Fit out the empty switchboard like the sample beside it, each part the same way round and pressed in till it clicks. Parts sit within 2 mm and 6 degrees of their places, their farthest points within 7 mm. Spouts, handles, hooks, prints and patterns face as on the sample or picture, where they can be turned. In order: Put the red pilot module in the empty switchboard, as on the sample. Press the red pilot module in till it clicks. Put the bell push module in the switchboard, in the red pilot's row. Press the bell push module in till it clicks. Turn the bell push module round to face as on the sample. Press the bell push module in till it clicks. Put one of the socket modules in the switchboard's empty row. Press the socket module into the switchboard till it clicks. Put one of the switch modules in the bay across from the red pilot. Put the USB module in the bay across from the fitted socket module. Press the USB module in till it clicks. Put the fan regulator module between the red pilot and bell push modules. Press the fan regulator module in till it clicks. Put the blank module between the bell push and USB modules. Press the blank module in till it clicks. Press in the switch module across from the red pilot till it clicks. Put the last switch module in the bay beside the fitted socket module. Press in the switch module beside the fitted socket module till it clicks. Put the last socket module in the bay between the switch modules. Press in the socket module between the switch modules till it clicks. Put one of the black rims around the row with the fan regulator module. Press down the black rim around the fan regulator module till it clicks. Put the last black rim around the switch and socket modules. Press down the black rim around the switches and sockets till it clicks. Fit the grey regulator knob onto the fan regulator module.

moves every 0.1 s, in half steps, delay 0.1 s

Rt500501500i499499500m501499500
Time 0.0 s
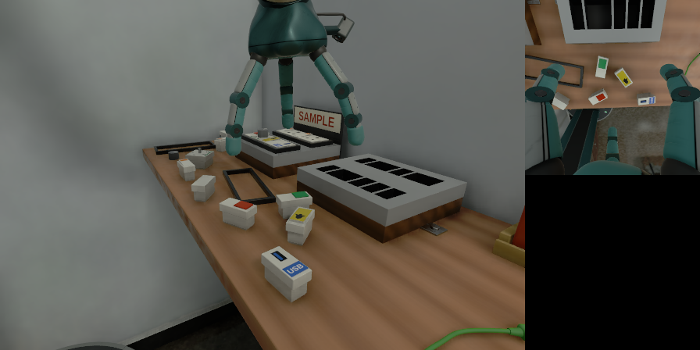C521 R507518345509600502497502400148t500416653i573542653m427542653e437462339

Rt500503500i495497501m505497501
Rt500522506i483490505m517490505
Rt500525507i483490505m517490505
Rt500525505i484491503m516491503
Rt500529501i490494501m510494501
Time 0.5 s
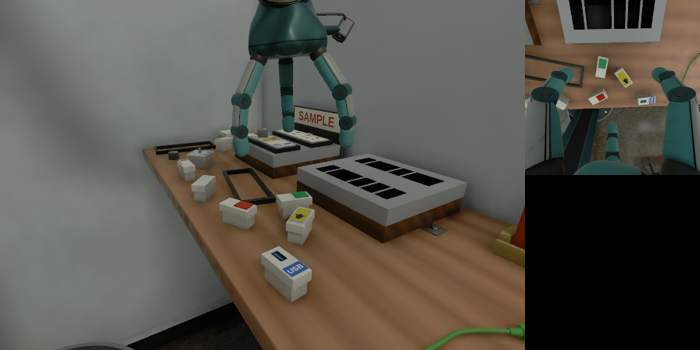C521 R507518345509600502497502400120t500433658i560535656m440535656e437462339

Rt500532497i493496500m507496500
Rt500532494i494496499m506496499
Rt500531490i494497499m506497499
Rt500529487i495497499m505497499
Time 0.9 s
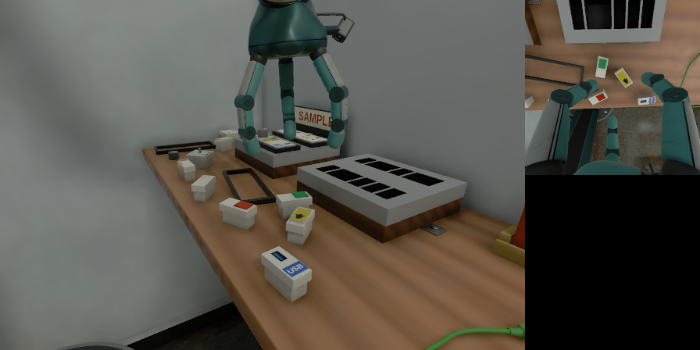C521 R507518345509600502497502400079t500470657i549528657m451528657e437462339

Rt500527484i495497498m505497498
Rt500524481i495497498m505497498
Rt500521480i495497498m505497498
Rt500517483i495497498m505497498
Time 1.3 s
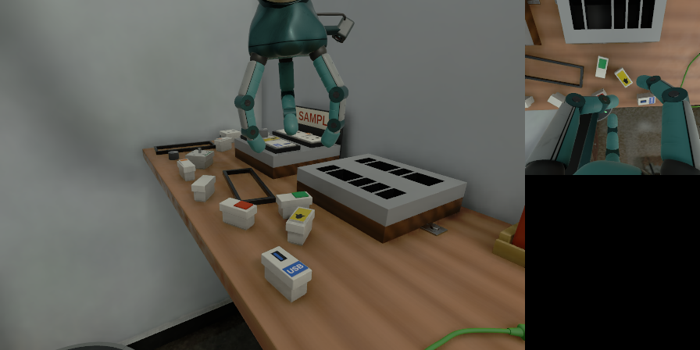C521 R507518345509600502497502400051t500505638i542524655m458524655e437462339

R496494498498502499500t500514485i496498498m504498498
R488486497497504501500t500512482
R467482491492510503500t500507488
R439484480483520503500t500503493
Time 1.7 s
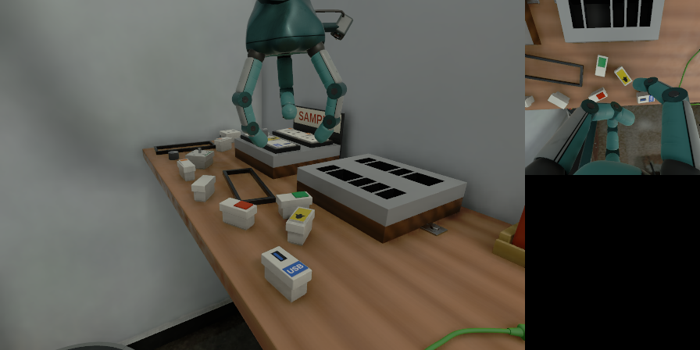C521 R505516344509600500495500400058t500527614i537521653m463521653e433464340

R409492468474532508500t500500496
R388500460468540511500
R390504461468538511500t500500496
R405506466472532511500t500500496
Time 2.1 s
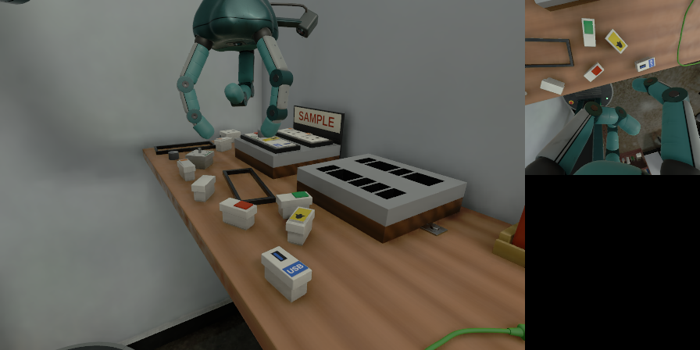C521 R484515336500598479472480406059t500528608i537521653m463521653e414471344

R434506475481524511500t500500496
R465504485490514506500
R487502494496506505500
hold
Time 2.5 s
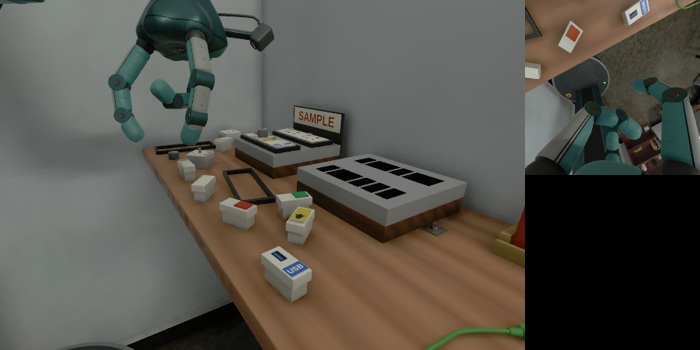C521 R471516331491594468459467415059t500529603i537521653m463521653e407472345

R500500500t500500501
hold
Rt500501502
R500504500t500501502
R500520500t500501502e498518499
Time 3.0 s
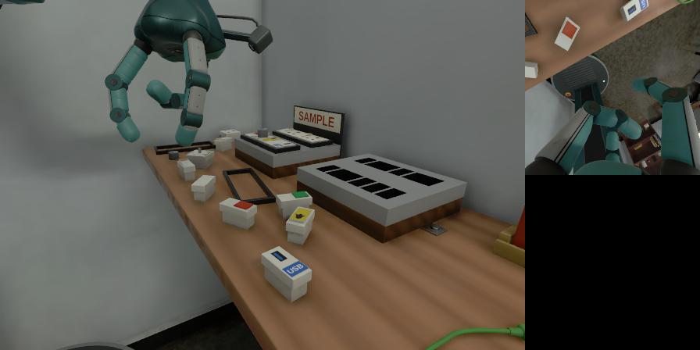C521 R471516331490594468460467415059t500529605i537521653m463521653e407472345

R500536500e497536501
R500546500e497544501
R502546501e497542501
R500540500e500540500
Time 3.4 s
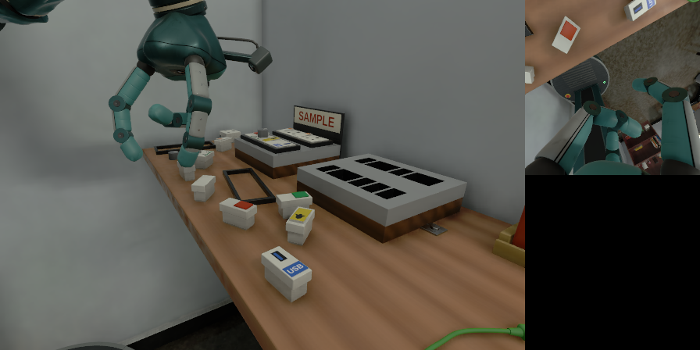C521 R471523331490594468460467415060t500530606i537521653m463521653e407478345

R500526500e502538501
hold
hold
hold
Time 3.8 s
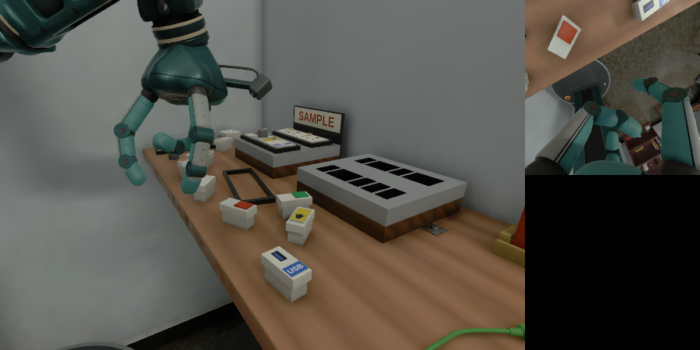C521 R471529331490594468460467415060t500530606i537521653m463521653e407485345

hold
hold
B502500500
B511500500
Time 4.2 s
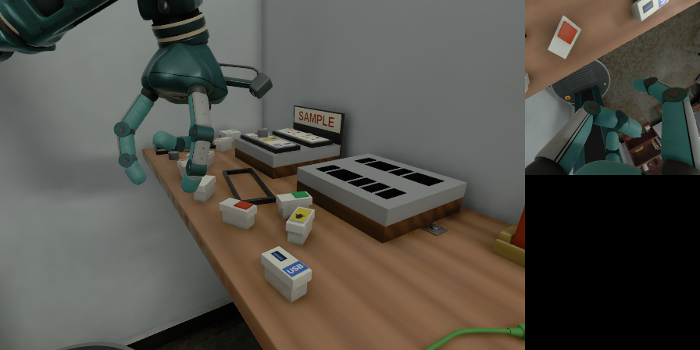C521 R471529331490594468460467415060t500530606i537521653m463521653e408485345

B524500500
B537500500
B548500499
B556500499
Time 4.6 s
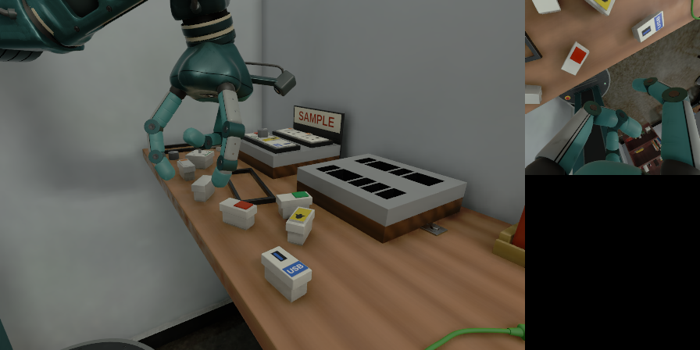C521 R485529336490594468459467415060t500530606i537521653m463521653e421485350

B560500499
B561500500
B558500500
B551500500
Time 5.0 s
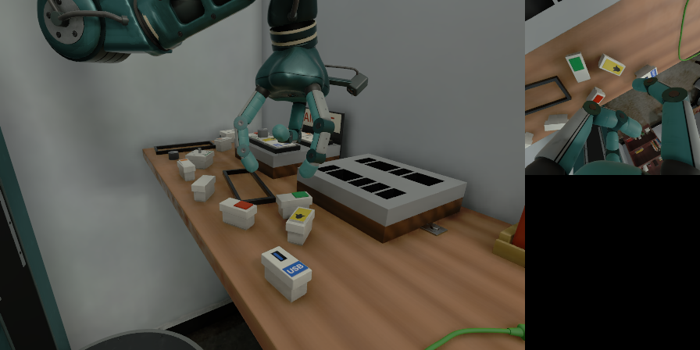C521 R510529344490594468459467415060t500530606i537521653m463521653e446485358

B541500499
B530500499
B516500500
B504500505
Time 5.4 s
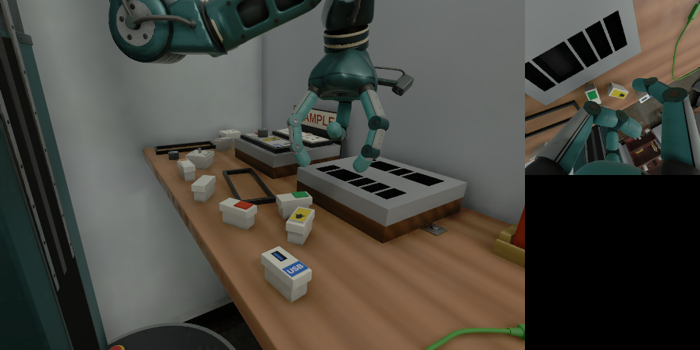C521 R524529349489594468459466415060t500530606i537521653m463521653e459485363

B499500518
B499500536
R501500503 B500500552
B500500560
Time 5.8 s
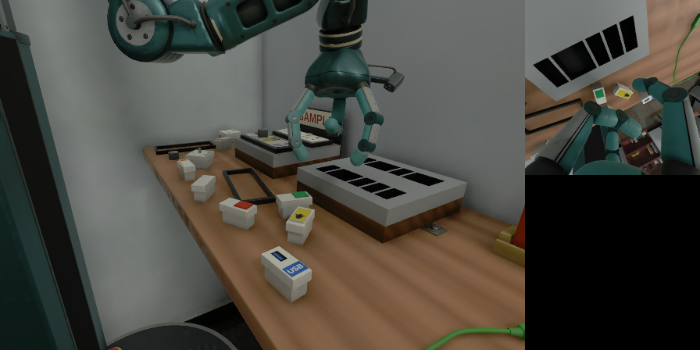C521 R523529357493594467467467411060t500530606i537521653m463521653e458485366

B501500560
B501500552
B500500539
B499500520
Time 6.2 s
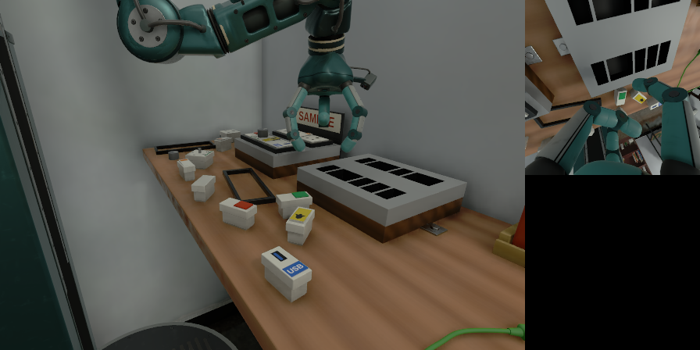C521 R523529372497594466481467408060t500530606i537521653m463521653e458485370

R500500497
hold
R501500498
hold
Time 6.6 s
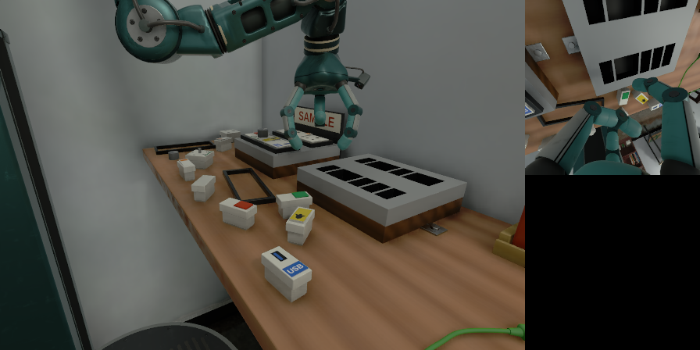C521 R522529373498594467483467407060t500530606i537521653m463521653e457485371

hold
R498500499
R494502495497502500500
R485506490496506502500
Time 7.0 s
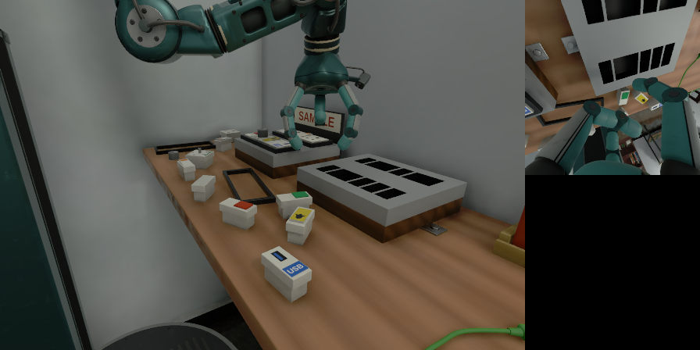C521 R522529373498594466483466407060t500530606i537521653m463521653e457485370

R462514473488516505500
R437522454479526509500
R414530438473534511500
R400534426470538514500
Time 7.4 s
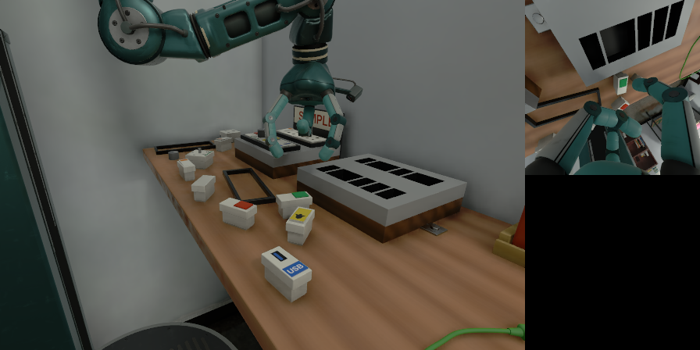C521 R512532365488590457471455415060t500530606i537521653m463521653e451486370

R408532430473536516500
R426526442477528515500
R453518466485518508500
R476510482493510505500
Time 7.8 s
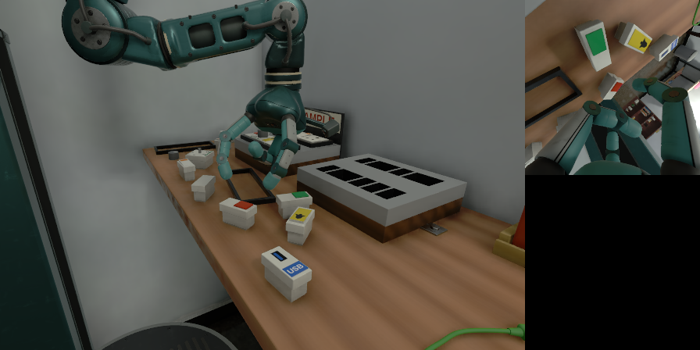C521 R493538351467578447459438434060t500530606i537521653m463521653e439486369

R492502494
hold
hold
hold
R500514500
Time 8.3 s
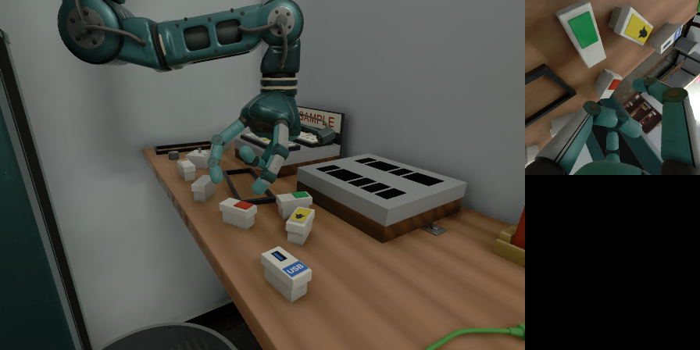C521 R491539350465577446458436436060t500530606i537521653m463521653e438486369

R500530500499498502500
R498538499
R500536500
R500526500
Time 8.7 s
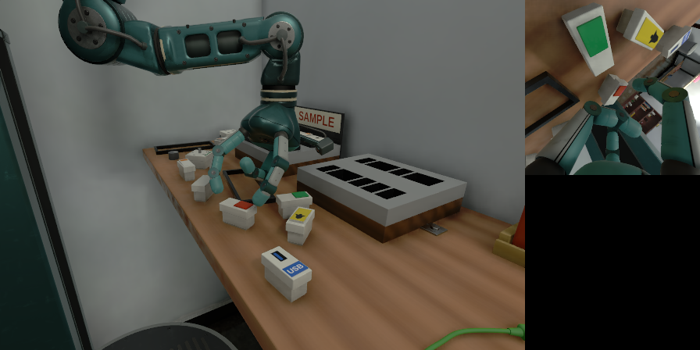C521 R491544350465576446459435436060t500530606i537521653m463521653e438486369

R500516500
hold
hold
hold
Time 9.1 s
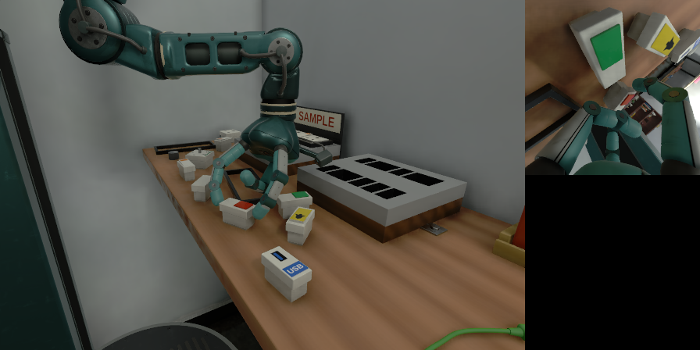C521 R491548350465576446459435436060t500530606i537521653m463521653e438486369

Ri492495500m508495500
Ri490494500m510494500
hold
Ri491495499m511493499
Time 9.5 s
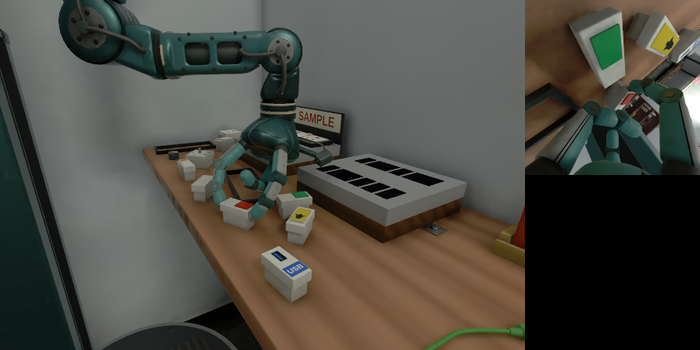C521 R491548350465576446459435436052t500530606i532519654m468518654e438486369

Ri487493498m513493498
Ri486492497m514492497
Ri485491495m516491495
Ri484491495
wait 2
R502492501
R503476503500498500500
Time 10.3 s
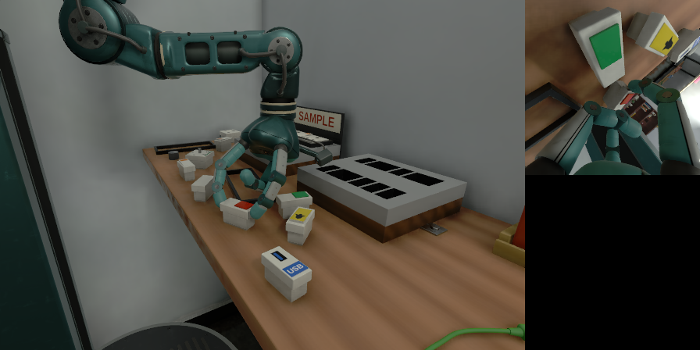C521 R491548350465576446459435436051t500530606i531518654m468518654e438486369

R512448513500488500500
R526426525500474500500
R551424546500452500500
R571438565499432502500
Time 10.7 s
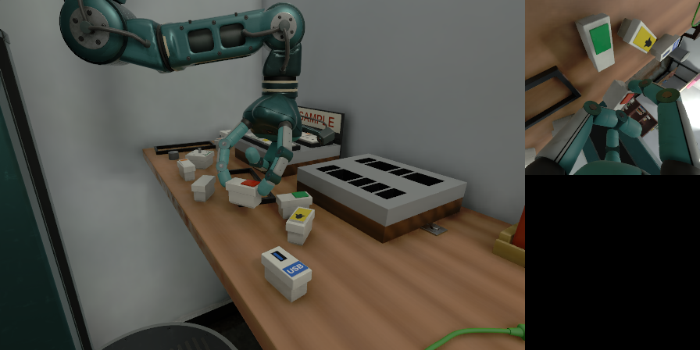C521 R495536354474576441468436430051t500530606i531518654m468518654e441486369

R583464576499418502500
R589486578499412502500
R585500570500416503500
R574506558502428501500
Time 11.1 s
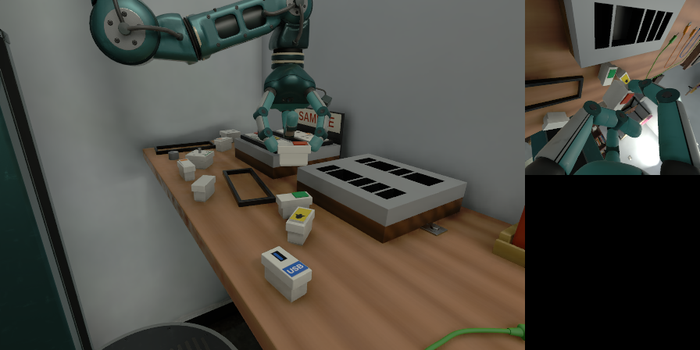C521 R515529370512576436515434426051t500530606i531518654m468518654e450486372

R551516538501450498500
R529524522501470498500
R511522509500486500500
R503514503
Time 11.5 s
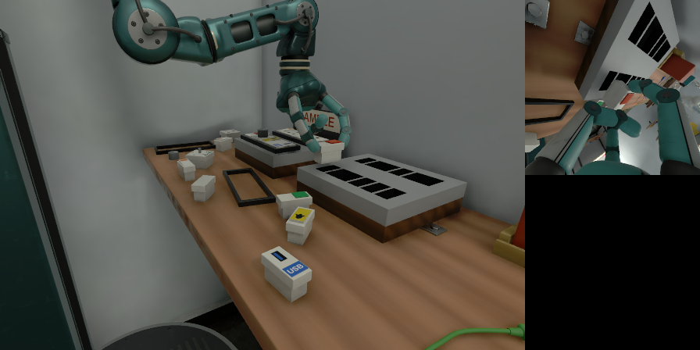C521 R525532377532576443538435434051t500530606i531518654m468518654e453485373

hold
hold
hold
hold
hold
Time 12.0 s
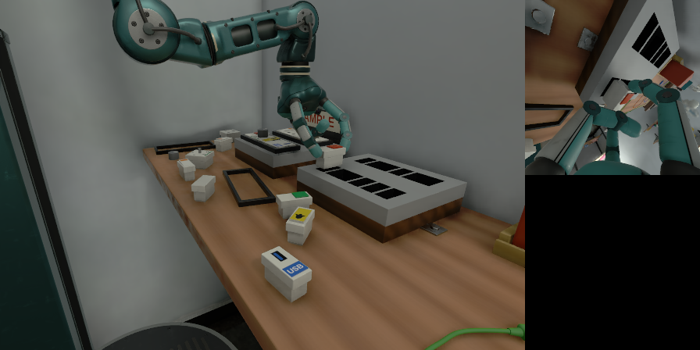C521 R525534378533576444539435435051t500530606i531518654m468518654e453485373

R498504499
R498506499
R498508499
R500510500
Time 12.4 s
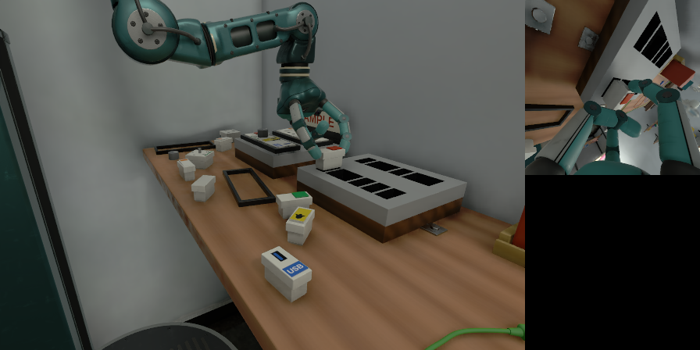C521 R525535377533576444539435435051t500530606i531518654m468518654e452485373

R500512500
R500512500
R500512500
R500512500
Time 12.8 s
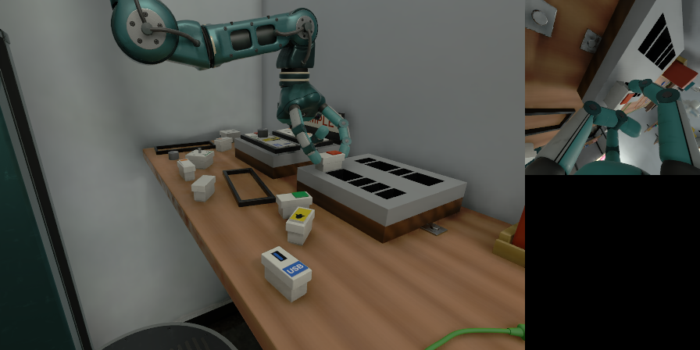C521 R525537377533576443539435435051t500530606i531518654m468518654e452485373

R500510500
R498506499
hold
hold
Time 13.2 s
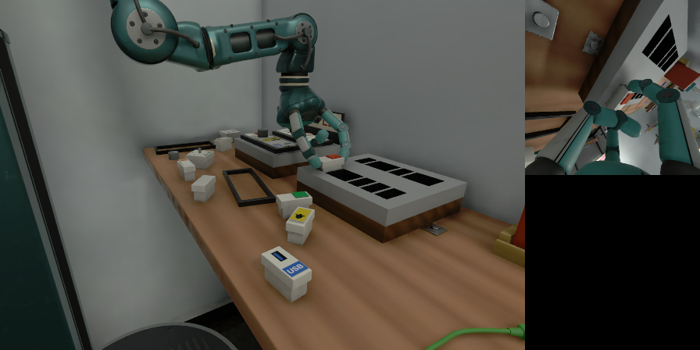C521 R525539377533576444539435435051t500530606i531518654m469518654e452485373

hold
Ri510506500m493504500
Ri512507500m488507500
Ri512507500m488507500
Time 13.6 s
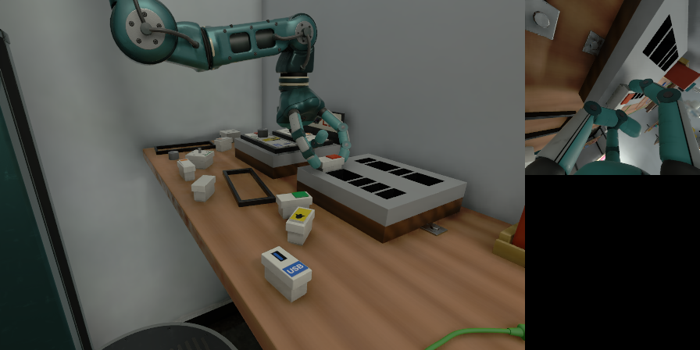C521 R525539377533576444539435435059t500530606i537521654m465520654e452486372

Ri507504499m493504499
Ri499500499m501500499
R502500501i496498499m504498499
hold
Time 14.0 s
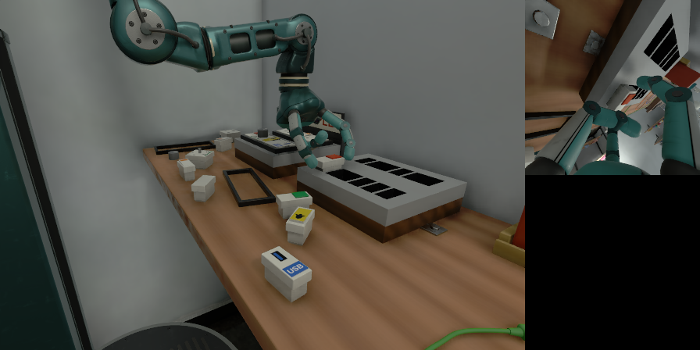C521 R525539377533576444539435435066t500530606i541524653m460523653e452485373

hold
hold
Ri499499500
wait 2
R500482500
R498466499
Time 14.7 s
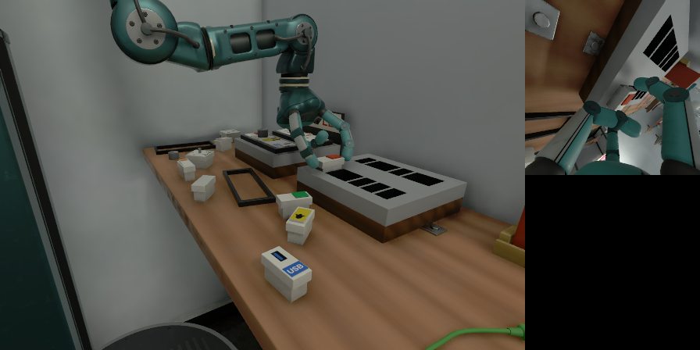C521 R525539377533576444539435435063t500530606i539522653m461522653e452485373

R491470495500500503500
R479482490498502506500
R463490485494502510500
R455496482492500512500
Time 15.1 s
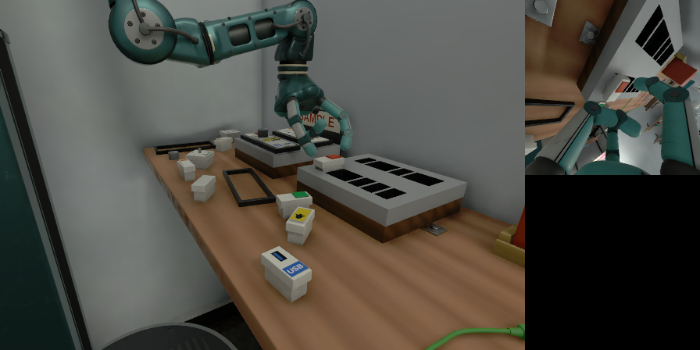C521 R522533376531576443540435435063t500530606i539522653m461522653e451486372

R465508486495500509500
R482520493496500505500
R494530498
R500534500
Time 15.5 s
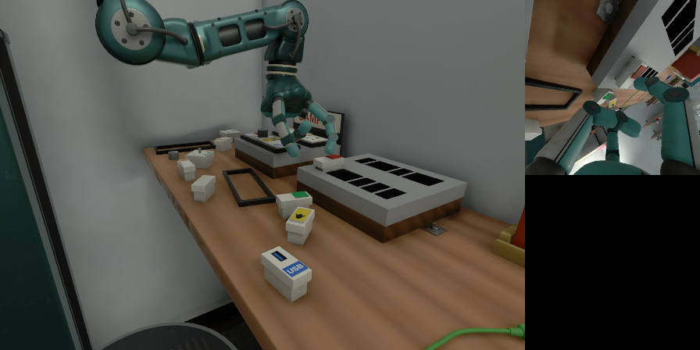C521 R516535373527575440544435438063t500530606i540523653m461522653e448486371

R498530499i497498500
Ri497498501
Ri495497502
Ri493496503
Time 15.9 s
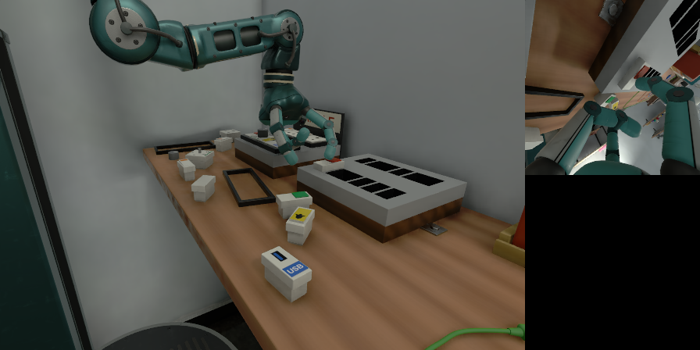C521 R515537373529574440541433438064t500530606i541524651m461522653e447486370

R501516498
R498508499i493496503
R498500493501496511500i493496503
R495492475502488510500i492495501
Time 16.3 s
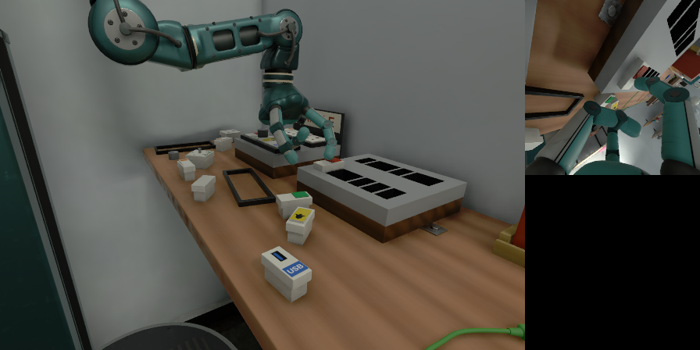C521 R515537374530574440541433438063t500530606i540523654m461522653e446486370

R486486449505478507500i492495498
R478490421509464502500i499499497
R469498403512454502500i504502498
R469508400510450501500i506504499
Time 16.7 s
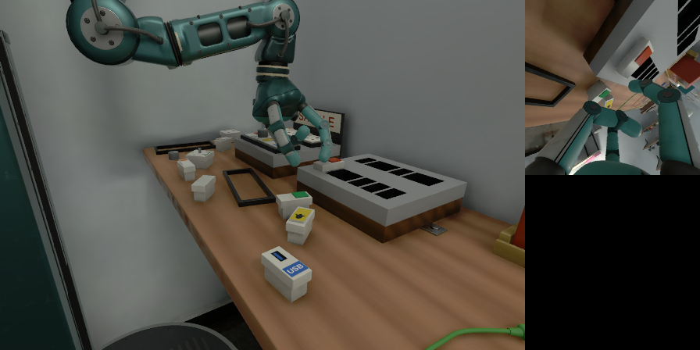C521 R512535361539578451556438445058t500530606i532519653m461522653e433485368

R474520404510452501500i505503500
R477528412509456502500
R485524437504470501500
R491516464502484501500
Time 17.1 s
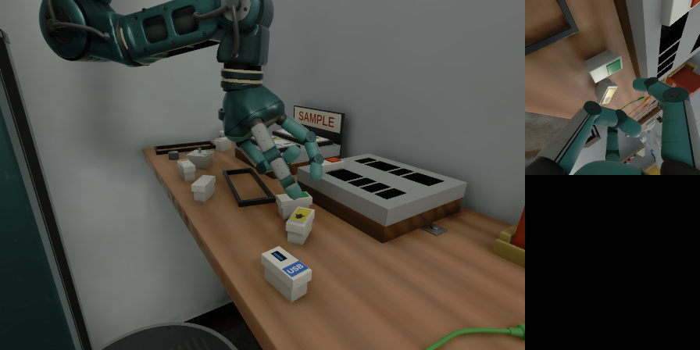C521 R507539344550582472572442460062t500530606i538522652m461522653e429484375

R496508483
hold
R500500500498500499500
hold
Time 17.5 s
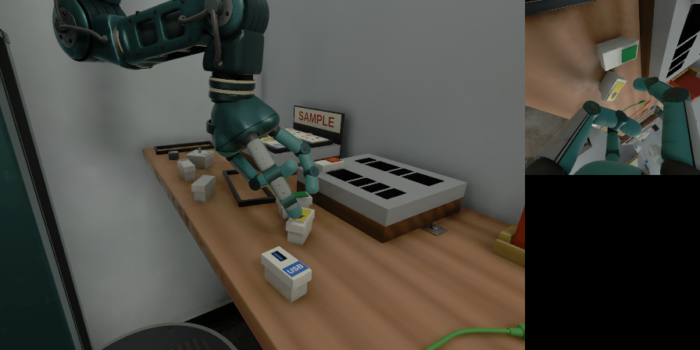C521 R506541339552582476574443465062t500530606i538522652m461522653e430484377

hold
hold
R501510498
R503522500
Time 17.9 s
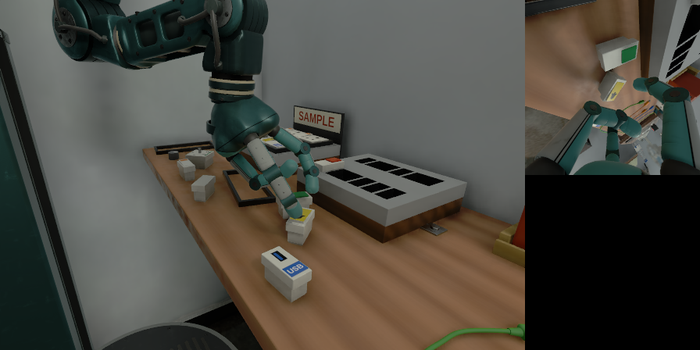C521 R506541339552582476574443466062t500530606i538522652m461522653e430484377

R502528501
R500528500
R500522500
R500514500
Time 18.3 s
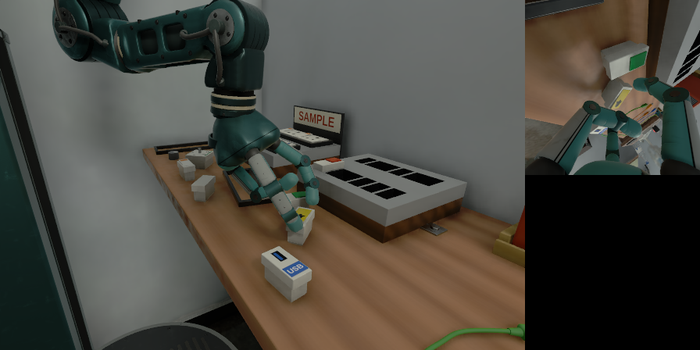C521 R506547339552582476574443466062t500530606i538522652m461522653e431484377

hold
hold
hold
Ri491495500m510494500
hold
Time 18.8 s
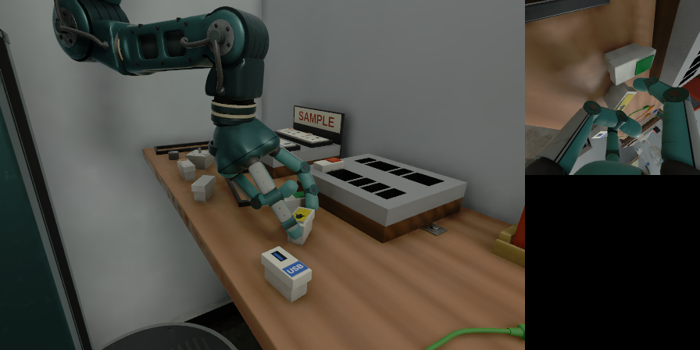C521 R506548339552582476574443466062t500530606i538522652m461522653e431484377

hold
Ri494497500m506496499
Ri491495499m509495498
Ri488493498m513493496
Ri486492497m515491495
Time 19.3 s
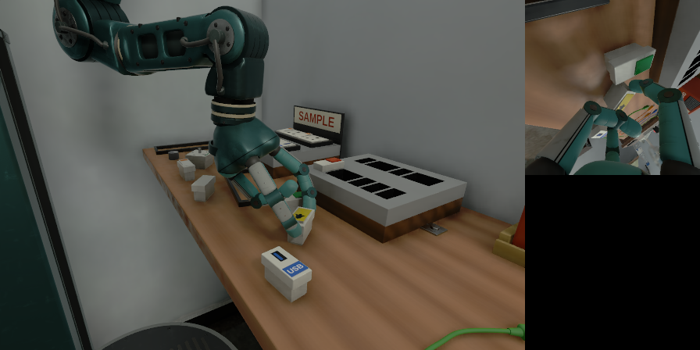C521 R506548339552582476574442466052t500530606i532518653m468519653e431484377

Ri485491495m516491495
Ri484491495
hold
hold
hold
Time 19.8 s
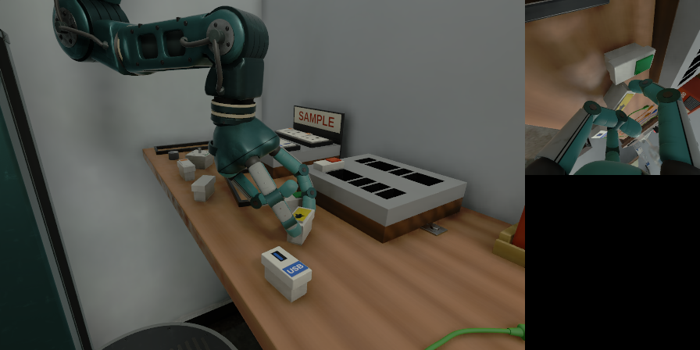C521 R506548339552582476574442466051t500530606i532518654m469518653e431484377

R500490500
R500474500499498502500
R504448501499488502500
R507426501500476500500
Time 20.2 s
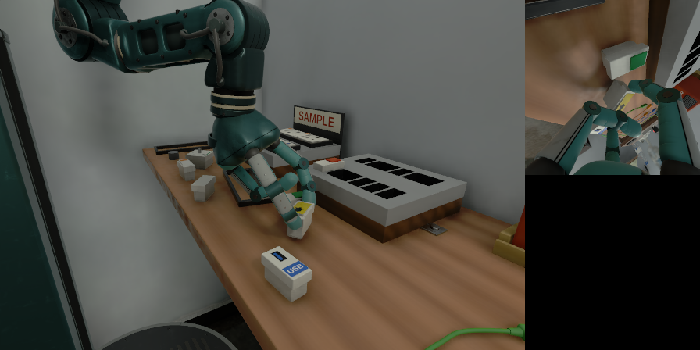C521 R506542339553582478576443469052t500530606i532518654m469518653e431484376

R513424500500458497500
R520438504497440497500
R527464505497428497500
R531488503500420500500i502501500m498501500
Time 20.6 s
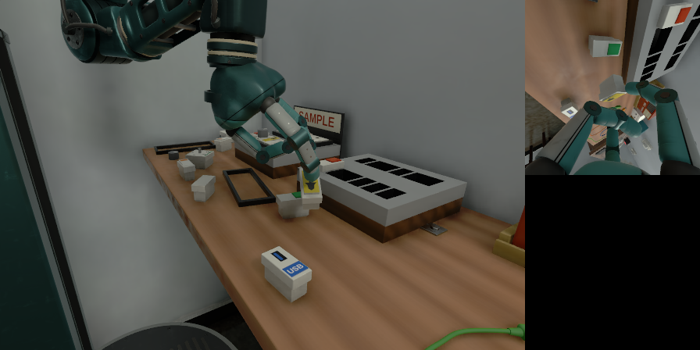C521 R511529341559581500581441502033t500530606i519511650m481511649e436485375

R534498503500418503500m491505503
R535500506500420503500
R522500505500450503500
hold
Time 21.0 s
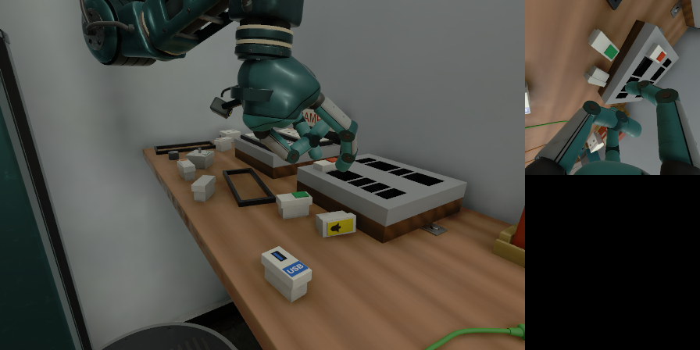C521 R517529342549582530570443543046t500530606i528516652m472516652e447486368

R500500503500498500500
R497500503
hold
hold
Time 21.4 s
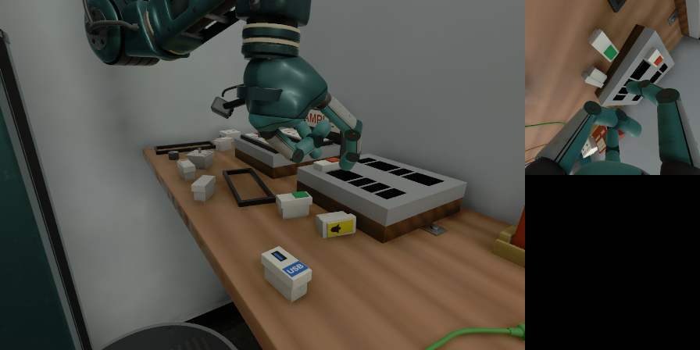C521 R517529343549582530569443543046t500530606i528516652m472516652e447486368

R501504498500502500500
R504510498499506502500
R507522498496516505500
R511534496496526507500
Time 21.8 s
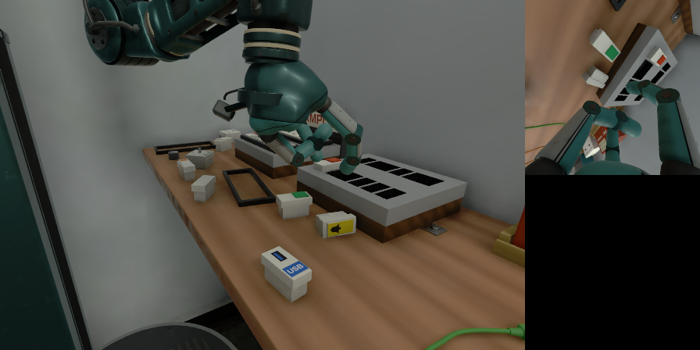C521 R517530342549583528572444541046t500530606i528516652m472516652e447486368

R512540495495530509500
R514538493495528509500
R511526496498520506500
R506514500500512503500
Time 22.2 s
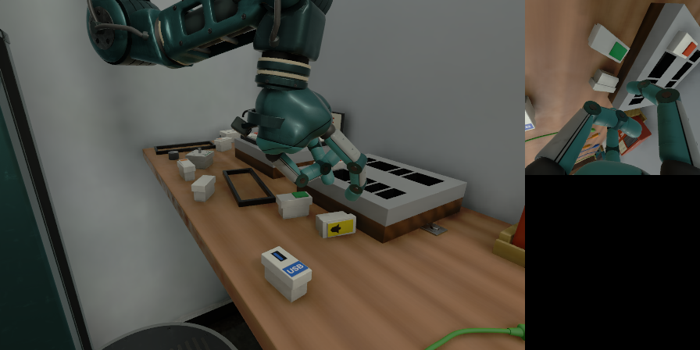C521 R520539341548586515582450526046t500530606i528516652m472516652e449486367

hold
R500500500
hold
hold
Ri502501500m498501500
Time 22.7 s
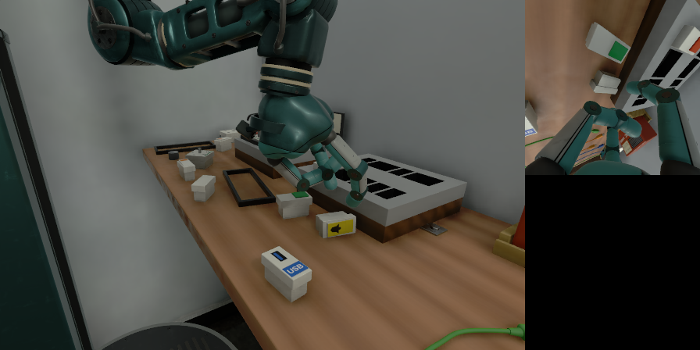C521 R520540341548587514583450524048t500530606i529517652m471517652e449486367

hold
Rm498501500
hold
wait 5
R501518498498500499500
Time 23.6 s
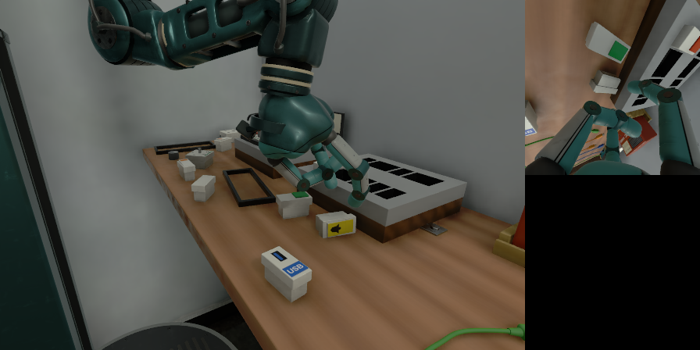C521 R520539341548587514583450524049t500530606i530517652m470517652e449486367

R500536497
R498546499
R500544500
R500532500
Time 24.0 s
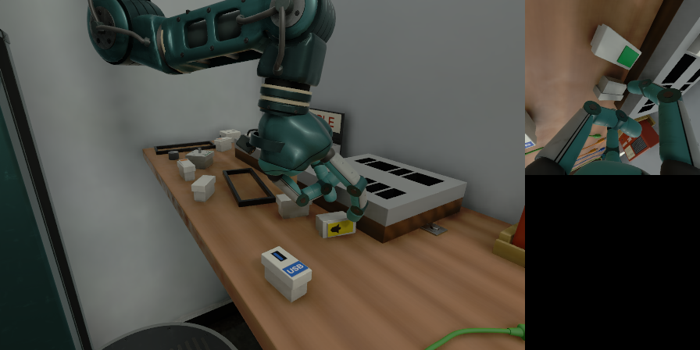C521 R520547340549586513583450524049t500530606i530517652m470517652e449486367

R500518500
R500508500
hold
R500500500499500502500
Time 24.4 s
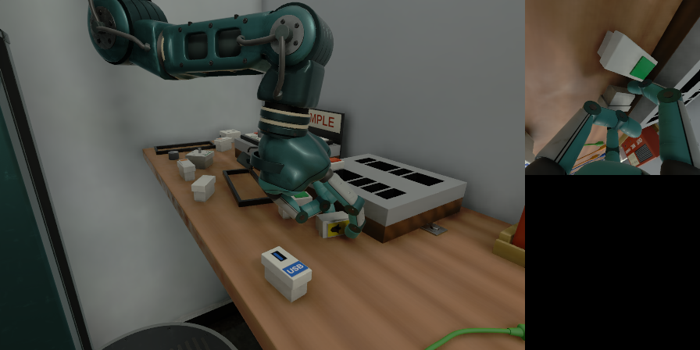C521 R521551340549586513583450524049t500530606i530517652m470517652e449486367

hold
hold
Ri491495500m509495500
hold
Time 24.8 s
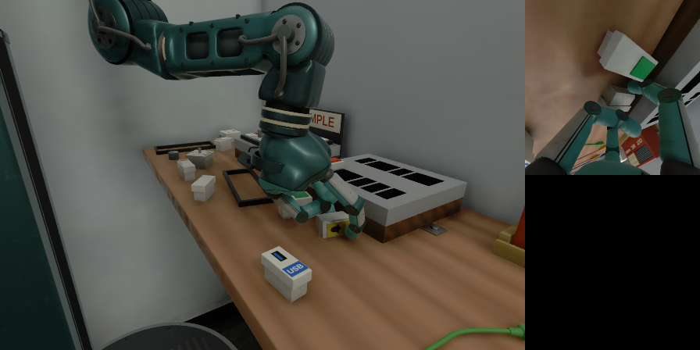C521 R521551340548587513583450525049t500530606i530517652m470517652e449486367

Ri491495500m509495500
Ri493496500m506497500
Ri490494498m509495498
Ri488493497m512493496
Ri487492495m514492495
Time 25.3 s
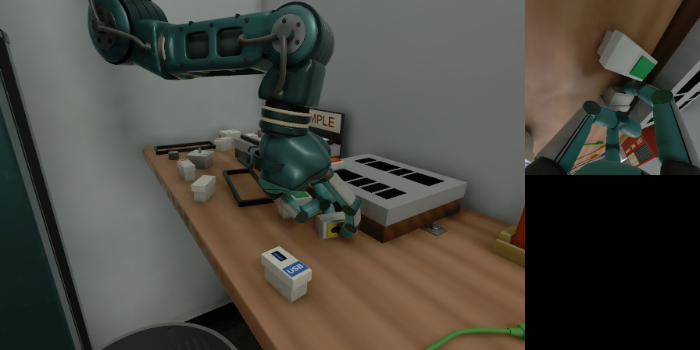C521 R521551340548587513583450525040t500530606i524514654m476514654e449486367

Ri485491494m515491494
Rm515491493
Ri485491493
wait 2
R500492500
R497484497500502500500
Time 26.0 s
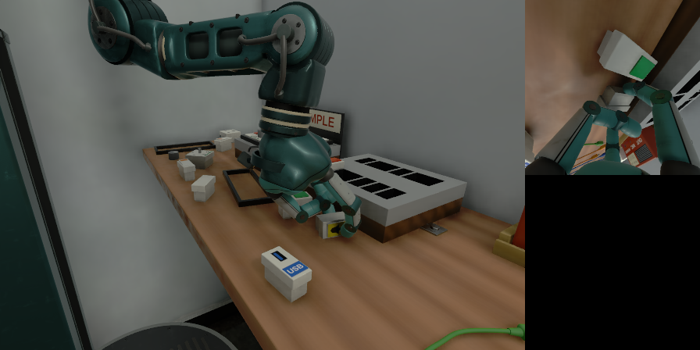C521 R520550340548587513583450525039t500530606i523513654m477513654e449486367

R485480487500504500500
R471482475500508500500
R465488470500510500500
R465498470500510500500
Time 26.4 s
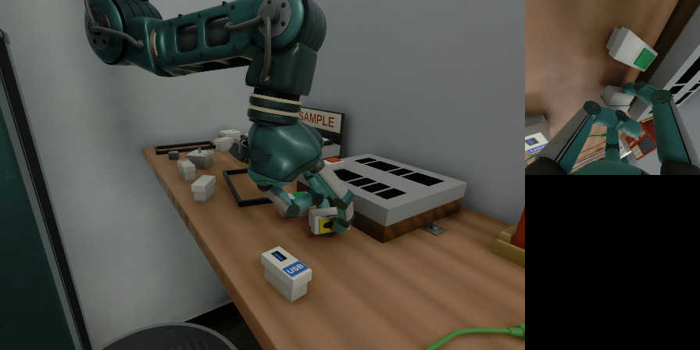C521 R515547336549587510584450520039t500530606i523513654m477513654e446486368

R477506481
R491512492
R498512499
R500508500
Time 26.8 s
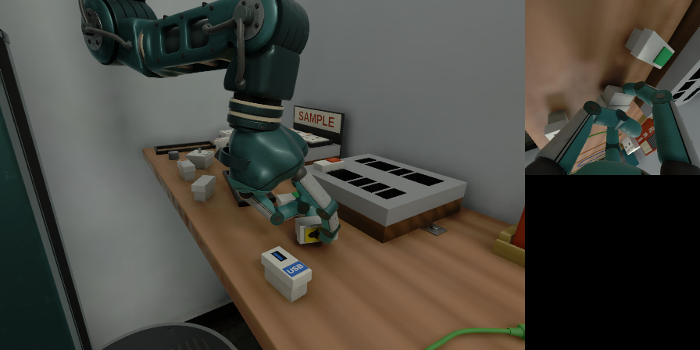C521 R512548333549587509585450518039t500530606i523513654m477513654e445486369

hold
R500500500
R500500500
hold
hold
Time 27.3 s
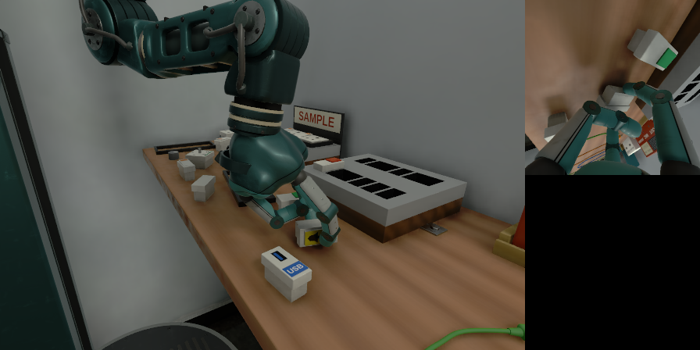C521 R512549333549587509585450518039t500530606i523513654m477513654e445486369

hold
R500504500
R500508500
R502510501
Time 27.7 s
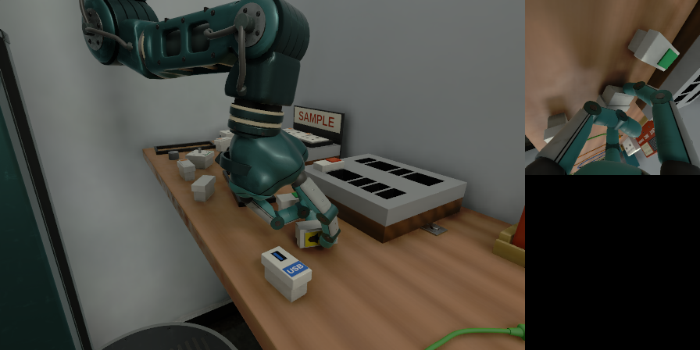C521 R512550333549587509585450518039t500530606i523513654m477513654e445486369

hold
hold
hold
hold
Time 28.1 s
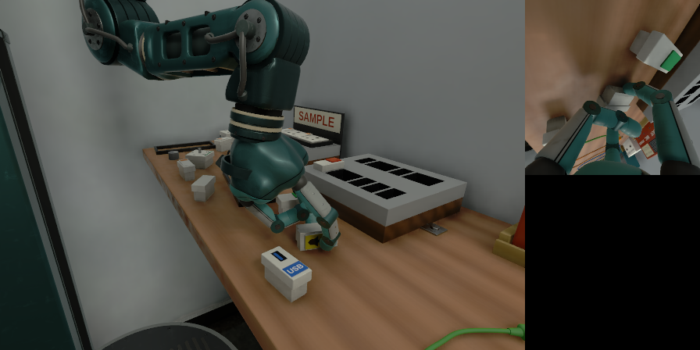C521 R512551333549587509585450518039t500530606i523513654m477513653e446486369

Ri507504500m490506500
Ri510506500m491505499
hold
Rm494504500
Ri500500499m499501500
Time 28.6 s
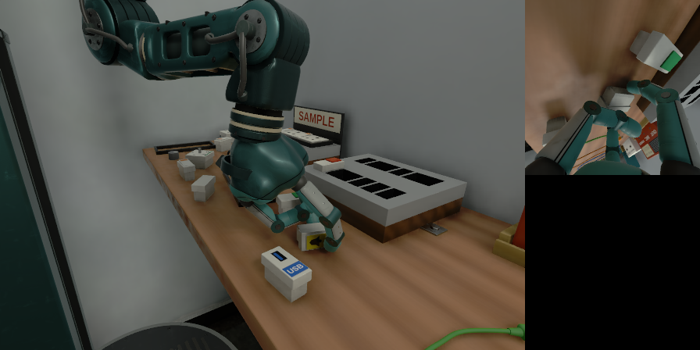C521 R512551333549587509585450518050t500530606i531518654m469518653e446486369

Ri498499499m501499500
hold
hold
hold
R498490499500496500500
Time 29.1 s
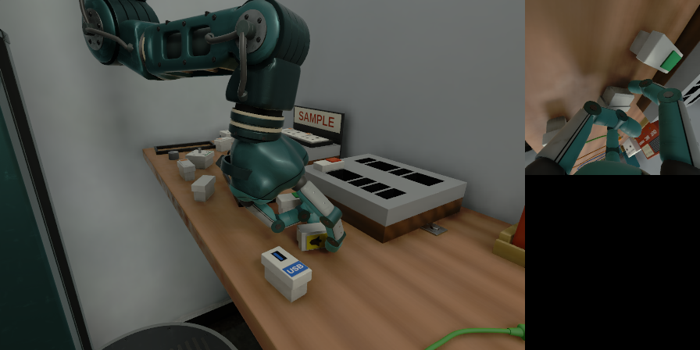C521 R512551333549587509585450518051t500530606i531518653m469518653e446486369

R500478497500490500500
R501470493501474496500
R500470487502458494500
R504482483505442494500
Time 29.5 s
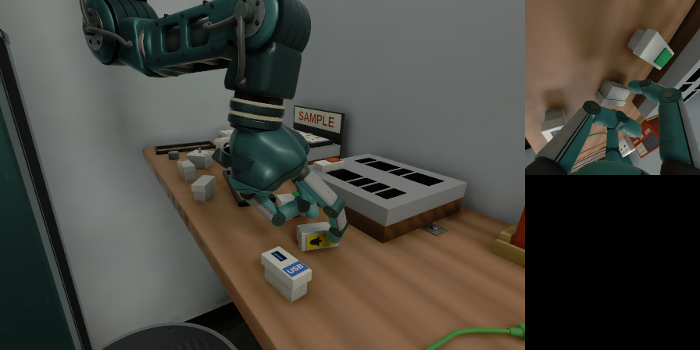C521 R512546332549586517580448530051t500530606i531518653m469518653e447486368

R506494481506432492500
R507502482508426491500
R509502484509424492500
R510502485511424493500
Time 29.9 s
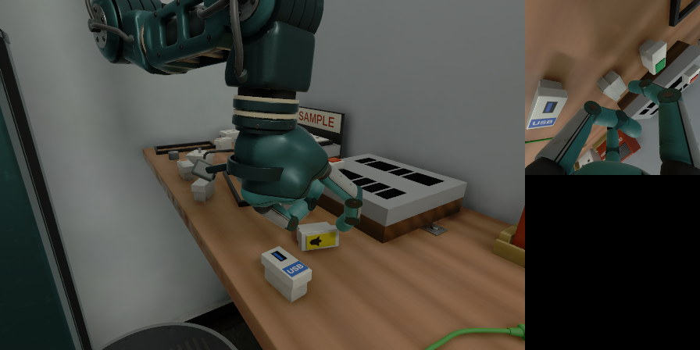C521 R514545329538581544553442562051t500530606i531518653m469518653e455485359

R510502488510424495500
R512502489510424498500
R514502493510426498500
R511502496508436499500
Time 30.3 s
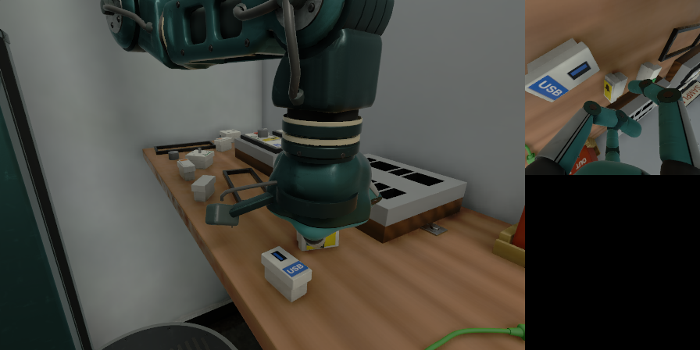C521 R515545327513576563516436575051t500530606i531518653m469518653e464481350

R507502498507450501500
R506500500504468501500
R503498500503484500500
hold
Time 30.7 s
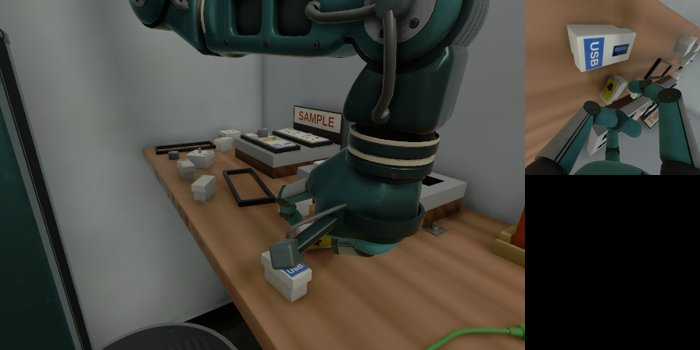C521 R516545327486572568486431571051t500530606i531518653m469518653e474476343

hold
hold
hold
Ri508504500m492504500
hold
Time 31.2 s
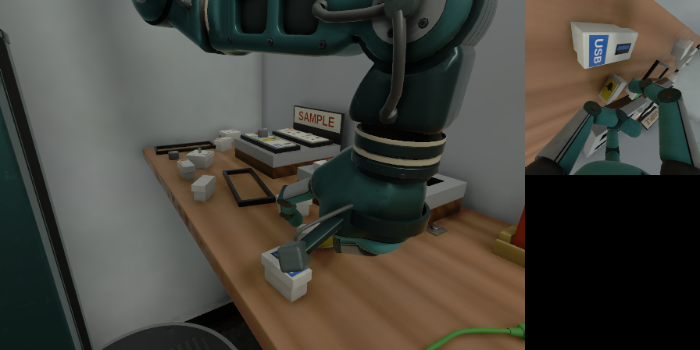C521 R516545327486572568486431571051t500530606i531518653m469518653e474476343

hold
hold
hold
hold
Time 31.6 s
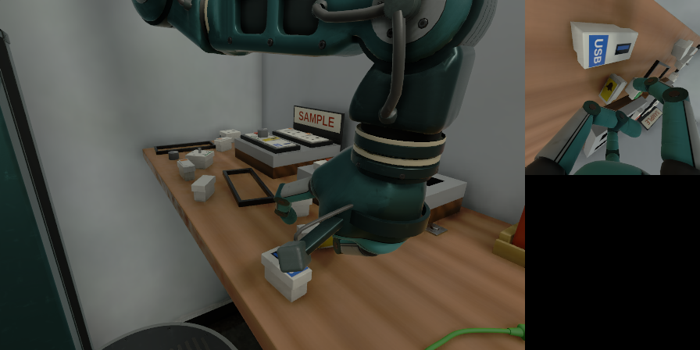C521 R516545327486572568486431571062t500530606i538522653m462522653e474476343

hold
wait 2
R503512500498496499500
R503524500498492499500
R502530501
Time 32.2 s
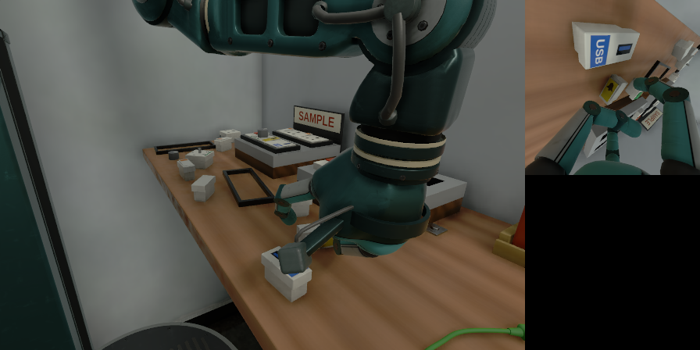C521 R516547327485572567484431571062t500530606i538522653m462522653e475476343

R502530501
R500522500
R500514500
hold
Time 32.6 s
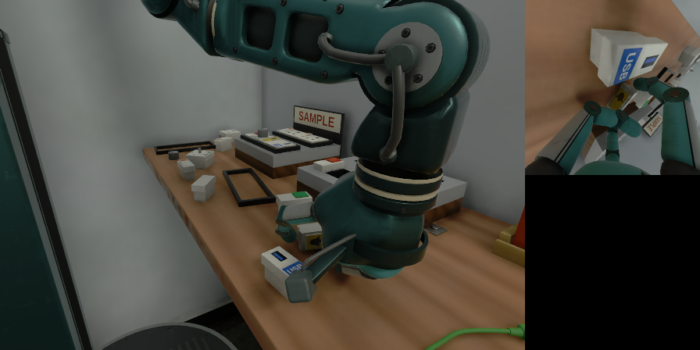C521 R517552327484572567483431570062t500530606i538522653m462522653e477475341

hold
hold
hold
Ri490494500m510494500
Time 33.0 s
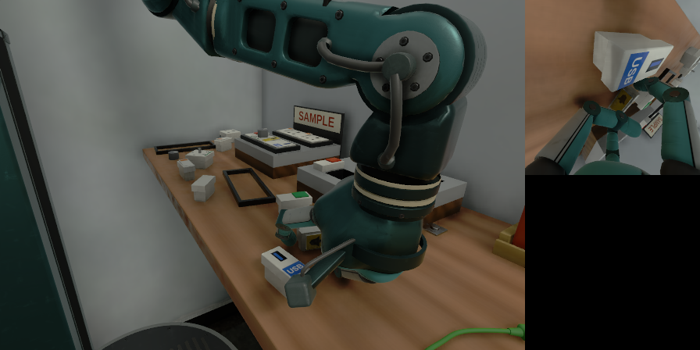C521 R517553327484573567483431571062t500530606i538522653m462522653e477475341

hold
hold
Ri494496499m506497499
Ri490494498m509495498
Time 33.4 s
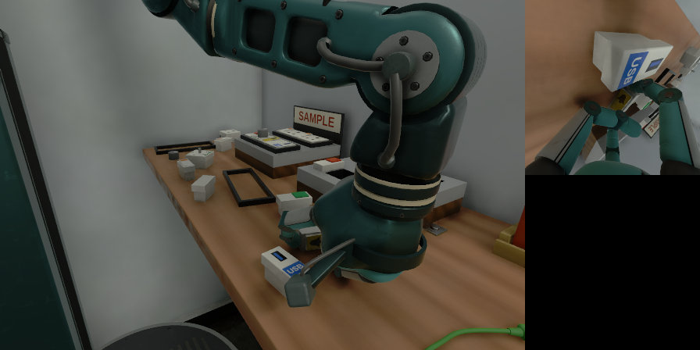C521 R517553327484573567483431571053t500530606i533519653m468519653e477475341

Ri487493496m512493497
Ri485491495m515492496
Ri484491495m515491495
hold
hold
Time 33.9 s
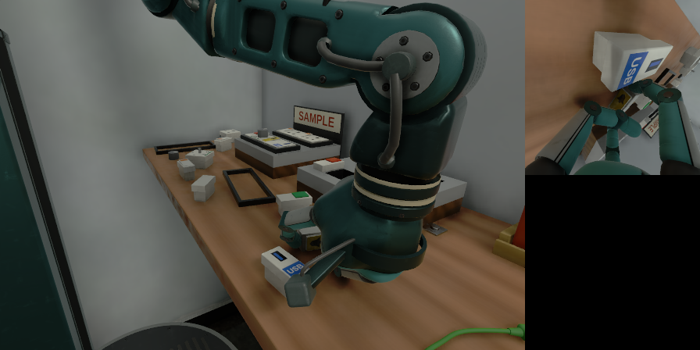C521 R517553327484573567483431571052t500530606i531518653m468518653e477475341

R500490500
R502474501497500500500
R506448505490498499500
R510426513481496494500
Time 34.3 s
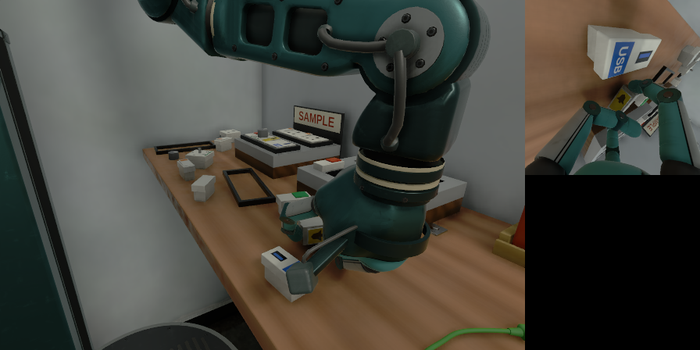C521 R517549327484574565483433572052t500530606i531518653m468518653e476475342

R519422527465492491500
R527428539451490487500
R534442550439488482500
R537462558429486476500
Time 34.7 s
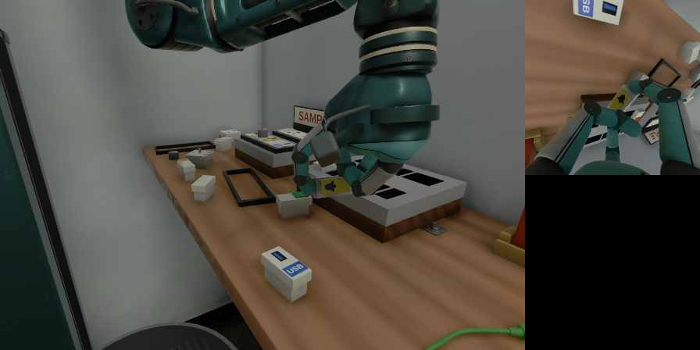C521 R523532334489594533472465589052t500530606i531518653m468518653e466483359

R542478565421484472500
R542484567419484468500
R540488568423482467500
R537492565426484466500
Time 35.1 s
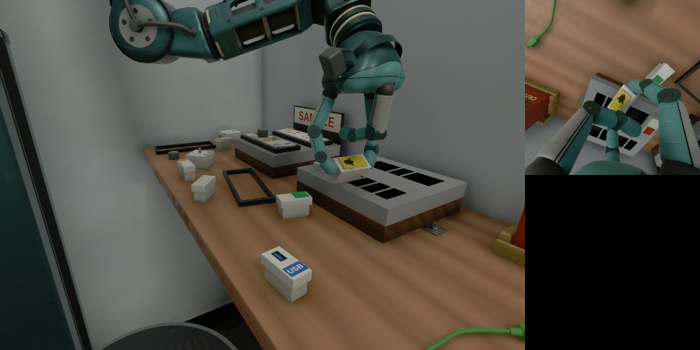C521 R531528344508598481461521590051t500530606i531518653m468518653e456485369

R532494556438486468500
R523496541457488477500
R515502526473492485500
R507508511
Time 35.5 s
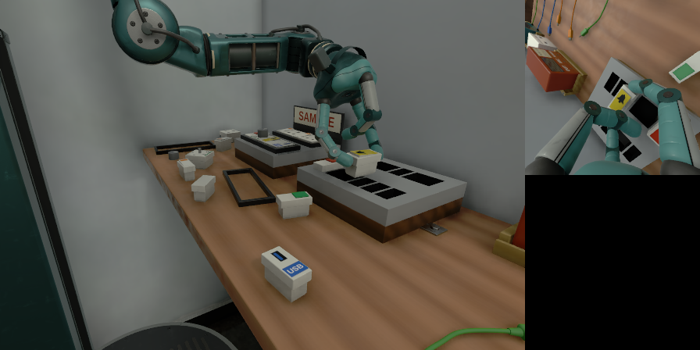C521 R538527354529579446461562569052t500530606i531518653m468518653e453485373

R500512503
R500510500
R500506500
R500502500500500500500
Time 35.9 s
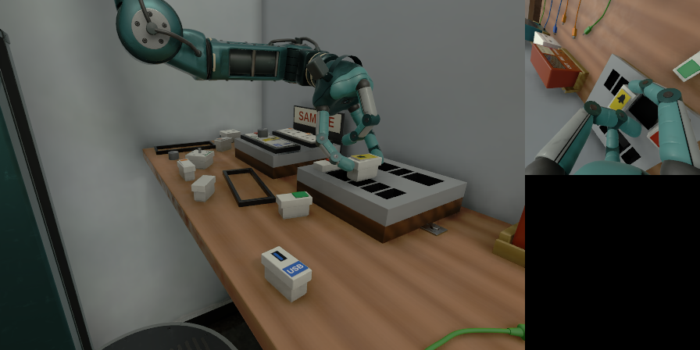C521 R538529355531577444462564567051t500530606i531518653m468518653e454485373

hold
hold
R498500499498500499500
R500500497494502495500
R498504499491502495500
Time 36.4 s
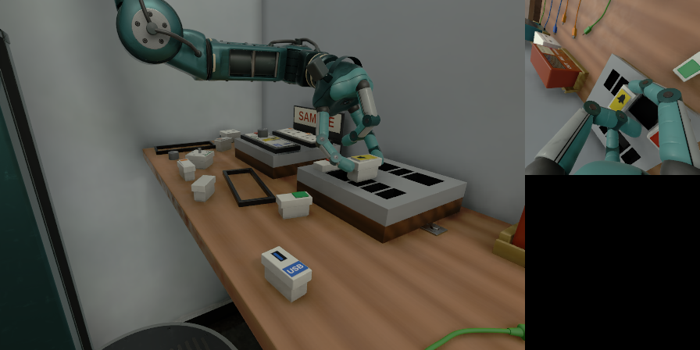C521 R538529355531576443462565566052t500530606i531518653m468518653e454485373

R500508500
R500510500
R500510500
R500510500
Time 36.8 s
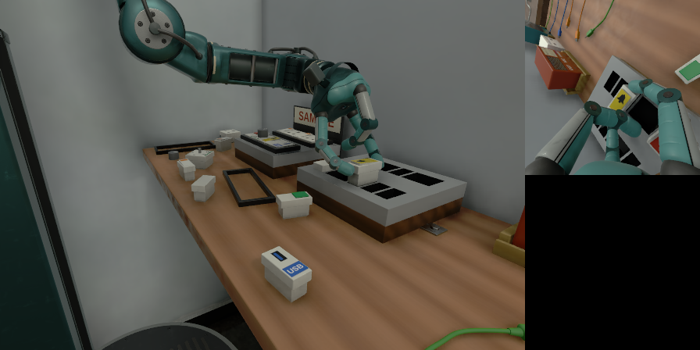C521 R538531354532573440464568564051t500530606i531518653m468518653e455485374

R500512500
R500512500
R500512500
R500512500
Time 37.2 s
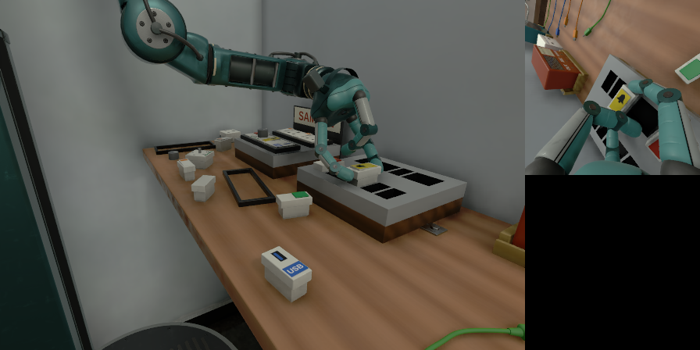C521 R538533355533573440464568564051t500530606i531518653m468518653e455485374

hold
hold
Ri507504500m493504500
Ri512507500m488507500
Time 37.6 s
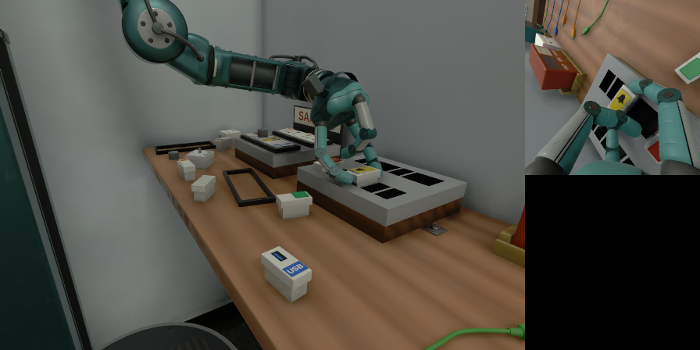C521 R538534355533573440464568564052t500530606i532518653m468519653e455485374

Ri512507500m488507500
Ri512507499m487507499
Ri511506500m488507500
hold
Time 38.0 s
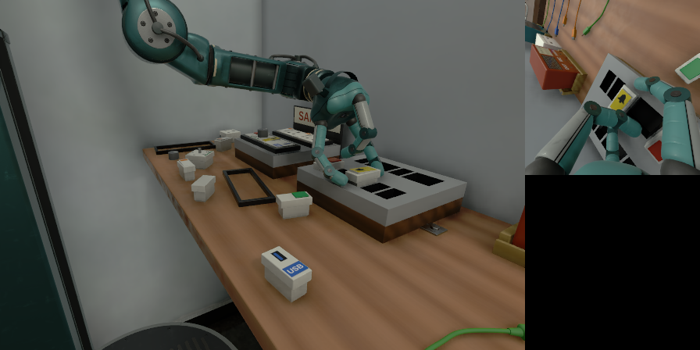C521 R538534355533573440465568564065t500530606i540523652m460523652e455485374

Ri504502502m494503502
Ri500500502m499500502
Ri495497503m504498503
Ri492495502m508496502
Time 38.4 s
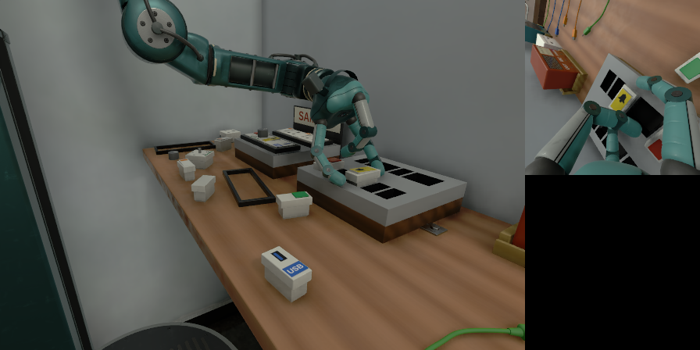C521 R538533355533573440465568564067t500530606i542524654m458524654e455485374

hold
Ri499499498m502499498
Ri505503497m498501497
R498500499m494504497
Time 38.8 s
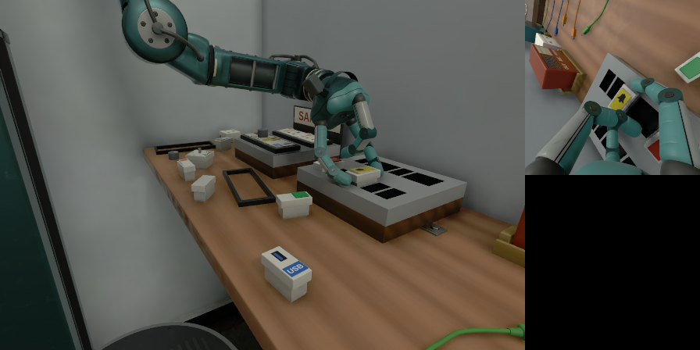C521 R538534355533573440464568564058t500530606i535520653m465520653e455485374

R499494502i507504497m492504497
Ri506504499m496502500
R500496500i501500500m500500501
Ri498499502m503498502
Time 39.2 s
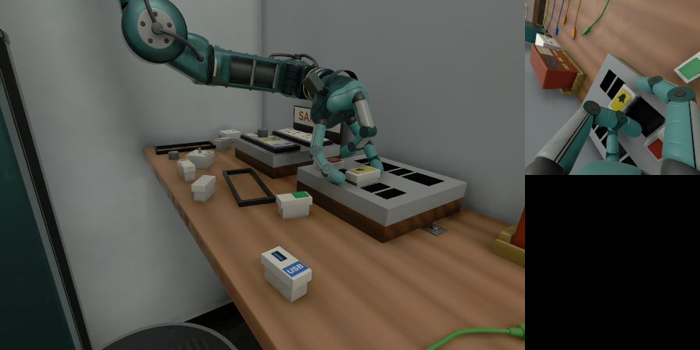C521 R538533355532573440464568564068t500530606i542524651m458524651e455485374

Ri496498501
hold
R500494500
R500474500
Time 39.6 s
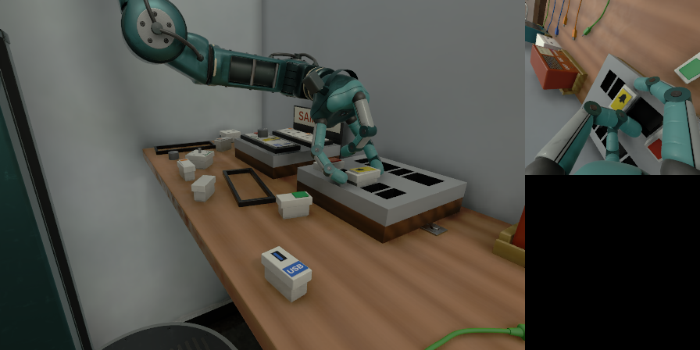C521 R538532355532573440464568564063t500530606i539522652m461522653e455485374

R497460497
R490466494497500503500
R480480486496500507500
R470492477494500510500
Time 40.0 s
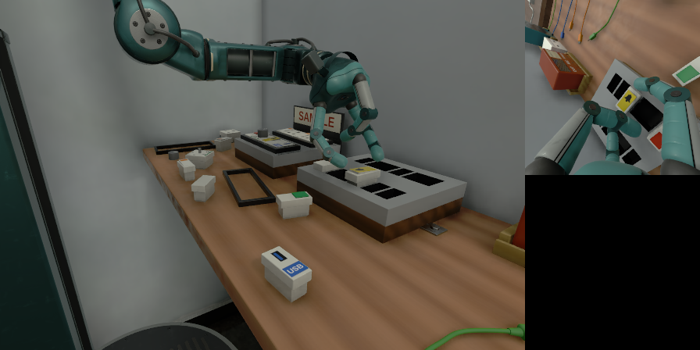C521 R536526353531573439462568563062t500530606i539522652m462522653e452486373

R465500473492500512500
R476510482
R488528492497500503500
R497558497
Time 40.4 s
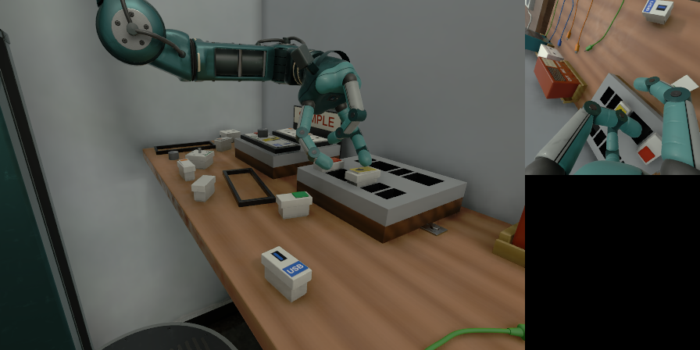C521 R530528349527573437459568561062t500530606i539522652m463521652e448486371

R500574500
R493562496m490506502
Rm485509503
R480542483498502514500m485509504
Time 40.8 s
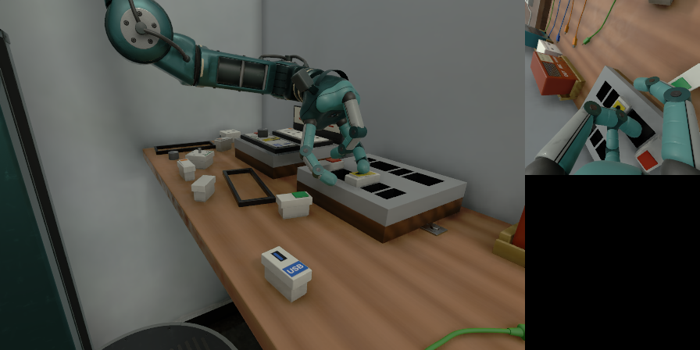C521 R533533351531572438462569561050t500530606i539522652m477513645e451485372

Rm485509504
Rm485508504
R479528488
R478516489m486508504
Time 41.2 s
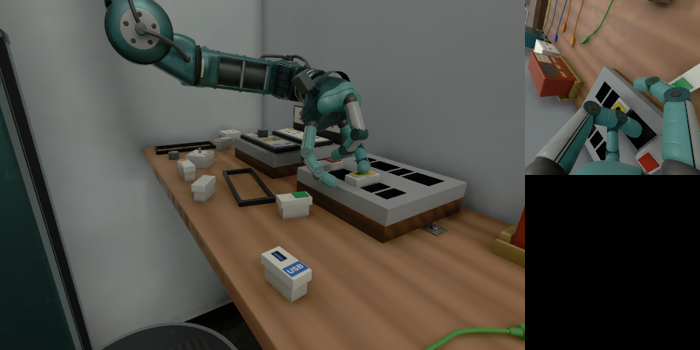C521 R533533350530573438462568562052t500530606i539522652m475514642e451486372

R479492490m486508504
R484464494498500512500
R497456503511500512500m494504503
R510468513527500515500m501499503
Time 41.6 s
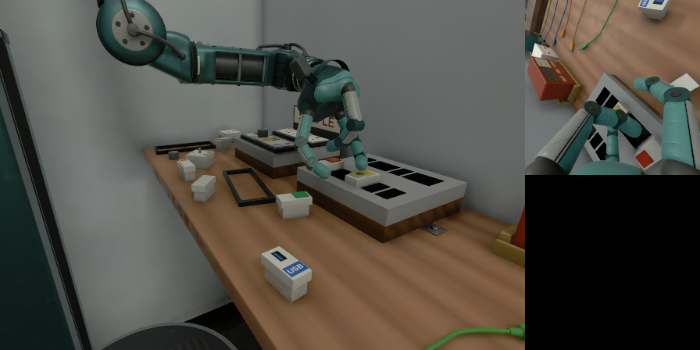C521 R530528349526575439459565564061t500530606i539522652m463521645e448486371

R517490520546502523500m503498503
R521502525563502527500m503498503
R521510528567502526500m500500503
R518516528560502522500m498501503
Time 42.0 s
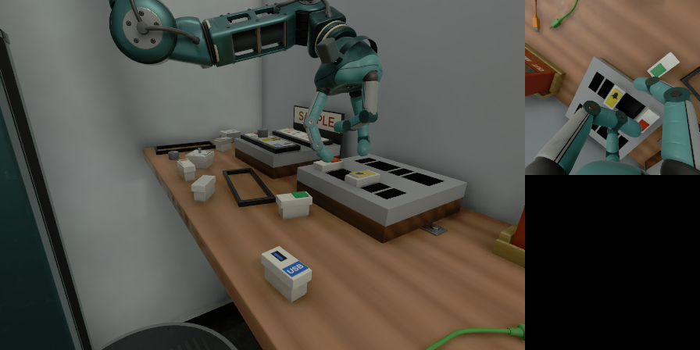C521 R534528356508597478451523584060t500530606i539522652m465520649e456485371

R512516520542502515500m497502503
R505512512525500508500
R502508507510500503500
hold
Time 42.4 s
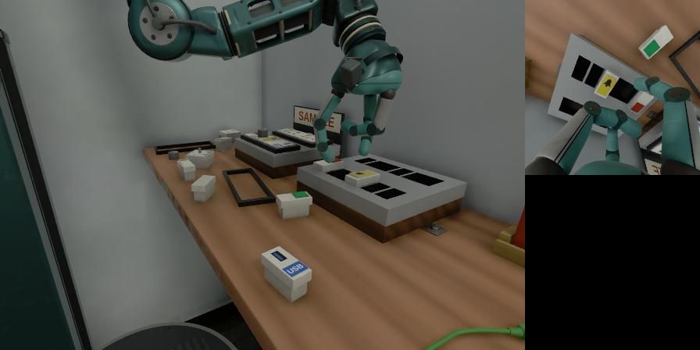C521 R535530360500600499450501587062t500530606i539522652m462522652e461484371

hold
hold
Rt500498506i496498500m503498500
Rt500487524i493496502m507496502
Rt500485525m507496502
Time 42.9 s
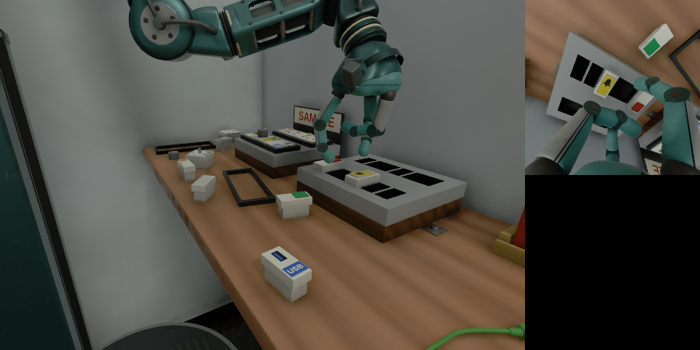C521 R535530360500600499451501587061t500529608i538522652m462522652e462484371

Rt500485519i492496502m508495502
Rt500486511i491495500m510494500
Rt500486509i490494499m511494499
Rt500486507i489494499m511493498
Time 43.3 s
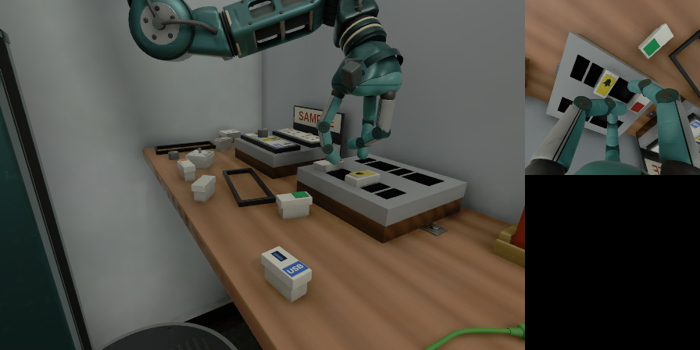C521 R535530360500600499451501587032t500510635i528516654m473516654e462484371

Rt500490503i489494499m510494499
Rt500490502m507496499
Rt500490502i495497499
Rt500490501
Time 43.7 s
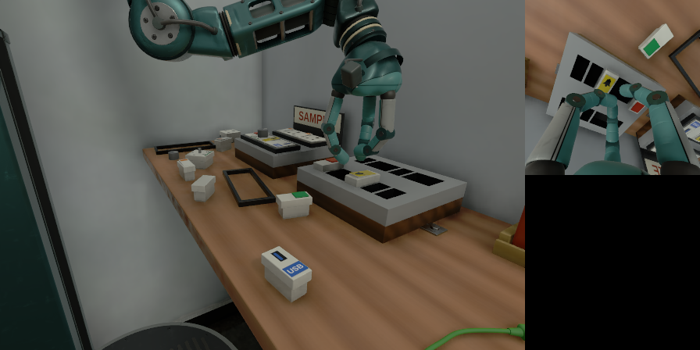C521 R535530360500600499451501587011t500496640i517510653m484509653e462484371

Rt500489502
Rt500498505
Rt500505505
Rt500478509
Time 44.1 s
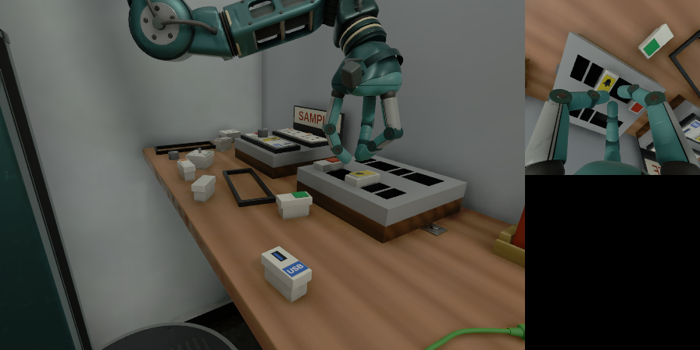C521 R535530360500600499451501587016t500487645i516509653m485509653e462484371

Rt500479506
hold
Rt500489501
hold
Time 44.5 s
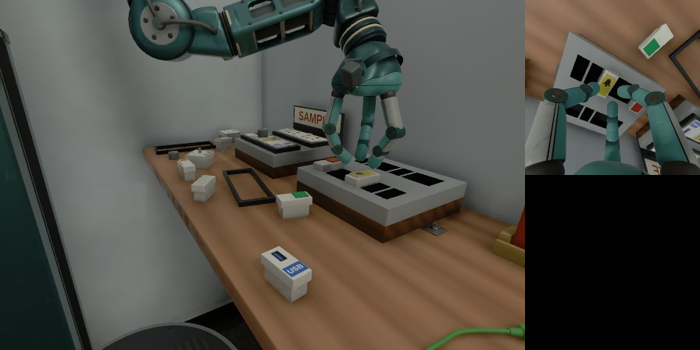C521 R535530360500600499451501587028t500468652i516509653m485509653e462484371

hold
hold
hold
R500514500
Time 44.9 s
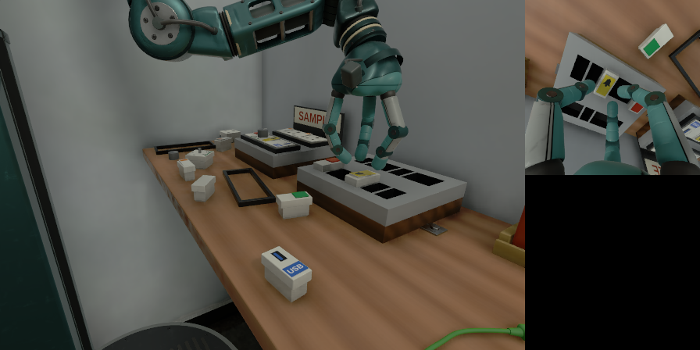C521 R535530360500600499451501587032t500462653i516509653m485509653e462484371

R501526498502500501500
R498528499
R500524500
R498518499
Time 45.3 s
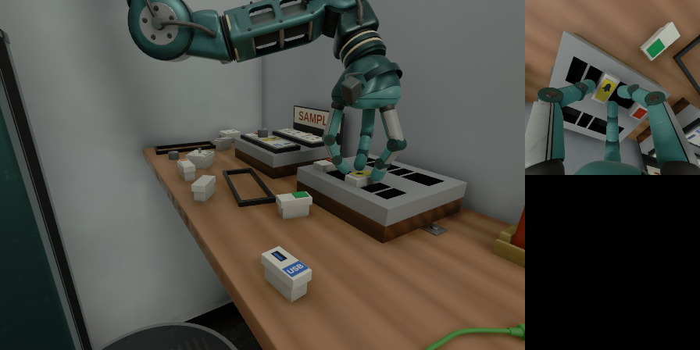C521 R535535360500600500451500587032t500462653i516509653m485509653e461484371

R501510498
R501506498
R503502497
hold
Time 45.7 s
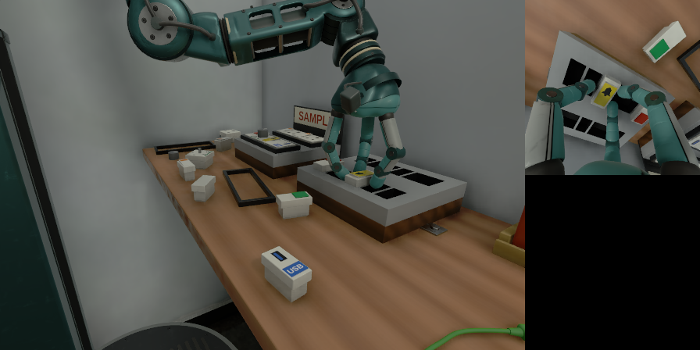C521 R535538359500600500451500587032t500462653i516509653m485509653e461484370

R500500500
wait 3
Rt500513501i492495499m509495499
hold
Rt500514500i491495498m509495498
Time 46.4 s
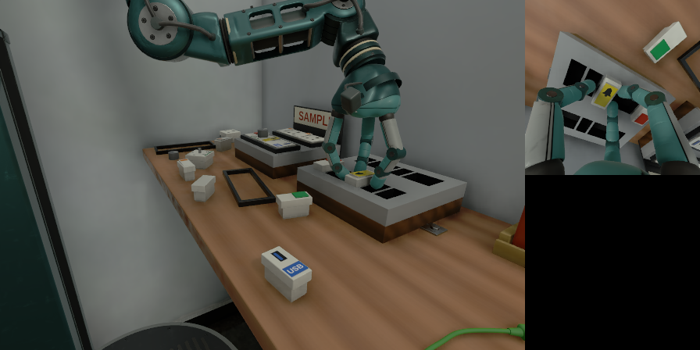C521 R535538359500600500451500587025t500467653i513508653m487508653e461484370

Rt500516499i491495498m511494497
Rt500518497i490494497m512493495
hold
hold
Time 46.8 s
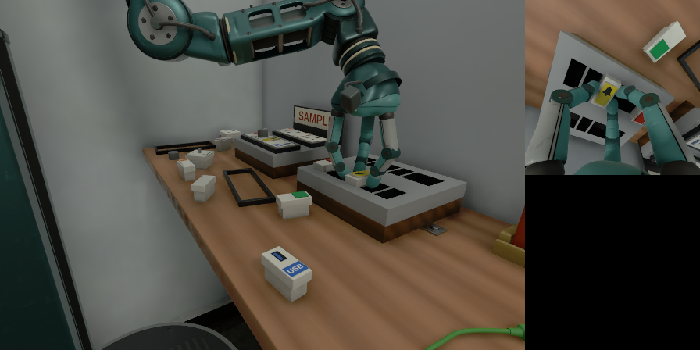C521 R535537359500600500451500587022t500469656i512507655m488507655e461484370

Ri490494495m511493494
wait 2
R501502498
R501498498
R501496498
R501492498
R501490498
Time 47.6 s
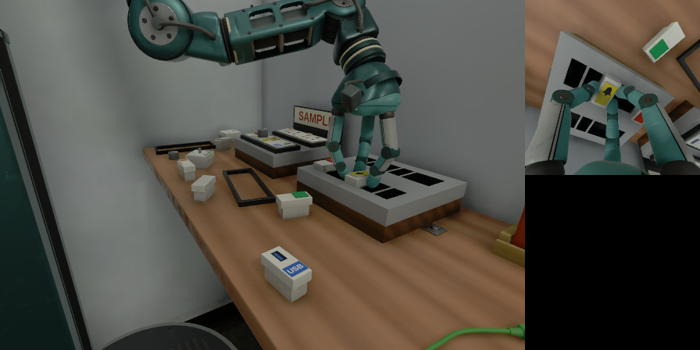C521 R535537359499600500451500587022t500470657i512507655m488507655e461484370

R501488498
R501484498
R500484500
R500486500
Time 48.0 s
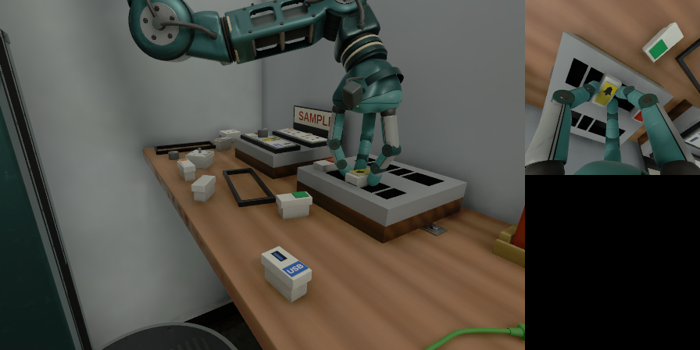C521 R536535359500600500451500587021t500470657i512507655m489507655e462484370

R497490500
R499490502
R500488500
R500488500
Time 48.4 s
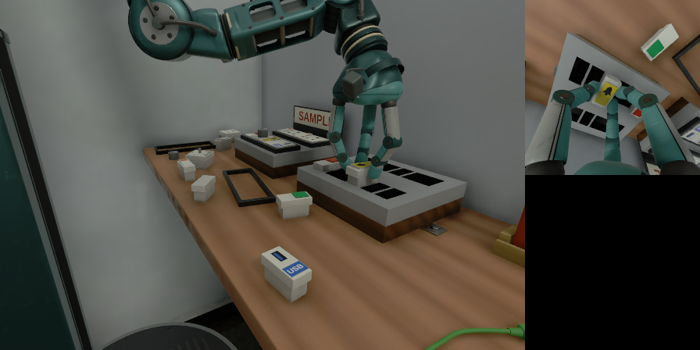C521 R535533359500600500451500587021t500470657i511507655m489506655e462484370

R498488499
R500486500
R500486500
hold
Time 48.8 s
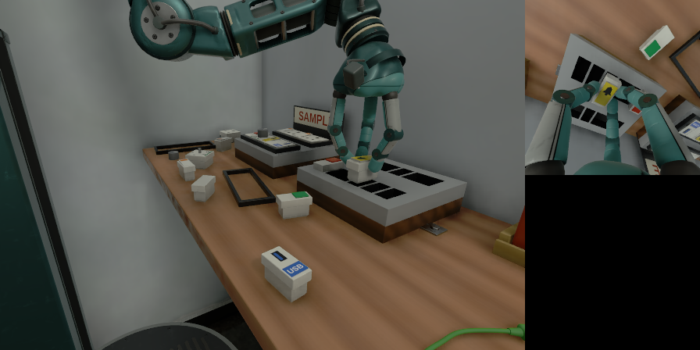C521 R535530359500600500451500587021t500470657i511507655m489506655e462484370

hold
hold
R500494500
R500482500e500484500
R500466500e500466500
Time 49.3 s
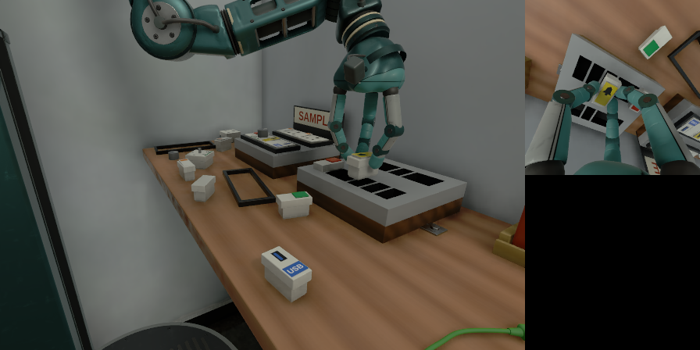C521 R535528359500600500451500587021t500470657i511507655m489506655e463483370

R500454500e500456500
R499446502e502456501
R500450500e500458500
R500460500e500460500
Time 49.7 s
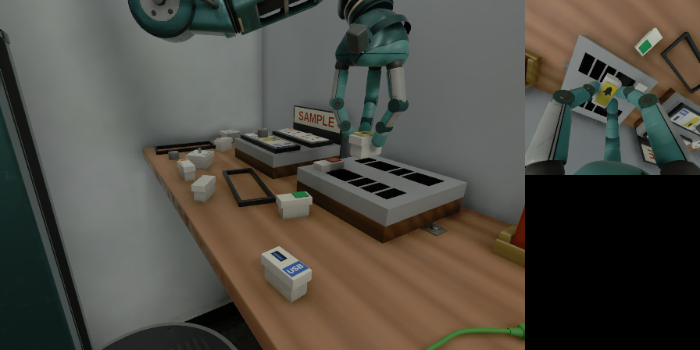C521 R535519359500600500451500587021t500470657i511507655m489506655e463476370

R500466500e498460499
R500476500e497462500
hold
hold
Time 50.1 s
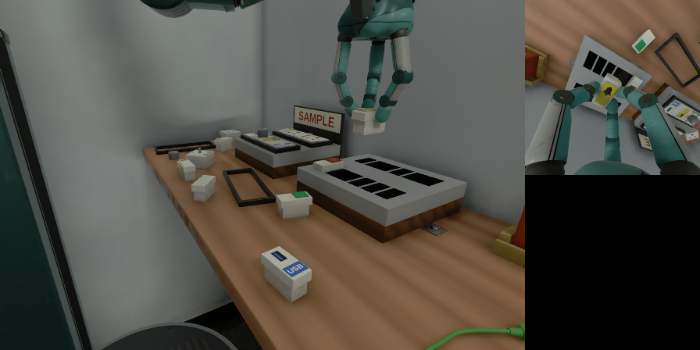C521 R535511359500600500451500587021t500470657i511507655m489506655e462466370

hold
hold
hold
R500500500501504498500
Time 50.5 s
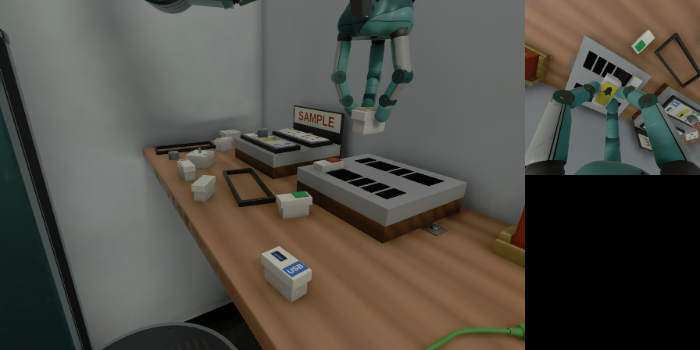C521 R535512359500600500451500587021t500470657i511507655m489506655e462466370

R500500497505510497500
R496500492515524492500
R493502489522540487500
R490504487530556483500
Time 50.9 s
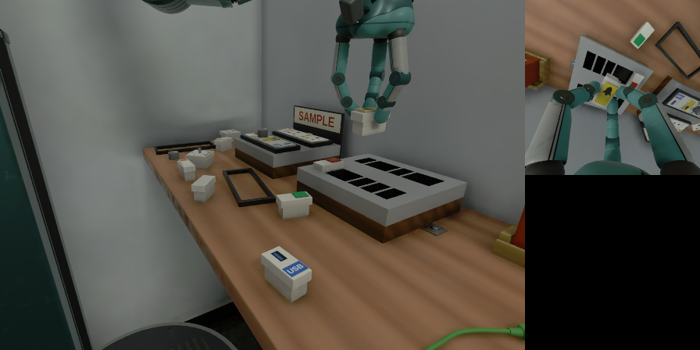C521 R535512358507599509467493594021t500470657i511507655m489506655e461467369

R489506485535566483500
R490506487537570484500
R491508489536574486500
R491506492534576487500
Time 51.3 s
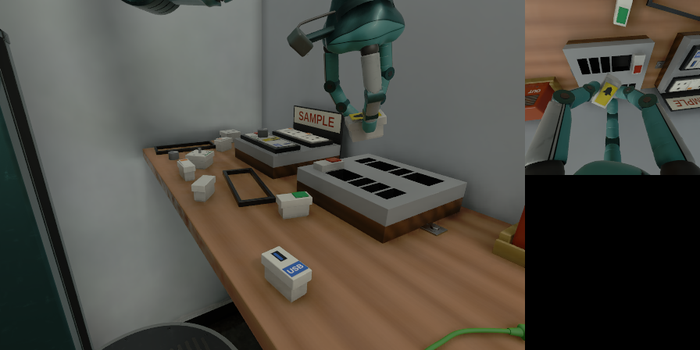C521 R534513356529592527515468593021t500470657i511507655m489506655e456468368

R490506494533576492500
R493506496534576494500
R496506499534576497500
R497504500533576502500
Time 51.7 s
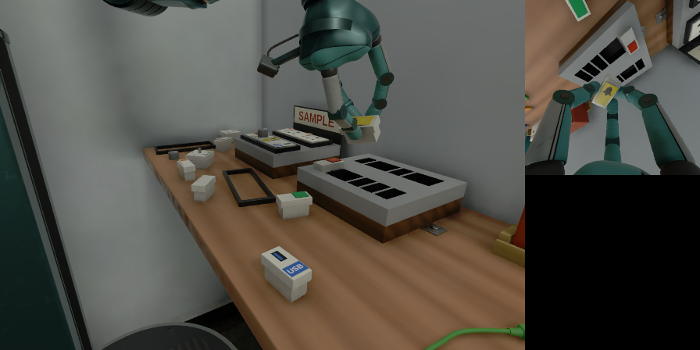C521 R532514355547584527555448566021t500470657i511507655m489506655e453468367

R499502502530576505500
R502500501529578506500
R504500501528578508500
R506504502528578508500
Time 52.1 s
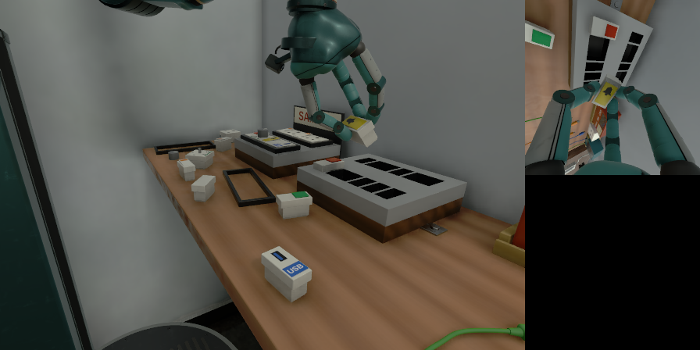C521 R533515355558581513581441504021t500470657i511507655m489506655e452468367

R509510502528578508500
R512518502528578516500
R516524500529576525500
R517530499527574533500
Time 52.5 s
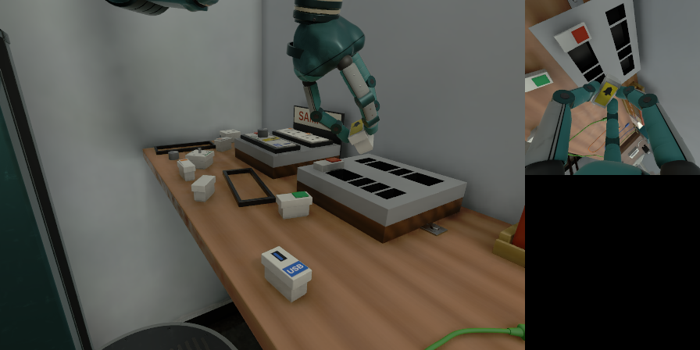C521 R535519355550586497573456447021t500470657i511507655m489506655e456467366

R518532494526568540500
R518532494524556546500
R515534495520542548500
R510530495515522544500
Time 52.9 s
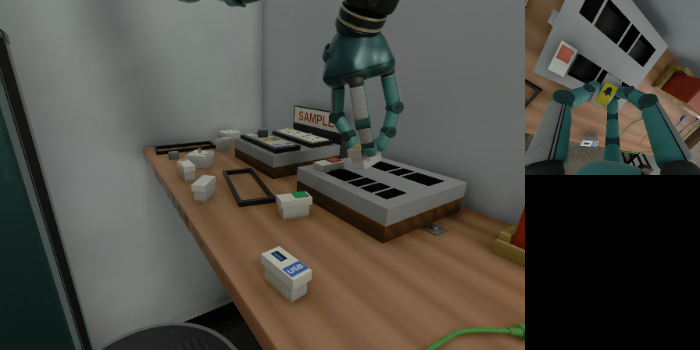C521 R538525355522598497553485417021t500470657i511507655m489506655e469464362

R505526497511506536500
R501516498506500521500
R498508499
R497504500
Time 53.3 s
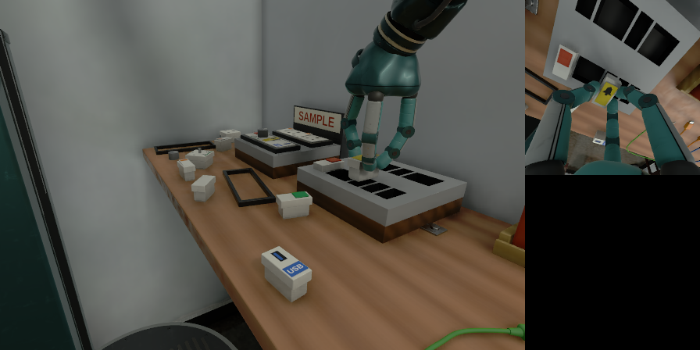C521 R539530354500600503550502413021t500470657i511507655m489506655e486457356

hold
hold
hold
hold
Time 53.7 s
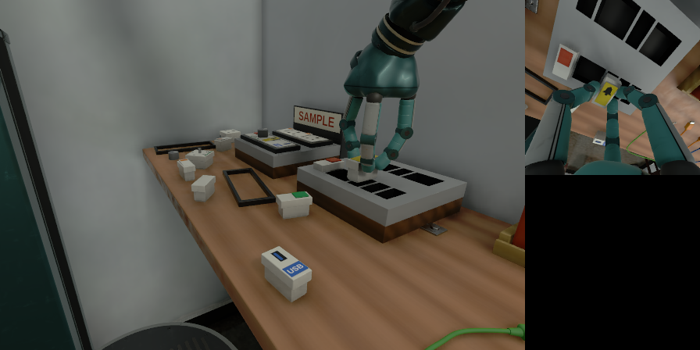C521 R538531354500600503550502413021t500470657i511507655m489506655e486457356

R501500498500496500500
R501502498498494499500
R501504498
R500508500
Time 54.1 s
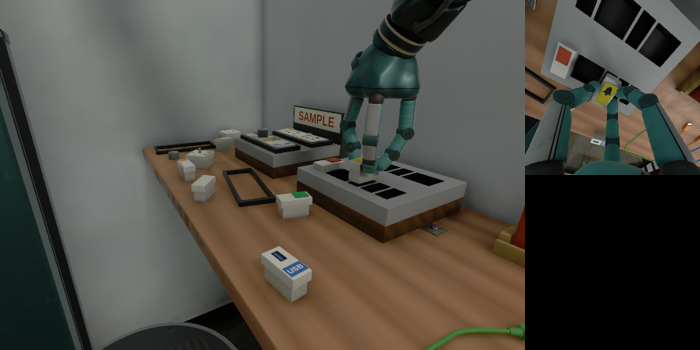C521 R539531354501600502552501415021t500470657i511507655m489506655e487456356

R500510500
R500512500
R497514500
R500498500
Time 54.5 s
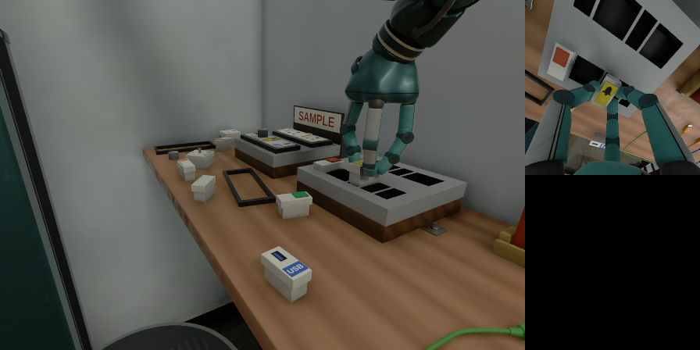C521 R539532354501600502552501415020t500470657i511506655m490506654e487456356

R500498500
R500502500
hold
hold
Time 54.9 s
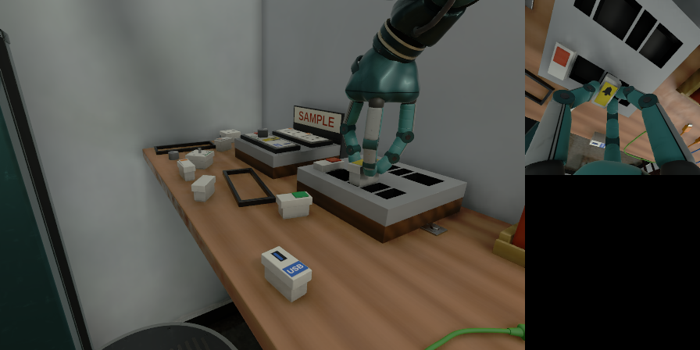C521 R539532354501600502552501415020t500470657i511506655m489506654e487456356

hold
hold
R500498500
R498496499
R497498500504506501500
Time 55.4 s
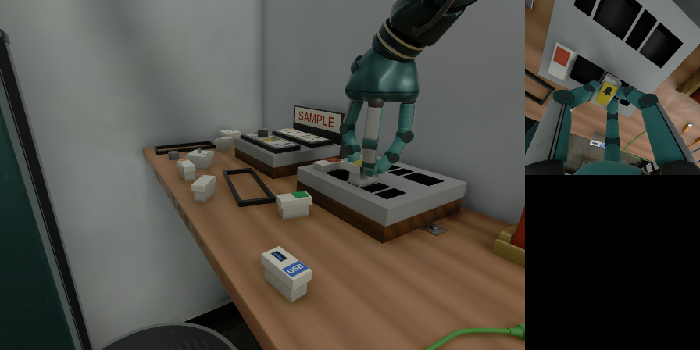C521 R539532354501600502552501415020t500470657i511506655m489506654e487456356

R497500500507510504500
R498504499
R498508499502502501500
R500512500
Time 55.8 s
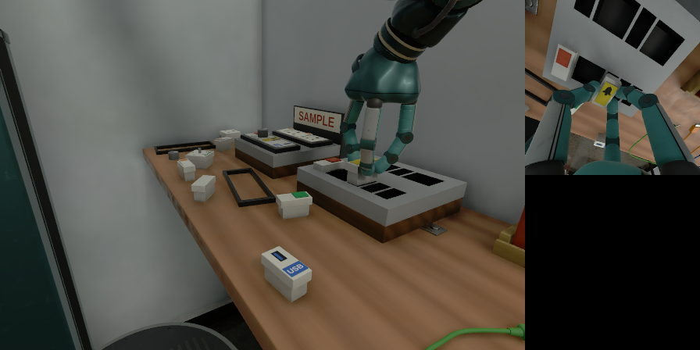C521 R538532354499600505548505412020t500470657i511506655m489506654e488456355

R500514500
R497514500
R497512500
R498512499
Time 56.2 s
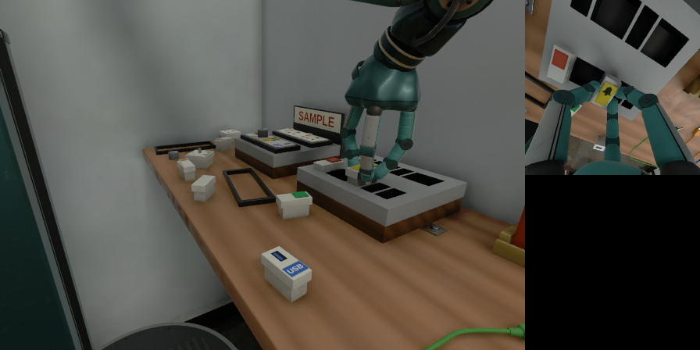C521 R538535354499600506548505412020t500470657i511506655m489506654e489455355

R498512499
hold
R500500500
hold
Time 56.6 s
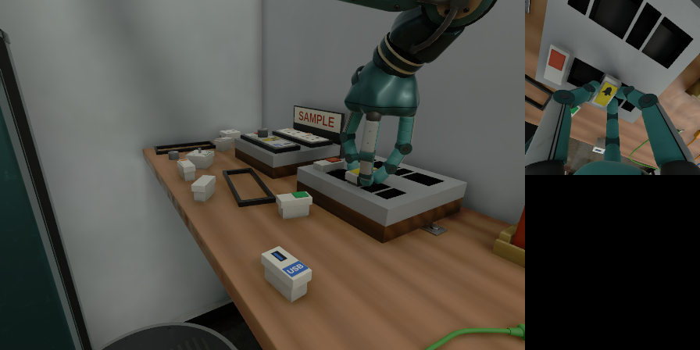C521 R538536354499600506548505412020t500470657i511506655m489506654e489454354

hold
hold
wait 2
R497500500t500513496i495497497m506496497
Rt500487498i503502500m497502500
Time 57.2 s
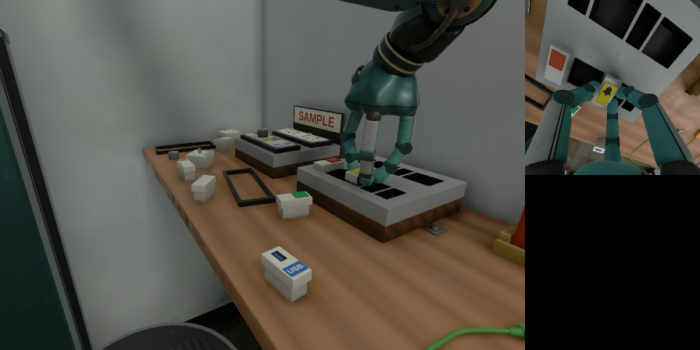C521 R538536354499600505548505412020t500470657i511506655m489506654e489454354

Rt500490497i504503500m496503500
Rt500491496i505503500m495503500
Rt500486499i503502501m495503501
Rt500491501i499500500m497502501
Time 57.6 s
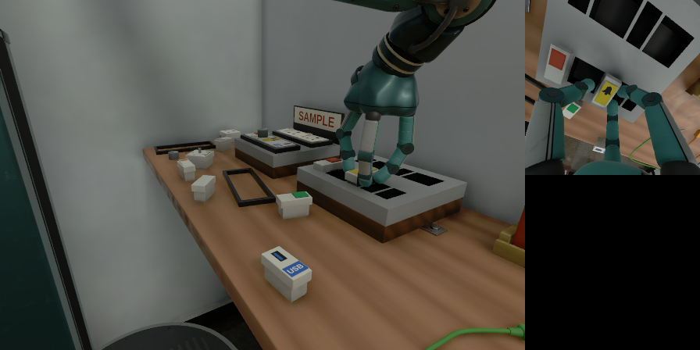C521 R538536354499600505548505412035t500458653i516509655m485509654e489455355

Rt500494502i497498500m501500501
Rm503498500
Rt500501501i497498500
Ri495497499m503498499
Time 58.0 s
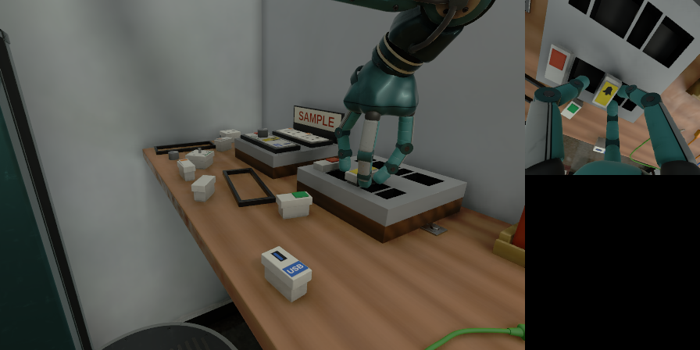C521 R538536354499600505548505412037t500452655i514508655m486508655e489455355

R500500500i495497499m503498499
Ri494497498m504497499
Rm505497498
R499498502i496498497m505497498
R500490500i498499497
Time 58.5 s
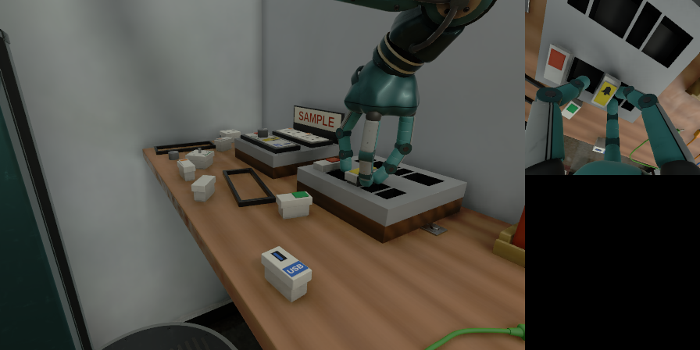C521 R538536354499600505548505412032t500452656i511506655m488507654e489454354

R500480500i501500498m503499499
R499476502494498500500i504502500m500500499
R495476509488498498500i505503502m498501500
R490486521491498498500t500504499i504502501m496503500
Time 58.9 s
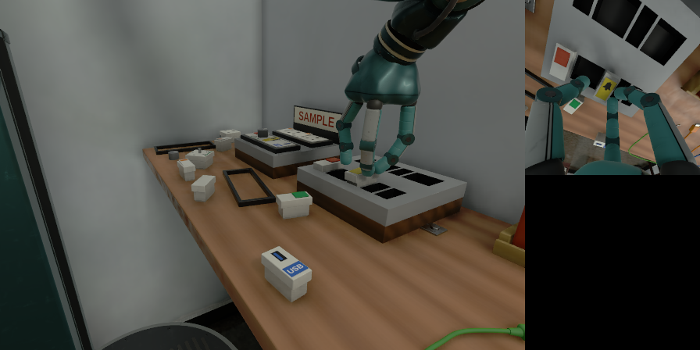C521 R538532354499600503549503413031t500452656i511507653m491505653e487456355

R489496525t500506498m495503500
Rt500507497
Rt500505498i501501499
Rt500503499
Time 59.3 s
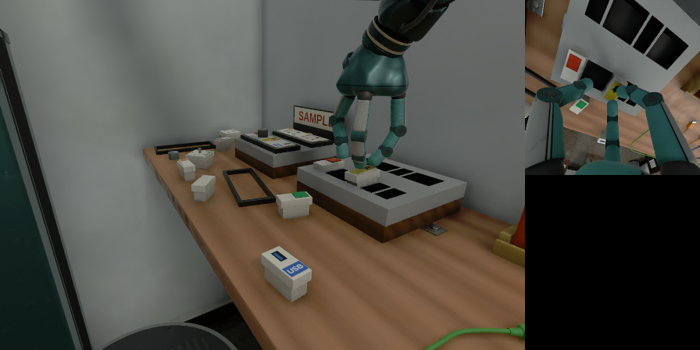C521 R536531357500600500549500413032t500459653i514508653m486508653e483458359

R500500500
R498498506t500501500
R495498509
R496502507
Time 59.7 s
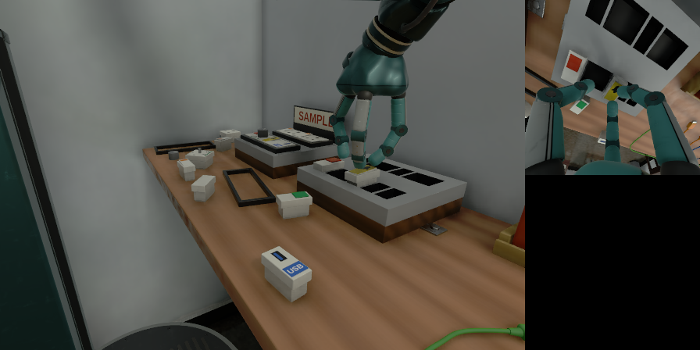C521 R536530358500600500549500413032t500461653i515509653m485508653e483459359

R499506504
R499512502
R500518500
R500524500m499500499
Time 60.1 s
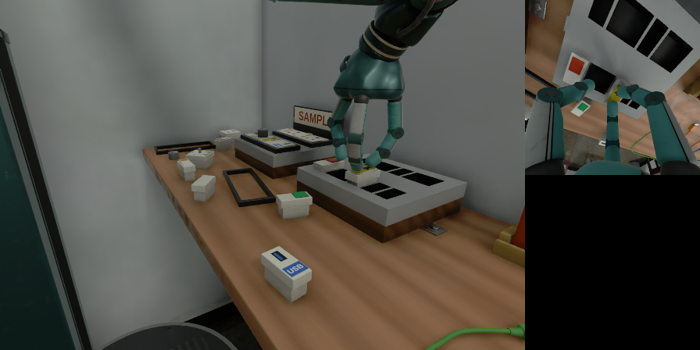C521 R536532359500600500549500413032t500461653i515509652m485508653e483459359

R497528500i501501500
R497520500i503501501m497501499
Ri506503504
Ri505503504m496502502
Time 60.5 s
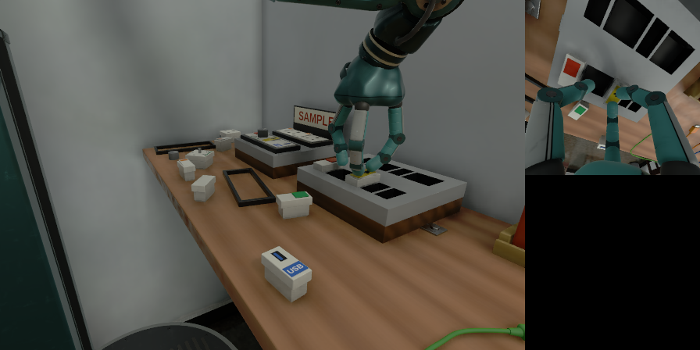C521 R536534358501600500549500413031t500461653i513508650m485509651e484458359

Ri504503504m496502503
R494512500m498501503
R493502502
R492488506498500499500
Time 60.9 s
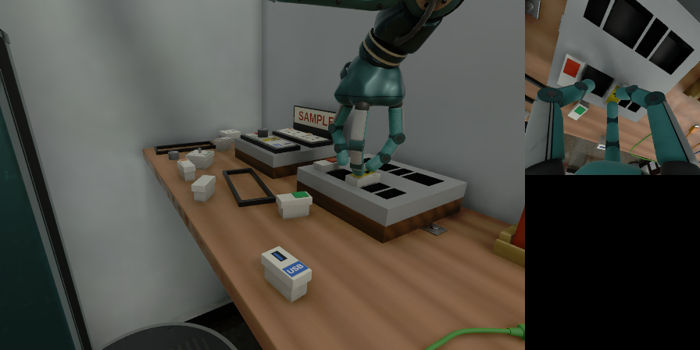C521 R536534358501600500549500413031t500461653i513508651m485509652e484458359

R492466519498502487500i503502502m501500500
R488446529495506478500
R480444538495504475500i499499500
R485466527497500485500i499499499
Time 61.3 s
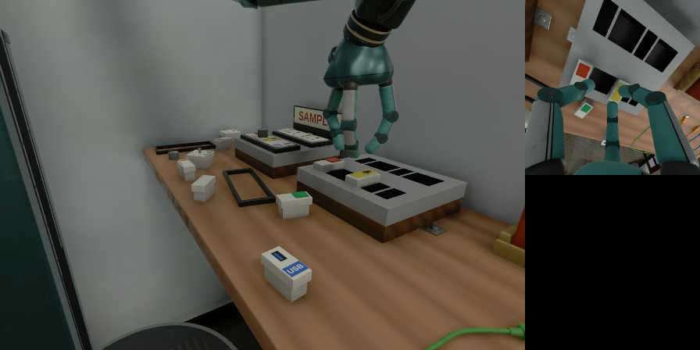C521 R535526363512599497547492412034t500461653i517510653m484509653e474463363

R495488509
hold
hold
R499490507500502494500
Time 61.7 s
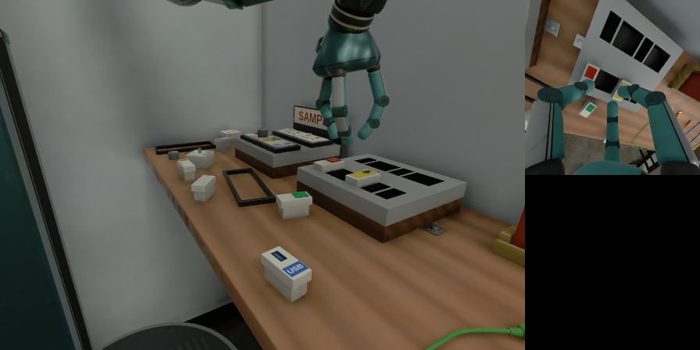C521 R534523365516599497547489412033t500461653i516509652m484509653e468465365

R490474521499502486500
R477456546498496480500
R469446568498488477500
R467460579499482483500
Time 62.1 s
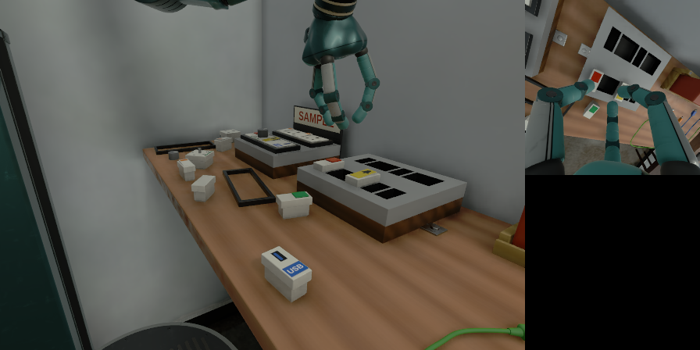C521 R531516372527596496546483413033t500461653i516509652m484509653e461467367

R471480575496478492500
R482494553497482497500
R491500526499488502500
R497500510
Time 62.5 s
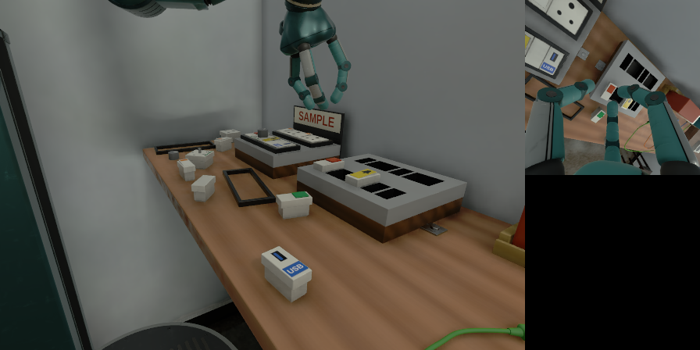C521 R525511386533594498557478421033t500461653i516509652m484509653e452468370

hold
hold
hold
R500506500
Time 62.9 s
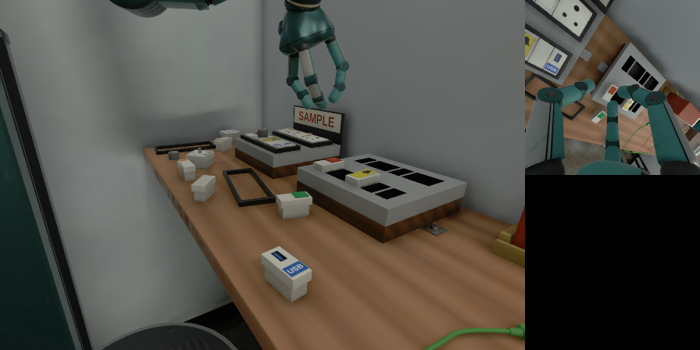C521 R525511387533594499558479421033t500461653i516509652m484509653e453468370

R500518500e503516500
R500534500e503534500
R500546500e502544501
R500552500e500544500
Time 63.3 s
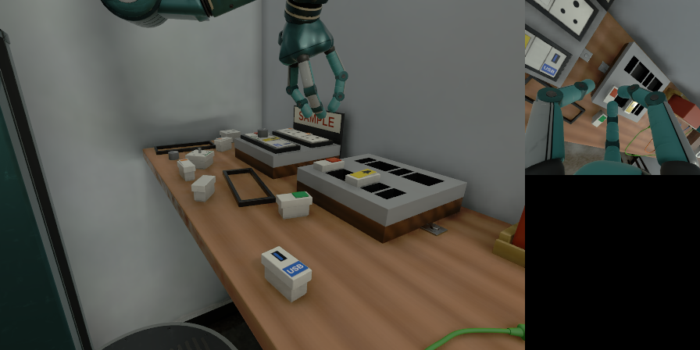C521 R525518387533595499558479421033t500461653i516509652m484509653e452474370

R500548500e500542500
R500542500e500540500
R500534500e503540500
R500524500e504538501
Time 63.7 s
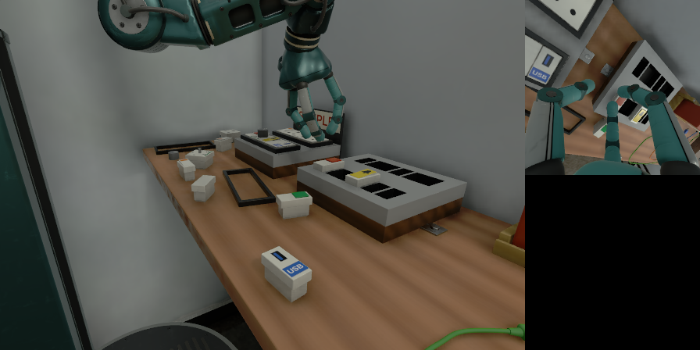C521 R525527387533595499558479421033t500461653i516509652m484509653e452481370

hold
hold
hold
hold
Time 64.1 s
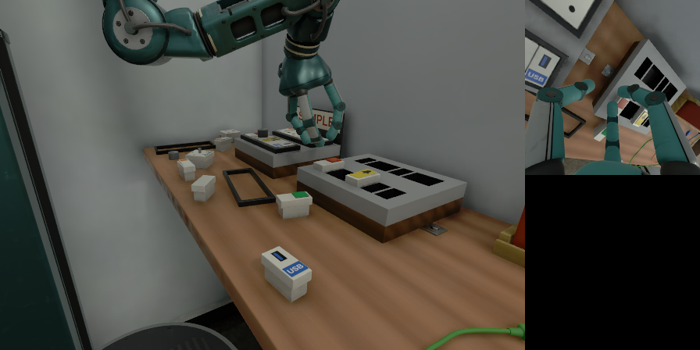C521 R525529387533594499558479421033t500461653i516509652m484509653e453486370

hold
R500488500503502497500
R500476500504504493500
R498472499503506490500
R499476502502506491500
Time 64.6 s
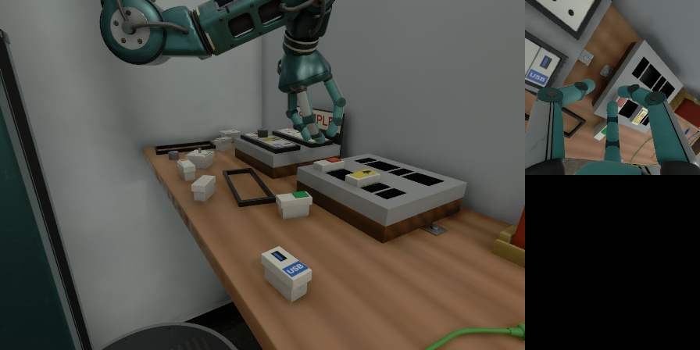C521 R525526387535594500556479420033t500461653i516509652m484509653e452486370

R499486502501504496500
hold
hold
R500500500
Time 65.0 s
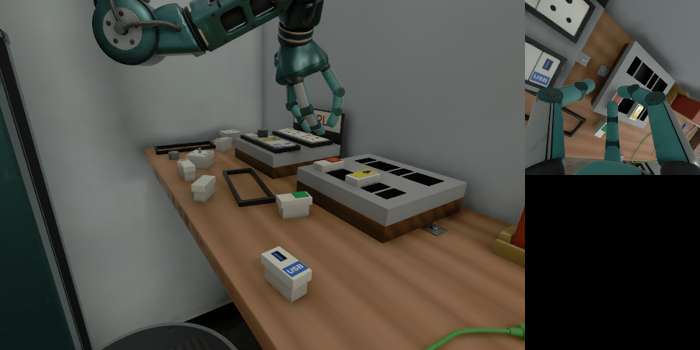C521 R525523387539592499553477418033t500461653i516509652m484509653e450486370

Rt500511500i508505500m493504499
Rt500509503
R500500500t500520496i508505500m492504499
Rt500528486i510506500m490506500
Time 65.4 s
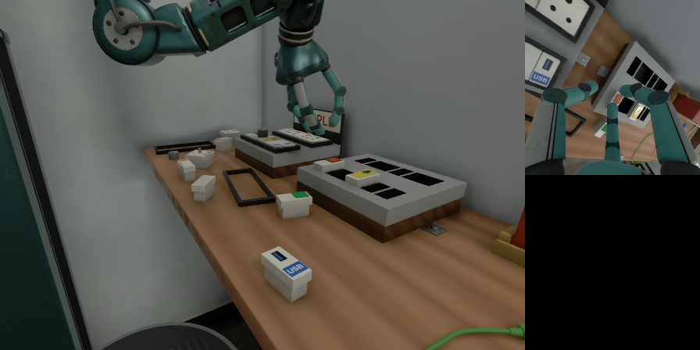C521 R525523387539592499553477418036t500469654i522513652m479512652e450486370

Rt500528486i510506501m489506501
Rt500524484i511506500m489507501
Rt500519486i510506500m489506500
Rt500517487
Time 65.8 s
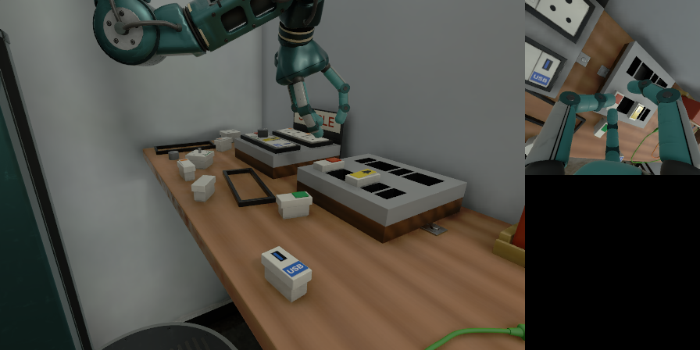C521 R525523387539592499553477418035t500502637i533519653m468519653e450486370

Rt500514488
Rt500513485
Rt500514480
Rt500510485
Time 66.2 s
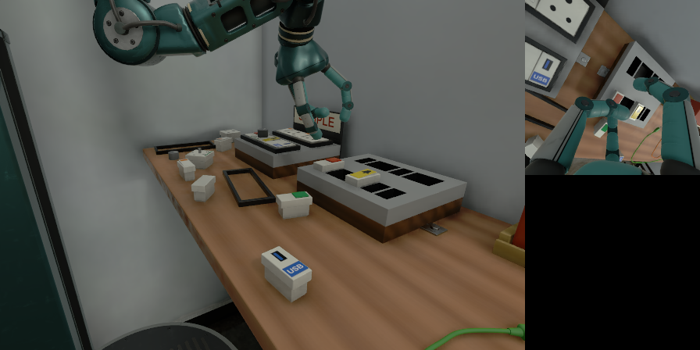C521 R525523387539592499553477418054t500519623i538522653m462522652e450486370

Rt500506489
hold
R498494506501498498500t500500496
R493488518t500499497
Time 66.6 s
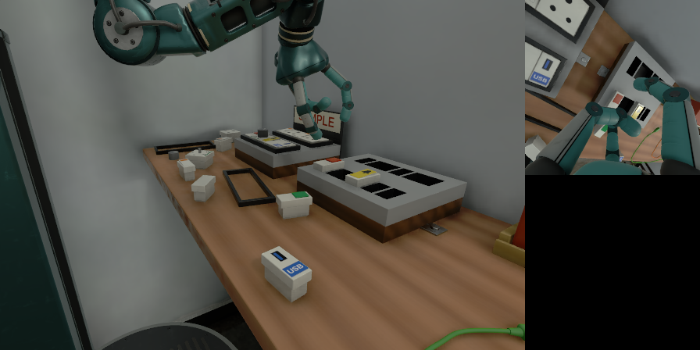C521 R525523387539592500553477418062t500529606i538522653m462522652e449486370

R482488543500492500500
R473490569499484502500t500499497
R462496594499476504500
R456498610498470506500
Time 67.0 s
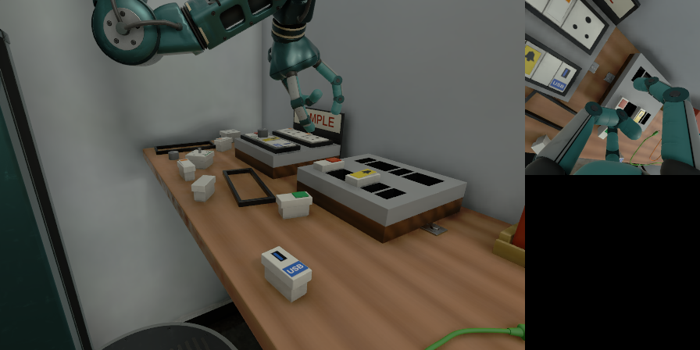C521 R521520398539592502560477423061t500528602i538522653m462522652e449486370

R453498617496468507500
R453498620497466510500t500500501
R453500620497466510500
R452500622495466509500t500500502
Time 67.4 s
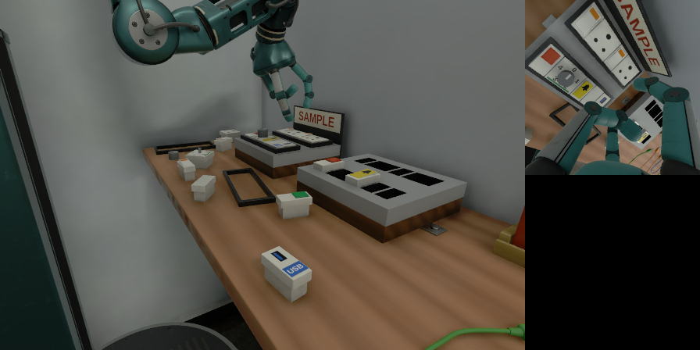C521 R510520424532594508578479441061t500528602i538522653m462522652e455485377

R452508622491464508500t500501502
R454518619487464510500
R458534611482464511500t500501502
R462548604480462512500t500501502
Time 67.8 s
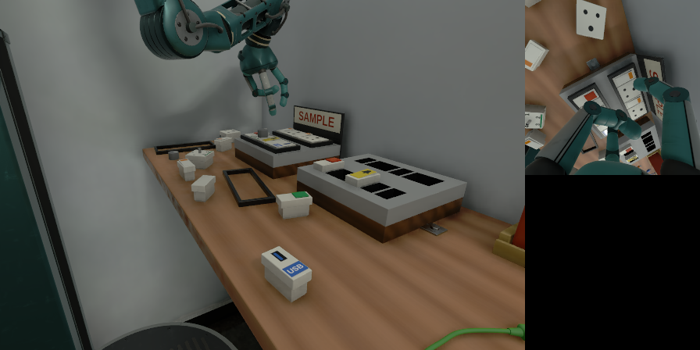C521 R500523450524597506592480465061t500529604i538522653m462522652e463481393

R465558594481466510500t500500502
R467562585489472507500
R477550562495480503500t500500501
R487530534499490502500
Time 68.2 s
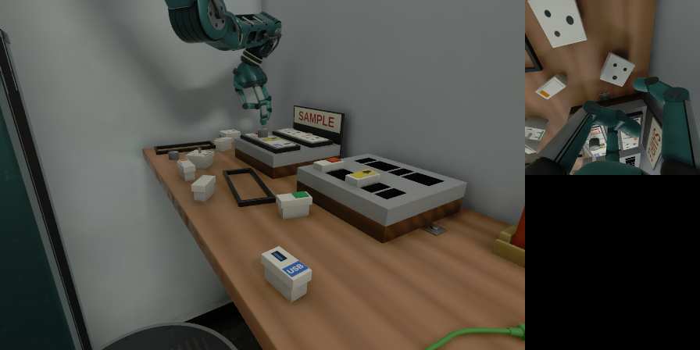C521 R492536469518598498598482490062t500529606i538522653m462522652e468471412

R497512513502496501500
hold
R501500498
R500500500500500500500
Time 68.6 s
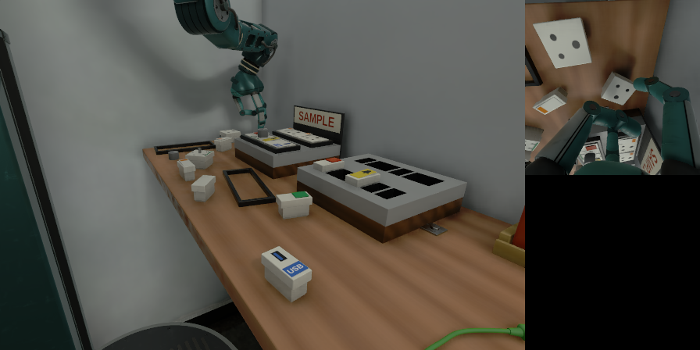C521 R491538472517599499598483493062t500530607i538522653m462522652e468470413

R500500500
hold
hold
R501508498
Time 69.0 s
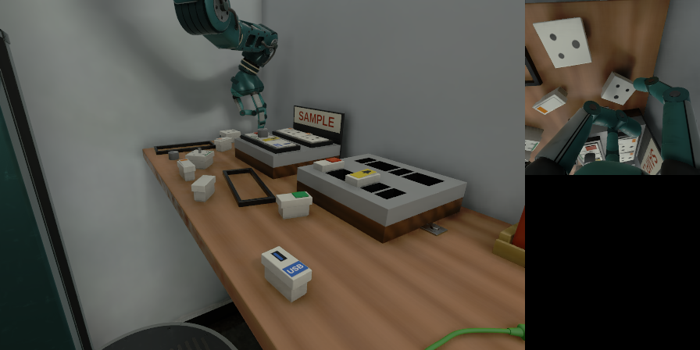C521 R491539472517599499598483493062t500530607i538522653m462522652e468470413

R503518500
R503526500
R502530501
R500526500
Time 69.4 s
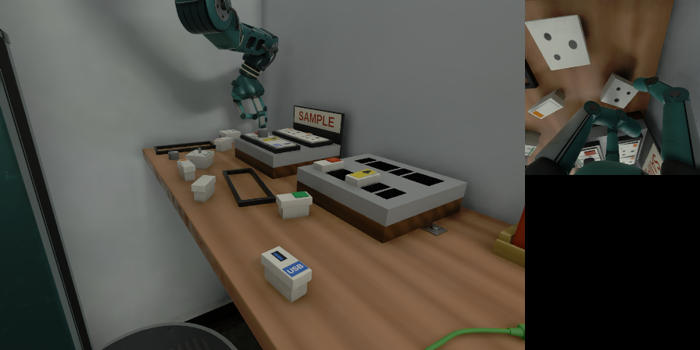C521 R491542472517599499598483493062t500530607i538522653m462522652e469469414

R500516500
R500508500
hold
hold
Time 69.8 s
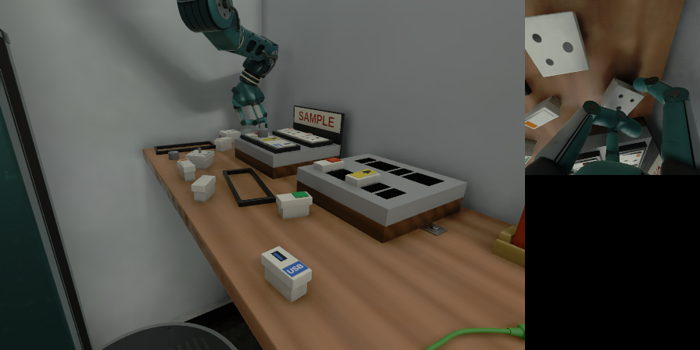C521 R491546472517599499598483493062t500530607i538522653m462522652e469468415

hold
Ri499499500m501499500
Ri490494500m510494500
hold
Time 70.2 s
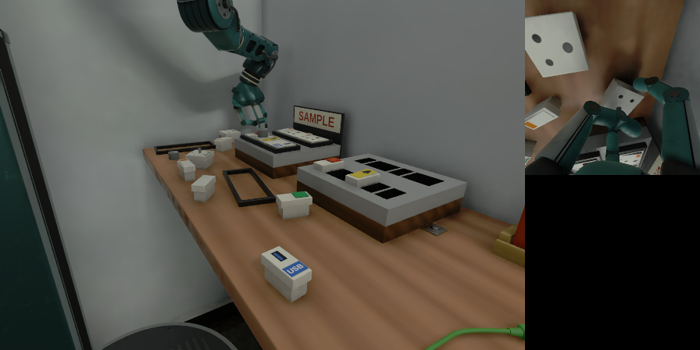C521 R491546472517599499598483493061t500530607i538522653m462522652e469468415

hold
Ri493496499m506497500
Ri490494498m509495499
Ri487492497m512493498
Ri485491496m514492497
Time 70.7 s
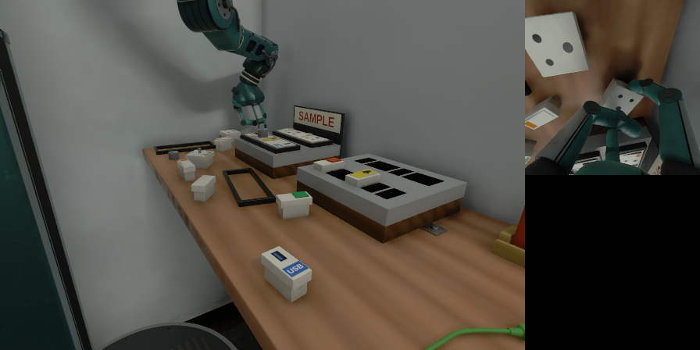C521 R491546472517599499598483493052t500530607i531518653m468518654e469468415

Ri484491495m515491496
Rm516491495
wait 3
R500490500
R500476497501500498500
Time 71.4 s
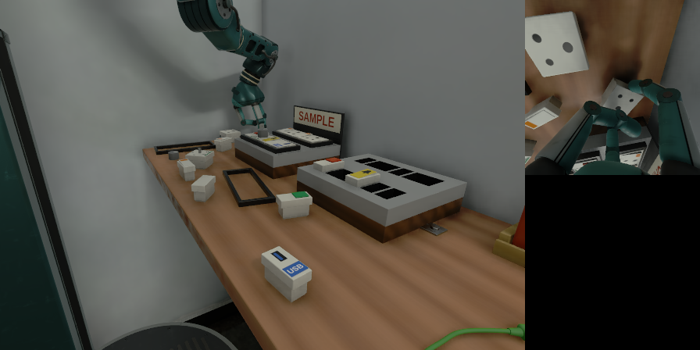C521 R491545472517599499598483493051t500530607i531518653m468518654e469469415

R502454491508498494500
R503434479513494490500
R505432463521488484500
R507442448528482476500
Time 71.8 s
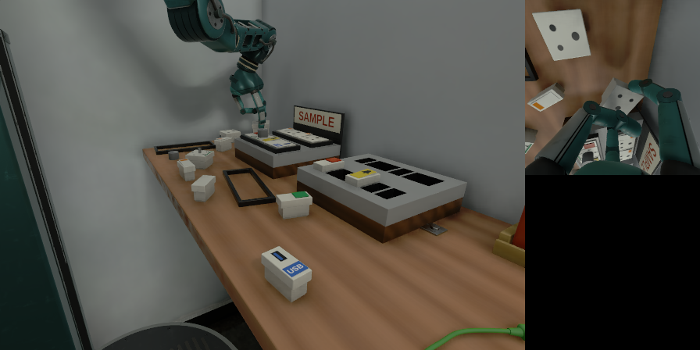C521 R492533468524597510597476496051t500530606i531518653m468518654e464476404

R509452437530478473500
R520470409528468466500
R528490377524458460500
R536502362513456456500
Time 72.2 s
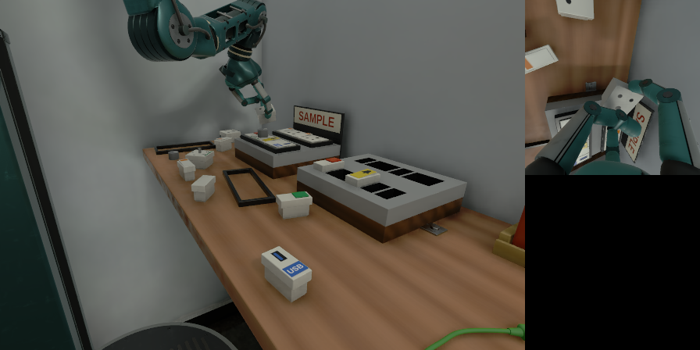C521 R497526449540584537588453511051t500530607i531518653m468518654e451485378

R543506363502458457500
R550506367494460458500
R555506371487462460500
R562506374479464463500
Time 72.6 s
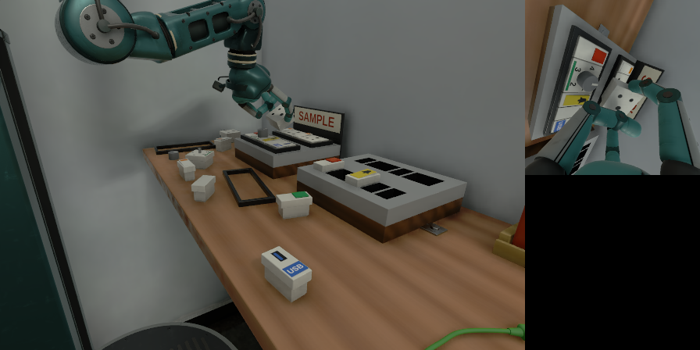C521 R505526424549572550566432532051t500530607i531518653m468518654e438486364

R568504377473464467500
R577500379466460469500
R585498381461454472500
R591496386453450478500
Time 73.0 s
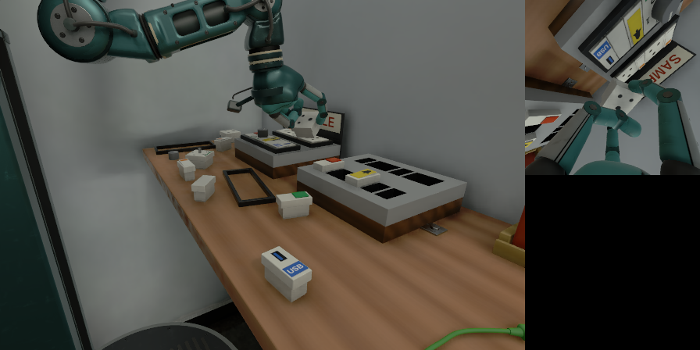C521 R520526398550570551535430562051t500530607i531518653m468518654e433485367

R598494391448444484500
R601492400448440493500
R603490406448438500500
R605488416448438508500
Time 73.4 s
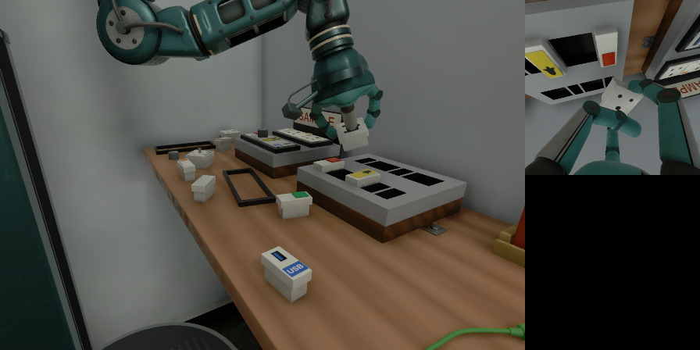C521 R540525375536583543495456589051t500530607i531518653m469518654e451486369

R603488425450440518500
R593496440458446528500
R579508454469454534500
R554522470478468529500
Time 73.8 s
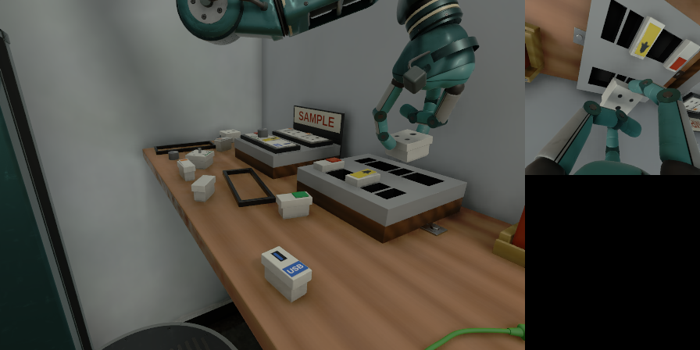C521 R559525359506597523460481590051t500530607i531518653m468518654e481478367

R531532485487482518500
R512528495
R504516498497498500500
hold
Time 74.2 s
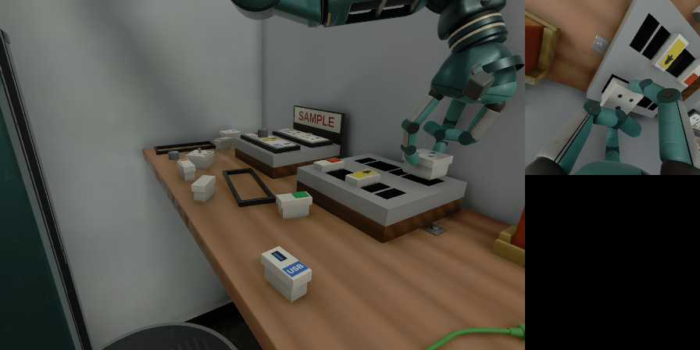C521 R565531356491598515451483586051t500530607i531518653m468518654e496469366

R500502500
hold
hold
hold
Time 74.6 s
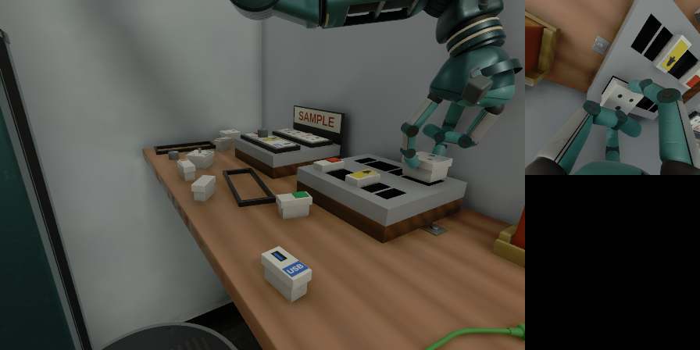C521 R565532356492599515451483586051t500530607i531518653m468518654e495469366

hold
hold
R500502503
R500504503498502499500
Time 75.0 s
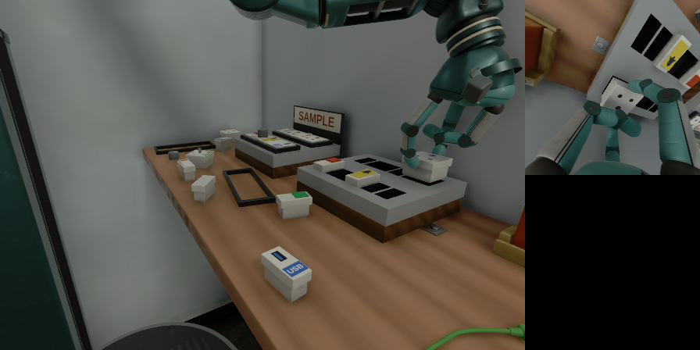C521 R565532356492599515451483586051t500530607i531518653m468518654e495469366

R502506501
R500510500
R500510500
R500510500
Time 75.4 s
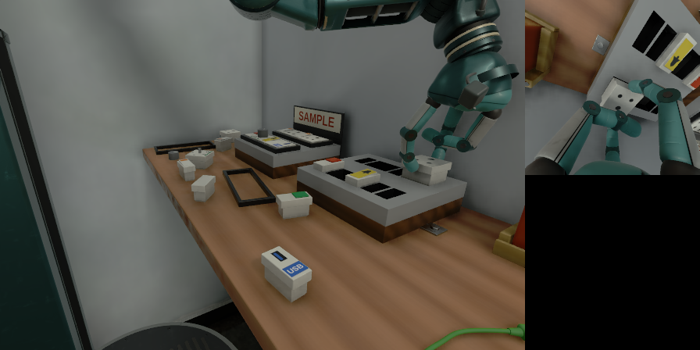C521 R565534356493599514452484586051t500530607i531518653m468518654e495470367

R500510500
R499510502
R499512502
R500510500
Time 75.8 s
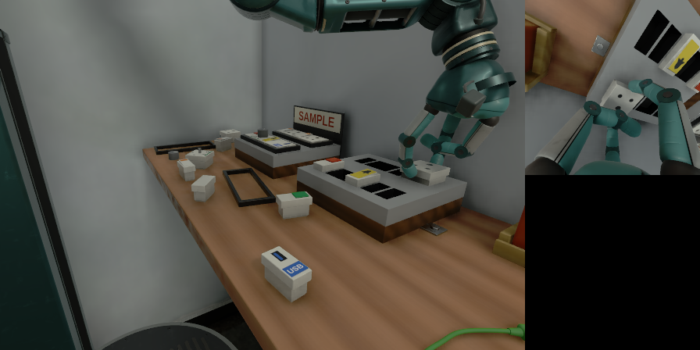C521 R565537356493599514452484586051t500530607i531518653m468518654e495469367

hold
hold
hold
Ri508504500m494503500
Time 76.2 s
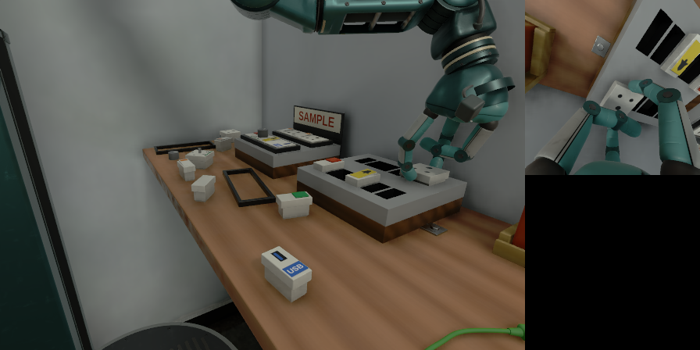C521 R565537356493599514452484586051t500530607i531518653m468518654e495469367

Ri512507500m490506500
Ri512507500m488507500
Rm492505500
Ri500500499m499500499
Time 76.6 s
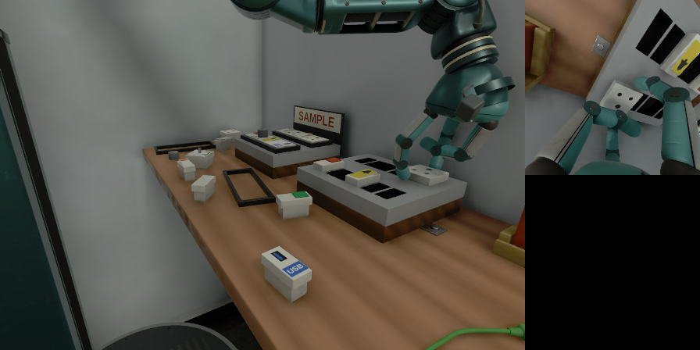C521 R565537356493599514452484586067t500530607i542524654m459524654e495469367

Ri496498499m503498499
hold
hold
hold
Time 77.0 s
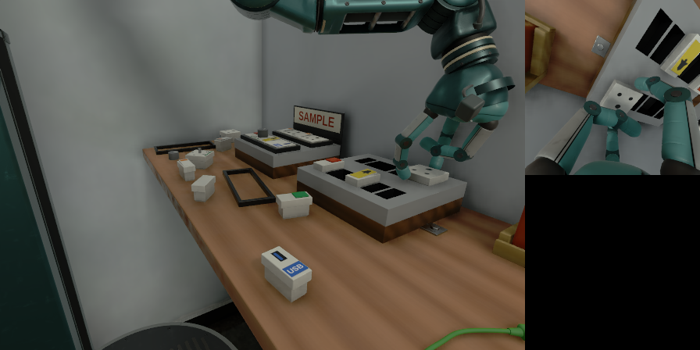C521 R565537356493599514452484586063t500530607i539523653m461523653e495469367

hold
R500486500
R498474499499500502500
R492476494497500503500
R482484487498500506500
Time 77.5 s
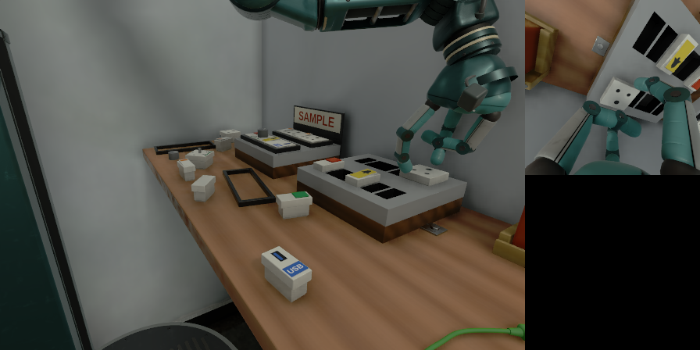C521 R564533356492599513452484586063t500530607i539523653m461523653e495470367

R470492477495500509500
R465496470492500512500
R473508477494500510500
R485518490
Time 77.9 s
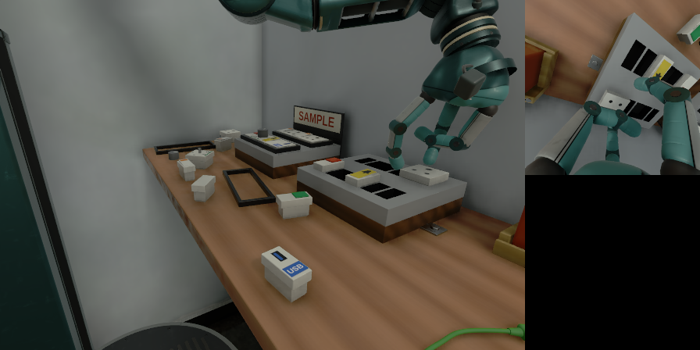C521 R558533350485598509453484587063t500530607i539523653m461523653e493471366

R494528498
R498532499
R497530497m501500501
R497528497m501500503
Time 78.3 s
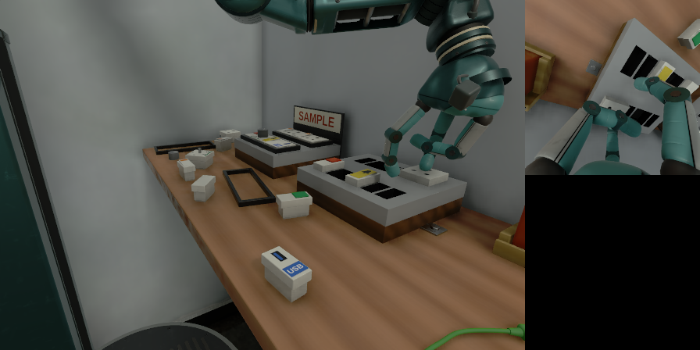C521 R558535350486599511452484586062t500530607i539523653m462522650e493471365

R498526496496500507500m504498503
R498526496m506496503
Rm507496503
R495524496m507496503
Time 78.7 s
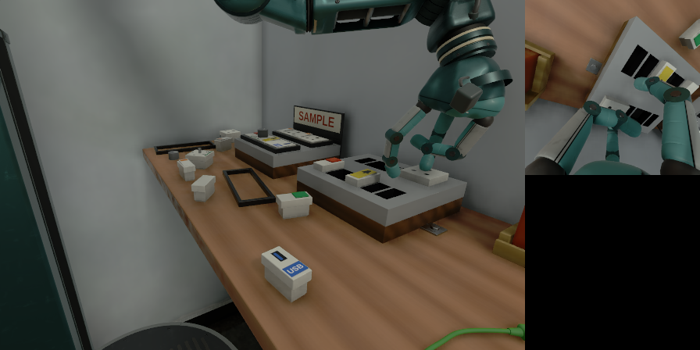C521 R558535351487598512451483586061t500530607i539523653m464521650e493471365

R494514495m507496503
R491502495494502508500
R479488503496494507500m504498503
R461476514499484507500m502499502
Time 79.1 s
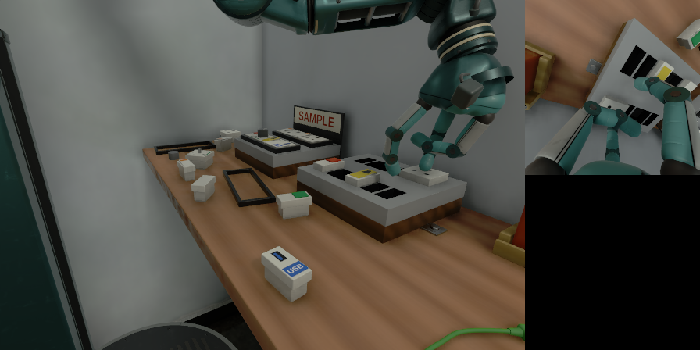C521 R556533350484598511451482585058t500530607i539523653m467519654e491473365

R435476534506470508500m496502500
R406490549513456509500m495503499
R390502559515446510500m496502498
R382504562515442513500
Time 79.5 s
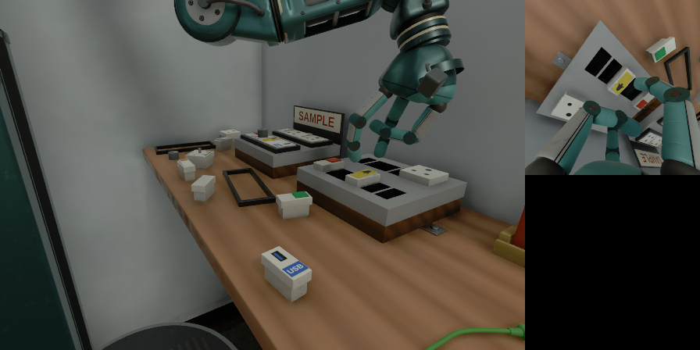C521 R537531360475596512429473565061t500530606i539523653m463521654e474481368

R379504565514442517500
R376506568513442519500
R374506569513440519500
R372504570512440520500
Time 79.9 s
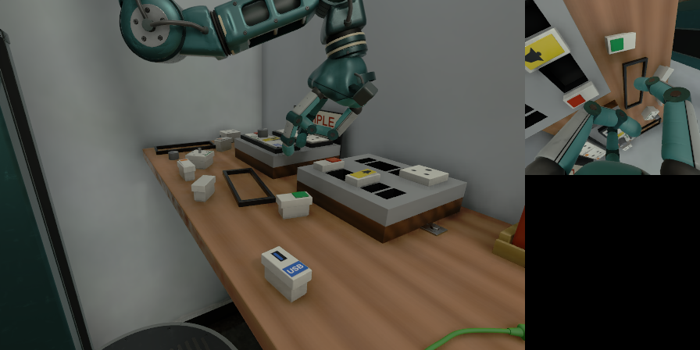C521 R510531374459591506412459525062t500530607i539523653m462522653e454486370

R372504570507440522500m499500500
R371506569505442522500
R370512570503442524500
R374522568502444523500
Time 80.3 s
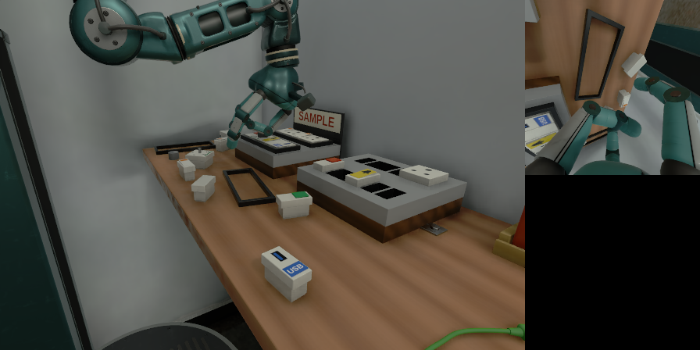C521 R481532389447584486418445485062t500530607i539523653m462522653e439486366

R389534560500452518500
R407542547499462517500
R439534532498476512500
R472522518500490506500
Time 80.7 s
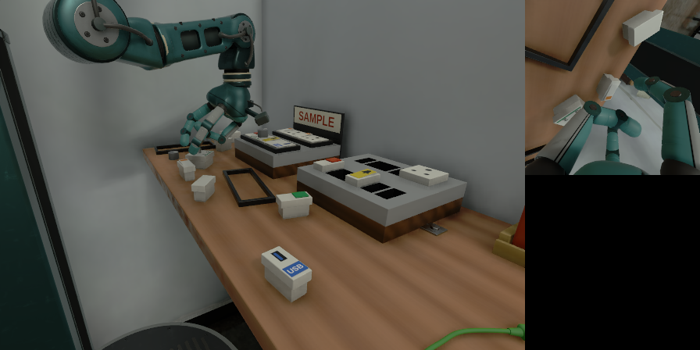C521 R462539397444577469432436464063t500530607i539523653m462522653e437485361

R491510508
R497504503502500501500
hold
hold
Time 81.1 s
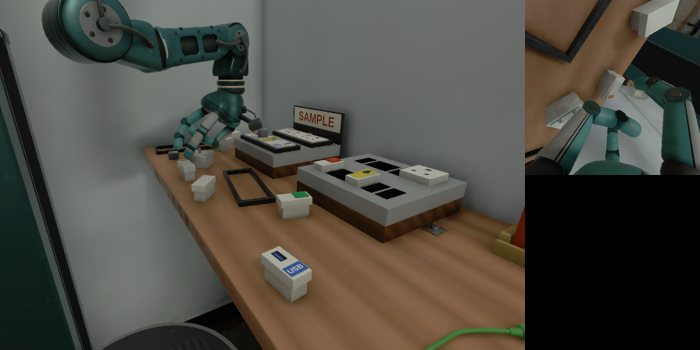C521 R460541399444577468434436462062t500530607i539523653m462522653e437485361

hold
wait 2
R501512498
R503524497
R501530498
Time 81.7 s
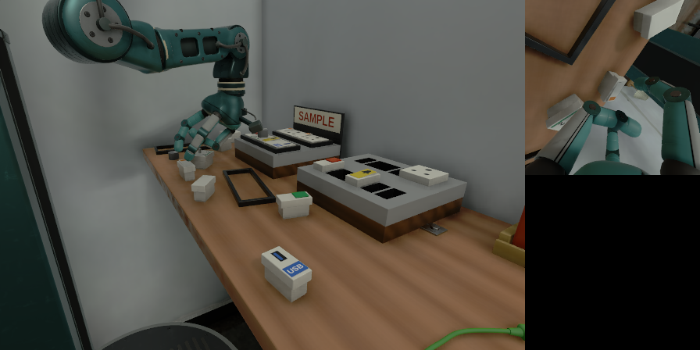C521 R460543399444577468434436462063t500530606i539523653m462522653e437485361

R500530500
R500522500
R500512500
R500506500
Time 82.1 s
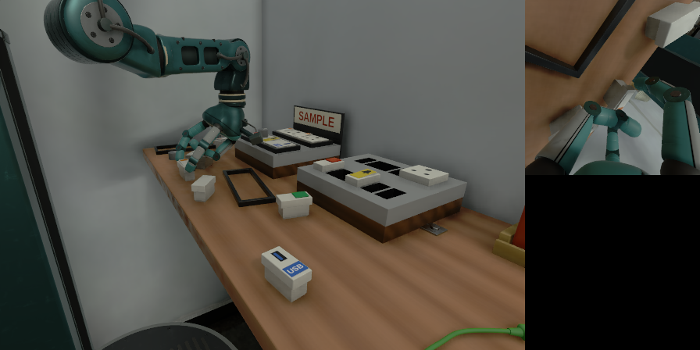C521 R460548399444576468434436462063t500530607i539523653m462522653e438485361

hold
hold
hold
Ri491495500m510494500
Ri489494500
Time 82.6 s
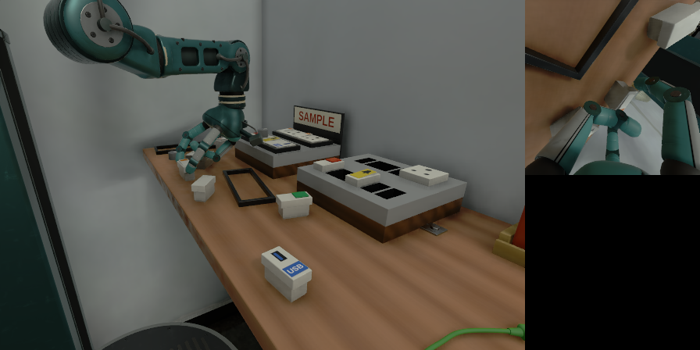C521 R460548399444577468434436462062t500530607i539523653m462522653e438485361

hold
Ri493496499m505497499
Ri490494498m508495498
Ri487492497m511493497
Ri486492497m514492496
Ri485491496m515491495
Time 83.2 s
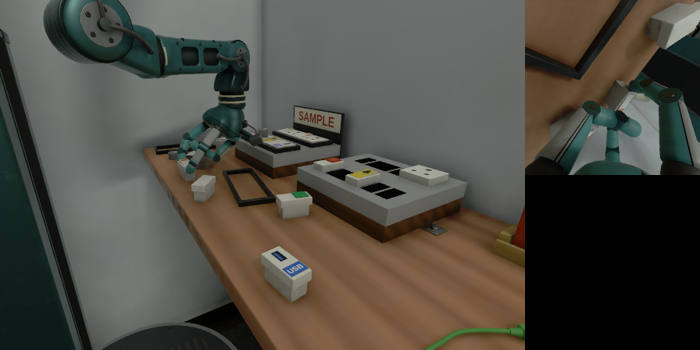C521 R460548399444577468434436462052t500530607i532518653m468518653e438485361

Ri484491495
Rm516491495
hold
hold
R500490500
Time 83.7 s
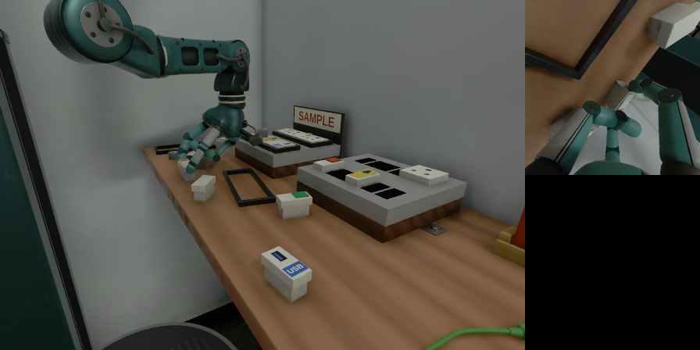C521 R460548399444577468434436462051t500530607i532518653m469518653e438485361

R504474498500502500500
R520446496500510500500
R541424492500520500500
R575426485500536500500
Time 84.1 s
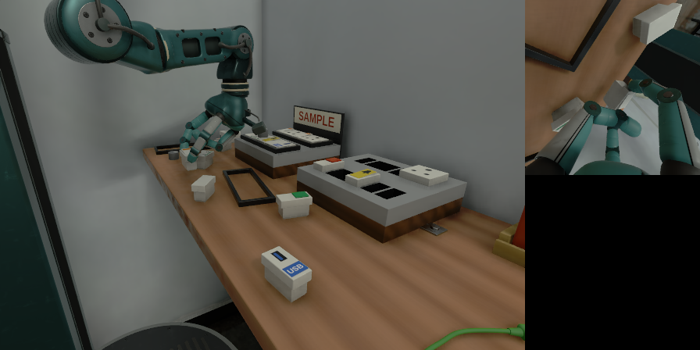C521 R465538398442577473431436467051t500530607i532518653m469518653e438485363

R606440477499550502500
R628464472499560502500
R638486467499564502500
R639498466497566500500
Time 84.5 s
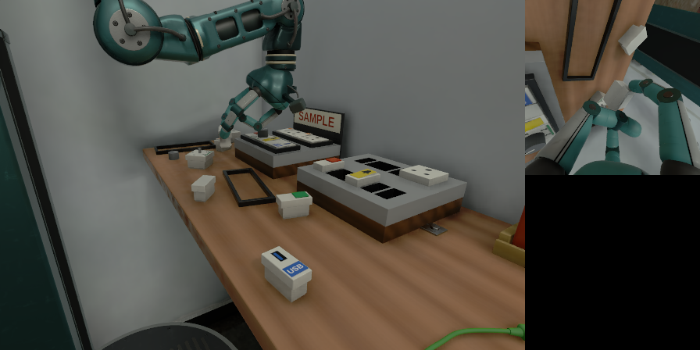C521 R486529394436576496424436494051t500530606i532518653m469518653e447486370

R638502467497566500500
R635502468498568499500
R632500468498568499500
R630500471498566499500
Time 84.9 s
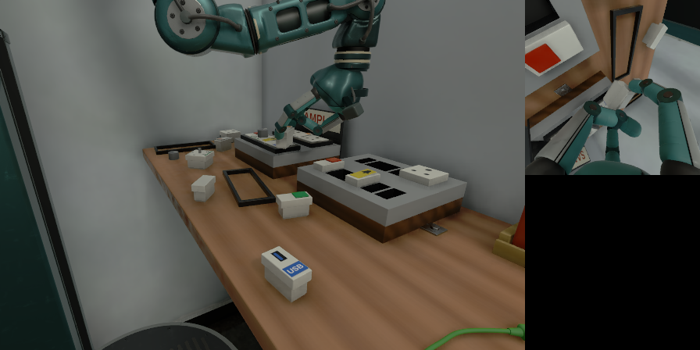C521 R520529387443576531434435536051t500530607i532518653m469518653e476480371

R627500474498566499500
R616502475498562499500
R598506478500552497500
R567516486500536497500
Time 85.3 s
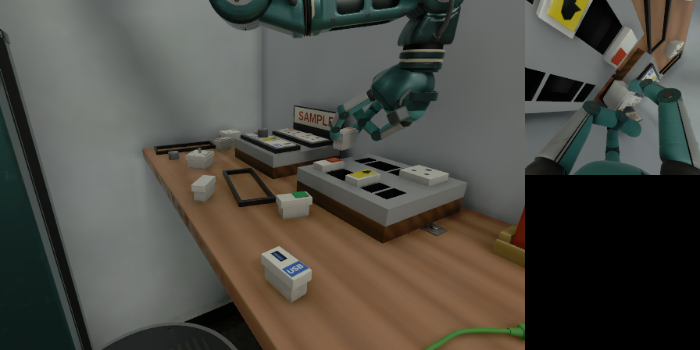C521 R545530382462576554457434562051t500530607i532518653m469518653e494471366

R538522493498522499500
R516520500
R504514501
R499508502498500499500
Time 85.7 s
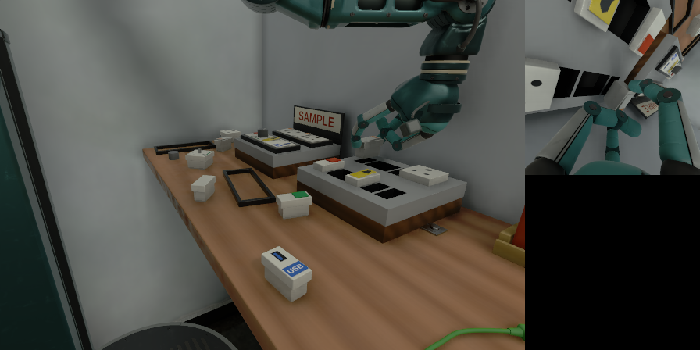C521 R551534381468576557463435566051t500530607i532518653m469518653e498467365

hold
hold
hold
hold
hold
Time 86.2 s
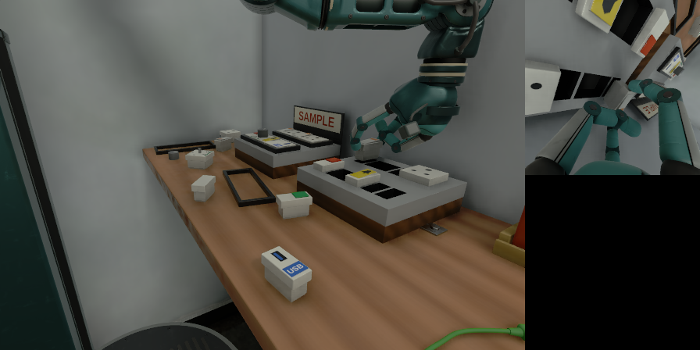C521 R551534381468576556463435567051t500530607i532518653m469518653e498468365

R500500500500498500500
R499502502500496500500
R500506503
R499508502
R500510500
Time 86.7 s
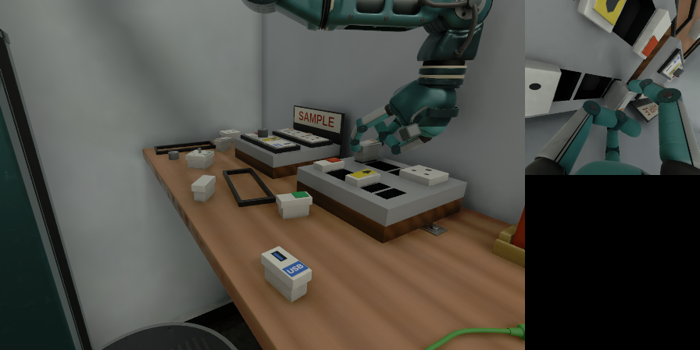C521 R551535382467576556462435566051t500530607i532518653m469518653e498467366

R500512500
R500510500
R500510500
R500512500
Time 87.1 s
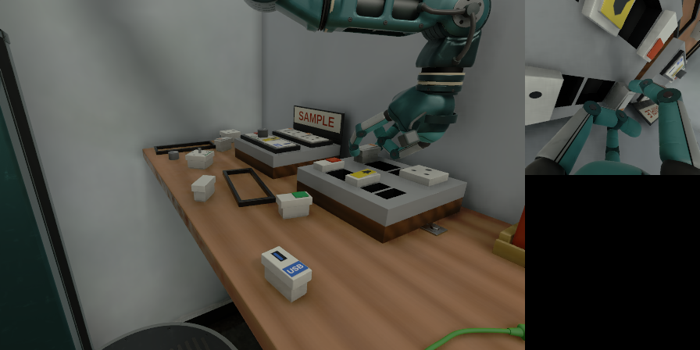C521 R551537382467576556462435566051t500530607i532518653m469518653e499467366

R500510500
R500506500
hold
hold
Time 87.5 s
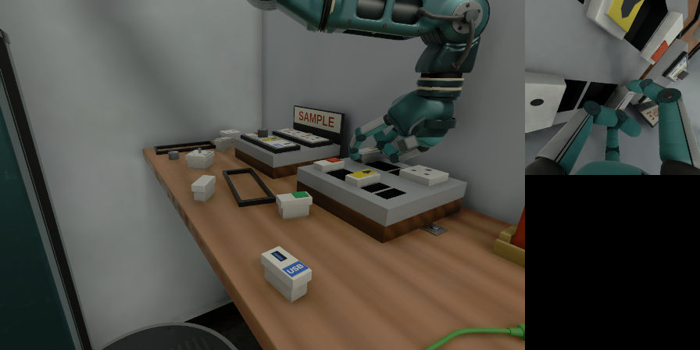C521 R551539382467576556462435566051t500530607i532518653m469518653e499466366

Ri505503500m493504500
Ri510506500m488507500
Ri512507500m488507500
hold
Ri501501499m500500499
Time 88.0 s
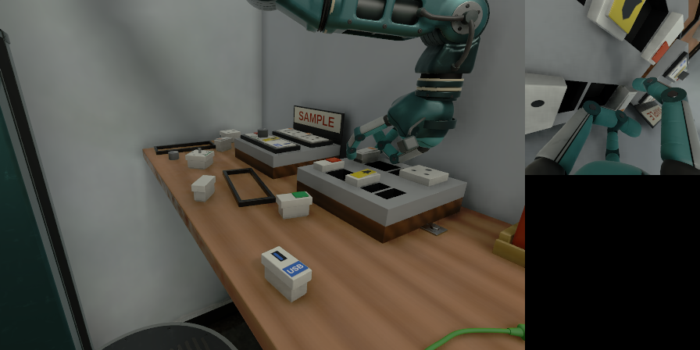C521 R551539382467576556462435566066t500530607i541524654m459524653e499466366

Ri497498499m503498499
Rm504498500
Ri497498500
hold
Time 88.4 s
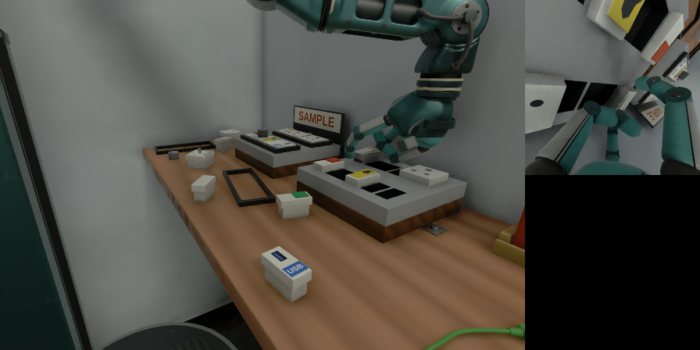C521 R551539382467576556462435566064t500530607i540523653m460523653e499466366

hold
R500488500
R498474496
R490450478502498501500
R478430458502496501500
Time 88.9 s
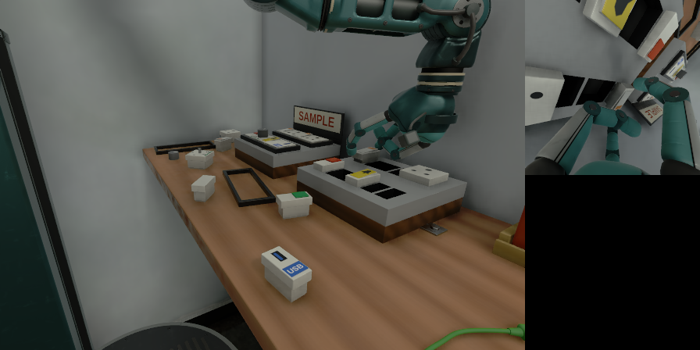C521 R550535381467576556461435566062t500530607i538522653m461522653e497468365

R468438436502494501500
R463460426503494503500
R471482444503494503500
R485496469
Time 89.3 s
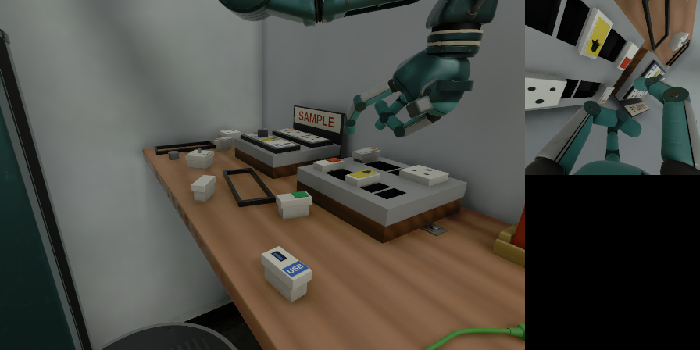C521 R544524369465576555460435564062t500530606i538522653m461522653e493471360

R495500488500498503500
hold
R500500500
hold
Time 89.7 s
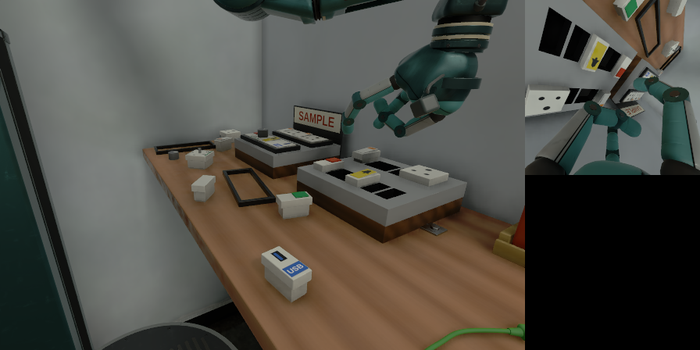C521 R542524365463575555459434563062t500530607i538522653m461522653e492471359

hold
R500510500e500510500
R500524500e500524500
R499532502e500534500
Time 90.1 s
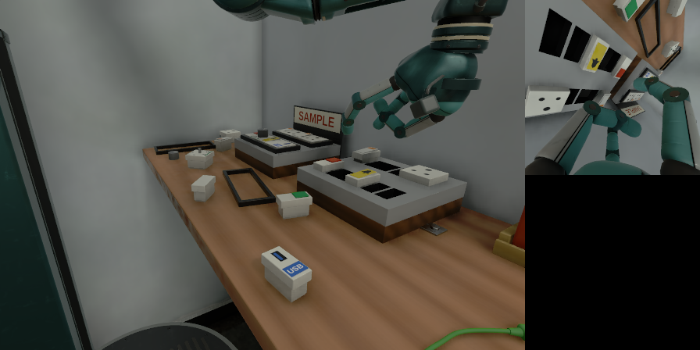C521 R542525365463575555459434563062t500530606i538522653m461522653e492473359

R500526500e500530500
R500512500
hold
hold
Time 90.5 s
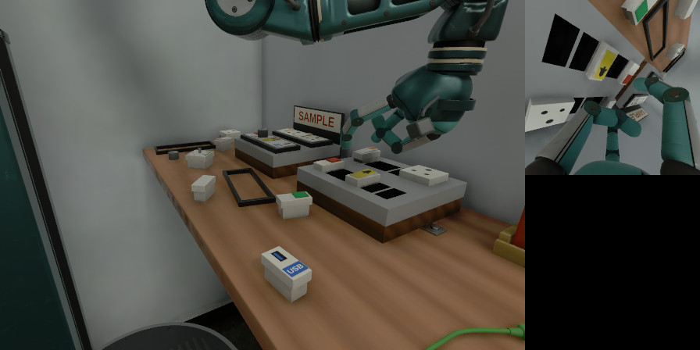C521 R542530365463575555459434563062t500530607i538522653m461522653e492477359

hold
hold
B500500499
B500500489
B500500472
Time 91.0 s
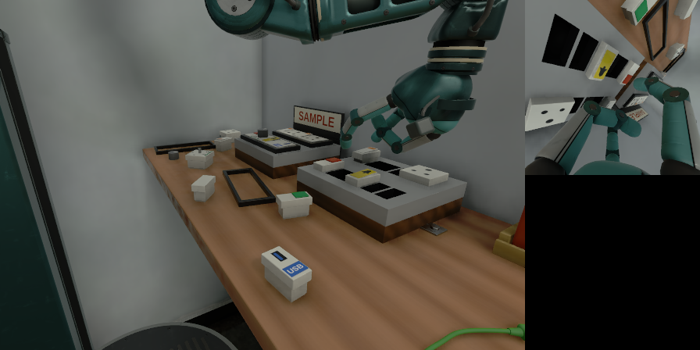C521 R542530365463575555459434563062t500530607i538522653m461522653e492477359

B500500457
R500500497 B500500454
B500500463
B500500481
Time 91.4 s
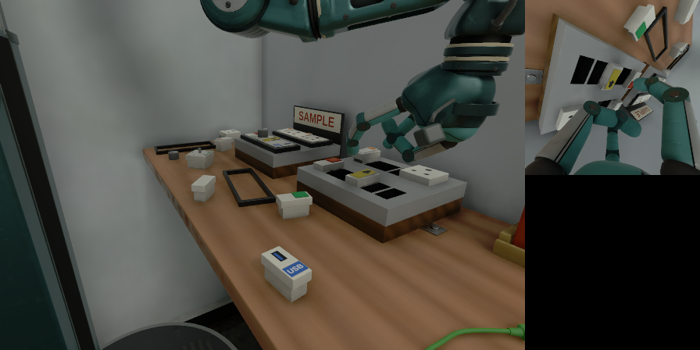C521 R542530352469575559466434567062t500530607i538522653m461522653e492477352

R501500503 B493500501
B479500515
B466499524
B462499526
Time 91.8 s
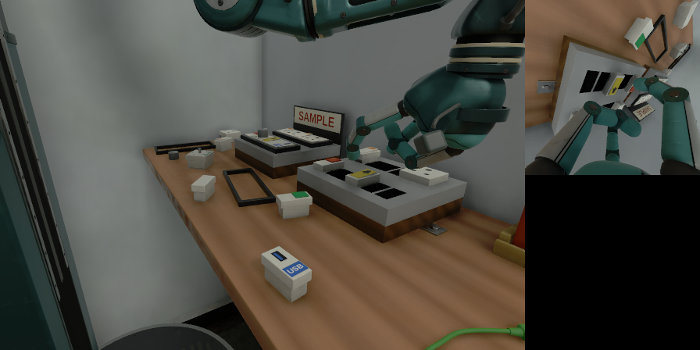C521 R540530349470575559468434567062t500530607i538522653m461522653e488477349

R491494496 B469499520
B485500509
hold
hold
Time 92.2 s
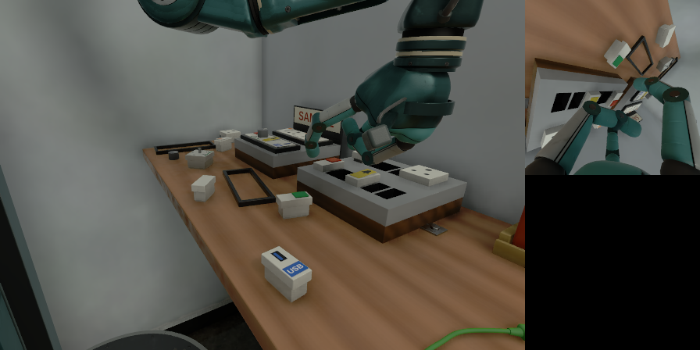C521 R526529349468575558463434565062t500530606i538522653m461522653e477477347

hold
hold
hold
hold
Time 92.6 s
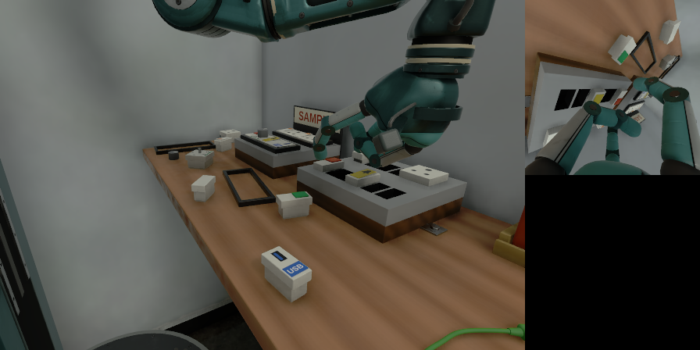C521 R529530350467575558464434565062t500530607i538522653m461522653e478477347

hold
hold
hold
R495500494
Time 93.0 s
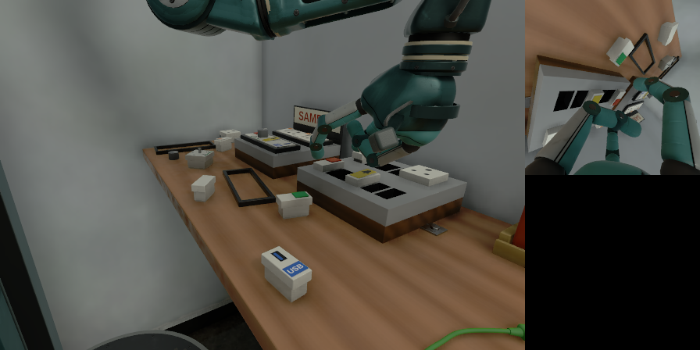C521 R529530350467575558464434565062t500530607i538522653m461522653e478477347

R489502485
R477510463502496501500
R467516444502494501500
R456522421503494502500
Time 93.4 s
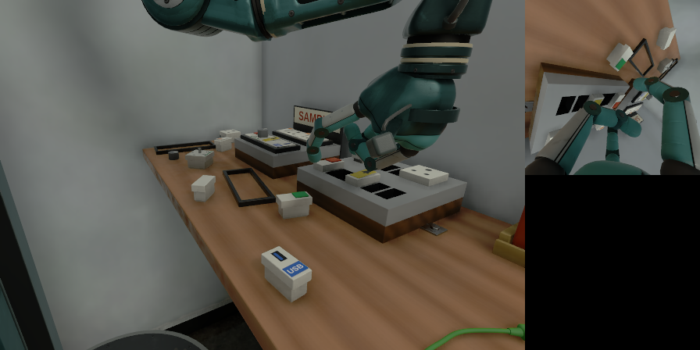C521 R525531344466574558463433564062t500530607i538522653m461522653e476478344

R445524405503492502500
R440524399504490501500
R442524403504490501500
R451522414502492501500
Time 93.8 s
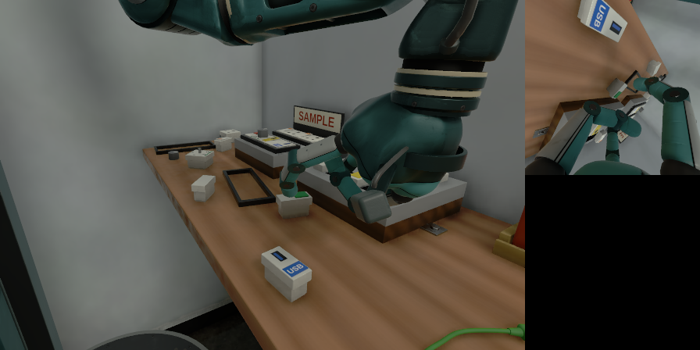C521 R515536326462572558461431560062t500530607i538522653m461522653e473478337

R460520433500494503500
R475514457
R488506479500498500500
R495502494
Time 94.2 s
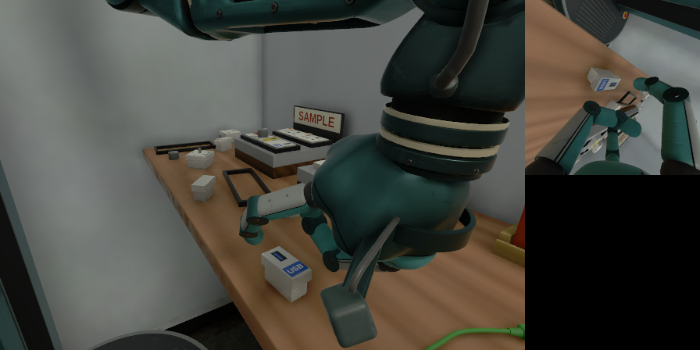C521 R506540311459571558459429557062t500530607i538522653m461522653e472475329

hold
hold
hold
Ri490494500m509495500
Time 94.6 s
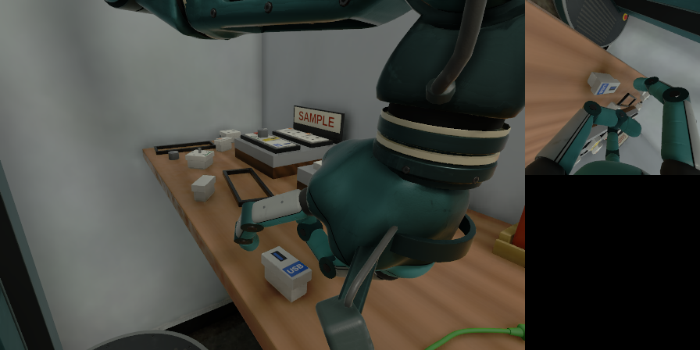C521 R505540310459571557458429557062t500530607i538522653m461522653e471475328

Ri489494500m511494500
Ri489494500m511494500
Ri492495500m509495500
hold
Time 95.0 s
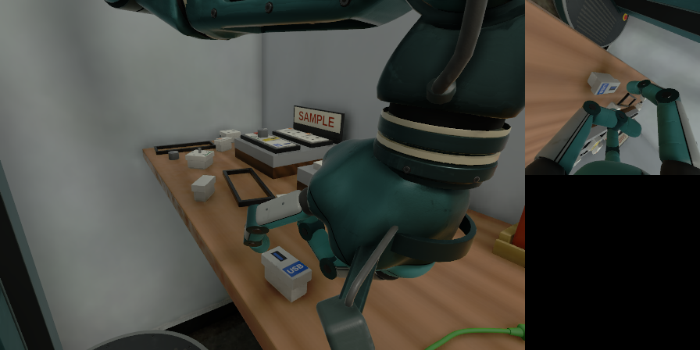C521 R505540310459571557458429557045t500530607i527515653m472516653e471475328

hold
hold
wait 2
R500510497
R498522496499498502500
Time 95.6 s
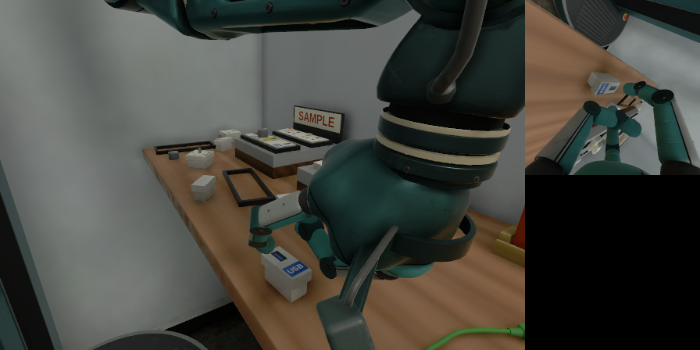C521 R505540310459571557458429557040t500530607i524514653m476514653e471475328

R498530499
R500530500
R500522500
R500512500
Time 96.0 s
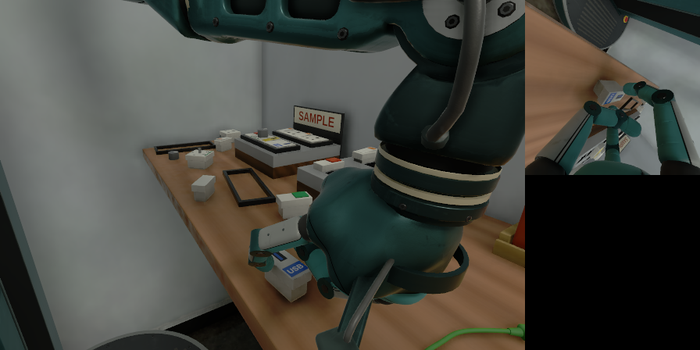C521 R505546310457570557459429557040t500530607i524514653m476514653e474473327

R500506500
hold
hold
hold
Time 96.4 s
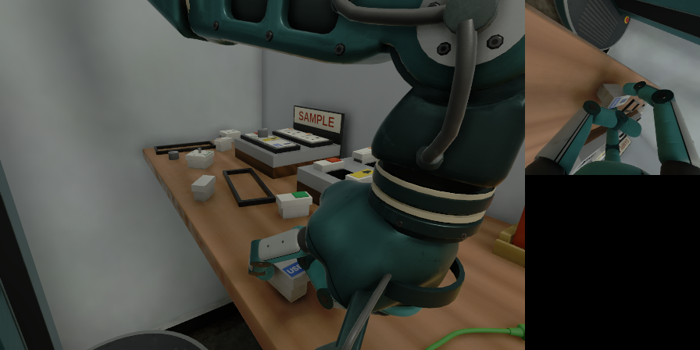C521 R505548310458571557458429557040t500530607i524514653m476514653e474473327

Ri492495500m509495500
hold
Ri491495500m509495500
Ri491495498m509495498
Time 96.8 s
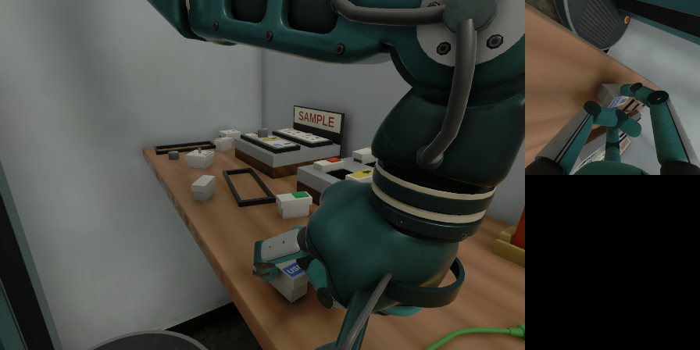C521 R505547310458571557458429557032t500530607i519511654m481511654e474473327

Ri489494497m512493496
Ri488493496
hold
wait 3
R500490500
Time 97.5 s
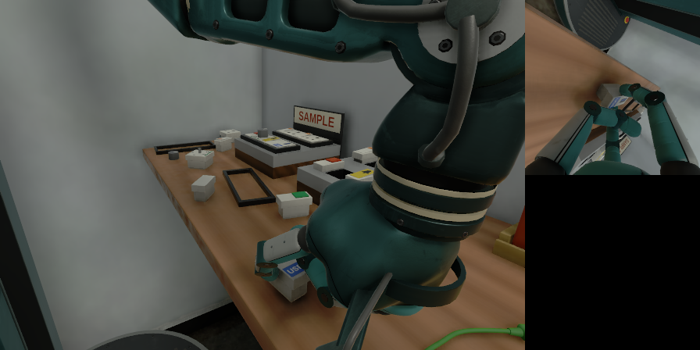C521 R505547310458571557459429557031t500530607i518511655m481511655e474473326

R502476501500502500500
R507448508500512500500
R517426515500524500500
R530424527500546500500
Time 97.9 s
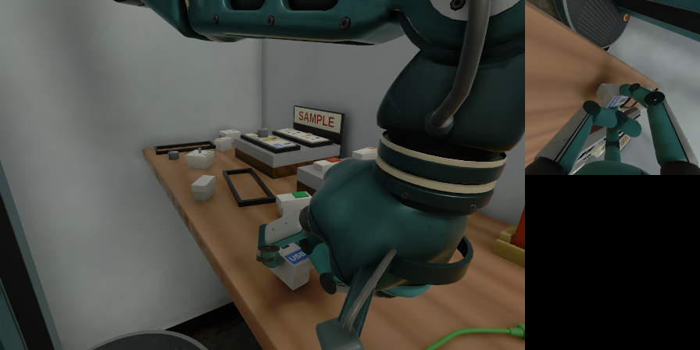C521 R506539311461571559462429560031t500530607i518511655m481511655e471475329

R543438539500564500500
R551464549500578500500
R554486555500584500500
R556498559502586501500
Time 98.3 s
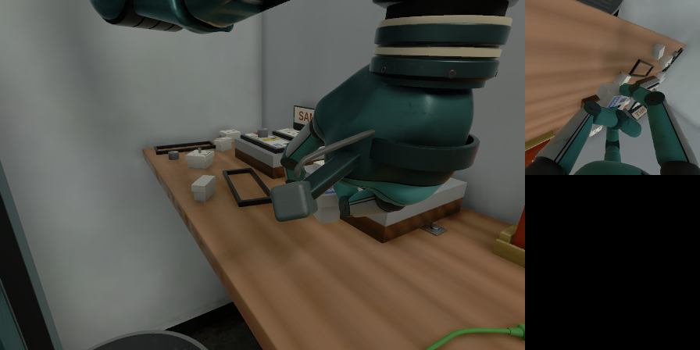C521 R515529319489572569489430571031t500530606i518511655m481511655e468478332

R557500561503586500500
R557500564501586498500
R559500565500586500500
R555502563500580500500
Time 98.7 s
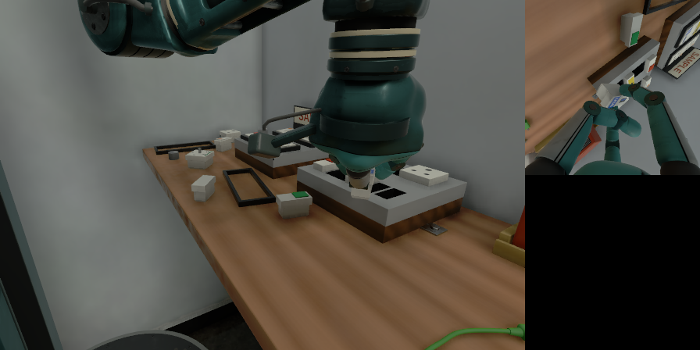C521 R530528334538572559539430560031t500530607i518511655m481511655e459486345

R549506556500570500500
R534516538501548498500
R520524520501528498500
R510522507502512501500
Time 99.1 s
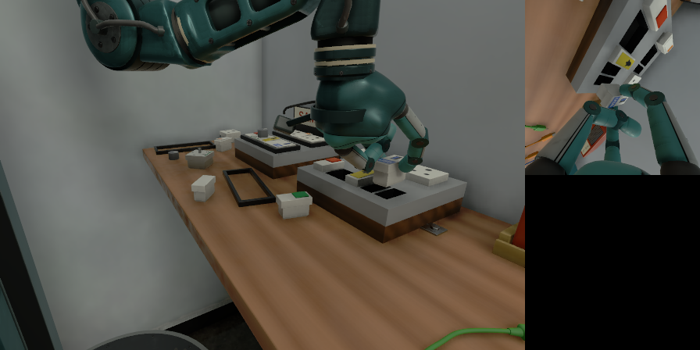C521 R540530343559572538560430539031t500530606i518511655m481511655e456488351

R504512501502504501500
R500506500
hold
hold
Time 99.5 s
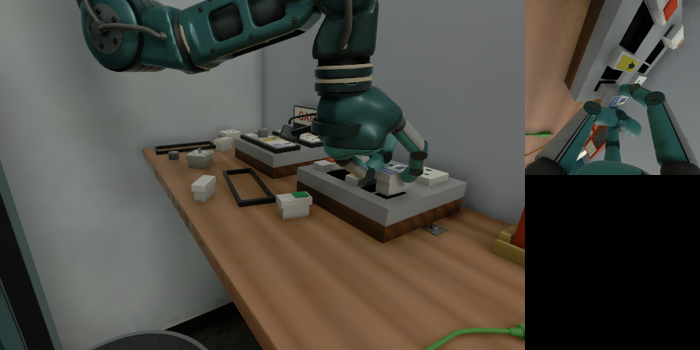C521 R541534344560572535563430535031t500530607i518511655m481511655e456488352

hold
hold
R500502497501498498500
R500506497
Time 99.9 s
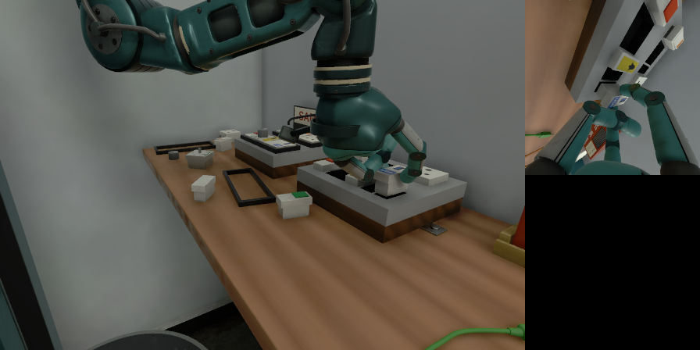C521 R541534344560572535562430535031t500530607i518511655m481511655e456488352

R498510499
R499510502
R500510500
R500512500
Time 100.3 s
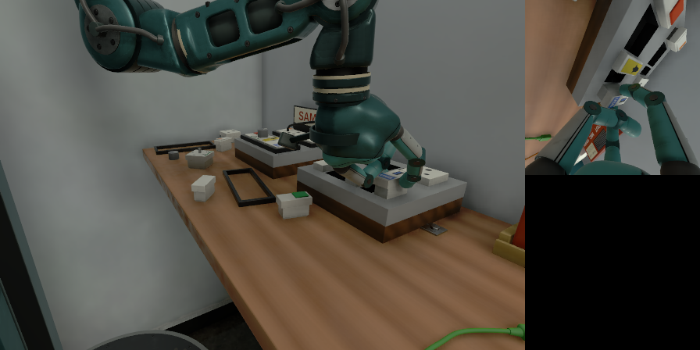C521 R541536344561571536562430535031t500530607i518511655m481511655e455488352

R500512500
R500512500
R500508500
hold
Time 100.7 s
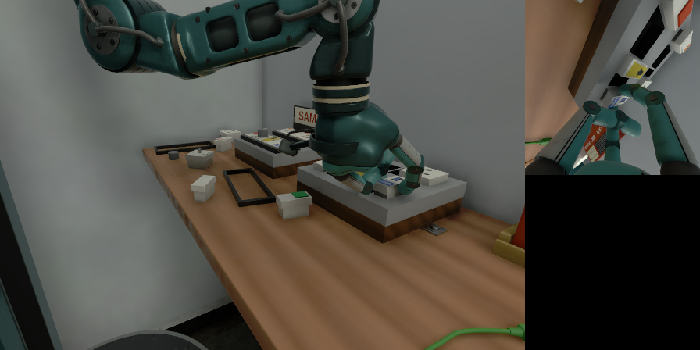C521 R541538344561571536562430535031t500530607i518511655m481511655e455488352

hold
Ri497498499m503498499
Ri507504500m493504500
Ri509505500m491505500
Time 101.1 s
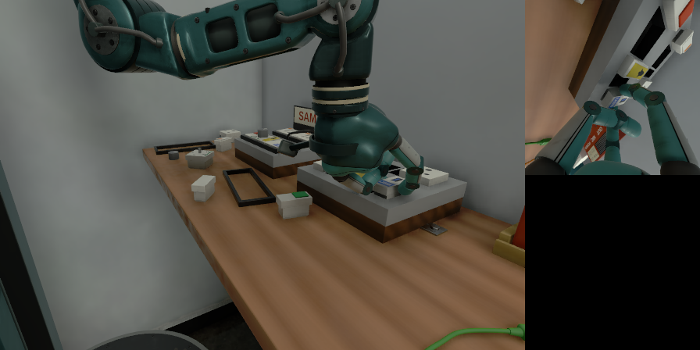C521 R541538344561571536562430535033t500530607i520511655m480512655e455488352

Ri508505499m492505499
Ri503502499m497502499
Ri499499499m502499499
Ri497498499m503498499
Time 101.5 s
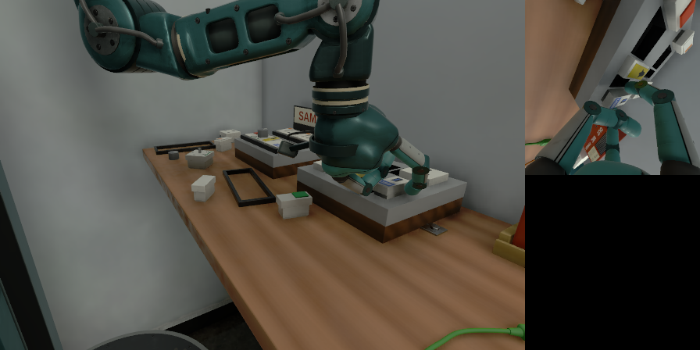C521 R541538344560571536562430535043t500530607i526515654m474515654e455488352

Ri498499499
Rm501499499
Ri499500499
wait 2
R500484500
R500472500498500499500
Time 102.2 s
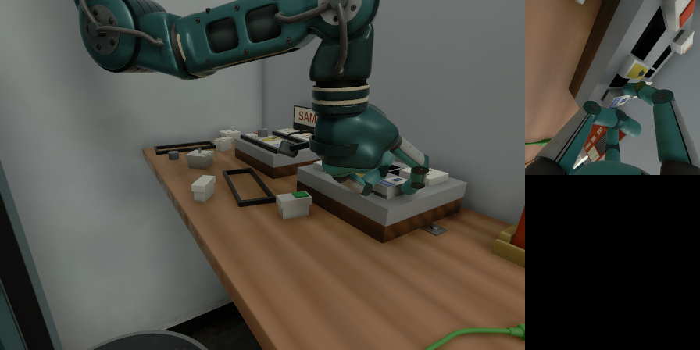C521 R541538344560571536562430535039t500530607i523514653m476514653e455488352

R502474494497500498500
R505484486495500496500
R509492477491500496500
R513498472488500493500
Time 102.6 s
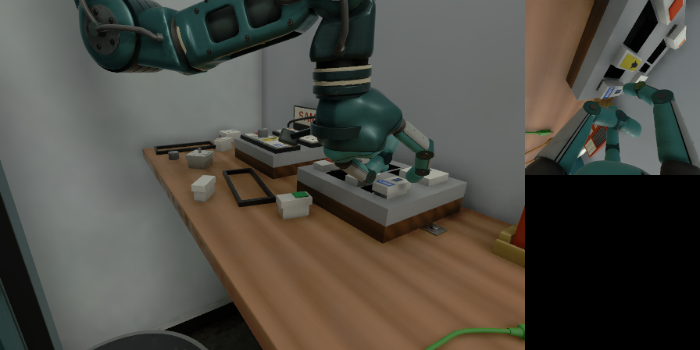C521 R541533342562571533560430538039t500530606i523514653m476514653e455488352

R511508478492500494500
R504520488495500496500
R501532496
R497540500
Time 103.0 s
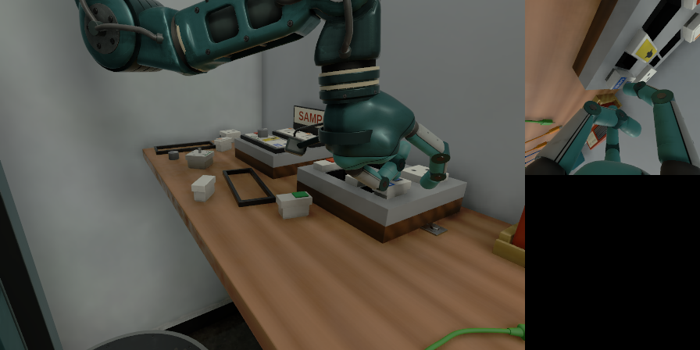C521 R543535338564570530558430542039t500530607i524514653m476514653e455488352

R497532500
Ri497498501
R496530505i495497501
Ri492496501
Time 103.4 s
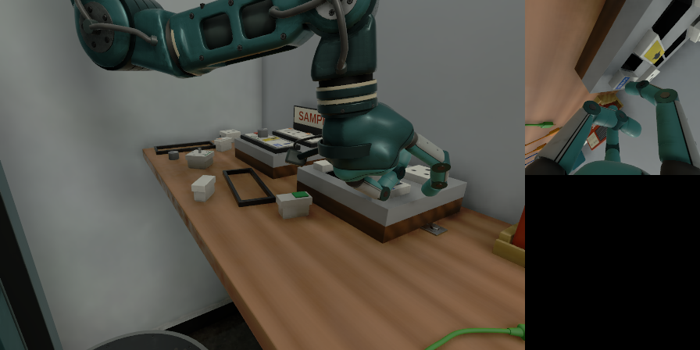C521 R544537337566568531556428540042t500530607i526515652m476514653e455488351

R495528506i493496502
R495518506i493496502
R494504508495504506500i493496502
R485474517496512502500i492495500
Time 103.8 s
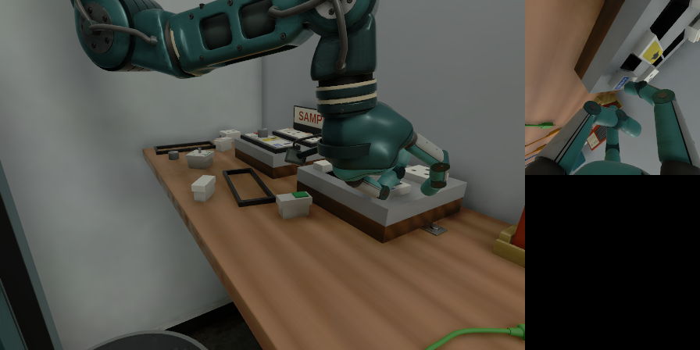C521 R543536337566569531557428540040t500530607i524514654m476514653e455488351

R471440529500522497500i494496498
R449422552507540490500i500500498
R424430576514556488500i505503499
R407456596523564489500
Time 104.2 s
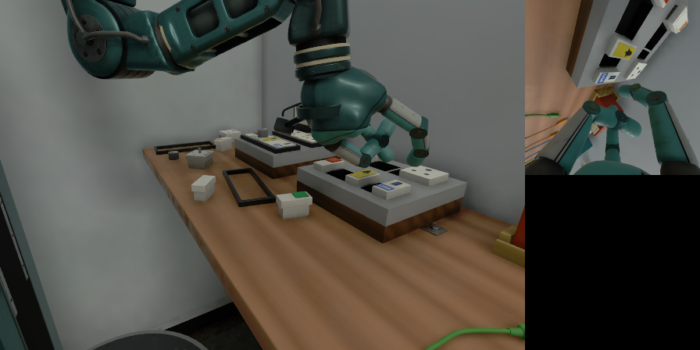C521 R536524345574566516562425524035t500530607i518510652m476514653e440492359

R401482604529566494500
R400496603533562499500i502501500
R401500601534558500500
R401498601538552506500
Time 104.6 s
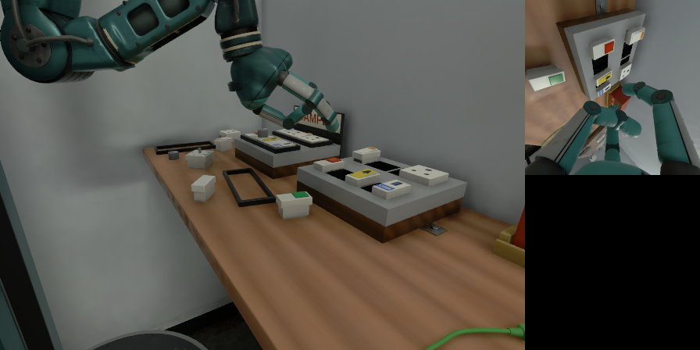C521 R517519364578562495561422484039t500530607i523513653m476514653e421491360

R401496598540548510500
R402496599543548516500
R405496599545550520500
R409494597545554526500
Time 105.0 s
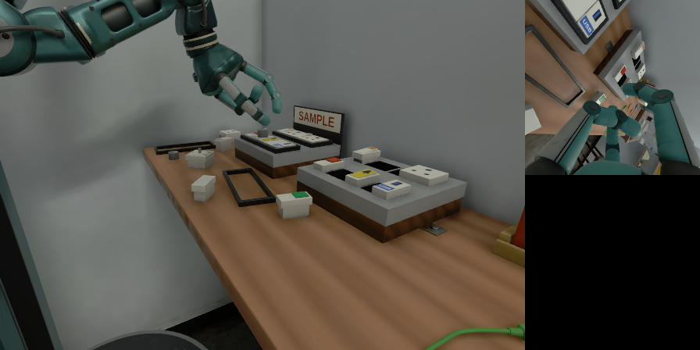C521 R493518387567572484549440437039t500530607i523513653m476514653e415489347

R414494593546558532500
R423508585546562536500
R432524576542562541500
R439548569538562543500
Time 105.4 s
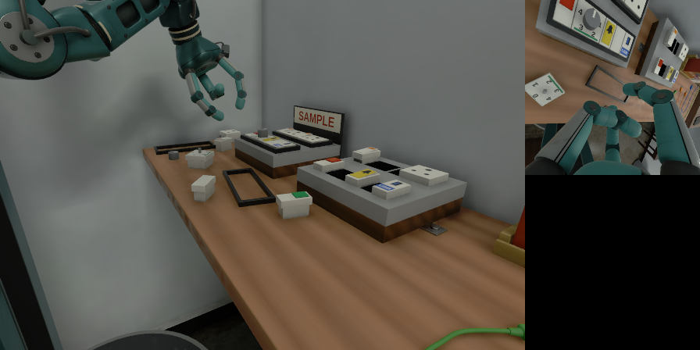C521 R477519404545588485527470408039t500530606i523513653m476514653e422490347

R445568561534560542500
R455574551526552539500
R464566538519542531500
R478544523512526521500
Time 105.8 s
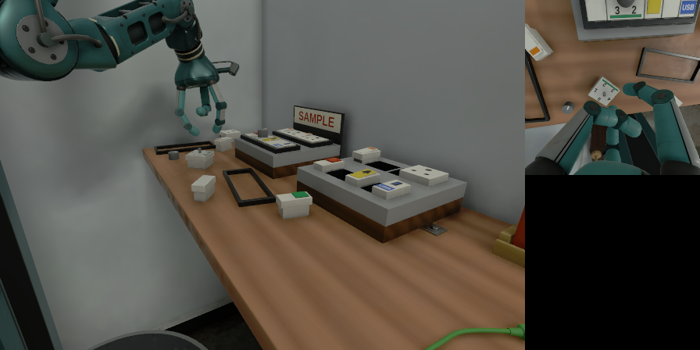C521 R463534419508600496485497401039t500530607i523513653m476514653e424491348

R490522510507512510500
R496508505505506504500
R497502500502502501500
hold
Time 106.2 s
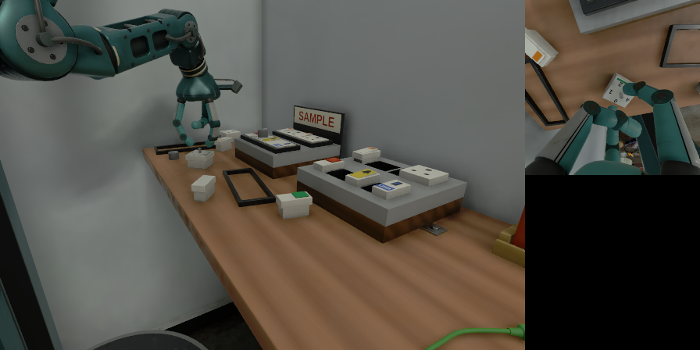C521 R460538421500600500475500403039t500530607i523513653m476514653e424491347

R501500498
Ri510506500m491505500
Rm490506500
Ri510506500m490506500
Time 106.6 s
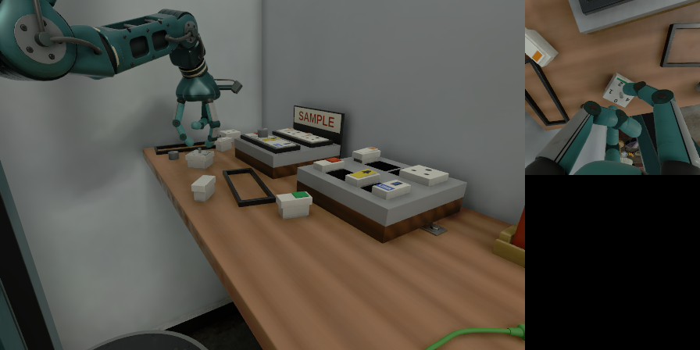C521 R460538421500600500476500403041t500530607i525514653m475514653e424491347

Ri509505500m491505500
hold
hold
hold
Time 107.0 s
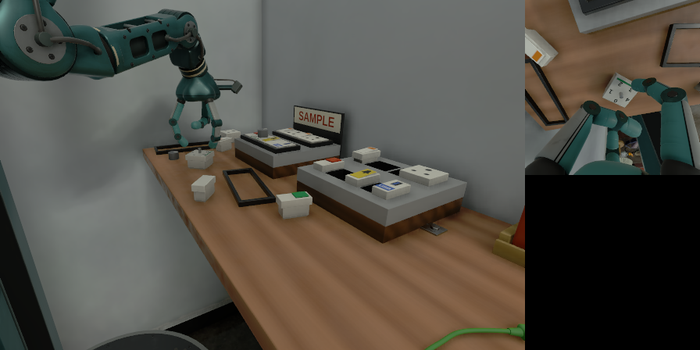C521 R460538421500600500476500403059t500530607i536521653m463521653e424491347

hold
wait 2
R500512500
R500524500
R500528500
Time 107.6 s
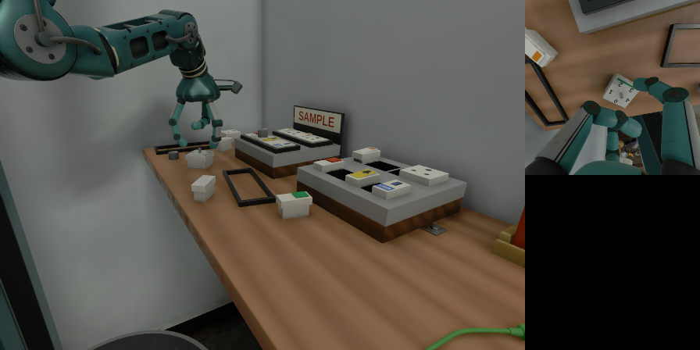C521 R460540421500600500476500403061t500530607i538522653m462522653e424491347

R500528500
R500522500
R500512500
R500504500
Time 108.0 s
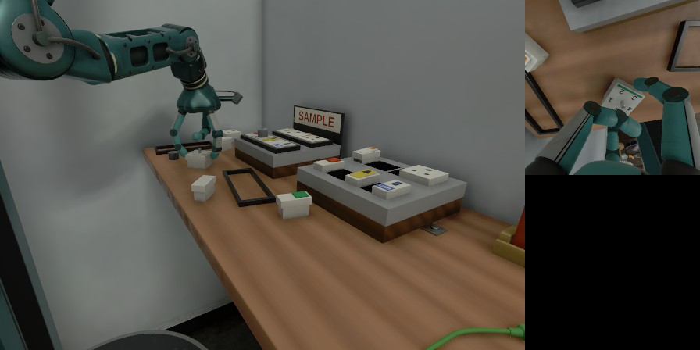C521 R460545421500600500476500403061t500530607i538522653m462522653e423491347

hold
hold
hold
Ri491495500m509495500
hold
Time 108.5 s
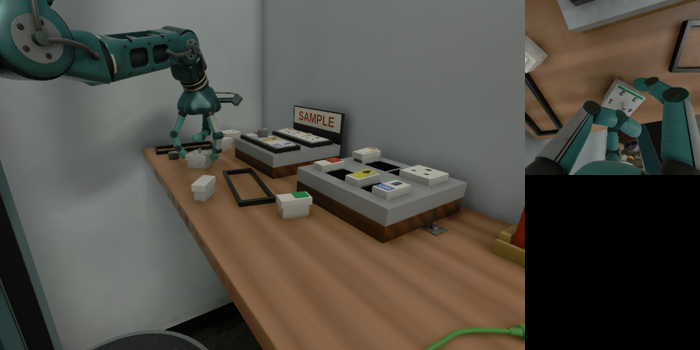C521 R460545421500600500476500403061t500530607i538522653m462522653e423491347

Ri492495500
Ri493496499m506497499
Ri490494498m509495498
Ri487492497m512493496
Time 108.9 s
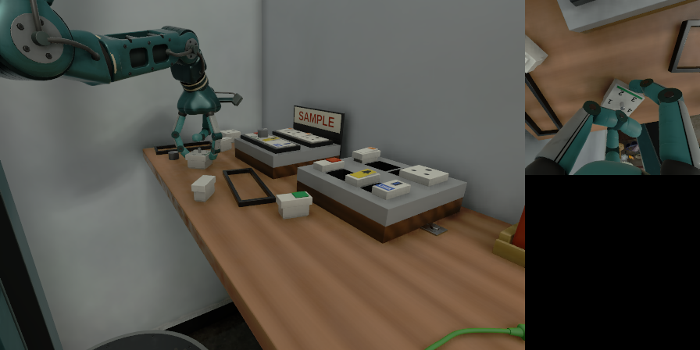C521 R460545421500600500476500403052t500530607i532518653m468519653e423491347

Ri486492496m515491495
Ri485491495
Rm516491495
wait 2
R500490500
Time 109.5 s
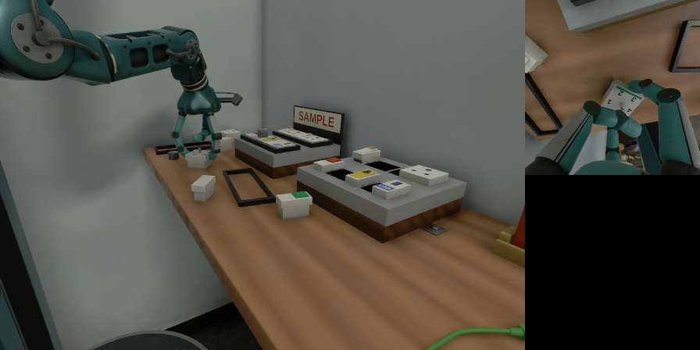C521 R460545421500600500476500403051t500530607i531518653m468518653e423491347

R502474501500498500500
R502446504499492494500
R504424508495482489500
R507414510491464478500
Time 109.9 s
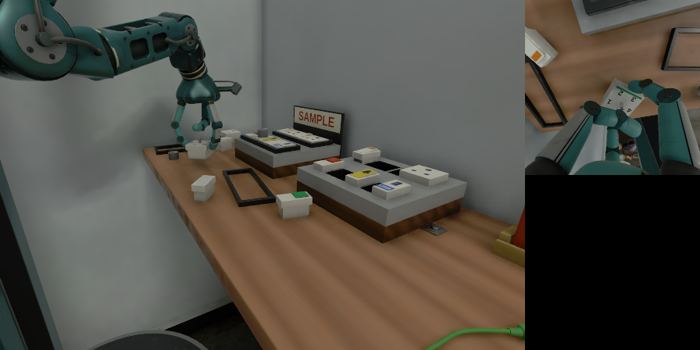C521 R461537421503600499480500402051t500530607i531518653m468518653e424491347

R512416514486450468500
R517438515481440461500
R519464514480436460500
R522488511478434459500
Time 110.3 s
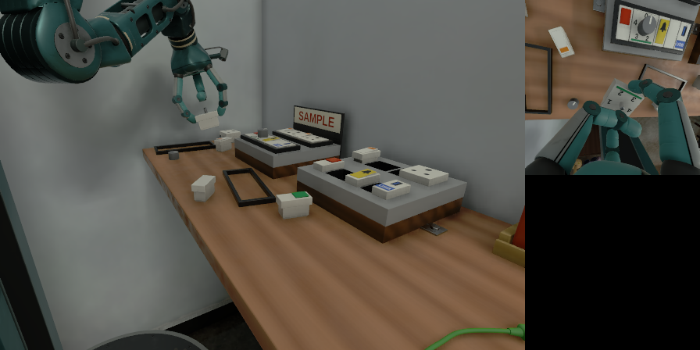C521 R465521425533594495523487404051t500530606i531518653m468518653e429492354

R525502506476434458500
R529510501475436459500
R533510499472436460500
R536510494470436460500
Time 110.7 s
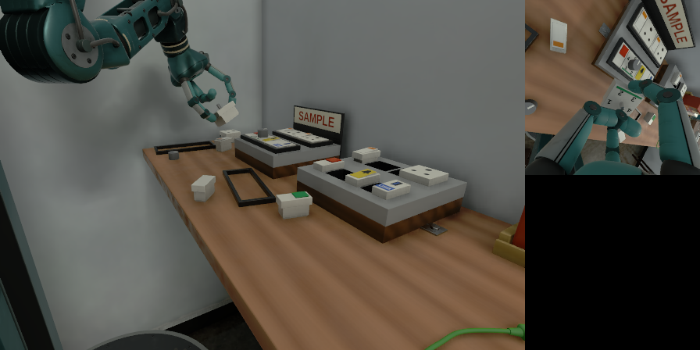C521 R472522425562579502557457430051t500530607i531518653m468518653e429492353

R542510491467436461500
R549510484466438462500
R554508480463438463500
R558506475459438465500
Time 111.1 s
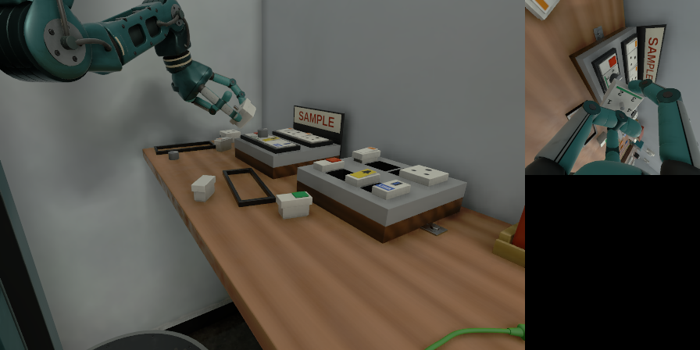C521 R483524423578561518563427475051t500530607i531518653m468518653e426491348

R562504469456438468500
R570504462453440473500
R573500454449442475500
R575496448447442478500
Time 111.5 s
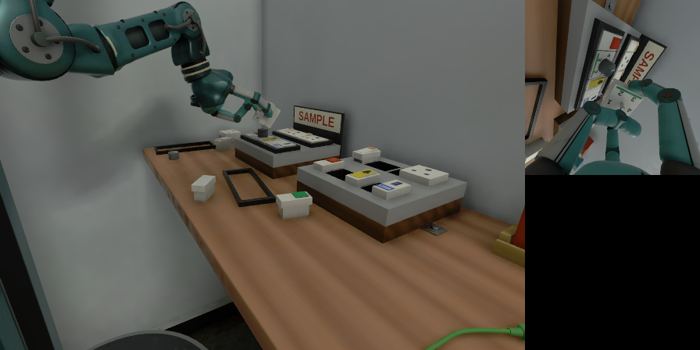C521 R498524415578553534545415529051t500530607i531518653m468518653e422491349

R577494440443442483500
R575490431441444489500
R573488424441446496500
R571488420439446502500
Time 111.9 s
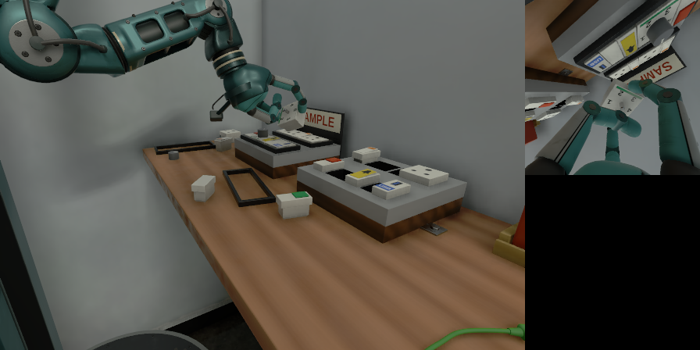C521 R514523400565564541516436575051t500530607i531518653m468518653e425492357

R566486417438446509500
R561484413439448515500
R554484413442448522500
R547484416443450530500
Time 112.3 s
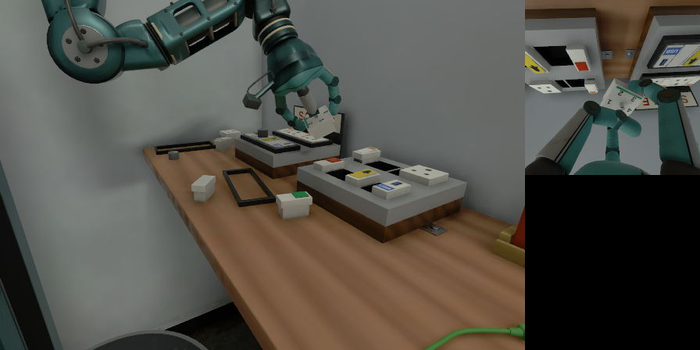C521 R525521384545583532489470595051t500530607i531518653m468518653e436492363

R543486418447452535500
R538496428456458540500
R528508441464466538500
R517522460476476529500
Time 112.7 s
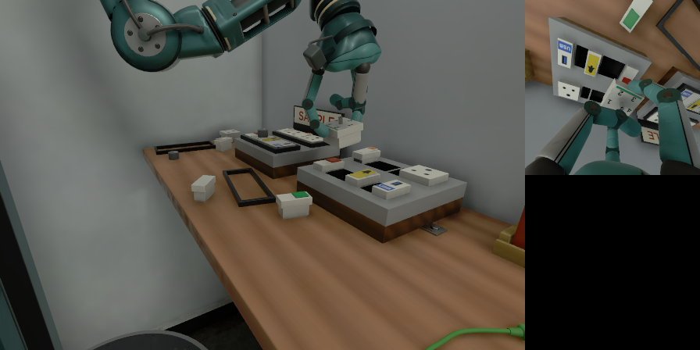C521 R532521366511599509460496592051t500530607i531518653m468518653e457488366

R507532478485486517500
R503528490492494507500
R501518498
hold
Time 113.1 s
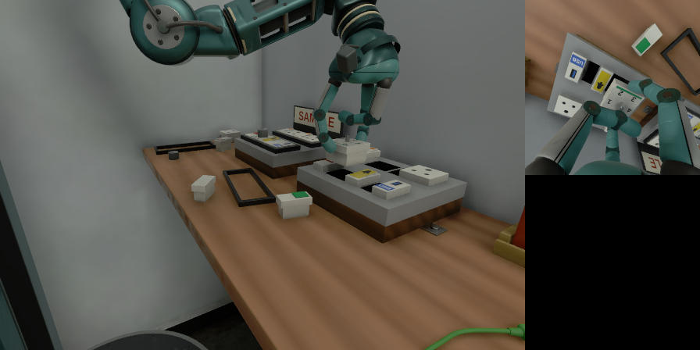C521 R534527361499600500452500588051t500530607i531518653m468518653e463486366

R499502502
hold
hold
hold
R502500501
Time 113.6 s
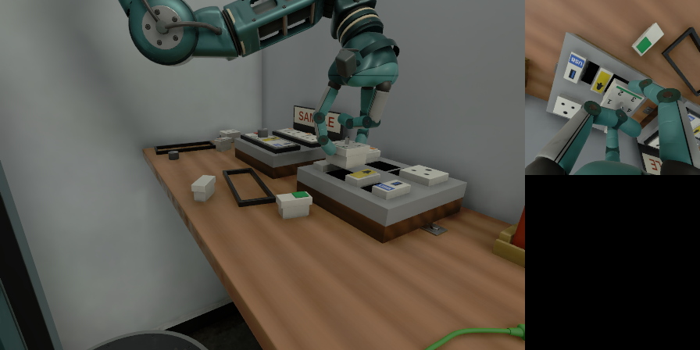C521 R534527361499600500452500588051t500530607i531518653m468518653e463486366

R503502502502500501500
R503504502503500502500
R502508501
R500510500
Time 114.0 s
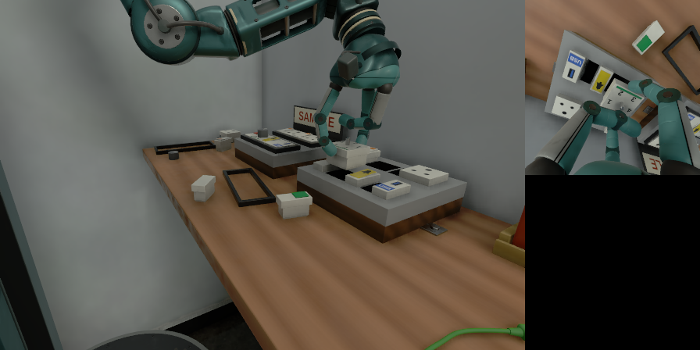C521 R534529362498600501452498588051t500530607i531518653m468518653e464486366

R499510502
R499510502
R500510500
R500512500
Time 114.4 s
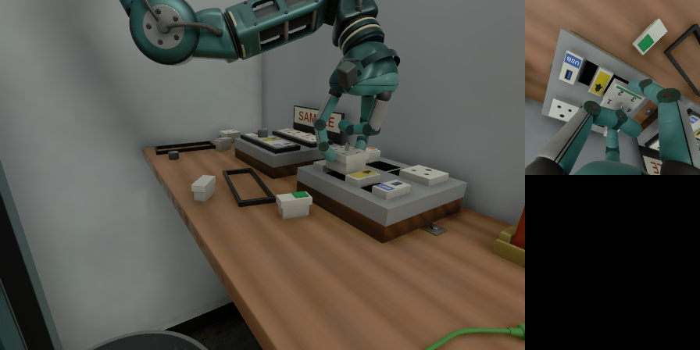C521 R534531362498600501452498588051t500530607i531518653m468518653e463486366

R498512499
R498510499
R500510500
R500510500
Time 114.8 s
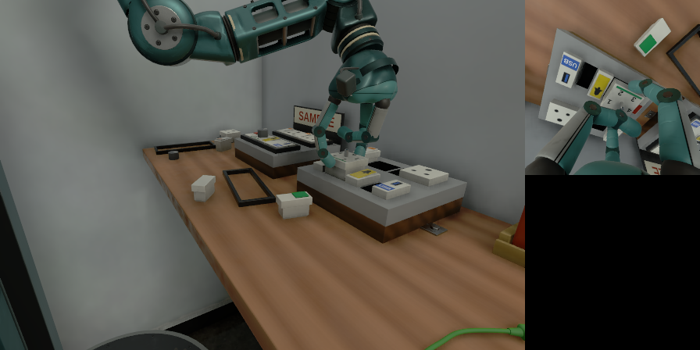C521 R534533362498600501452498588051t500530607i531518653m468518653e463486366

R500510500
R500514503
R500514503
R499510502
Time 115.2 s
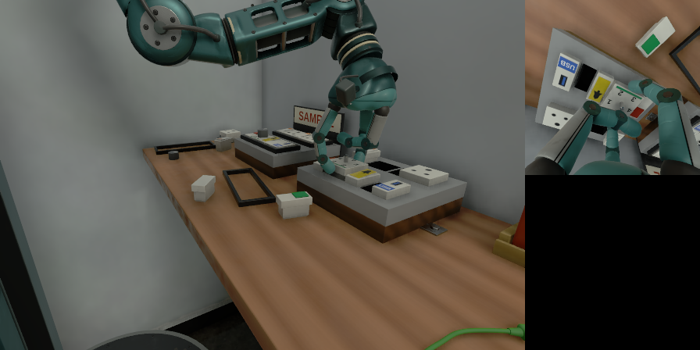C521 R534536362498600501452498588051t500530607i531518653m468518653e462486366

hold
hold
hold
Ri502501500m499501500
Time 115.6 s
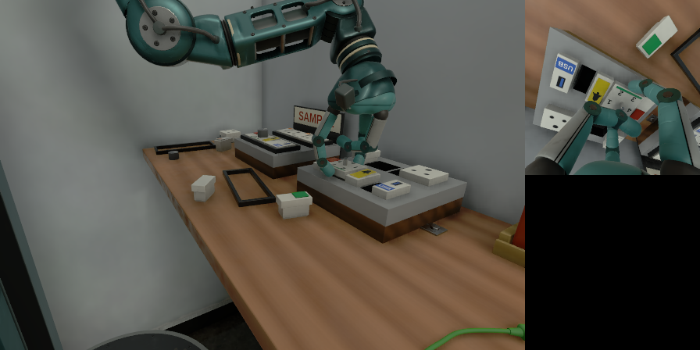C521 R534537362498600501452498588051t500530607i531518653m468518653e462486366

Ri511507500m491505500
Ri512507500m488507500
Ri512507499m488507499
Ri503502499m497502499
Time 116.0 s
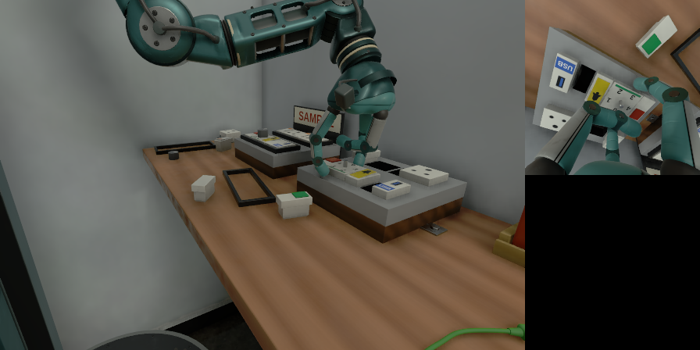C521 R534537362498600501452498588067t500530607i542524653m458524653e462486366

Ri497499500m503498500
Ri495497500m505497500
hold
hold
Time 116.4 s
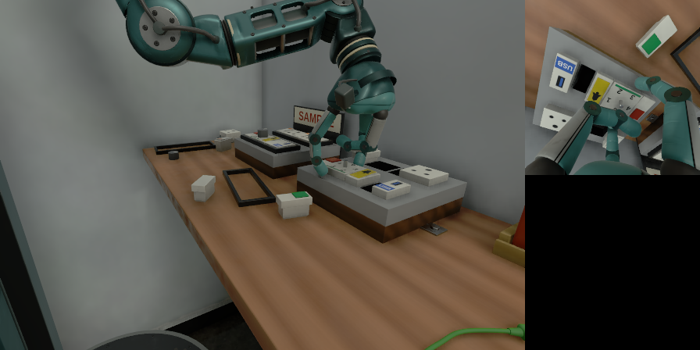C521 R534537362498600501452498588064t500530607i540523653m460523653e462486366

hold
R501472498
R501448498
R492452494498500503500
R481472486497500508500
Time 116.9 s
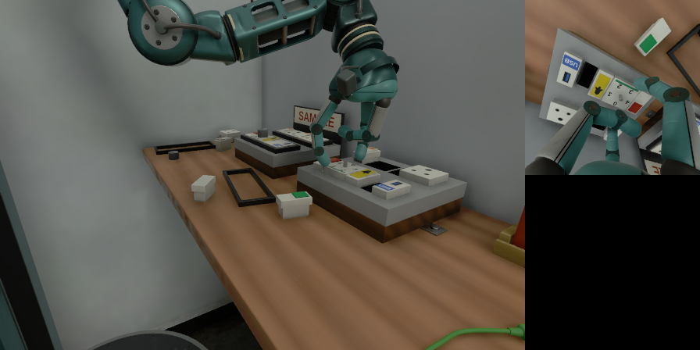C521 R534531362499600501452498588063t500530607i539522653m461522653e463486366

R469486478495500511500
R462498470493500512500
R472510477496500509500
R485520489496500505500
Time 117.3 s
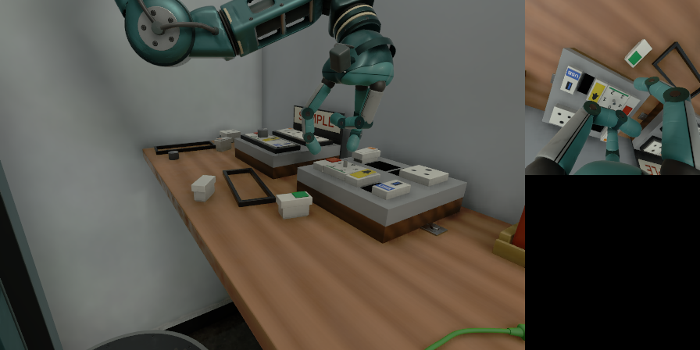C521 R527527356491600497452498588063t500530607i539522653m461522653e461487365

R495530496
R500532500
R498528499
Rm498501503
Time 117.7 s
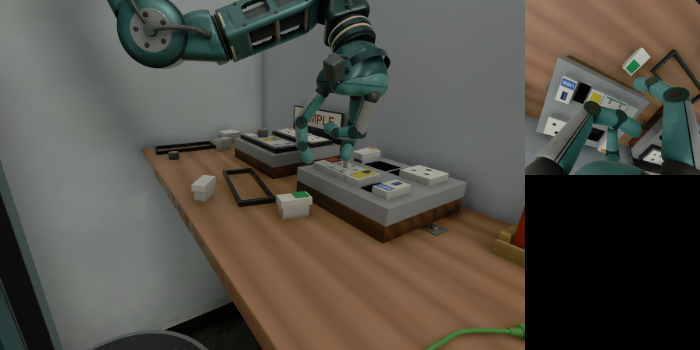C521 R526531356492600497452499588061t500530607i539522653m463521650e460487365

Rm500500503
Rm501499503
Rm503499503
R496512495m504498503
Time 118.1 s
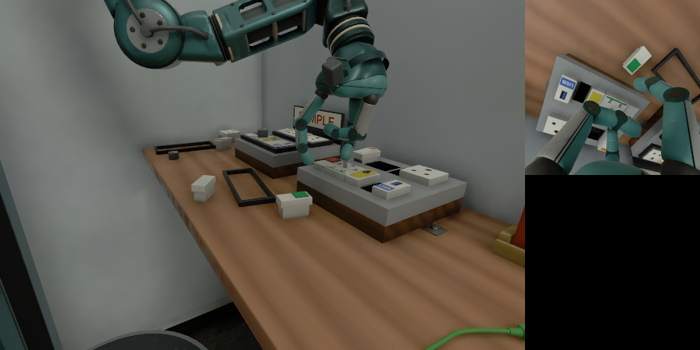C521 R527531356492600498452498587060t500530607i539522653m464521650e459487364

R494498495495500506500m504498503
R481484499501494508500m504498503
R466470505507484508500m499501502
R438476514516470509500m496503500
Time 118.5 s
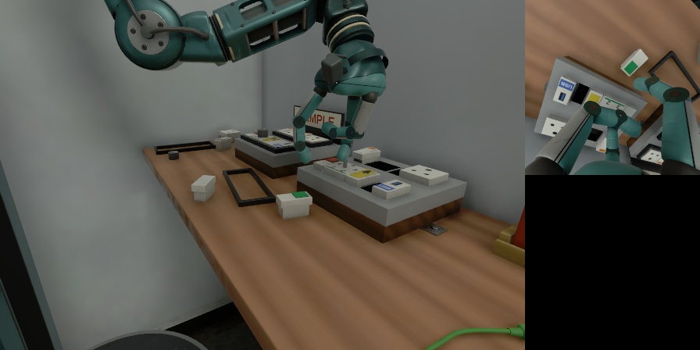C521 R524528356489599499449495586058t500530607i539522653m467519653e457488364

R412494522525458513500m495503499
R395506528529452521500
R390512531531446525500
R388526534530446530500
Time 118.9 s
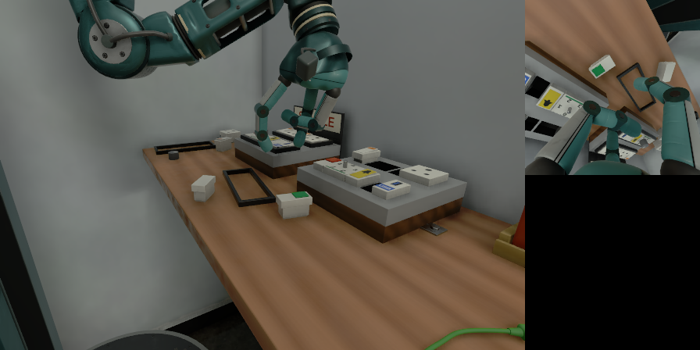C521 R504527362475596512427473562062t500530607i539522653m462522653e442491361

R388540534526448532500
R400552531521454528500
R419558525515462523500
R449544515508476516500
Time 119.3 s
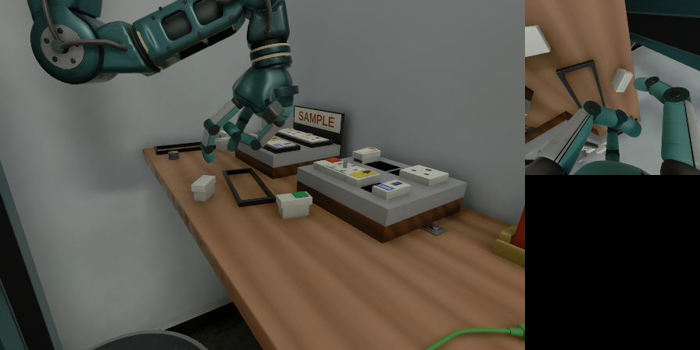C521 R482535368453587515418450529062t500530607i539522653m462522653e432492361

R477524508504488508500
R493510502
R499504502502500501500
R500500500
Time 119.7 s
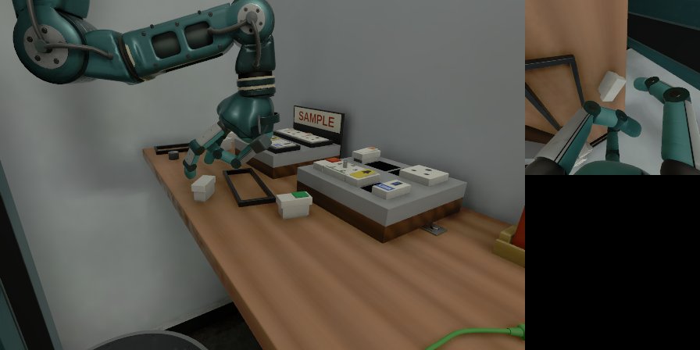C521 R475541370444582512420443517062t500530607i539522653m462522653e428492361

hold
hold
hold
R500512500
R498522499497500500500
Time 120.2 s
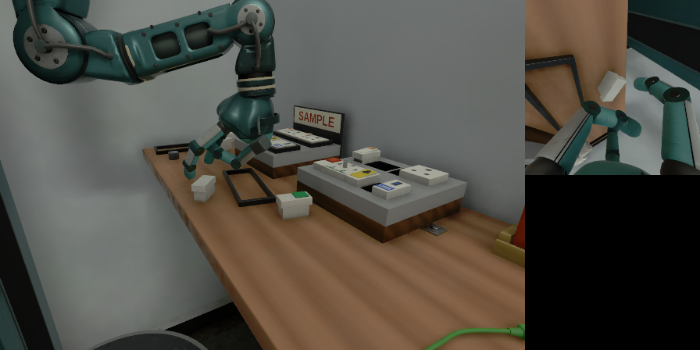C521 R475541370444582512420443517062t500530606i539522653m462522653e428492361

R498528499
R500528500
R500522500
R500512500
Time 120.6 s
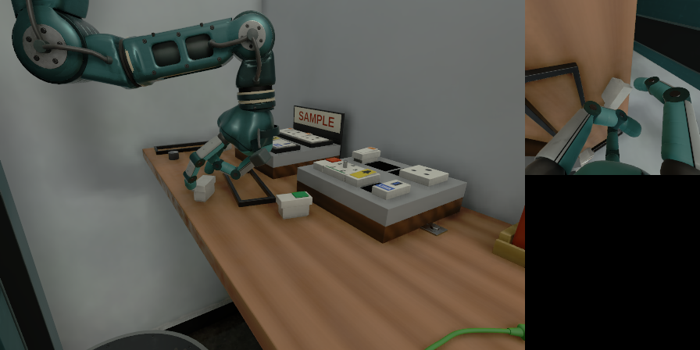C521 R475547370444582511420443518062t500530607i539522653m462522653e427492360

R500506500
R500502500
hold
hold
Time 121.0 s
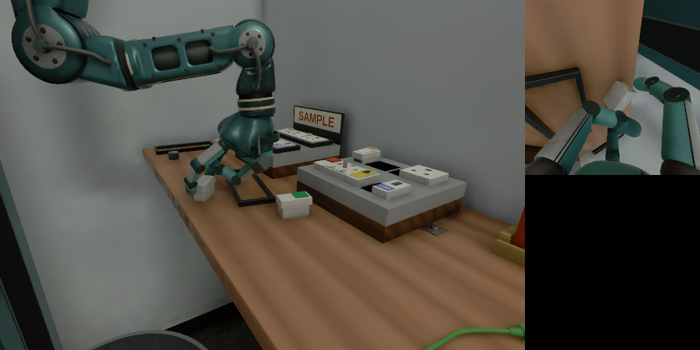C521 R475548370444582511420443518062t500530607i539522653m462522653e427492360

Ri492495500m510494500
Ri490494500
hold
Ri493496499m506496499
Ri490494498m509495498
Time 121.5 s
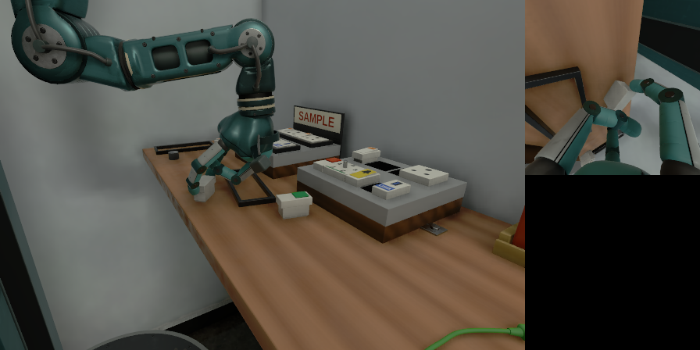C521 R475548370444582511420443518053t500530607i533519653m468518653e427492360

Ri487492497m512493497
Ri485492496m515491495
Ri485491495
Ri484491495m516491495
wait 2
R500490500
R503474500500502500500
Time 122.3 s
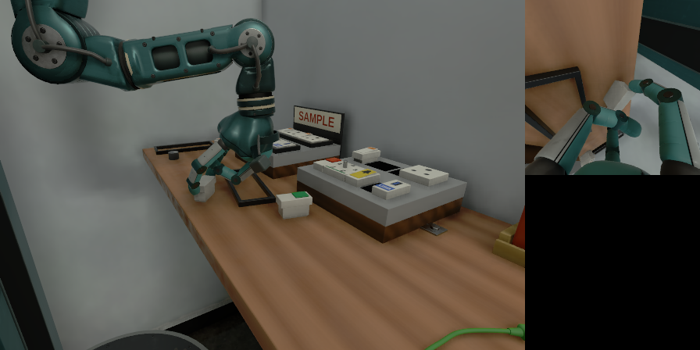C521 R475548370444582511420443518051t500530607i532518653m469518653e427492360

R516446495500506500500
R535424489500512500500
R564416477500522500500
R589422466502532501500
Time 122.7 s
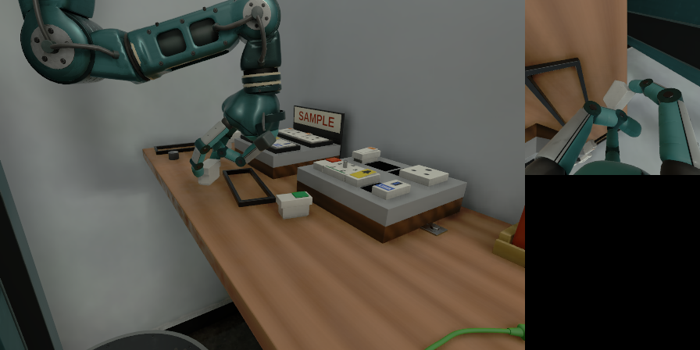C521 R480535368446582515421443523051t500530607i532518653m469518653e436492361

R610446459500538503500
R618472458499540502500
R618488458500542500500
R616496456498542499500
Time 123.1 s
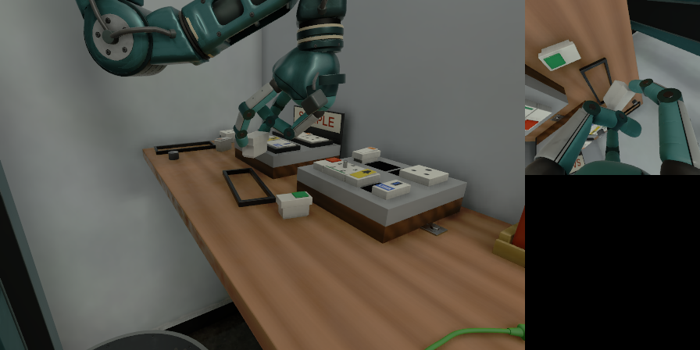C521 R504525360452582531431443545051t500530607i532518653m469518653e461487357

R616500456498542499500
R614500460498542499500
R604502463498538499500
R591506467498534499500
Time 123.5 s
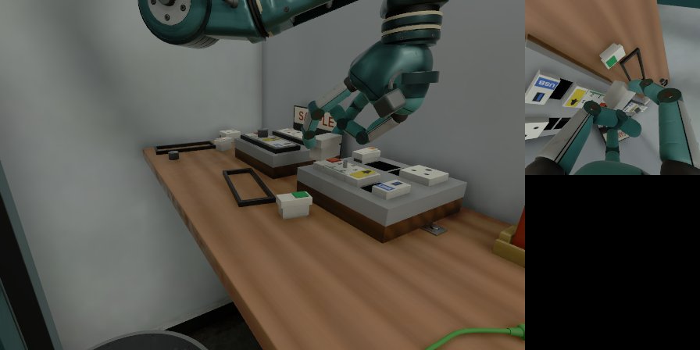C521 R530525351463582544449442564051t500530607i532518653m469518653e481476350

R563516479498524499500
R535522489500514497500
R512520497
R503514500
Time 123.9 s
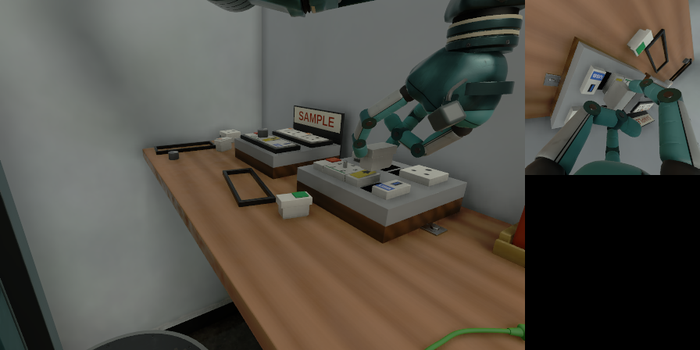C521 R542528347471582550460442571051t500530607i532518653m469518653e488469347

R499508502
hold
hold
R500500500
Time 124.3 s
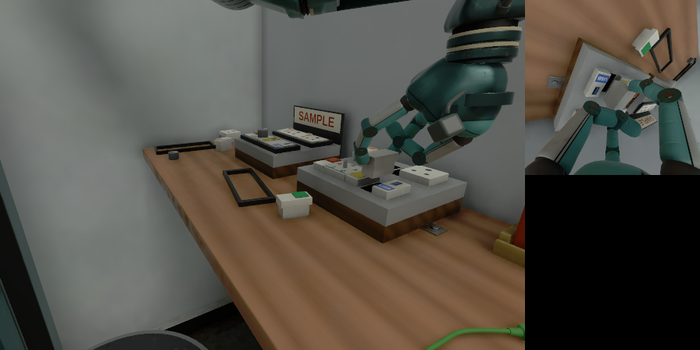C521 R542530347471582549459443571051t500530607i532518653m469518653e488470347

hold
hold
hold
R502500501500500503500
R502502504
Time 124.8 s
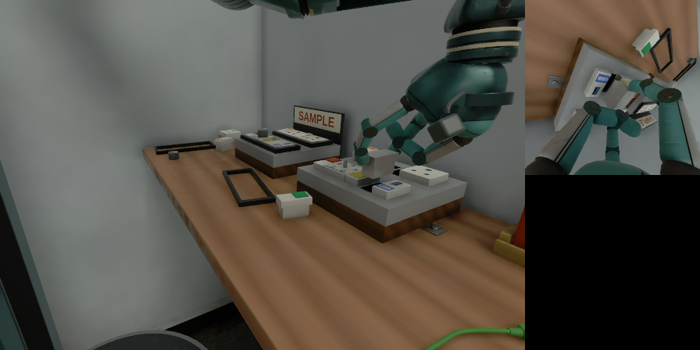C521 R542530347471582549459443571051t500530607i532518653m469518653e488470347

R500506503502500501500
R499510502
R500510500
R500510500
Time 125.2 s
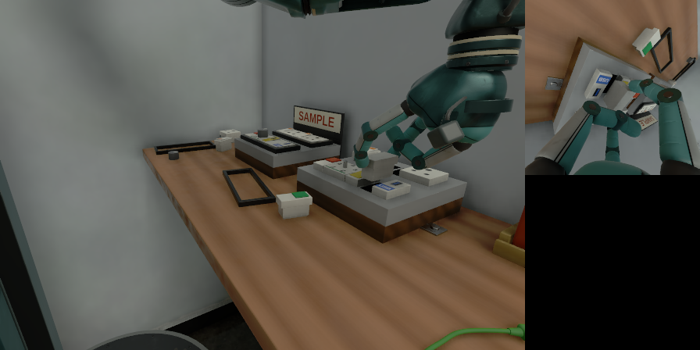C521 R542532348470581550460442571051t500530607i532518653m469518653e489468347

R500512500
R500512500
R500510500
R500510500
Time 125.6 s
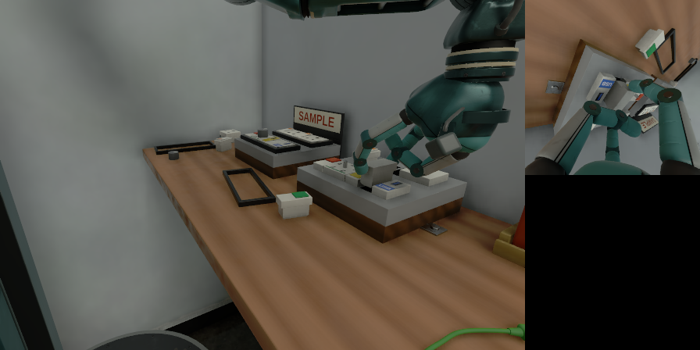C521 R542534348470581550460442571051t500530607i532518653m469518653e489468347

R498512499
R500512500
R500510500
R500510500
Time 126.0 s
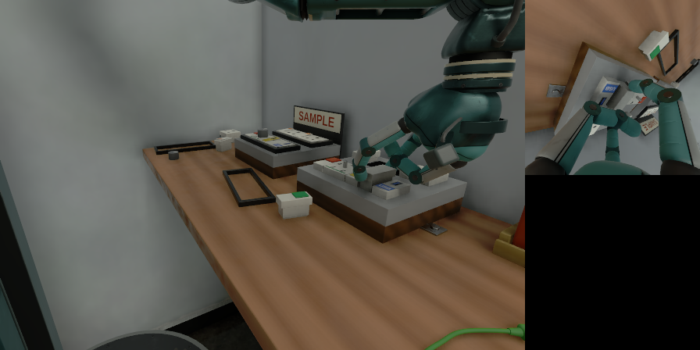C521 R542537348470581550460441571051t500530607i532518653m469518653e489468347

R500510500
R500512500
R500512500
hold
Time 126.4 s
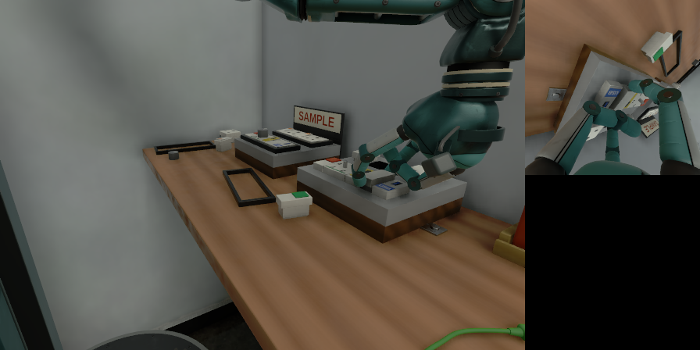C521 R542539347470581550460441571051t500530607i532518653m469518653e490467346

hold
Ri506504500m492505500
Ri511506500m488507500
Ri512507500m488507500
Ri508505500
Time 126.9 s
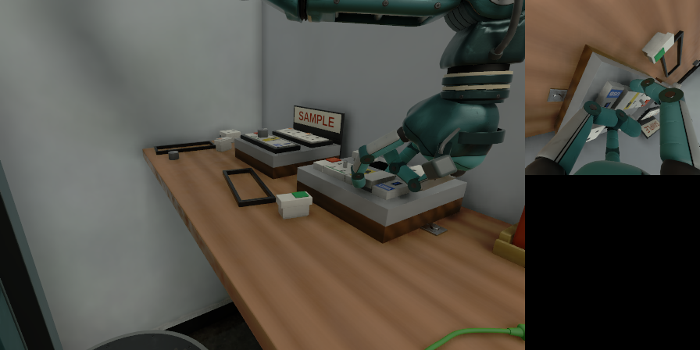C521 R542539347470581550460442571061t500530607i538522653m462522653e490467346

Ri500500499m500500499
Ri496498499m503498499
hold
Rm503498500
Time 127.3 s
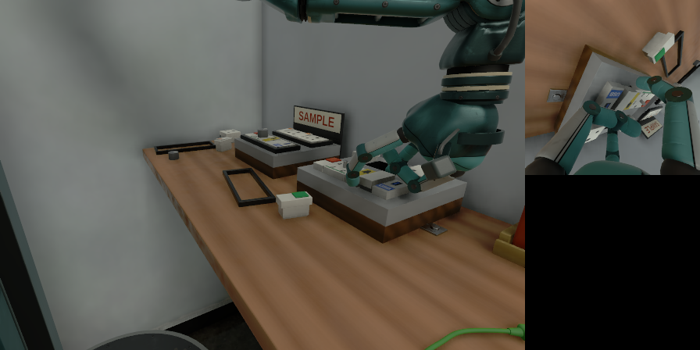C521 R542539348470581550460442571066t500530607i541524653m459524652e490467346

hold
hold
R500482500
R498468499
R492470494498500503500
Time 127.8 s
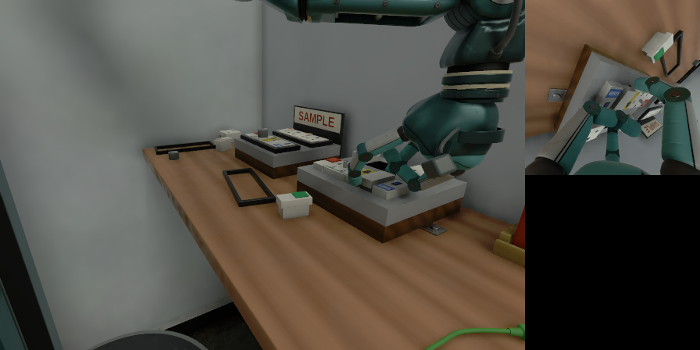C521 R542537347470581550460442571062t500530607i539523652m462522652e489468347

R482480487497500508500
R469490475496498509500
R462498467493498512500
R471508476496500509500
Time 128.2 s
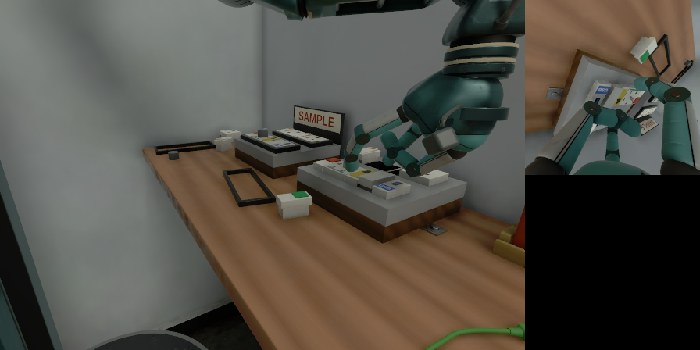C521 R539533344467581548462442572062t500530607i539522652m462522652e488469346

R485518489496500505500
R495534496
R498542499
R497534500
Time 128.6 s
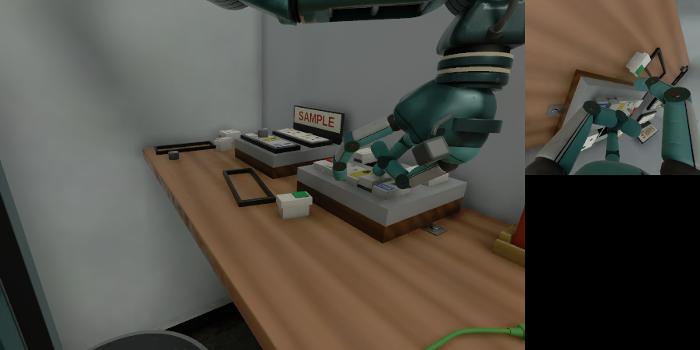C521 R535536341463581546464442573063t500530606i539522652m461523652e487470345

Rm503499503
Rm507496503
Rm507496503
Rm507496503
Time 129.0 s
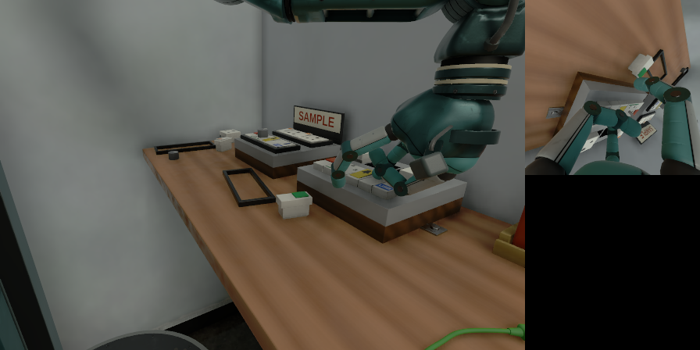C521 R534537340464580548462440571064t500530607i539522652m459524651e487469344

R499516504m507496503
R500502507m507496503
R503484520m508496502
R506468536490502503500m507496501
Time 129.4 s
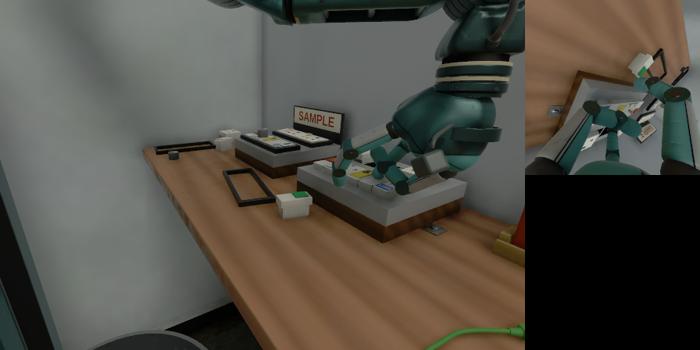C521 R535537341465580548463441572063t500530607i539522652m461522654e486470344

R512468561488500499500m501500499
R516484586490500497500m496502498
R521496603491500496500m495503498
R526498606492500494500
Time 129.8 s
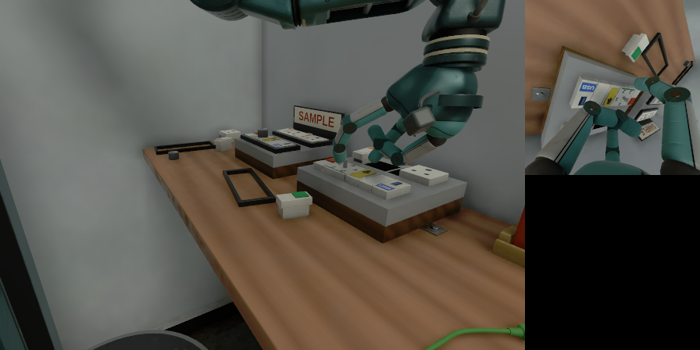C521 R538532356465584542463447576060t500530607i539522652m465520653e486472355

R523498594492500494500m497502500
R517498575494500495500
R510500547497500498500
R505500524498500499500
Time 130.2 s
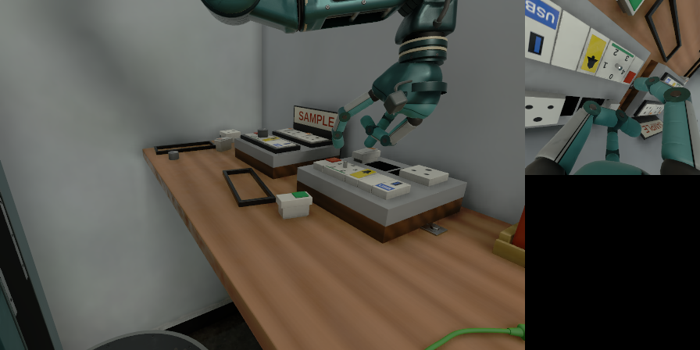C521 R542531375469588537461453579062t500530607i539522652m462522653e488471364

R502508507
R502520501
R501538498
R498546499
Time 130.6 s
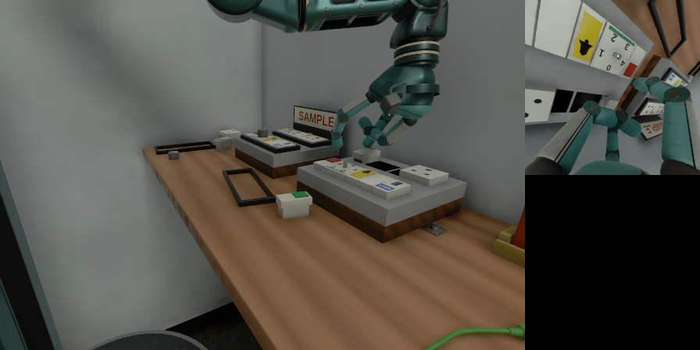C521 R543533376469588536461453579063t500530607i539522652m461522653e488471365

R496540499m501500500
R497534498m500500502
Rm504498503
Rm507496503
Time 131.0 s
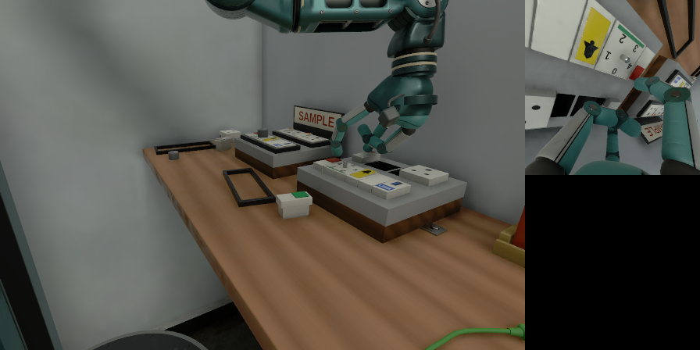C521 R543536376471587539458452577063t500530607i539522652m461523650e488470364

R497526498
R497506498m507496503
R497484498m507496503
R496474502494504505500m506496503
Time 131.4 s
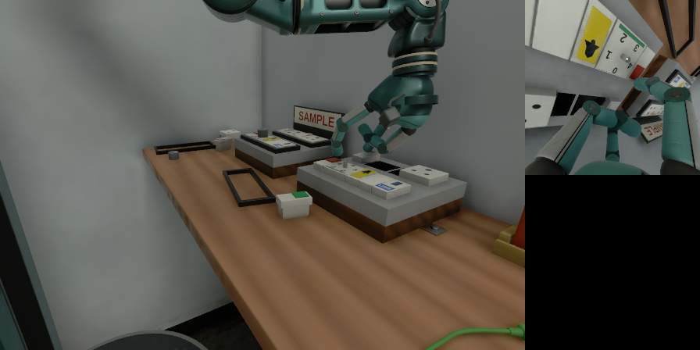C521 R543535376471587539459452578062t500530607i539522652m463521653e487471364

R492466504498508496500m500500501
R480456510506516485500m496503499
R471446516513526475500m495503498
R461458523522540474500
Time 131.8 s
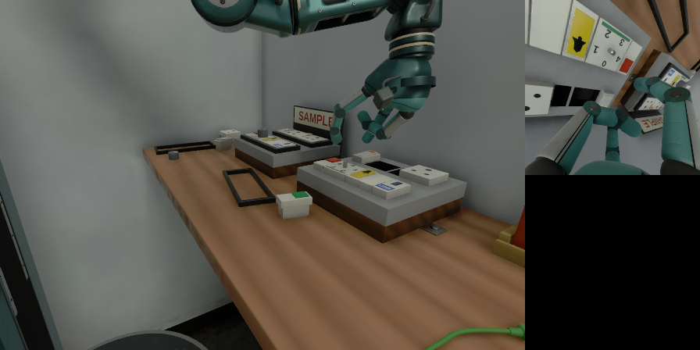C521 R541527378481588543463453580060t500530607i539522652m465520653e478478363

R450482535531554478500
R440500545538562488500
R432508552542566501500
R429508560543566512500
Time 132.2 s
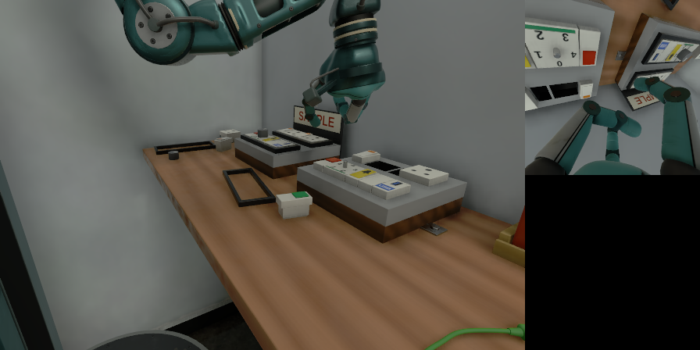C521 R532523385511579560485441579062t500530607i539522652m462522652e460487362

R428508564543566522500
R429506567542564531500
R429504570540560537500
R427502573535558543500
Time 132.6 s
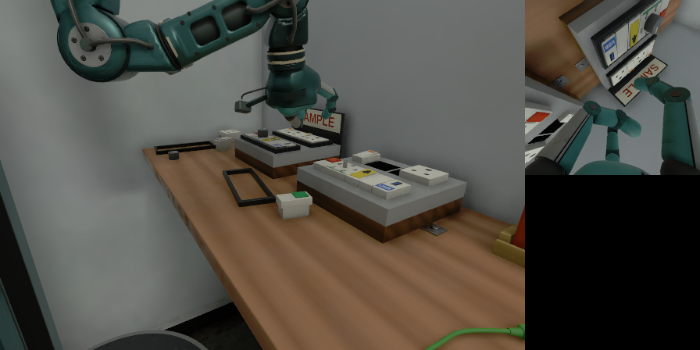C521 R517524399534562571530421554062t500530607i539522652m462522652e439492362

R424500576533556549500
R424496580529552556500
R425492582524548562500
R428490581517542567500
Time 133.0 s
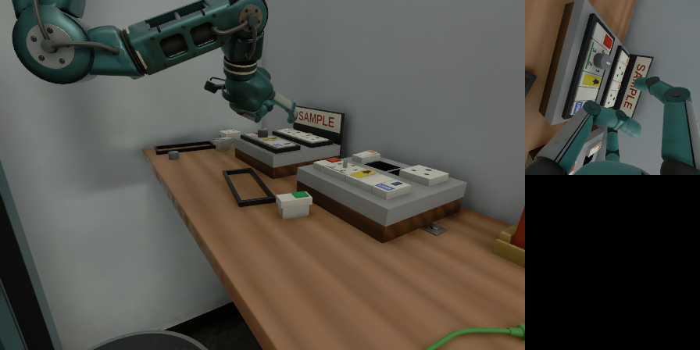C521 R501523416543559568572432513062t500530607i539522652m462522652e427492360

R431488581512538571500
R435486581504534572500
R439486579497532575500
R444490576489528576500
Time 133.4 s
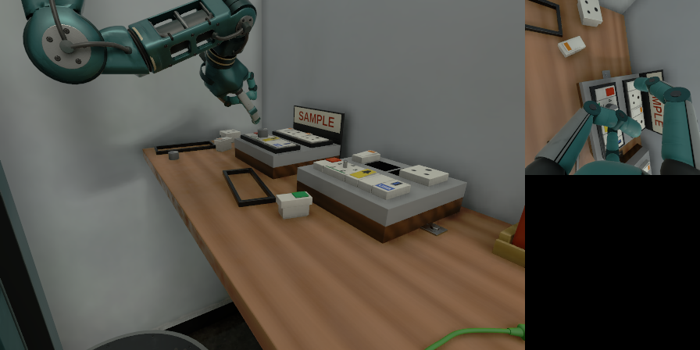C521 R485521433529573562596476483062t500530607i539522652m462522652e431492361

R452498572483522577500
R459520566476518574500
R466544560470516572500
R475558551468512564500
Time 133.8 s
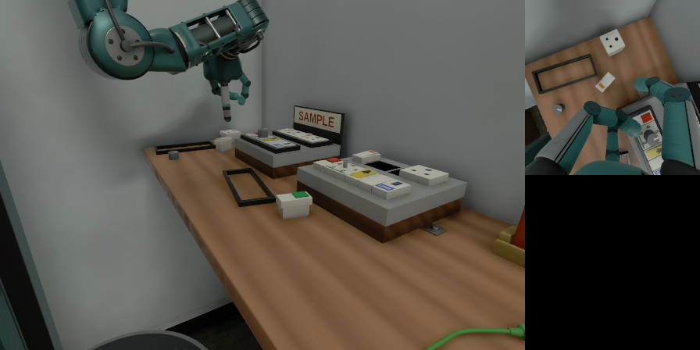C521 R472522448493588548590526464062t500530607i539522652m462522652e443491371

R483560540471510550500
R489546525481506533500
R493526512490502517500
R498512503495502506500
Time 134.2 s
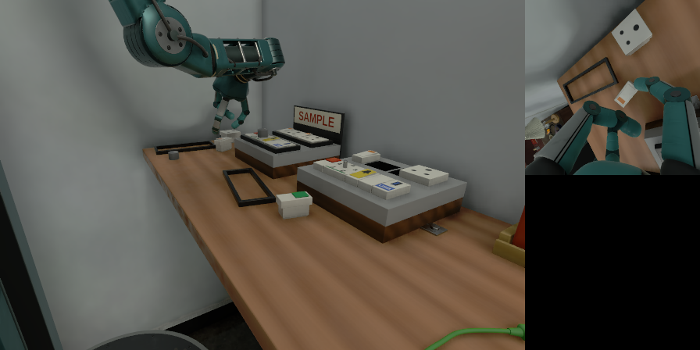C521 R467535456460587530571550450062t500530607i539522652m462522652e455485384

hold
hold
hold
R503512500
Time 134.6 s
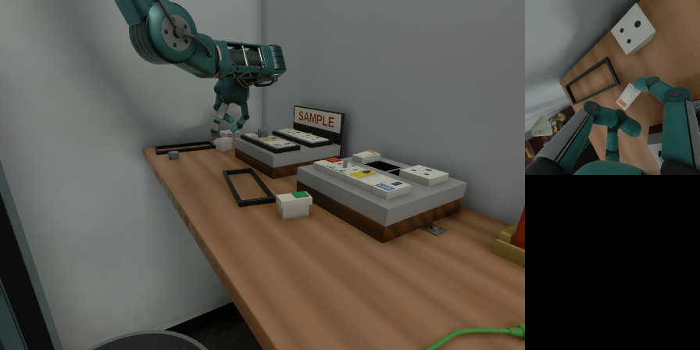C521 R466536456459587529570550449062t500530607i539522652m462522652e456485385

R501524498501498498500
R501530498
R501530498
R501522498
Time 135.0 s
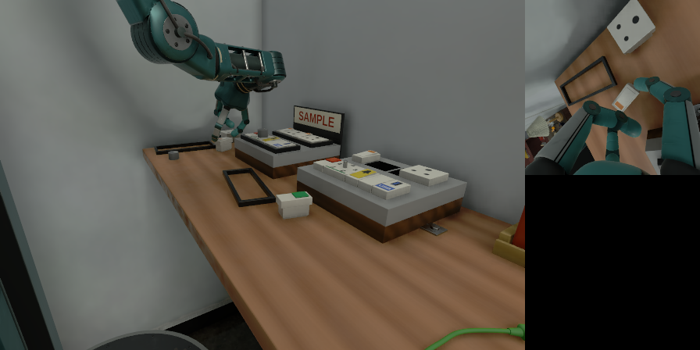C521 R467541456460587529570550449062t500530607i539522652m462522652e457484386

R500512500
hold
hold
R500500500
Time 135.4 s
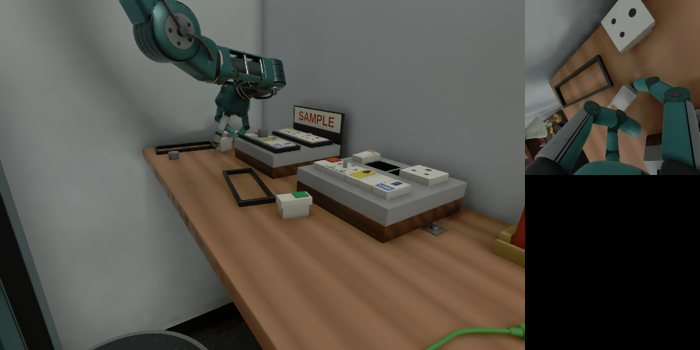C521 R467543456460587529570550449062t500530607i539522652m462522652e457484386

hold
Ri491495500m509495500
Ri490494500
hold
Ri494496500m506496500
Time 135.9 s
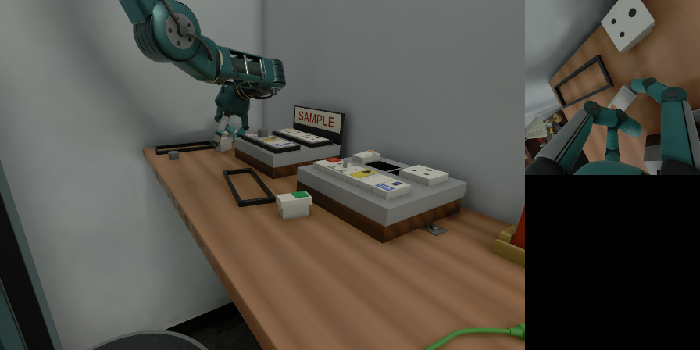C521 R467543456460587529570550449054t500530607i534519653m467519653e457484386

Ri491495499m510494499
Ri488493498m513493498
Ri486492497m515492496
Ri485491495m515491495
Ri484491495
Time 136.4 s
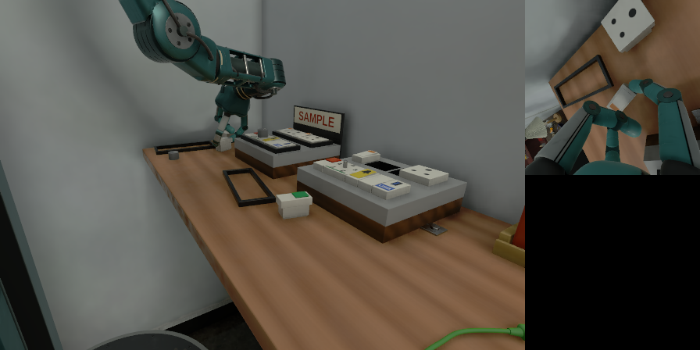C521 R467543456460587529570550449052t500530607i532518654m469518654e457484386

hold
hold
R500488500
R501474498501500498500
R504448495504498491500
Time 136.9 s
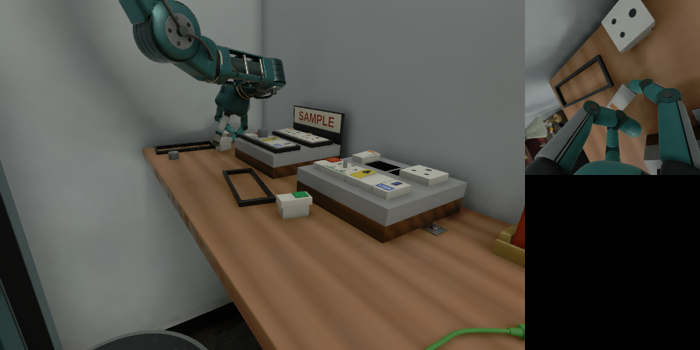C521 R467542456460587529571550449051t500530607i532518654m469518654e456485385

R507426488510496480500
R512416474517494463500
R518422461523490445500
R530446452523484432500
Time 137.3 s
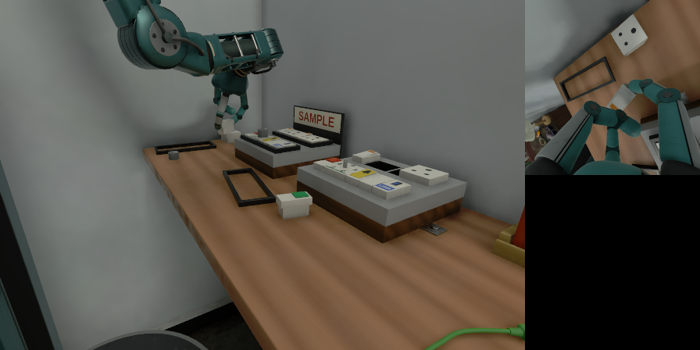C521 R469526452478590537582538456051t500530607i532518654m469518654e448489376

R540474445517480426500
R549496439510476425500
R556508434503472425500
R561514431493468425500
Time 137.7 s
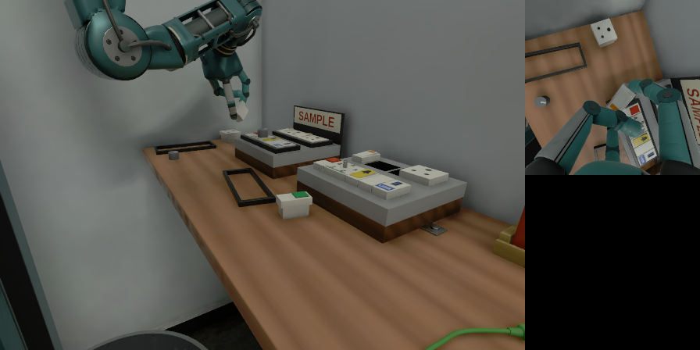C521 R478521442516587547596498471051t500530607i532518654m469518654e439491368

R566514430486466428500
R570512428478464432500
R576512424470462436500
R577510422462460440500
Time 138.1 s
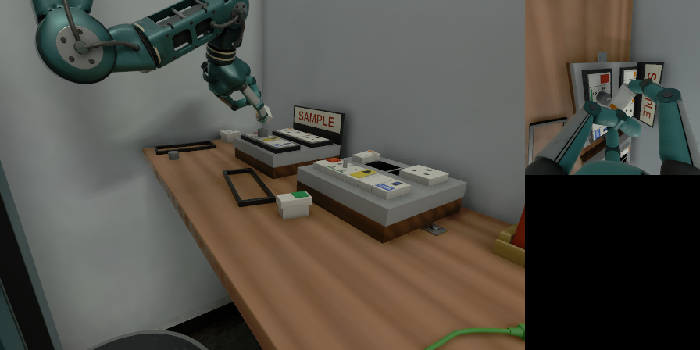C521 R493523426547573549585447498051t500530607i532518654m469518654e431492360

R580506422454458444500
R581502423448458452500
R581500423444458459500
R581498423439458465500
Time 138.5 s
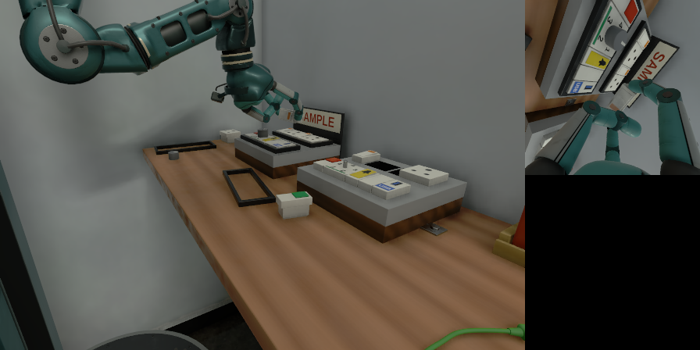C521 R510524409561566545551425541051t500530607i532518654m469518654e429492360

R582494426436458473500
R581490430433458480500
R579488434429460488500
R578486438428462494500
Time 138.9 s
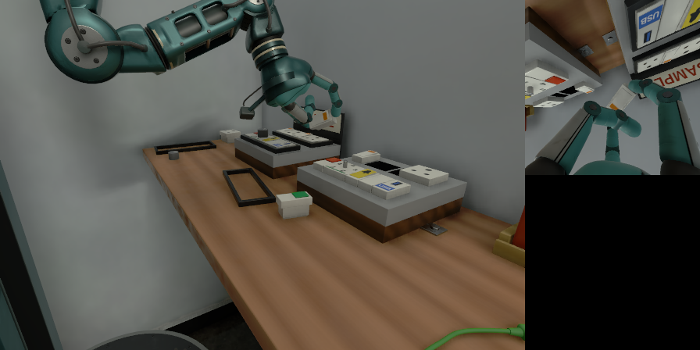C521 R529523390561572531512453587051t500530607i532518654m469518654e439492364

R577486442427464501500
R573486447426468510500
R572486453425470517500
R568486461428474527500
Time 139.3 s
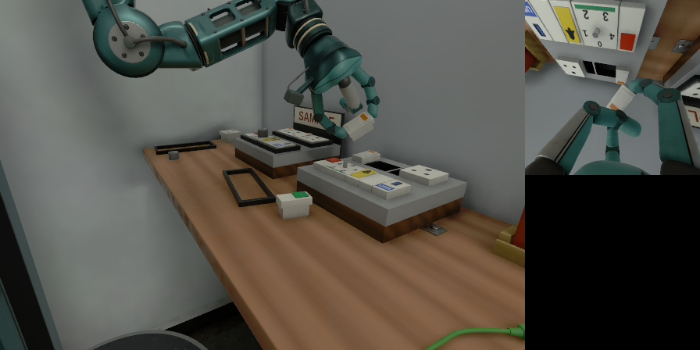C521 R545521377553585503486505599051t500530607i532518654m469518654e455488370

R565490466432476532500
R556496474440480535500
R544508480450486535500
R529522487465490527500
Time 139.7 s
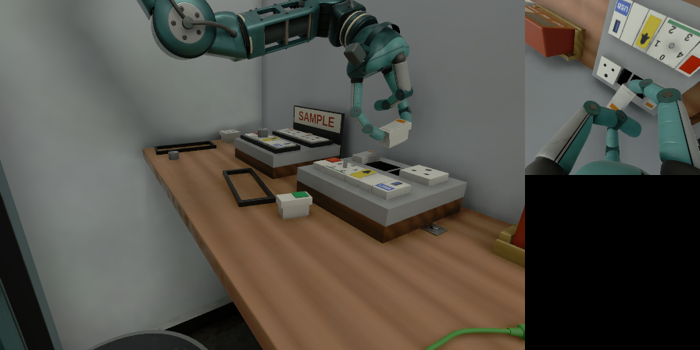C521 R557520369533589468464543583051t500530607i532518654m469518654e473480378

R516534492481494516500
R507530498491496506500
R502518501
R502508501501500498500
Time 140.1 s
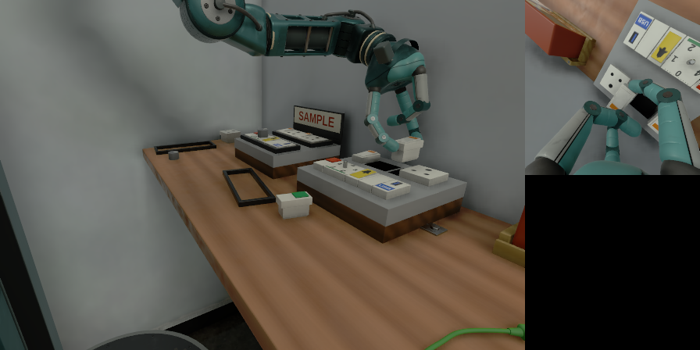C521 R560525366525587457456550575051t500530607i532518654m469518654e477476380

R500502500
hold
hold
hold
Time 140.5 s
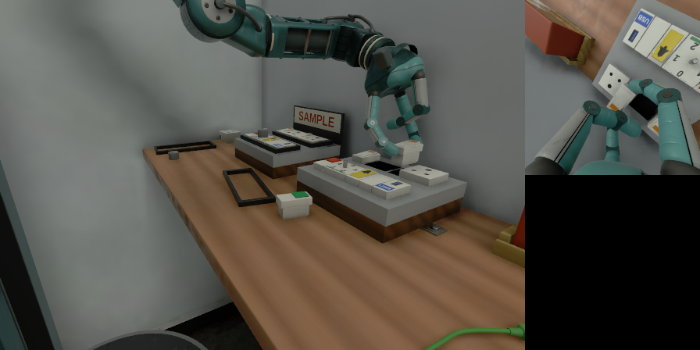C521 R560527367525587457456550575051t500530607i532518654m469518654e477476380

hold
R497500500
R496502499498502499500
R496506499
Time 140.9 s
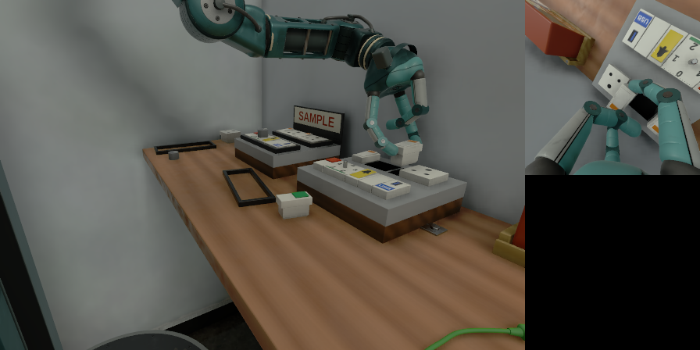C521 R560527367525587457457550575051t500530607i532518654m469518654e477476380

R497510500
R500510500
R500510500
R500510500
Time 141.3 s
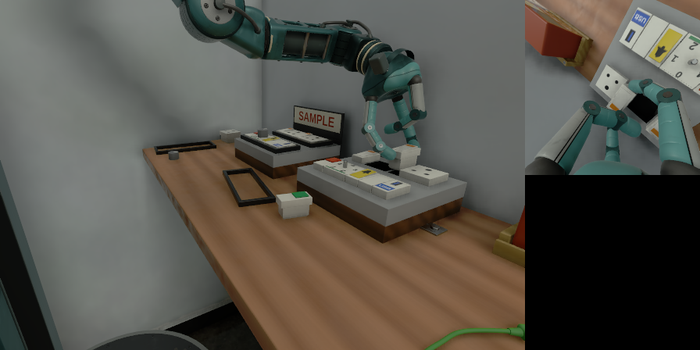C521 R559529367525586456457551575051t500530607i532518654m469518654e477476380

R500512500
R500512500
R500510500
R500510500
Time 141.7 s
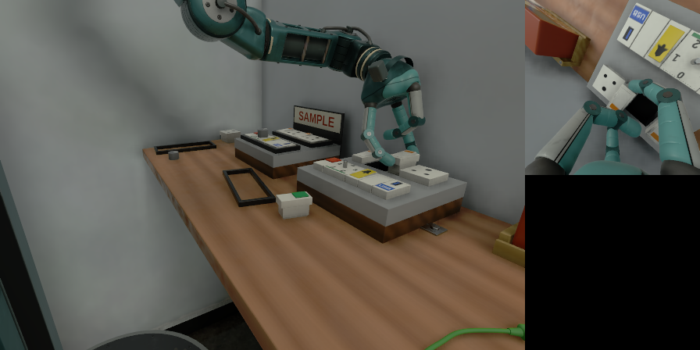C521 R559531367525586456457551575051t500530607i532518654m469518654e478476380

R500510500
R500512500
R500514500
hold
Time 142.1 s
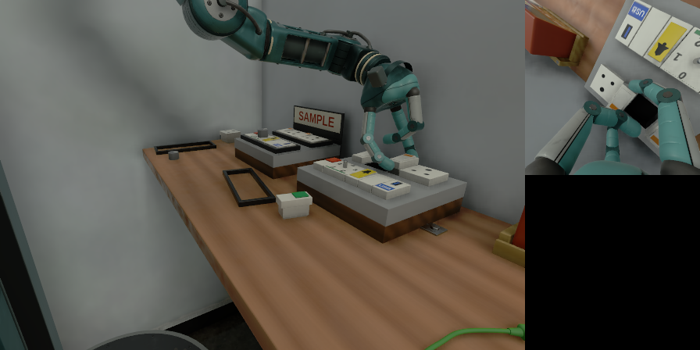C521 R559534367526586456457551575051t500530607i532518654m469518654e479475381

hold
hold
Ri508505500m489506500
Ri512507500m488507500
Ri512507500m488507500
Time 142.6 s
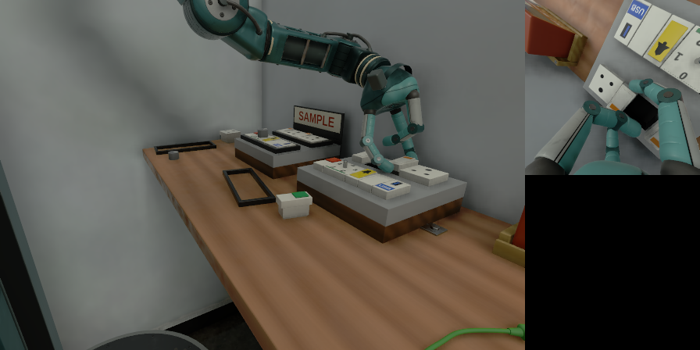C521 R559534367525586456457551575055t500530607i534519654m466520654e479475381

hold
Ri503501500m498501500
Ri498499500m502499500
Ri494497500m506497500
Ri490495500m509495499
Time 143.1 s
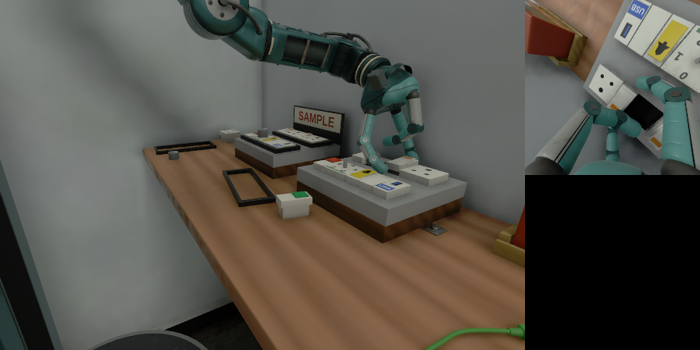C521 R559534367525586456457551575067t500530607i541524653m458524654e479475381

Ri489494499m510494499
R500500500i498499499m503498499
Ri504502499m497502500
Ri509505499m492504500
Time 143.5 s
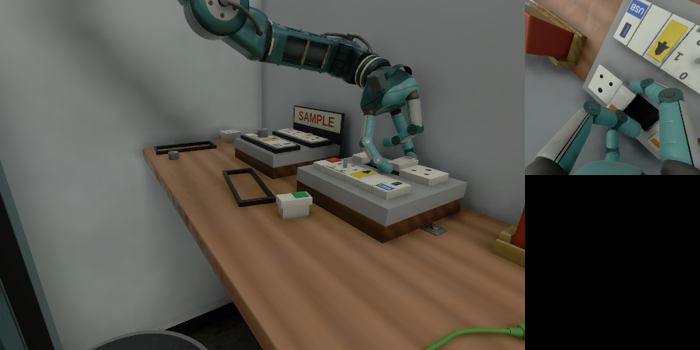C521 R559534367525586456457551575055t500530607i534519653m466519653e479475381

R500496500i507504500m493504500
R500476500i503501500m497502500
R498458499i499499500
R492462494498500503500m501499500
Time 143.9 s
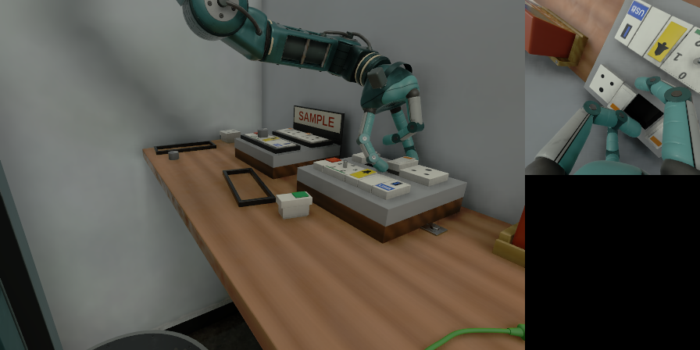C521 R559531367525586456457551575065t500530607i540523653m460523653e477476380

R484474488495500506500
R474488481495500511500
R469498478493500512500
R476510482494500508500
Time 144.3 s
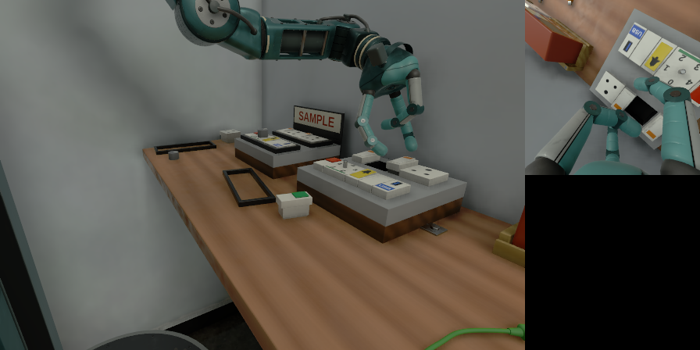C521 R555526363520586454454550573063t500530607i539522653m461523653e474479378

R487524491
R497550498499500502500
R500570500
R495562496m494504502
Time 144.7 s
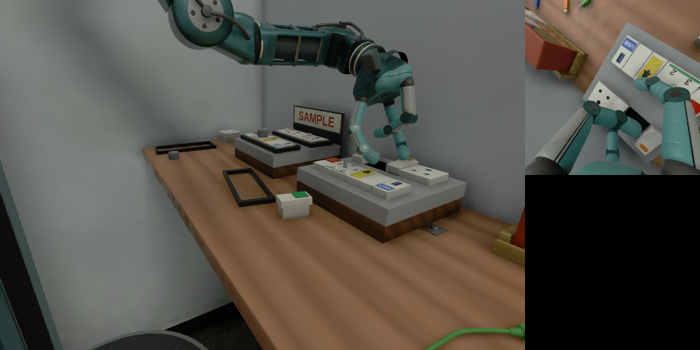C521 R553530362519586452453551572059t500530607i539522653m465520651e474479378

Rm490506503
Rm486508503
R485542487m485509503
Rm485509503
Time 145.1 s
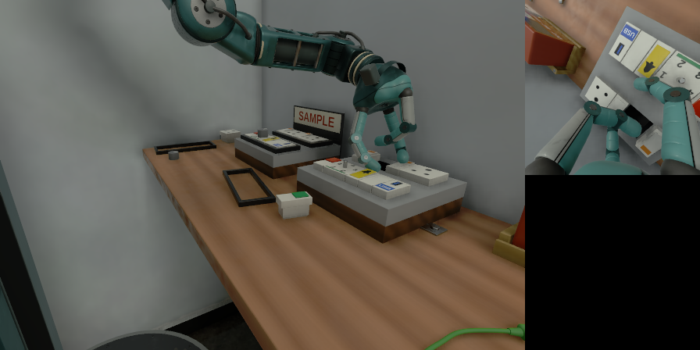C521 R554533363522586454455551573054t500530607i539522653m473516644e475478378

R484536488m486508503
R485526489m488507504
R484510491i502501501m492505504
R486480495i504502501m497502504
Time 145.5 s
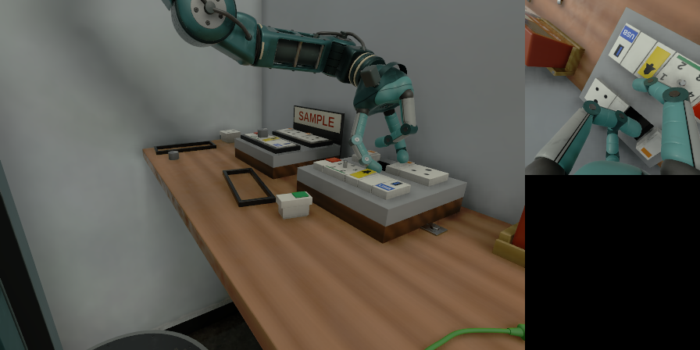C521 R554533362521586454455550574055t500530607i537521652m470517643e474479378

R486454502497500508500i506503501m502499503
R483448523501498506500m504498503
R468466544505500506500i500500499m501500503
R453486567512500507500i498499499m497502503
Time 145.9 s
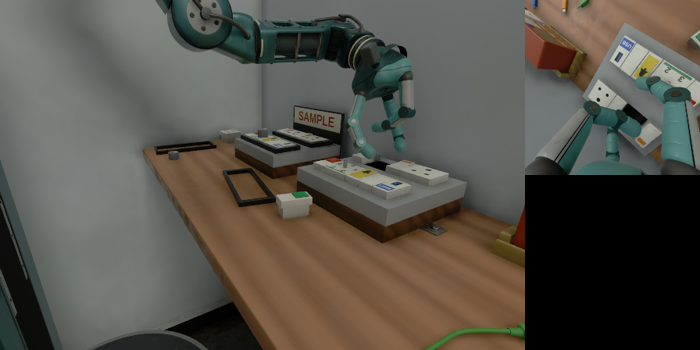C521 R550525365517587454452548574059t500530607i542524653m469518647e471480379

R443498587517500507500i497498499m495503503
R436502597517500510500i498499500m495503503
R431504601519500511500m495503503
R430504602522500511500
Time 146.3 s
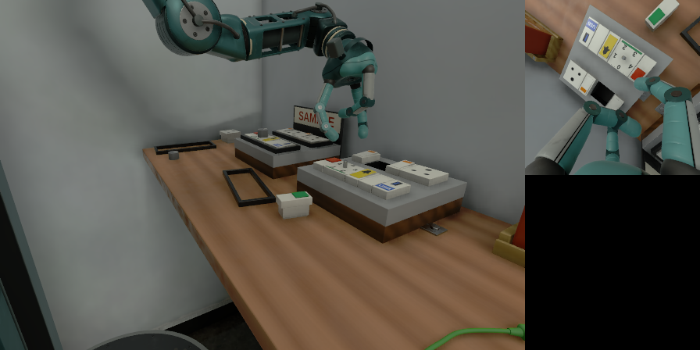C521 R537525384512593465449536578061t500530607i539522652m464521651e465482384

R430502602522500511500
R431502601522502511500
R431504603523500509500
R433504605525494506500
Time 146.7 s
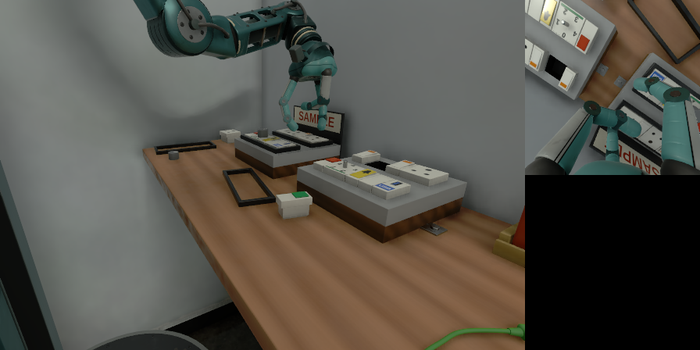C521 R521525407505598480447519583062t500530607i538522652m461522653e461482389

R431502603529488501500
R430504602532486501500
R431504601532488501500
R431506601532492504500
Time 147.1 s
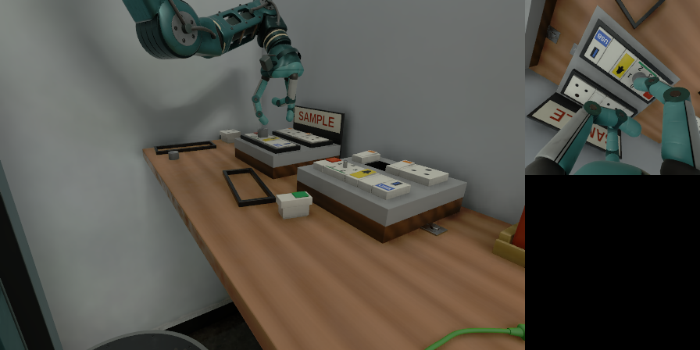C521 R506526430504600501440501580062t500530607i538522652m461522653e454483392

R431506603530496510500
R433506605527500515500
R433508605521504518500
R431518603509510524500
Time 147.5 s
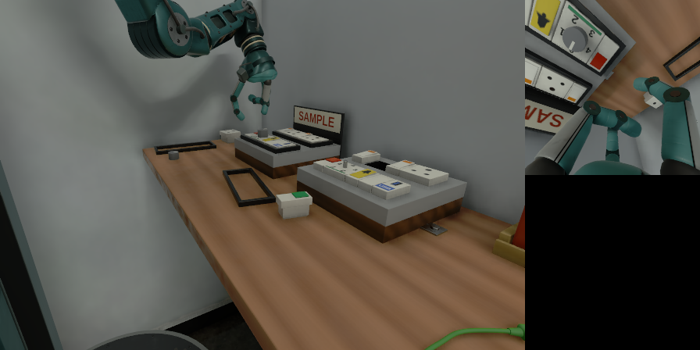C521 R491528453497598522439481577062t500530607i538522652m461522653e451481399

R434530600500514527500
R442544589502508521500
R454550570509502512500
R471540543509502504500
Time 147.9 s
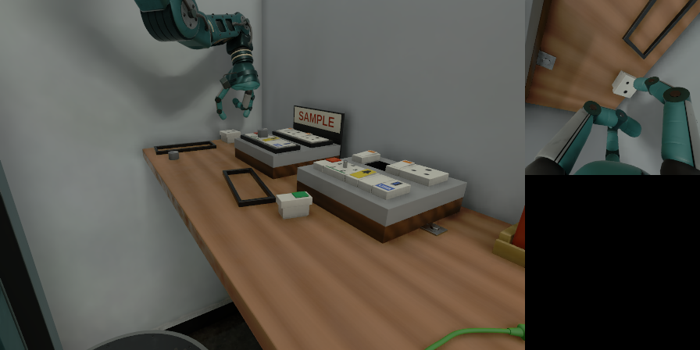C521 R476535474483595525448470580062t500530607i538522652m461522653e452471413

R486522519506502502500
R496508505
hold
hold
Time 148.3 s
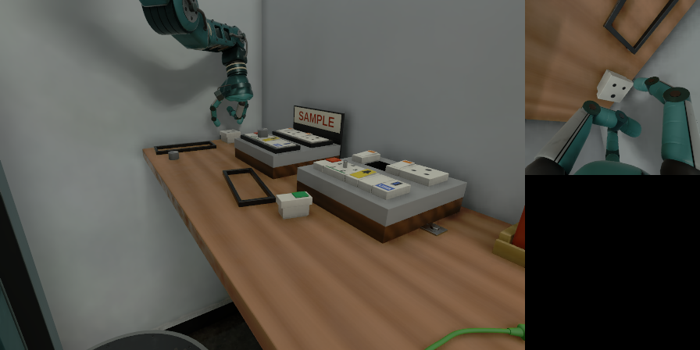C521 R473539478482594528450466579062t500530607i538522652m461522653e452470415

hold
hold
R500512497500498500500
R500524497
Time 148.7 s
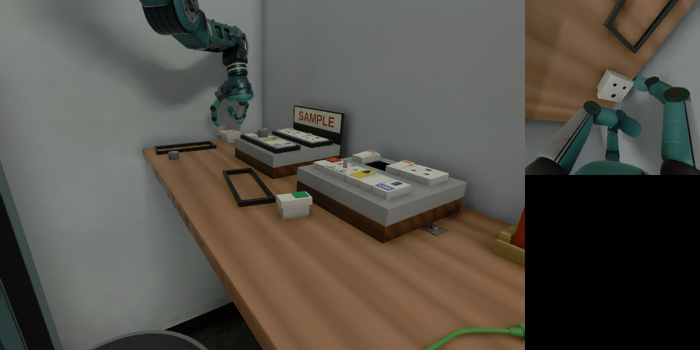C521 R473540478482594529449466579062t500530606i538522652m461522653e452470415

R501530498
R502530501
R502522501
R500512500
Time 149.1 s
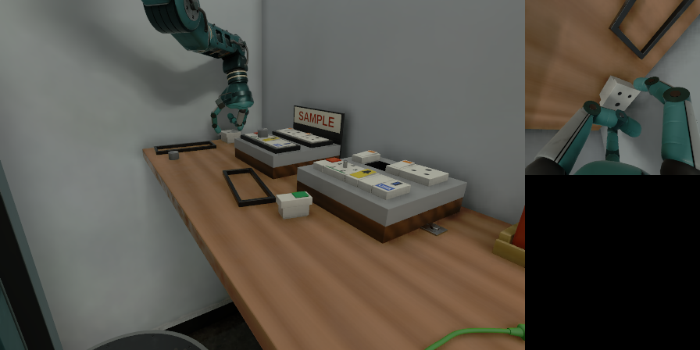C521 R474546478481594528449466579062t500530607i538522652m461522653e453468416

hold
R500502500
hold
hold
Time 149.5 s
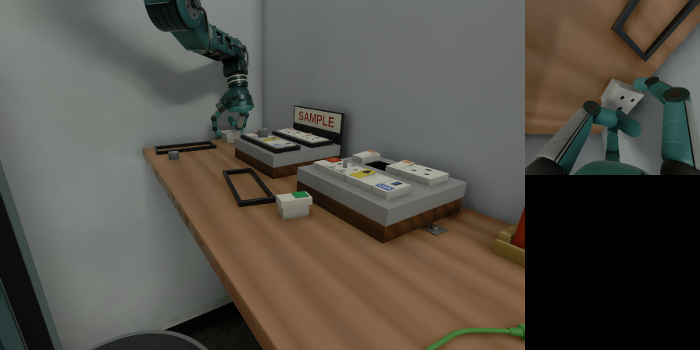C521 R474547478481594528449466579062t500530607i538522652m461522653e453468416

Ri490494500m508495500
Rm510494500
hold
Ri492496500m506497500
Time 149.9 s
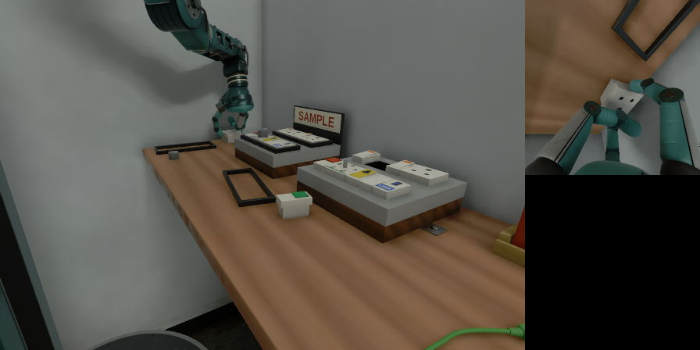C521 R474547478481594528449466579053t500530607i532519653m467519653e453468416

Ri490494499m509495499
Ri487493497m513493497
Ri485491496m515491496
Ri485491495m516491495
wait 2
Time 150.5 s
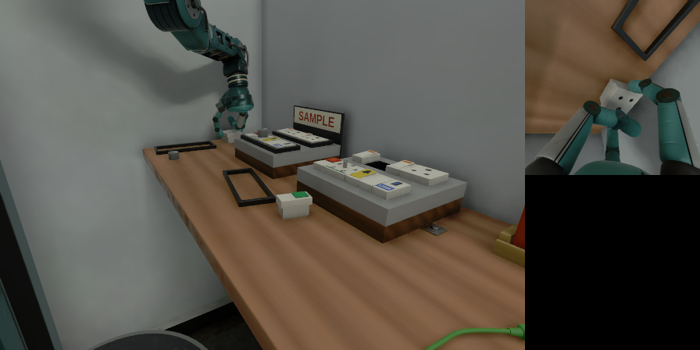C521 R474547478481594529449466579051t500530607i531518654m468519654e453468416

R501490498
R502474497
R512446487
R523424472503498500500
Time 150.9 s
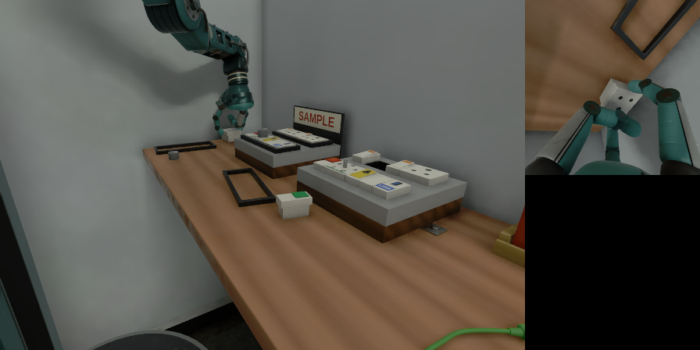C521 R474543477481594528449466579051t500530607i531518654m468519654e452471414

R538420451509496494500
R550426435514496491500
R561438421515496489500
R574454406512496487500
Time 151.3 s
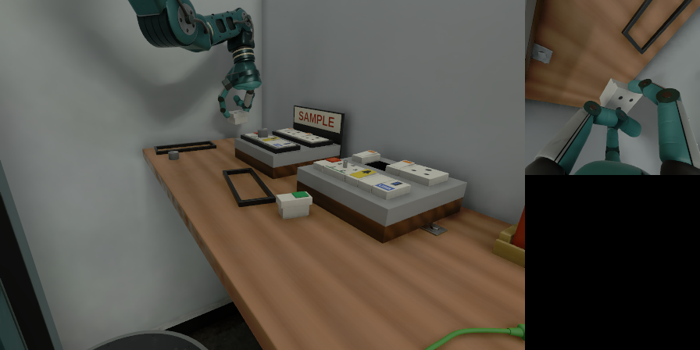C521 R483526466485592535445463575051t500530607i531518654m468519654e453480399

R581472396505498489500
R581488396496502495500
R581496396492504501500
R581500396491506506500
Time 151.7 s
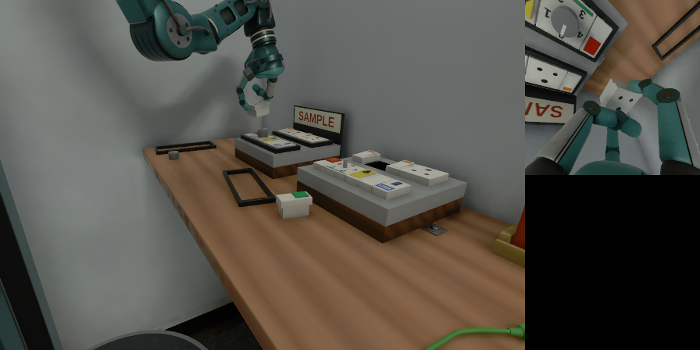C521 R500521444490592537443464574051t500530606i531518654m468519654e456484388

R583500397490506507500
R584500396490508510500
R583500394492508511500
R581500396493506510500
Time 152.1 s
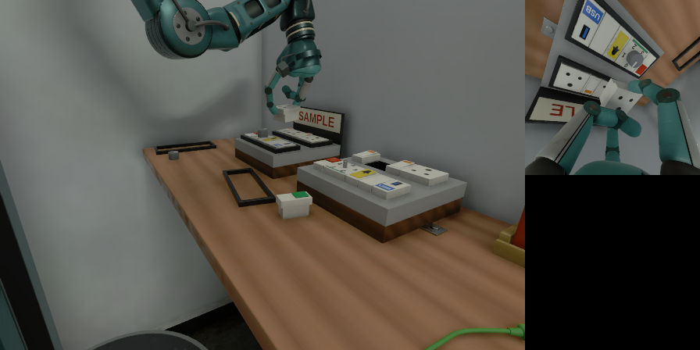C521 R518521421485594532449465579051t500530607i531518654m468519654e467481382

R581500396496506505500
R581500396499504502500
R581500396
R581498396498502499500
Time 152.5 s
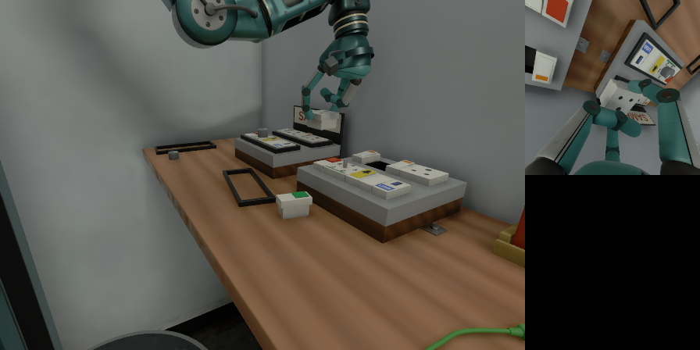C521 R536522398482593531453464581051t500530607i531518654m468519654e479476374

R577502402498504499500
R570508412
R555520431
R534532458
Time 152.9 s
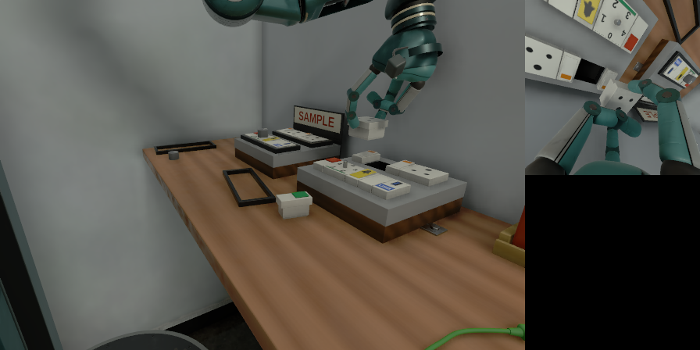C521 R551522379482593531455464582051t500530607i531518654m468519654e488470368

R516534482
R506524495
R502512501
R500504500
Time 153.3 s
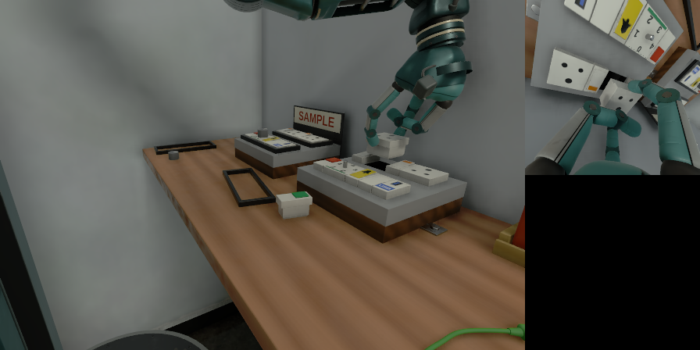C521 R556529373483594531455465582051t500530607i531518654m468519654e492467365

hold
hold
hold
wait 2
R497500500500502500500
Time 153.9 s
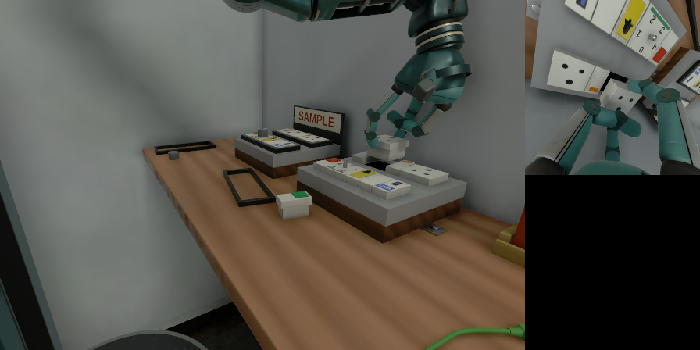C521 R556529373483594530455465582051t500530607i531518654m468519654e492467365

R494500501498504499500
R496502499
R500506500498500499500
R500510500
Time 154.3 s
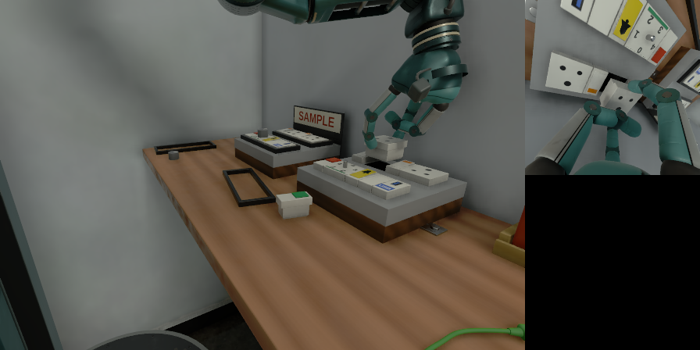C521 R555530373484594530456466583051t500530607i531518654m468519654e491468366

R500512500
R498512499
R500510500
R500510500
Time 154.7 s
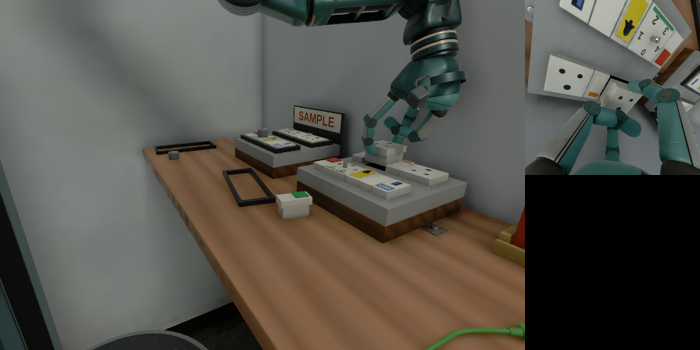C521 R555532373484594530456467583051t500530607i531518654m468519654e491468366

R500510500
R500510500
R500510500
R500510500
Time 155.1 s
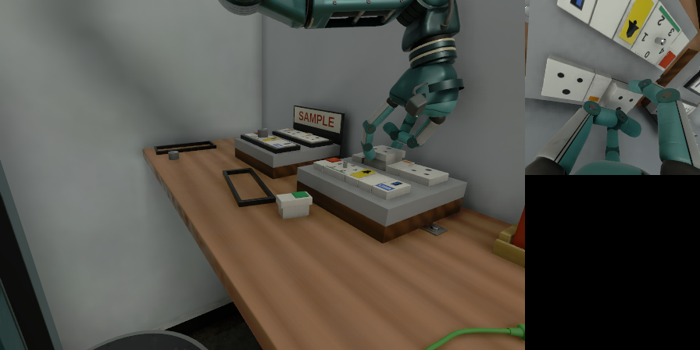C521 R555535373484594529456467583051t500530607i531518654m468519654e491468366

R500512500
R500510500
R500510500
R500508500
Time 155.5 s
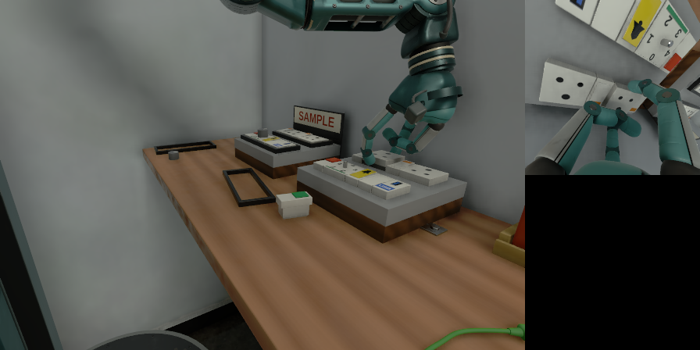C521 R555537373484594530456467583051t500530607i531518654m468519654e491467366

hold
hold
hold
Ri503502500m497502500
Ri512507500m491505500
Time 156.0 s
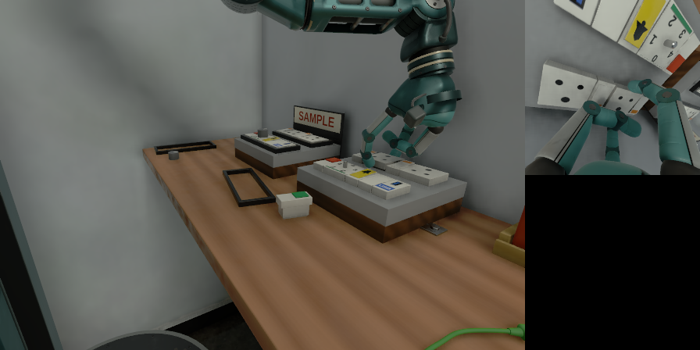C521 R555538373484594529456467583051t500530607i531518654m468519654e491467366

Rm488507500
Ri512507499m489507499
Ri502501499m498501499
Ri497499499m503498499
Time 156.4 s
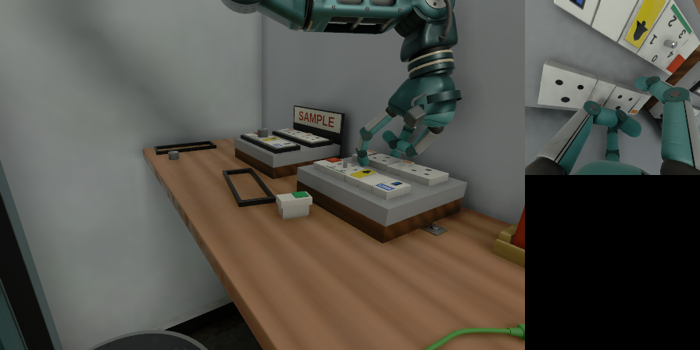C521 R555538373484594530456467583070t500530607i543525653m456525653e491467366

Rm505497500
Ri497498500
Rm502499500
hold
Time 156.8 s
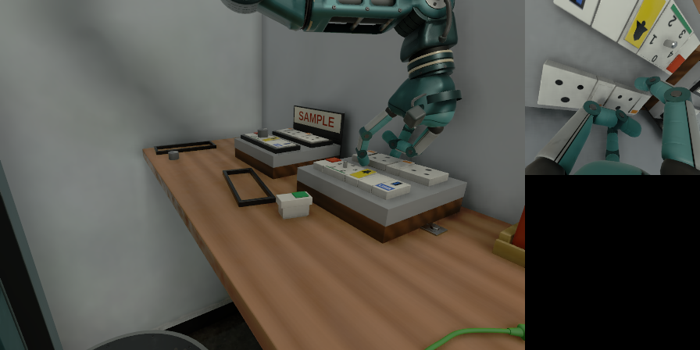C521 R555538373484594530456467583063t500530607i539523653m461522653e491467366

hold
R500484500
R498470499
R492472494499500502500
R482482487498500506500
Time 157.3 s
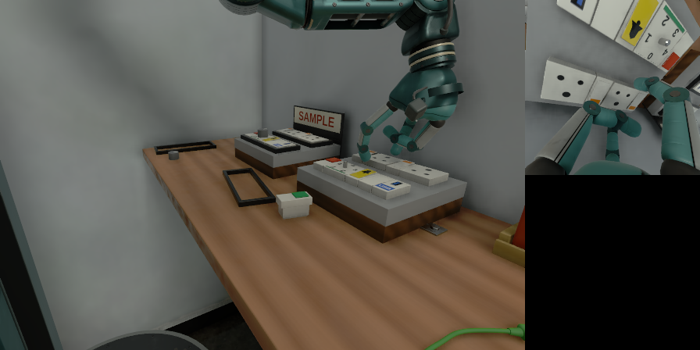C521 R555535373484594529456467583063t500530607i539522653m461522653e491468366

R469490478495500511500
R463498473493500512500
R471508479496500509500
R485520489498500506500
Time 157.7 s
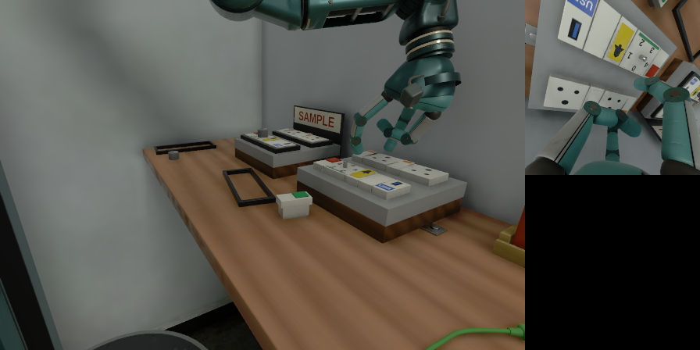C521 R548533368478594526458467584063t500530607i539522653m461522653e488471364

R495532496498500503500
R500538500
R498538496
R498536496
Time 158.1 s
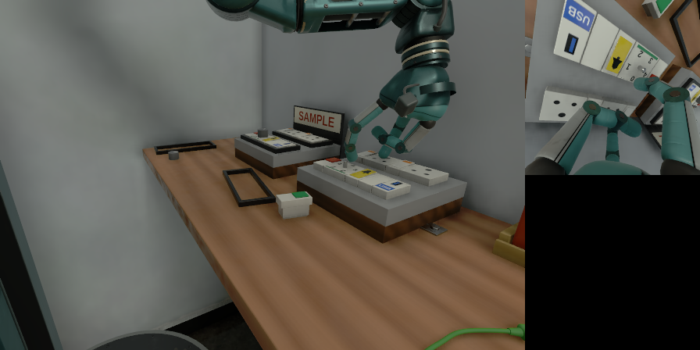C521 R547536368478594527457466584062t500530607i539522653m462522650e488470364

Rm503498503
Rm507496503
R498530496
R498520496m507496503
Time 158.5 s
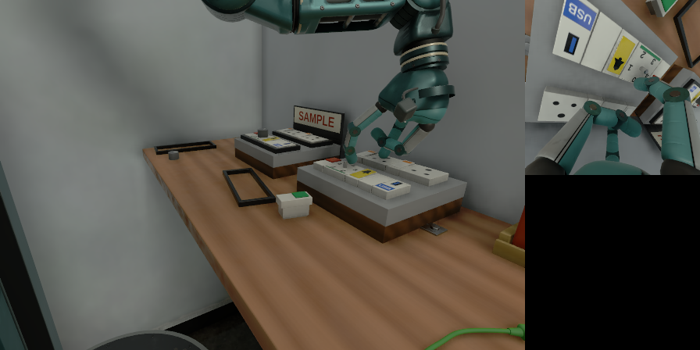C521 R547536368479594528456465583061t500530607i539522653m463521649e487471363

R494506498491502508500m507496503
R484482508492498507500m507496503
R469460525495490506500m505497503
R447458553498478503500m498501501
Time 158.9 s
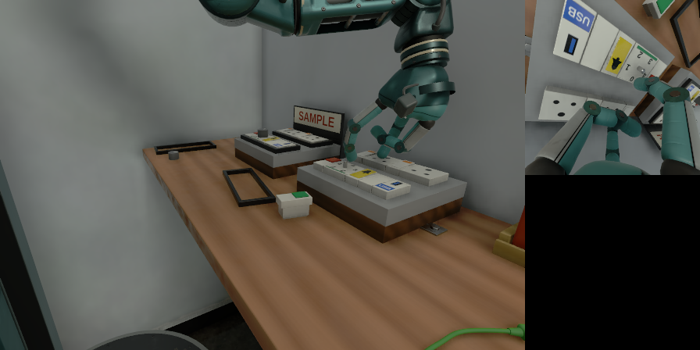C521 R545533369476594526456466583057t500530607i539522653m468519653e484474365

R421476574502466501500m494503500
R406494587503460502500m494503499
R403500595505456504500m496502499
R402502597505456504500m498501499
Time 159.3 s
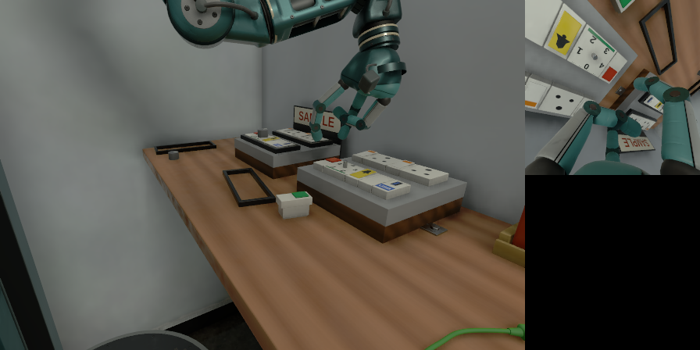C521 R528528385470593520436465569061t500530607i539522653m463521654e470482371

R400502595506456502500
R397502596506456502500
R396502597506456505500
R397502600506456505500
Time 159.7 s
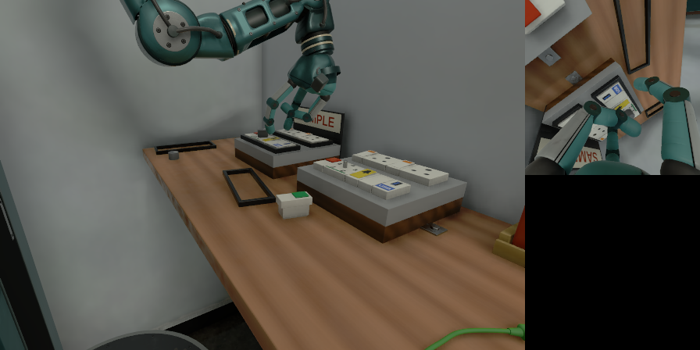C521 R506529406463592512418462543062t500530607i539522653m462522653e456487376

R397502600505454506500
R398500599505456506500
R398502599505456506500
R394504601505456506500
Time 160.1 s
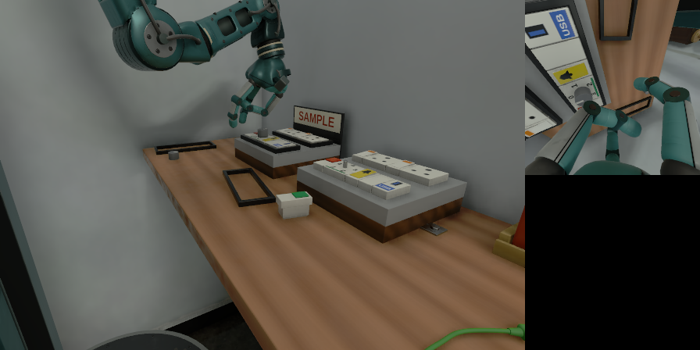C521 R483529427458591501410458512062t500530606i539522653m462522653e449488382

R393506602504456505500
R394522601504456505500
R396542597504458505500
R410554585504464505500
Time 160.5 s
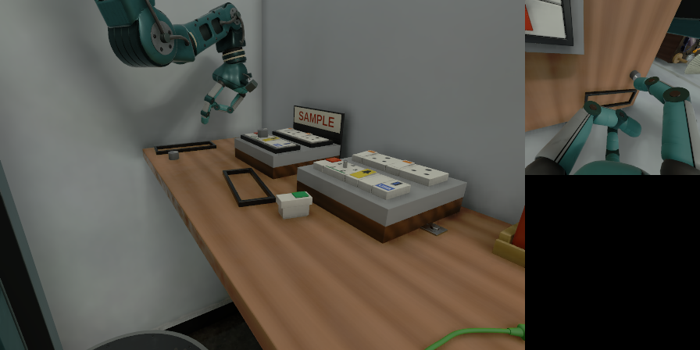C521 R462531445457589489412455484062t500530607i539522653m462522653e445486390

R427556568504472505500
R452542544504482505500
R478522523503492502500
R495508511
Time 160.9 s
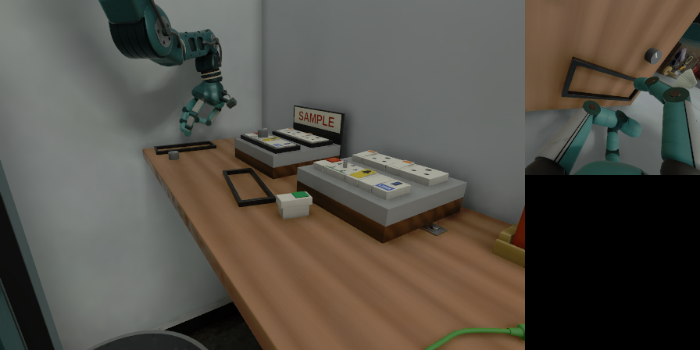C521 R445543460457588480420452464062t500530607i539522653m462522653e441481401

R500502503
hold
hold
hold
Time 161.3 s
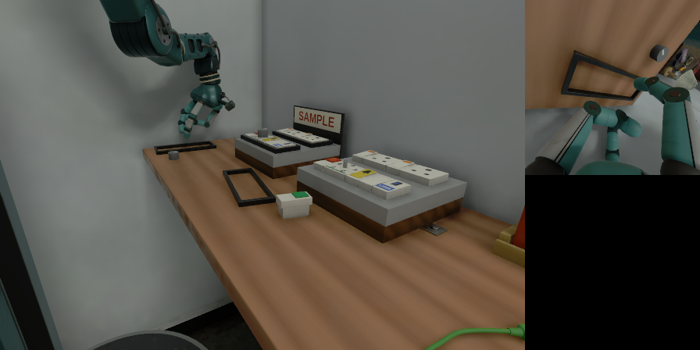C521 R445543461457588481420453463062t500530607i539522653m462522653e441481401

hold
Ri506504500m493504500
hold
hold
hold
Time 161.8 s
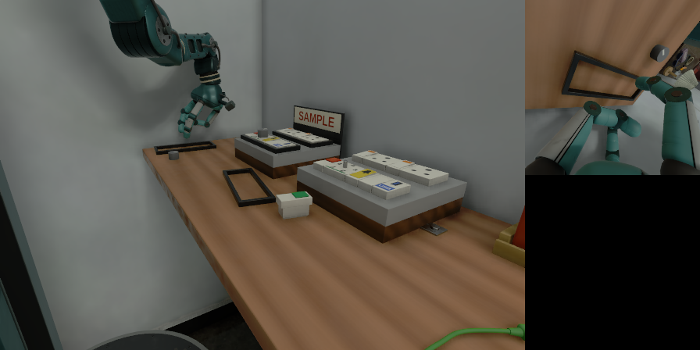C521 R445543461457588481420453463070t500530607i543525653m457525653e441481401

hold
hold
hold
hold
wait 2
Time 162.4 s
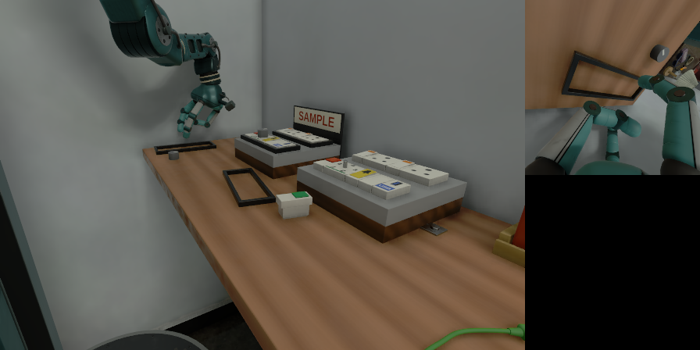C521 R445543461457588481420453463072t500530607i545526653m455526653e441481401

R500516497
R499532494498498499500
R499538494
R498536499
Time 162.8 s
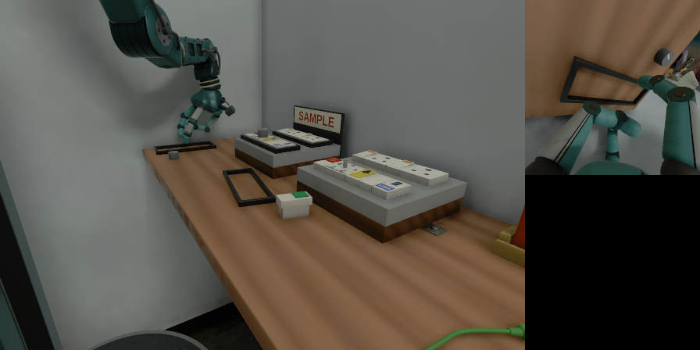C521 R445548460458588479420453463072t500530607i545526653m455526653e441481401

R500530500
R500518500
hold
R500502500
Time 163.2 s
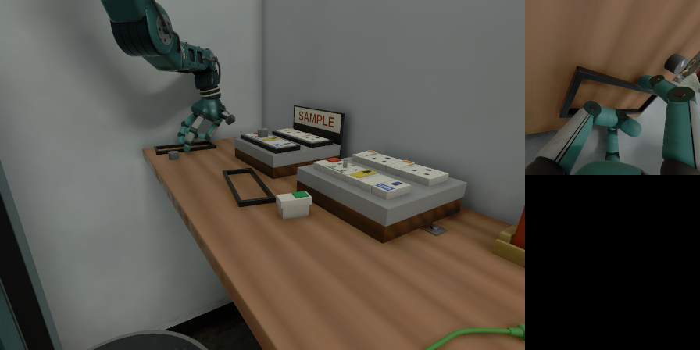C521 R445553460458588480420453463072t500530607i545526653m455526653e441481402

hold
hold
Ri490495500m503498500
Rm510494500
Rm513493499
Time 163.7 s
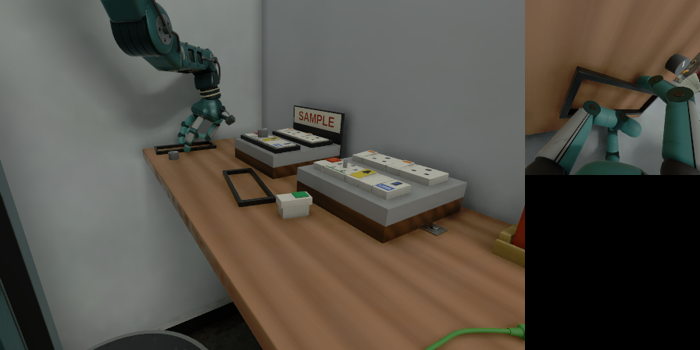C521 R445553460458588480420453463067t500530607i541524653m457525653e441481402

Ri489494499m515491498
Ri486492498m516491497
R501502498i484491497m516491497
hold
hold
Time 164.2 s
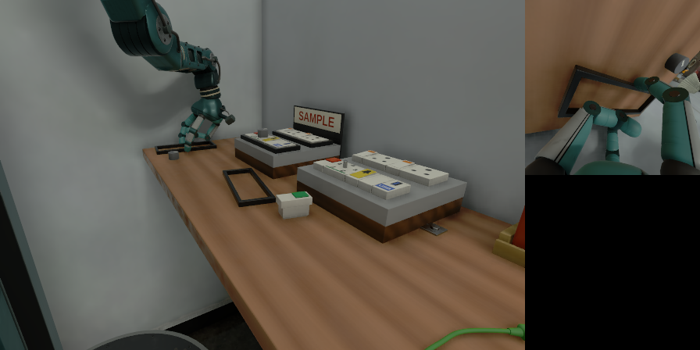C521 R445553460457588480420453463063t500530607i539522653m460523653e441481402

hold
R501492498
R504476495
R513446485500506500500
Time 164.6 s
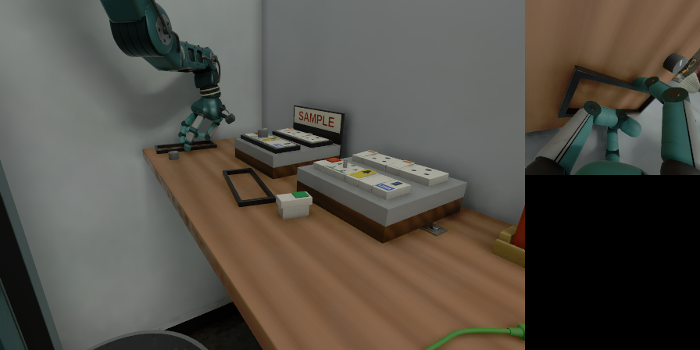C521 R445550459458588480420453463063t500530607i539522653m461523653e441482401

R527422470500512500500
R551412443500522500500
R575416418500532500500
R589436402499538502500
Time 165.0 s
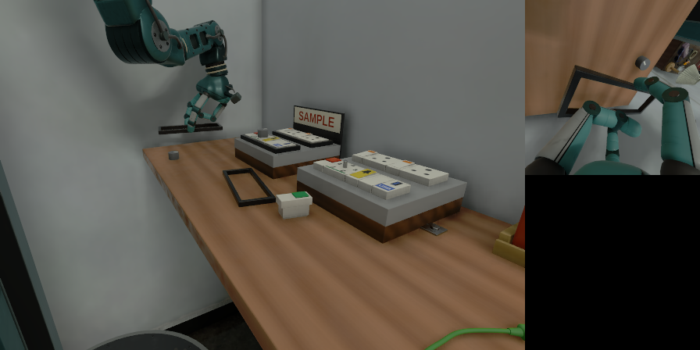C521 R456533448456589488414454476063t500530607i539522653m461523653e443486391

R595458394499540502500
R595480391497542500500
R595494391497542500500
R595500391497542500500
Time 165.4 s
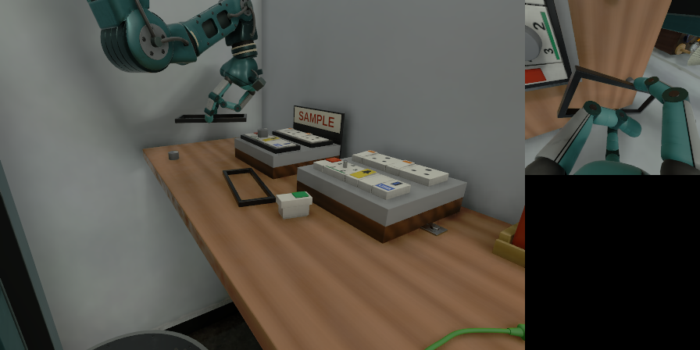C521 R473527429453588501412453500063t500530607i539522653m461523653e446488381

R596502389498542499500
R596502389498542499500
R595500391498542499500
R594500393498542499500
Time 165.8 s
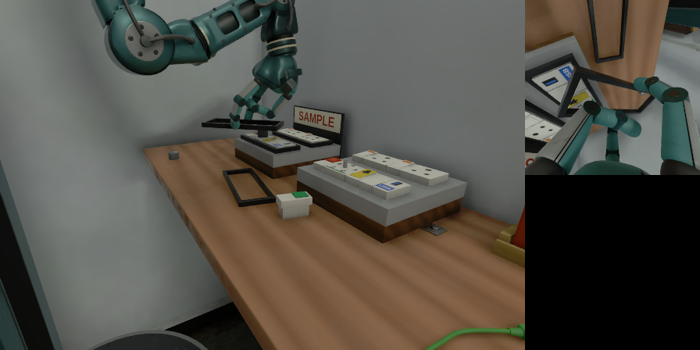C521 R497527403456588517417453531063t500530607i539522653m461523653e451489371

R592500391498542499500
R592500391498542499500
R592500391498544499500
R592500391498544499500
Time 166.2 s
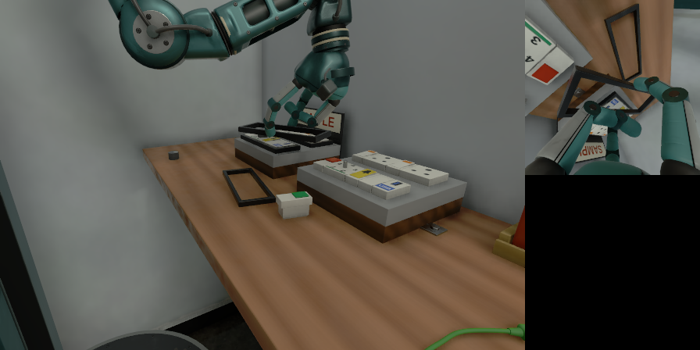C521 R516527380464588530432453556063t500530607i539522653m461523653e463486365

R590502395498542499500
R581506403498538499500
R569514417498534499500
R550526442498524499500
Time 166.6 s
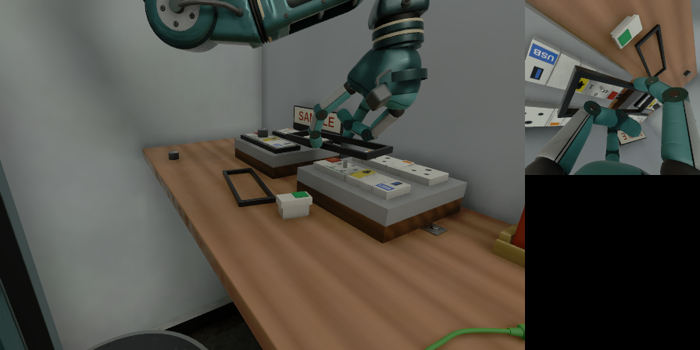C521 R534529359474588539451453573063t500530607i539522653m461523653e476480356

R529536467498514499500
R513530485
R504518495
R500508500
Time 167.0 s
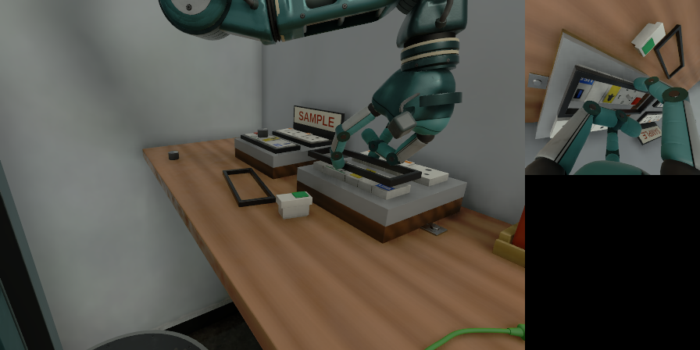C521 R538535355476588540455453576063t500530607i539522653m461523653e479478354

hold
hold
hold
hold
R500504500
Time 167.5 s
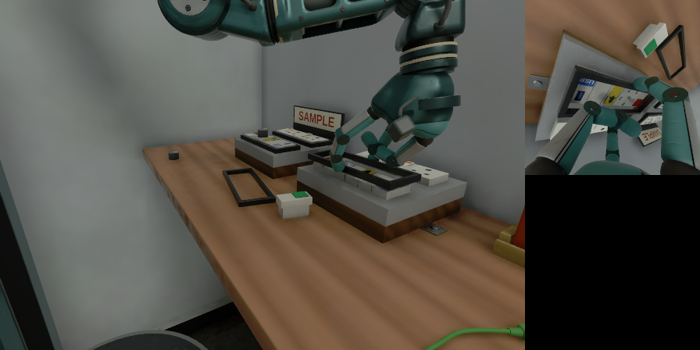C521 R538535355476589540455454576063t500530607i539522653m461523653e478478354

R500508500500502503500
R500510500
R500510500500500500500
R500510500
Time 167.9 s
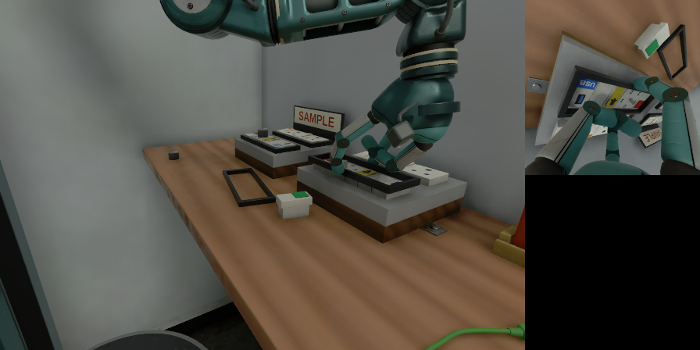C521 R538537355476588540456453577063t500530607i539522653m461523653e479477354

R500510500
R500510500
R500508500
hold
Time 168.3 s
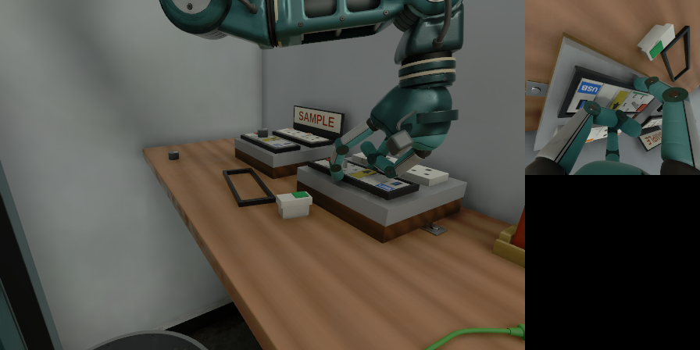C521 R538539355476588540456453577063t500530607i539522653m461523653e479477354

R500500500
hold
Ri502501500m499500500
Ri509505500m491505500
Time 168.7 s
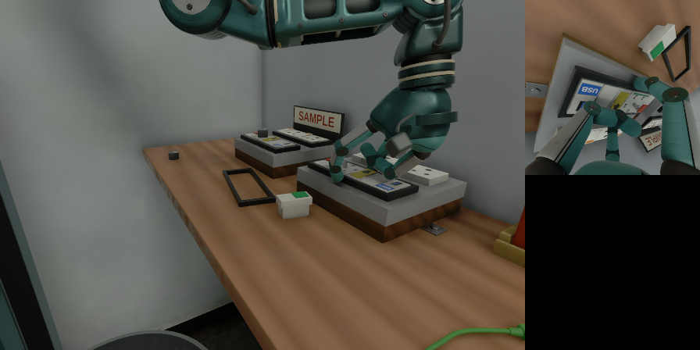C521 R538539355476588540456453577063t500530607i539522653m461523653e479477354

Ri513507499m487508499
Ri513507499m487508499
Ri502501500m498501500
Ri496498500m504498500
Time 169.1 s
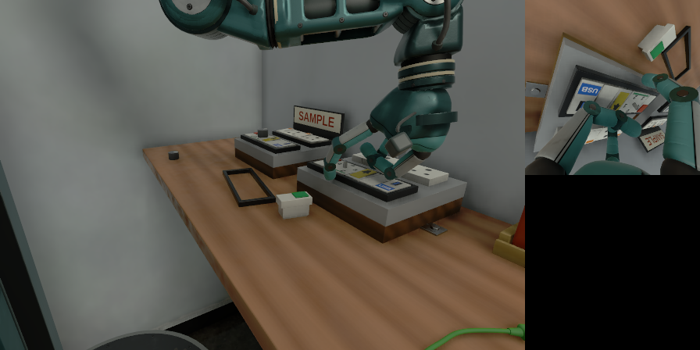C521 R538539355476588540456453577082t500530607i551530653m448530652e479477354

Rm507496500
Ri496498500
hold
hold
R502488497
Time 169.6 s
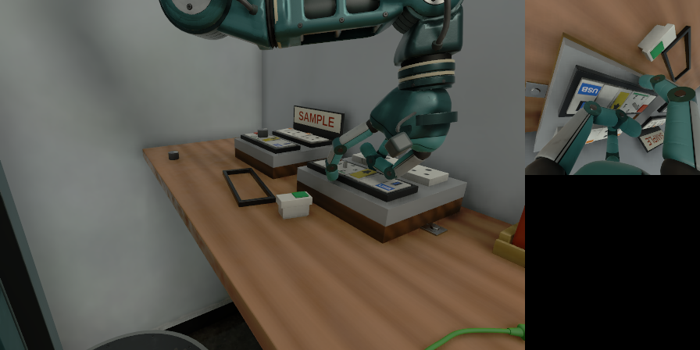C521 R538539355476588540456453577073t500530607i546526653m455526652e479477354

R505478494
R505480494
R502488497
R501494498
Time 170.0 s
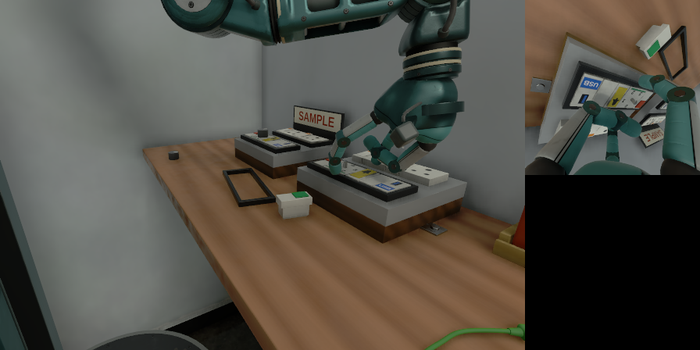C521 R539536354476588540456453577073t500530607i546526653m455526652e480477354

hold
hold
Ri491495499m509495500
Ri486492499m512493500
Rm512493500
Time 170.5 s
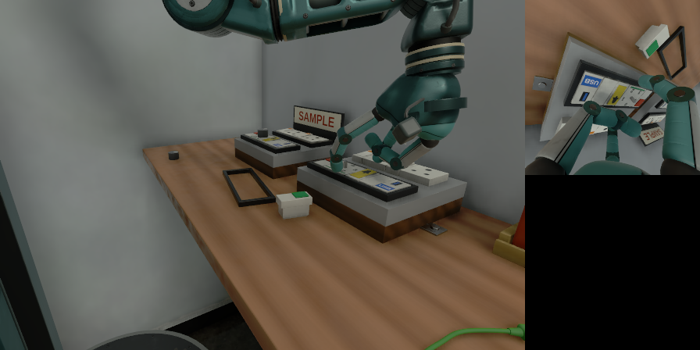C521 R539535354476588540456453577067t500530607i542524653m458524653e480477354

Ri491495500m509495500
hold
hold
hold
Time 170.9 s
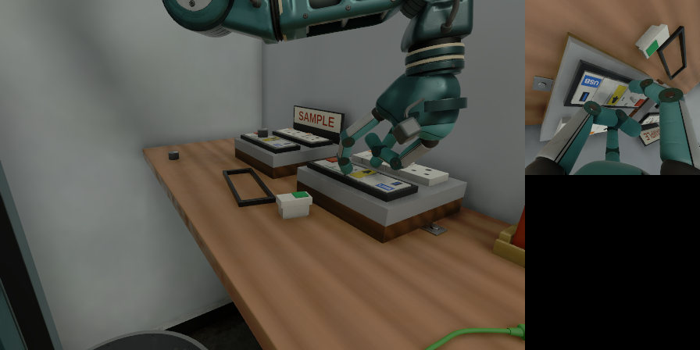C521 R539535354476588540456453577050t500530607i530518652m469518652e480477354

hold
hold
R495504506
R492508511
R492518507
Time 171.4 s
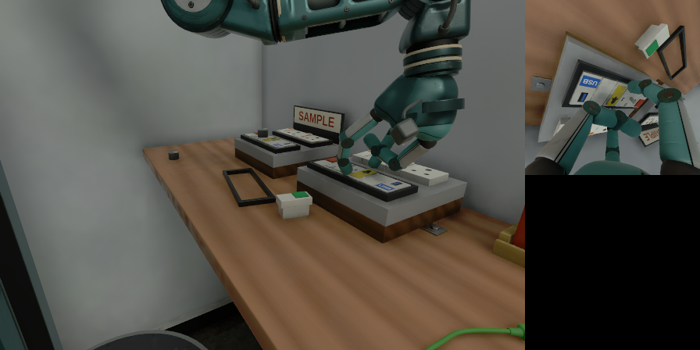C521 R538536355476588540456453577049t500530607i530517652m470518652e479477354

R498524503
R497524500
Ri500500501m500500502
Ri500500502
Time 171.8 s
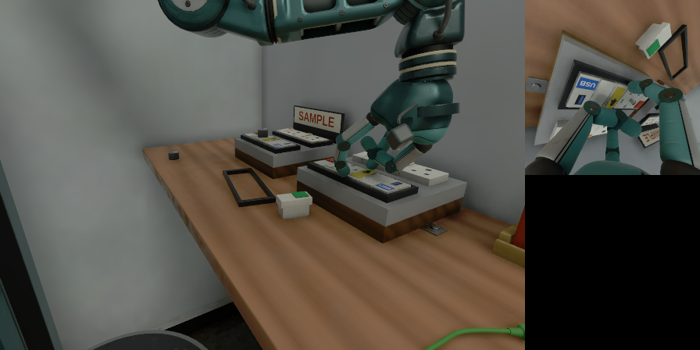C521 R538537355476588541456453576050t500530607i531518652m470517652e479477354

Ri499500503m500500503
Ri498499503m501500503
R496514502
R496506502
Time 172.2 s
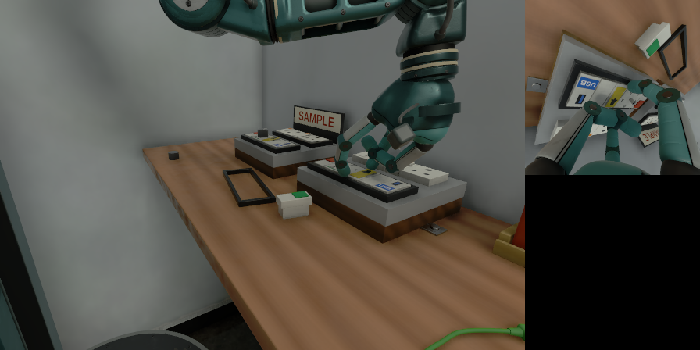C521 R538536355476588541456452576049t500530607i530517654m470517654e479477354

R498500503i501500499m499500499
R496496505i503502497m498501497
R496494502i505503497m495503497
Ri501501499m498501499
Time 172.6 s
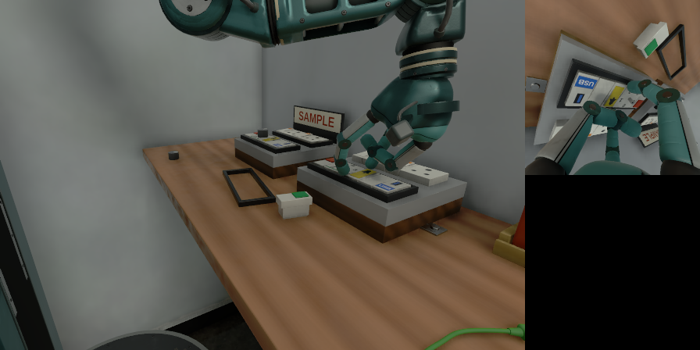C521 R538536355476588540456453576051t500530607i531518652m469518652e478478354

Rm500500501
Ri498499501m502499501
Ri498499501
Ri505503500m495503500
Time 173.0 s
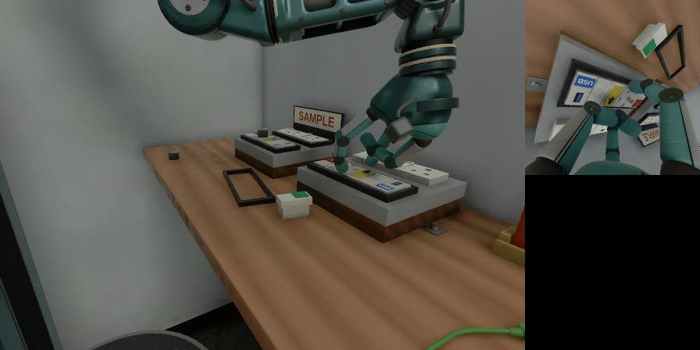C521 R538535355476588540456453577051t500530607i531518652m469518652e478478354

Ri513507500m487507500
Rm487507500
Ri510506500
R500500500
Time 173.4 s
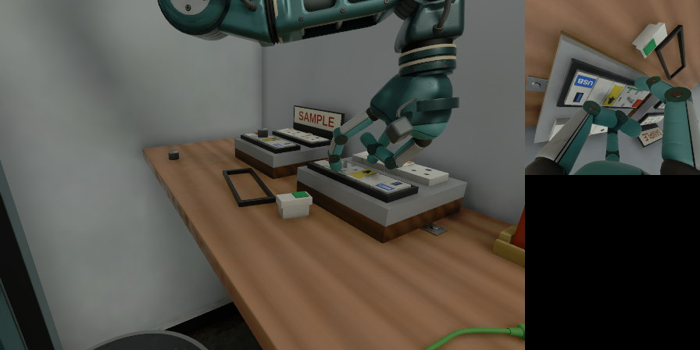C521 R538535355476588540456453577067t500530607i542524652m458524652e479478354

Rm498501500
hold
hold
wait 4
R500494500
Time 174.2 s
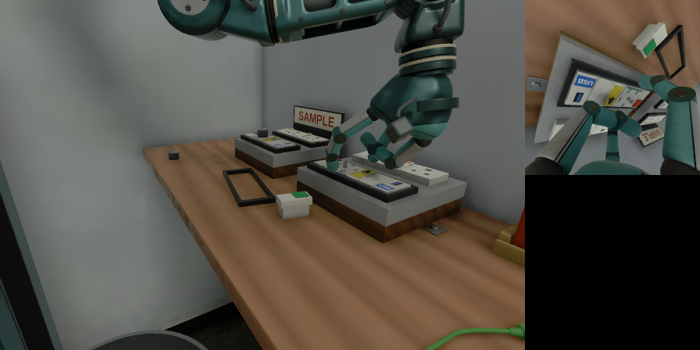C521 R538535355476588540456453577072t500530607i545526652m455526652e478478354

R496488502
R485486507498502499500
R468490516495504496500
R441494529489508495500
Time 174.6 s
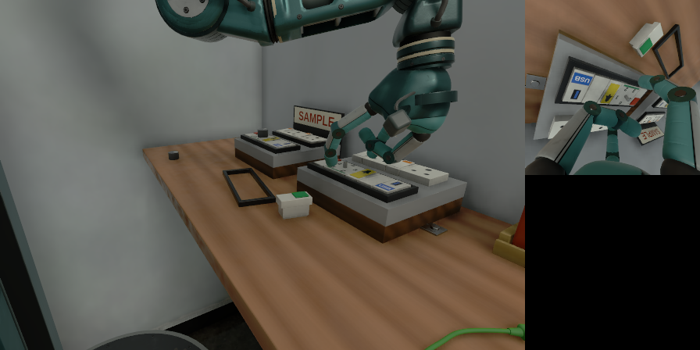C521 R536533356477589540456454578072t500530607i545526652m455526652e474480356

R415496542486512492500
R399496550483514493500
R391498554483516493500
R390508556483516493500
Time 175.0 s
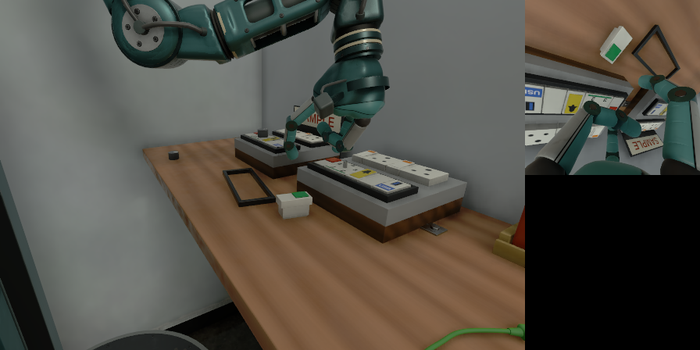C521 R517532365486594531462466586072t500530607i545526652m455526652e451490362

R392520552482514494500
R407534546484512495500
R426542537488510496500
R453536523493506500500
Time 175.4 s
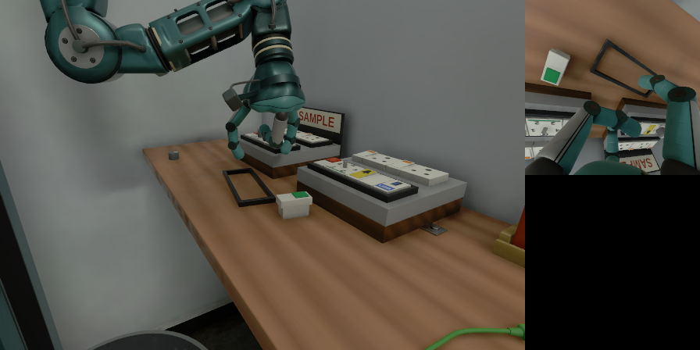C521 R497536374494598520469479593072t500530606i545526652m455526652e434492362

R477522511497504500500
R492510504
hold
hold
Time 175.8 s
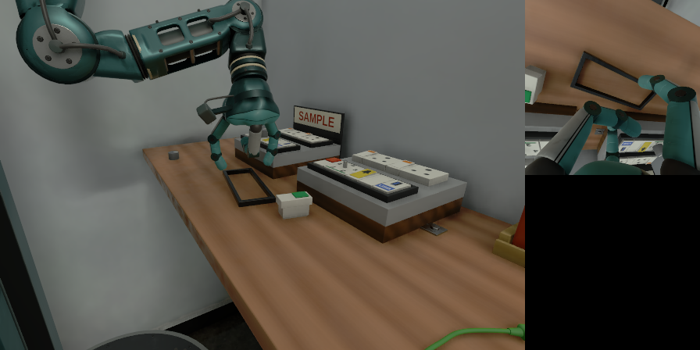C521 R491542377495598517472483594072t500530607i545526652m455526652e428492360

hold
R500514500
R500530500
R500538500
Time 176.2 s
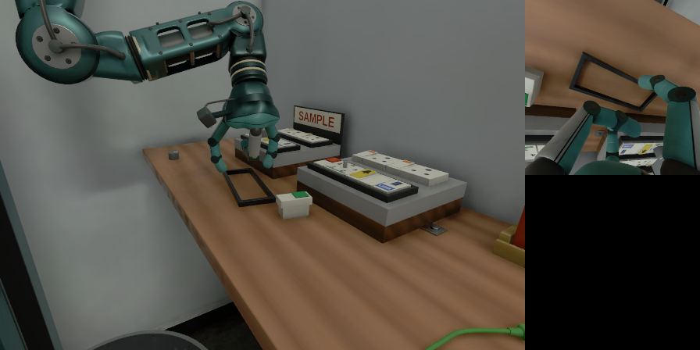C521 R491544377495598517472482594072t500530606i545526652m455526652e428492360

R500536500
R500526500
R500516500
R500508500
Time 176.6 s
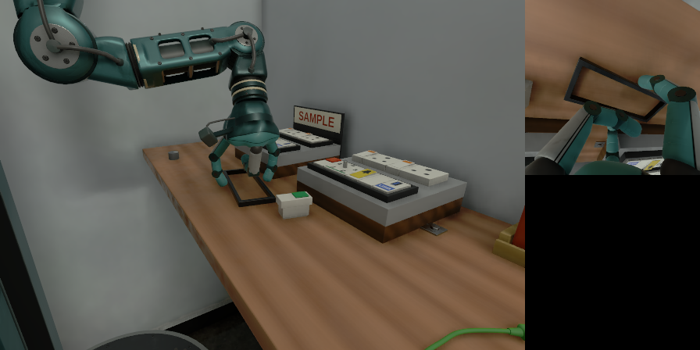C521 R491550377495598517472482594072t500530607i545526652m455526652e428492359

hold
hold
hold
Ri492495500m509495500
Ri490494500
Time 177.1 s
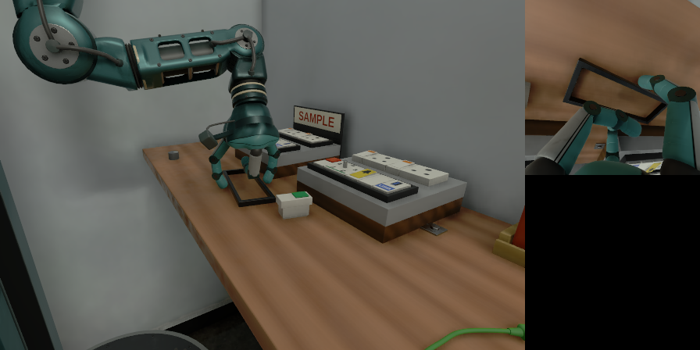C521 R491551377495598517472482594072t500530607i545526652m455526652e428492359

Ri490494500m511494500
Ri487493499m513493499
Ri486492498m514492498
Ri485491497m515491497
Ri484491496m516491496
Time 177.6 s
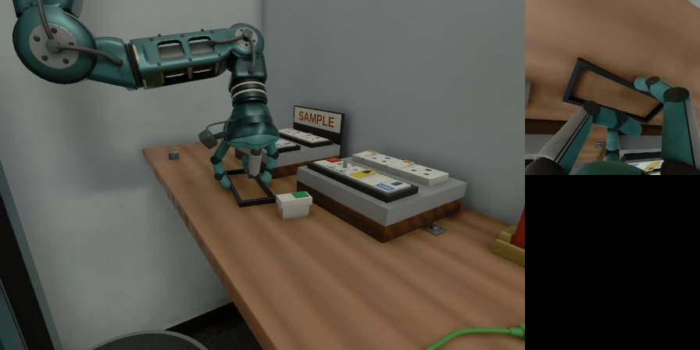C521 R491551378495598517472482594063t500530607i540523653m461523653e428492359

hold
hold
R500490500
R500474500
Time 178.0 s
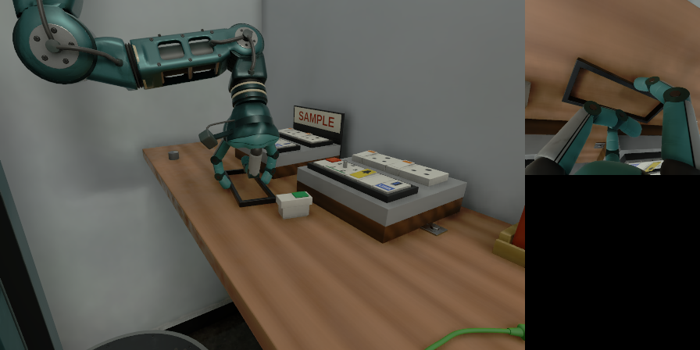C521 R491550377495598517472482594063t500530607i539523653m461522653e428492359

R504446501
R510424500498498499500
R531414495500494497500
R559416491500492497500
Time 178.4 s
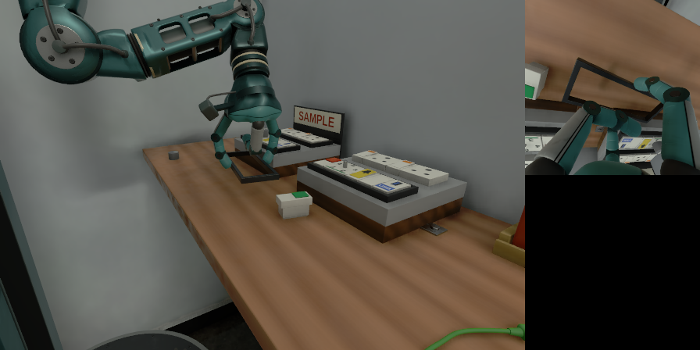C521 R494535377496599517470483594063t500530607i539523653m461522653e431492361

R595436485500492500500
R623460481499492504500
R637482479499490504500
R640494479499488502500
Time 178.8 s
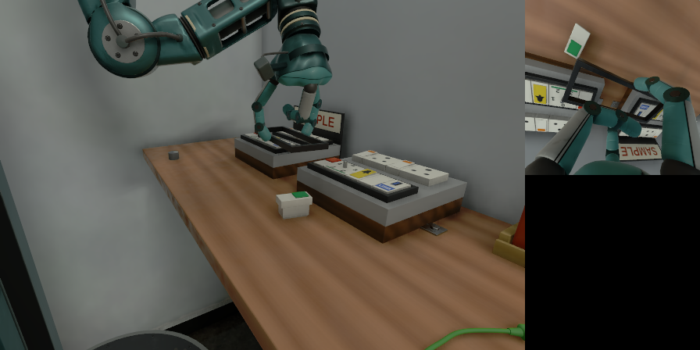C521 R518526373493598516464482592063t500530606i539523653m461522653e456488366

R638498477500486500500
R637500479501486498500
R626508481500488497500
R609516483500490497500
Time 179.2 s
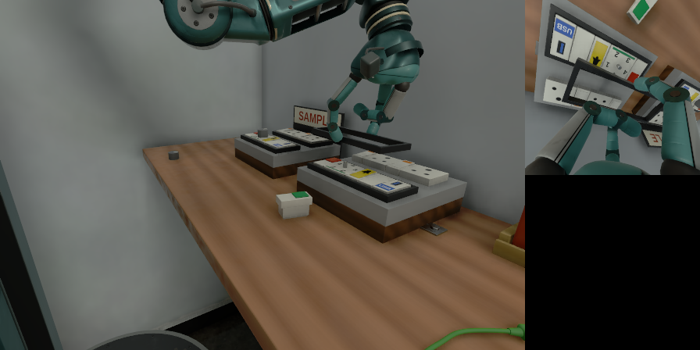C521 R547526369490598515455482587063t500530607i539523653m461522653e481476367

R577528490500494497500
R545538496501496496500
R517534500
R504520501500500497500
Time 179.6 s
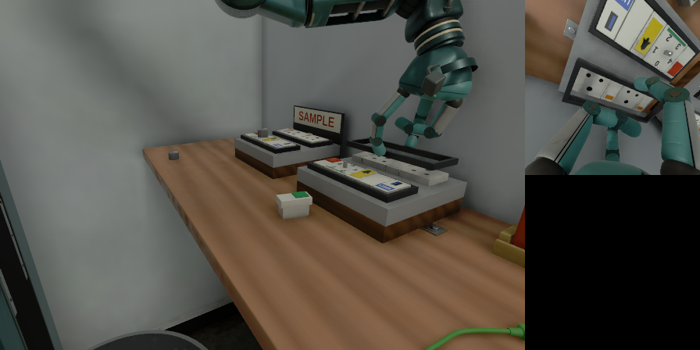C521 R559532367490598515451482586063t500530607i539523653m461522653e490468367

R499510502
hold
hold
hold
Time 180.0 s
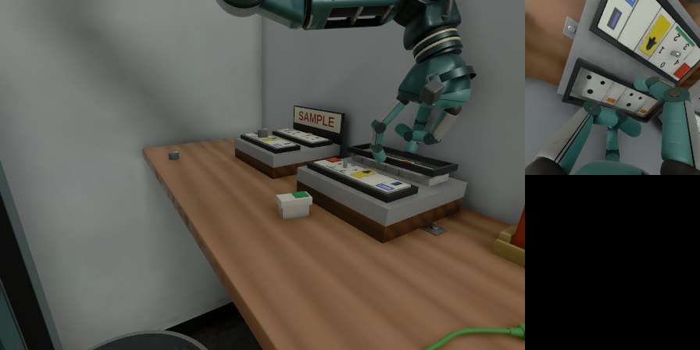C521 R559533367491598515452482586063t500530607i539523653m461522653e490468367

R498502499
R498506499
R500508500500502500500
R500510500
R500510500
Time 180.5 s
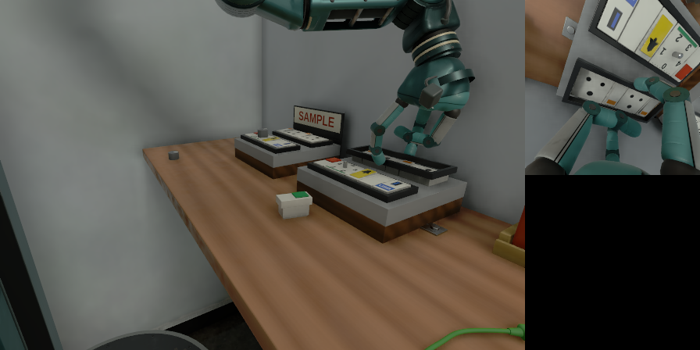C521 R559535367491598515452483586063t500530607i539523653m461522653e490468367

R499512502
R499510502
R500508500
hold
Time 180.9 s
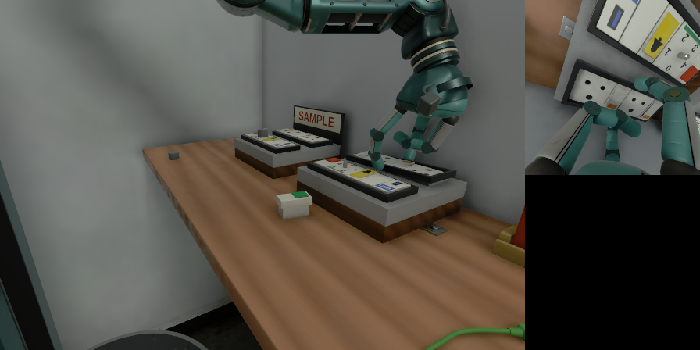C521 R559537367491598515452483586063t500530607i539523653m461522653e491468367

hold
hold
Ri506504500m494504500
Ri511506500m489506500
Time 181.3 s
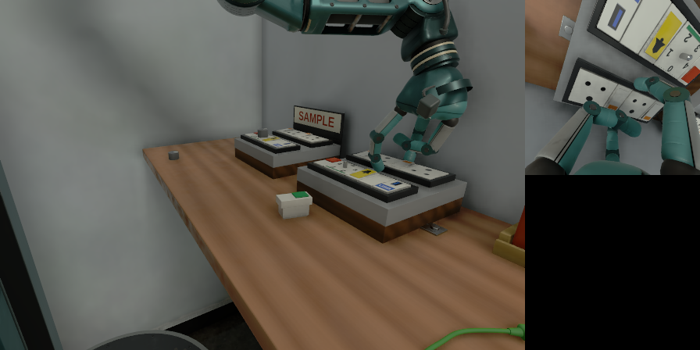C521 R559538367491598515452483586063t500530607i539523653m461522653e491468367

Ri514508499m486508499
Ri509505499m491505499
Ri499500500m500500499
Ri495497500m505497500
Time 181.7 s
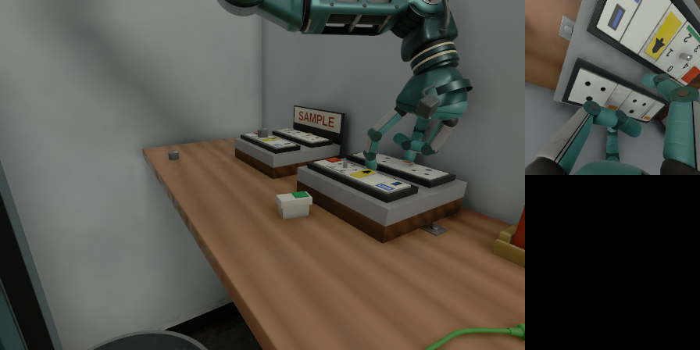C521 R559538367491598515452483586082t500530607i551530652m449529652e491468367

Ri494497500
hold
Ri498499500m502499500
hold
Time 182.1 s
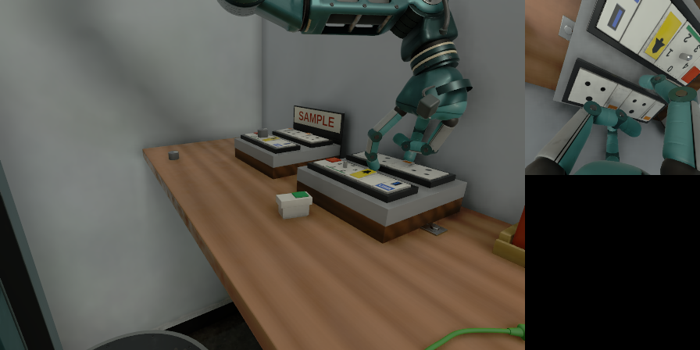C521 R559538367491598515452483586073t500530607i545526652m454526652e491468367

hold
R502490497
R505480494
R503480492
R502486497
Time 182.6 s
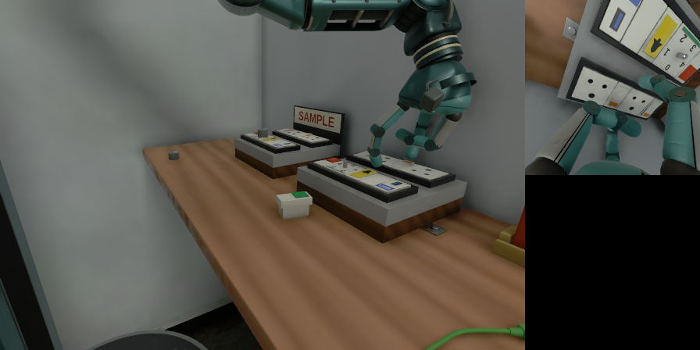C521 R560535366491598515452483586073t500530607i545526652m455526652e491468367

R501494498
hold
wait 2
Ri488493500m512493500
hold
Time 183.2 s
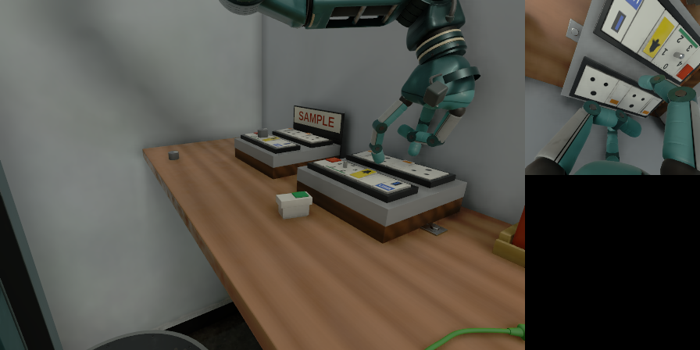C521 R560534366491598515452483586072t500530607i545526652m455526652e491468366

Ri488493500m512493500
Ri493496500m508496500
hold
hold
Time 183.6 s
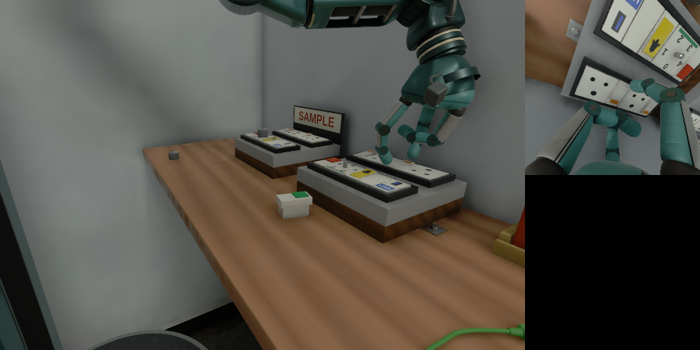C521 R560534366491598515452483586053t500530607i533519652m467519652e491468366

hold
hold
hold
hold
R495506506
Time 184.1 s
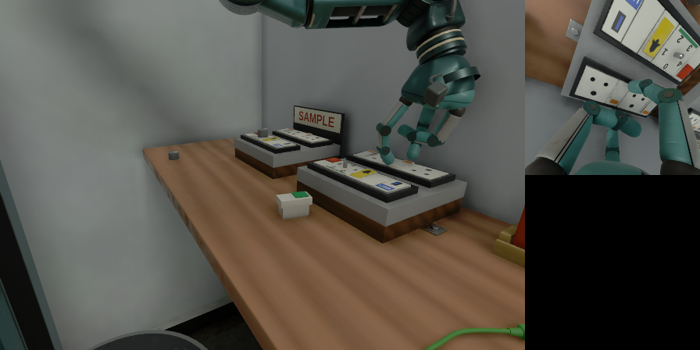C521 R560534366491598515452483586050t500530607i531518652m470517652e491468366

R491516513
R495526511
R495534506
R495534504i499499501m498501501
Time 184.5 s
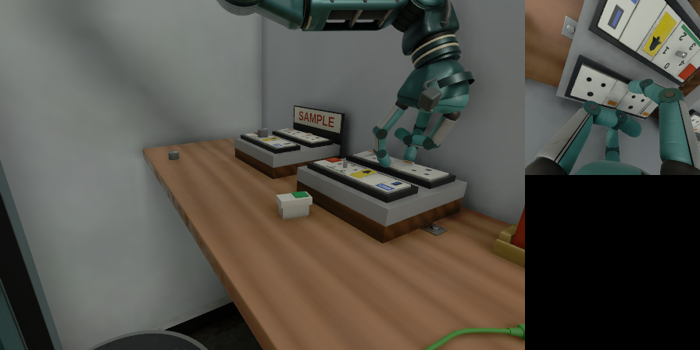C521 R559535367492599515452483586049t500530607i531518652m471517652e491468367

R495534504500500503500i497498502m497502502
Ri495497503m497502503
Ri493496502m498501503
R494532505t500488519i489494501m508495501
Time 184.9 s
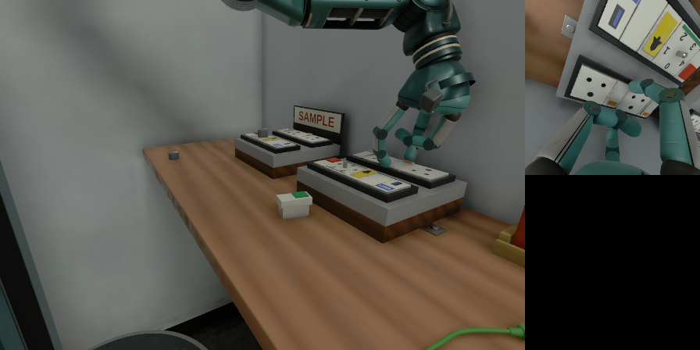C521 R559535367491598516452482586049t500530607i531518652m471517652e492467367

R494522505t500451544i488493501m510494501
R494510505t500452540i486492499m511494500
R494484505t500460525i485492499m512493499
R488462509498496499500t500482507i484491497m513493498
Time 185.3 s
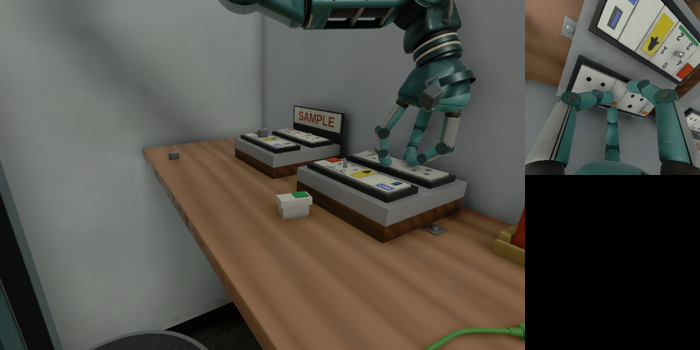C521 R559534367491598516453482586033t500483650i525514654m475515654e490469367

R471460519498488499500i491495497m509495497
R448476527498478499500i502501499m499501499
R422492542497466498500i506503500m496503500
R403498555497456498500
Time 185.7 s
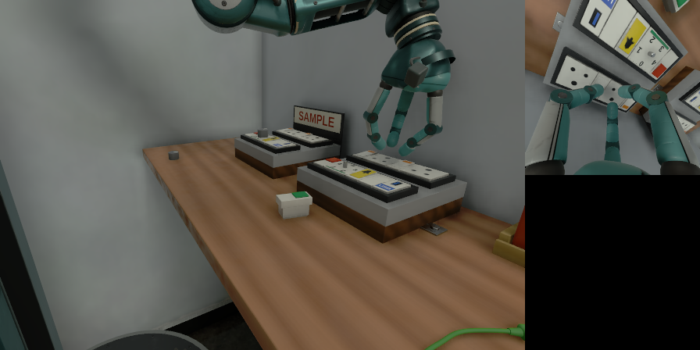C521 R548528373490599512439484578028t500475652i519511652m481511652e479477369

R392502562497452498500
R385500565498450496500
R381500567498448496500
R383500565498448496500
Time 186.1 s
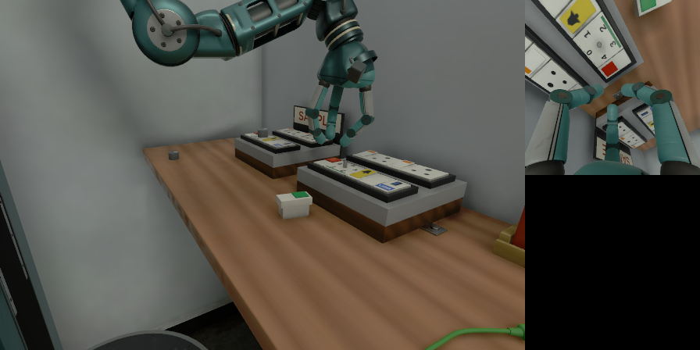C521 R524528387490599506414489550032t500475652i521512652m479512652e455488370

R383500565500450497500
R383500568500450497500
R382502570500448497500
R380502568500448497500
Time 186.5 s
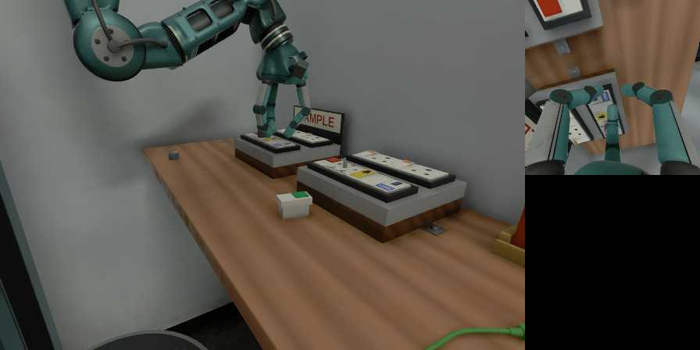C521 R501528399492600501402492519032t500475652i521512652m479512652e440491367

R379500567502450497500
R377500569502450497500
R376504568502448497500
R376510568504448498500
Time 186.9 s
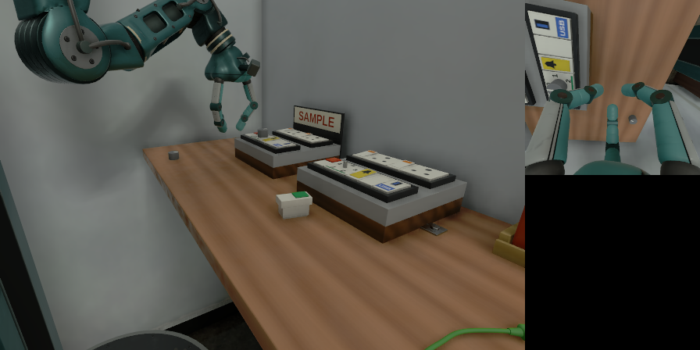C521 R475527413496600498402496481032t500475652i521512652m479512652e430492358

R376528568503450500500
R379548567503452500500
R393560558504458498500
R413560548503466500500
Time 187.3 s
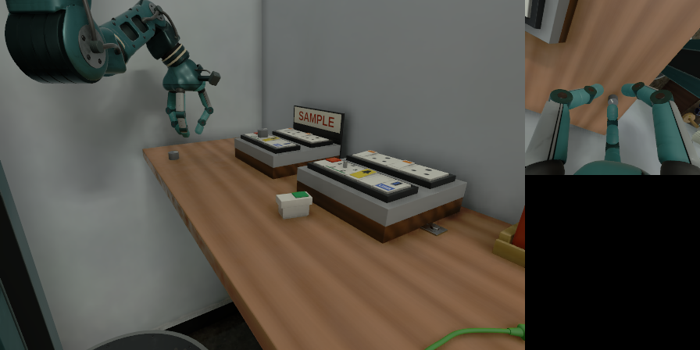C521 R449535427500600499416499446032t500475652i521512652m479512652e431492354

R443544530503478502500
R471524519503488502500
R490512507
hold
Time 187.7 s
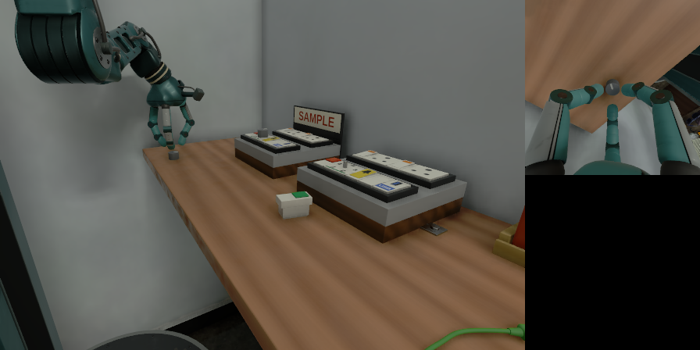C521 R438542433500600500425500434032t500475652i521512652m479512652e432492356

hold
hold
R500510500
R500522500500502500500
R501528498
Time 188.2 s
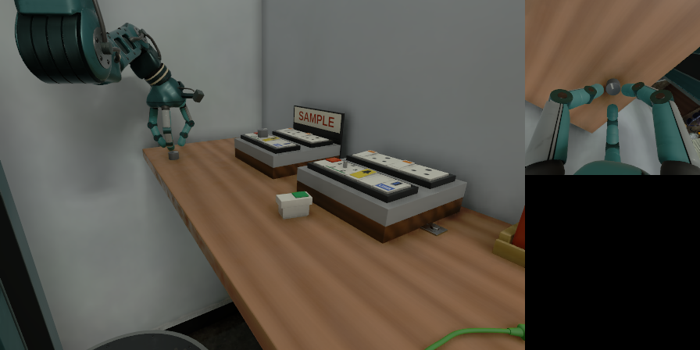C521 R438544433500600500424500435032t500475652i521512652m479512652e432492356

R500528500
R500520500
R500512500
hold
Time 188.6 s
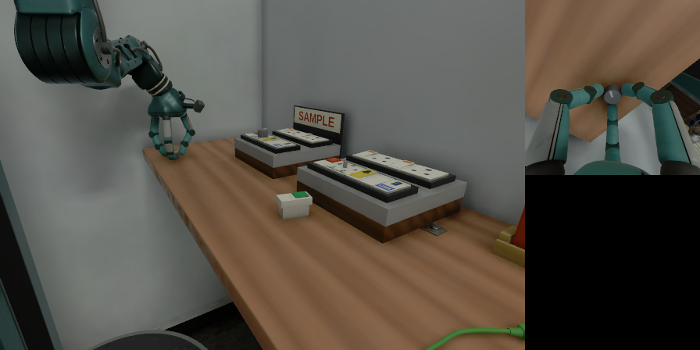C521 R438549432500600500424500435032t500475652i521512652m479512652e432492355

hold
hold
Rt500504500i496498500m504498500
hold
Rt500504500m504497500
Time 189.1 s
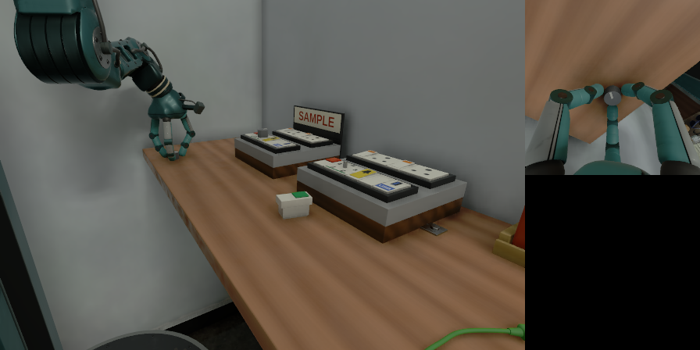C521 R438550432500600500424500435029t500477652i520512652m480511653e432492355

Rt500504500i496498500m504497500
Rt500504500i496498500m504497500
Rt500499500i501500500m505497500
Rt500509496i488493494m512493494
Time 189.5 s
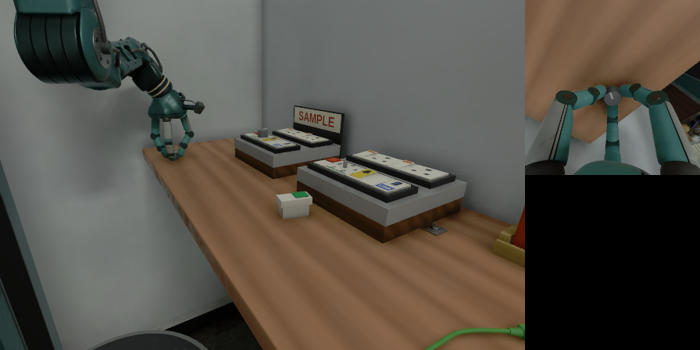C521 R438550432500600500424500435023t500480653i518510653m484509653e432492355

Rt500519490i476486485m523487484
Rt500521489i474485483m524486482
Rt500518491i477487486m521488486
hold
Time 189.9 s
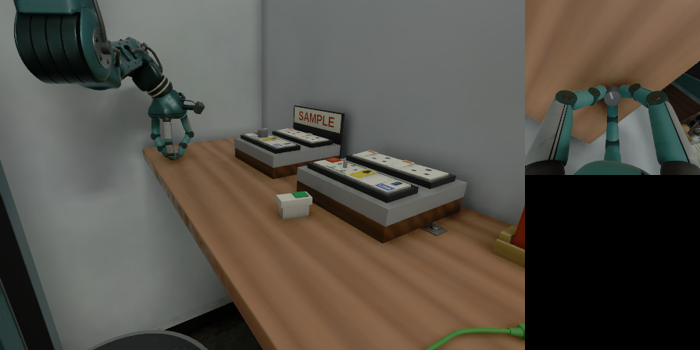C521 R438550432500600500424500435019t500481652i517510652m486508652e432492355

hold
R500490500
R502474501500502500500
R507448500502510504500
R516424499506522509500
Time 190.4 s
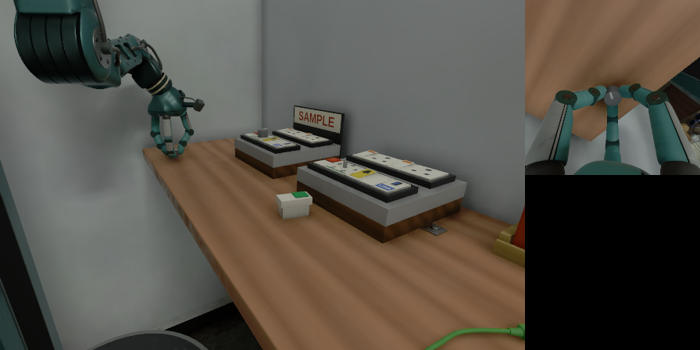C521 R438547432500600500424500436019t500481652i517510652m486508652e432492355

R528414496511538515500
R539418494515554523500t500520489i475485483m524486484
R548442493517568527500t500523487i472483480m526485481
R549468491519574529500t500525486i470481477m529483478
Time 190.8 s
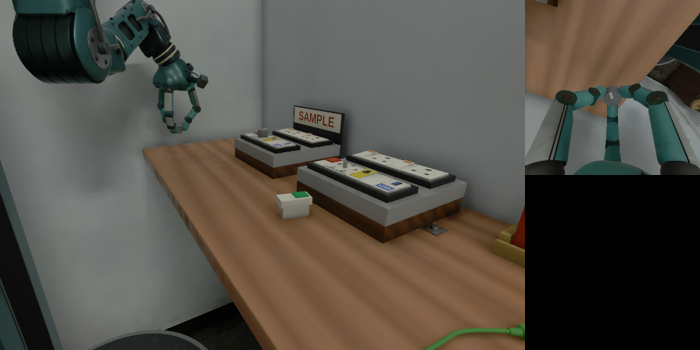C521 R444530432489599510409494459019t500481652i517510652m486508652e431492356

R548488488520576527500i470481477
R548502486520576527500i470481478
R546506484521576525500i470481478
R545506483521576525500
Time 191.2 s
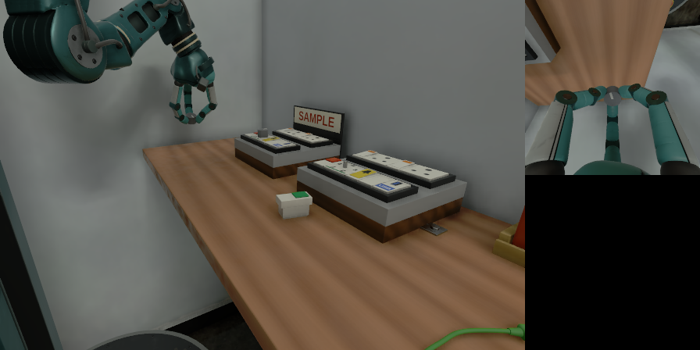C521 R454526430481592534404476512019t500482652i516509652m486508652e429492354

R543508482521576525500i470481478
R543508482519576524500i470481478
R544508480521578523500i470481478
R544506480521578523500i470481478
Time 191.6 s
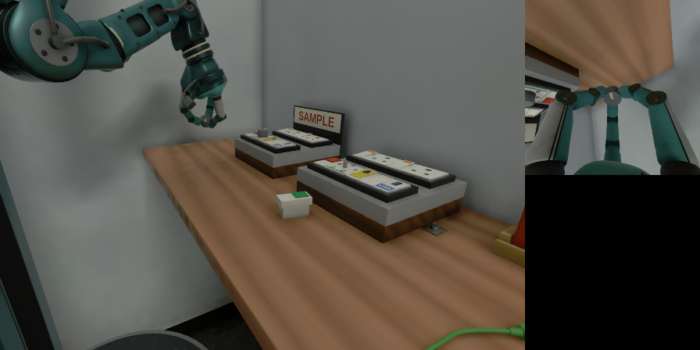C521 R465527427493580559436451559019t500482652i516509652m486508652e424491349

R544506480521578523500i470481478
R544506480521576523500i470481478
R544504480521576523500i470481478
R545502479521578523500i470481478
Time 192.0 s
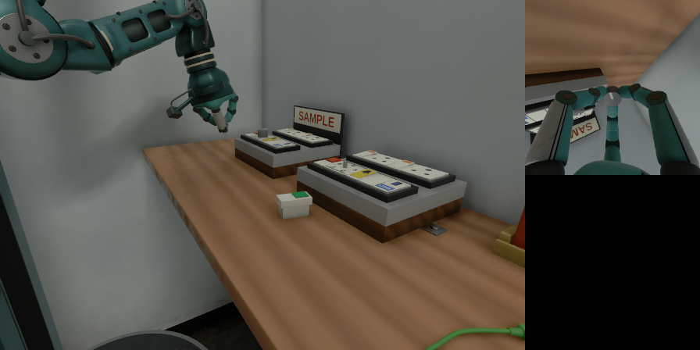C521 R475528423518571568487433573019t500482652i516509652m486508652e420490348

R547502477519578524500i470481478
R546502474519578524500i470481478
R549502474519578521500i470481478
R549500474519578521500i470481478
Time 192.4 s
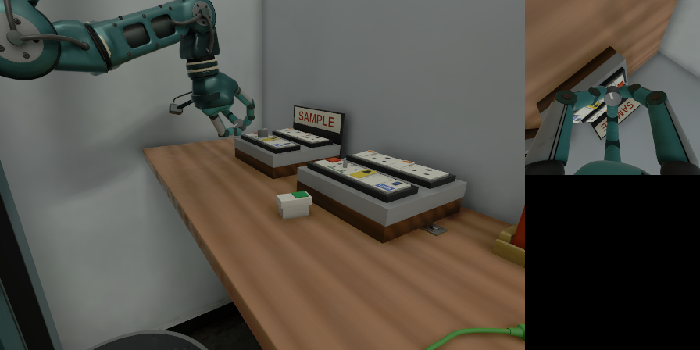C521 R486529417544566560539425554019t500482652i516509652m486508652e419490350

R550498472521578523500i470481478
R551498468521578523500i471481478
R550496465519578524500i471481478
R552494463521578525500i471480478
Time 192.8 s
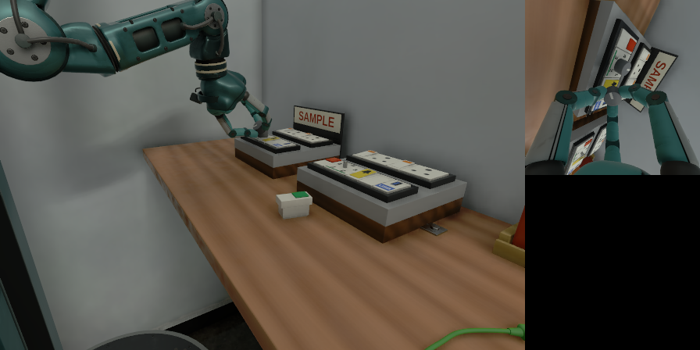C521 R498528410562568538571430509019t500482652i516509652m486508652e422491355

R554494460521578525500i471480478
R552496456521578525500t500522488i473482481m526485481
R552494453521576525500t500517491i479485486m520488487
R551492451521576525500i479485486
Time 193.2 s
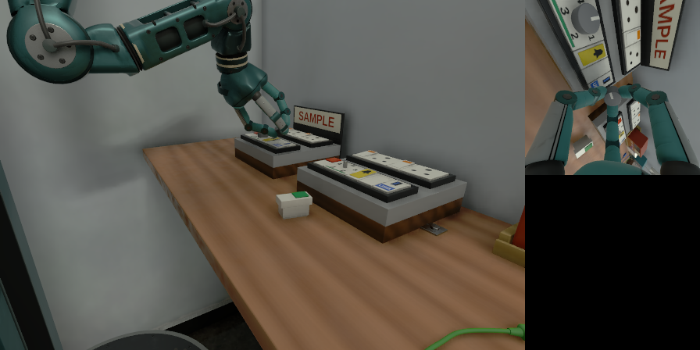C521 R508527402564576515574445462019t500482652i516509652m486508652e427492359

R552492446521576528500i479485486
R550492442523576529500i479485486
R548492438523574529500i479485486
R547492436522574531500i479484486
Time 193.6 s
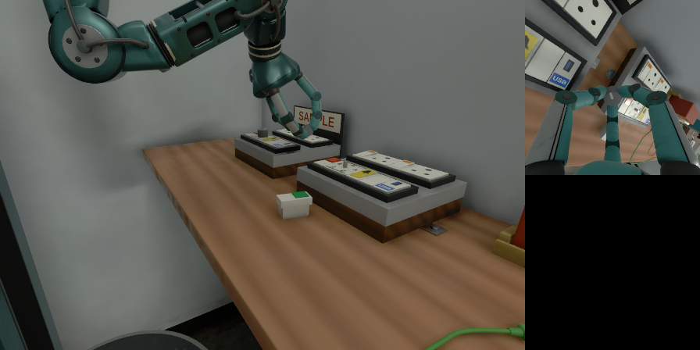C521 R519526390549587496548469418019t500481652i516509652m486508652e439492363

R545492432521572535500i479484486
R541494431523570537500i479484486
R534498433521564535500i479484486
R528502441520552534500i479484486
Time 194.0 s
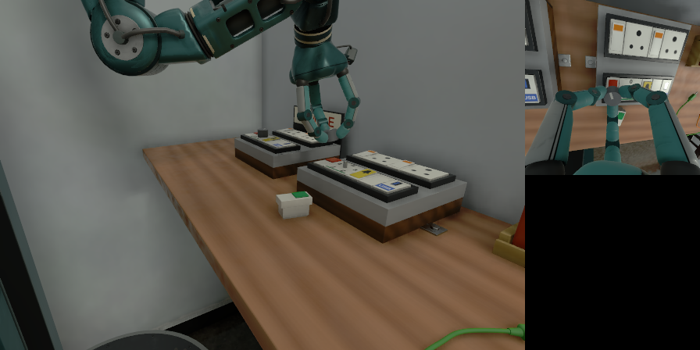C521 R528525375520598492502492400019t500481652i516509652m486508652e454489361

R518512459514536525500i479484486
R509522477507522515500i479484486
R503520490i479484486
R500512497500502500500i479484486
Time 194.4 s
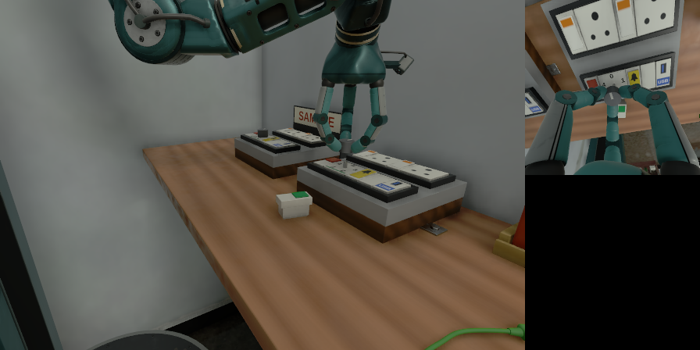C521 R532528365498600500473500404019t500481652i516509652m486508652e464485356

R500506500i479484486
Ri479484486
Ri479484486
Ri480484486
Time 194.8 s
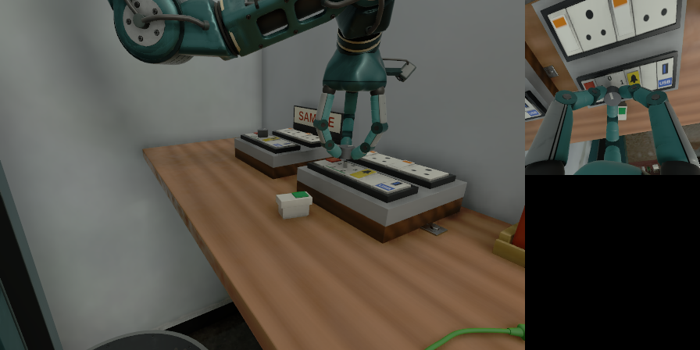C521 R532529365499600500472500404019t500481652i516509652m486508652e464486356

Ri480484486
Ri480484486
Ri480484486
R500504500t501518491i480483486
R500508500500498500500t501518491i480483486
R500512500t501518491i480483486
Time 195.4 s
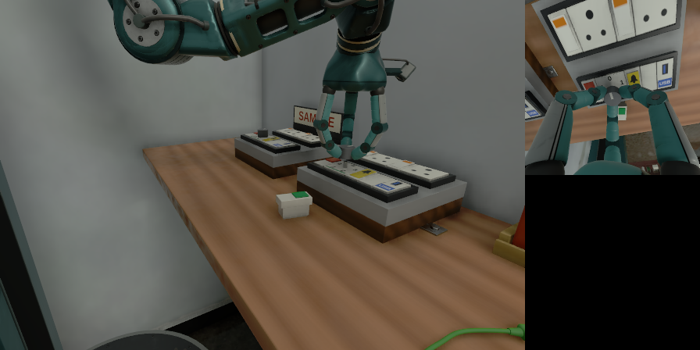C521 R532530365499600500473500404019t500481652i516509652m486508652e464486357

R500512500t501518491i480483486
R500510500t501518491i480483486
R500510500t501518491i480483486
R499510502t501518491i480483486
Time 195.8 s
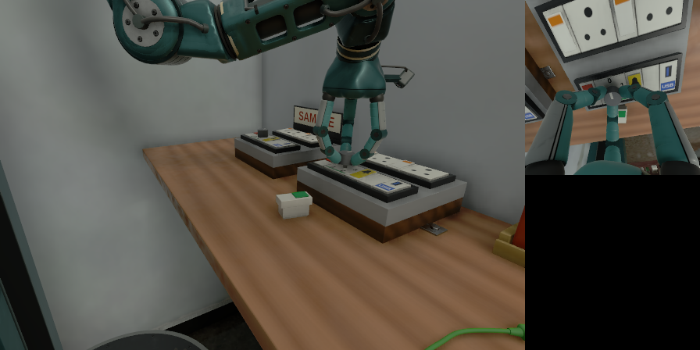C521 R532532365499600500473500404019t500481652i516509652m486508652e463486357

R499506502t501518491i480483486
R500502500t501518491i480483486
Rt501518491i480483486
Rt501518491i480483486
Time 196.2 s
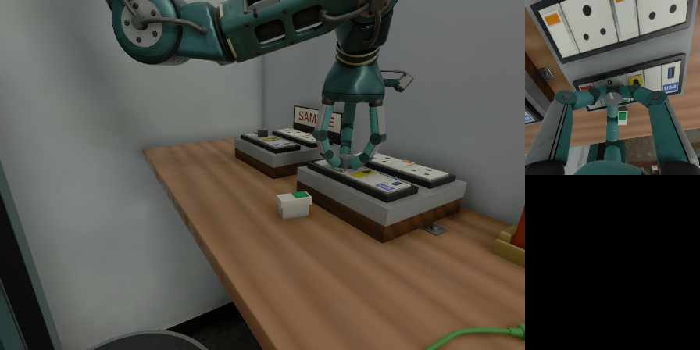C521 R532534365499600500473500404019t500481652i516509652m486508652e463486357

R500502500t501518491i480483486
R500512500t501518491i480483486
R500522500500500497500i479483485m521487486
R498528499t501521489i476481483m524486484
R500532500t500523487i472484480m528484479
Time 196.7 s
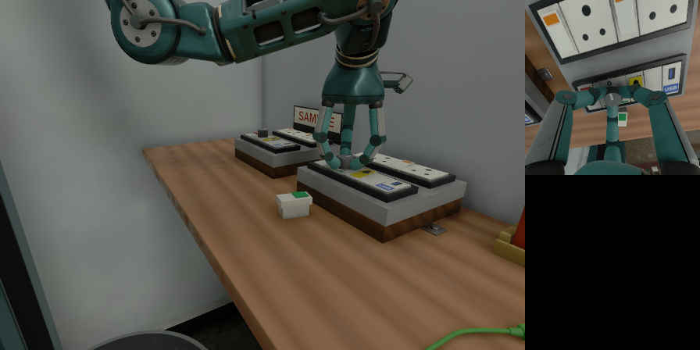C521 R532534365501600500473501404019t500482651i516509651m486508651e462486357

R500532500t500524486i470483478m530483478
R500532500499500504500
Ri470483479
hold
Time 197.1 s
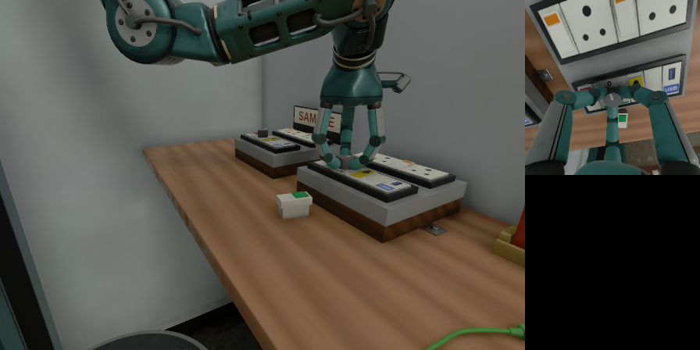C521 R532534365501600501474501404018t500482651i516509651m486508651e463486357

R500526500
R500510500
R500498500
R500498500
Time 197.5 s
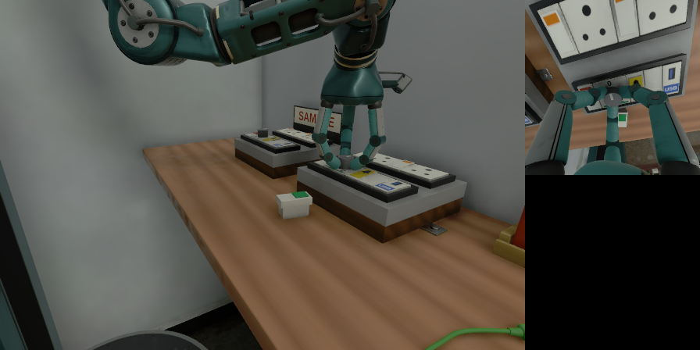C521 R532534365500600501473501404018t500482651i516509651m486508651e463486357

Rt500523487
Rt500522488i472484481m528484480
Rt500519490i475486484m524486483
Rt500512495i484491492m515491492
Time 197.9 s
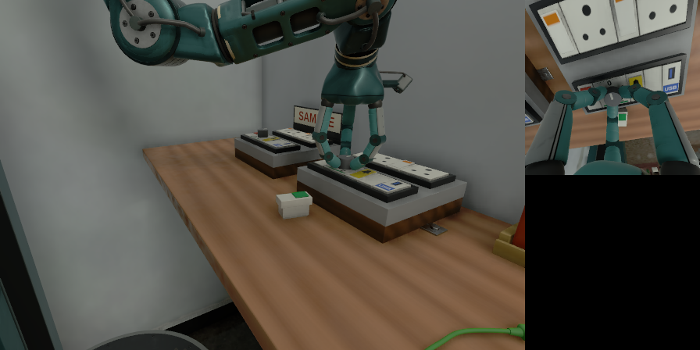C521 R532534365500600500473500404019t500482651i516509651m486508651e463486357

Rt500503499i496498499m504498499
Rt500499500i501500500m499500500
Rt500499499
R500500500t500499499i501501499m499501499
Rt500499499
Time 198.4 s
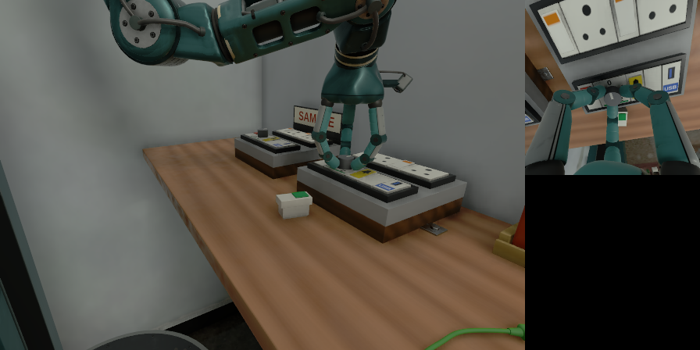C521 R532534365500600500473500404024t500479651i518511652m484509652e463486357

hold
hold
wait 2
R500490500t500496500i504502500m494503500
R500474500t500488501i509505501m488507501
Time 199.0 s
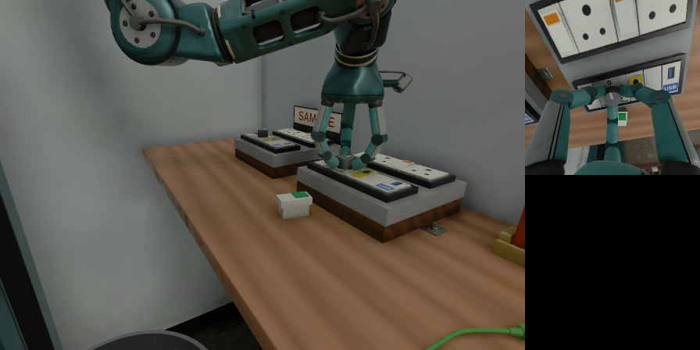C521 R532534365500600500473500404025t500478651i519511651m483510651e463486357

R500446500t500483502i514508501m484509501
R500426500t500480501i517510501m482510501
R499426502t500481501i518510501m482510501
R499438502t500483500i516509500m484509500
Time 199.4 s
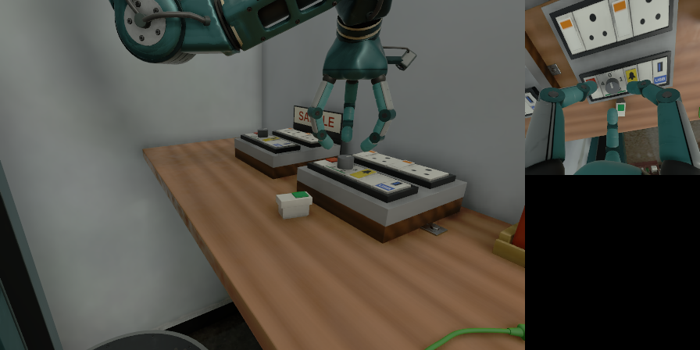C521 R532523365500600500473500404057t500462652i531518652m469518652e465485356

R500464500
R503486500
hold
hold
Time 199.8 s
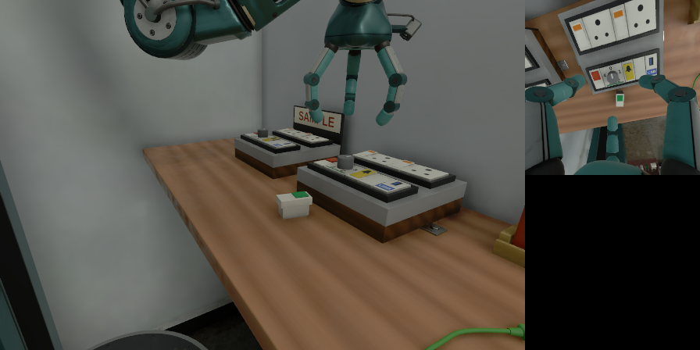C521 R532514365500600500473500404091t500445652i546527653m454527652e468484356

hold
hold
hold
hold
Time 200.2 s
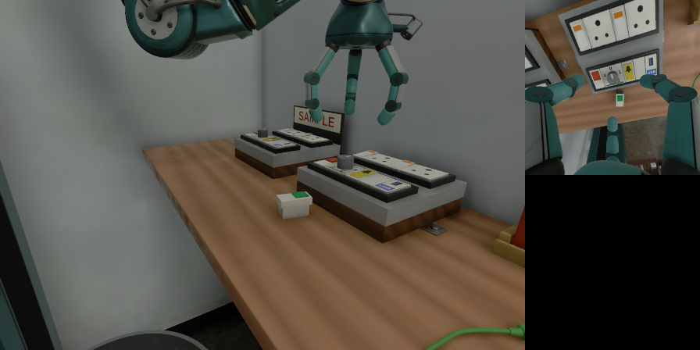C521 R532514365500600500473500404092t500445652i547527652m453527652e468484356

hold
hold
hold
hold
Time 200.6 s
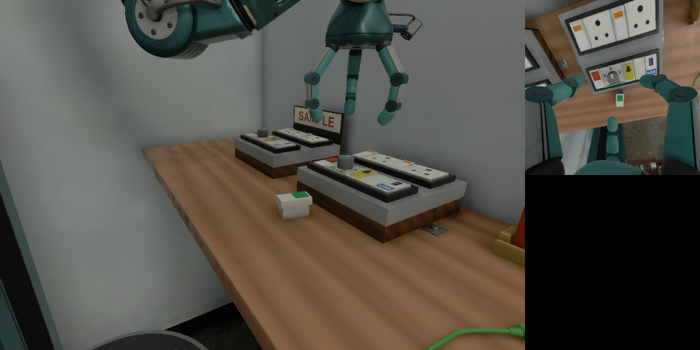C521 R532514365500600500473500404092t500445652i547527652m453527652e468484356

done
